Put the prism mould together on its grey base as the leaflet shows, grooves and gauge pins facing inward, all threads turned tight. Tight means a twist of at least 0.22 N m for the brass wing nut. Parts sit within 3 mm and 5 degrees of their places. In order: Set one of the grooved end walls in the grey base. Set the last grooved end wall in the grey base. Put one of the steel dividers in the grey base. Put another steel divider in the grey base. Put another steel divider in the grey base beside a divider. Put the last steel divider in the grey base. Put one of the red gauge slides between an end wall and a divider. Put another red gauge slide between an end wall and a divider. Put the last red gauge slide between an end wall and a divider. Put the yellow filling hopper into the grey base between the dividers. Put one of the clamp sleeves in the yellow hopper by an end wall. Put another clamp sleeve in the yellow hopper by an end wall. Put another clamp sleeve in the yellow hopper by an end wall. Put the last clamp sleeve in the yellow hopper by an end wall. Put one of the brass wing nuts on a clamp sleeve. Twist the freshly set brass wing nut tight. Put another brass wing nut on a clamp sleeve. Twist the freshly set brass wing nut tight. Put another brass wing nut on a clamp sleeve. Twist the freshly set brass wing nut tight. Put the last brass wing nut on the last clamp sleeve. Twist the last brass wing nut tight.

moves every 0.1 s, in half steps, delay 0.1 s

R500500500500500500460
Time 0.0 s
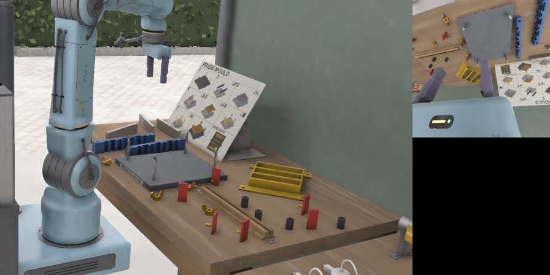C517 R468584668500600500447500585072e428530596

R499508509500500500460
R500522522500498500460
R502542542500496500463
R501560560500496500500
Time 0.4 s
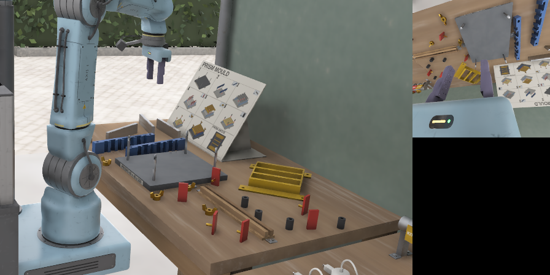C517 R468588671500600500447500585045e429530598

R501576577500494500500
R501584587500494500500
R502586589500494500500
R500586588500492500500
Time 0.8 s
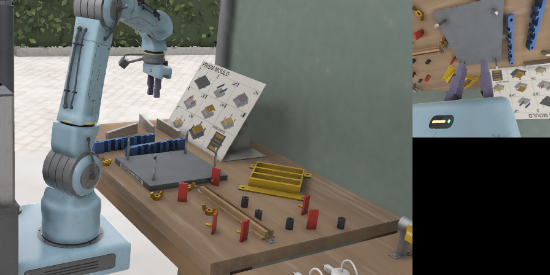C517 R468604687500600499443501582028e437532612

R500586588502492501500
R501584587503494499500
R501586587501494498500
R501588587500494500500
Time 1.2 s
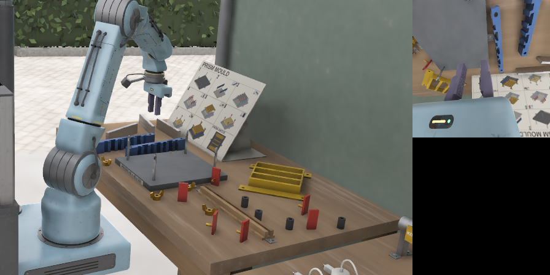C517 R468623706500600500439500579028e446539631

R502582578502494501500
R501578565503494499500
R500570548
R502560530
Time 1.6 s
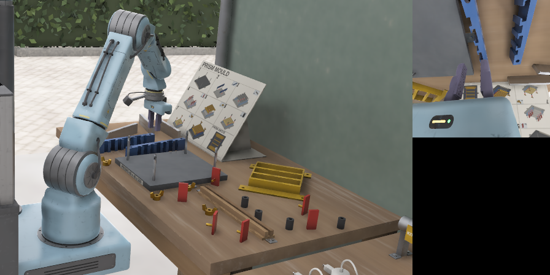C517 R468643723500600500435500576028e453552652

R503544514
R500530504500498500500
R500516500
R500506500
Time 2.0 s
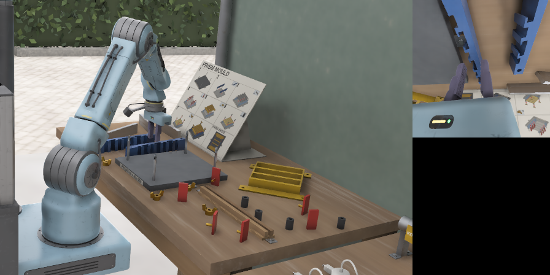C517 R468650725500600500435500576028e454555656

hold
hold
hold
R501512498500502500500
R501526498
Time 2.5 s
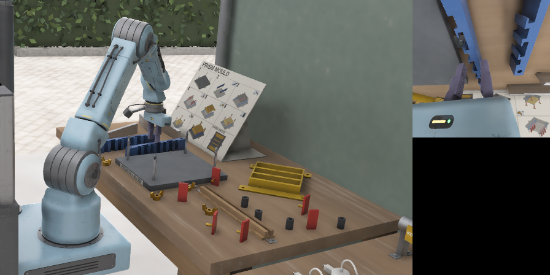C517 R468650724500600500435500576028e454556656

R503536499
R503536499
R502528497
R502518497
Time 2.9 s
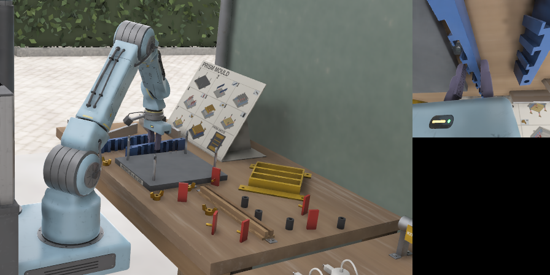C517 R469658724500600500435500576028e455558659

R501508498
hold
hold
hold
R500500500500500500472
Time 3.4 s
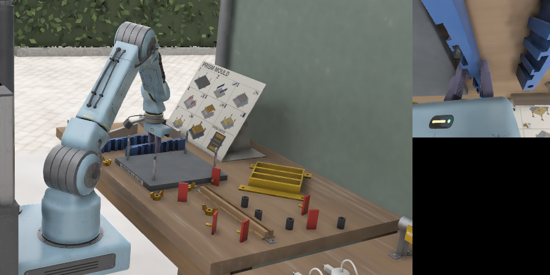C517 R469659724500600500435500576028e455559660

hold
hold
hold
hold
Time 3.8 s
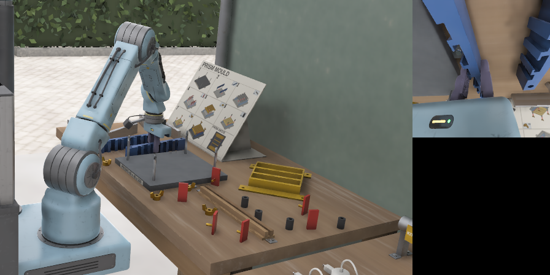C517 R469659724500600500435500576020e455559660

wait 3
R500482500
R499460497
R501428487501504498500
R504412476501506498500
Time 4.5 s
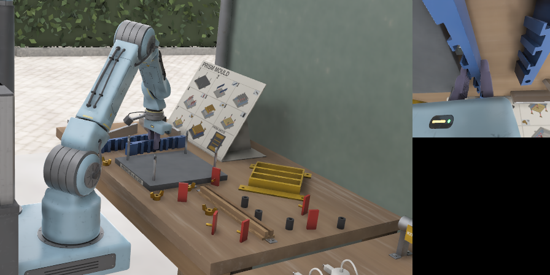C517 R469655723499600499436500576020e455558658

R504406464501508498500
R505422463501508498500
R505446467501506498500
R504462472500506500500
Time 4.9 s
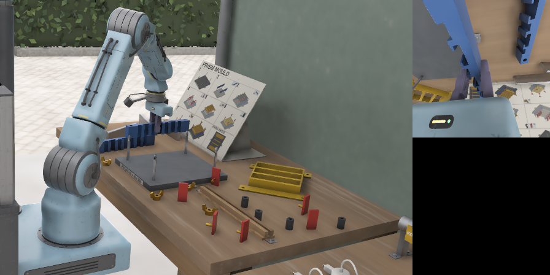C517 R470637715500600500440500580020e451547645

R503464469500506500500
R503460462499508497500
R506464458499510497500
R504474460500508500500
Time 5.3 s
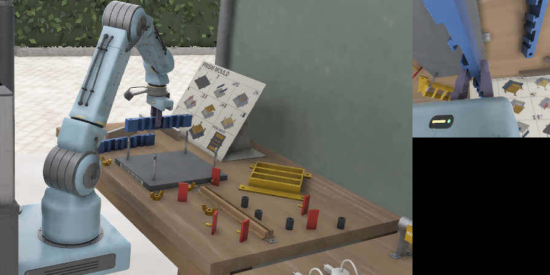C517 R470631709500600500445500583020e450543640

R503492473500506500500
R500506488
R498506499
R500498500
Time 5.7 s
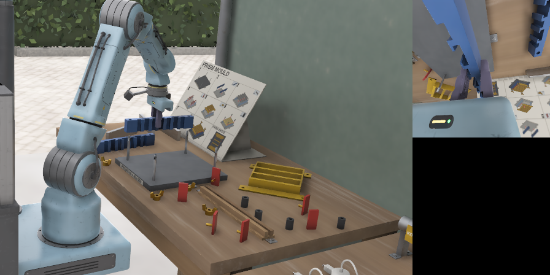C517 R471632704499600500448500585020e449541636

hold
hold
hold
R501494498499500497500
hold
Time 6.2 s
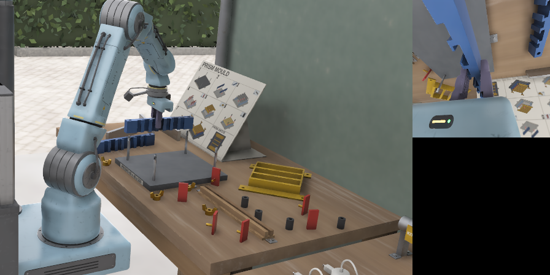C517 R471632704499600500448500585020e449541636

hold
R498492499
R498492499501500498500
hold
hold
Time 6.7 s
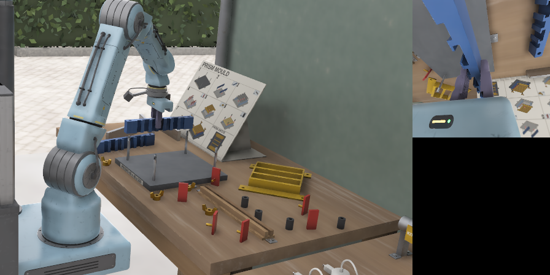C517 R471632704500600500448500585020e448541636

R500494500
R500496500
R500500500501500498500
R500504500
R500504500
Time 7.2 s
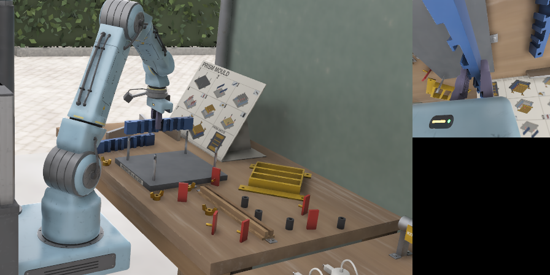C517 R471633704500600500448500585020e449541636

R498504499
R498504499
R500504500
R500506500
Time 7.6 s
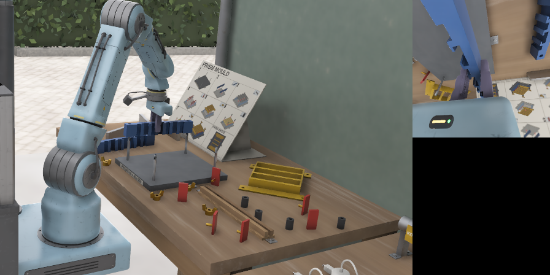C517 R471636704500600500448500585020e449542637

R500506500
R502504501
R502502501
R498500499
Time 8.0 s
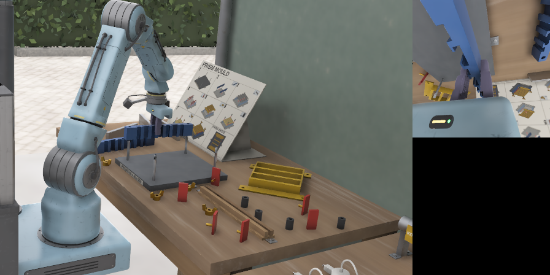C517 R471638704501600501447500585020e449542638

R496498500
R498496496
R502496497500500500500
R502496501
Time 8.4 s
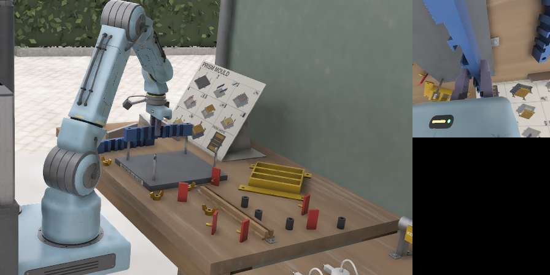C517 R471638704501600500447500585020e449542638

R500496504
R499498502
R498500499
hold
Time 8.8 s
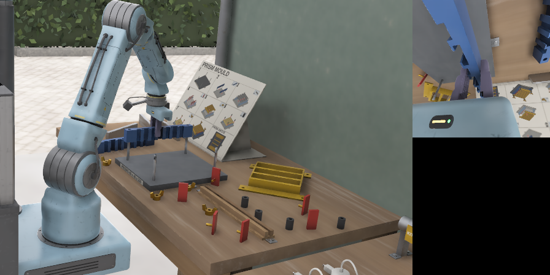C517 R471639704500600500447500585020e450543639

hold
R500494500
hold
R500496500
R500508500
R500524500
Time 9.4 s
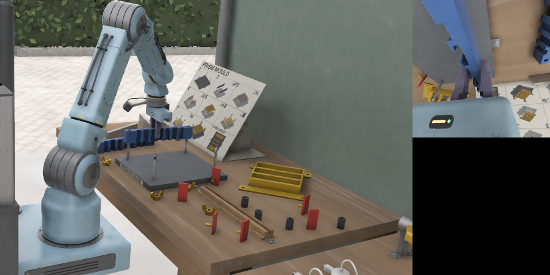C517 R471640704501600500447500585020e450543639

R500536500
R500538500
R498544499
R498534499
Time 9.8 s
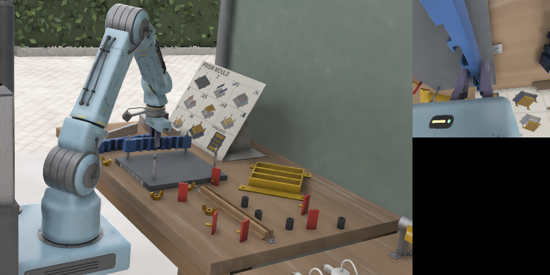C517 R471651704501600501447500585020e452546644

R500520500
R500508500
R500504500
hold
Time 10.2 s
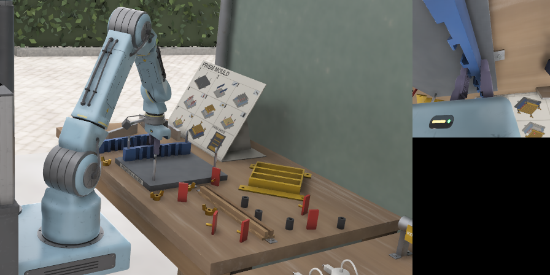C517 R471654704501600501447500585020e453548646

hold
R498500499
R498504499
hold
hold
R500506500
R500508500
hold
hold
R500494500
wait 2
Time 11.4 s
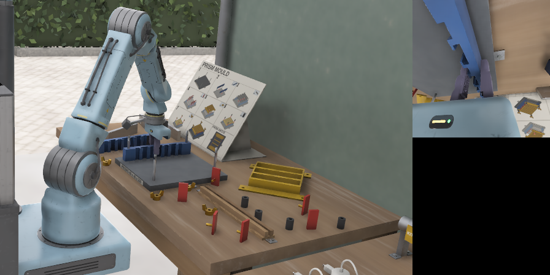C517 R471654704501600501447500585020e453548646

hold
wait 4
R500500500500500500513
hold
hold
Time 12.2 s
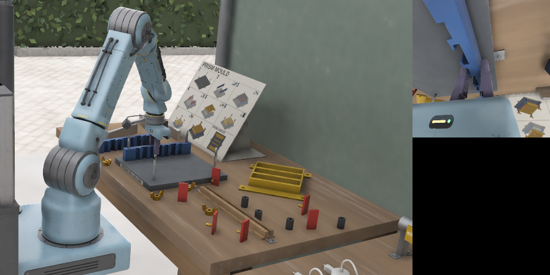C517 R471654704501600501447500585023e453548646

hold
hold
hold
R497486501
R496466502
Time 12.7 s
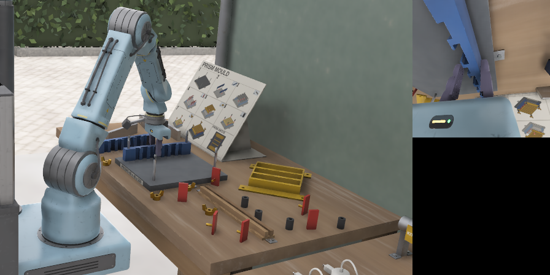C517 R471654704501600501447500585033e452547645

R496434502499500502500
R499410502
R501410498
R501426498
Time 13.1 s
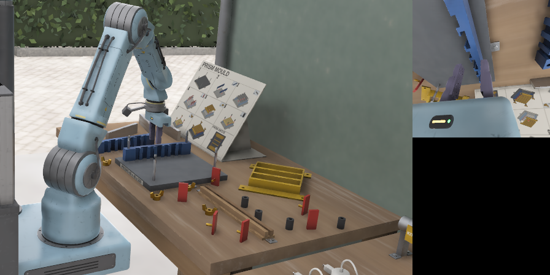C517 R470641705500600500447500585033e450544640

R500450500
R499470502
R499486502
R500496500
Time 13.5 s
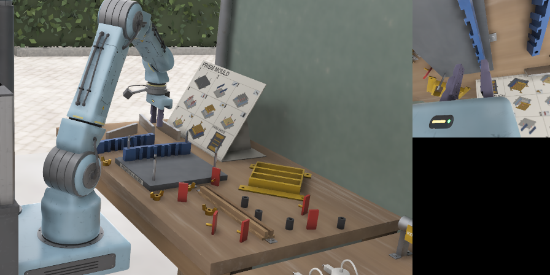C517 R470629705500600500448500585033e448540635

hold
hold
B500504500
B500516500
B500531500
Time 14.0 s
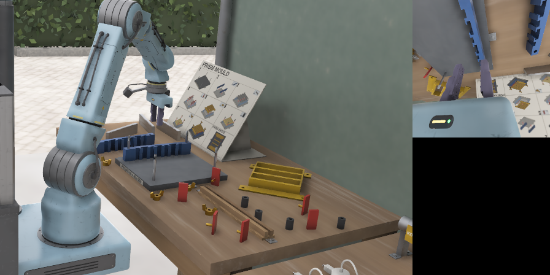C517 R470629705500600500447500585033e446540637

B500544499
B500550499
B500550500
B500542500
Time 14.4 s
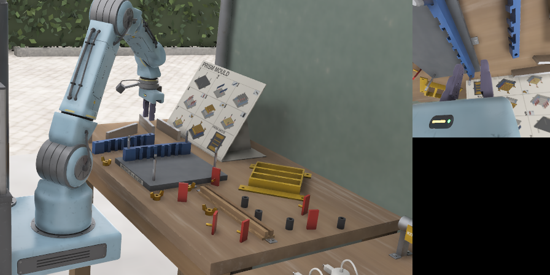C517 R462629719500600500448500585033e439540650

B500528500
B500511500
hold
hold
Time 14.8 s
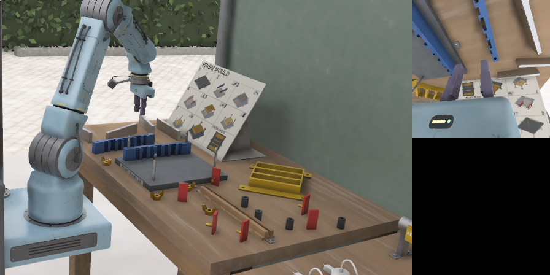C517 R454629731501600500448500585033e432540661

hold
hold
hold
hold
B500508500
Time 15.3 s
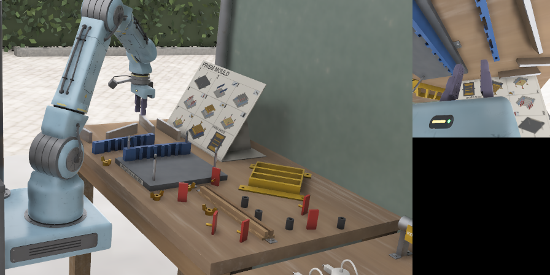C517 R455629730500600500448500585033e432540660

B500519500
B500525500
B500518500
hold
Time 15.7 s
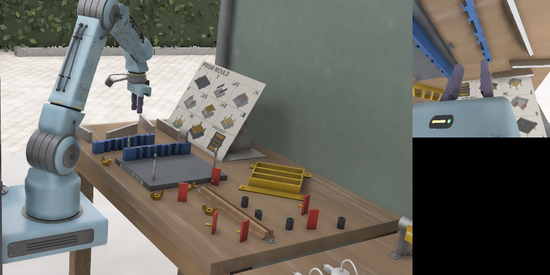C517 R451629737500600500448500585033e428540667

hold
hold
hold
hold
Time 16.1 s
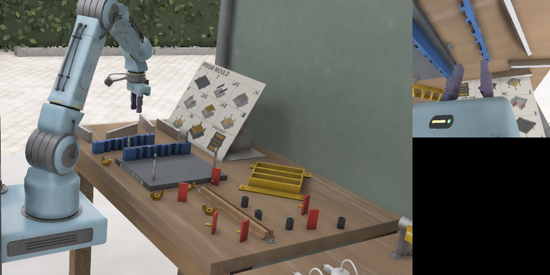C517 R451629737500600500448500585033e428540667

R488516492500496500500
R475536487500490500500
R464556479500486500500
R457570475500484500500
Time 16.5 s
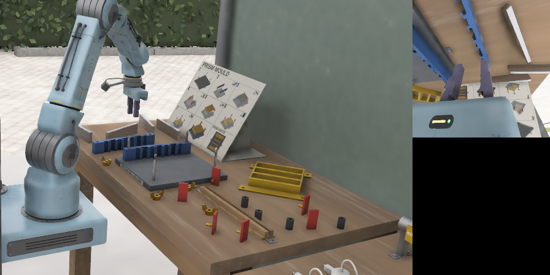C517 R446636734500600500442500582033e427540668

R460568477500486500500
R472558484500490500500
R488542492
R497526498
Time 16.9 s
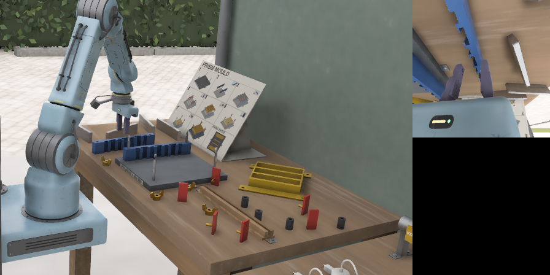C517 R440648730500600500436500577033e427542670

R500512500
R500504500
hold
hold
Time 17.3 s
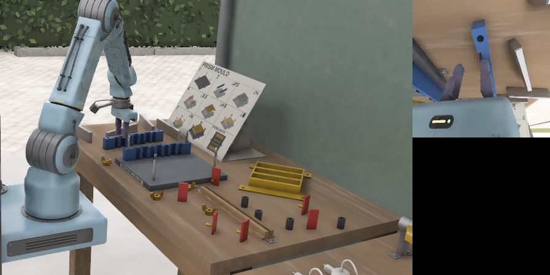C517 R440650730500600500436500577033e428543672

hold
hold
R505486508
R511474516
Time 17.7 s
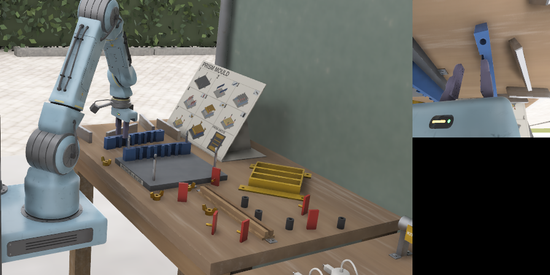C517 R440650730500600500436500577033e428543672

R514476526
R515486531
R517494532
R518498531
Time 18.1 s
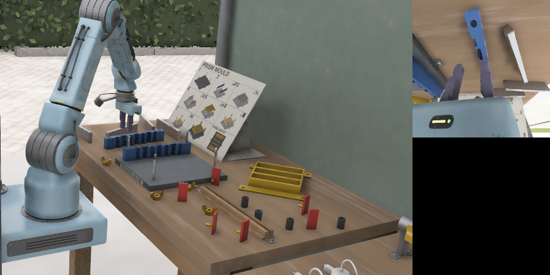C517 R444645737500600500436500577033e429544674

R518510531
R517522530
R511524519
R503518507
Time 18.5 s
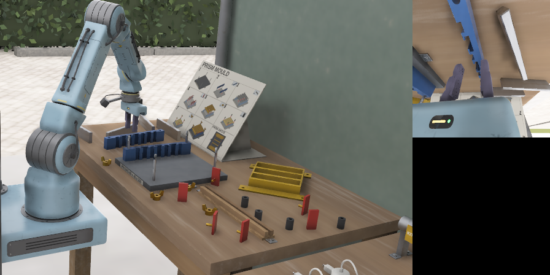C517 R447649743500600500436500577033e432548679

hold
hold
hold
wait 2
R504510505
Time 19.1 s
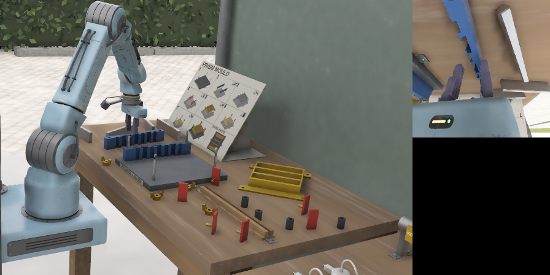C517 R447650743500600500436500577033e432548680

R506522509499500502500
R506534506
R504538500
R502532497
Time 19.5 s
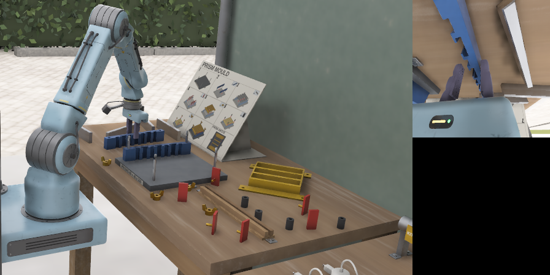C517 R448656744500600500436500577033e434552684

R502520497
R501508498
hold
hold
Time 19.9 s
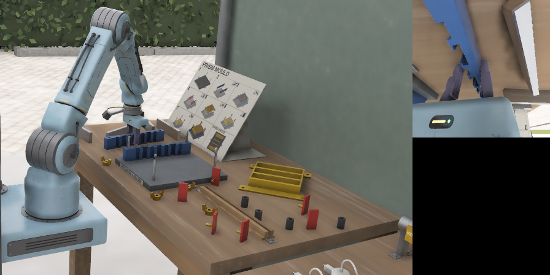C517 R448659744500600500436500577033e435553685

R500500500500500500467
hold
hold
hold
hold
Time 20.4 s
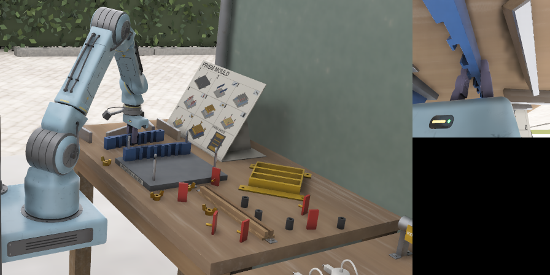C517 R448659744500600500436500577020e435553685

hold
R500482500
R502460497500504500500
R510428485501516498500
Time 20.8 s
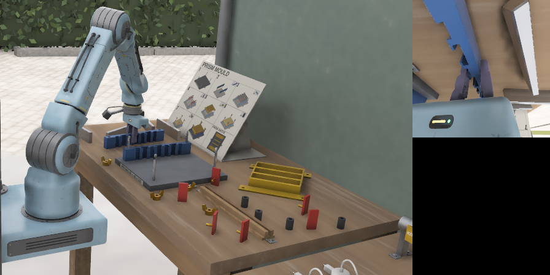C517 R448658743499600499437500577020e434552685

R518404471501532498500
R531402456501552498500
R540418442501568498500
R545438434500578500500
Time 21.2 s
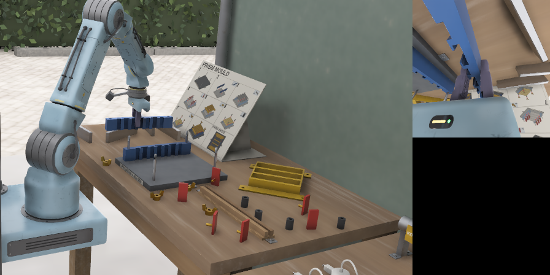C517 R455638734500600500470500595020e429542670

R545452434500578500500
R548462433498578499500
R545470434498578499500
R545476434500578500500
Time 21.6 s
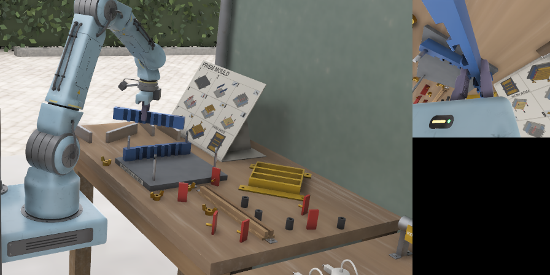C517 R464631720499600500529500596020e427538661

R546478432500578500500
R546482432498578499500
R545484434498578499500
R545486434500578500500
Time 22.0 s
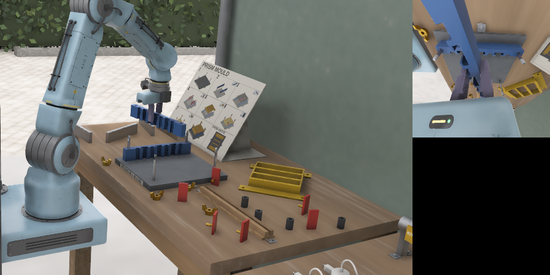C517 R474628706500600501578500563020e426535654

R546486432500580500500
R545488434499578502500
R545486434499578502500
R545486434500578500500
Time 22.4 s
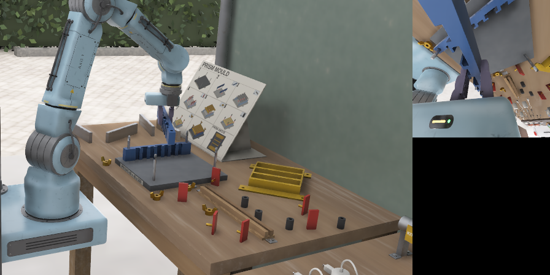C517 R485626691500600501600500506020e427534650

R544486436498576499500
R545488434497576501500
R545490434499576502500
R543494437500574500500
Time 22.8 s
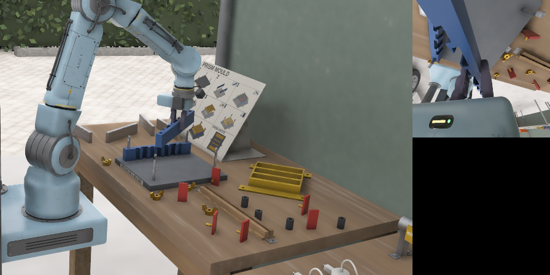C517 R495625677501600501587500450020e428534648

R542500439500572500500
R533512452499556502500
R524520463499542502500
R513522480500524500500
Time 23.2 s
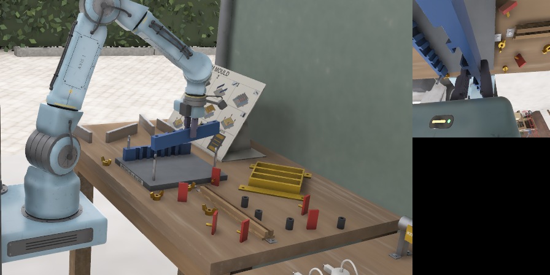C517 R502629666501600500556500417020e433536650

R503516492
R498506499
hold
hold
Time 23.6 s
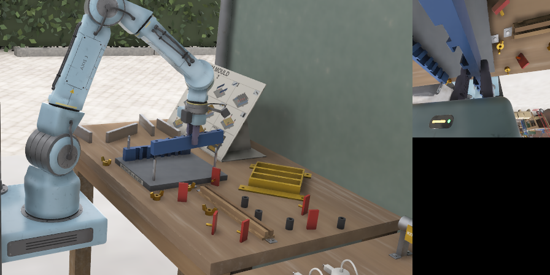C517 R503632665501600500553500415020e435536651

hold
R500494500500500500500
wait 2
R498496499500500504500
R497498498497502508500
R498498496496502509500
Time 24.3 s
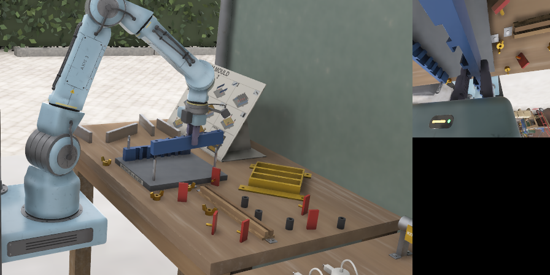C517 R503632665499600499553500415020e435537652

R497496498496500507500
R500494500498500503500
hold
R500494500501500503500
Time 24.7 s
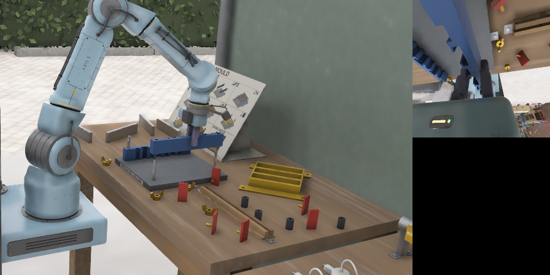C517 R502632664496600497552500414020e437538653

R498494499
hold
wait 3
R498496499
R499500497499498502500
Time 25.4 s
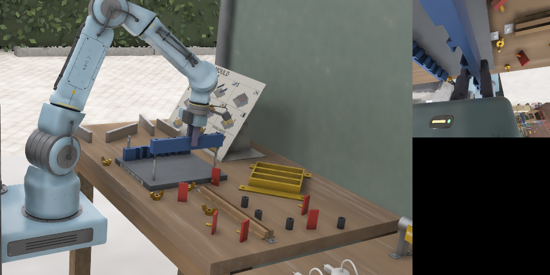C517 R502633664495600497552500415020e437538653

R499502497
R500504500
R500504500
R500506500
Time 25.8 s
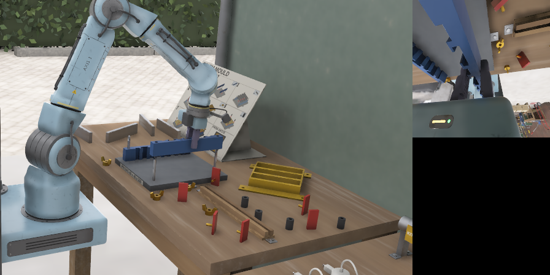C517 R503635664495600497553500415020e438538654

R500504500
R502504501
R502504501
R497502501
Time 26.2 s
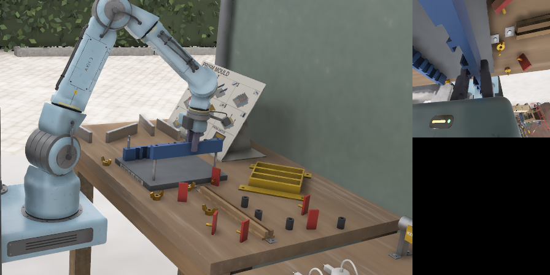C517 R503637664495600497553500415020e439539655

R496498500
hold
R500494496
R502494497
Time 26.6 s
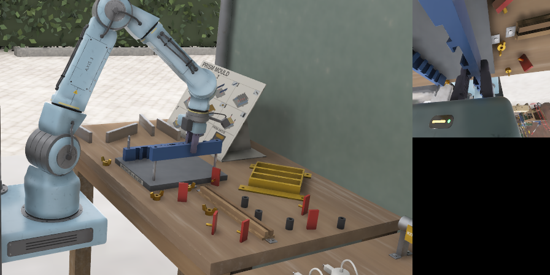C517 R502638664495600497553500415020e439539655

R501494503
R500496504
R499500502
R499502497
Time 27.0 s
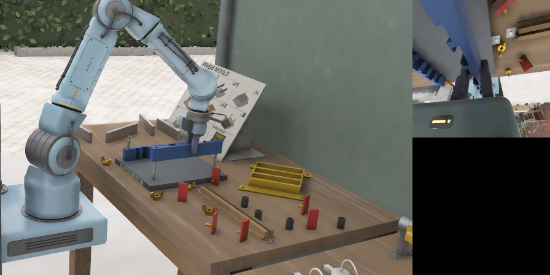C517 R502638664495600497553500415020e439539656

R499498497
hold
hold
hold
R500508500
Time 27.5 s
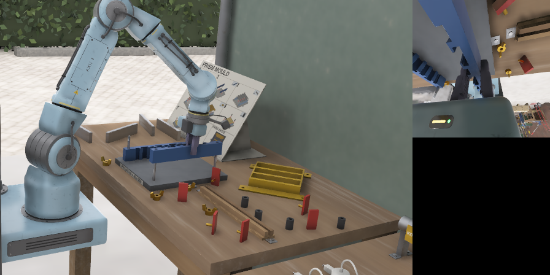C517 R502639664495600497553500415020e440540656

R500524500
R498536499
R498538499
R500538500
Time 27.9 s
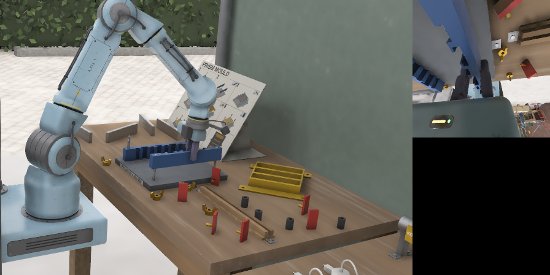C517 R502645664495600497553500415020e443541658

R500532500500500500500
R498522499
R498510499
R500502500
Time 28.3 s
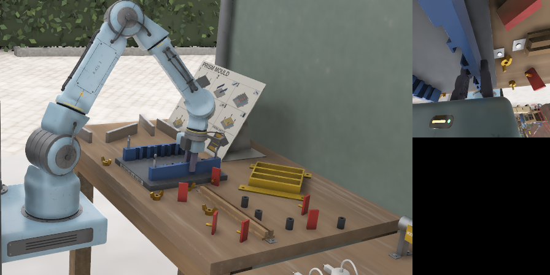C517 R502654664495600496553500415020e447545662

hold
hold
R500494500499500502500
hold
hold
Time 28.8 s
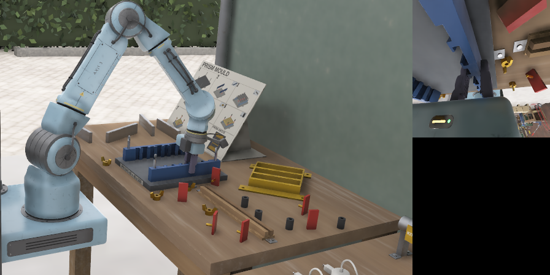C517 R502654664494600496553499415020e448545662

hold
R500500500501500498513
hold
hold
hold
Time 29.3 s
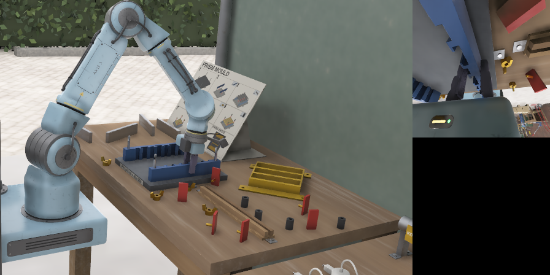C517 R503654664495600496553499415033e447545662

hold
hold
R499480497
R499458497500498500500
R493442507501488498500
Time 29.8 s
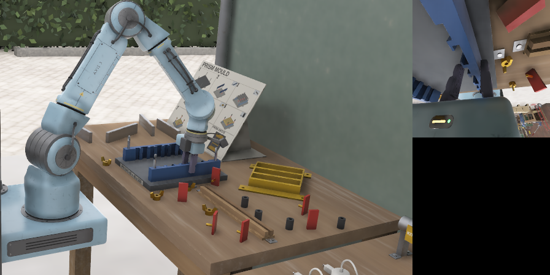C517 R502653664495600496553499415033e447544661

R482442524500472500500
R466454545500450500500
R455474562500430500500
R450490570501422498500
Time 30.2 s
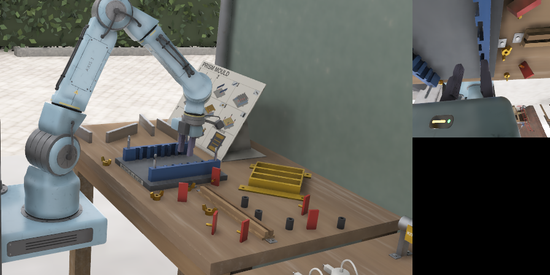C517 R499641669496600496569500428033e438539657

R448498573503418499500
R445500574502416501500
R449500572500418500500
R447502575502418501500
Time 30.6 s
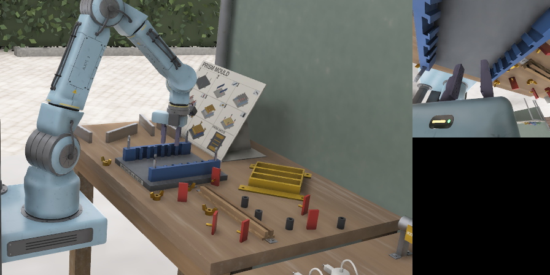C517 R487640684499600495598500481033e432537656

R446502572502418501500
R446502572502418501500
R448500573502418501500
R448502573502420501500
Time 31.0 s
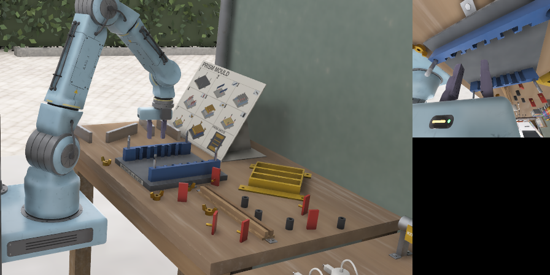C517 R475640700502600496591500543033e429537658

R448502573502418501500
R448500573502418501500
R447500571501418503500
R446502572501418503500
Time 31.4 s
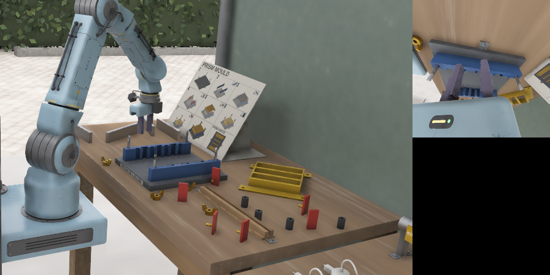C517 R464640717502600498549500587033e428539663

R448502573500420500500
R448500573500418500500
R446500572499418502500
R446502572501416503500
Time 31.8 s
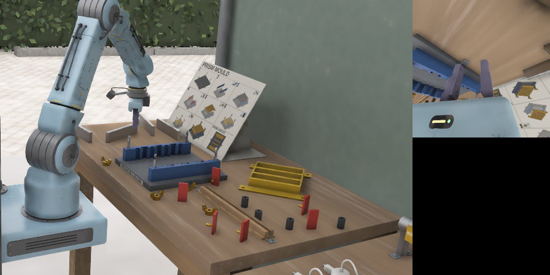C517 R452640732502600499489501599033e428542670

R446504572501418503500
R451508568500424500500
R454516563500430500500
R463528550500444500500
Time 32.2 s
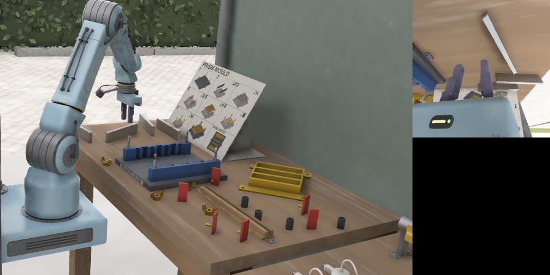C517 R441641748501600499434501575033e430547679

R476536534500460500500
R485534519500478500500
R496526507
R500514500502500501500
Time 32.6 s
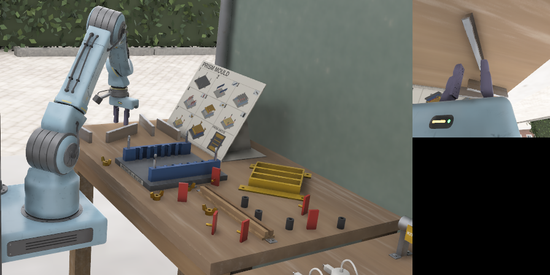C517 R435649756501600499414502550033e431554688

hold
R500500500500500500500
hold
hold
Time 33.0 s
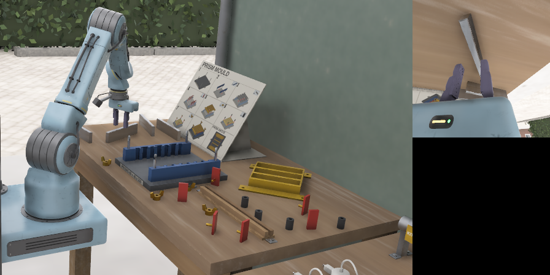C517 R435650756501600500414501550033e431554688

hold
R500512500500500500492
R499526502
R501534503501500503500
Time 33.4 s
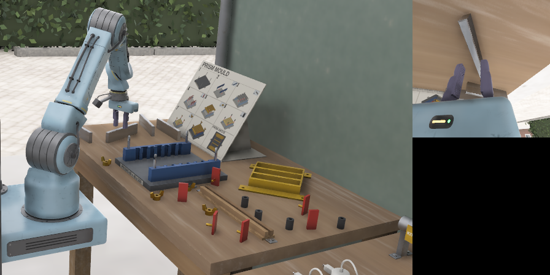C517 R435653756501600499414501550025e432555689

R502534501
R504526498500500500500e512510508
R502518497
hold
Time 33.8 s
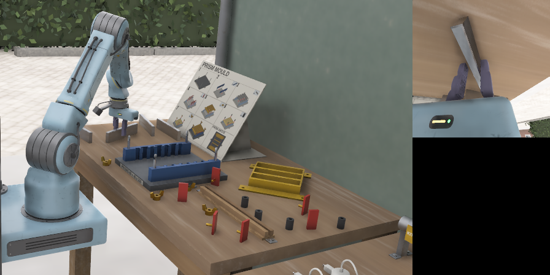C517 R435658756500600500414500550025e433557691

R500502500
hold
hold
R500500500500500500475
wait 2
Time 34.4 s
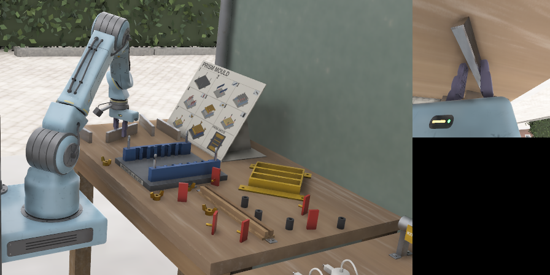C517 R435659756500600500414500550020e434557691

hold
hold
hold
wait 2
R501484498
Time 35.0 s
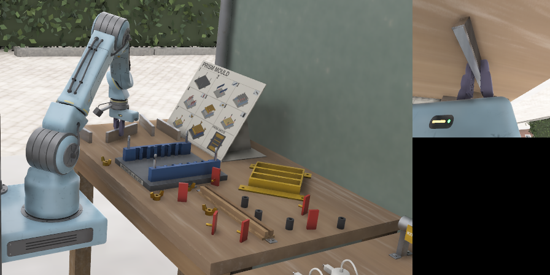C517 R435659756500600500414500550012e434557691

R504466493500496500500
R516444475501490498500
R528432454501482498500
R540438431502474501500
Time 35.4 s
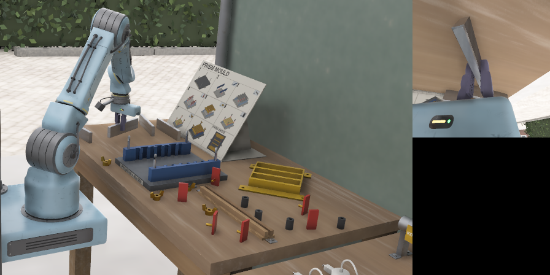C517 R438649751500600500410501544012e434551683

R549454417502468501500
R553470410501466498500
R554478409499466497500
R553482406500466500500
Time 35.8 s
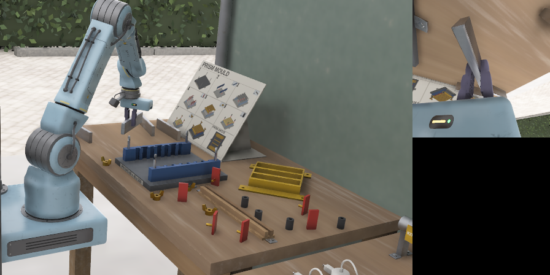C517 R448642734500600500403500523012e437544670

R555482407500464500500
R555482407500464500500
R555482407500464500500
R554484409500466500500
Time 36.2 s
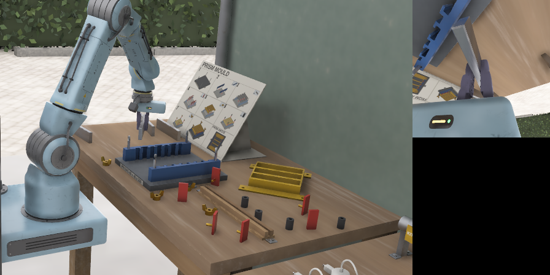C517 R462639711500600500400500493012e437537652

R553482406501464498500
R553482406501464498500
R556484405500464500500
R552490412500466500500
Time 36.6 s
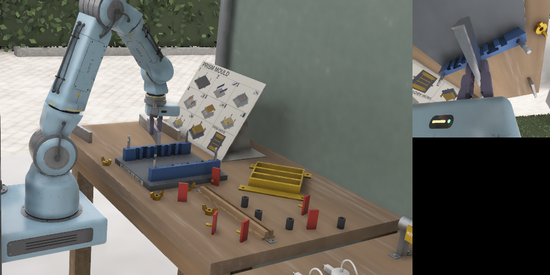C517 R472636693500600500405500470012e435535643

R548498419500468500500
R536512437500476500500
R527524458500482500500
R514526478
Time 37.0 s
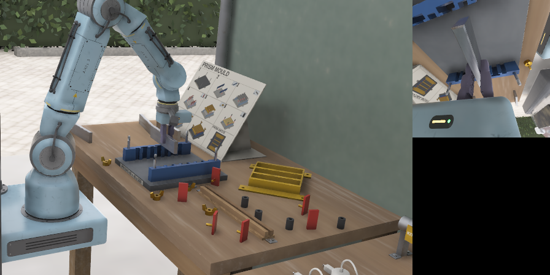C517 R482638678500600499413500450012e435534636

R505518492
R500508500
hold
hold
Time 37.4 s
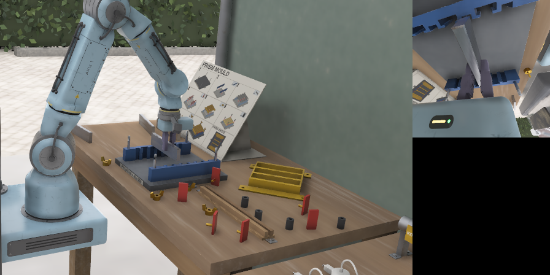C517 R483642676500600499415500448012e438535636

R500496500503498499500
hold
hold
hold
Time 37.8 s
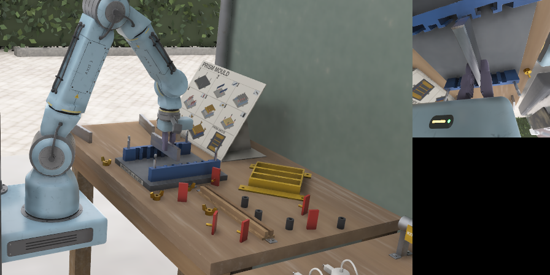C517 R483642676501600500415500447012e438535636

R500498500
R500502500502500501500
R500506500
R500508500
R499508502503500499500
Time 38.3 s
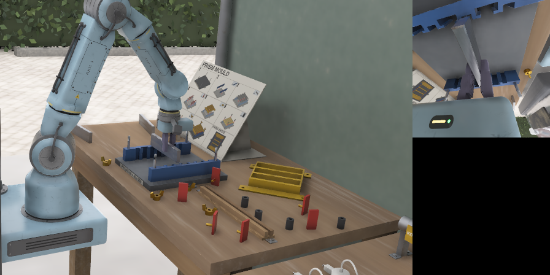C517 R483643676500600500415500447012e440535636

R500506500
R500506500
R500508500
R500508500
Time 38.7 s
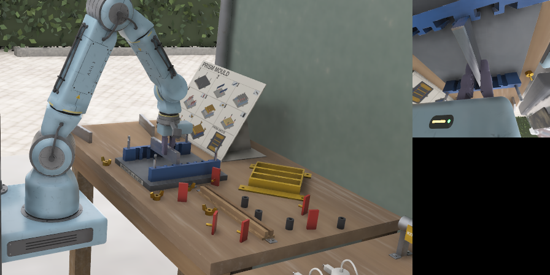C517 R483646676500600501415501448012e441536637

R500508500
R500508500
R500508500
R500508500
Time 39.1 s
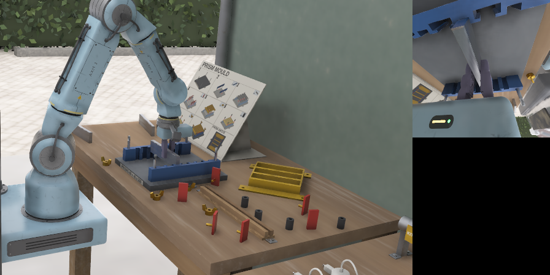C517 R483648676500600501415501447012e443536637

R500508500
R500508500
R500508500
R500508500
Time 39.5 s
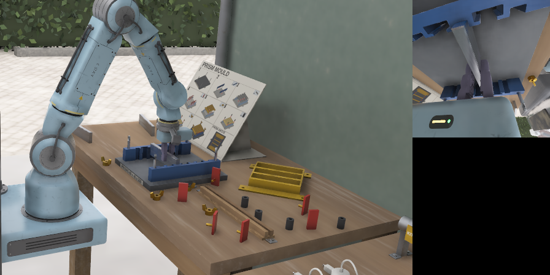C517 R483651676501600501415501447012e444537638

R500508500
R500506500
R500506500
Re511504498
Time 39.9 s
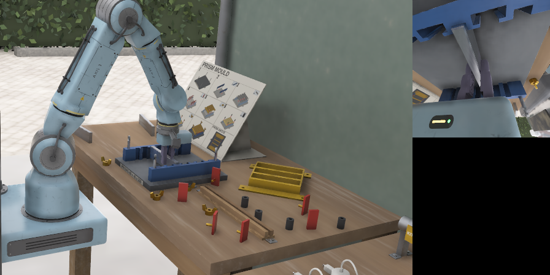C517 R483653676500600501415501447012e446538639

R500500500
hold
hold
R500502500498500499513
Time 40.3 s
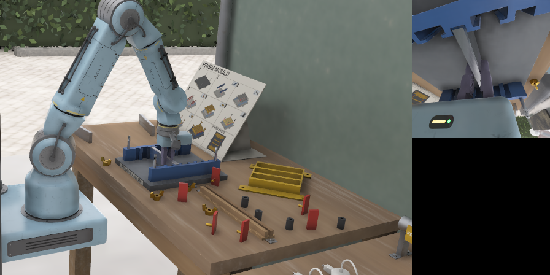C517 R483654676500600502415501448012e447538638

hold
hold
hold
hold
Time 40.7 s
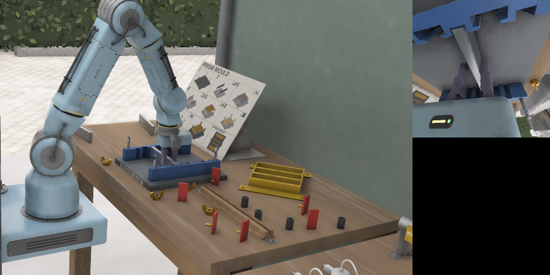C517 R483654676500600501415501448025e447538639

hold
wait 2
R498480499
R496460500
R494442510
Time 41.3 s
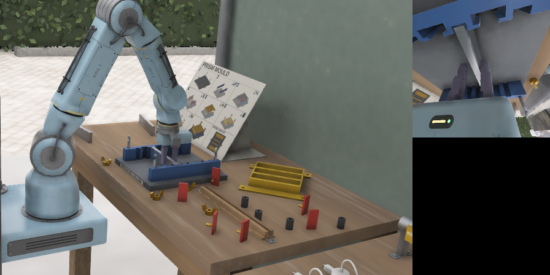C517 R482651676501600501415501448025e446538638

R493438529
R487452565499502502500
R479472599499504502500
R475490617500506500500
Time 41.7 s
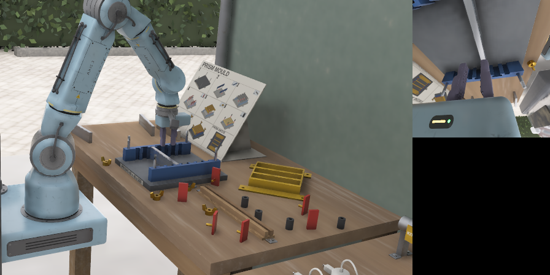C517 R480640686500600501414500448025e439535638

R472498620500506500500
R473502623500506500500
R475504624500506500500
R475502624
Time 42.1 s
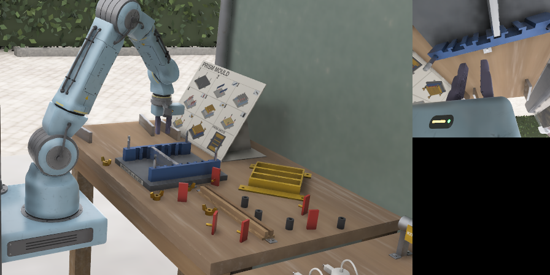C517 R473640715500600500412500453025e446541654

R474502626500504500500
R474502626500506500500
R474502621500506500500
R476504622502506501500
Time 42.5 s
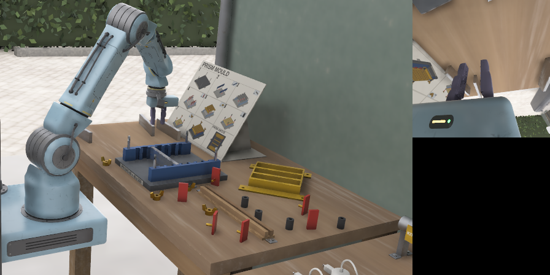C517 R467640742500600499410500456025e449551673

R475504624503506499500
R475504624501506498500
R475504620500504500500
R477510609500504500500
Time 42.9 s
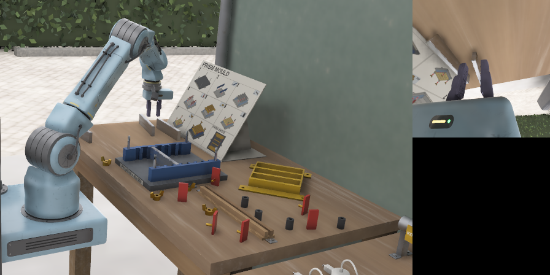C517 R462641769500600500408500460025e447565693

R482518595500504500500
R484528568
R492538545502502501500
R498532522503502499500
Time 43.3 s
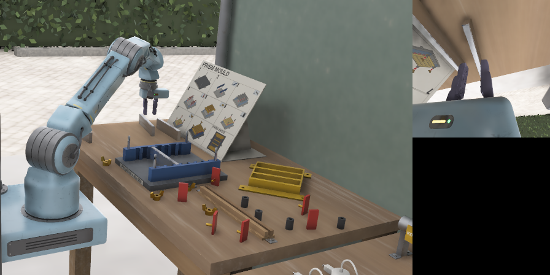C517 R458646784500600499408500461025e444577705

R500524507
hold
hold
R500500500
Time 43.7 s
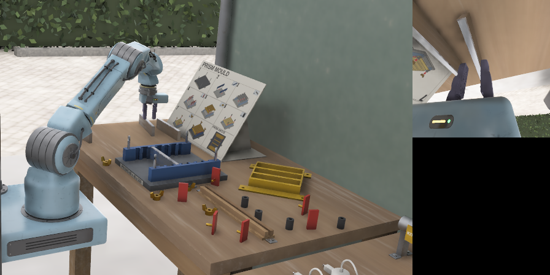C517 R458650786501600500407501462025e444581707

hold
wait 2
R500512500
R500524500
R502532501
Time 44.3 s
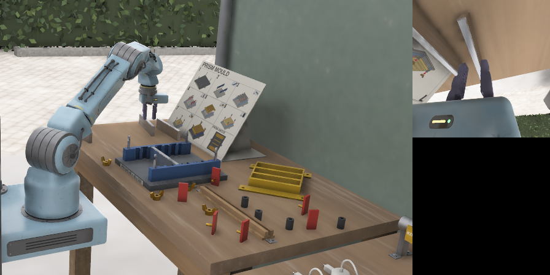C517 R458652786501600500407501462025e444582707

R502532501
R504526500
R504516500
hold
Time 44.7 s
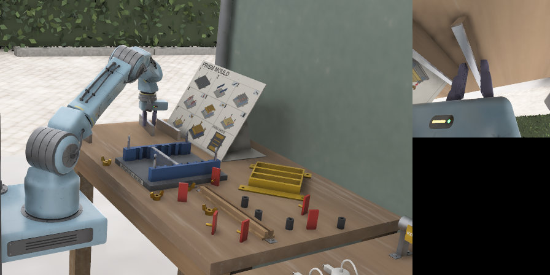C517 R459658786500600500407500462025e445584708

R500502500
hold
hold
R500500500500500500475
hold
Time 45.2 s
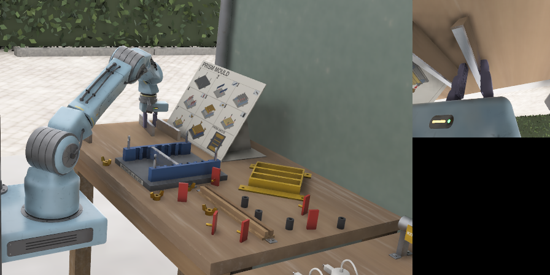C517 R459659786501600500407501462025e445585708

hold
hold
hold
hold
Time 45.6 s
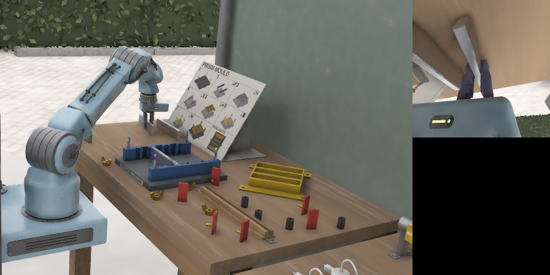C517 R459659786501600500407501462012e445585708

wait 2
R499482497
R501464491
R506442468
R514432442502498501500e518428443
R520440418
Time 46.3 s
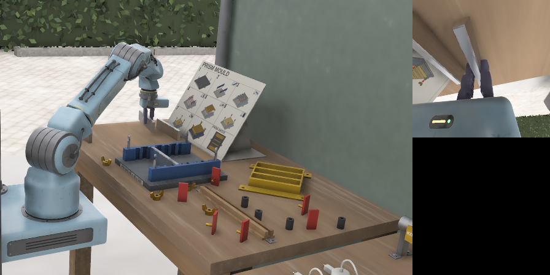C517 R459653783500600499407500462012e445579705

R522458400500496500500
R521472390
R523480391500496500500
R527486389500494500500
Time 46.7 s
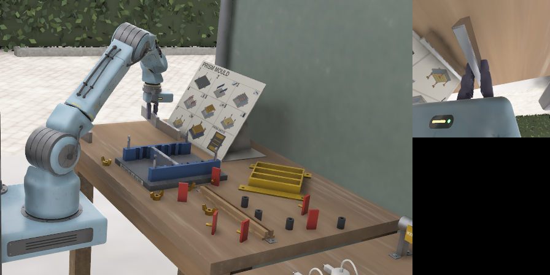C517 R464643760500600500409500460012e450559683

R529486392
R533484393500496500500
R537484395501494498500
R541484396
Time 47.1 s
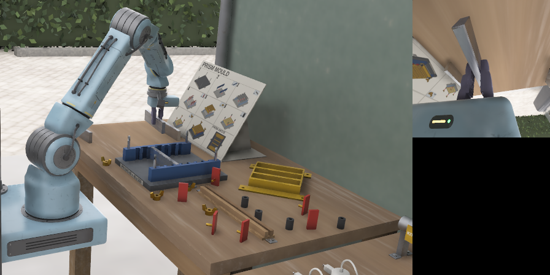C517 R471641736500600499410500456012e450548666

R547484397500496500500
R553484403502494501500
R560482408502494501500
R568482413500496500500
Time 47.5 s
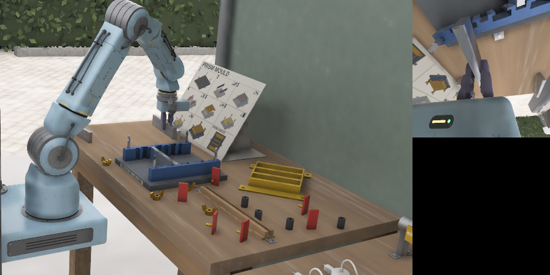C517 R480638717500600500412500453012e450543655

R573484416500496500500
R574488422500494500500
R567494429500494500500
R556512443500496500500
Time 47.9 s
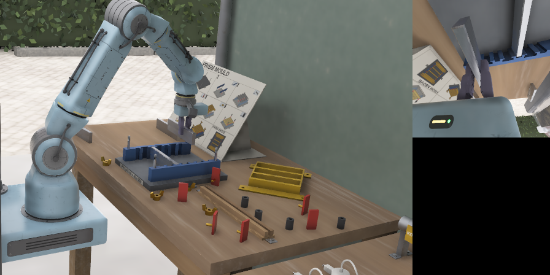C517 R496636699500600500414500449012e452541645

R538524460
R519526481
R506518494
R500508500
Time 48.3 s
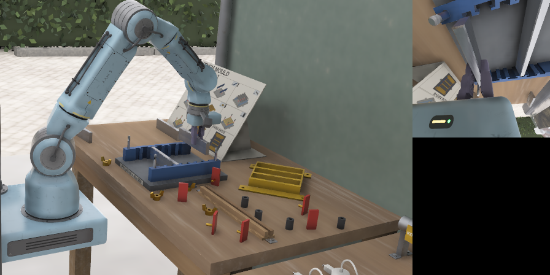C517 R505640690500600499415500448012e457543642

hold
hold
R500496500
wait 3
R500498500502498501500
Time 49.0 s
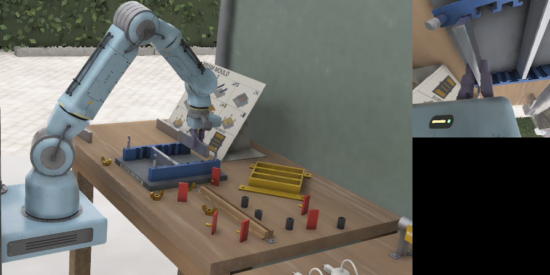C517 R505642689500600499415500448012e457544642

R498502499
R498506499
R500506500502500501500
R500508500
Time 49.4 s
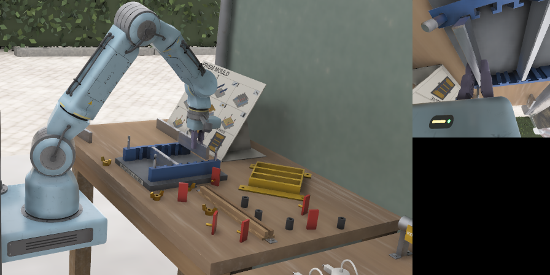C517 R505643689500600500415500447012e458544642

R500508500
R500506500
R500506500
R500508500
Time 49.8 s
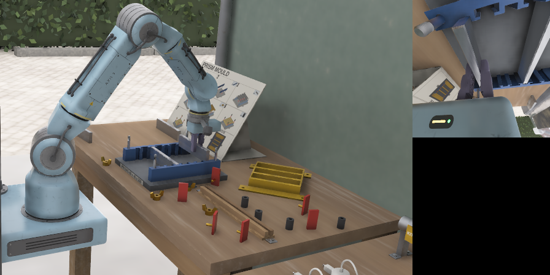C517 R505646689500600500415500447012e460545642

R499508502
R500508500
R500508500
R500508500
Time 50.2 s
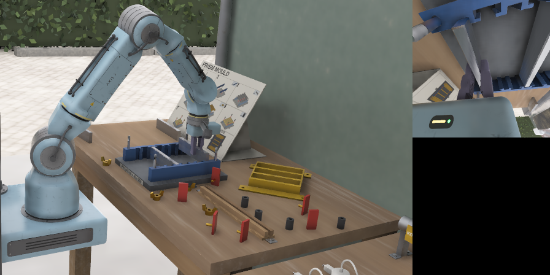C517 R505648689500600500415500447012e461546643

R499506502
R500508500
R500508500e510506495
R500508500
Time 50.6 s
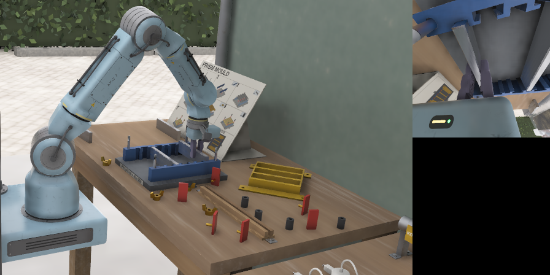C517 R505651689499600500415500447012e463547643

R500506500
R500506500
R500506500
R500504500
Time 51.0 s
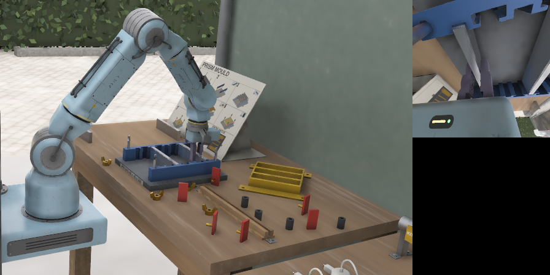C517 R505654689500600500415500447012e464548643

hold
hold
R500500500500500500513
hold
hold
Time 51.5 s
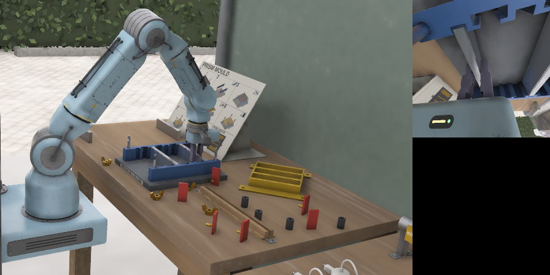C517 R505654689499600500415500447012e464548643

hold
hold
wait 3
R497480498
R494460498
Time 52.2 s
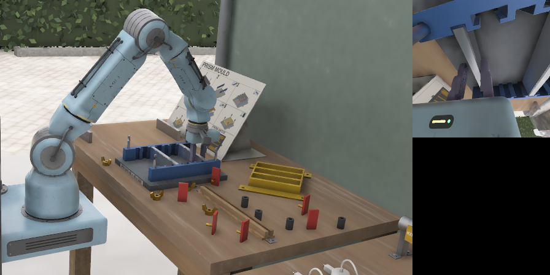C517 R505654689499600500415500447025e463548643

R482444505
R469440518
R438452536500498500500
R408474555500496500500
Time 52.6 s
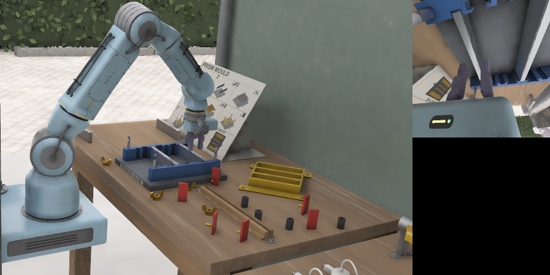C517 R501643691500600500415500447025e457543642

R392492564500496500500
R388498566500496500500
R389502564500496500500
R388502563
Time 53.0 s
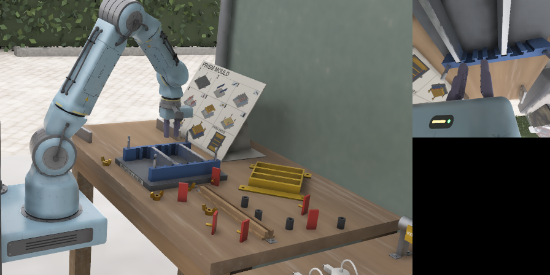C517 R479640704500600501417500445025e446539647

R387502565500496500500
R391502565
R388502566500496500500
R388502566500496500500
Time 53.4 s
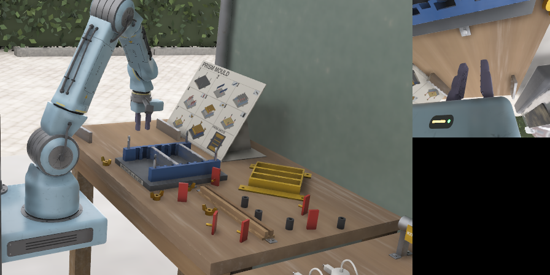C517 R455640717500600501418501443025e439539654

R387502565499496502500
R388502566
R391500565500496500500
R389504564
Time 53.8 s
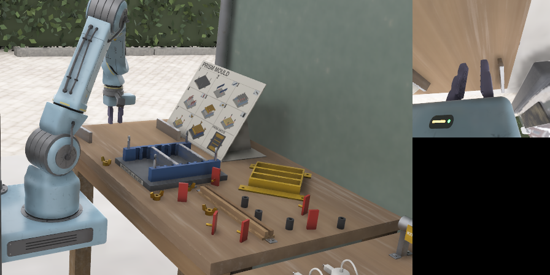C517 R427640733500600500420500440025e432542669

R400510559502498501500
R414516552502498501500
R438528536500498500500
R459538523500498500500
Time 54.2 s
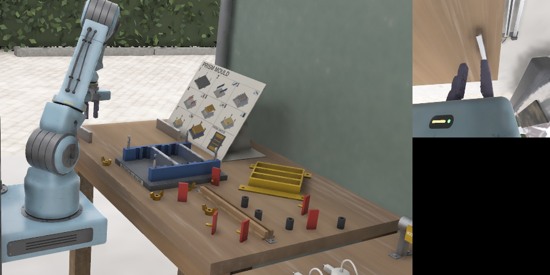C517 R406643745500600500421500439025e426548681

R480534513
R495524504
hold
R500504500
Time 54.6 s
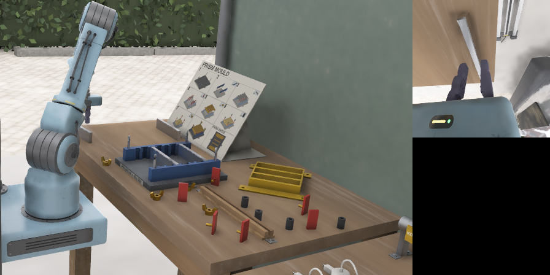C517 R403650748500600500421500438025e426550685

R500500500
hold
hold
hold
R502512501
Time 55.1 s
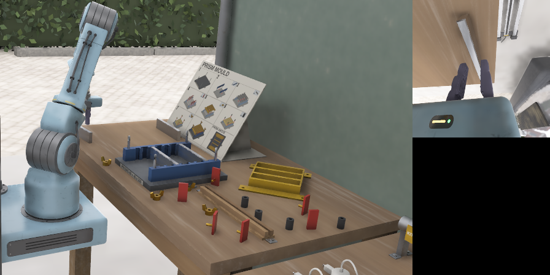C517 R403650748500600500421500438025e426550685

R502524504
R502534504
R502534501
R502526501
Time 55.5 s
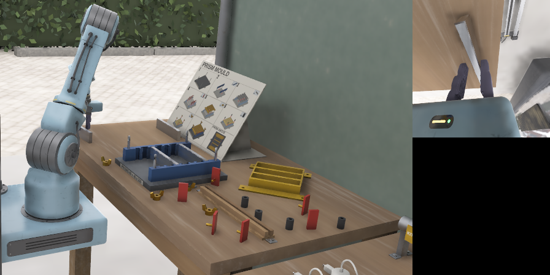C517 R403656748500600500421500438025e426553689

R503516502
R502508501
hold
hold
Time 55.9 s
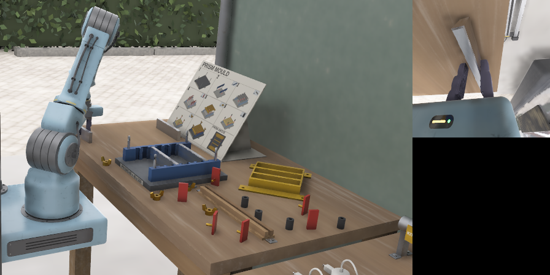C517 R403659748500600500422500438025e426554690

hold
R500498500501500498475
hold
R500500500
hold
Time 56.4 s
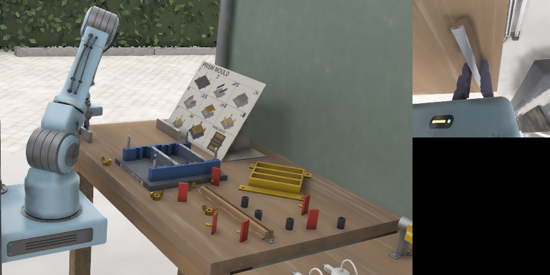C517 R403658748501600501421501438012e426554690

hold
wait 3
R504484498
R513466491
R534452481502502501500
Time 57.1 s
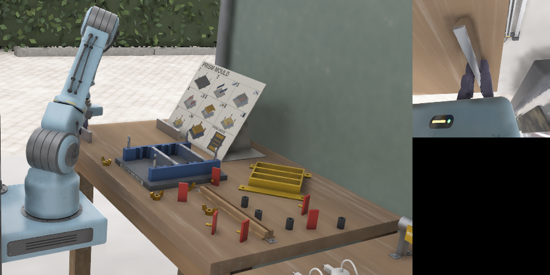C517 R404657748501600500422501438012e426552688

R553450470
R559460467500504500500
R551474469
R538486477
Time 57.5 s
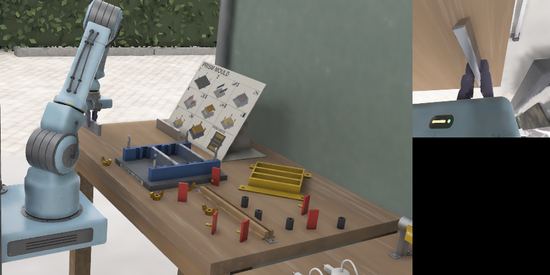C517 R414649743500600500420501439012e430548680

R535490479
R542488472502502501500
R558484459502504501500
R573478445
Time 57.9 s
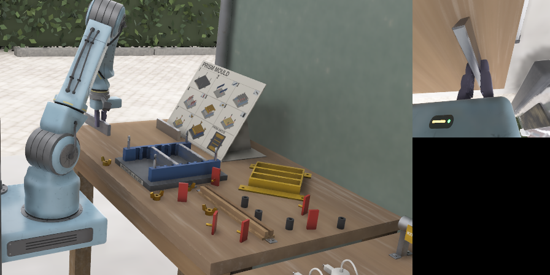C517 R422647737500600500420500440012e433545673

R579478432500504500500
R581478422
R579478415500504500500
R572478411500504500500
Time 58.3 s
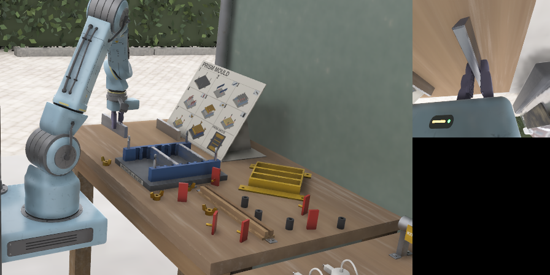C517 R441642721500600500418500442012e435538656

R566478409500504500500
R561478401
R555480400500504500500
R553482399
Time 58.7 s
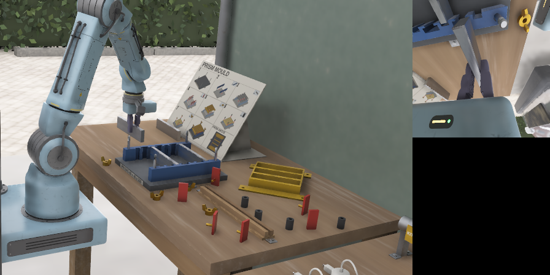C517 R456638700500600500417500445012e429533642

R551482399501502498500
R549486401501502498500
R545494408500504500500
R538510427
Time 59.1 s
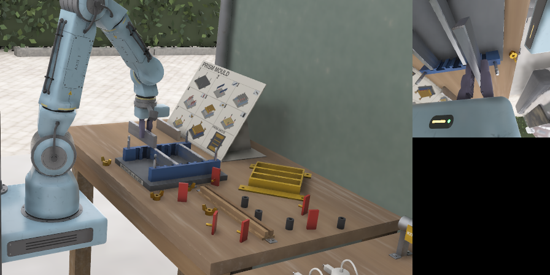C517 R465636681501600500416501446012e423531635

R526524448
R515526474
R505520492
R500508500
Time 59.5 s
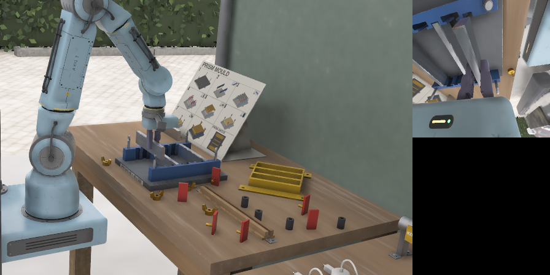C517 R472641669501600500415500447012e426531633

hold
hold
hold
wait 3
R500500500502502501500
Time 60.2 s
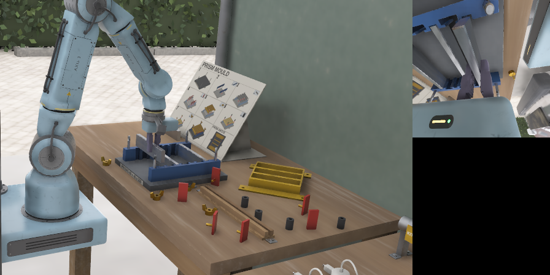C517 R471642669501600500415500447012e427532634

R499502502
R499506502
R499508502502500501500
R500508500
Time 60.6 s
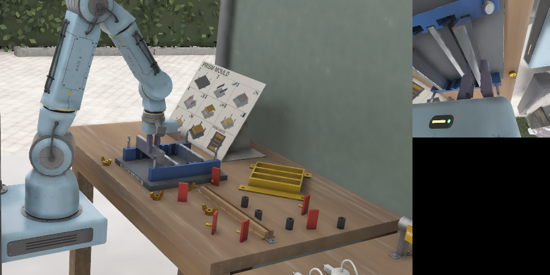C517 R471643669500600500415500448012e428532634

R500506500
R500506500
R500508500
R500508500
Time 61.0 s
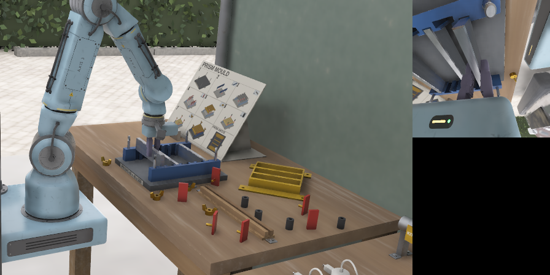C517 R471646669500600500415500448012e431532634

R500508500
R500508500
R500508500
R500508500
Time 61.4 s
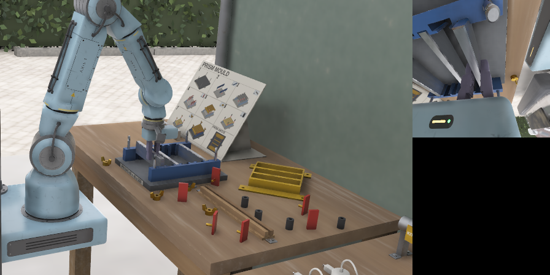C517 R471648669500600501415500448012e433533635

R500508500
R500506500
R500506500
R500508500
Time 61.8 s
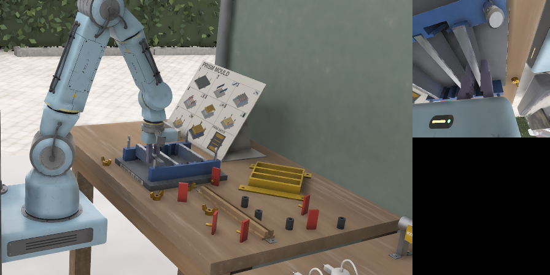C517 R471651669500600500415500448012e435534636

R499508502
R499508502e514506497
R500508500
R501506498
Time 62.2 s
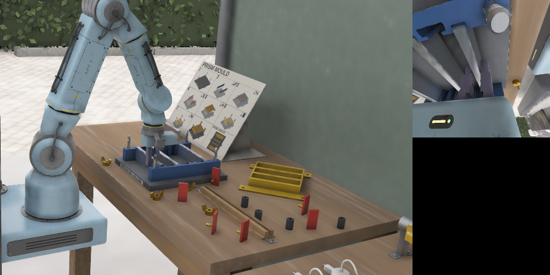C517 R471653669500600501415500448012e438535636

R500500500
hold
hold
R500502500500500500513
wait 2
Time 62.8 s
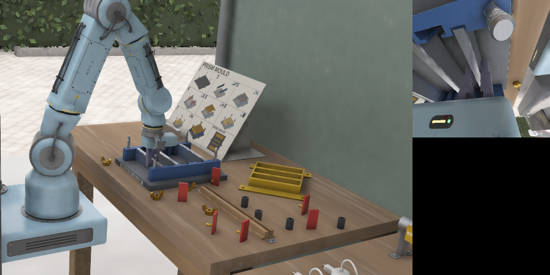C517 R471654669500600501415500448016e439535636

R500500500
hold
hold
R498480499
R497458501500502500500
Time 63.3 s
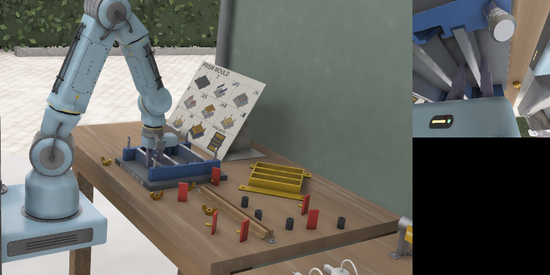C517 R471653669500600501415500448025e437534635

R496442514500512500500
R501440532500524500500
R505456555500544500500
R508474576500560500500
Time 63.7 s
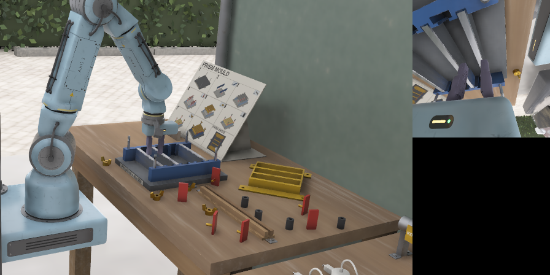C517 R471642673500600501409501460025e429532635

R511490590499568502500
R509498589500570500500
R510502595500576500500
R510500599500578500500
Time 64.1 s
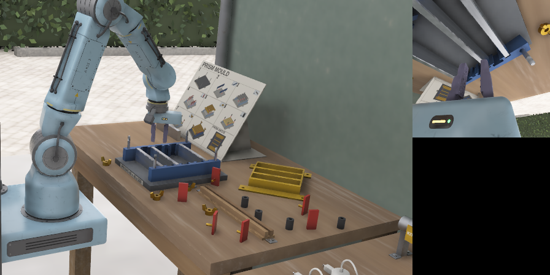C517 R473640692500600500400500509025e437535644

R510502602500580500500
R509502601500580500500
R510502599500580500500
R512502600500580500500
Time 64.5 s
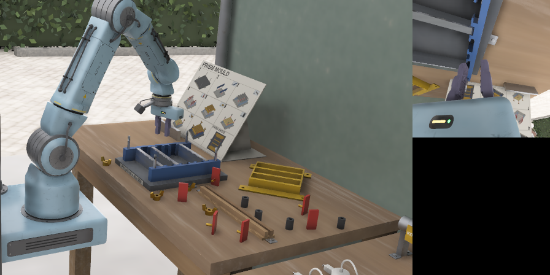C517 R475640712500600500418500558025e442540655

R510502599502580501500
R509502601503580499500
R510502602501580498500
R512502600500580500500
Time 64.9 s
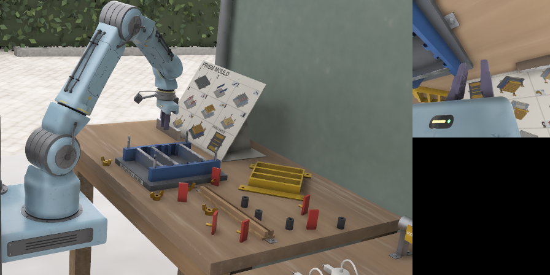C517 R477640736501600500473500596025e444550675

R510502599500578500500
R509502601500580500500
R510504599502578501500
R513504599503578499500
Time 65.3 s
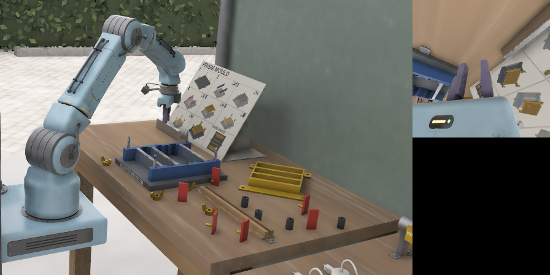C517 R479641756501600499525501597025e443559689

R510508595501574498500
R508512584500566500500
R509522568502554501500
R509534553502542501500
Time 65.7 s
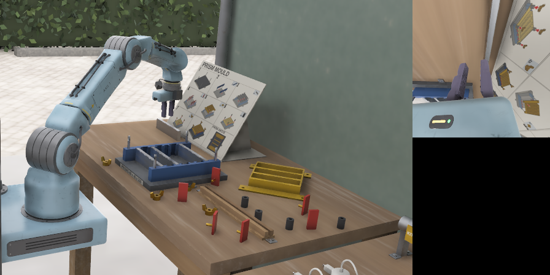C517 R481642776501600499572500570025e443577705

R504536534501528498500
R502530516
R502518504
hold
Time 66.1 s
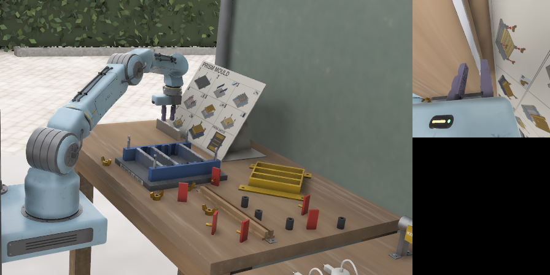C517 R482649784501600500585499552025e444589712

hold
hold
hold
hold
R500512500
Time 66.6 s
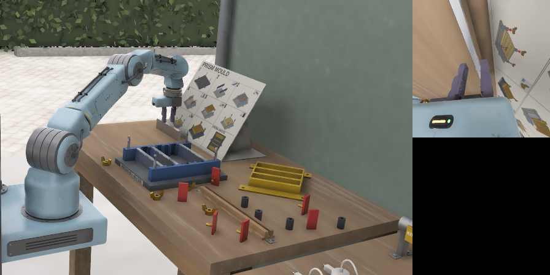C517 R482650784501600500585499552025e444589712

R501524498499500502500
R499532497
R498532499
R496524500
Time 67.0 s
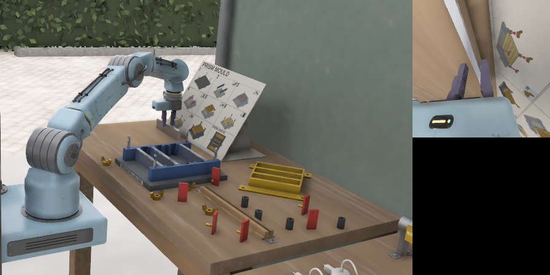C517 R482656783500600499585500552025e444591712

R496518500
hold
hold
hold
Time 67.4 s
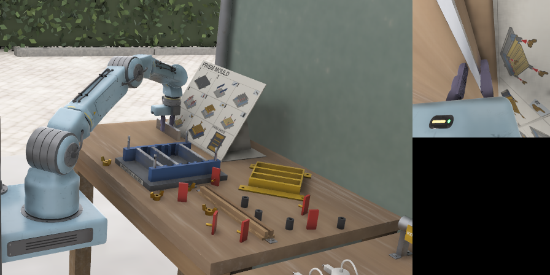C517 R481659783500600499585500552025e444591712

R501500498500500500475
hold
hold
hold
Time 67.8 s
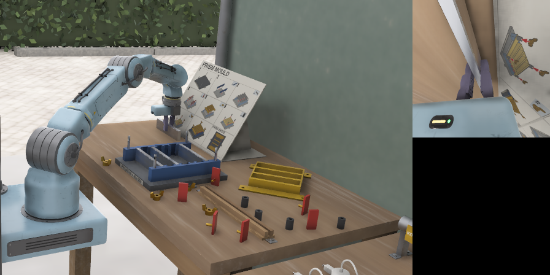C517 R481659783500600499585500552012e444591712

hold
hold
R499480497
R498460489
R496438462
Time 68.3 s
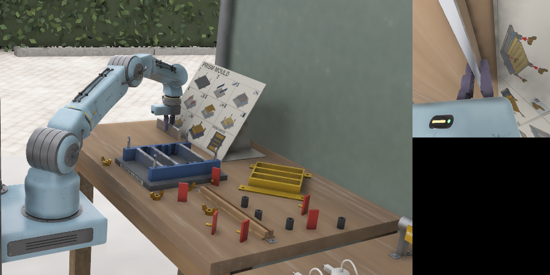C517 R481655782500600499585500552012e444588711

R495432435
R495442416
R494462413
R494478427
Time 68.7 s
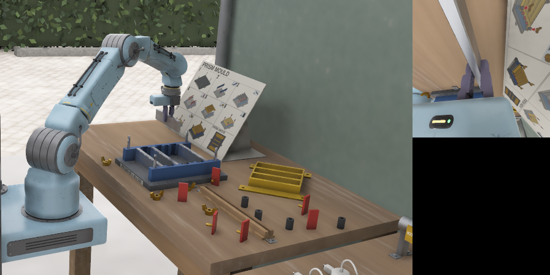C517 R480645766500600500585500552012e440568699

R494486444
R496490455e498466466
R497492453
R497488434
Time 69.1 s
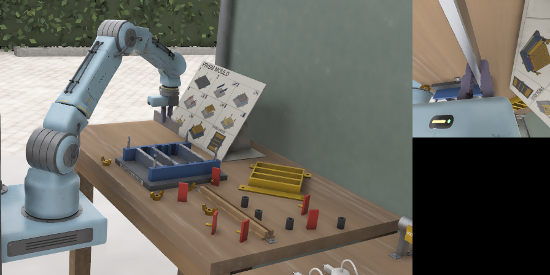C517 R480643756500600500585500552012e439561693

R496486410
R501482391
R503484385
R506482383
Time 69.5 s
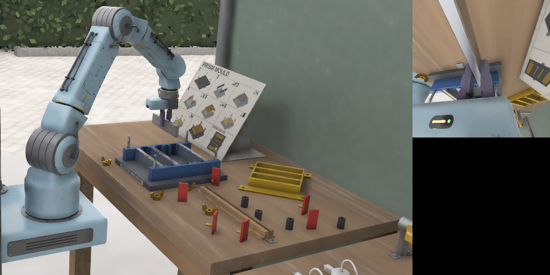C517 R480641732500600500585500552012e436548677

R514482383
R524480385
R533480386
R542482391
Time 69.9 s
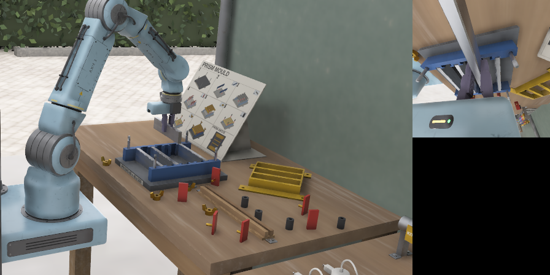C517 R484637707500600500585500552012e435540661

R545490401
R538506422
R530520443
R518524469
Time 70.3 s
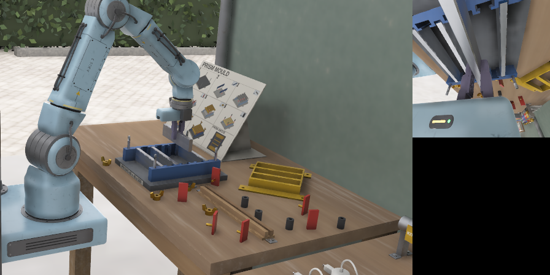C517 R492638691500600500585500552012e436538655

R508520488
R501510498
hold
R500496500
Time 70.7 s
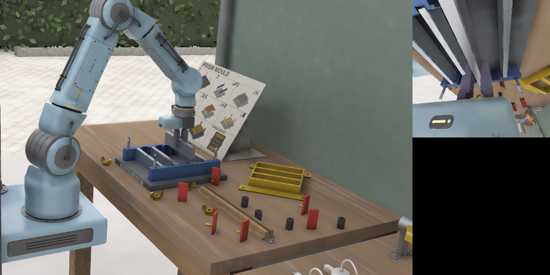C517 R494642688500600499585500552012e439539656

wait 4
R499498502
R499502502501500498500
R499506502
R500506500
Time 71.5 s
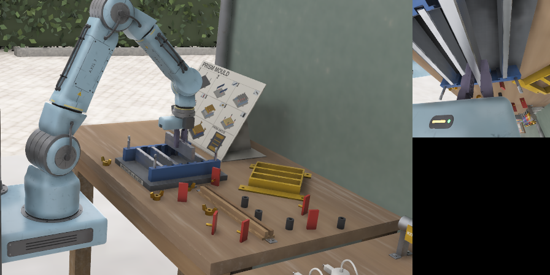C517 R494643688501600500585500552012e439539656

R500506500
R498508499
R498508499
R500508500
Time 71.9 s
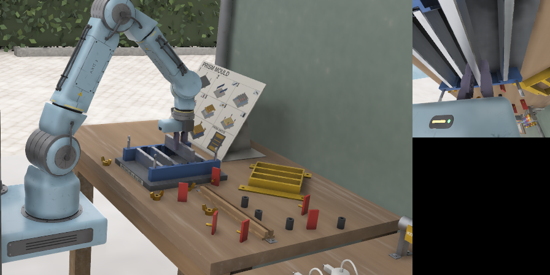C517 R493645688501600500585499552012e440540657

R500508500
R500508500
R500506500
R500506500
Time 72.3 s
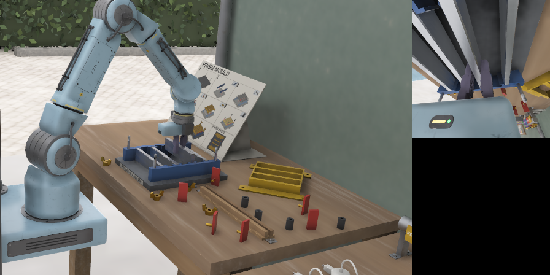C517 R494648688501600500585499552012e441541658

R500508500
R500508500
R500506500
R500506500
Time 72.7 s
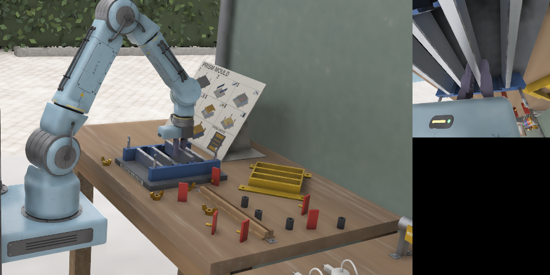C517 R494650688501600500585499552012e442542659

R498508499
R500508500
R500508500
R500508500
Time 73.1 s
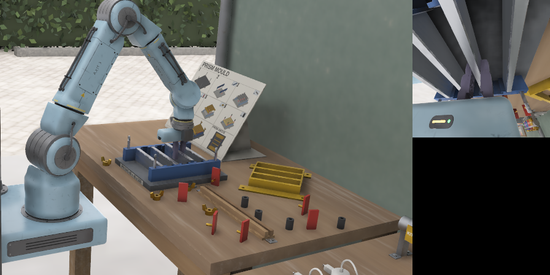C517 R494652688501600500585499552012e444542660

hold
R500500500
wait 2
R500496500
hold
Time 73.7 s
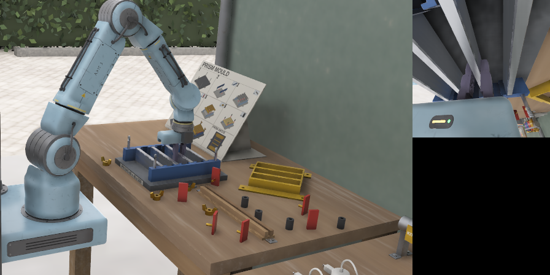C517 R494654688501600500585499552012e444543661

hold
hold
R500500500500500500513
hold
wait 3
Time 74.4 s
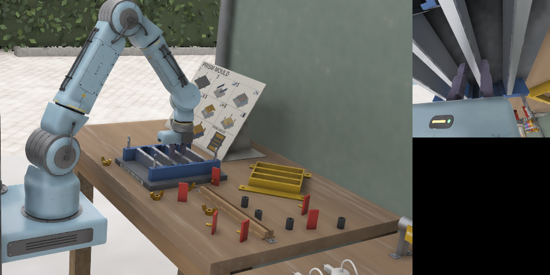C517 R494654688501600500585499552025e444543661

hold
R502482501
R503460499502498501500
R501442487502492501500
R502436468500484500500
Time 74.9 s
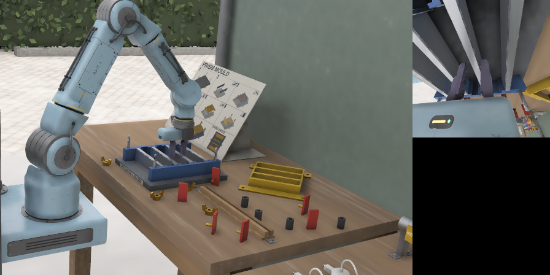C517 R494650689500600500585499553025e443542659

R502450430500466500500
R503468395500450500500
R505484377500442500500
R505492375498438499500
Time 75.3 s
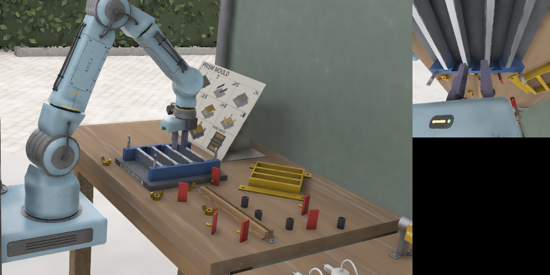C517 R495639674500600501570499571025e437536647

R504496376498438499500
R504496376500440500500
R504502383500444500500
R503510400498450499500
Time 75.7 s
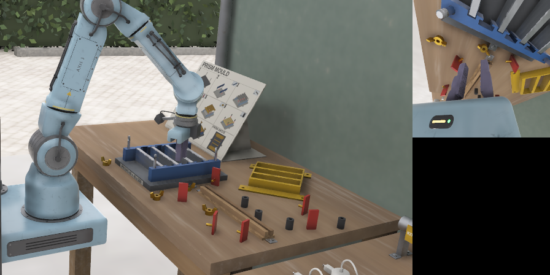C517 R496638644500600501526499597025e434533633

R504524424498462499500
R503536447498474499500
R502536475497486501500
R500526493
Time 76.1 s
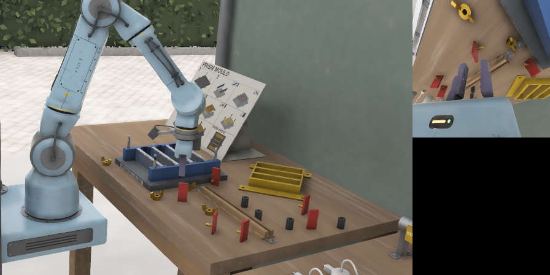C517 R496643630500600500502500600025e437534631

R500514500500500500500
hold
hold
hold
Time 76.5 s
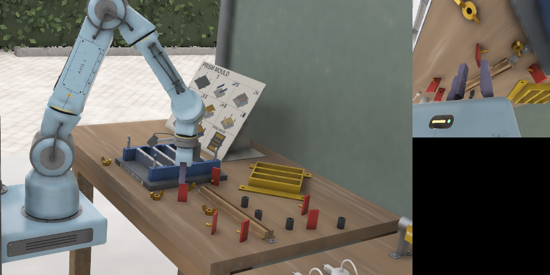C517 R496646629500600500500500600025e440535631

hold
R501514498500500500494
R499526497500502500500
R499526497
R499518497
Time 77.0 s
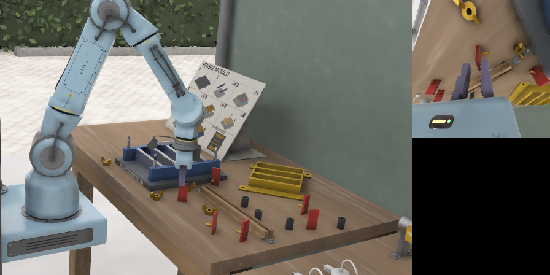C517 R496650628500600500501500600019e443536631

R499510497
R499504497
hold
hold
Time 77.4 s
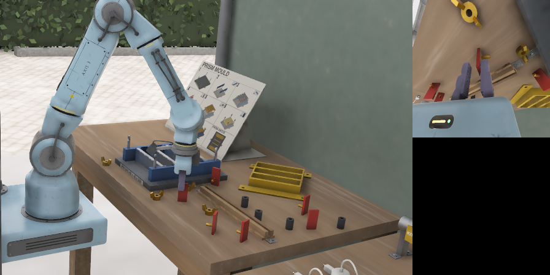C517 R496652628500600500501500600019e445537631

R500500500500500500481
hold
hold
hold
hold
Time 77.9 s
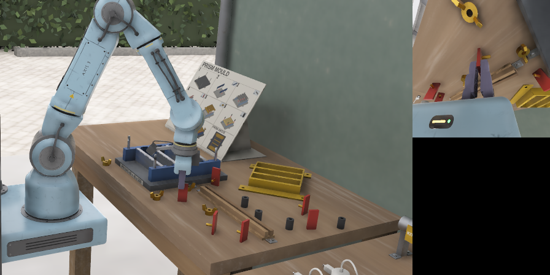C517 R496652628500600500501500600006e445537631

hold
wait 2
R500482504500498500500
R497464512500494500500
R488446533500482500500
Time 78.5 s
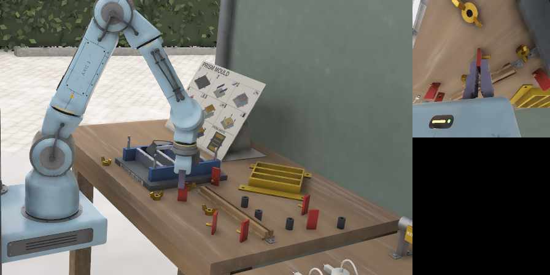C517 R496649628500600500500500600005e441535631

R479436558500470500500
R472438577500460500500
R470446588500454500500
R471458586500456500500
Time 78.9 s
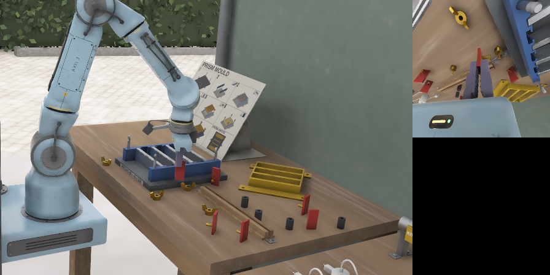C517 R491636642500600500476500597005e428532632

R473472578500460500500
R481496559502468501500
R487514542502478501500
R493520522500488500500
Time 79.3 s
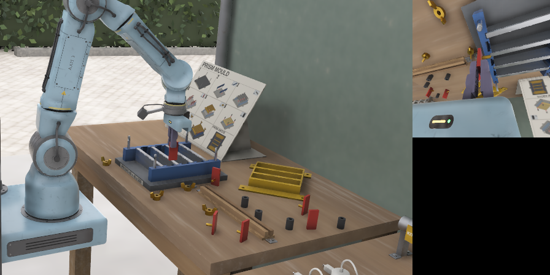C517 R486632657500600500450500587005e426532634

R497518508
R500510500
R500504500
hold
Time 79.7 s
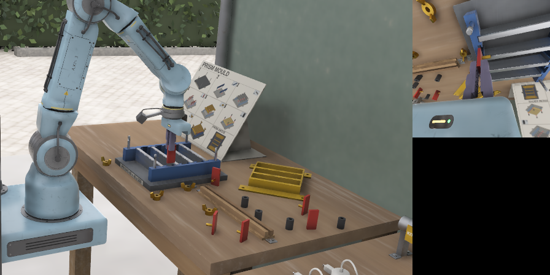C517 R485635659500600500447500585005e427532634

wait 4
R500502500
R498506499502500501500
R499508497
R501510498
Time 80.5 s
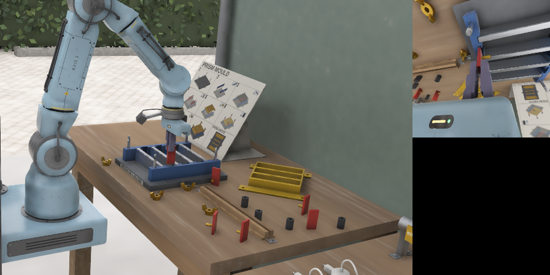C517 R485636659500600500447500585005e427532635

R500510500
R500512500
R500512500
R500510500
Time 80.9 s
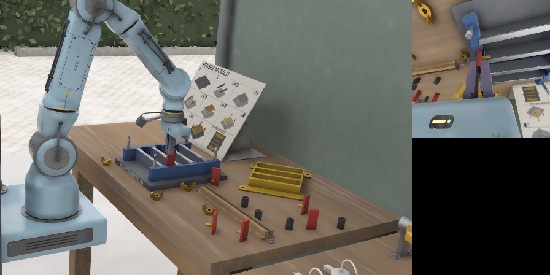C517 R485638658500600500447500585005e429532635

R500510500
R500512500
R500512500
R500510500
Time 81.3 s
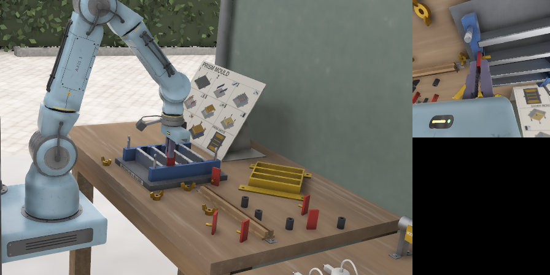C517 R485641659500600500447500585005e431533636

R500510500
R500512500
R500512500
R500510500
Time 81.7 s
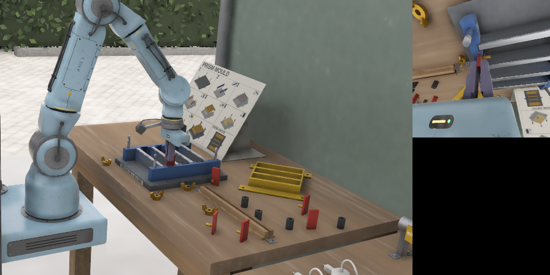C517 R485643658500600500447500585005e433533637

R500510500
R500510500
R500512500
R500508500
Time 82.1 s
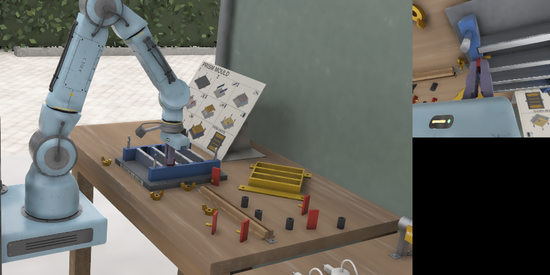C517 R485646659500600500447500585005e435534638

R500504500
hold
hold
R500500500500500500513
hold
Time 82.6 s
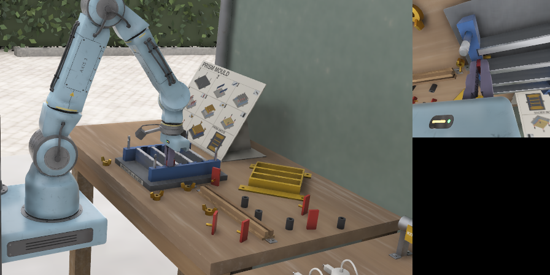C517 R485647659500600500447500585005e435534638

hold
hold
hold
hold
R499480502
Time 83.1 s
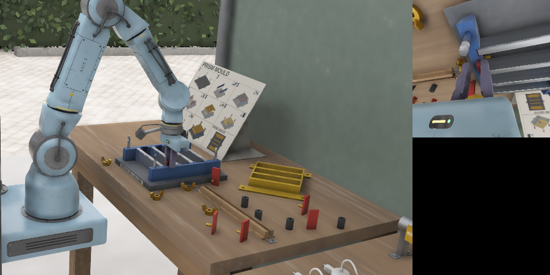C517 R485647659500600500447500585019e435534638

R501462503500504500500
R517452506500518500500
R542456508500536500500
R565470511500554500500
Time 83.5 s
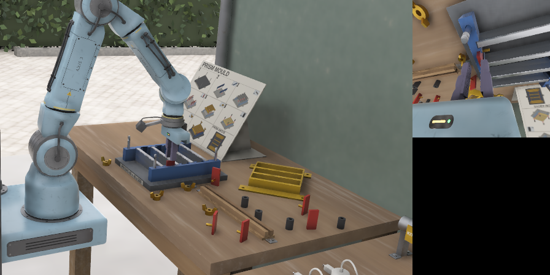C517 R487640659500600500452500588019e432533636

R582486513500570500500
R591498514500576500500
R588504511500574500500
R581512512500570500500
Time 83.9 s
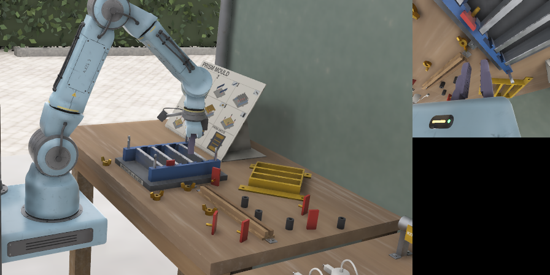C517 R503636662500600500499500600019e441536641

R573522512500564500500
R557532508500550500500
R539538506500534500500
R519532503500518500500
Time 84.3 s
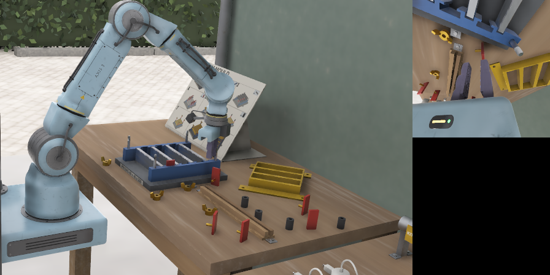C517 R520642664500600500547500589019e455544649

R506524502
R500512500
hold
hold
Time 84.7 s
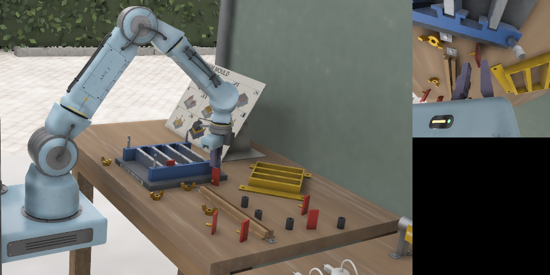C517 R521646665500600500551500586019e457546650

hold
hold
R498514499
R499526497498500499500
R499528497
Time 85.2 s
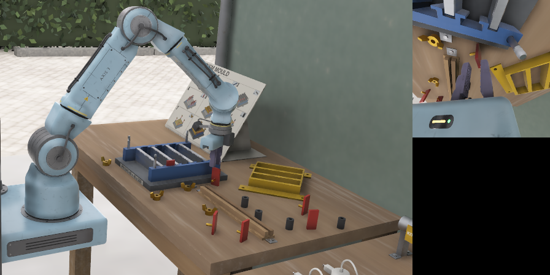C517 R521648664500600500551500586019e458547651

R498520496
hold
hold
hold
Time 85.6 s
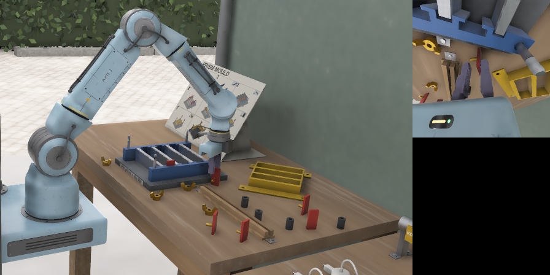C517 R521652664500600499551501586019e459547651

R500500500500500500481
hold
hold
hold
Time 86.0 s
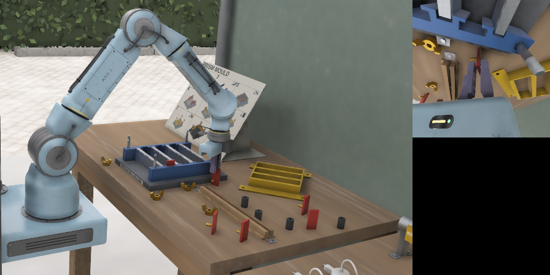C517 R521651664500600499551501586006e459547651

hold
hold
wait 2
R499480502
R497456505501498498500
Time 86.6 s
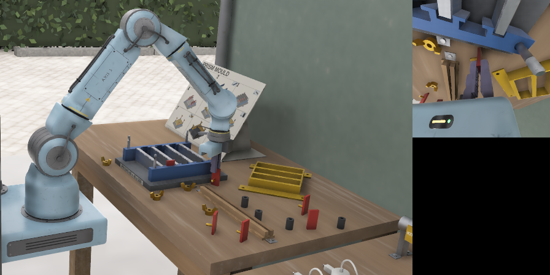C517 R521650664500600499551501586005e459547651

R489426514501490498500
R478408526500480500500
R460410551500466500500
R445428571500452500500
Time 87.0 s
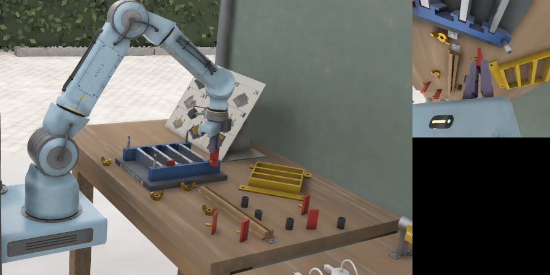C517 R516633670501600500538500593005e448540648

R433454590500440500500
R427478595500434500500
R424496599500432500500
R426504597500434500500
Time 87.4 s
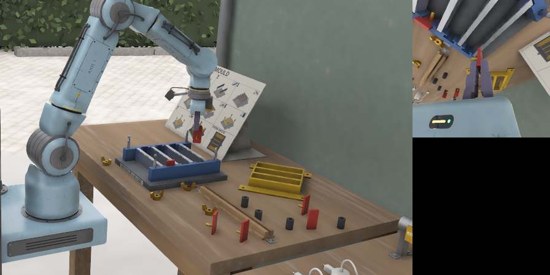C517 R500626690501600500490500599005e439537650

R434512588500440500500
R440518578500448500500
R455528559500460500500
R470536540500474500500
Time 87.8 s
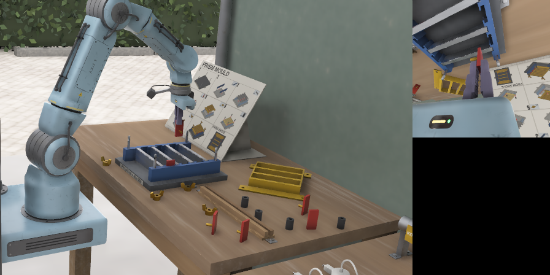C517 R488629706501600500455500589005e438538653

R486532517502488501500
R496522507
R500510500500498500500
R500504500
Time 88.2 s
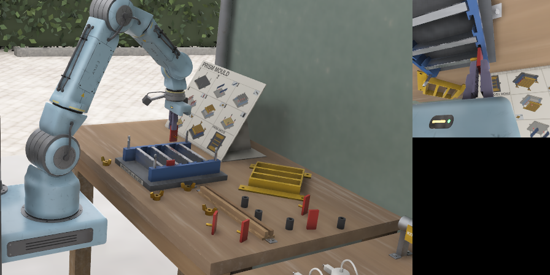C517 R485635710501600501447500585005e439540657

hold
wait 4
R500502500
R500504500499502502500
R501508498
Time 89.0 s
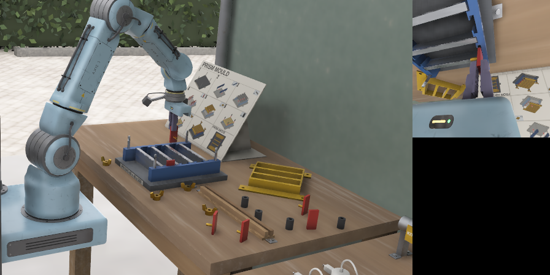C517 R485636710500600500447500585005e440540658

R501510498
R498512499
R500512500
R500512500
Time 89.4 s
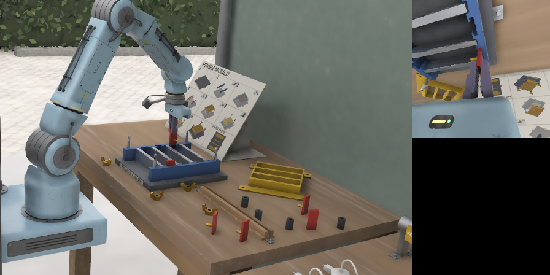C517 R485638709500600500448500585005e441541659

R500510500
R500510500
R500512500
R500512500
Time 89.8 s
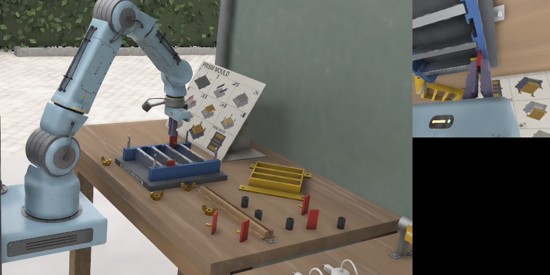C517 R485641709500600500448500585005e442541660

R500510500
R500510500
R500512500
R500512500
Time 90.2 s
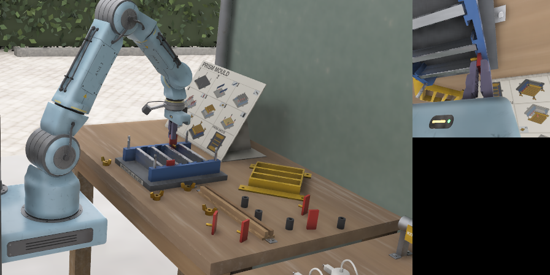C517 R485643709500600500448500585005e443542661

R500510500
R500510500
R500512500
R500512500
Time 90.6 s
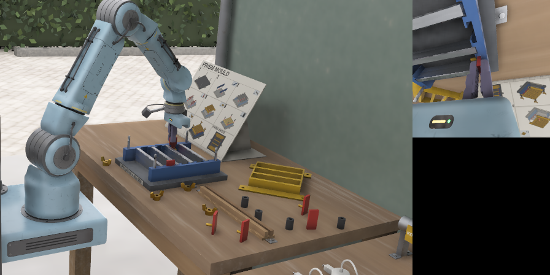C517 R485646709500600500448500585005e443543661

R500508500
hold
hold
R500500500500500500513
hold
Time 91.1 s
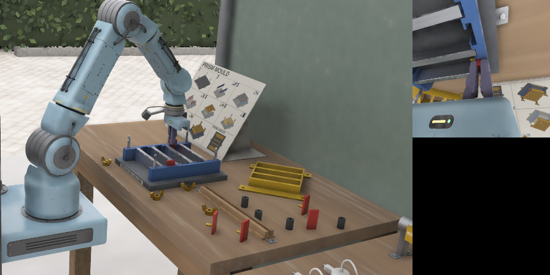C517 R485647709500600500448500585005e444543662

hold
hold
hold
hold
R499478502
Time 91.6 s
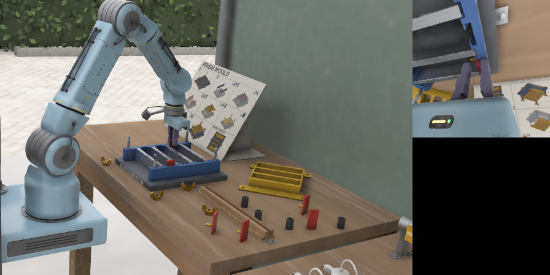C517 R485647710500600500448500585019e444543662

R499458497
R506448466500494500500
R517452430500488500500
R527468396502482501500
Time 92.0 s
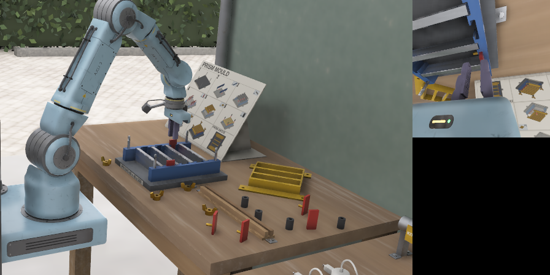C517 R486638705500600500445500584019e440539654

R530488376500478500500
R532500366500478500500
R531502367500478500500
R533502367500476500500
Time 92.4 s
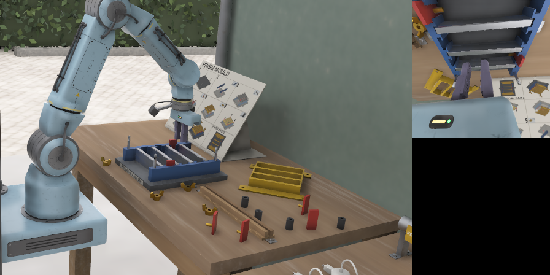C517 R492636682500600501434500575019e438536644

R533502367500476500500
R532502366498476499500
R532502366498476499500
R531502367500478500500
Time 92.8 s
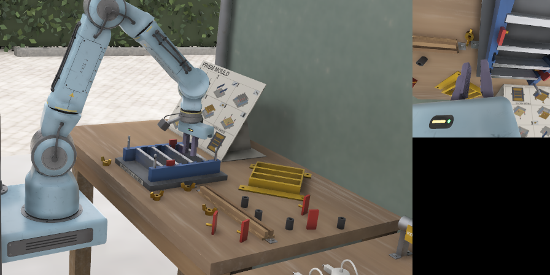C517 R500636649500600500421500561019e438534632

R533502364500476500500
R532502366498476499500
R533502367498476499500
R532502366500478500500
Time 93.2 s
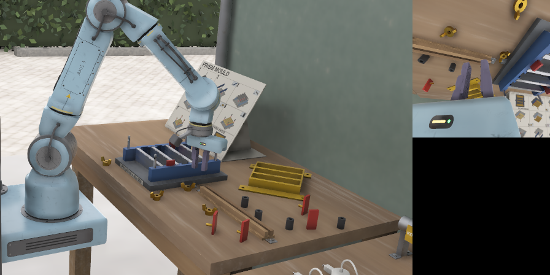C517 R506637623500600500412500548019e441535626

R531502367500478500500
R529506378498478499500
R528514387498480499500
R521528416498484499500
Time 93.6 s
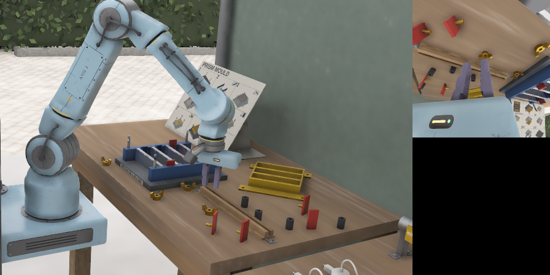C517 R513637595500600500406500533019e449539616

R514538445500490500500
R507536474
R504528491
R502514501498500499500
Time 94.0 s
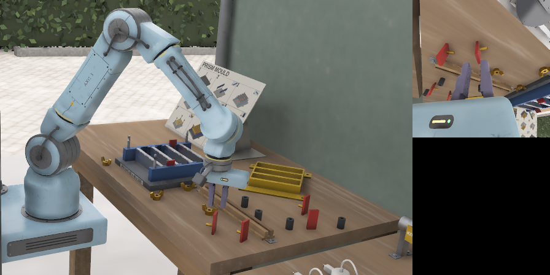C517 R516645581499600500403499525019e457544608

R499504502
hold
hold
hold
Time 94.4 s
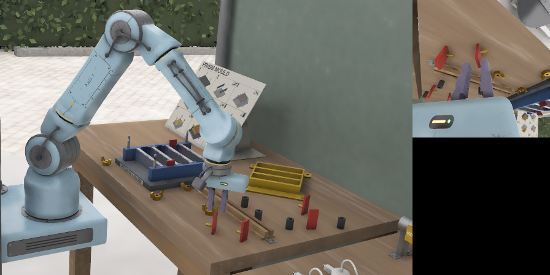C517 R516646581500600500403500525019e457544608

R500514500
R502528501
R503528499
R504518500
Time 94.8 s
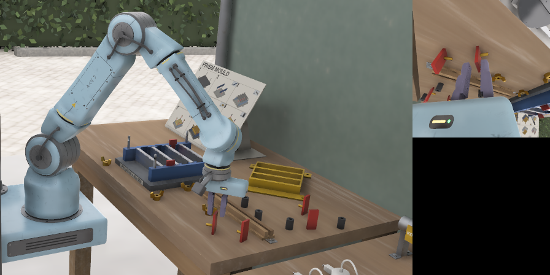C517 R517650581500600500403500525019e460546607

R503510499
hold
hold
hold
R500500500500500500481
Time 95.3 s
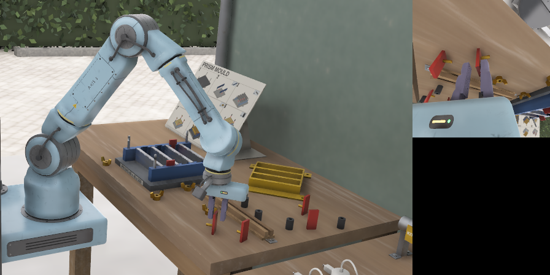C517 R517652581500600500403500525019e461547607

hold
hold
hold
hold
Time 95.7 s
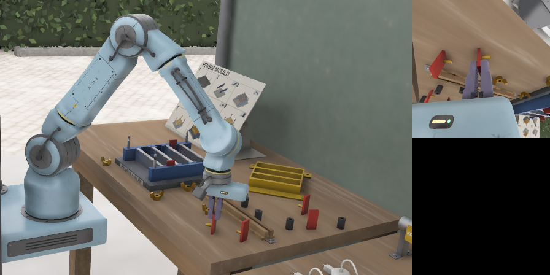C517 R517652581500600500403500525006e461547607

hold
hold
hold
R497480508500502500500
R494460520500504500500
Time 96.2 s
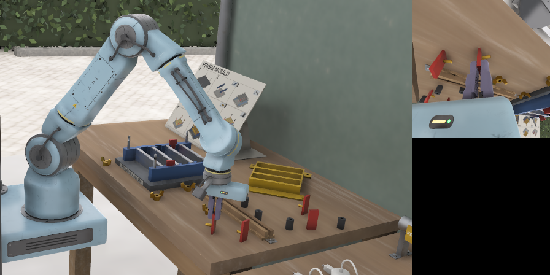C517 R517650582500600500403500526005e460546607

R487450553500514500500
R480452587500522500500
R473460611500528500500
R469468623500532500500
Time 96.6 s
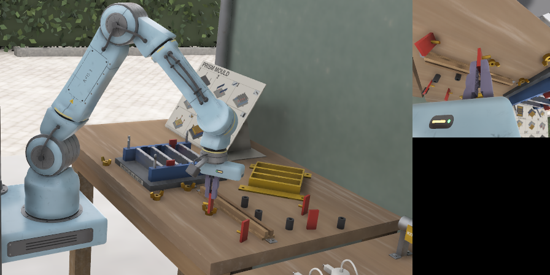C517 R514641595500600499407501537005e453541614

R468476627502532501500
R471476626502532501500
R472476625502534501500
R470476624499534502500
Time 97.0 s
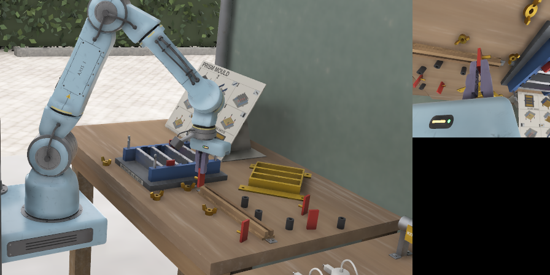C517 R507636622500600500419501558005e442536626

R469476625500532500500
R471476622500532500500
R473482611502530501500
R477492602502526501500
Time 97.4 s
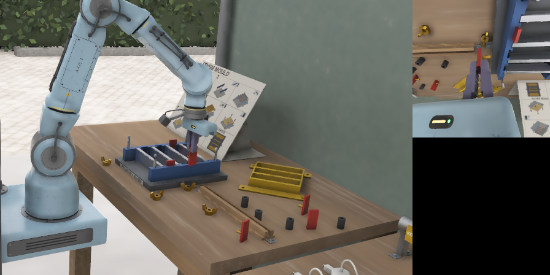C517 R500630652500600500438501578005e434533634

R482510579500520500500
R486524558500516500500
R493526529
R499522509
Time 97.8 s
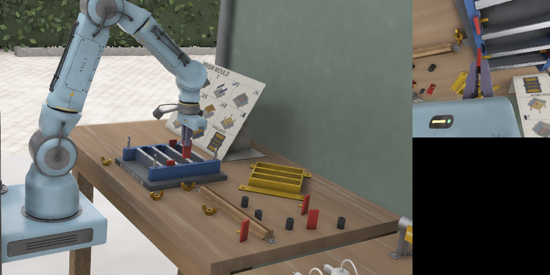C517 R496634665500600500447501585005e436534639

R499512502500502500500
R500504500
hold
hold
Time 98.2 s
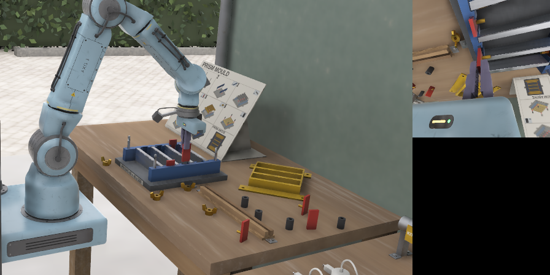C517 R496635665500600500448501585005e436535639

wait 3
R500502500
R500504500502498501500
R498508499
R498510499
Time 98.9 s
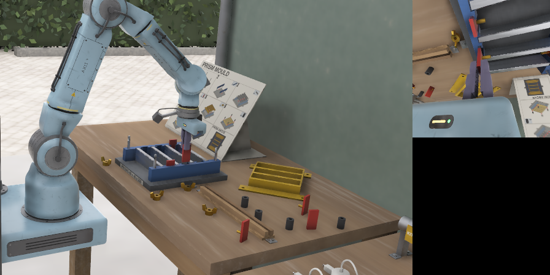C517 R496636665500600500447500585005e437535639

R500512500
R502512501
R500512500
R500510500
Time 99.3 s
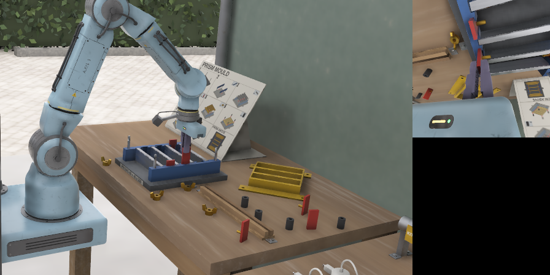C517 R496639665500600500447500585005e439535640

R500510500
R500510500
R500512500
R500512500
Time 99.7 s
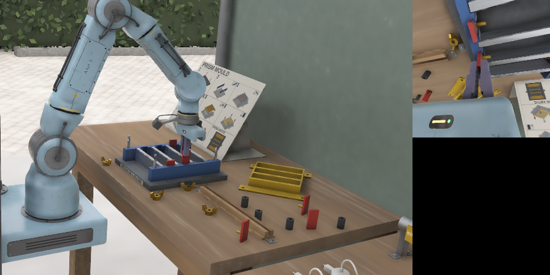C517 R496641665500600500447500585005e440536641

R500512500
R500510500
R500510500
R500510500
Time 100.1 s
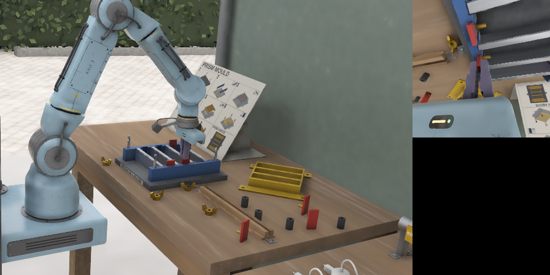C517 R496644665500600500447500585005e442537641

R500512500
R500512500
R500510500
R500508500
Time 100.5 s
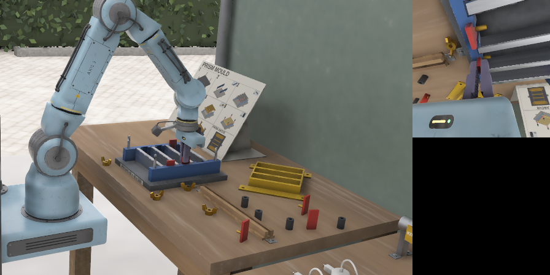C517 R496646665500600500447500585005e443537642

hold
hold
hold
R500500500500500500513
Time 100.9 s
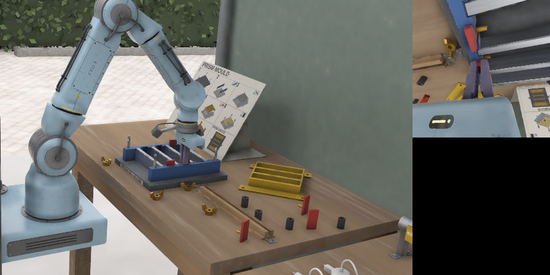C517 R496647665500600500447500585005e444538642

hold
hold
hold
hold
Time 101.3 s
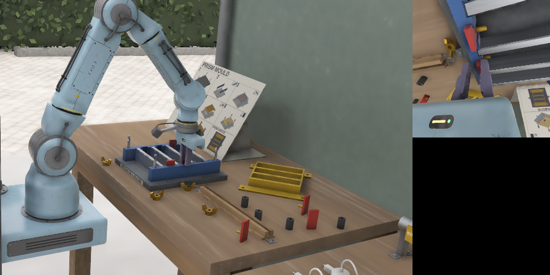C517 R496647665500600500447500585019e444538642

hold
R499480502
R502460501
R525450487500498500500
R556452472500494500500
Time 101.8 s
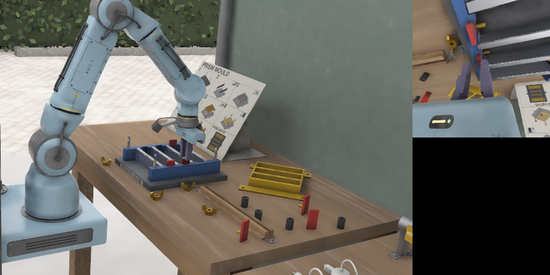C517 R498640665500600500446500584019e441536640

R586468455500492500500
R605486444500488500500
R617498440500488500500
R616502439500488500500
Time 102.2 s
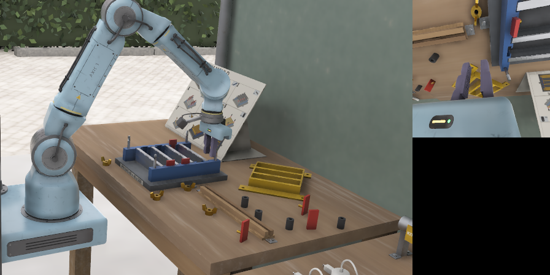C517 R517636655500600500441500581019e448539638

R616504439500488500500
R616504439501488498500
R617502440501488498500
R616502439498488499500
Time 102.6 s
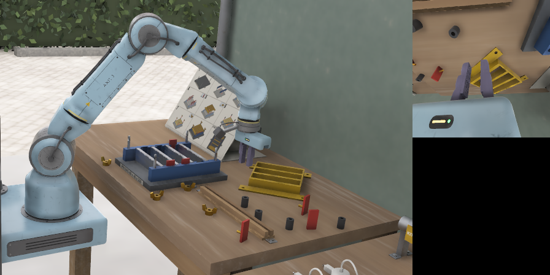C517 R542636642500600500434499575019e466548635

R608504443498488499500
R603504447501490498500
R594508451501490498500
R579512458498492499500
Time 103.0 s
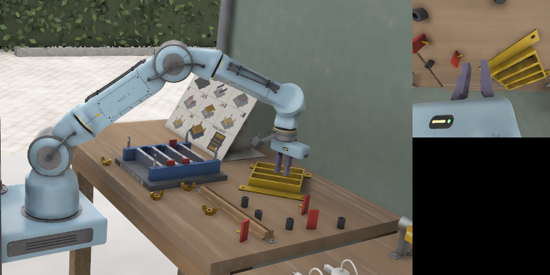C517 R568637628499600500427500568019e488568628

R570518464498494499500
R556530472501494498500
R538538482
R518532490
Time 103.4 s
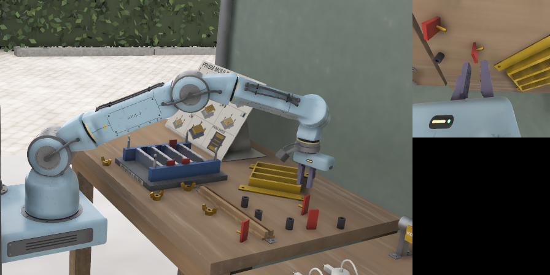C517 R579642622500600500424500565019e497582625

R506522499
R500510500
hold
hold
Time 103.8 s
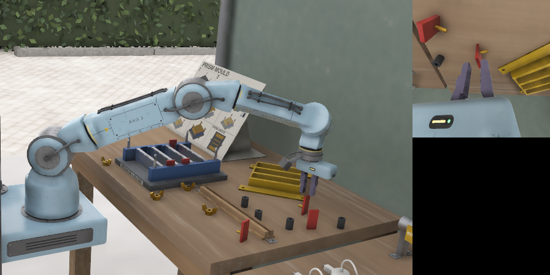C517 R580646622500600500424500565019e499586624

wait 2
R502514501499496502500
R504528500497494501500
R504530500
R504518498500498500500
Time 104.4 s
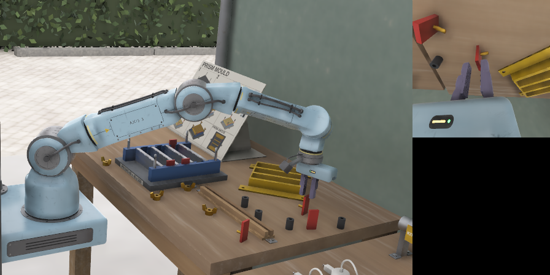C517 R581650622500600499422501563019e500588625

R504510498
hold
hold
hold
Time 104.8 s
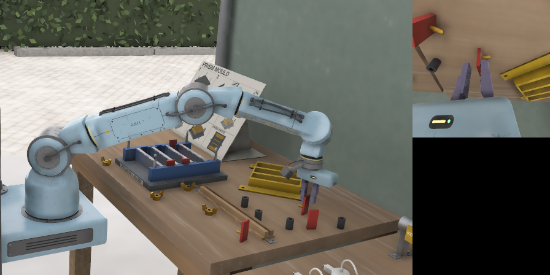C517 R582652622500600499422500562019e501590624

R500500500500500500481
hold
hold
hold
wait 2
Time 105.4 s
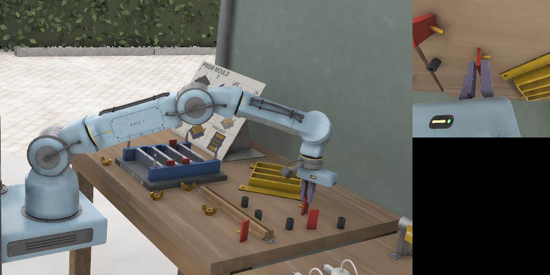C517 R582652622500600499422500562006e501590624

hold
hold
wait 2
R492480505
R482462512500502500500
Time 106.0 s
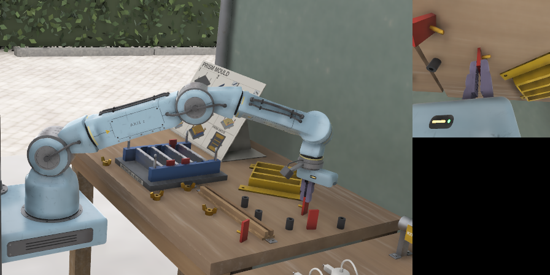C517 R581651622499600499422500562005e500588625

R461452527500506500500
R441460540500508500500
R424462551500510500500
R412468562500512500500
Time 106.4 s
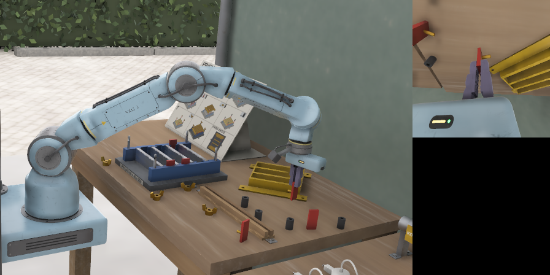C517 R572643628500600499425501566005e493576627

R405474567500512500500
R398476570499512502500
R393476574499514502500
R392476575500514500500
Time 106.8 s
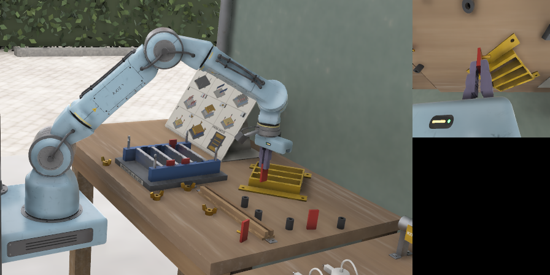C517 R550637643500600499432501573005e477557634

R390476574502514501500
R390474574501514503500
R396478573499514502500
R402482570499512502500
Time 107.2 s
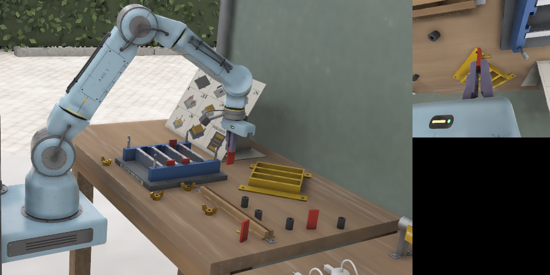C517 R524631661500600499441501581005e454542641

R413492561500512500500
R435512546502508501500
R455524533501506503500
R479528518
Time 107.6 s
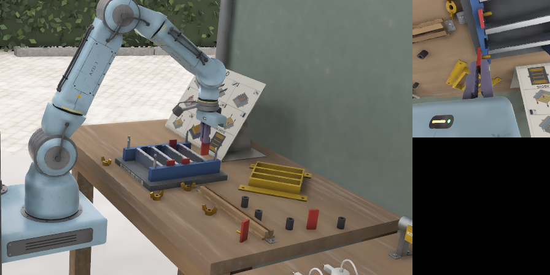C517 R509632671500600500446500584005e445538643

R494520506
R500512500
R500504500
hold
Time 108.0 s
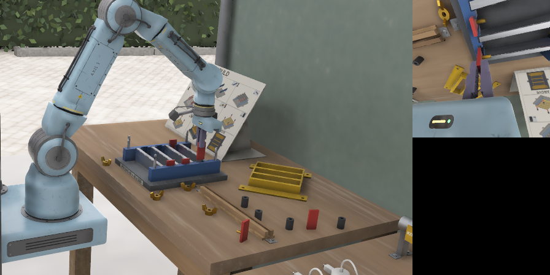C517 R508636672499600499447500585005e446539644

R500498500
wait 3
R500500500
R500504500501500498500
R500508500
R500510500
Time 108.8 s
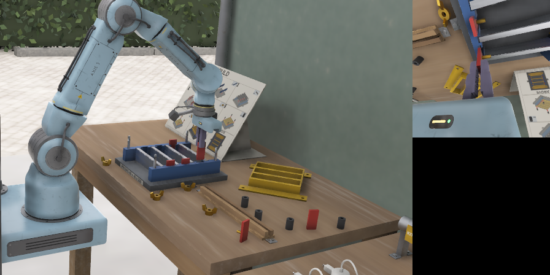C517 R508636672500600500447500585005e446539644

R502512501
R500512500
R500510500
R500510500
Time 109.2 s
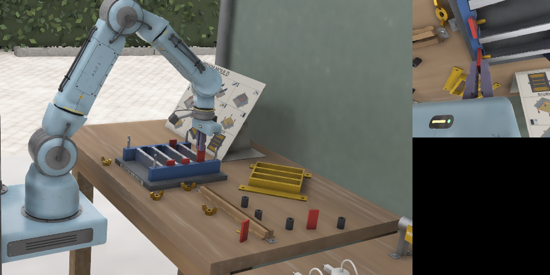C517 R508638672500600500447500585005e447539645

R500512500
R500512500
R500510500
R500510500
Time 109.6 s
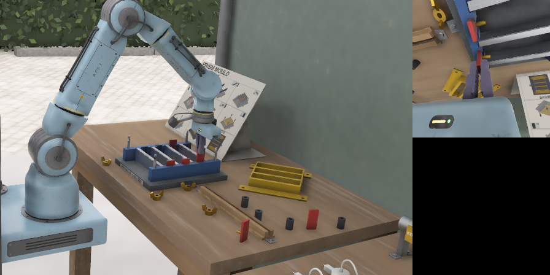C517 R508641672500600500447500585005e448540645

R500512500
R500512500
R500510500
R500510500
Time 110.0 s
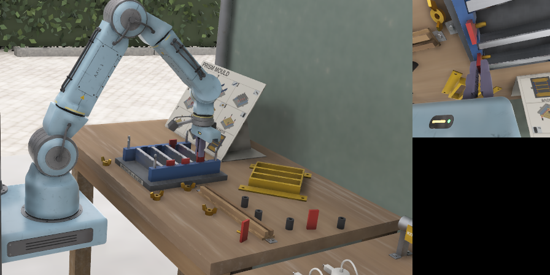C517 R508643672500600500447500585005e450541646

R500512500
R500512500
R500510500
R500508500
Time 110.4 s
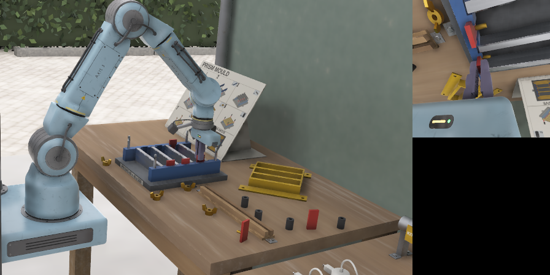C517 R508646672500600500447500585005e451542647

R500506500
hold
hold
R500500500500500500513
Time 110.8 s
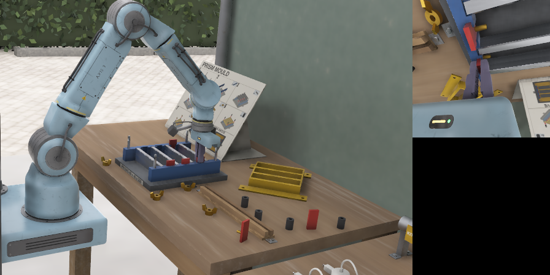C517 R508647672500600500447500585005e452542647

hold
hold
hold
hold
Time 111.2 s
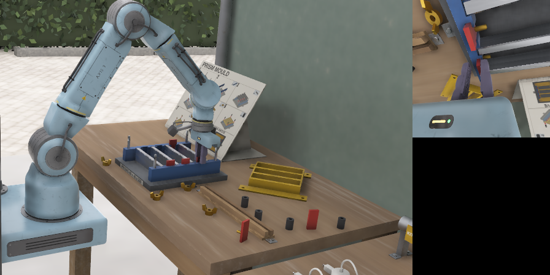C517 R508647672500600500447500585019e452542647

hold
R499478502
R499456497
R508448469499496502500
R519454434497492505500
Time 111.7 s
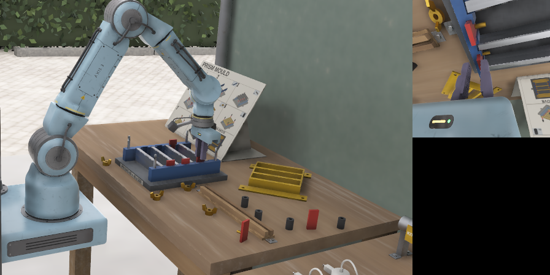C517 R508641671500600500447500585019e448540644

R529470400496490507500
R535486380496488507500
R538498370495486508500
R537502369493486507500
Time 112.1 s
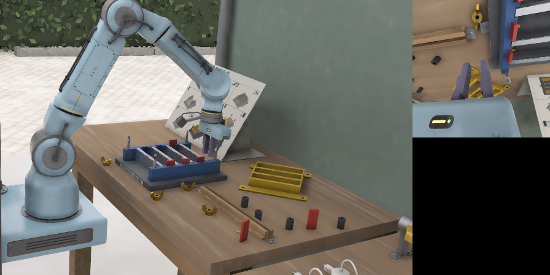C517 R513636652496600497441500581019e449539638

R538502367493486507500
R537502369493486507500
R537502369493486507500
R537502369493484507500
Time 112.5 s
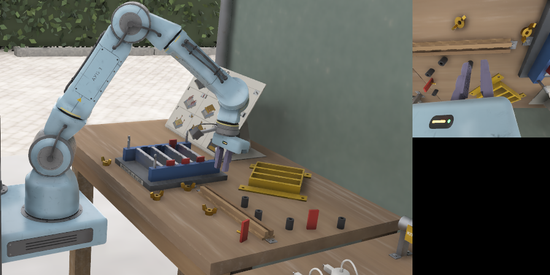C517 R523636620490599490432500573019e459543628

R538502367491484506500
R537504369491486506500
R535508380491488506500
R533516390492488505500
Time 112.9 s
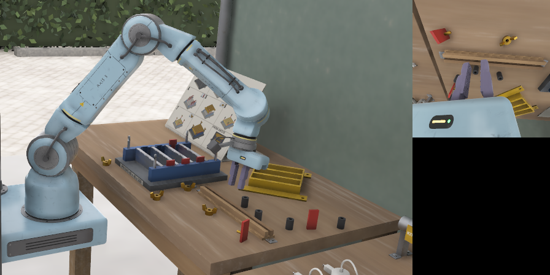C517 R531636592486598483424500565019e469550618

R522528421495492504500
R516538446496494502500
R509536475
R502526494
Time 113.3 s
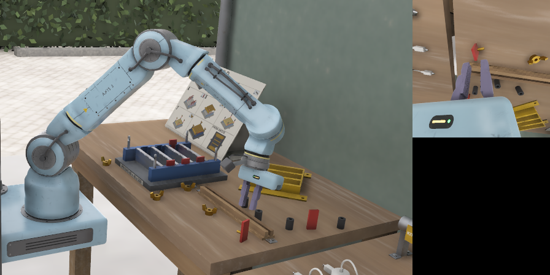C517 R535642577484597479421500561019e475556613

R499514502
hold
hold
hold
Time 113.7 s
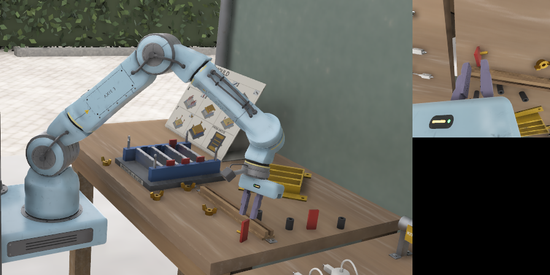C517 R535646576484597479420500561019e476557612

hold
R505504503
R508512505500502500500
R506520502
R500526496
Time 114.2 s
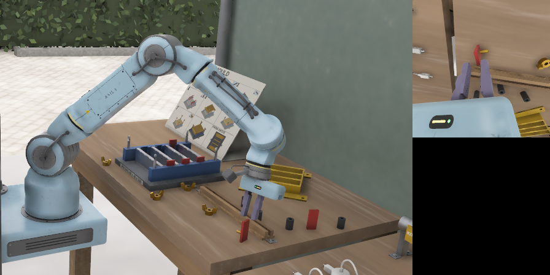C517 R537648577484597479421500561019e477559612

R500522493
R500514496
R501506498
hold
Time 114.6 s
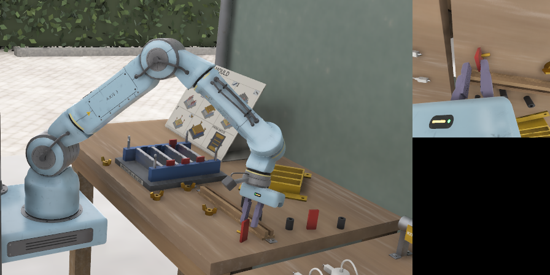C517 R537651576484597479421500561019e479560611

hold
hold
R500500500500500500481
hold
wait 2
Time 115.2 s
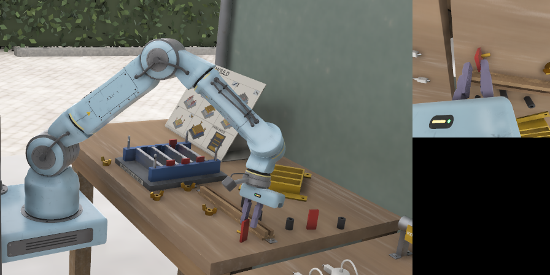C517 R537651576484597479421500561007e479560611

hold
hold
hold
hold
R497480505500496500500
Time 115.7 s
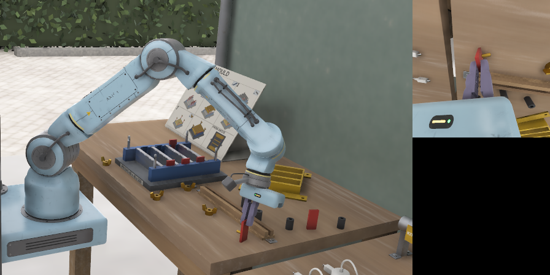C517 R537651576484597479421500561005e479560611

R489462517500488500500
R471452545500468500500
R454454575500448500500
R442462594500436500500
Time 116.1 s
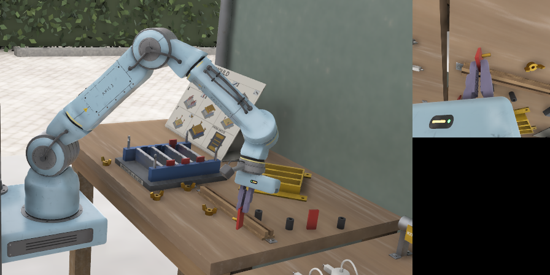C517 R531642585490597476409500541005e469550616

R437474602499430502500
R436480606499428502500
R435480608500428500500
R435480608500428500500
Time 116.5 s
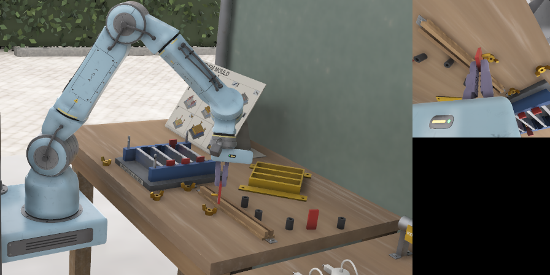C517 R517637608503596474401500488005e450539624

R435480608502428501500
R436480611502426501500
R436480611500426500500
R436480611500428500500
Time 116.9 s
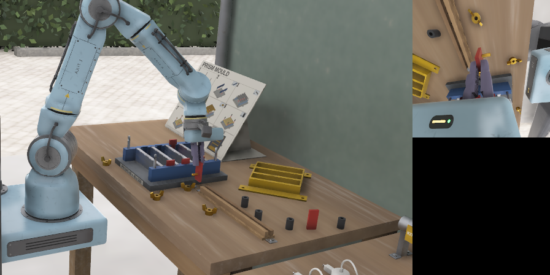C517 R503633632517596479422500437005e431532629

R436480611502428501500
R435480613502426501500
R434480614501426503500
R434480614501428503500
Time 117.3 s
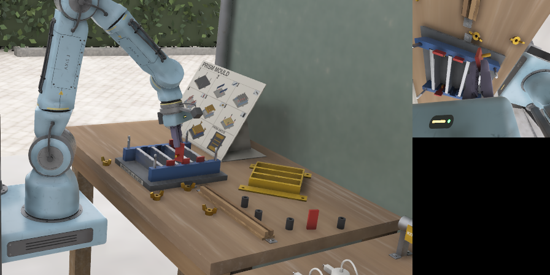C517 R488629656525596491467499406005e417530631

R434480614502426501500
R434482614502426501500
R434486614502428501500
R438500607501434503500
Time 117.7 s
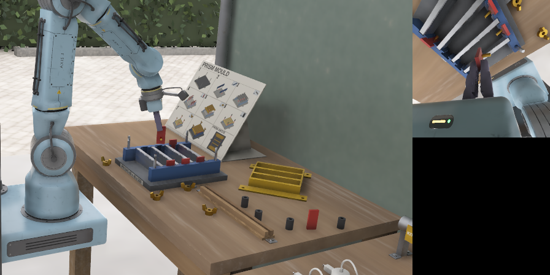C517 R475625677526596503515499401005e411530631

R447516590501442503500
R465534565502458501500
R478542541502476501500
R491538521502488501500
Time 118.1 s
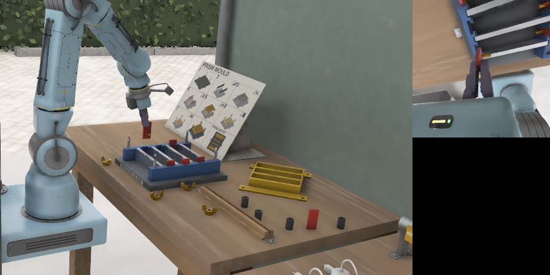C517 R465630693523597513550499414005e414530634

R497526508
R500512500
R500504500
R500500500
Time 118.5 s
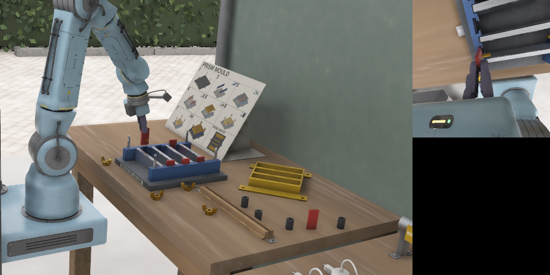C517 R464635695522597514553500415005e419531637

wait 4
R500502500
R503506499
R503508499
R500510500
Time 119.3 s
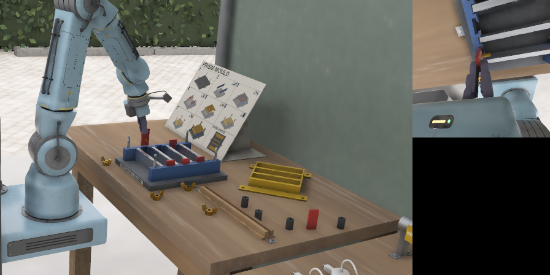C517 R464636695522597514553500415005e420531637

R500512500
R500512500
R500500500
hold
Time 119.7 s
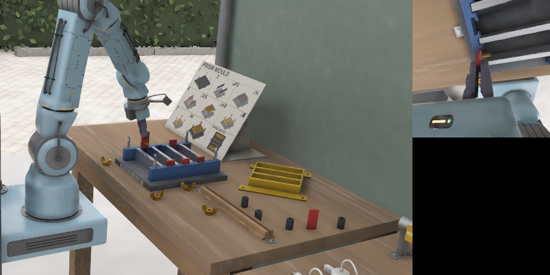C517 R464638695522597514553500415005e422531638

hold
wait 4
R500498500500502500500
hold
R498500499
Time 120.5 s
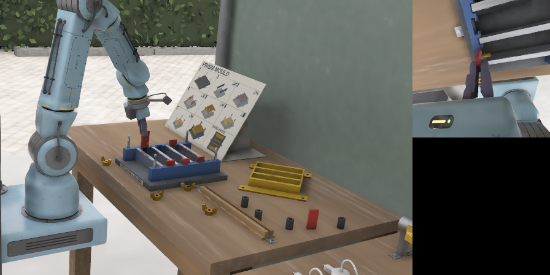C517 R464637695522597514552500415005e421531638

R498506499
R500510500
R500512500
R500510500
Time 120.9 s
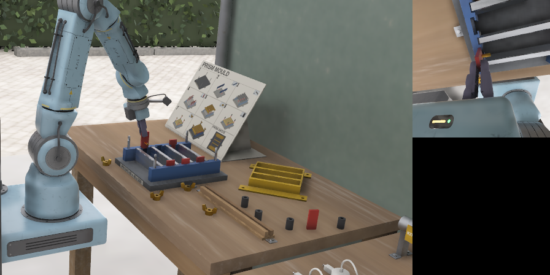C517 R464639695522597514552500415005e422532639

R500510500
R500512500
R500512500
R500512500
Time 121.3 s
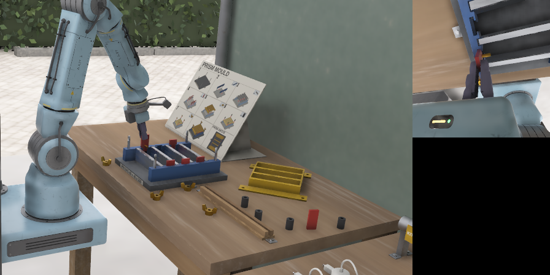C517 R464641695522597514552500415005e424532640

R500510500
R500510500
R500512500
R500512500
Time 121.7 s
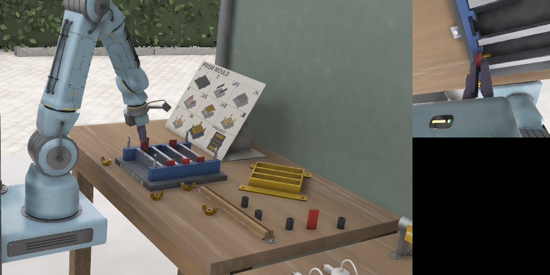C517 R464643695522597514552500415005e426532641

R500510500
R500510500
R500510500
R500508500
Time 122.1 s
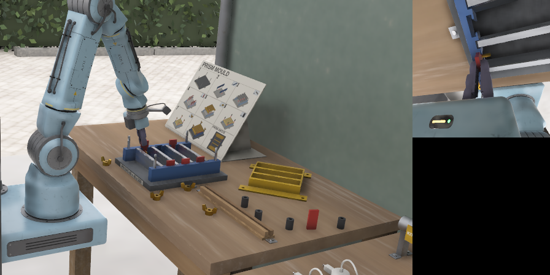C517 R464646695522597514552500415005e428533643

hold
hold
R500500500500500500510
R500500500500500500508
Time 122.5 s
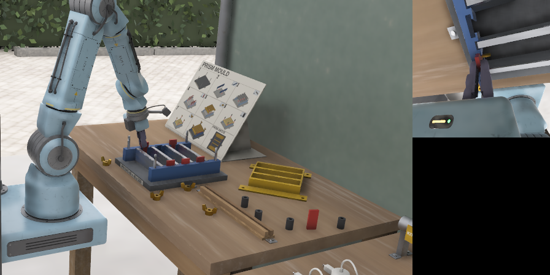C517 R464647695522597514552500415005e428533643

hold
hold
hold
hold
R501480498500500500525
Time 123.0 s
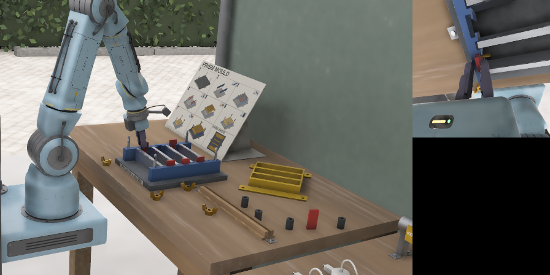C517 R464647695522597514552500415014e428533643

R505460492500502500500
R522450476499510502500
R547452461498520503500
R572466440500534504500
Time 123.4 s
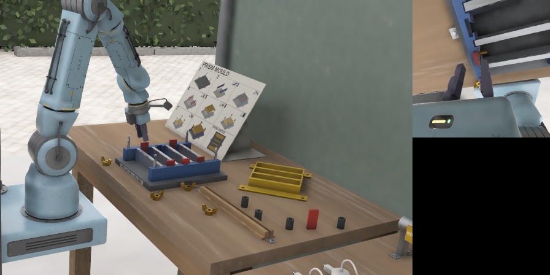C517 R467638692522597512548500412039e422531637

R590484423500542504500
R600496415498548506500
R599502414497548508500
R598504414498546506500
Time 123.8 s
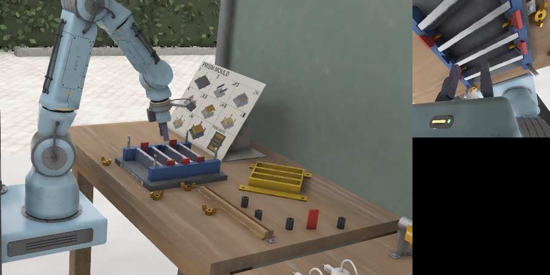C517 R484635678521598506522501402039e426532635

R599504416500546504500
R599502416500548504500
R600502415498548506500
R597502415500546507500
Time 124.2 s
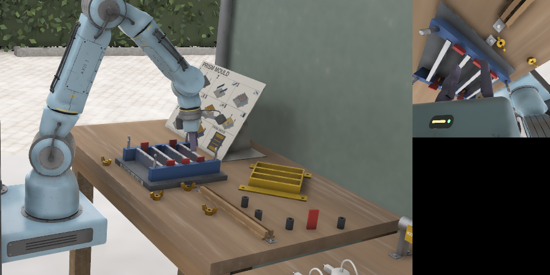C517 R506636659517599498486501401039e439535633

R600502415501546506500
R599502416502546504500
R596502417502546504500
R599502416504548505500
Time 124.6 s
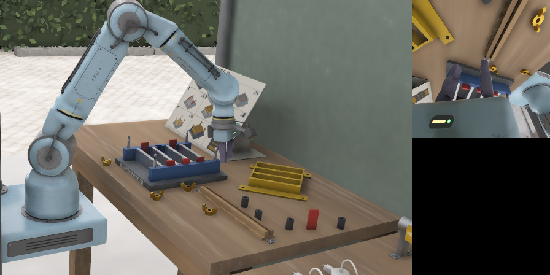C517 R530636638510599494449500414039e459543628

R598502418504546505500
R599502416504546505500
R598502418503546502500
R593502422503544502500
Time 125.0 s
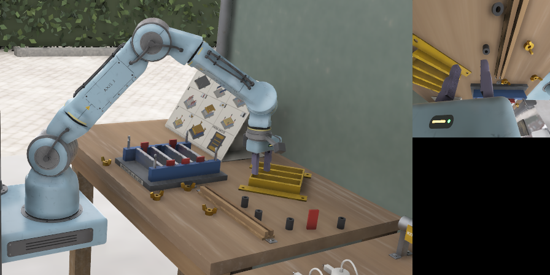C517 R552636620504600495422500437039e476556622

R583502430505540503500
R577506436504536500500
R569512445504532500500
R562516452504528500500
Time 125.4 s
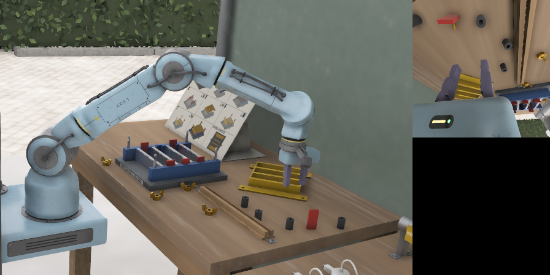C517 R568637607501600497408499460039e488569618

R551528461503522499500
R535536472500516500500
R517532485500508500500
R508524495
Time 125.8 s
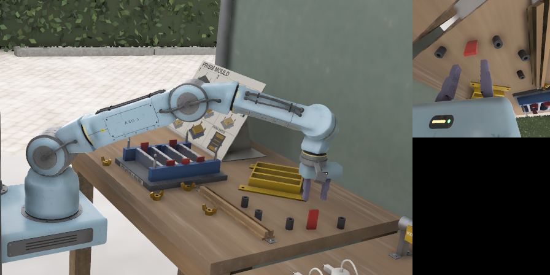C517 R579644598499600499403499477039e499588612

R501510503
hold
R500500500
hold
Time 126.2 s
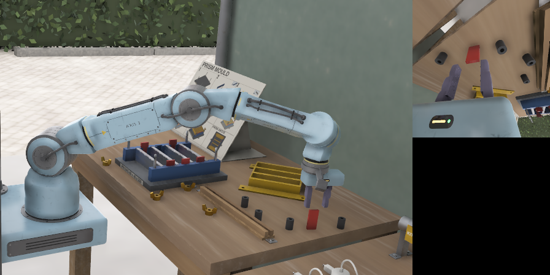C517 R579646598500600499403500477039e499589612

hold
hold
R500514500
R502528501500498500500
R504528500
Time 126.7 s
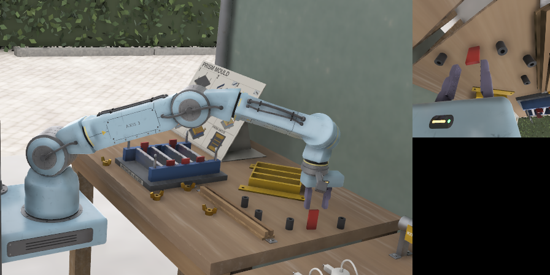C517 R580649598500600499403500477039e499589612

R504520500
R503510499
hold
hold
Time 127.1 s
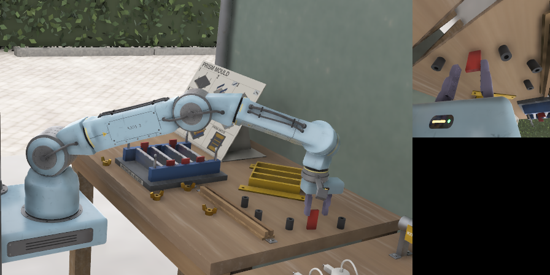C517 R580652598500600499403500476039e500591612

R500500500500500500461
hold
hold
hold
hold
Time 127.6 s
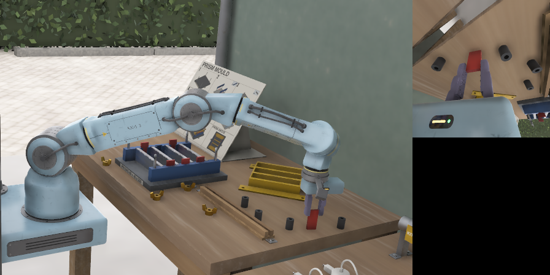C517 R580652598500600499403500476026e500591612

hold
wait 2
R493480507500504500500
R485460516500512500500
R466454535500528500500
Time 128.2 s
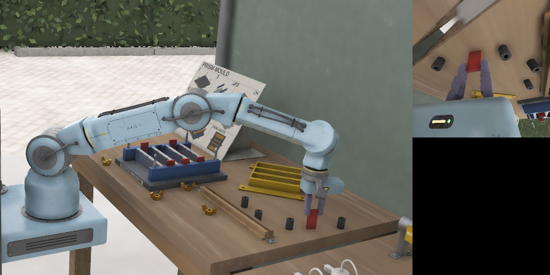C517 R579649599500600499402500479025e498587613

R449464553500540500500
R434466569500550500500
R423472583500560500500
R415478591499568502500e432416575
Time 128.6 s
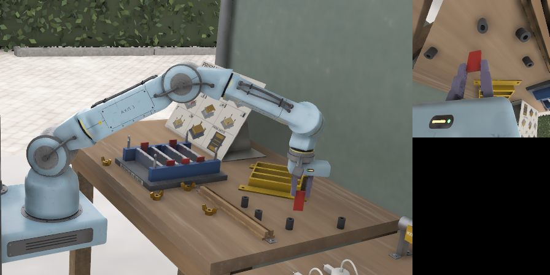C517 R569642609500600499400500506025e490572620

R409480596501574503500
R407482597501574503500
R406480599499574502500
R407480600499574502500
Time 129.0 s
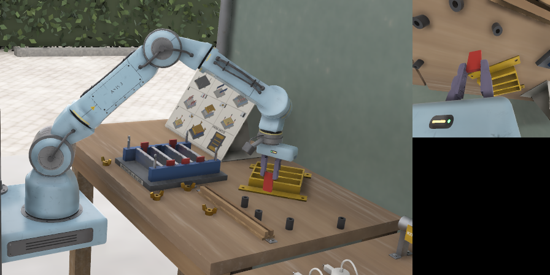C517 R547637632500600500421500562025e470552639

R409480596500574500500
R408480598502576501500
R409480596501572503500
R414482592499570502500
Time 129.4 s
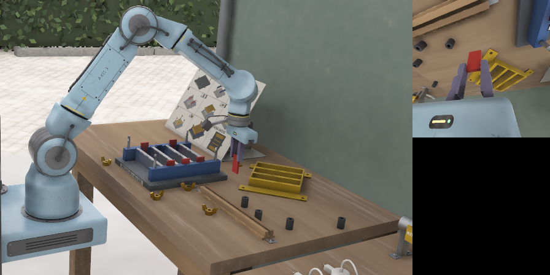C517 R527632653500600500465500594025e453543649

R414482592499568502500
R416482593500568500500
R417480592500568500500e432484525
R415480591499568502500
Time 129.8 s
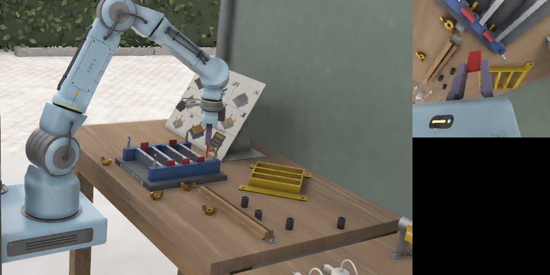C517 R509629672501600500516500599025e437538654

R419484588499566502500
R421486585500564500500
R421492585500564500500
R424506582500564500500
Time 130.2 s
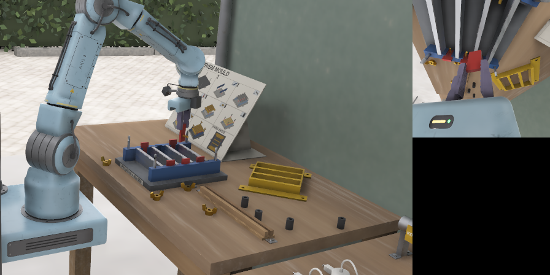C517 R493626689501600500556500583025e428536656

R435524568501554503500
R455540547501536503500
R477544525500520500500
R491536511500508500500
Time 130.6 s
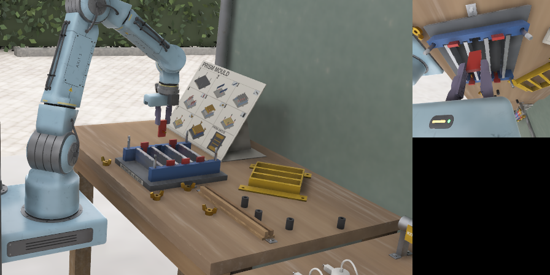C517 R479630703500600499583500556025e422537662

R496520502
hold
R501500498500500500500
hold
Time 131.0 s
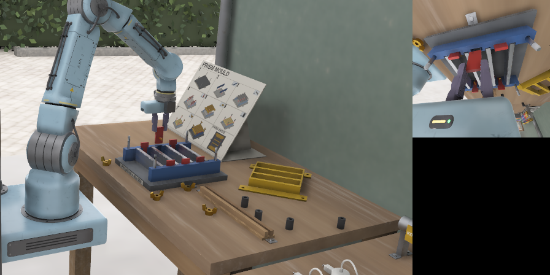C517 R478635704500600499585500553025e422539665

hold
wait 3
R501502503
R501506503
R501510503
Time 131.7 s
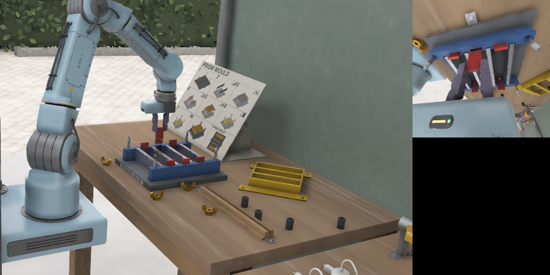C517 R478635705501600499585500553025e422539665

R500510500501502498500
R500510500
R500510500500500500500
R500512500
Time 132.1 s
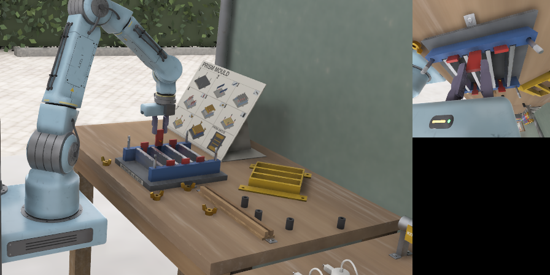C517 R478638705501600500585499552025e423539667

R500512500
R500512500
R500510500
R500510500
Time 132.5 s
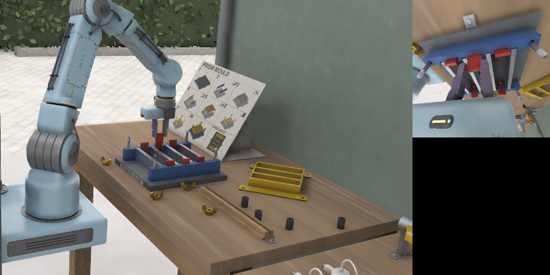C517 R478641705501600500585499552025e423540668

R500510500
R500512500
R500512500
R500512500
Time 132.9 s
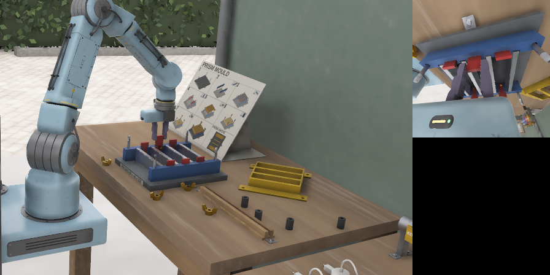C517 R478643705501600500585499552025e424541669

R500510500
R500510500
R500510500
R500512500
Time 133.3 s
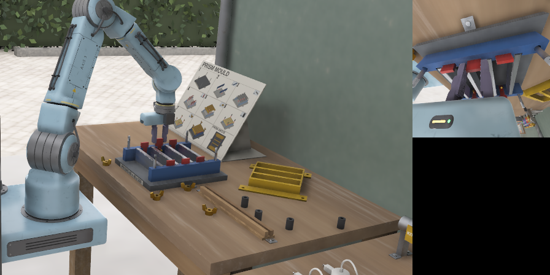C517 R478645705501600500585499552025e425542671

R500510500
R500506500
hold
hold
R500500500500500500514
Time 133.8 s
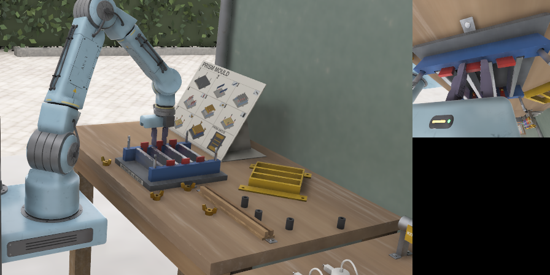C517 R478647705501600500585499552025e425542672

hold
hold
hold
hold
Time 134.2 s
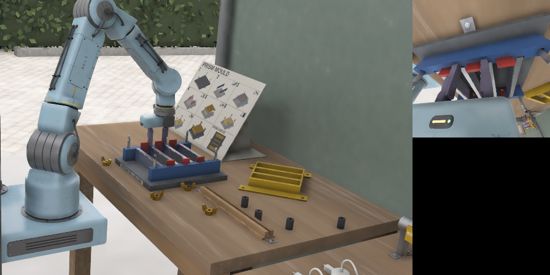C517 R478647705501600500585499552039e425542672

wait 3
R502484501
R503464502
R502442501
R500430500
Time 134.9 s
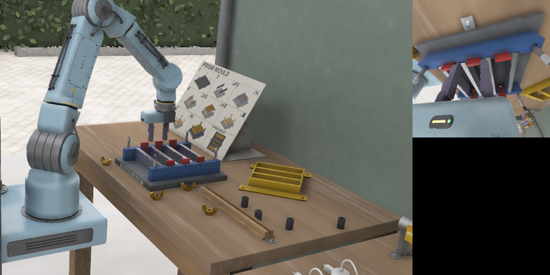C517 R479640705501600500585499552039e424540668

R500434500
R500448500
R500464500
R500476500
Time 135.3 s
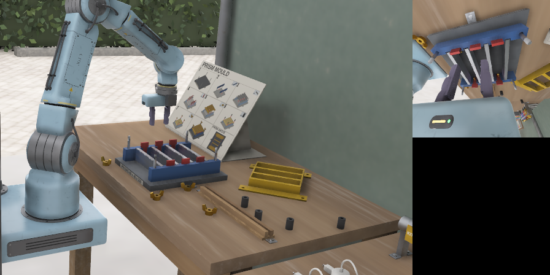C517 R479628705501600500585499552039e421537662

hold
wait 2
R500500500
hold
B500494500
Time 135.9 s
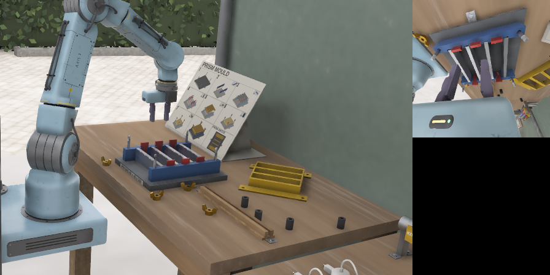C517 R479627705501600500585499552039e421537661

B500483500
B500471500
B500460500
B500451500
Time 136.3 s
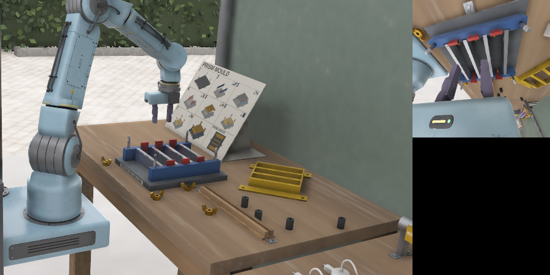C517 R482627700501600500585499552039e424537656

B500444500
B500439499
B500438499
B500438500
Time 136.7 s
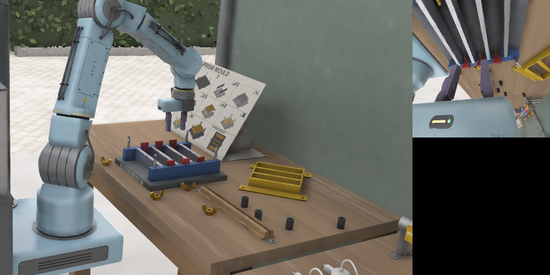C517 R496627676501600500585499552039e440537630

B500441500
B500446500
B500453500
B500462500
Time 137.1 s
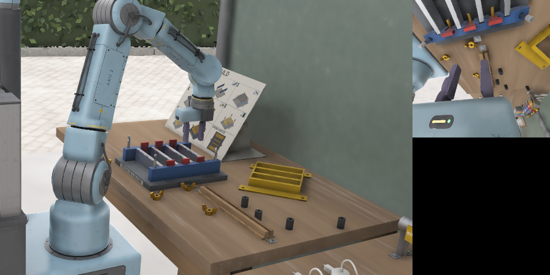C517 R508627657501600500585499552039e450537614

B500473499
B500484500
hold
hold
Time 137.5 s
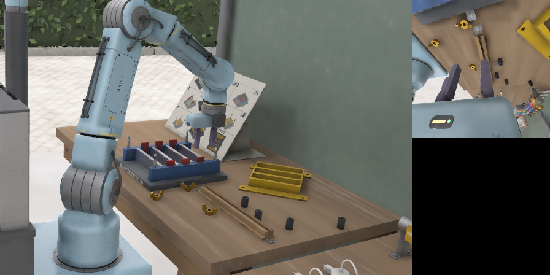C517 R515627646501600500585499552039e457537602

hold
hold
hold
R517504511498494499533
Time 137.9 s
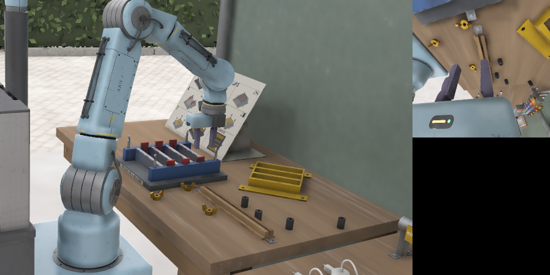C517 R514627646501600500585499552039e456537603

R536510525497486498500
R563518546493476496500
R584524558493468493500
R597528567493464493500
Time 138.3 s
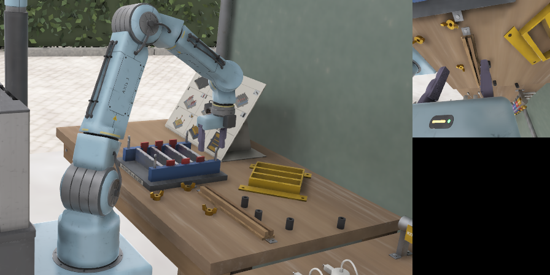C517 R527630655504600496575499566072e464544615

R602528570491462492500
R605528570492460490500
R606530573493460488500
R606530573495460490500
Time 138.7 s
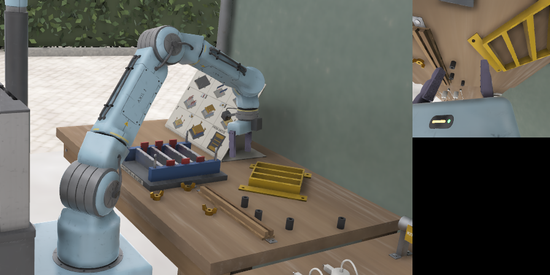C517 R547636669511599492556500583072e476555627

R601530572495462490500
R595532563496466488500
R581538555498470489500
R560542541500478493500
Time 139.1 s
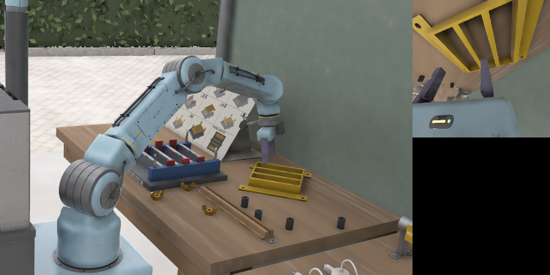C517 R569644685521597492530501596072e495580638

R538544527499486494500
R517536514
R506526506501498498500
R500510500
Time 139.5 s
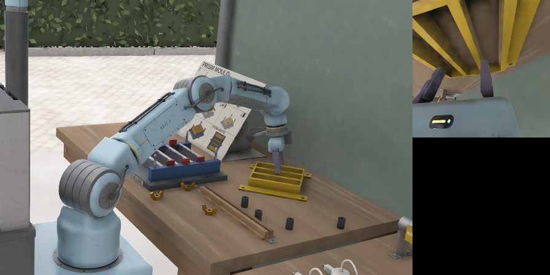C517 R574652688524597493523501597072e500588640

hold
R499500502
hold
hold
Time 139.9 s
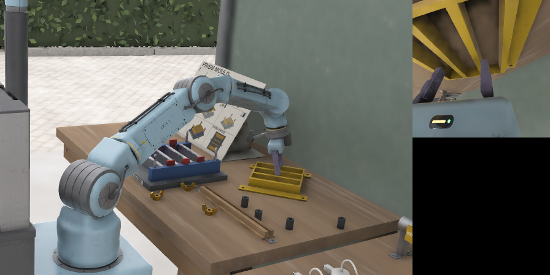C517 R574652688524597494523501597072e500588640

hold
R500510500
R499522502
R497532501
R498532499
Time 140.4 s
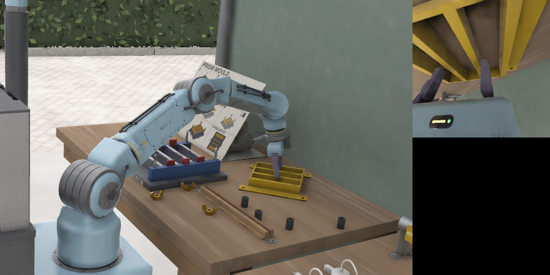C517 R574656688524597494523501597072e500589641

R499524497
R499514497
R499506497
hold
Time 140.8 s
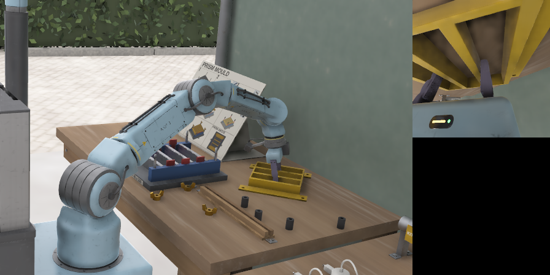C517 R574660688524597494523501597072e500590642

hold
hold
R500500500501500498460
R500500500501500498460
R500500500500500500460
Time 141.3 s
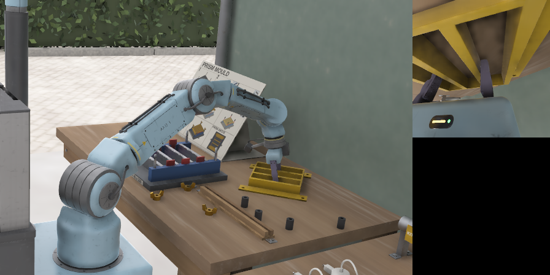C517 R574660688525597494524500597066e499589641

R500500500500500500460
R500500500500500500490
R500500500500500500490
R500500500500500500490
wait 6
R500480500
R496458500
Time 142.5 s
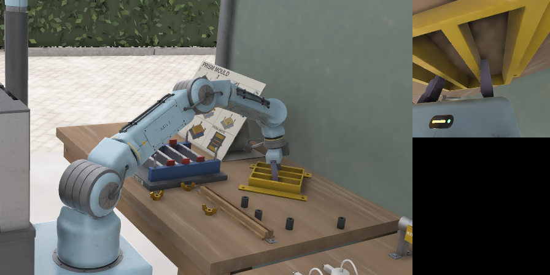C517 R574660688524597494524500597064e499589641

R484424499500504500500
R465400499498510499500
R441396500497516501500
R421406501497522501500
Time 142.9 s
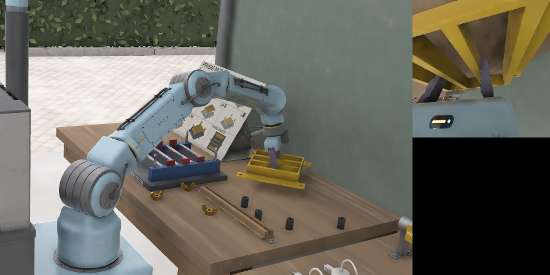C517 R570647688524597493527500596064e496582640

R406426502498526499500
R392438502498528499500
R384452499499530502500
R383462501499532502500
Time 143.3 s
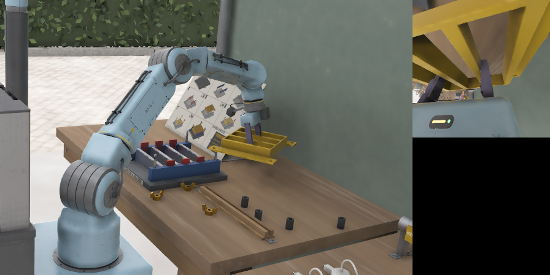C517 R548630688523597488547499588064e475566638

R379468500497532501500
R376472501497532501500
R379476500499534502500
R380480499499532502500
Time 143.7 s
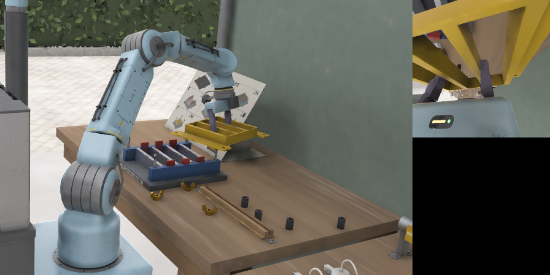C517 R523625688519597484567499574064e458557636

R381492500497532501500
R387506501497530501500
R416526501499522502500
R446540499499514502500
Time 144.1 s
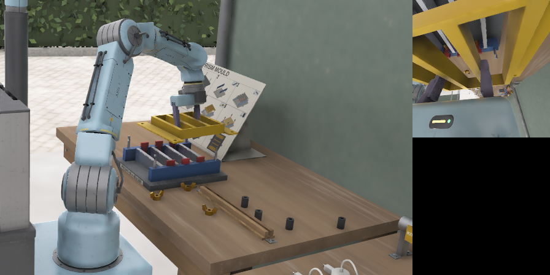C517 R499625688515597480583499556064e445554634

R475536498
R491524499
R496508500
R498500499
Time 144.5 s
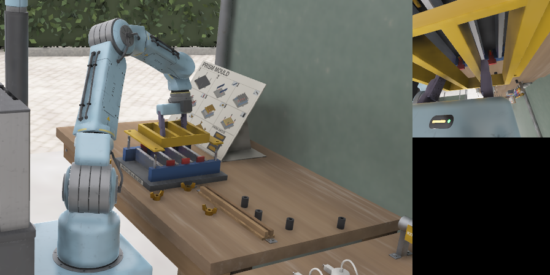C517 R494633688515597479585498553064e443555635

hold
hold
hold
R500494500498500503500
hold
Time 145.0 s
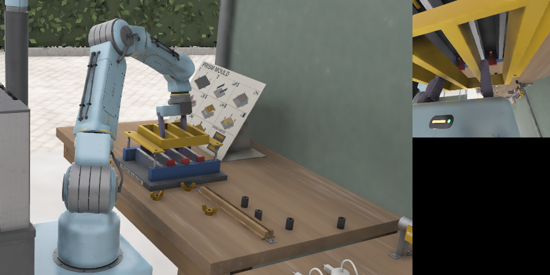C517 R494633688515597479585499553064e443555635

hold
R498496499
hold
hold
R497498501501502503500
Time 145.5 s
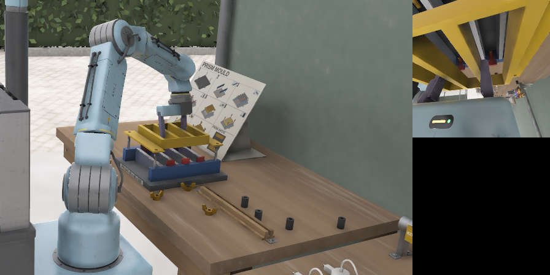C517 R494633688514597479585500553064e443556635

R498502503e492504505
R499506502e493506507
R497506501e498504503
R498506499e500502500
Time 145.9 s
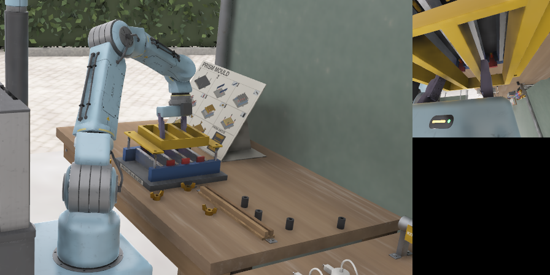C517 R494635688513597479585500552064e442557636

R500506500e501504503
R500508500e501502503
R500506500e501502503
R500506500e501504503
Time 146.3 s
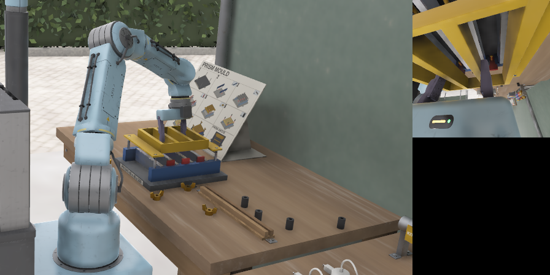C517 R494637688513597479585500552064e442557637

R502506501e502504501
R500504500e502502501
R496500500e498500499
R494498498e497498498
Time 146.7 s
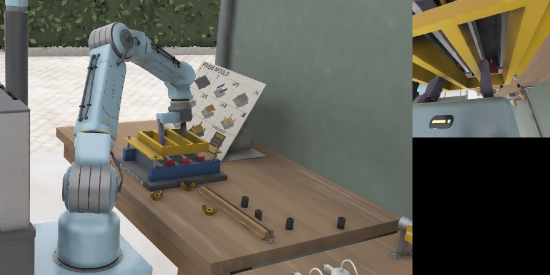C517 R494639688513597479585499552064e442558638

R498498496e502496497
R502496497e504498498
R502496501e503500499
R500496504e502502501
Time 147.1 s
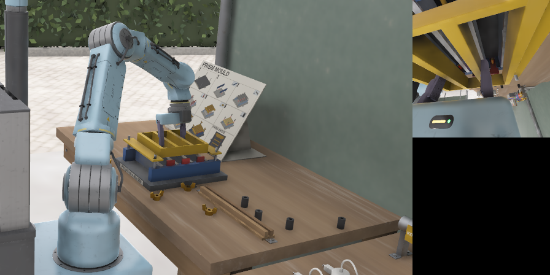C517 R494640688513597479585500552064e442558638

R498500503e499502502
R498504499e500502500
R499506497e500502500
R499506497e500502500
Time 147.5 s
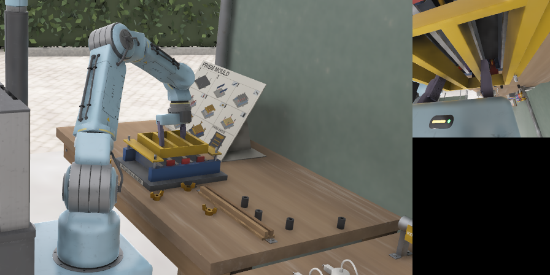C517 R494641688513597479585500552064e442559639

R498506499500500500500e501502503
R498506499e501502503
R498506499e502504504
R500506500e502504504
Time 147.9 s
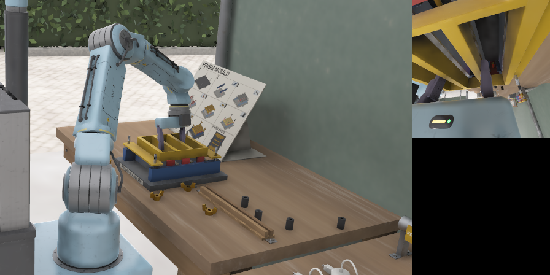C517 R494643688514597480585499552064e442559639

R500508500e504504505
R498506499e502502504
R498500499e502502501
Re501500498
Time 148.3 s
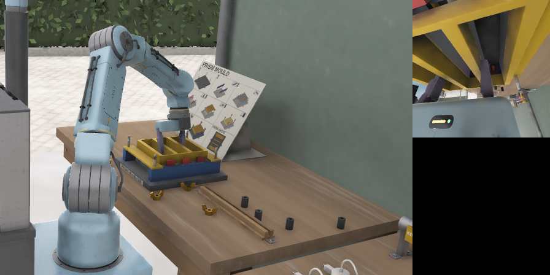C517 R494645688513597479585499552064e442560640

hold
hold
R500502500500500500510
hold
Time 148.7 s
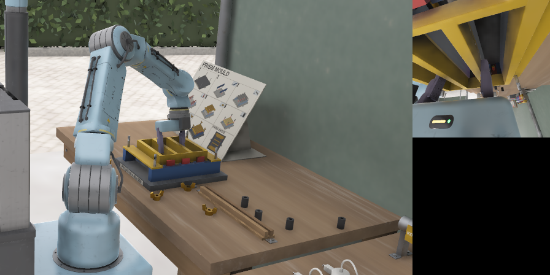C517 R494645688513597479585499552064e442560640

hold
hold
hold
hold
R502482501
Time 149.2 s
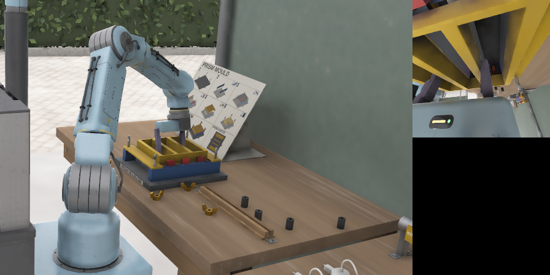C517 R494646688513597479585499552072e442560640

R503466502
R503460502503500502500
R502466501507500504500
R499474502515500507500
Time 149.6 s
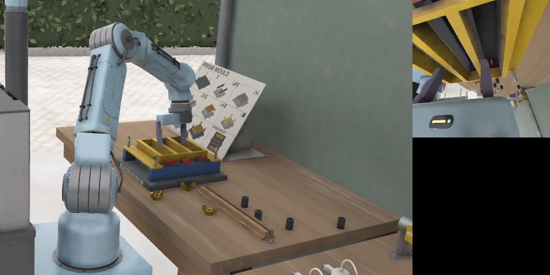C517 R495638688512598482585499552072e443557637

R498486503520500510500
R498494503517500511500
R498496503512500508500
hold
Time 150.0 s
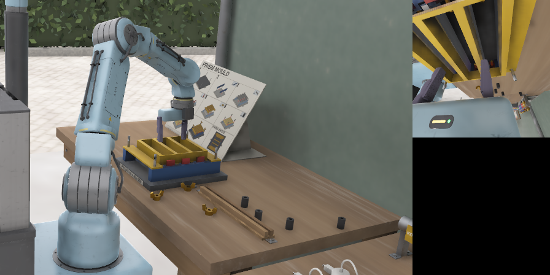C517 R494636689506600492585499552072e445554633

hold
hold
R515502481500498500460
R532502461502496501500
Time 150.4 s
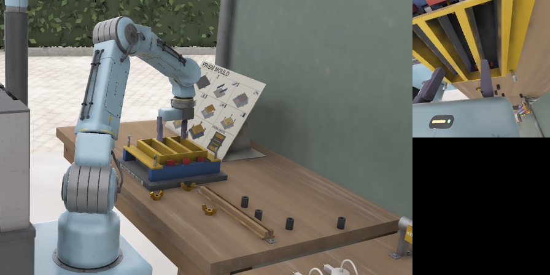C517 R494636689505600494585499552072e446553632

R555502436503492502500
R571504415502490504500
R583504401501488503500
R585504398502486501500
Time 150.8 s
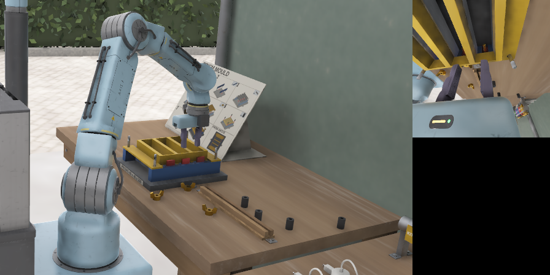C517 R510637671503600496581500559032e455547624

R585504398503486502500
R585506398503488502500
R588508397502488501500
R585512398502488501500
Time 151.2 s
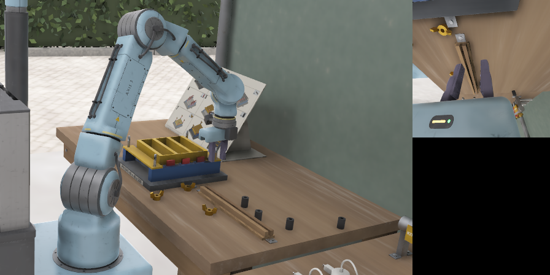C517 R526638651502600498575500566032e464545617

R577524407501490503500
R565538421501492503500
R546550446502494501500
R527554470
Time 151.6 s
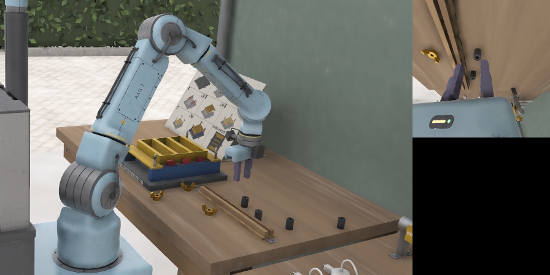C517 R542645632500600499570500571032e477546611

R511544486500498500500
R503528495
R500512500
hold
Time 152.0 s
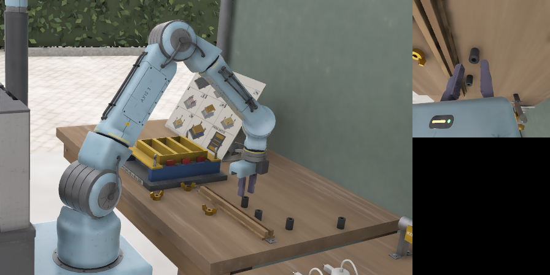C517 R544653629500600500569500572032e483549613

hold
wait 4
R499500502
hold
hold
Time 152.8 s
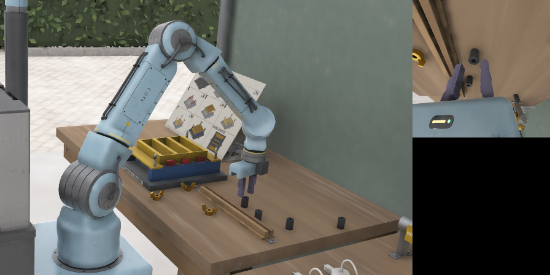C517 R544653629500600500569500572032e483550613

hold
R497516501
R497530501
R497530501498500499500
R497520498
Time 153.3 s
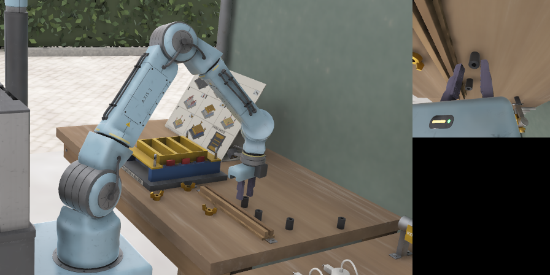C517 R544657630500600499570500572032e485551615

R497510498
hold
hold
hold
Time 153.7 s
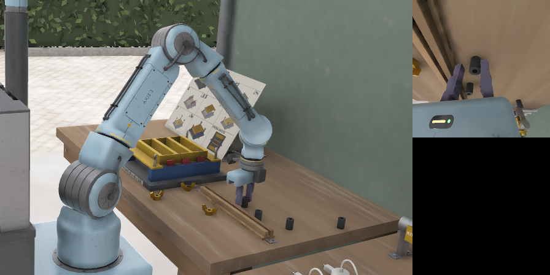C517 R543659629501600499569500572032e485552615

R500500500500500500468
hold
hold
hold
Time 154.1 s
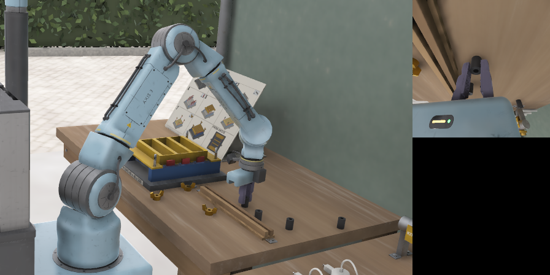C517 R543659629501600499569500572018e485552615

hold
hold
R498480506
R494458517
R482438543
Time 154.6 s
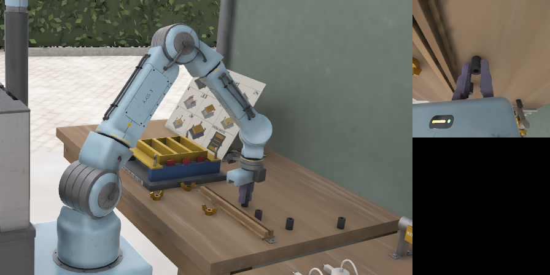C517 R543657630501600499569500572018e484551615

R470430573
R463432595
R458436606500498500500
R456444609
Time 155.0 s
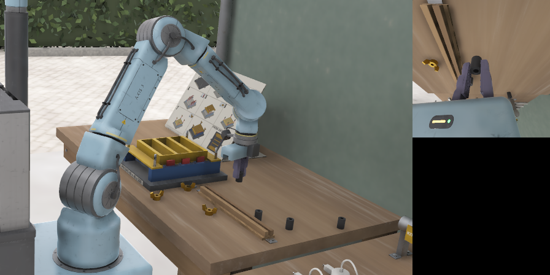C517 R537643644501600499569500572018e474548616

R456444609
R459452604
R464462593
R472484577
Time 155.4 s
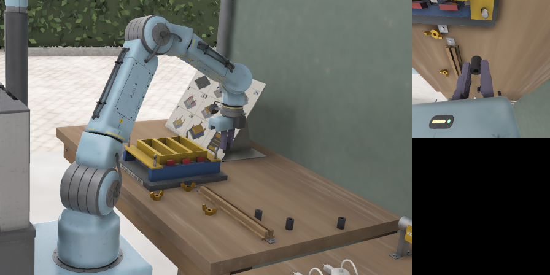C517 R527630670501600499569500572018e466550624

R478506557
R488520533
R495520511
R499514502
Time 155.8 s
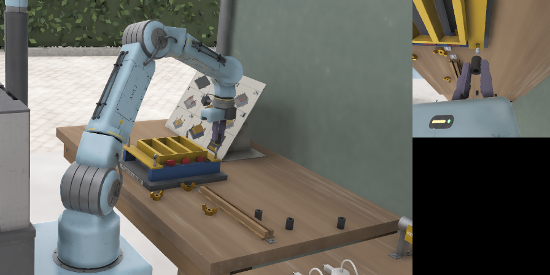C517 R523631680501600499569500572018e466553628

hold
hold
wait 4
R500502500
R500506500
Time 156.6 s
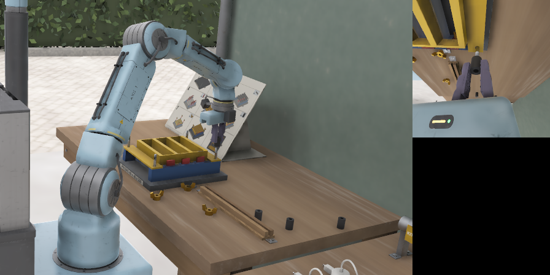C517 R523633680501600499569500573018e466553629

R500508500500498500500
R500510500
R500512500
R502512501
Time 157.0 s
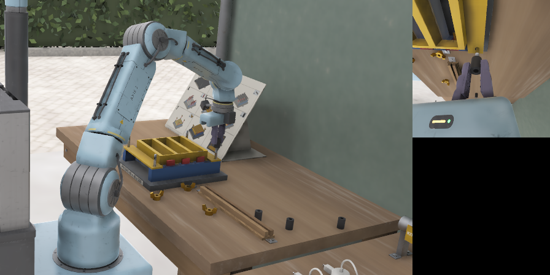C517 R523635680501600499568500573018e466554629

R502512501
R502510501
R503510502
R503510502
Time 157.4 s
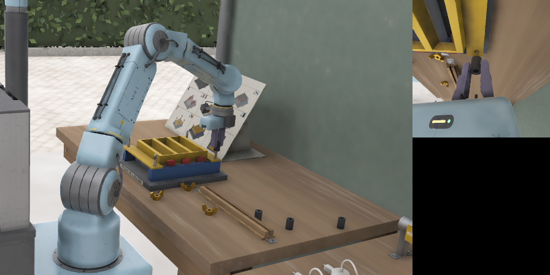C517 R523637681501600499568500573018e467555630

R500508500
R496504500501500498500
R498500496
R503500495
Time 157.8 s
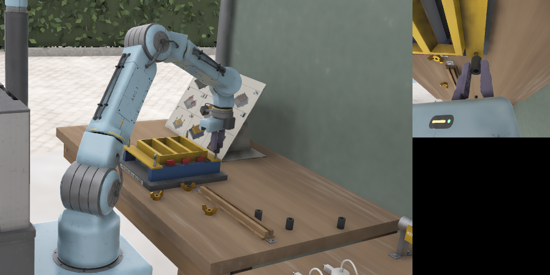C517 R523638681501600499568500573018e466555630

R506500499
R502500504
R500504504
R500508500
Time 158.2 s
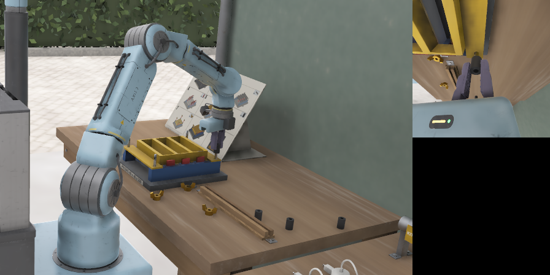C517 R523638681501600499568500573018e467555630

R501510498
R501510498
R501512498
R500514500
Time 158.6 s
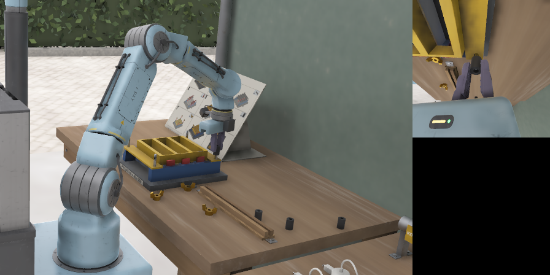C517 R523640680501600499568500573018e467555631

R500512500
R500512500
R500508500
hold
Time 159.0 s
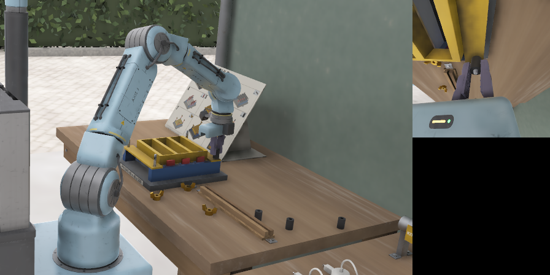C517 R523643680501600499568500573018e467556632

hold
R500500500500500500515
hold
hold
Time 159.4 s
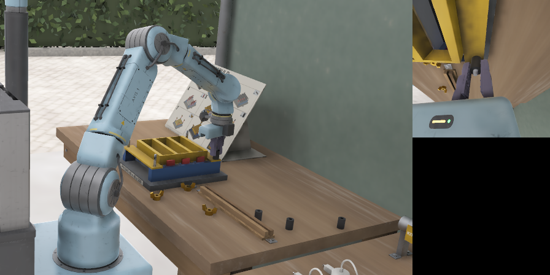C517 R523643680501600499568500573021e467556632

hold
hold
hold
R502480501
R506460499
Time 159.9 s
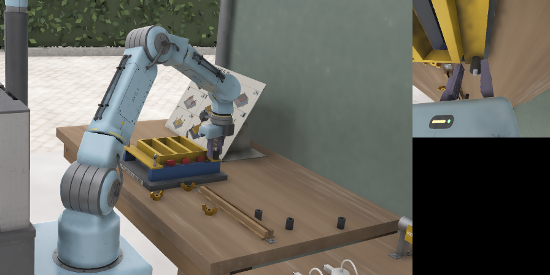C517 R523643680501600499568500573033e467556632

R511454479500490500500
R519460453500480500500
R529478419500468500500
R535500394500456500500
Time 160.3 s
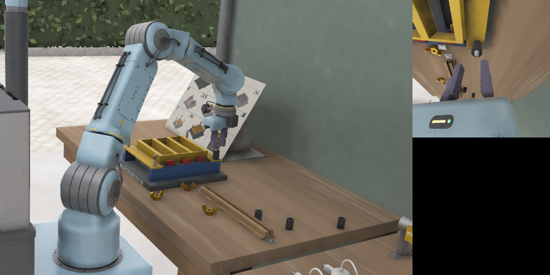C517 R525635676501600499563500578033e468552626

R541514381500452500500
R542520379500450500500
R541522381500450500500
R541522381500450500500
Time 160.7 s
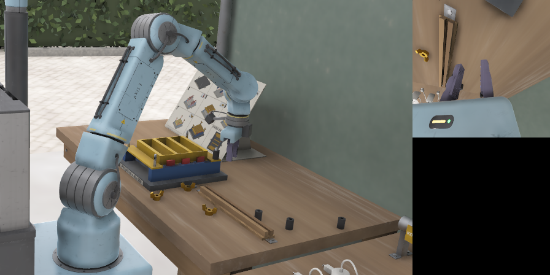C517 R535637648501600500528500596033e475544609

R541520381500452500500
R540522386499454502500
R537528391497456501500
R531532408498462499500e532504473
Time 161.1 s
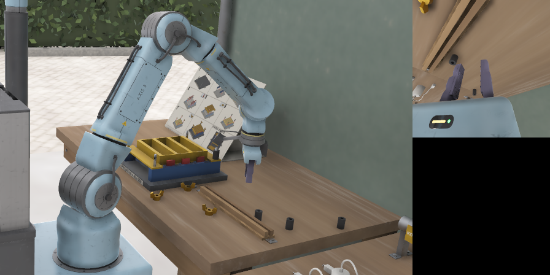C517 R543641625500600500496500600033e481543600

R522540433500472500500
R514544459500484500500
R507538481498492499500
R502524497
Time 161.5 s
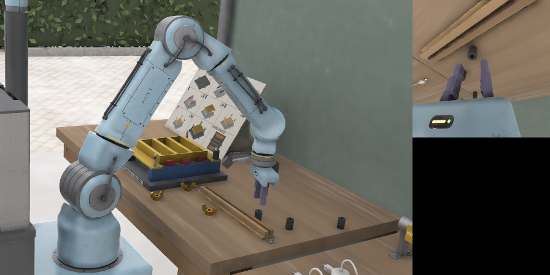C517 R548650610500600500475500597033e488544596

R500512500
hold
hold
hold
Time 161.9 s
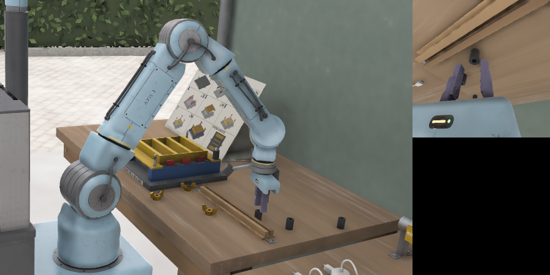C517 R548653609501600499474501596033e490546597

hold
R500514500
R498528499
R499530497
R500520496
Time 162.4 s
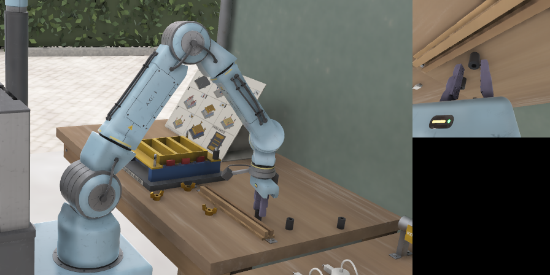C517 R548658609500600499474501597033e492547598

R499510497
hold
hold
hold
R500500500502500501467
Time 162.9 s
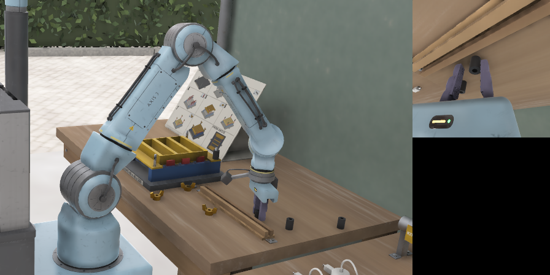C517 R548659609501600499474501597033e493548598

hold
R501500498500500500500
R500500500
hold
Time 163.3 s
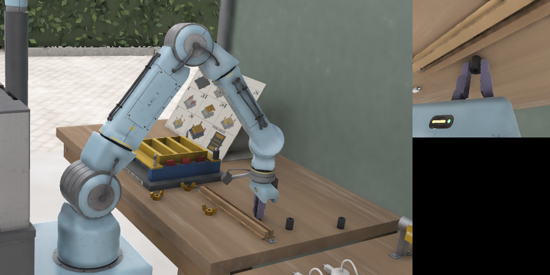C517 R548659609500600500474500596018e493548597

hold
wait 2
R495480504
R484460511
R454446527
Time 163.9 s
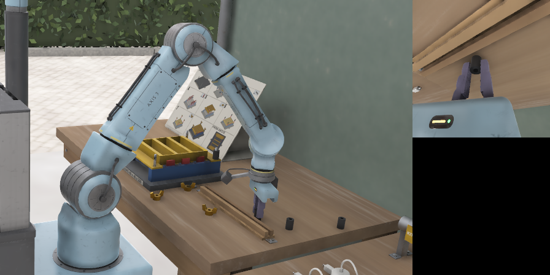C517 R547656609500600500474500597018e490546597

R426444545
R406446558500498500500
R397454564
R393460567
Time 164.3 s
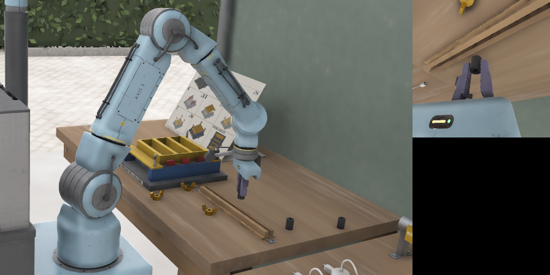C517 R533646618501600500473500596018e477539595

R393462567499498502500
R394462565
R393462567
R393462567
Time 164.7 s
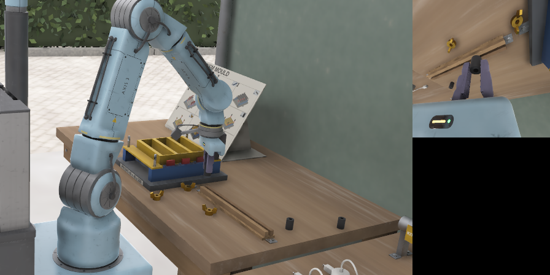C517 R507636634501600500473501596018e458533590

R396462566502498501500
R401466562
R412478555
R430498546
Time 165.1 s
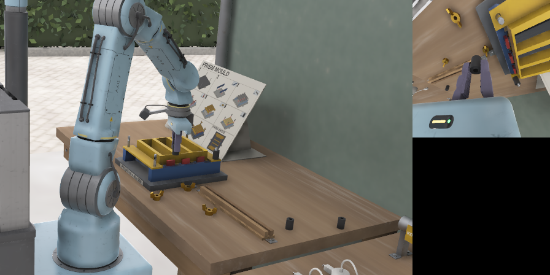C517 R485628647501600500472500596018e451532587

R449518531
R472524518
R490522508
hold
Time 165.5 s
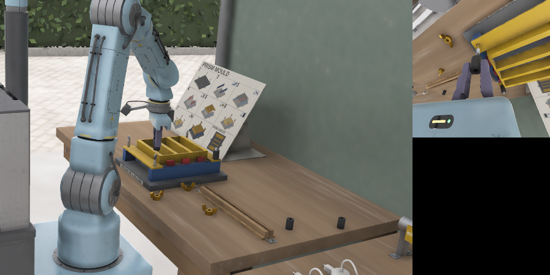C517 R475631653500600500472500596018e451533591

R501504498
hold
hold
hold
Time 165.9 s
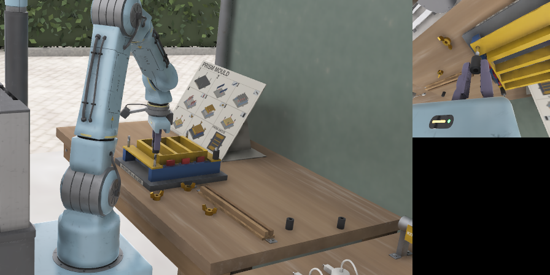C517 R475632653500600501472500596018e451533592

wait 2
R499502502
R499506502498498499500
R499508502
R500510500
R500512500
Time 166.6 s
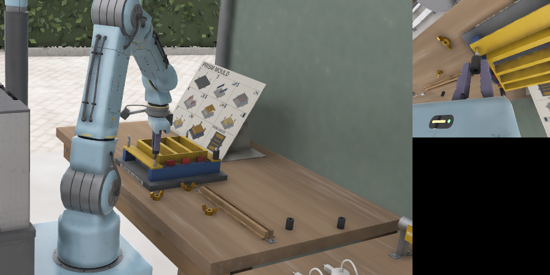C517 R475633654501600500471500596018e451533593

R500512500
R502512501
R502512501
R503510502
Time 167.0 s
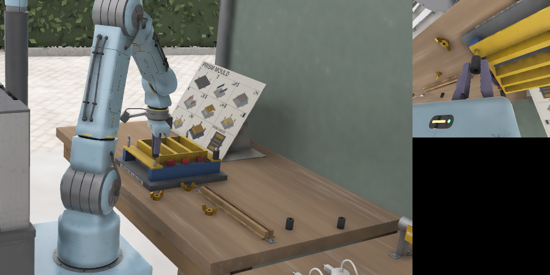C517 R475636654501600500471500596018e452534594

R503510502
R499506502
R494504501
R498502499
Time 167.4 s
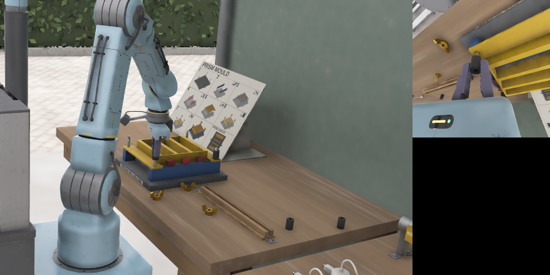C517 R475638654501600500471500596018e452534596

R503502495
R504502498
R501500506
R501504506
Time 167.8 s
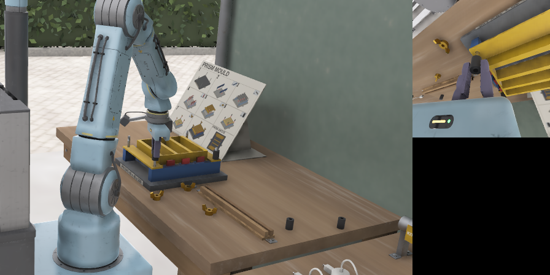C517 R475638653500600500471500596018e452534595

R499508502
R500510500
R501512498
R501512498
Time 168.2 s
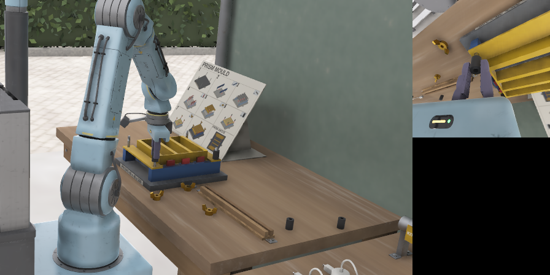C517 R475640654501600500471500596018e452534597

R500512500
R500510500
R500510500
R500508500
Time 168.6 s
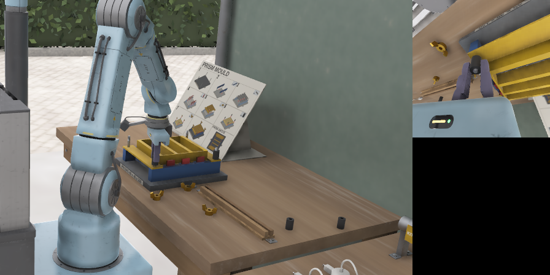C517 R475642654501600500471500596018e453535599

hold
hold
R500500500500500500515
hold
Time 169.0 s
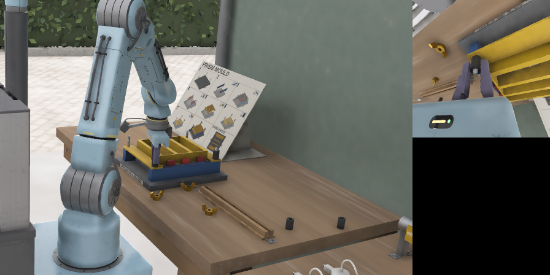C517 R475643654501600500471500596018e453535599

hold
hold
hold
hold
R499480502
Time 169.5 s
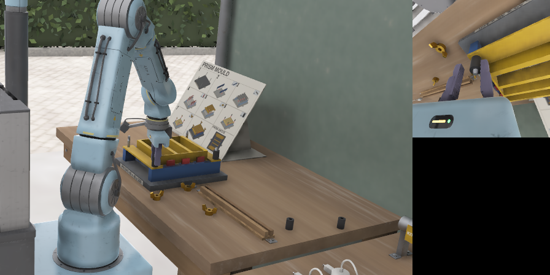C517 R475643654501600500471500596033e453535599

R503460502
R522452488
R549458472
R580476454
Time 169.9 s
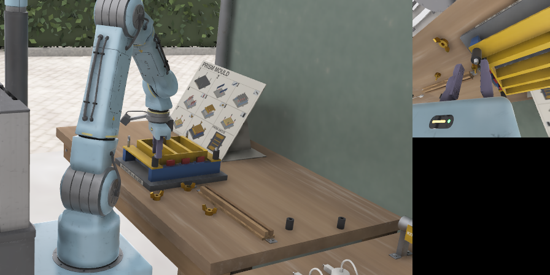C517 R477636653501600500471500596033e452534594

R601498443
R612510436
R611514434
R613516435
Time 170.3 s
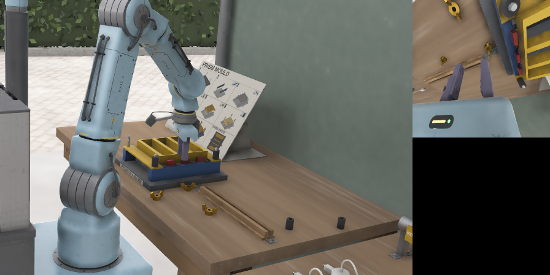C517 R497634642500600500471500596033e457533590

R612516437
R613516435
R611516434e557520515
R611516434e562524514
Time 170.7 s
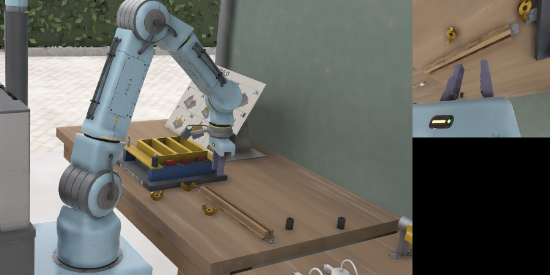C517 R522638627500600500471500596033e468536593

R613516435e570526509
R611516434e576530504
R611518434
R600522441
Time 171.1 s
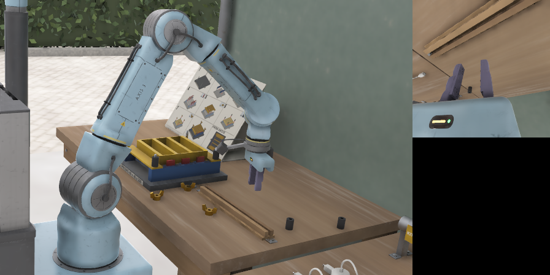C517 R549642611500600499471501596033e487544595

R590528449
R563536465
R541542477
R518536490
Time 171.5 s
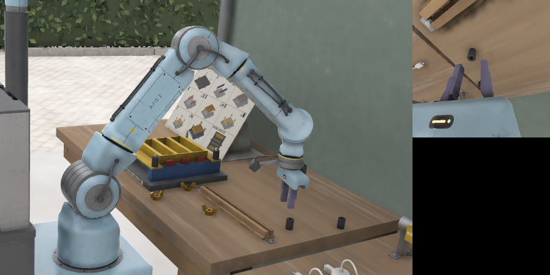C517 R566648601500600499471501596033e500551594

R506526499
hold
R500504500
hold
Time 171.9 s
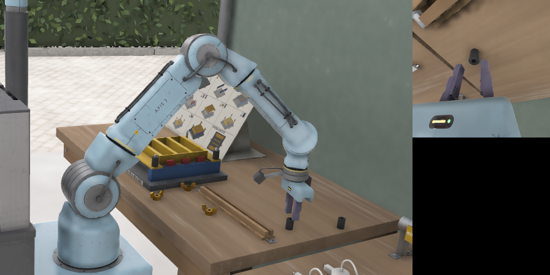C517 R568653600500600499471501596033e502553594

hold
hold
R498514499
R498528499
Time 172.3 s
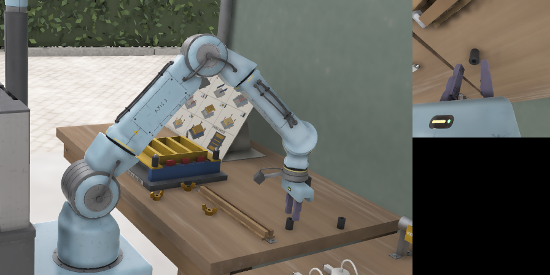C517 R568654600501600499471501596033e503553594

R499530497
R500520496
R500510496
hold
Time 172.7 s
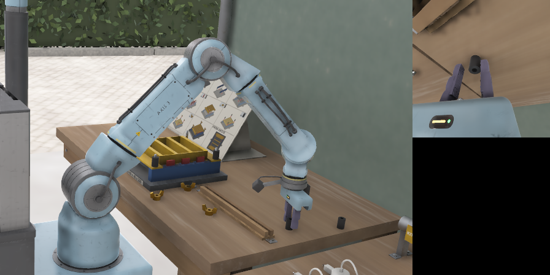C517 R568659600500600499471501596033e505555595

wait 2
R502500501500500500467
hold
R500500500
hold
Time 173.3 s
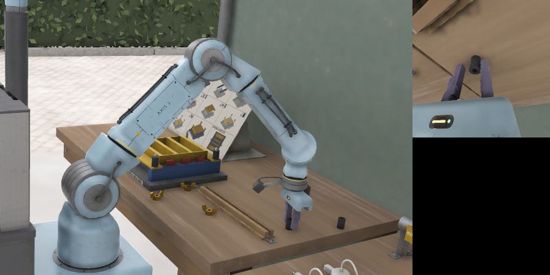C517 R568659600500600499471501596027e505555595

hold
hold
hold
hold
R496480507
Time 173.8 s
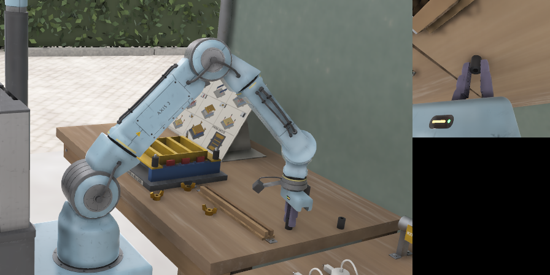C517 R568659600500600499471501596018e505555595

R489460517
R473448547
R456452576
R442456598
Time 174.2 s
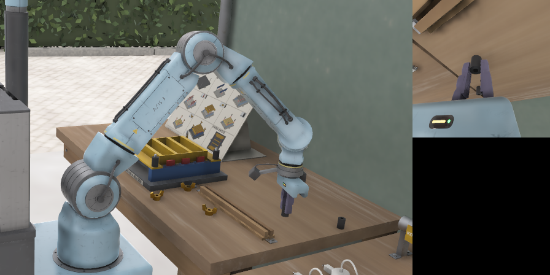C517 R564651607501600499471501596018e500551596

R437466605
R436472611
R434472610
R437470609
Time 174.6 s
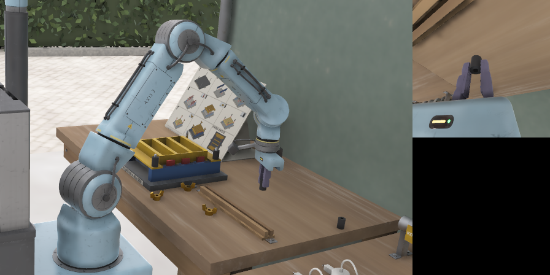C517 R548642633501600499471501596018e485546605

R437472609
R437474609
R436472611502500501500
R437470609
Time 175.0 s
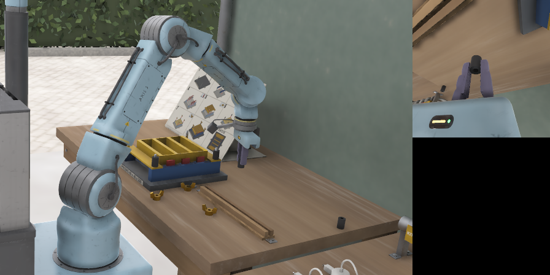C517 R536637653501600499471501596018e479546610

R436472611e465512547
R437472609
R437472609
R438472608
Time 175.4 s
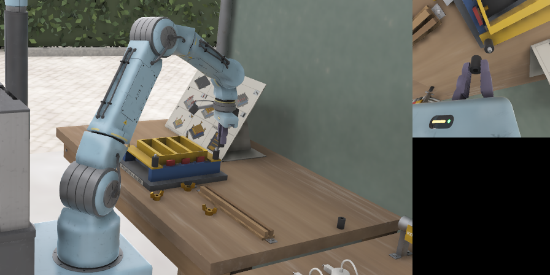C517 R522630678501600500471501596018e471549620

R438472608
R438474608
R437478609
R442494601
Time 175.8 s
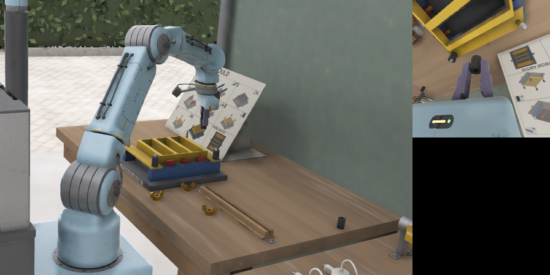C517 R506624704501600500471501596018e466558635

R450510589
R463530564
R478542538
R491538518
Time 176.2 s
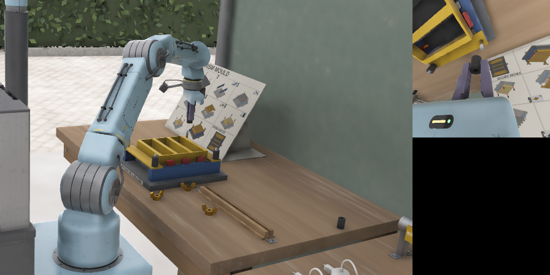C517 R498629719501600500471500596018e464568645

R498526506
R500512500
hold
hold
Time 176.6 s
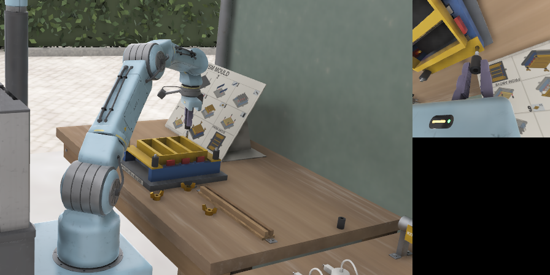C517 R497633720501600500471500596018e464569646

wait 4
R500502500
R500506500
R500510500
R500512500
R500512500
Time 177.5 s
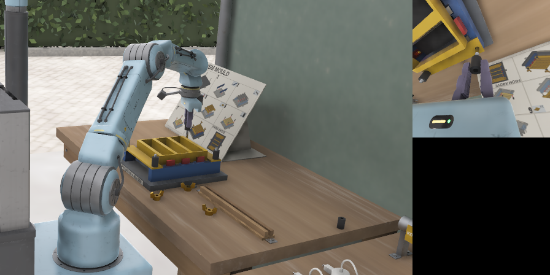C517 R497634720501600500471500596018e464570646

R501512498
R503512499
R503510502
R503510502
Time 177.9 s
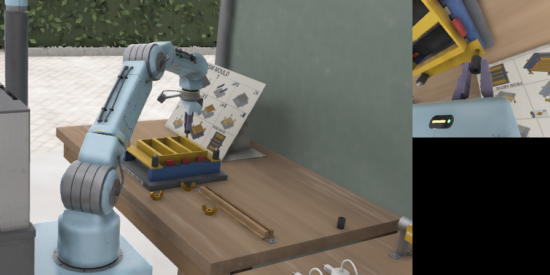C517 R498636719501600500471500596018e464570646

R502510501
R497508501
R494504498
R498500496
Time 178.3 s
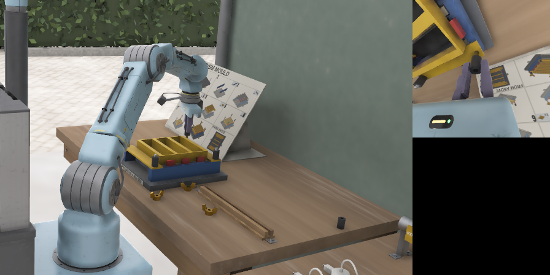C517 R498638720501600500471500596018e464571647

R503500495
R503500499
R502502504498502499500
R500504504
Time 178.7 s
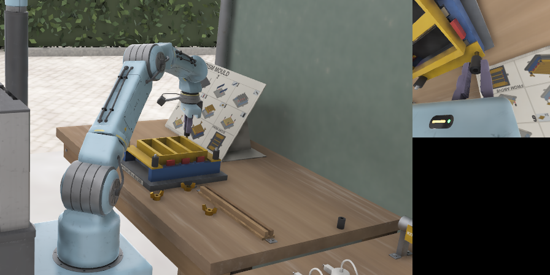C517 R497638719500600501471500596018e464570646

R499508502
R499510497
R499510497
R500510500
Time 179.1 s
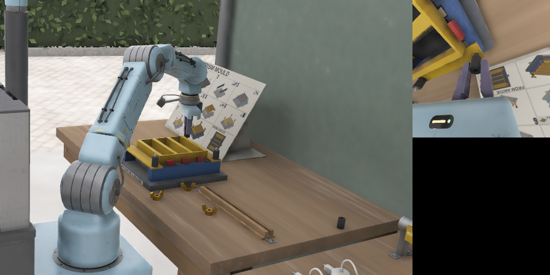C517 R497640719501600500472500596018e464571647

R500512500
R500512500
R500510500
R500508500
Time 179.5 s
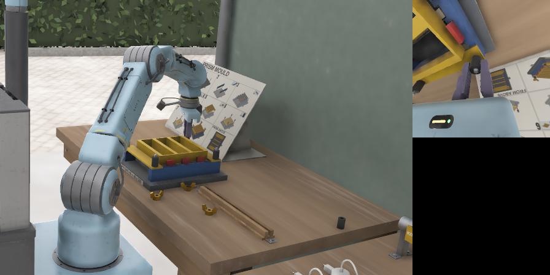C517 R497642719501600500472500596018e464571647

hold
hold
R500500500500500500515
hold
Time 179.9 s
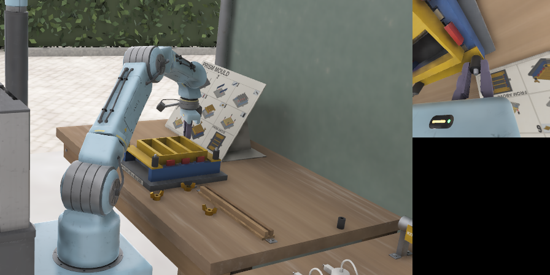C517 R497643719501600500472500596019e464572647

hold
hold
hold
hold
R499478502
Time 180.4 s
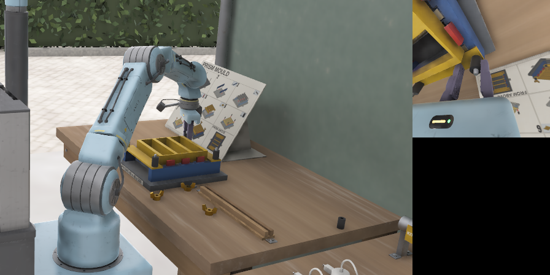C517 R497643719501600500472500596033e464572647

R503458499
R519448481
R543456456
R567474429
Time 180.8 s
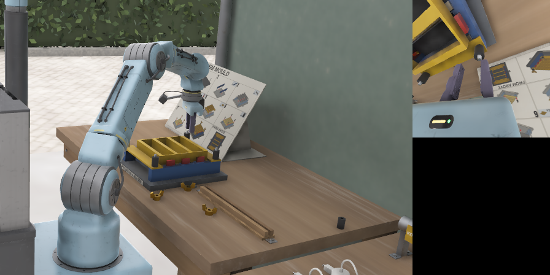C517 R502634715501600500472500596033e466567643

R582494413
R591508406
R589510405
R590510404
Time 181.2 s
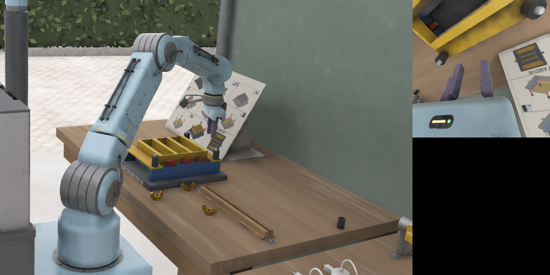C517 R521634695501600500472500596033e474559632

R592510402
R593512403
R593512403e542496465
R590512404
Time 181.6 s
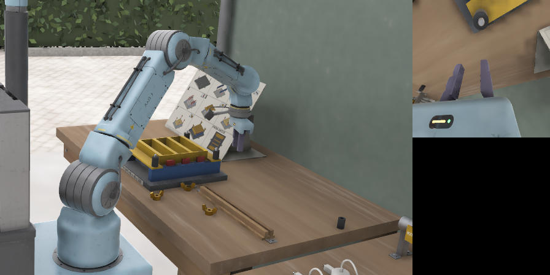C517 R541637674501600500472500596033e483556624

R590510404
R590510404
R589512405
R590512404
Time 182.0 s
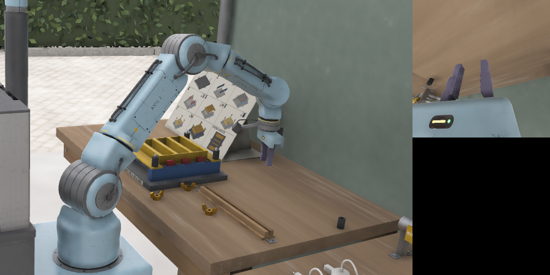C517 R558639656501600500472500596033e491557618

R590510404
R593510403
R592512402
R590512404
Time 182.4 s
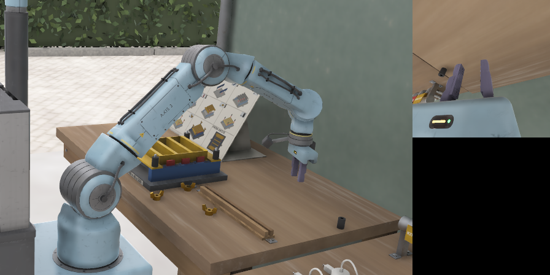C517 R581642632500600500472501596033e508563607

R589512405
R583518411
R574524422
R555534445
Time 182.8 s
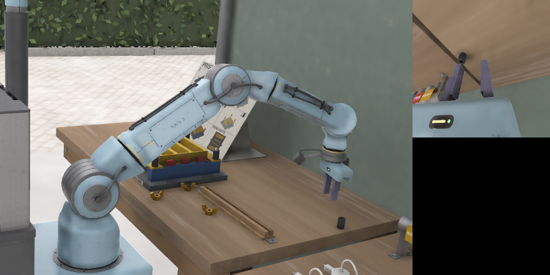C517 R599645613500600499472501596033e521573598

R535542463
R518536483
R506524494
R500514500
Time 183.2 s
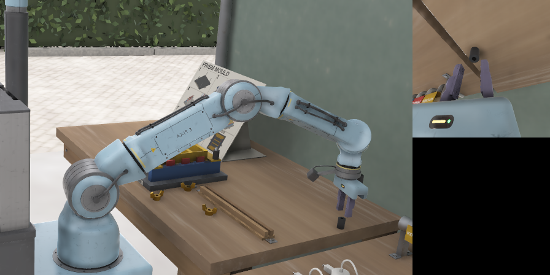C517 R604653608500600499472501596033e526579596

hold
hold
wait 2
R500516500
R498530499499500502500
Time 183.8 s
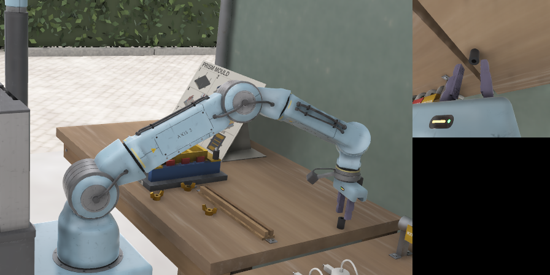C517 R604653608501600499472501596033e526579596

R499530497
R502520497
R502512497
hold
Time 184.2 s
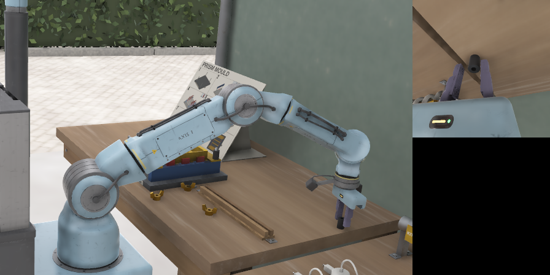C517 R604659608500600499472501596033e527582596

hold
hold
R500500500500500500467
hold
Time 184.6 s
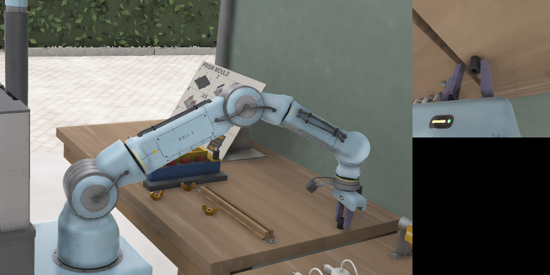C517 R604659608500600499472501596033e527582596

hold
hold
hold
hold
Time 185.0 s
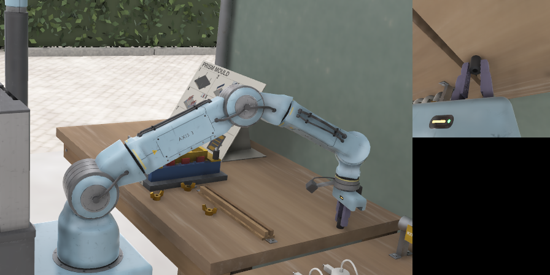C517 R604659608500600499472501596019e527582596

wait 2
R493480503
R480460509
R448450529
R419456548
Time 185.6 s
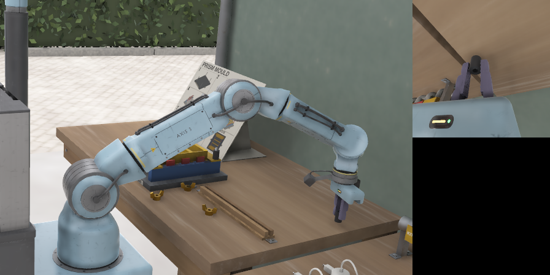C517 R599653610500600499472501596019e522574597

R398464558
R390474560
R384478566
R384480566e415444529
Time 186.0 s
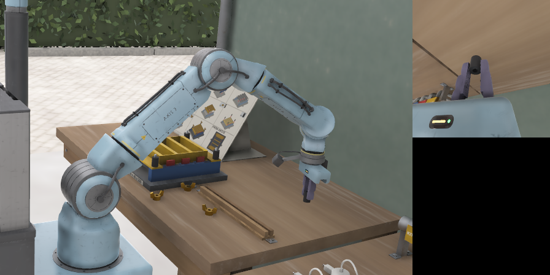C517 R575646623500600499472501596019e505558603

R386480562
R385480564
R387480565
R386480567
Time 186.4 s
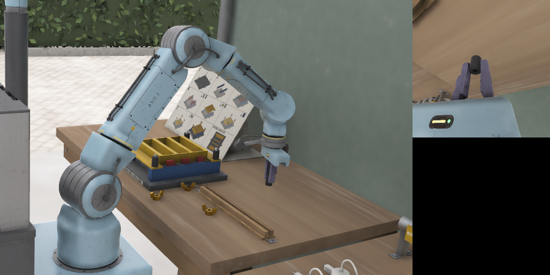C517 R553642635500600499472501596019e491550606

R388480564
R388480563
R384480566
R387480565
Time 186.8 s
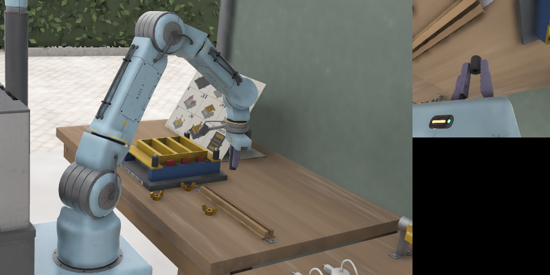C517 R525637651500600499472501596019e472542607

R388480563
R388480564
R387480565
R385480564
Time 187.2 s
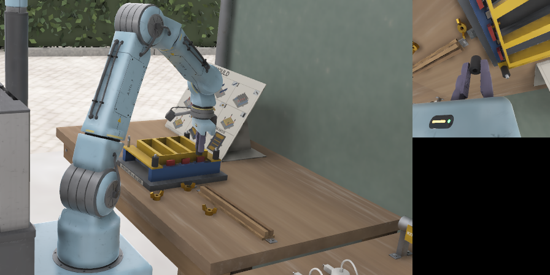C517 R500633665500600499472501596019e460540608

R388480564
R387478565
R386480567
R388482564
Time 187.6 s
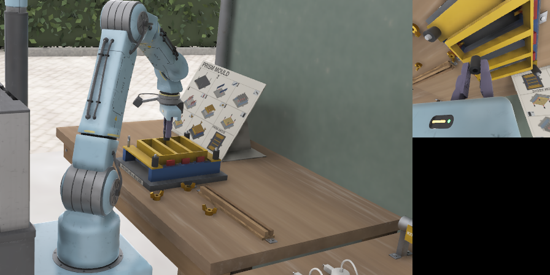C517 R476629679500600500472501596019e451540611

R396486559
R407496552
R426512541e468514532
R448526529
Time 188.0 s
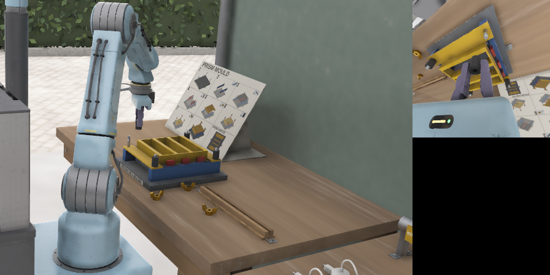C517 R455628690500600500472501596019e444542617

R474528514
R491524506
hold
R502504501
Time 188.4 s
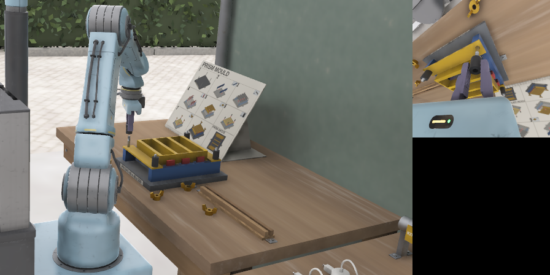C517 R452633692500600500472500596019e442544620

hold
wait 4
R500502500
R500506500500498500500
R501508498
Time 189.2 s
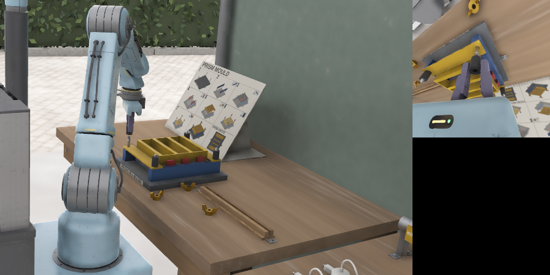C517 R452633692500600500471500596019e442544620

R501510498
R498512499
R499512502
R500512500
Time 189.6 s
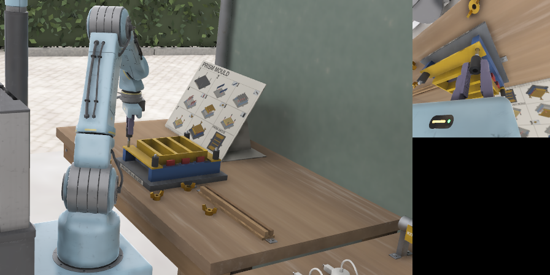C517 R452636692500600500471500596019e443545621

R502512501
R502510501
R503510502
R500506500
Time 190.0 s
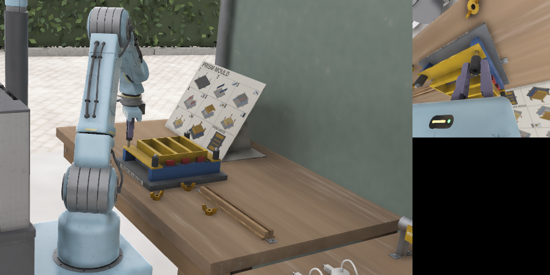C517 R452638692500600500471500596019e443545622

R496504500
R497502498
R500500496
R504500498
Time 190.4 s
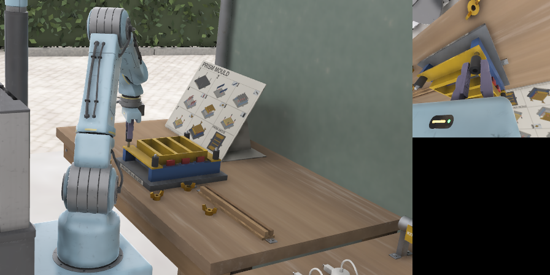C517 R452639692500600500471500596019e442546622

R502500504
R500502504
R499506502
R499510497
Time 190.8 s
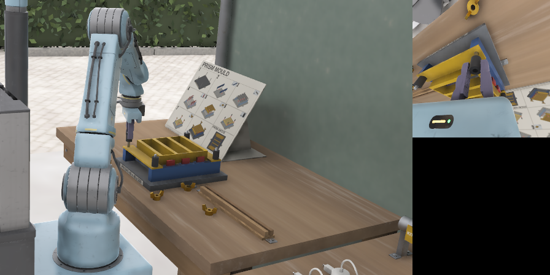C517 R452639692500600500471500596019e443546623

R499512497
R500512500
R500512500
R500512500
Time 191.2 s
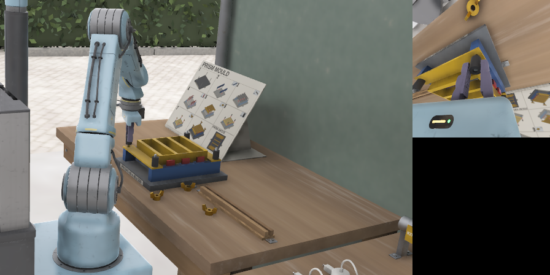C517 R452641692500600500471500596019e443546623

R500512500
R500508500
hold
R500500500
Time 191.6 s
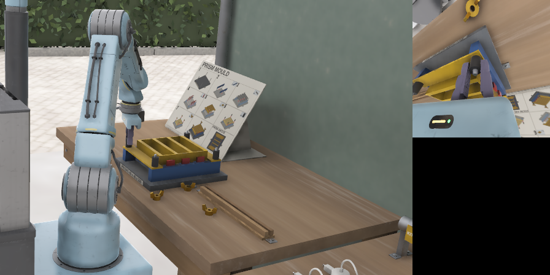C517 R452644692500600500471500596019e443547624

hold
hold
R500500500500500500513
hold
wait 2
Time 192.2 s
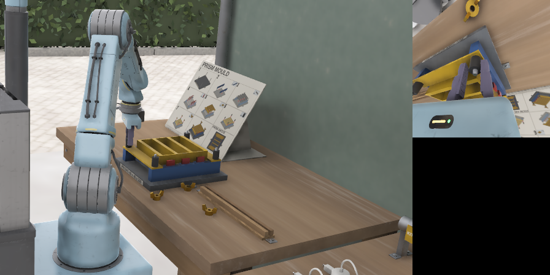C517 R452644692500600500471500596032e443547625

hold
hold
R499480502500500500524
R496460502500498500500
R484458502500488500500
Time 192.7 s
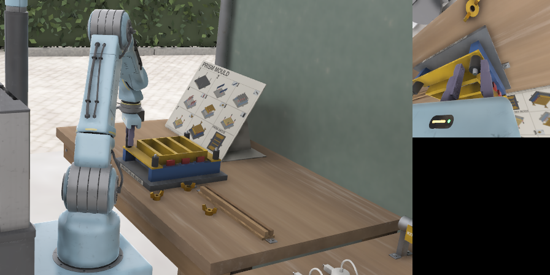C517 R452642692500600500471500596034e443547624

R471472500500476500500
R459494497500466500500
R457512496500464500500
R463518498500470500500
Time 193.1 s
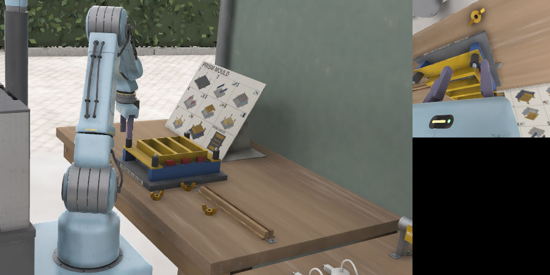C517 R446636692500600500456500590056e441545621

R468518498500474500500
R459530497500468500500
R452546498500460500500
R456554498500462500500
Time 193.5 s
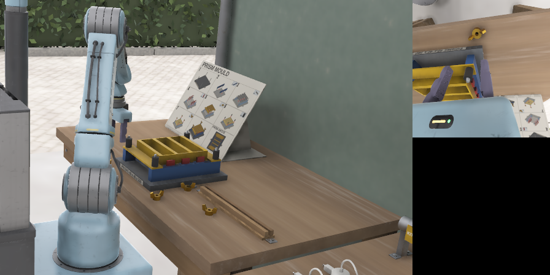C517 R438641692500600500436500577056e440546623

R468556498500472500500
R482546498500486500500
R494530498
R500512500
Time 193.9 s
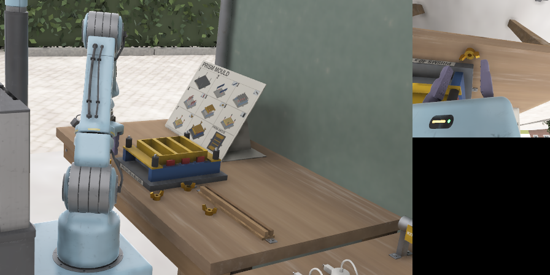C517 R431652691500600499421501562056e438550628

hold
hold
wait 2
R503514499503500499500
R503526499
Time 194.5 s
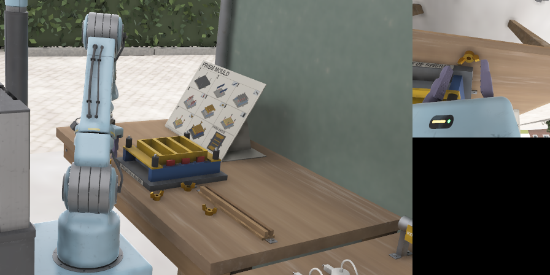C517 R431654691500600500421500562056e438550629

R503526499
R504518498
R502510497
hold
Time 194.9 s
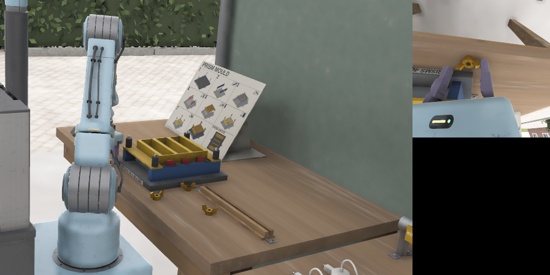C517 R431659691500600501421500562056e438552631

hold
hold
R500500500500500500460
R500500500500500500460
R500500500500500500460
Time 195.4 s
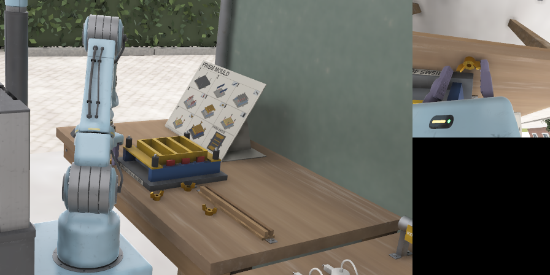C517 R431659691500600501421500562050e438552631

R500500500500500500460
R500500500500500500490
R500500500500500500490
R500500500500500500490
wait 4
R502482501
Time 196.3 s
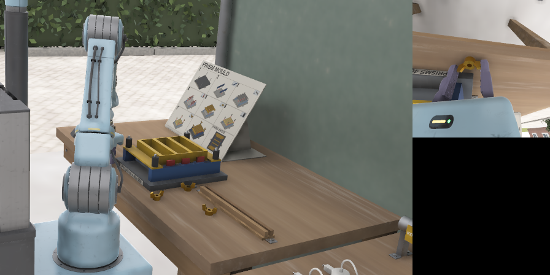C517 R431659691500600501421500562043e438552631

R504460500
R513436501500502500500
R521422504
R530426505500504500500
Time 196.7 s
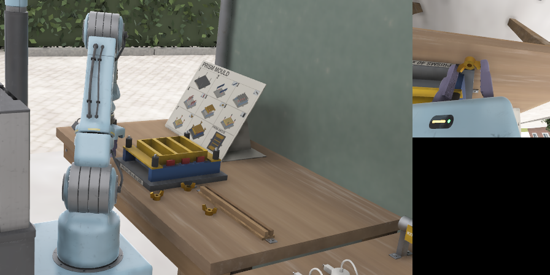C517 R433651691501600501422500562043e439549627

R532440506500504500500
R528460504500504500500
R524470503500504500500
R527470503500504500500
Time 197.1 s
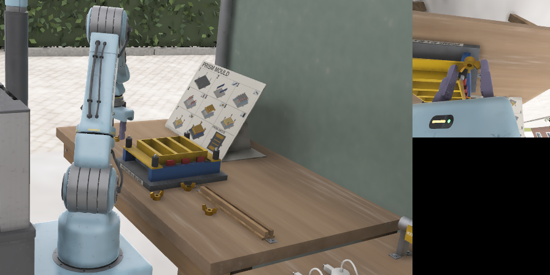C517 R439638692501600501424500564043e442545621

R534468506500506500500
R536474507500506500500
R533484507500506500500
R521500504
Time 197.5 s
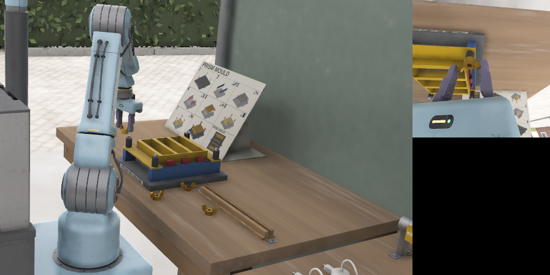C517 R446632693501600501426500567043e444544619

R509512501
hold
hold
hold
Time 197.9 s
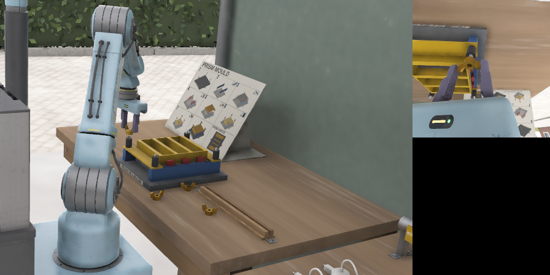C517 R449633694501600501427500569043e445544620

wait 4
R500502500
R500506500
R500510500
R500512500
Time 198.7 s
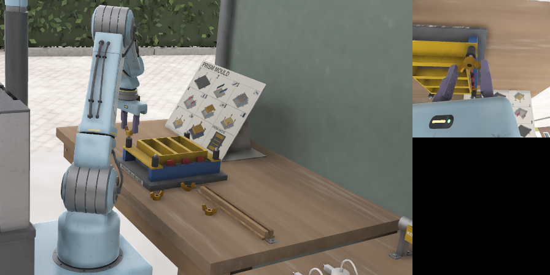C517 R449634694501600501427500568043e445544620

R500512500
R500508500
R500504500
hold
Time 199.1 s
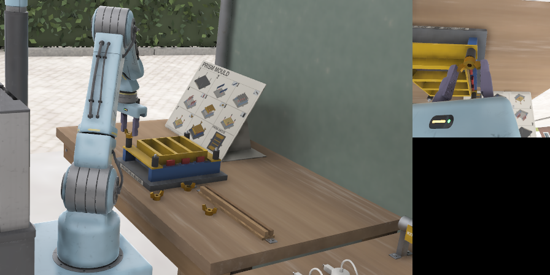C517 R449636694500600501427500568043e445545621

hold
R500500500
hold
hold
hold
R500500500500500500513
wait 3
R500500500
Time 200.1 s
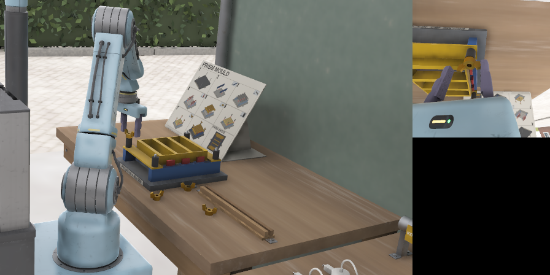C517 R449636694500600501427500568056e445545621

R494498501498500499500
R489496498
R486498489498500499500
R491500477
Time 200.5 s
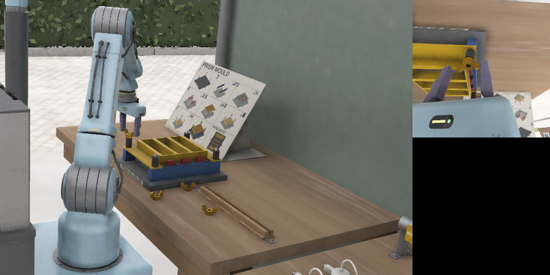C517 R447635693501600500427501568056e444545621

R503500476
R515500481
R515500503500496500500
R515500521500490500500
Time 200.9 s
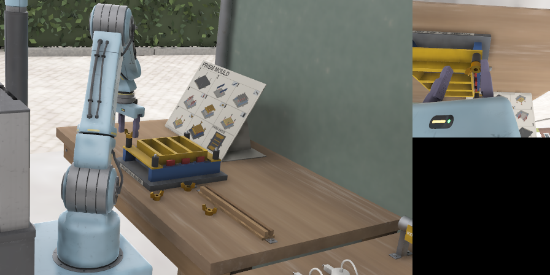C517 R448635689501600500427501568056e445543619

R525500528500486500500
R536500521500484500500
R540502504500484500500
R537502486500484500500
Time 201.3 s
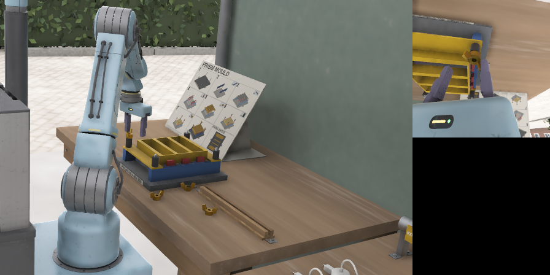C517 R454635694501600500420501560056e448545622

R525500469500484500500
R510500459500484500500
R487500461500484500500
R469500471500484500500
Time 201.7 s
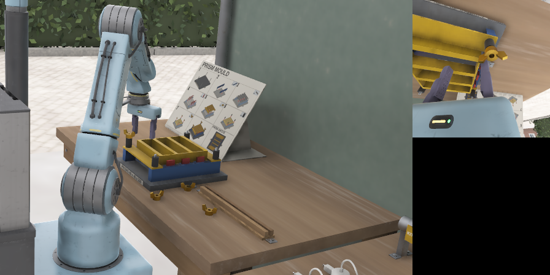C517 R458635687501600500413501550056e450542616

R458500492500484500500
R459500512500484500500
R469500530500484500500
R483500541500482500500
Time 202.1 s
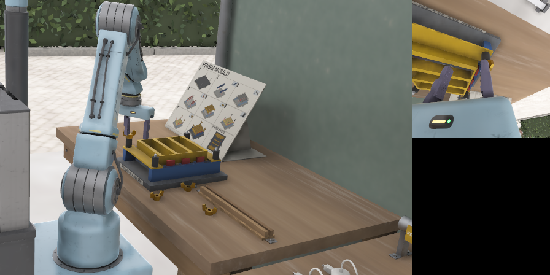C517 R451635687501600500408501539056e448543617

R509500541500484500500
R529502533500484500500
R540500516500484500500
R540500497502484501500
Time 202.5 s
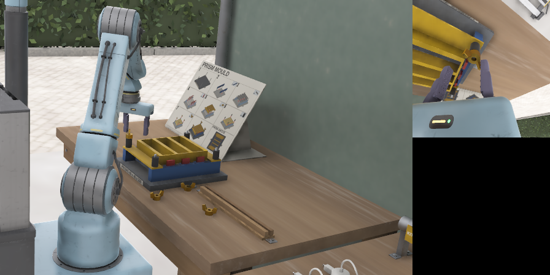C517 R452635694501600500404501529056e450545622

R532500476502484501500
R522500462500484500500
R498500458501484498500
R478502464501484498500
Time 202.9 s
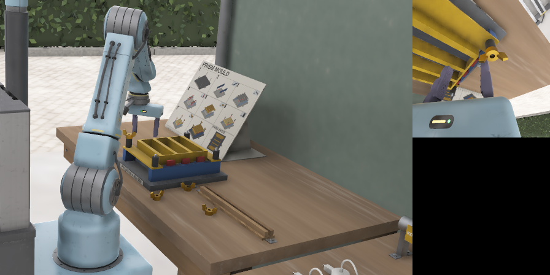C517 R458636690500600500401500517056e453544619

R461500480500484500500
R457500501497484501500
R463500521497484501500
R475500536500484500500
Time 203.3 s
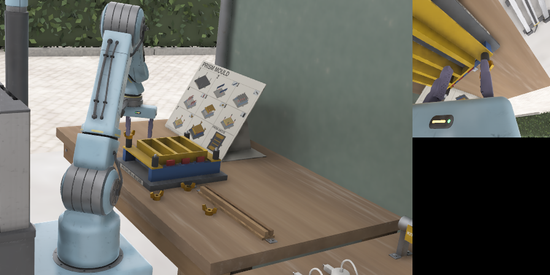C517 R451636686501600500400501503056e451543617

R496500543502484501500
R516502539502484501500
R534502524500484500500
R541500507500484500500
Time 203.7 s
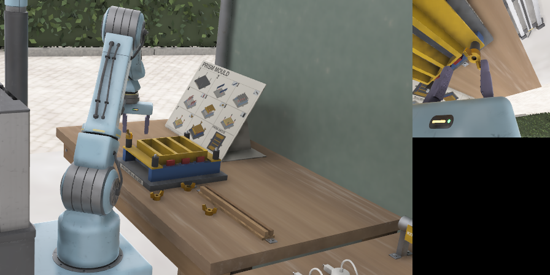C517 R451636694501600501400501493056e452545621

R539500487500484500500
R531500470500484500500
R509500460501484498500
R490500460501484498500
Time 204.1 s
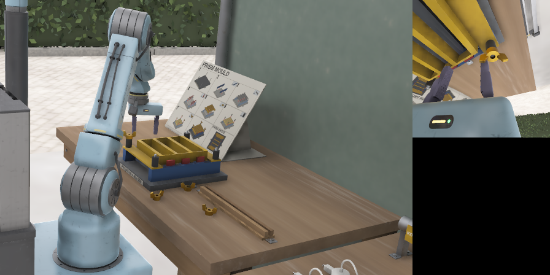C517 R458636692500600500402500480056e456545620

R472500470500484500500
R462500485500486500500
R461502501499488502500
R468500513499488502500
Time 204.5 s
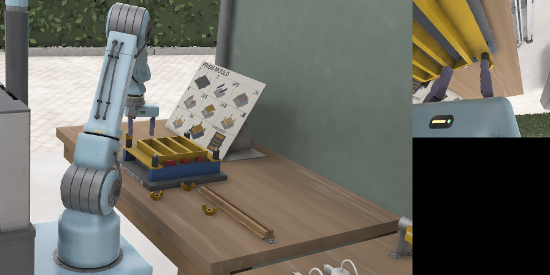C517 R454636686501600501405501469056e454542615

R480500516500492500500
R487500513500494500500
R495500508
hold
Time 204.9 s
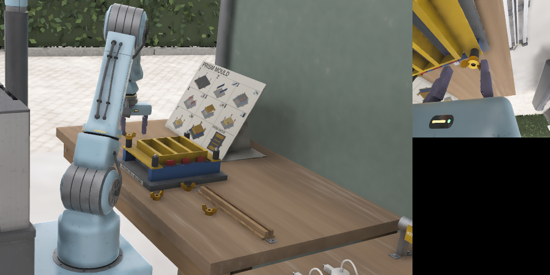C517 R449636688501600501407501463056e453543617

hold
R501500506500518500474
R502500508499536502500
R502500508499542502500
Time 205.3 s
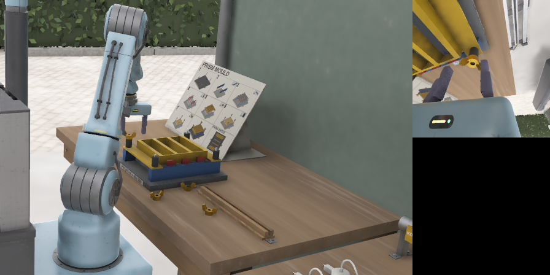C517 R449636689501600501406501467054e453544618

R503500507500542500500
R501500506501542498500
R501500506500538500500
R503500507500532500500
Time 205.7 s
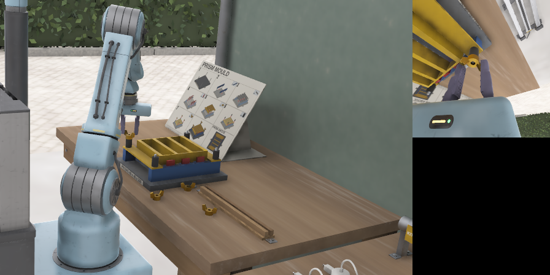C517 R449636690500600500400500498030e451544619

R506500506500528500500
R504500505501524498500
R504500505501520498500
R504500505501516498500
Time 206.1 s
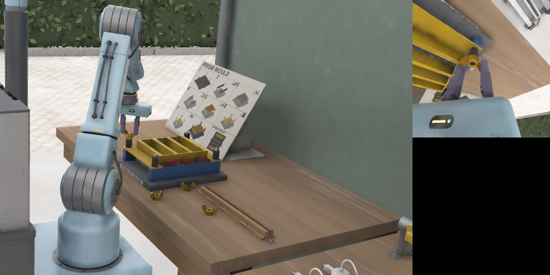C517 R449636691500600500402500519031e450544620

R505500503500512500500
R505500503
hold
hold
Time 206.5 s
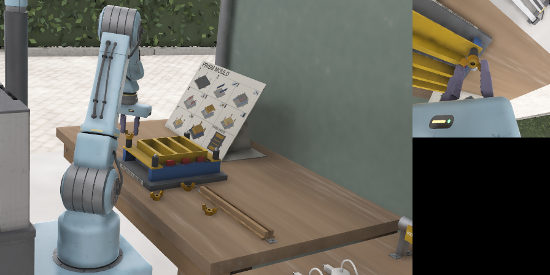C517 R449636691500600500403500526031e450544620

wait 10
R504500500501494498525
R503498499501486498500
R502486497503486499500
R504470493503490499500
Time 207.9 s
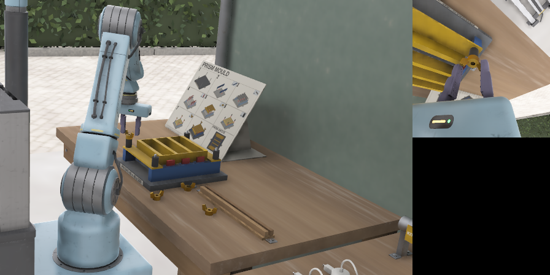C517 R449636691500600500402500520047e450544619

R523460475501490498500
R548462455500486500500
R575480432500480500500
R590500415500476500500
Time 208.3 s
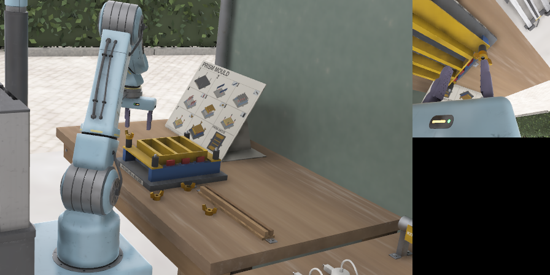C517 R454629686501600501401500512056e451540612

R597514408500474500500
R600520407500472500500
R595530411498474499500
R594542413498474499500
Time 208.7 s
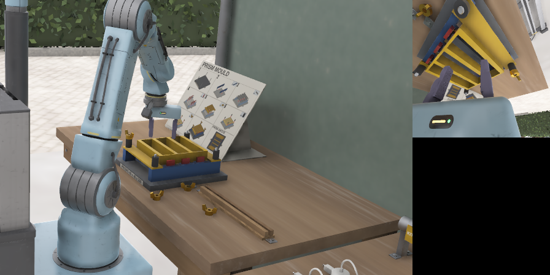C517 R477631664500600501400500490056e458535597

R579558425500478500500
R562570440500482500500
R541572462498488499500
R522566481
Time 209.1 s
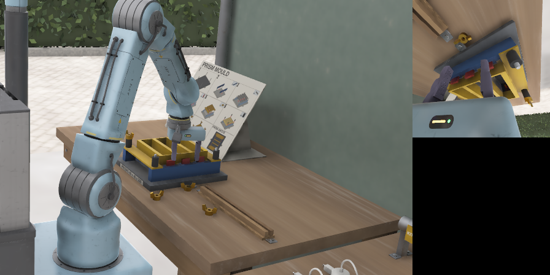C517 R493645649500600501403500475056e466537598

R507548493
R502530497
R500512500
hold
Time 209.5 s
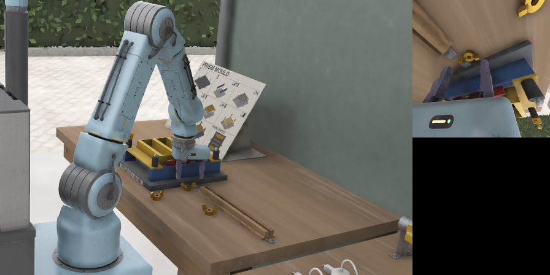C517 R495654647500600500403500474056e470539602

hold
hold
hold
R502514501500498500500e501506513
R503526499500496500500
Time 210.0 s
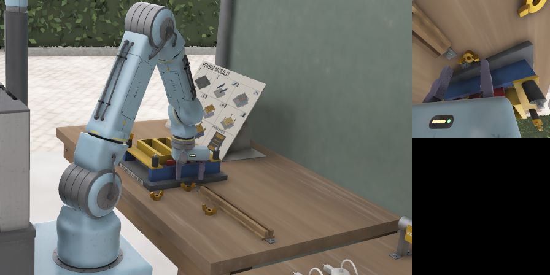C517 R495655648500600500403500474056e470540603

R504528500
R504520500
hold
hold
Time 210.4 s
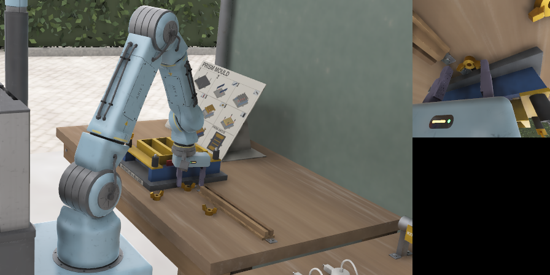C517 R496659648500600500404500473056e471541606

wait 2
R500500500500500500460
R500500500500500500460
R500500500500500500460
R500500500500500500460
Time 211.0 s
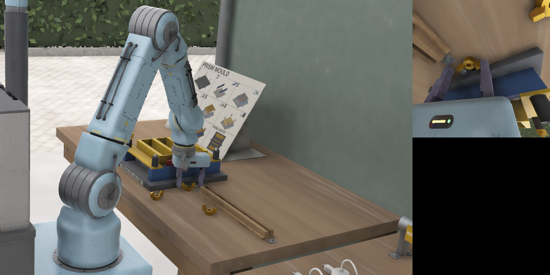C517 R496659648500600500404500473044e472542606

R500500500500500500490
R500500500500500500490
R500500500500500500490
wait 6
R501500498
hold
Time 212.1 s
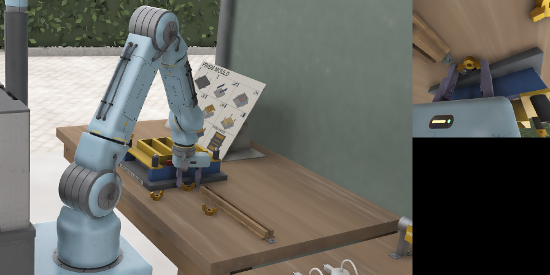C517 R496659648500600500404500473043e472542606

hold
hold
R497482501
R494460501
R480434501
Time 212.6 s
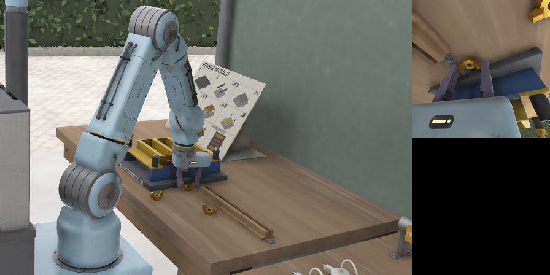C517 R496657648500600500404500473043e470540603

R465416503
R442410505500498500500
R429418507
R427436506
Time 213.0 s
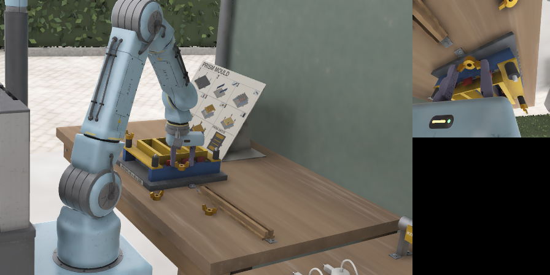C517 R488641648501600501404501472043e461535594

R435454506
R446476506
R458494506500498500500
R476510504
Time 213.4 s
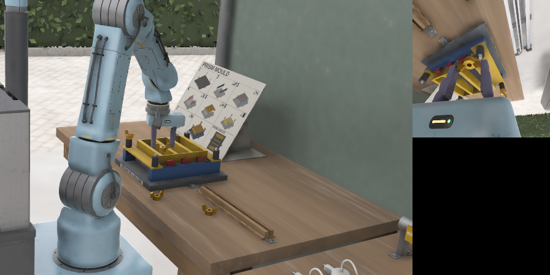C517 R473631650501600500404501472043e452532586

R493516500
hold
R500504500
R500500500
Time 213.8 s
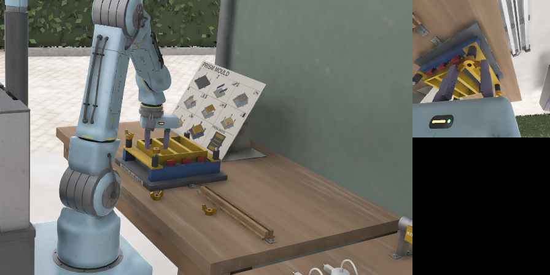C517 R471633650501600500404501471043e452532587

hold
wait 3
R500502500
R499504502
R496508502501500503500
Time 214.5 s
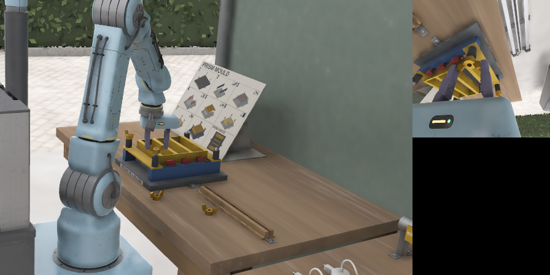C517 R471633650501600500404501471043e452532587

R497510501
R500510500500500500500
R500508500
R500504500
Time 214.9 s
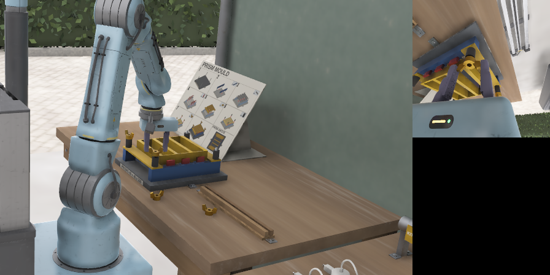C517 R471635650500600501404500471043e453532589

R500500500
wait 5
R500500500500500500513
hold
hold
hold
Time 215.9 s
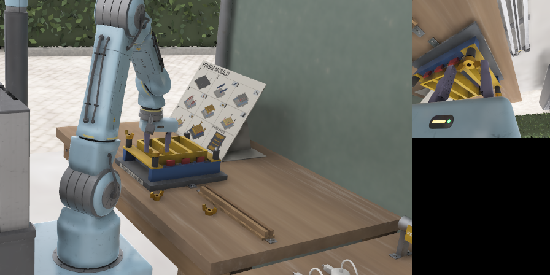C517 R471635650500600501404500471054e453532589

hold
R499498497
R497494491498500499500
R501494484
R509498479
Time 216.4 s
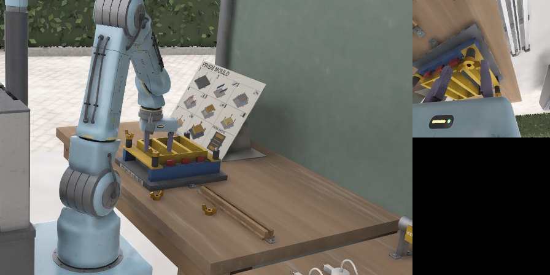C517 R470635649500600500404500471056e452532587

R519500486
R525500497
R515500510500498500500
R495500518500492500500
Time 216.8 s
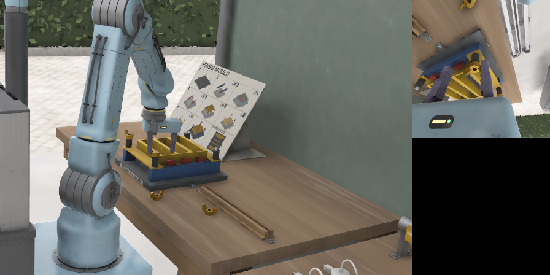C517 R474635647500600500404500471056e453532587

R486500529500488500500
R491500540500486500500
R508500543501484498500
R526500533501484498500
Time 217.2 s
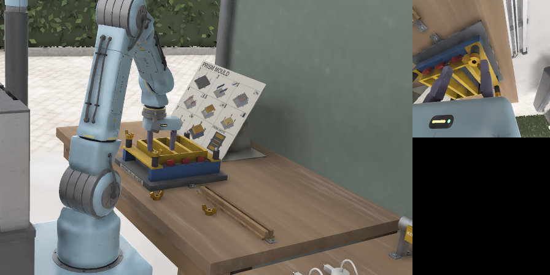C517 R473635652500600500407500464056e454533591

R536502514500484500500
R543500497502484501500
R534500477502484501500
R519500463500484500500
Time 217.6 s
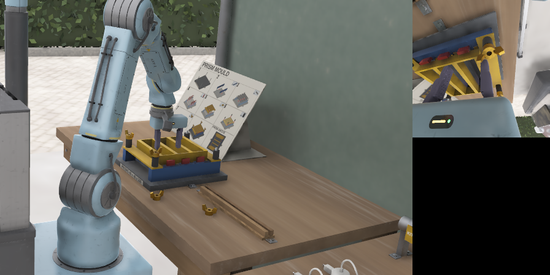C517 R480635655500600500413500451056e458534593

R498502458498484499500
R478500464500484500500
R464500479500484500500
R456500498500484500500
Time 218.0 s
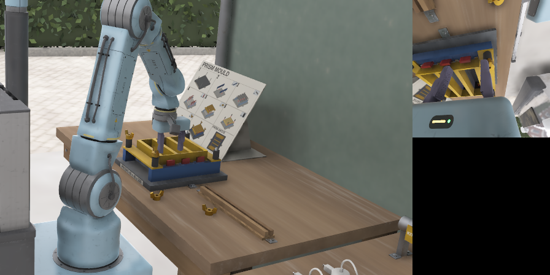C517 R480635649500600500418500442056e456533589

R461500520500484500500
R475500536500484500500
R495502542500484500500
R516502541500484500500
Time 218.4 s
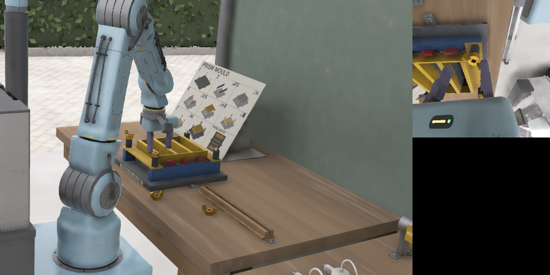C517 R472635651501600500426501433056e455533590

R531500525500484500500
R542500508502484501500
R539500487502484501500
R528500471500484500500
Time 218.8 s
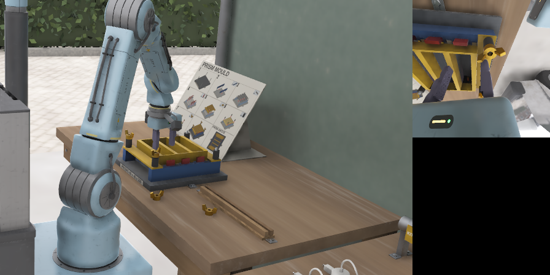C517 R478635657500600500435500424056e459534594

R509500460500484500500
R489500457500484500500
R472500470500484500500
R459500486498484499500
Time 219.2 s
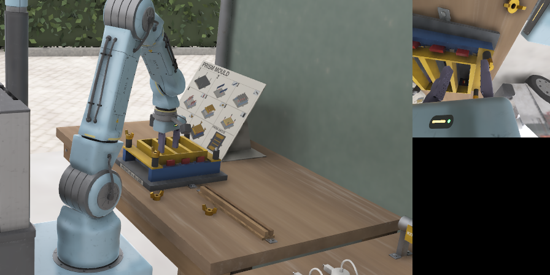C517 R480635650500600501444500417056e457533589

R459500509498484499500
R466500528500484500500
R482502539500484500500
R504502543500484500500
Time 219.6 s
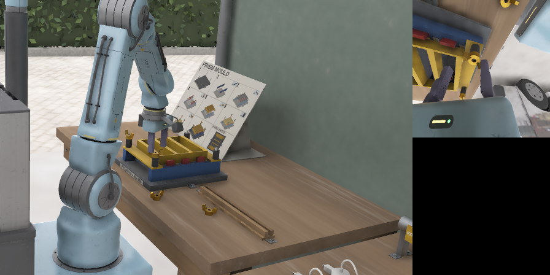C517 R472635652501600500456500410056e456533590

R523500534500484500500
R539500520502484501500
R542500498502484501500
R536500478500484500500
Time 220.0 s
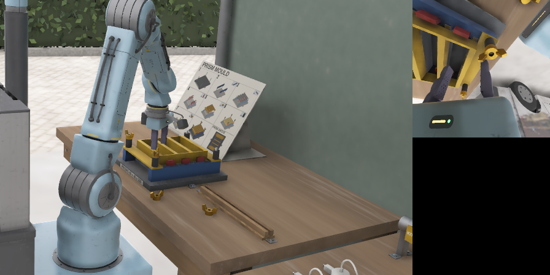C517 R477635657500600500467500405056e460535594

R520500465500484500500
R501500458500484500500
R485500464500486500500
R476500475500488500500
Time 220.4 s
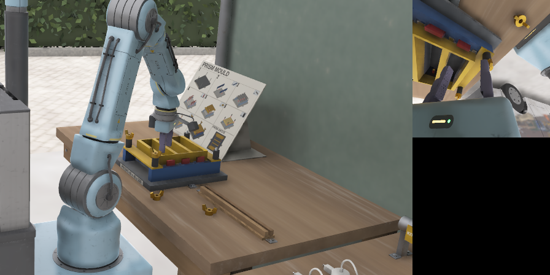C517 R481635651500600501478501403056e459533590

R475502487500492500500
R480502494498494499500
R487500499
R494500501499498502500
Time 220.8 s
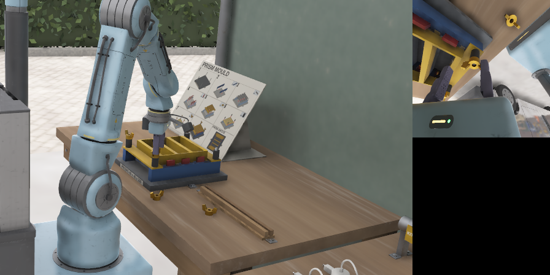C517 R476635647501600501484501401056e456532587

hold
hold
R495500504500518500474
R491500506501536498500
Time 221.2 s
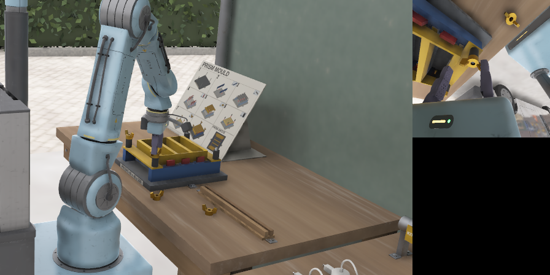C517 R475635648500600500484500401056e456532587

R491500506501542498500
R494500506500542500500
R494500506500540500500
R496500507500540500500
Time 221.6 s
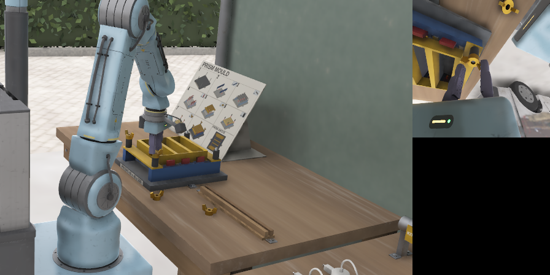C517 R474635648501600500458500409030e455532588

R496500507502534501500
R496500507502528501500
R497500508500524500500
R497500508500520500500
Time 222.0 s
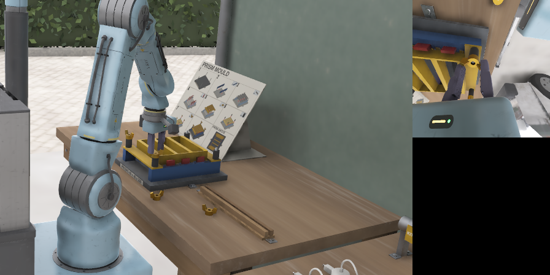C517 R473635649500600500435500424031e455533588

R497500508503516499500
R497500508503512499500
hold
hold
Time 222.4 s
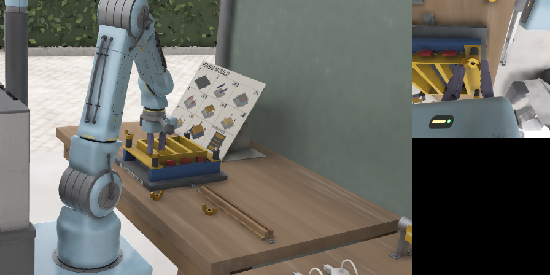C517 R473635649501600500428500430031e455533588

hold
hold
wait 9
R500500504502494501525
R501498503503486502500
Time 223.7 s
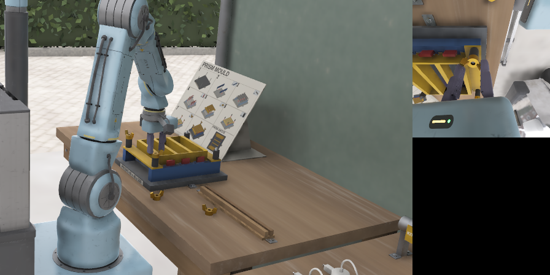C517 R473635649501600500429500429031e455533588

R502488501503486502500
R504476498502492501500
R513466487500508500500
R527468472500528500500
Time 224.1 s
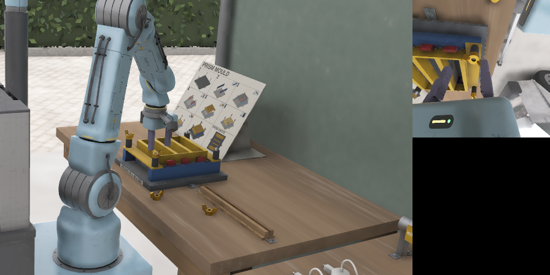C517 R474632648500600500434500425056e454532586

R548490455500550500500
R565514440500566500500
R573530431500574500500
R575536427500576500500
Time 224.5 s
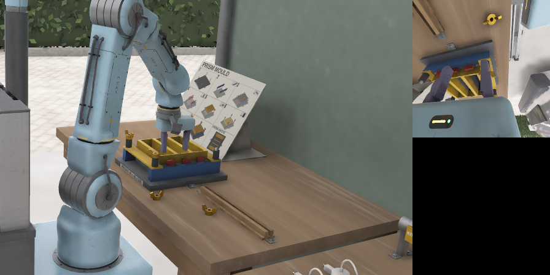C517 R487632636500600501407500464056e453531580

R578540427500578500500
R575542427498576499500
R570546431498572499500
R562550440498564499500
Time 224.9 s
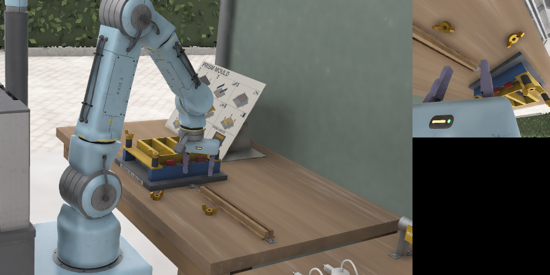C517 R503642620500600501402500520056e460532582

R547554456498546499500
R529552473500530500500
R513540487500514500500
R505526496
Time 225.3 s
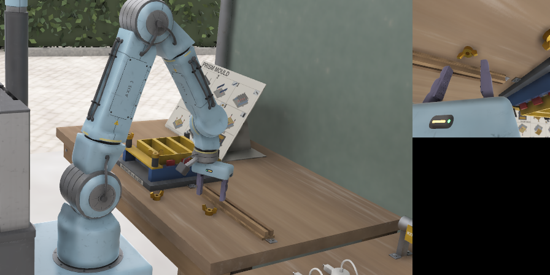C517 R511652613500600500410500544056e470535586

R500512500
hold
hold
hold
hold
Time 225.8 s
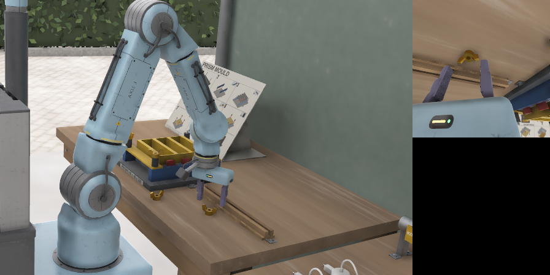C517 R511654613500600500410500544056e471535587

R501514498
R501528498
R502528497
R504518498
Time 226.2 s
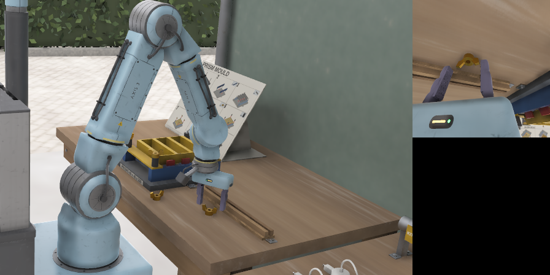C517 R511657613500600500410500543056e473537588

R504510498
hold
hold
hold
R499500502500500500460
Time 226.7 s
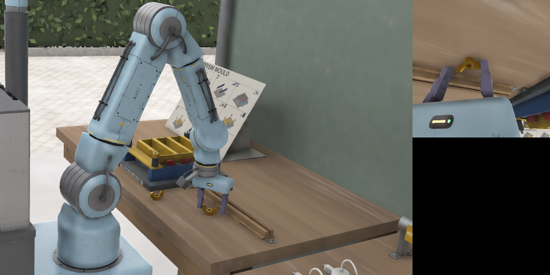C517 R511659613500600500410500544056e476538590

R499500502500500500460
R500500500500500500460
R501500498500500500460
R500500500500500500490
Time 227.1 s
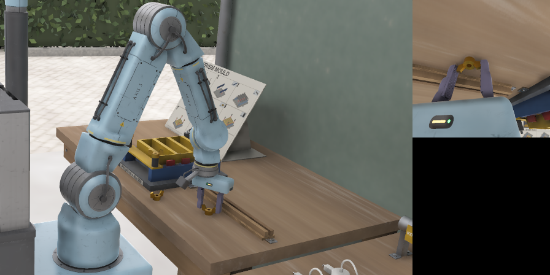C517 R511659613500600500410500544043e476538590

R500500500500500500490
R500500500500500500490
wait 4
R500480507
R500458519
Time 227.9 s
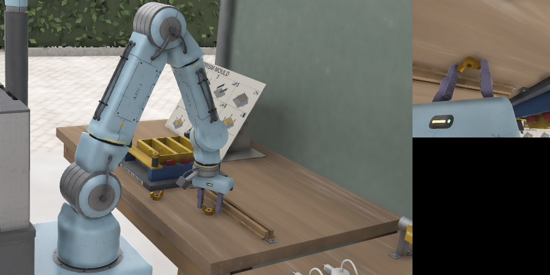C517 R511659613500600500410500544043e476538590

R504442550
R507438581500502500500
R508440605
R509448615500502500500
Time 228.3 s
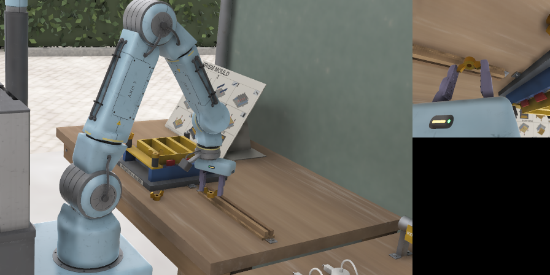C517 R512648623501600500410500544043e469535589

R509452622500504500500
R509454622
R511452624e509522560
R510456621500502500500
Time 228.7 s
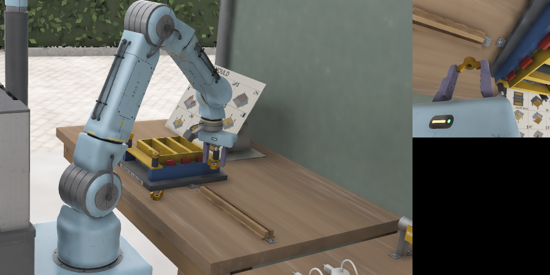C517 R514636652501600500411501546043e471539602

R509462612
R510474599
R509494579502502501500
R505514558
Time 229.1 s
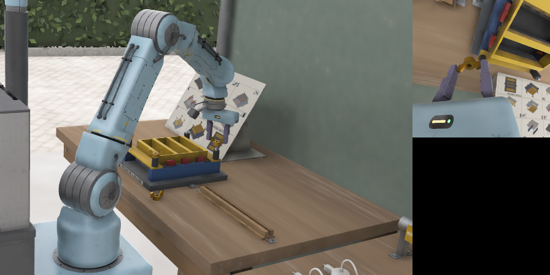C517 R516629676501600499412501547043e474546614

R504522531
R502520511501500498500
R500512500
hold
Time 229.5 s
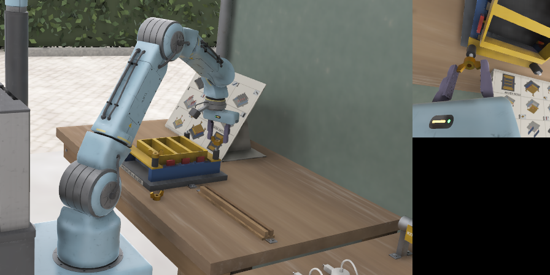C517 R517633681501600500412501547043e476549618

hold
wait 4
R500502500
R499504502502500501500
R499508502
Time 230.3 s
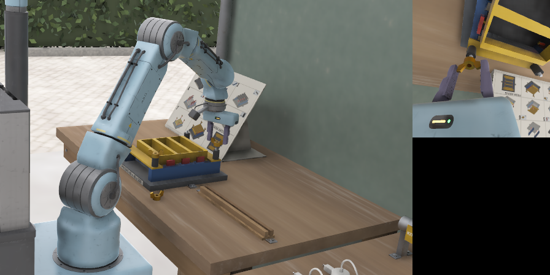C517 R517633681501600500412501547043e476549618

R500510500
R500512500
R500508500
hold
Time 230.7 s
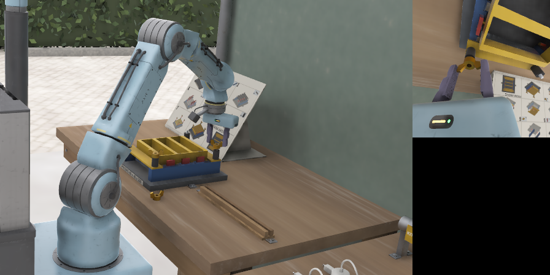C517 R517636682500600501412500547043e476550619

R498500499
hold
R498500499500500500513
hold
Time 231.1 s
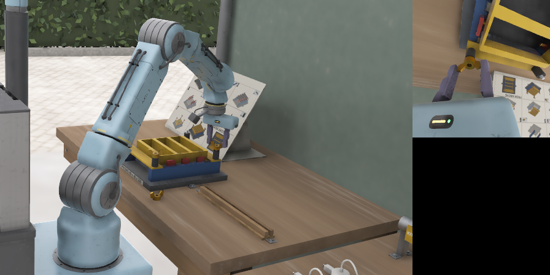C517 R517636681500600501412500547043e476550619

hold
hold
hold
R496498500
R492494497497500501500
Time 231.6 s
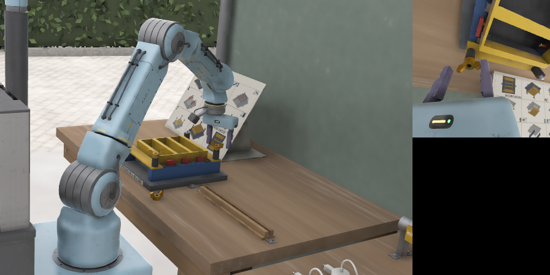C517 R516636681500600501412500547056e476550618

R490494489
R494498480
R505498474
R517500480
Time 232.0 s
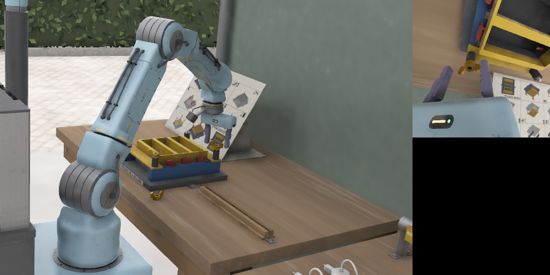C517 R515635679500600500412500547056e475548617

R517500499500498500500
R509500520500492500500
R511500531500488500500
R524502532500484500500
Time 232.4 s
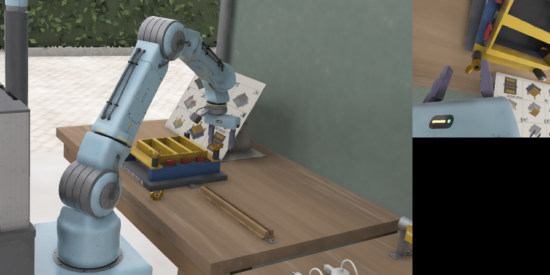C517 R518635679500600499410500544056e477550618

R535502523500484500500
R543502504500484500500
R538500482501484498500
R527500465501484498500
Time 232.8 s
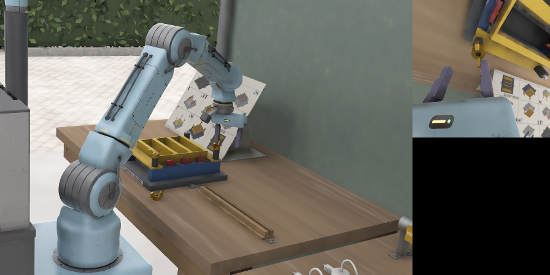C517 R524635683500600499406500534056e481553620

R505500458500484500500
R484500461500484500500
R469500475500484500500
R458500492500484500500
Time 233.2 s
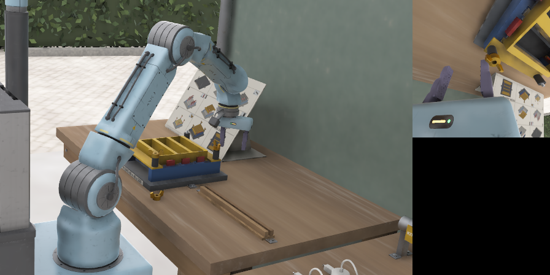C517 R525635675500600500402500521056e481549614

R461500516500484500500
R468500532500484500500
R488500540500484500500
R508500543500482500500
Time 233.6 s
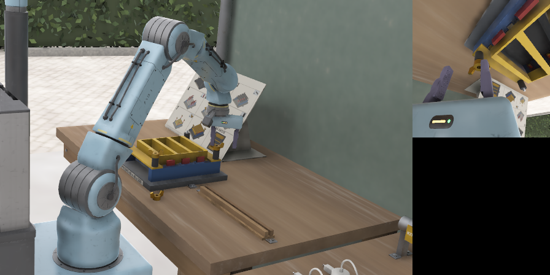C517 R518635678501600500400501510056e479549616

R528500534500482500500
R540502516500484500500
R539502492500486500500
R536500473500484500500
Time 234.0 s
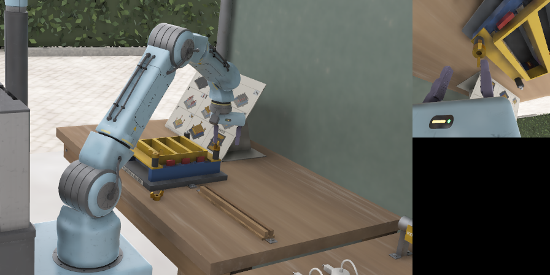C517 R524635683501600499400500497056e484553619

R518500461500484500500
R498500458501484498500
R477500466500484500500
R462500481500484500500
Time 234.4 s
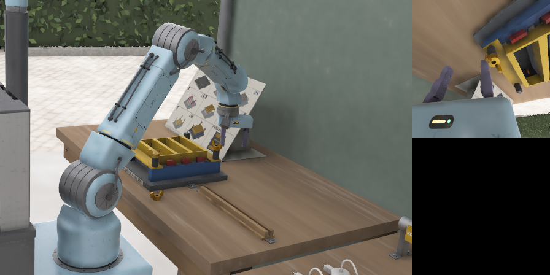C517 R526635676501600500401501484056e484550613

R460500503500484500500
R463500521500484500500
R479502536500484500500
R495500544500484500500
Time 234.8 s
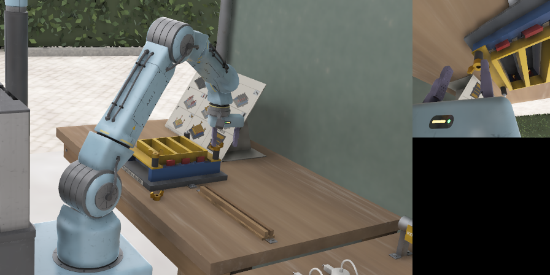C517 R519635677501600500404501473056e482549614

R516500539499484502500
R533502526500484500500
R540502504502484501500
R541500484500484500500
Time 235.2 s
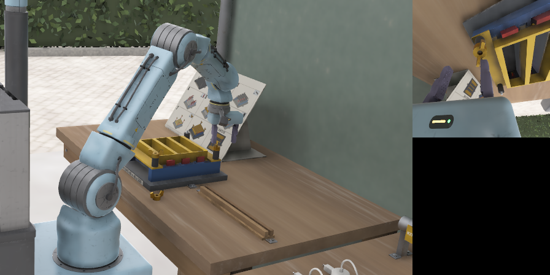C517 R521636684500600499407500463056e485553618

R528500468501484498500
R510500459501484498500
R490500460500484500500
R472500470500486500500
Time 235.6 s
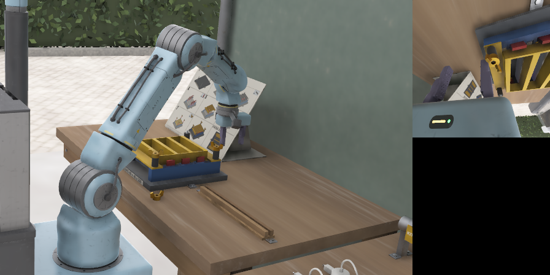C517 R526636677501600500413501450056e487551612

R464502486500486500500
R465500499500488500500
R473500509499490502500
R481500511500494500500
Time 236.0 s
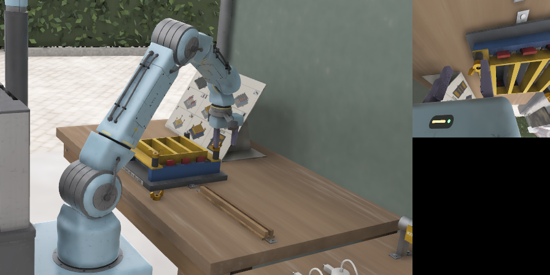C517 R521636675501600500418501443056e485549610

R490500508500496500500
hold
R502500501
hold
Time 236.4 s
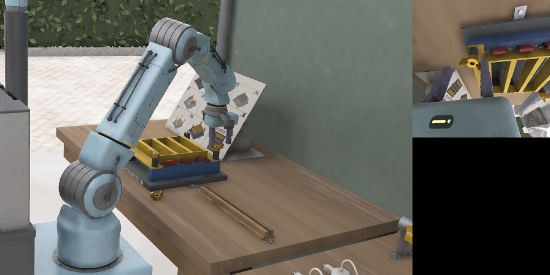C517 R518636677501600500420500440056e484549611

R502500501500502500474
R500500504500514500500
R501500510500530500500
R501500510500538500500
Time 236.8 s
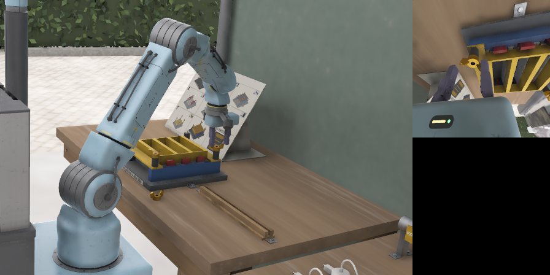C517 R518636677500600500414500449032e483549612

R500500507500542500500
R500500507500542500500
R500500507500542500500
R500500507500536500500
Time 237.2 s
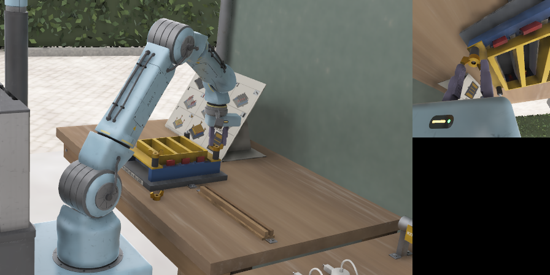C517 R518636678500600499404500473030e482549614

R502500508501530498500
R502500508501526498500
R502500508501522498500
R503500507503516499500
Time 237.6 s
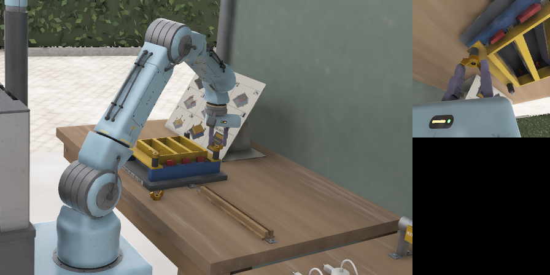C517 R518636679500600499400500495031e481549615

R503500507503512499500
hold
R503500507500504500500
hold
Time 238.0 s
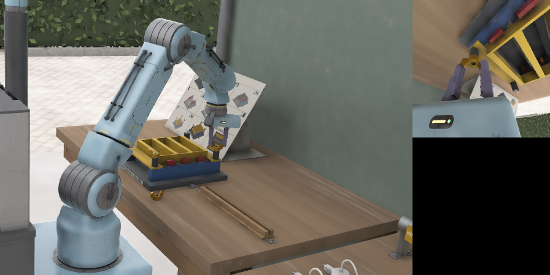C517 R518636679500600499400500501031e480550616

hold
hold
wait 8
R502500504504494498504
R502498501504486498500
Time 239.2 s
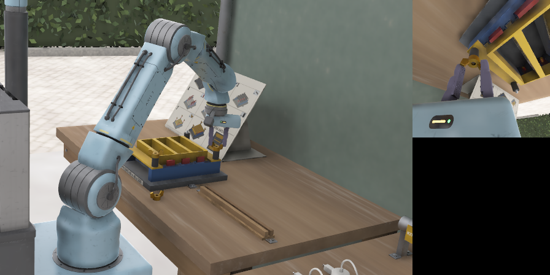C517 R518636679500600499400500501031e480550616

R502488501504486498500
R497476498503492499500
R486466484501506498500
R469466463500520500500
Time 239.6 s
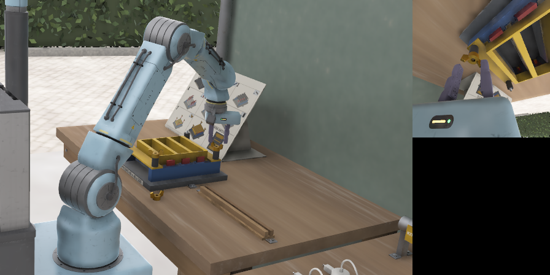C517 R516632678501600501400501495035e478547612

R446488437500538500500
R429516414500554500500
R418532405500560500500
R416538401499562502500
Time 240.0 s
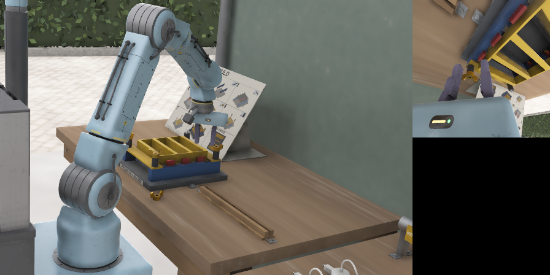C517 R505632663501600501403501525035e470540604

R416542401499560502500
R420542406499558502500
R426544412499554502500
R435548423497548501500
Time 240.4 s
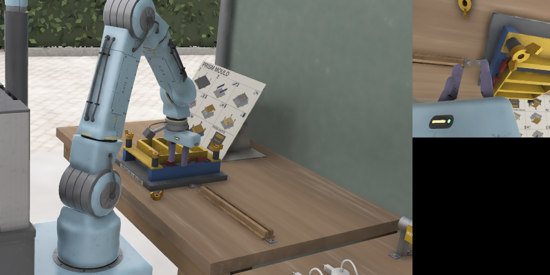C517 R487641642501600501424500565035e458534592

R454550446498534499500
R471550467500522500500
R486542481499512502500
R497528493
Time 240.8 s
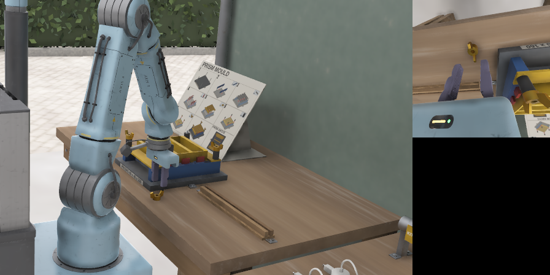C517 R478652631501600500441500581035e456533591

R500514500
hold
hold
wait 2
R500510500500498500500
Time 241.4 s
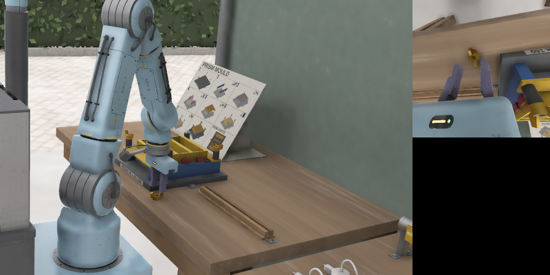C517 R478654631500600500441500581035e457534593

R498520499500496500500
R499528497
R500528496
R502520497
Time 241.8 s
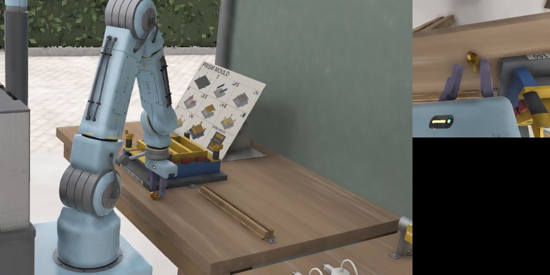C517 R478658631500600500440500580035e459535596

R501512498
R501506498
hold
hold
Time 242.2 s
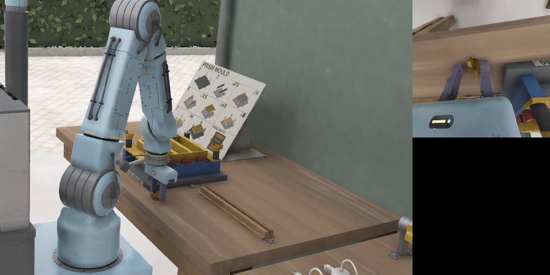C517 R478661630500600500440500580035e461536599

hold
R500500500500500500465
hold
hold
hold
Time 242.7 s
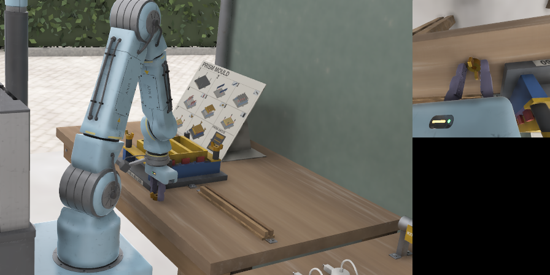C517 R478661630500600500440500580022e461536599

hold
hold
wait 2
R502476501
R501450506
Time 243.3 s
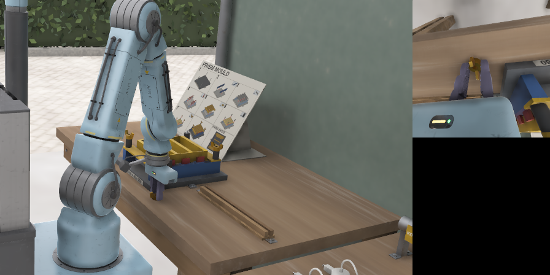C517 R478661630500600500440500580021e460535597

R502416516
R506394532
R513388558
R518400583500502500500
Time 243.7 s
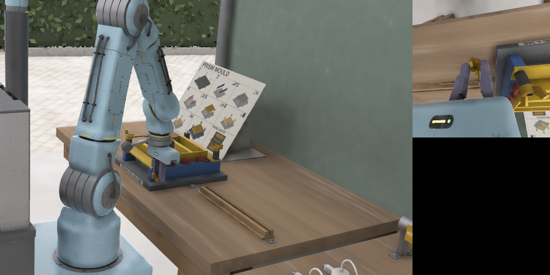C517 R479645634501600500440500580021e454532586

R522426607500504500500
R525448621502504501500
R528470630
R530484635500504500500
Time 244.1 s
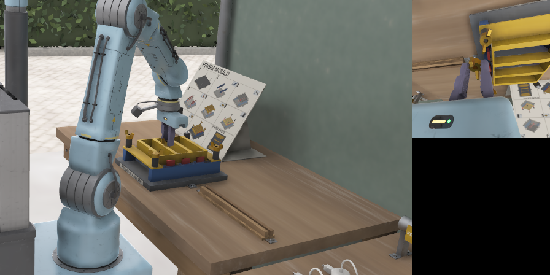C517 R483627655501600500442500581021e455533591

R528496634500504500500e530546605
R528504637500504500500
R527506632501504498500
R528506630503504499500
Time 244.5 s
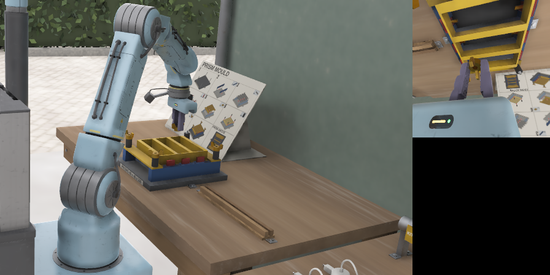C517 R490625688501600499444501583021e464547620

R526510619502504501500
R525516613
R520528591501502498500
R513536561
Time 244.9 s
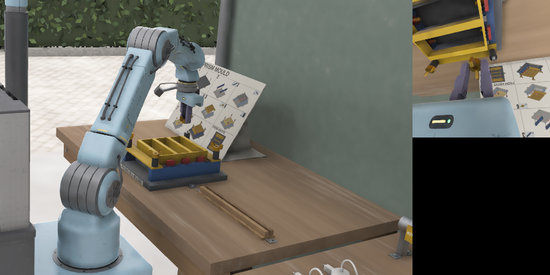C517 R495628713501600499446501584021e469564639

R507534533503502499500
R503528514
R501514503
hold
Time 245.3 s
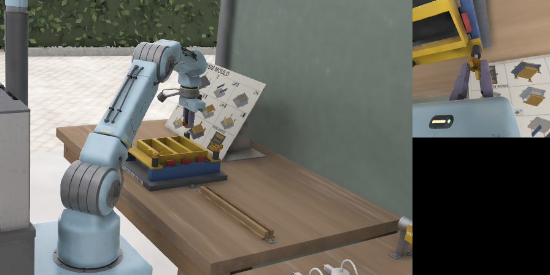C517 R497634720501600500447500585021e470569643

hold
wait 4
R500502500499500502500
R498506499497500501500
R499510497
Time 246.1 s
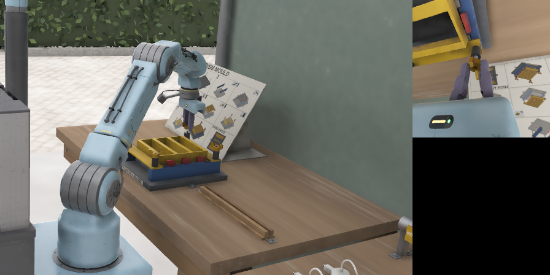C517 R497635720501600500447500585021e470569643

R498510499
R500510500
R500510500
R500506500
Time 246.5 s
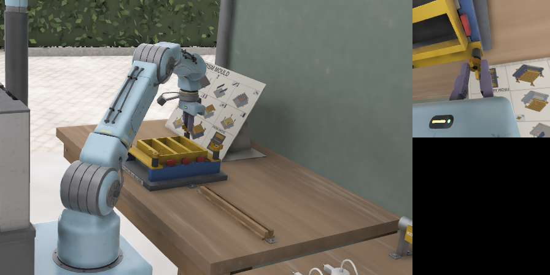C517 R496637720501600499447501585021e470570644

hold
hold
R500502500500500500525
hold
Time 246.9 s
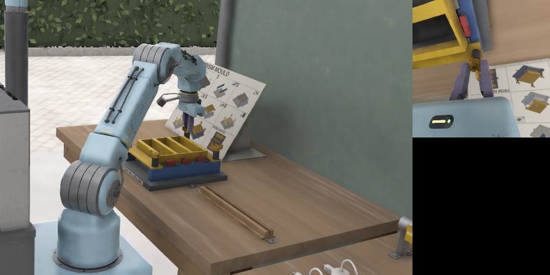C517 R496638720501600499447501585021e470570644

hold
R501500498
hold
hold
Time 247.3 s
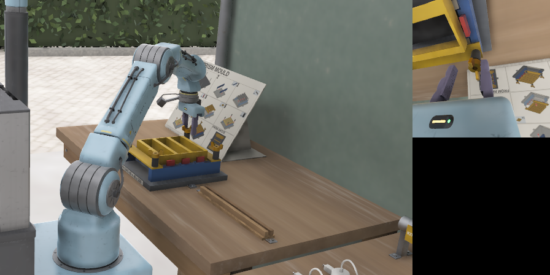C517 R496638720501600500447501585046e470570644

R500496500
R498486503
R500480507
R512486508502502501500
R526498505502504501500
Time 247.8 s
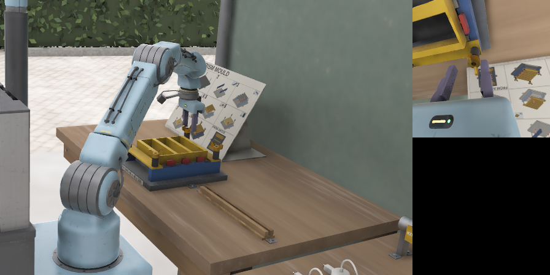C517 R496635721501600500447501585046e470570644

R534502491500506500500
R530500479500506500500
R519498467500506500500
R505498458498506499500
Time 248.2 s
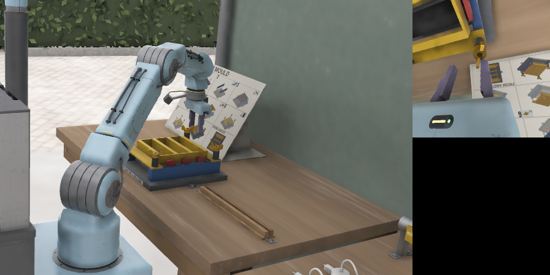C517 R503635717500600500451500587046e473569642

R484500461498504499500
R472500473500504500500
R462500490499506502500
R459500509499506502500
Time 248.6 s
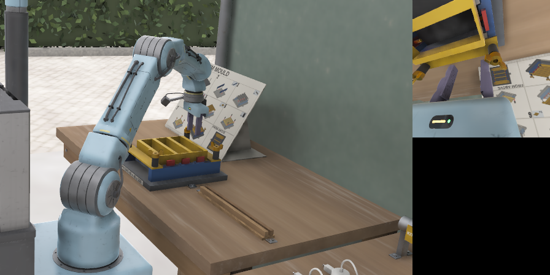C517 R498635711500600500455500589046e470563638

R467502526500506500500
R485500535500506500500
R500500540500504500500
R519502534500504500500
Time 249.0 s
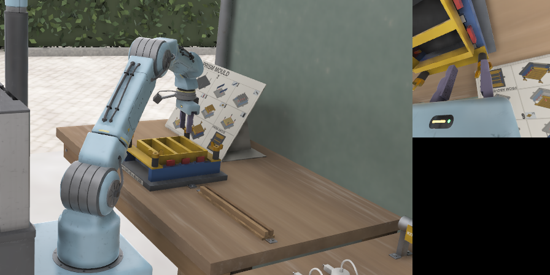C517 R494635717500600500458501591046e468565641

R534502522500506500500
R542500505500506500500
R540500485500506500500
R530500472500506500500
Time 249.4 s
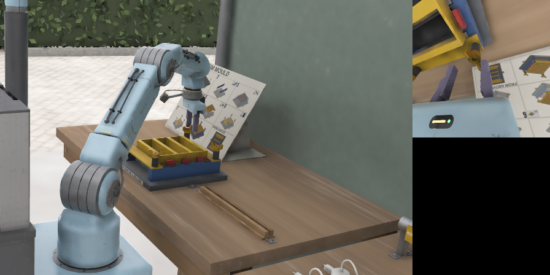C517 R501636719500600499463501593046e472571645

R512500463501506498500
R498502458501506498500
R477500466500506500500
R464500482
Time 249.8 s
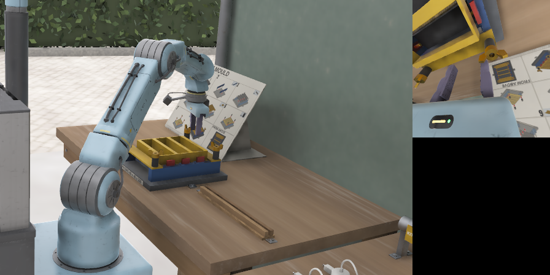C517 R502636713500600500466500594046e471566640

R460500500499504502500
R463500517500506500500
R475500532500506500500
R491500540500506500500
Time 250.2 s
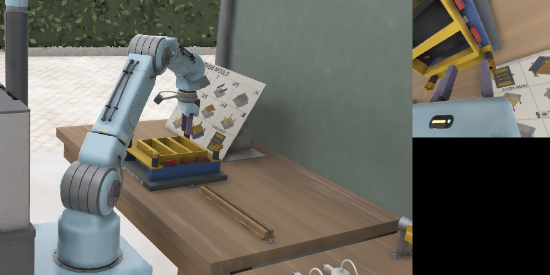C517 R494636714501600500470500595046e467563639

R511502538500504500500
R527502529500504500500
R540500512500506500500
R544500495500506500500
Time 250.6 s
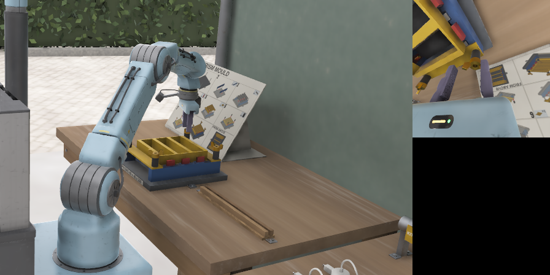C517 R498636721500600499475501597046e469571645

R534500477500506500500
R520500465500506500500
R502500461500506500500
R487502461500506500500
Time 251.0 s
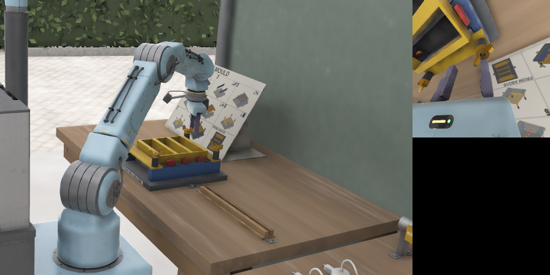C517 R502636716500600500478500598046e471569643

R469500475500506500500
R459500493498504499500
R461500513498504499500
R468500527500506500500
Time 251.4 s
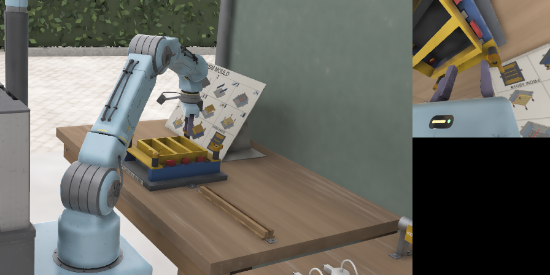C517 R495636712501600499483501599046e466563639

R485502535500506500500
R501502536500504500500
R513502532502504501500
R519500522
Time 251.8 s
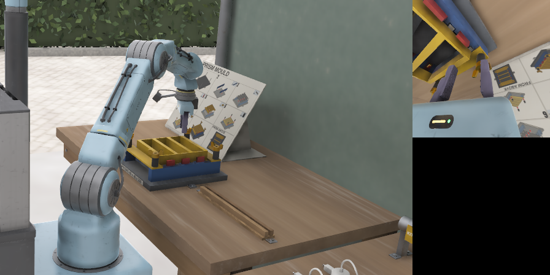C517 R494636719501600499486501599046e466567643

R519500512500502500500
R515500507500502500500
R509500501
hold
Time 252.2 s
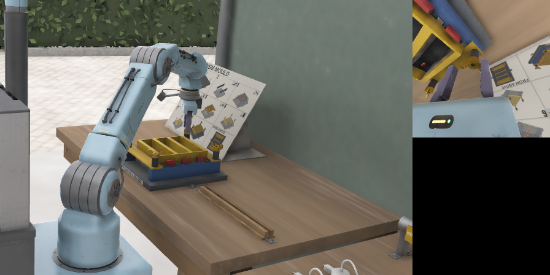C517 R497636721500600500488500599046e468572646

hold
R506500499501518498484
R511500498499536497500
R511500498498542499500
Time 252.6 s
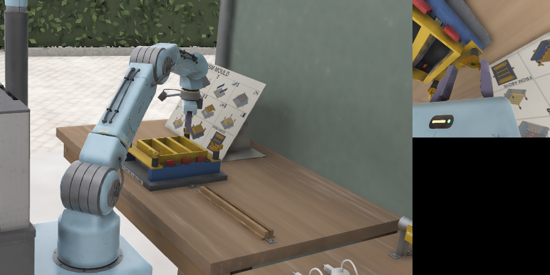C517 R498636721501600500497500600043e468571646

R508500498500542500500
R507500497500540500500
R507500497500538500500
R506500494498534499500
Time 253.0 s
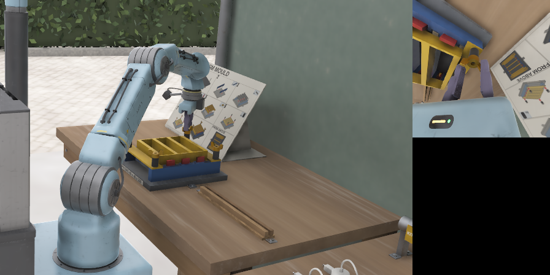C517 R499636721500600500530500595030e467572647

R506500494498530499500
R506500494498526499500
R504500493500520500500
R503500495500514500500
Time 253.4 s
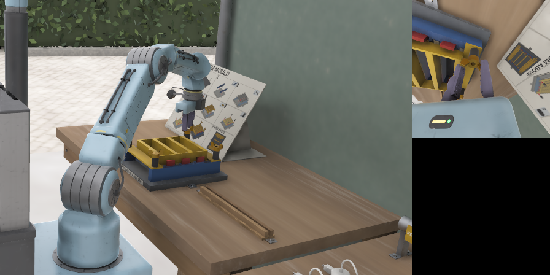C517 R500636721501600500545500589031e466572647

R503500495
R503500495498506499500
hold
R503500495498506499500
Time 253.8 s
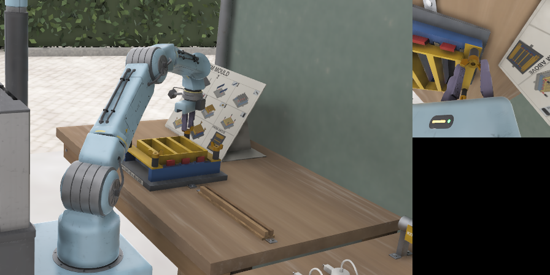C517 R500636721501600500549500587031e466572647

hold
hold
hold
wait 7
R500500496497496501540
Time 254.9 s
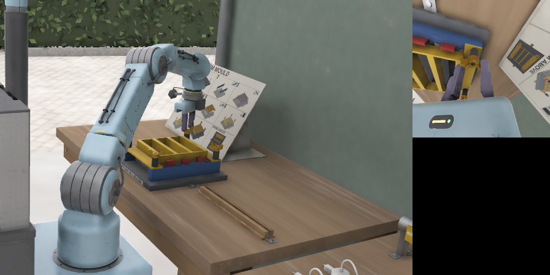C517 R500636721501600500550500587031e466572647

R499498497498488499540
R498488499500488500540
R497472498500492500500
R494446487
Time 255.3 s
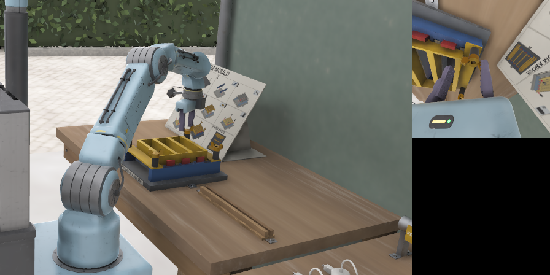C517 R500635721500600500544500590059e466572647

R488422474498502499500
R481422455500506500500
R476432444500508500500
R476440444500510500500
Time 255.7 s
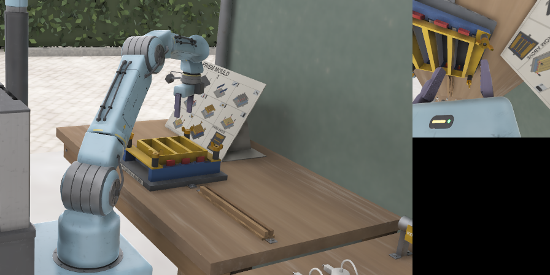C517 R497620714501600500546500589071e463564641

R482454458500508500500
R488470471499504502500
R493482481499504502500
R498494492
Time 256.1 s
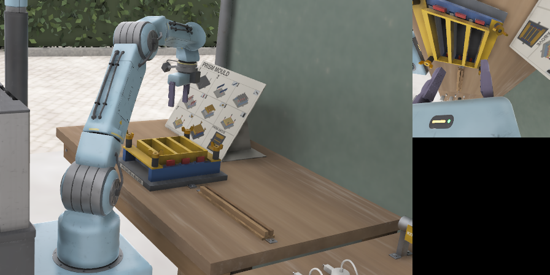C517 R493610705500600500550500587071e459554631

hold
hold
hold
hold
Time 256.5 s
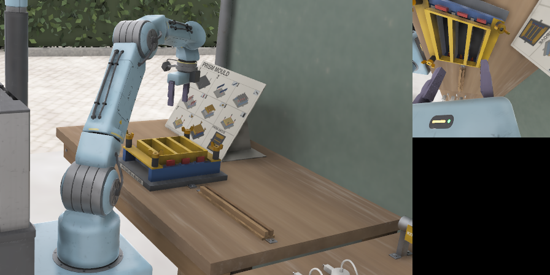C517 R493610704500600500551500586071e459553630

hold
hold
hold
hold
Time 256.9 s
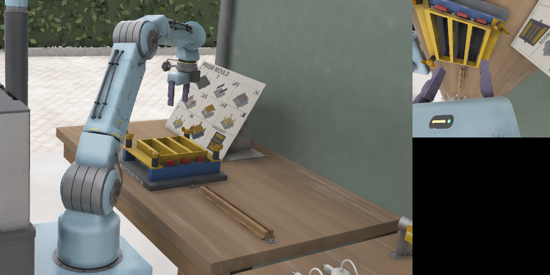C517 R493610704500600500551500586071e459553630

hold
hold
hold
hold
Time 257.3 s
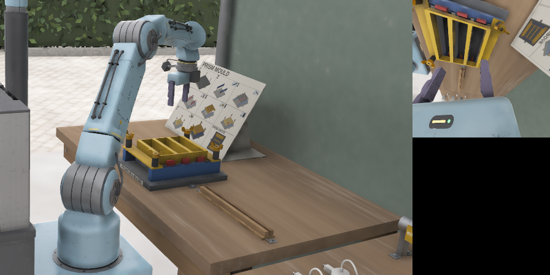C517 R493610704500600500551500586071e459553630

done
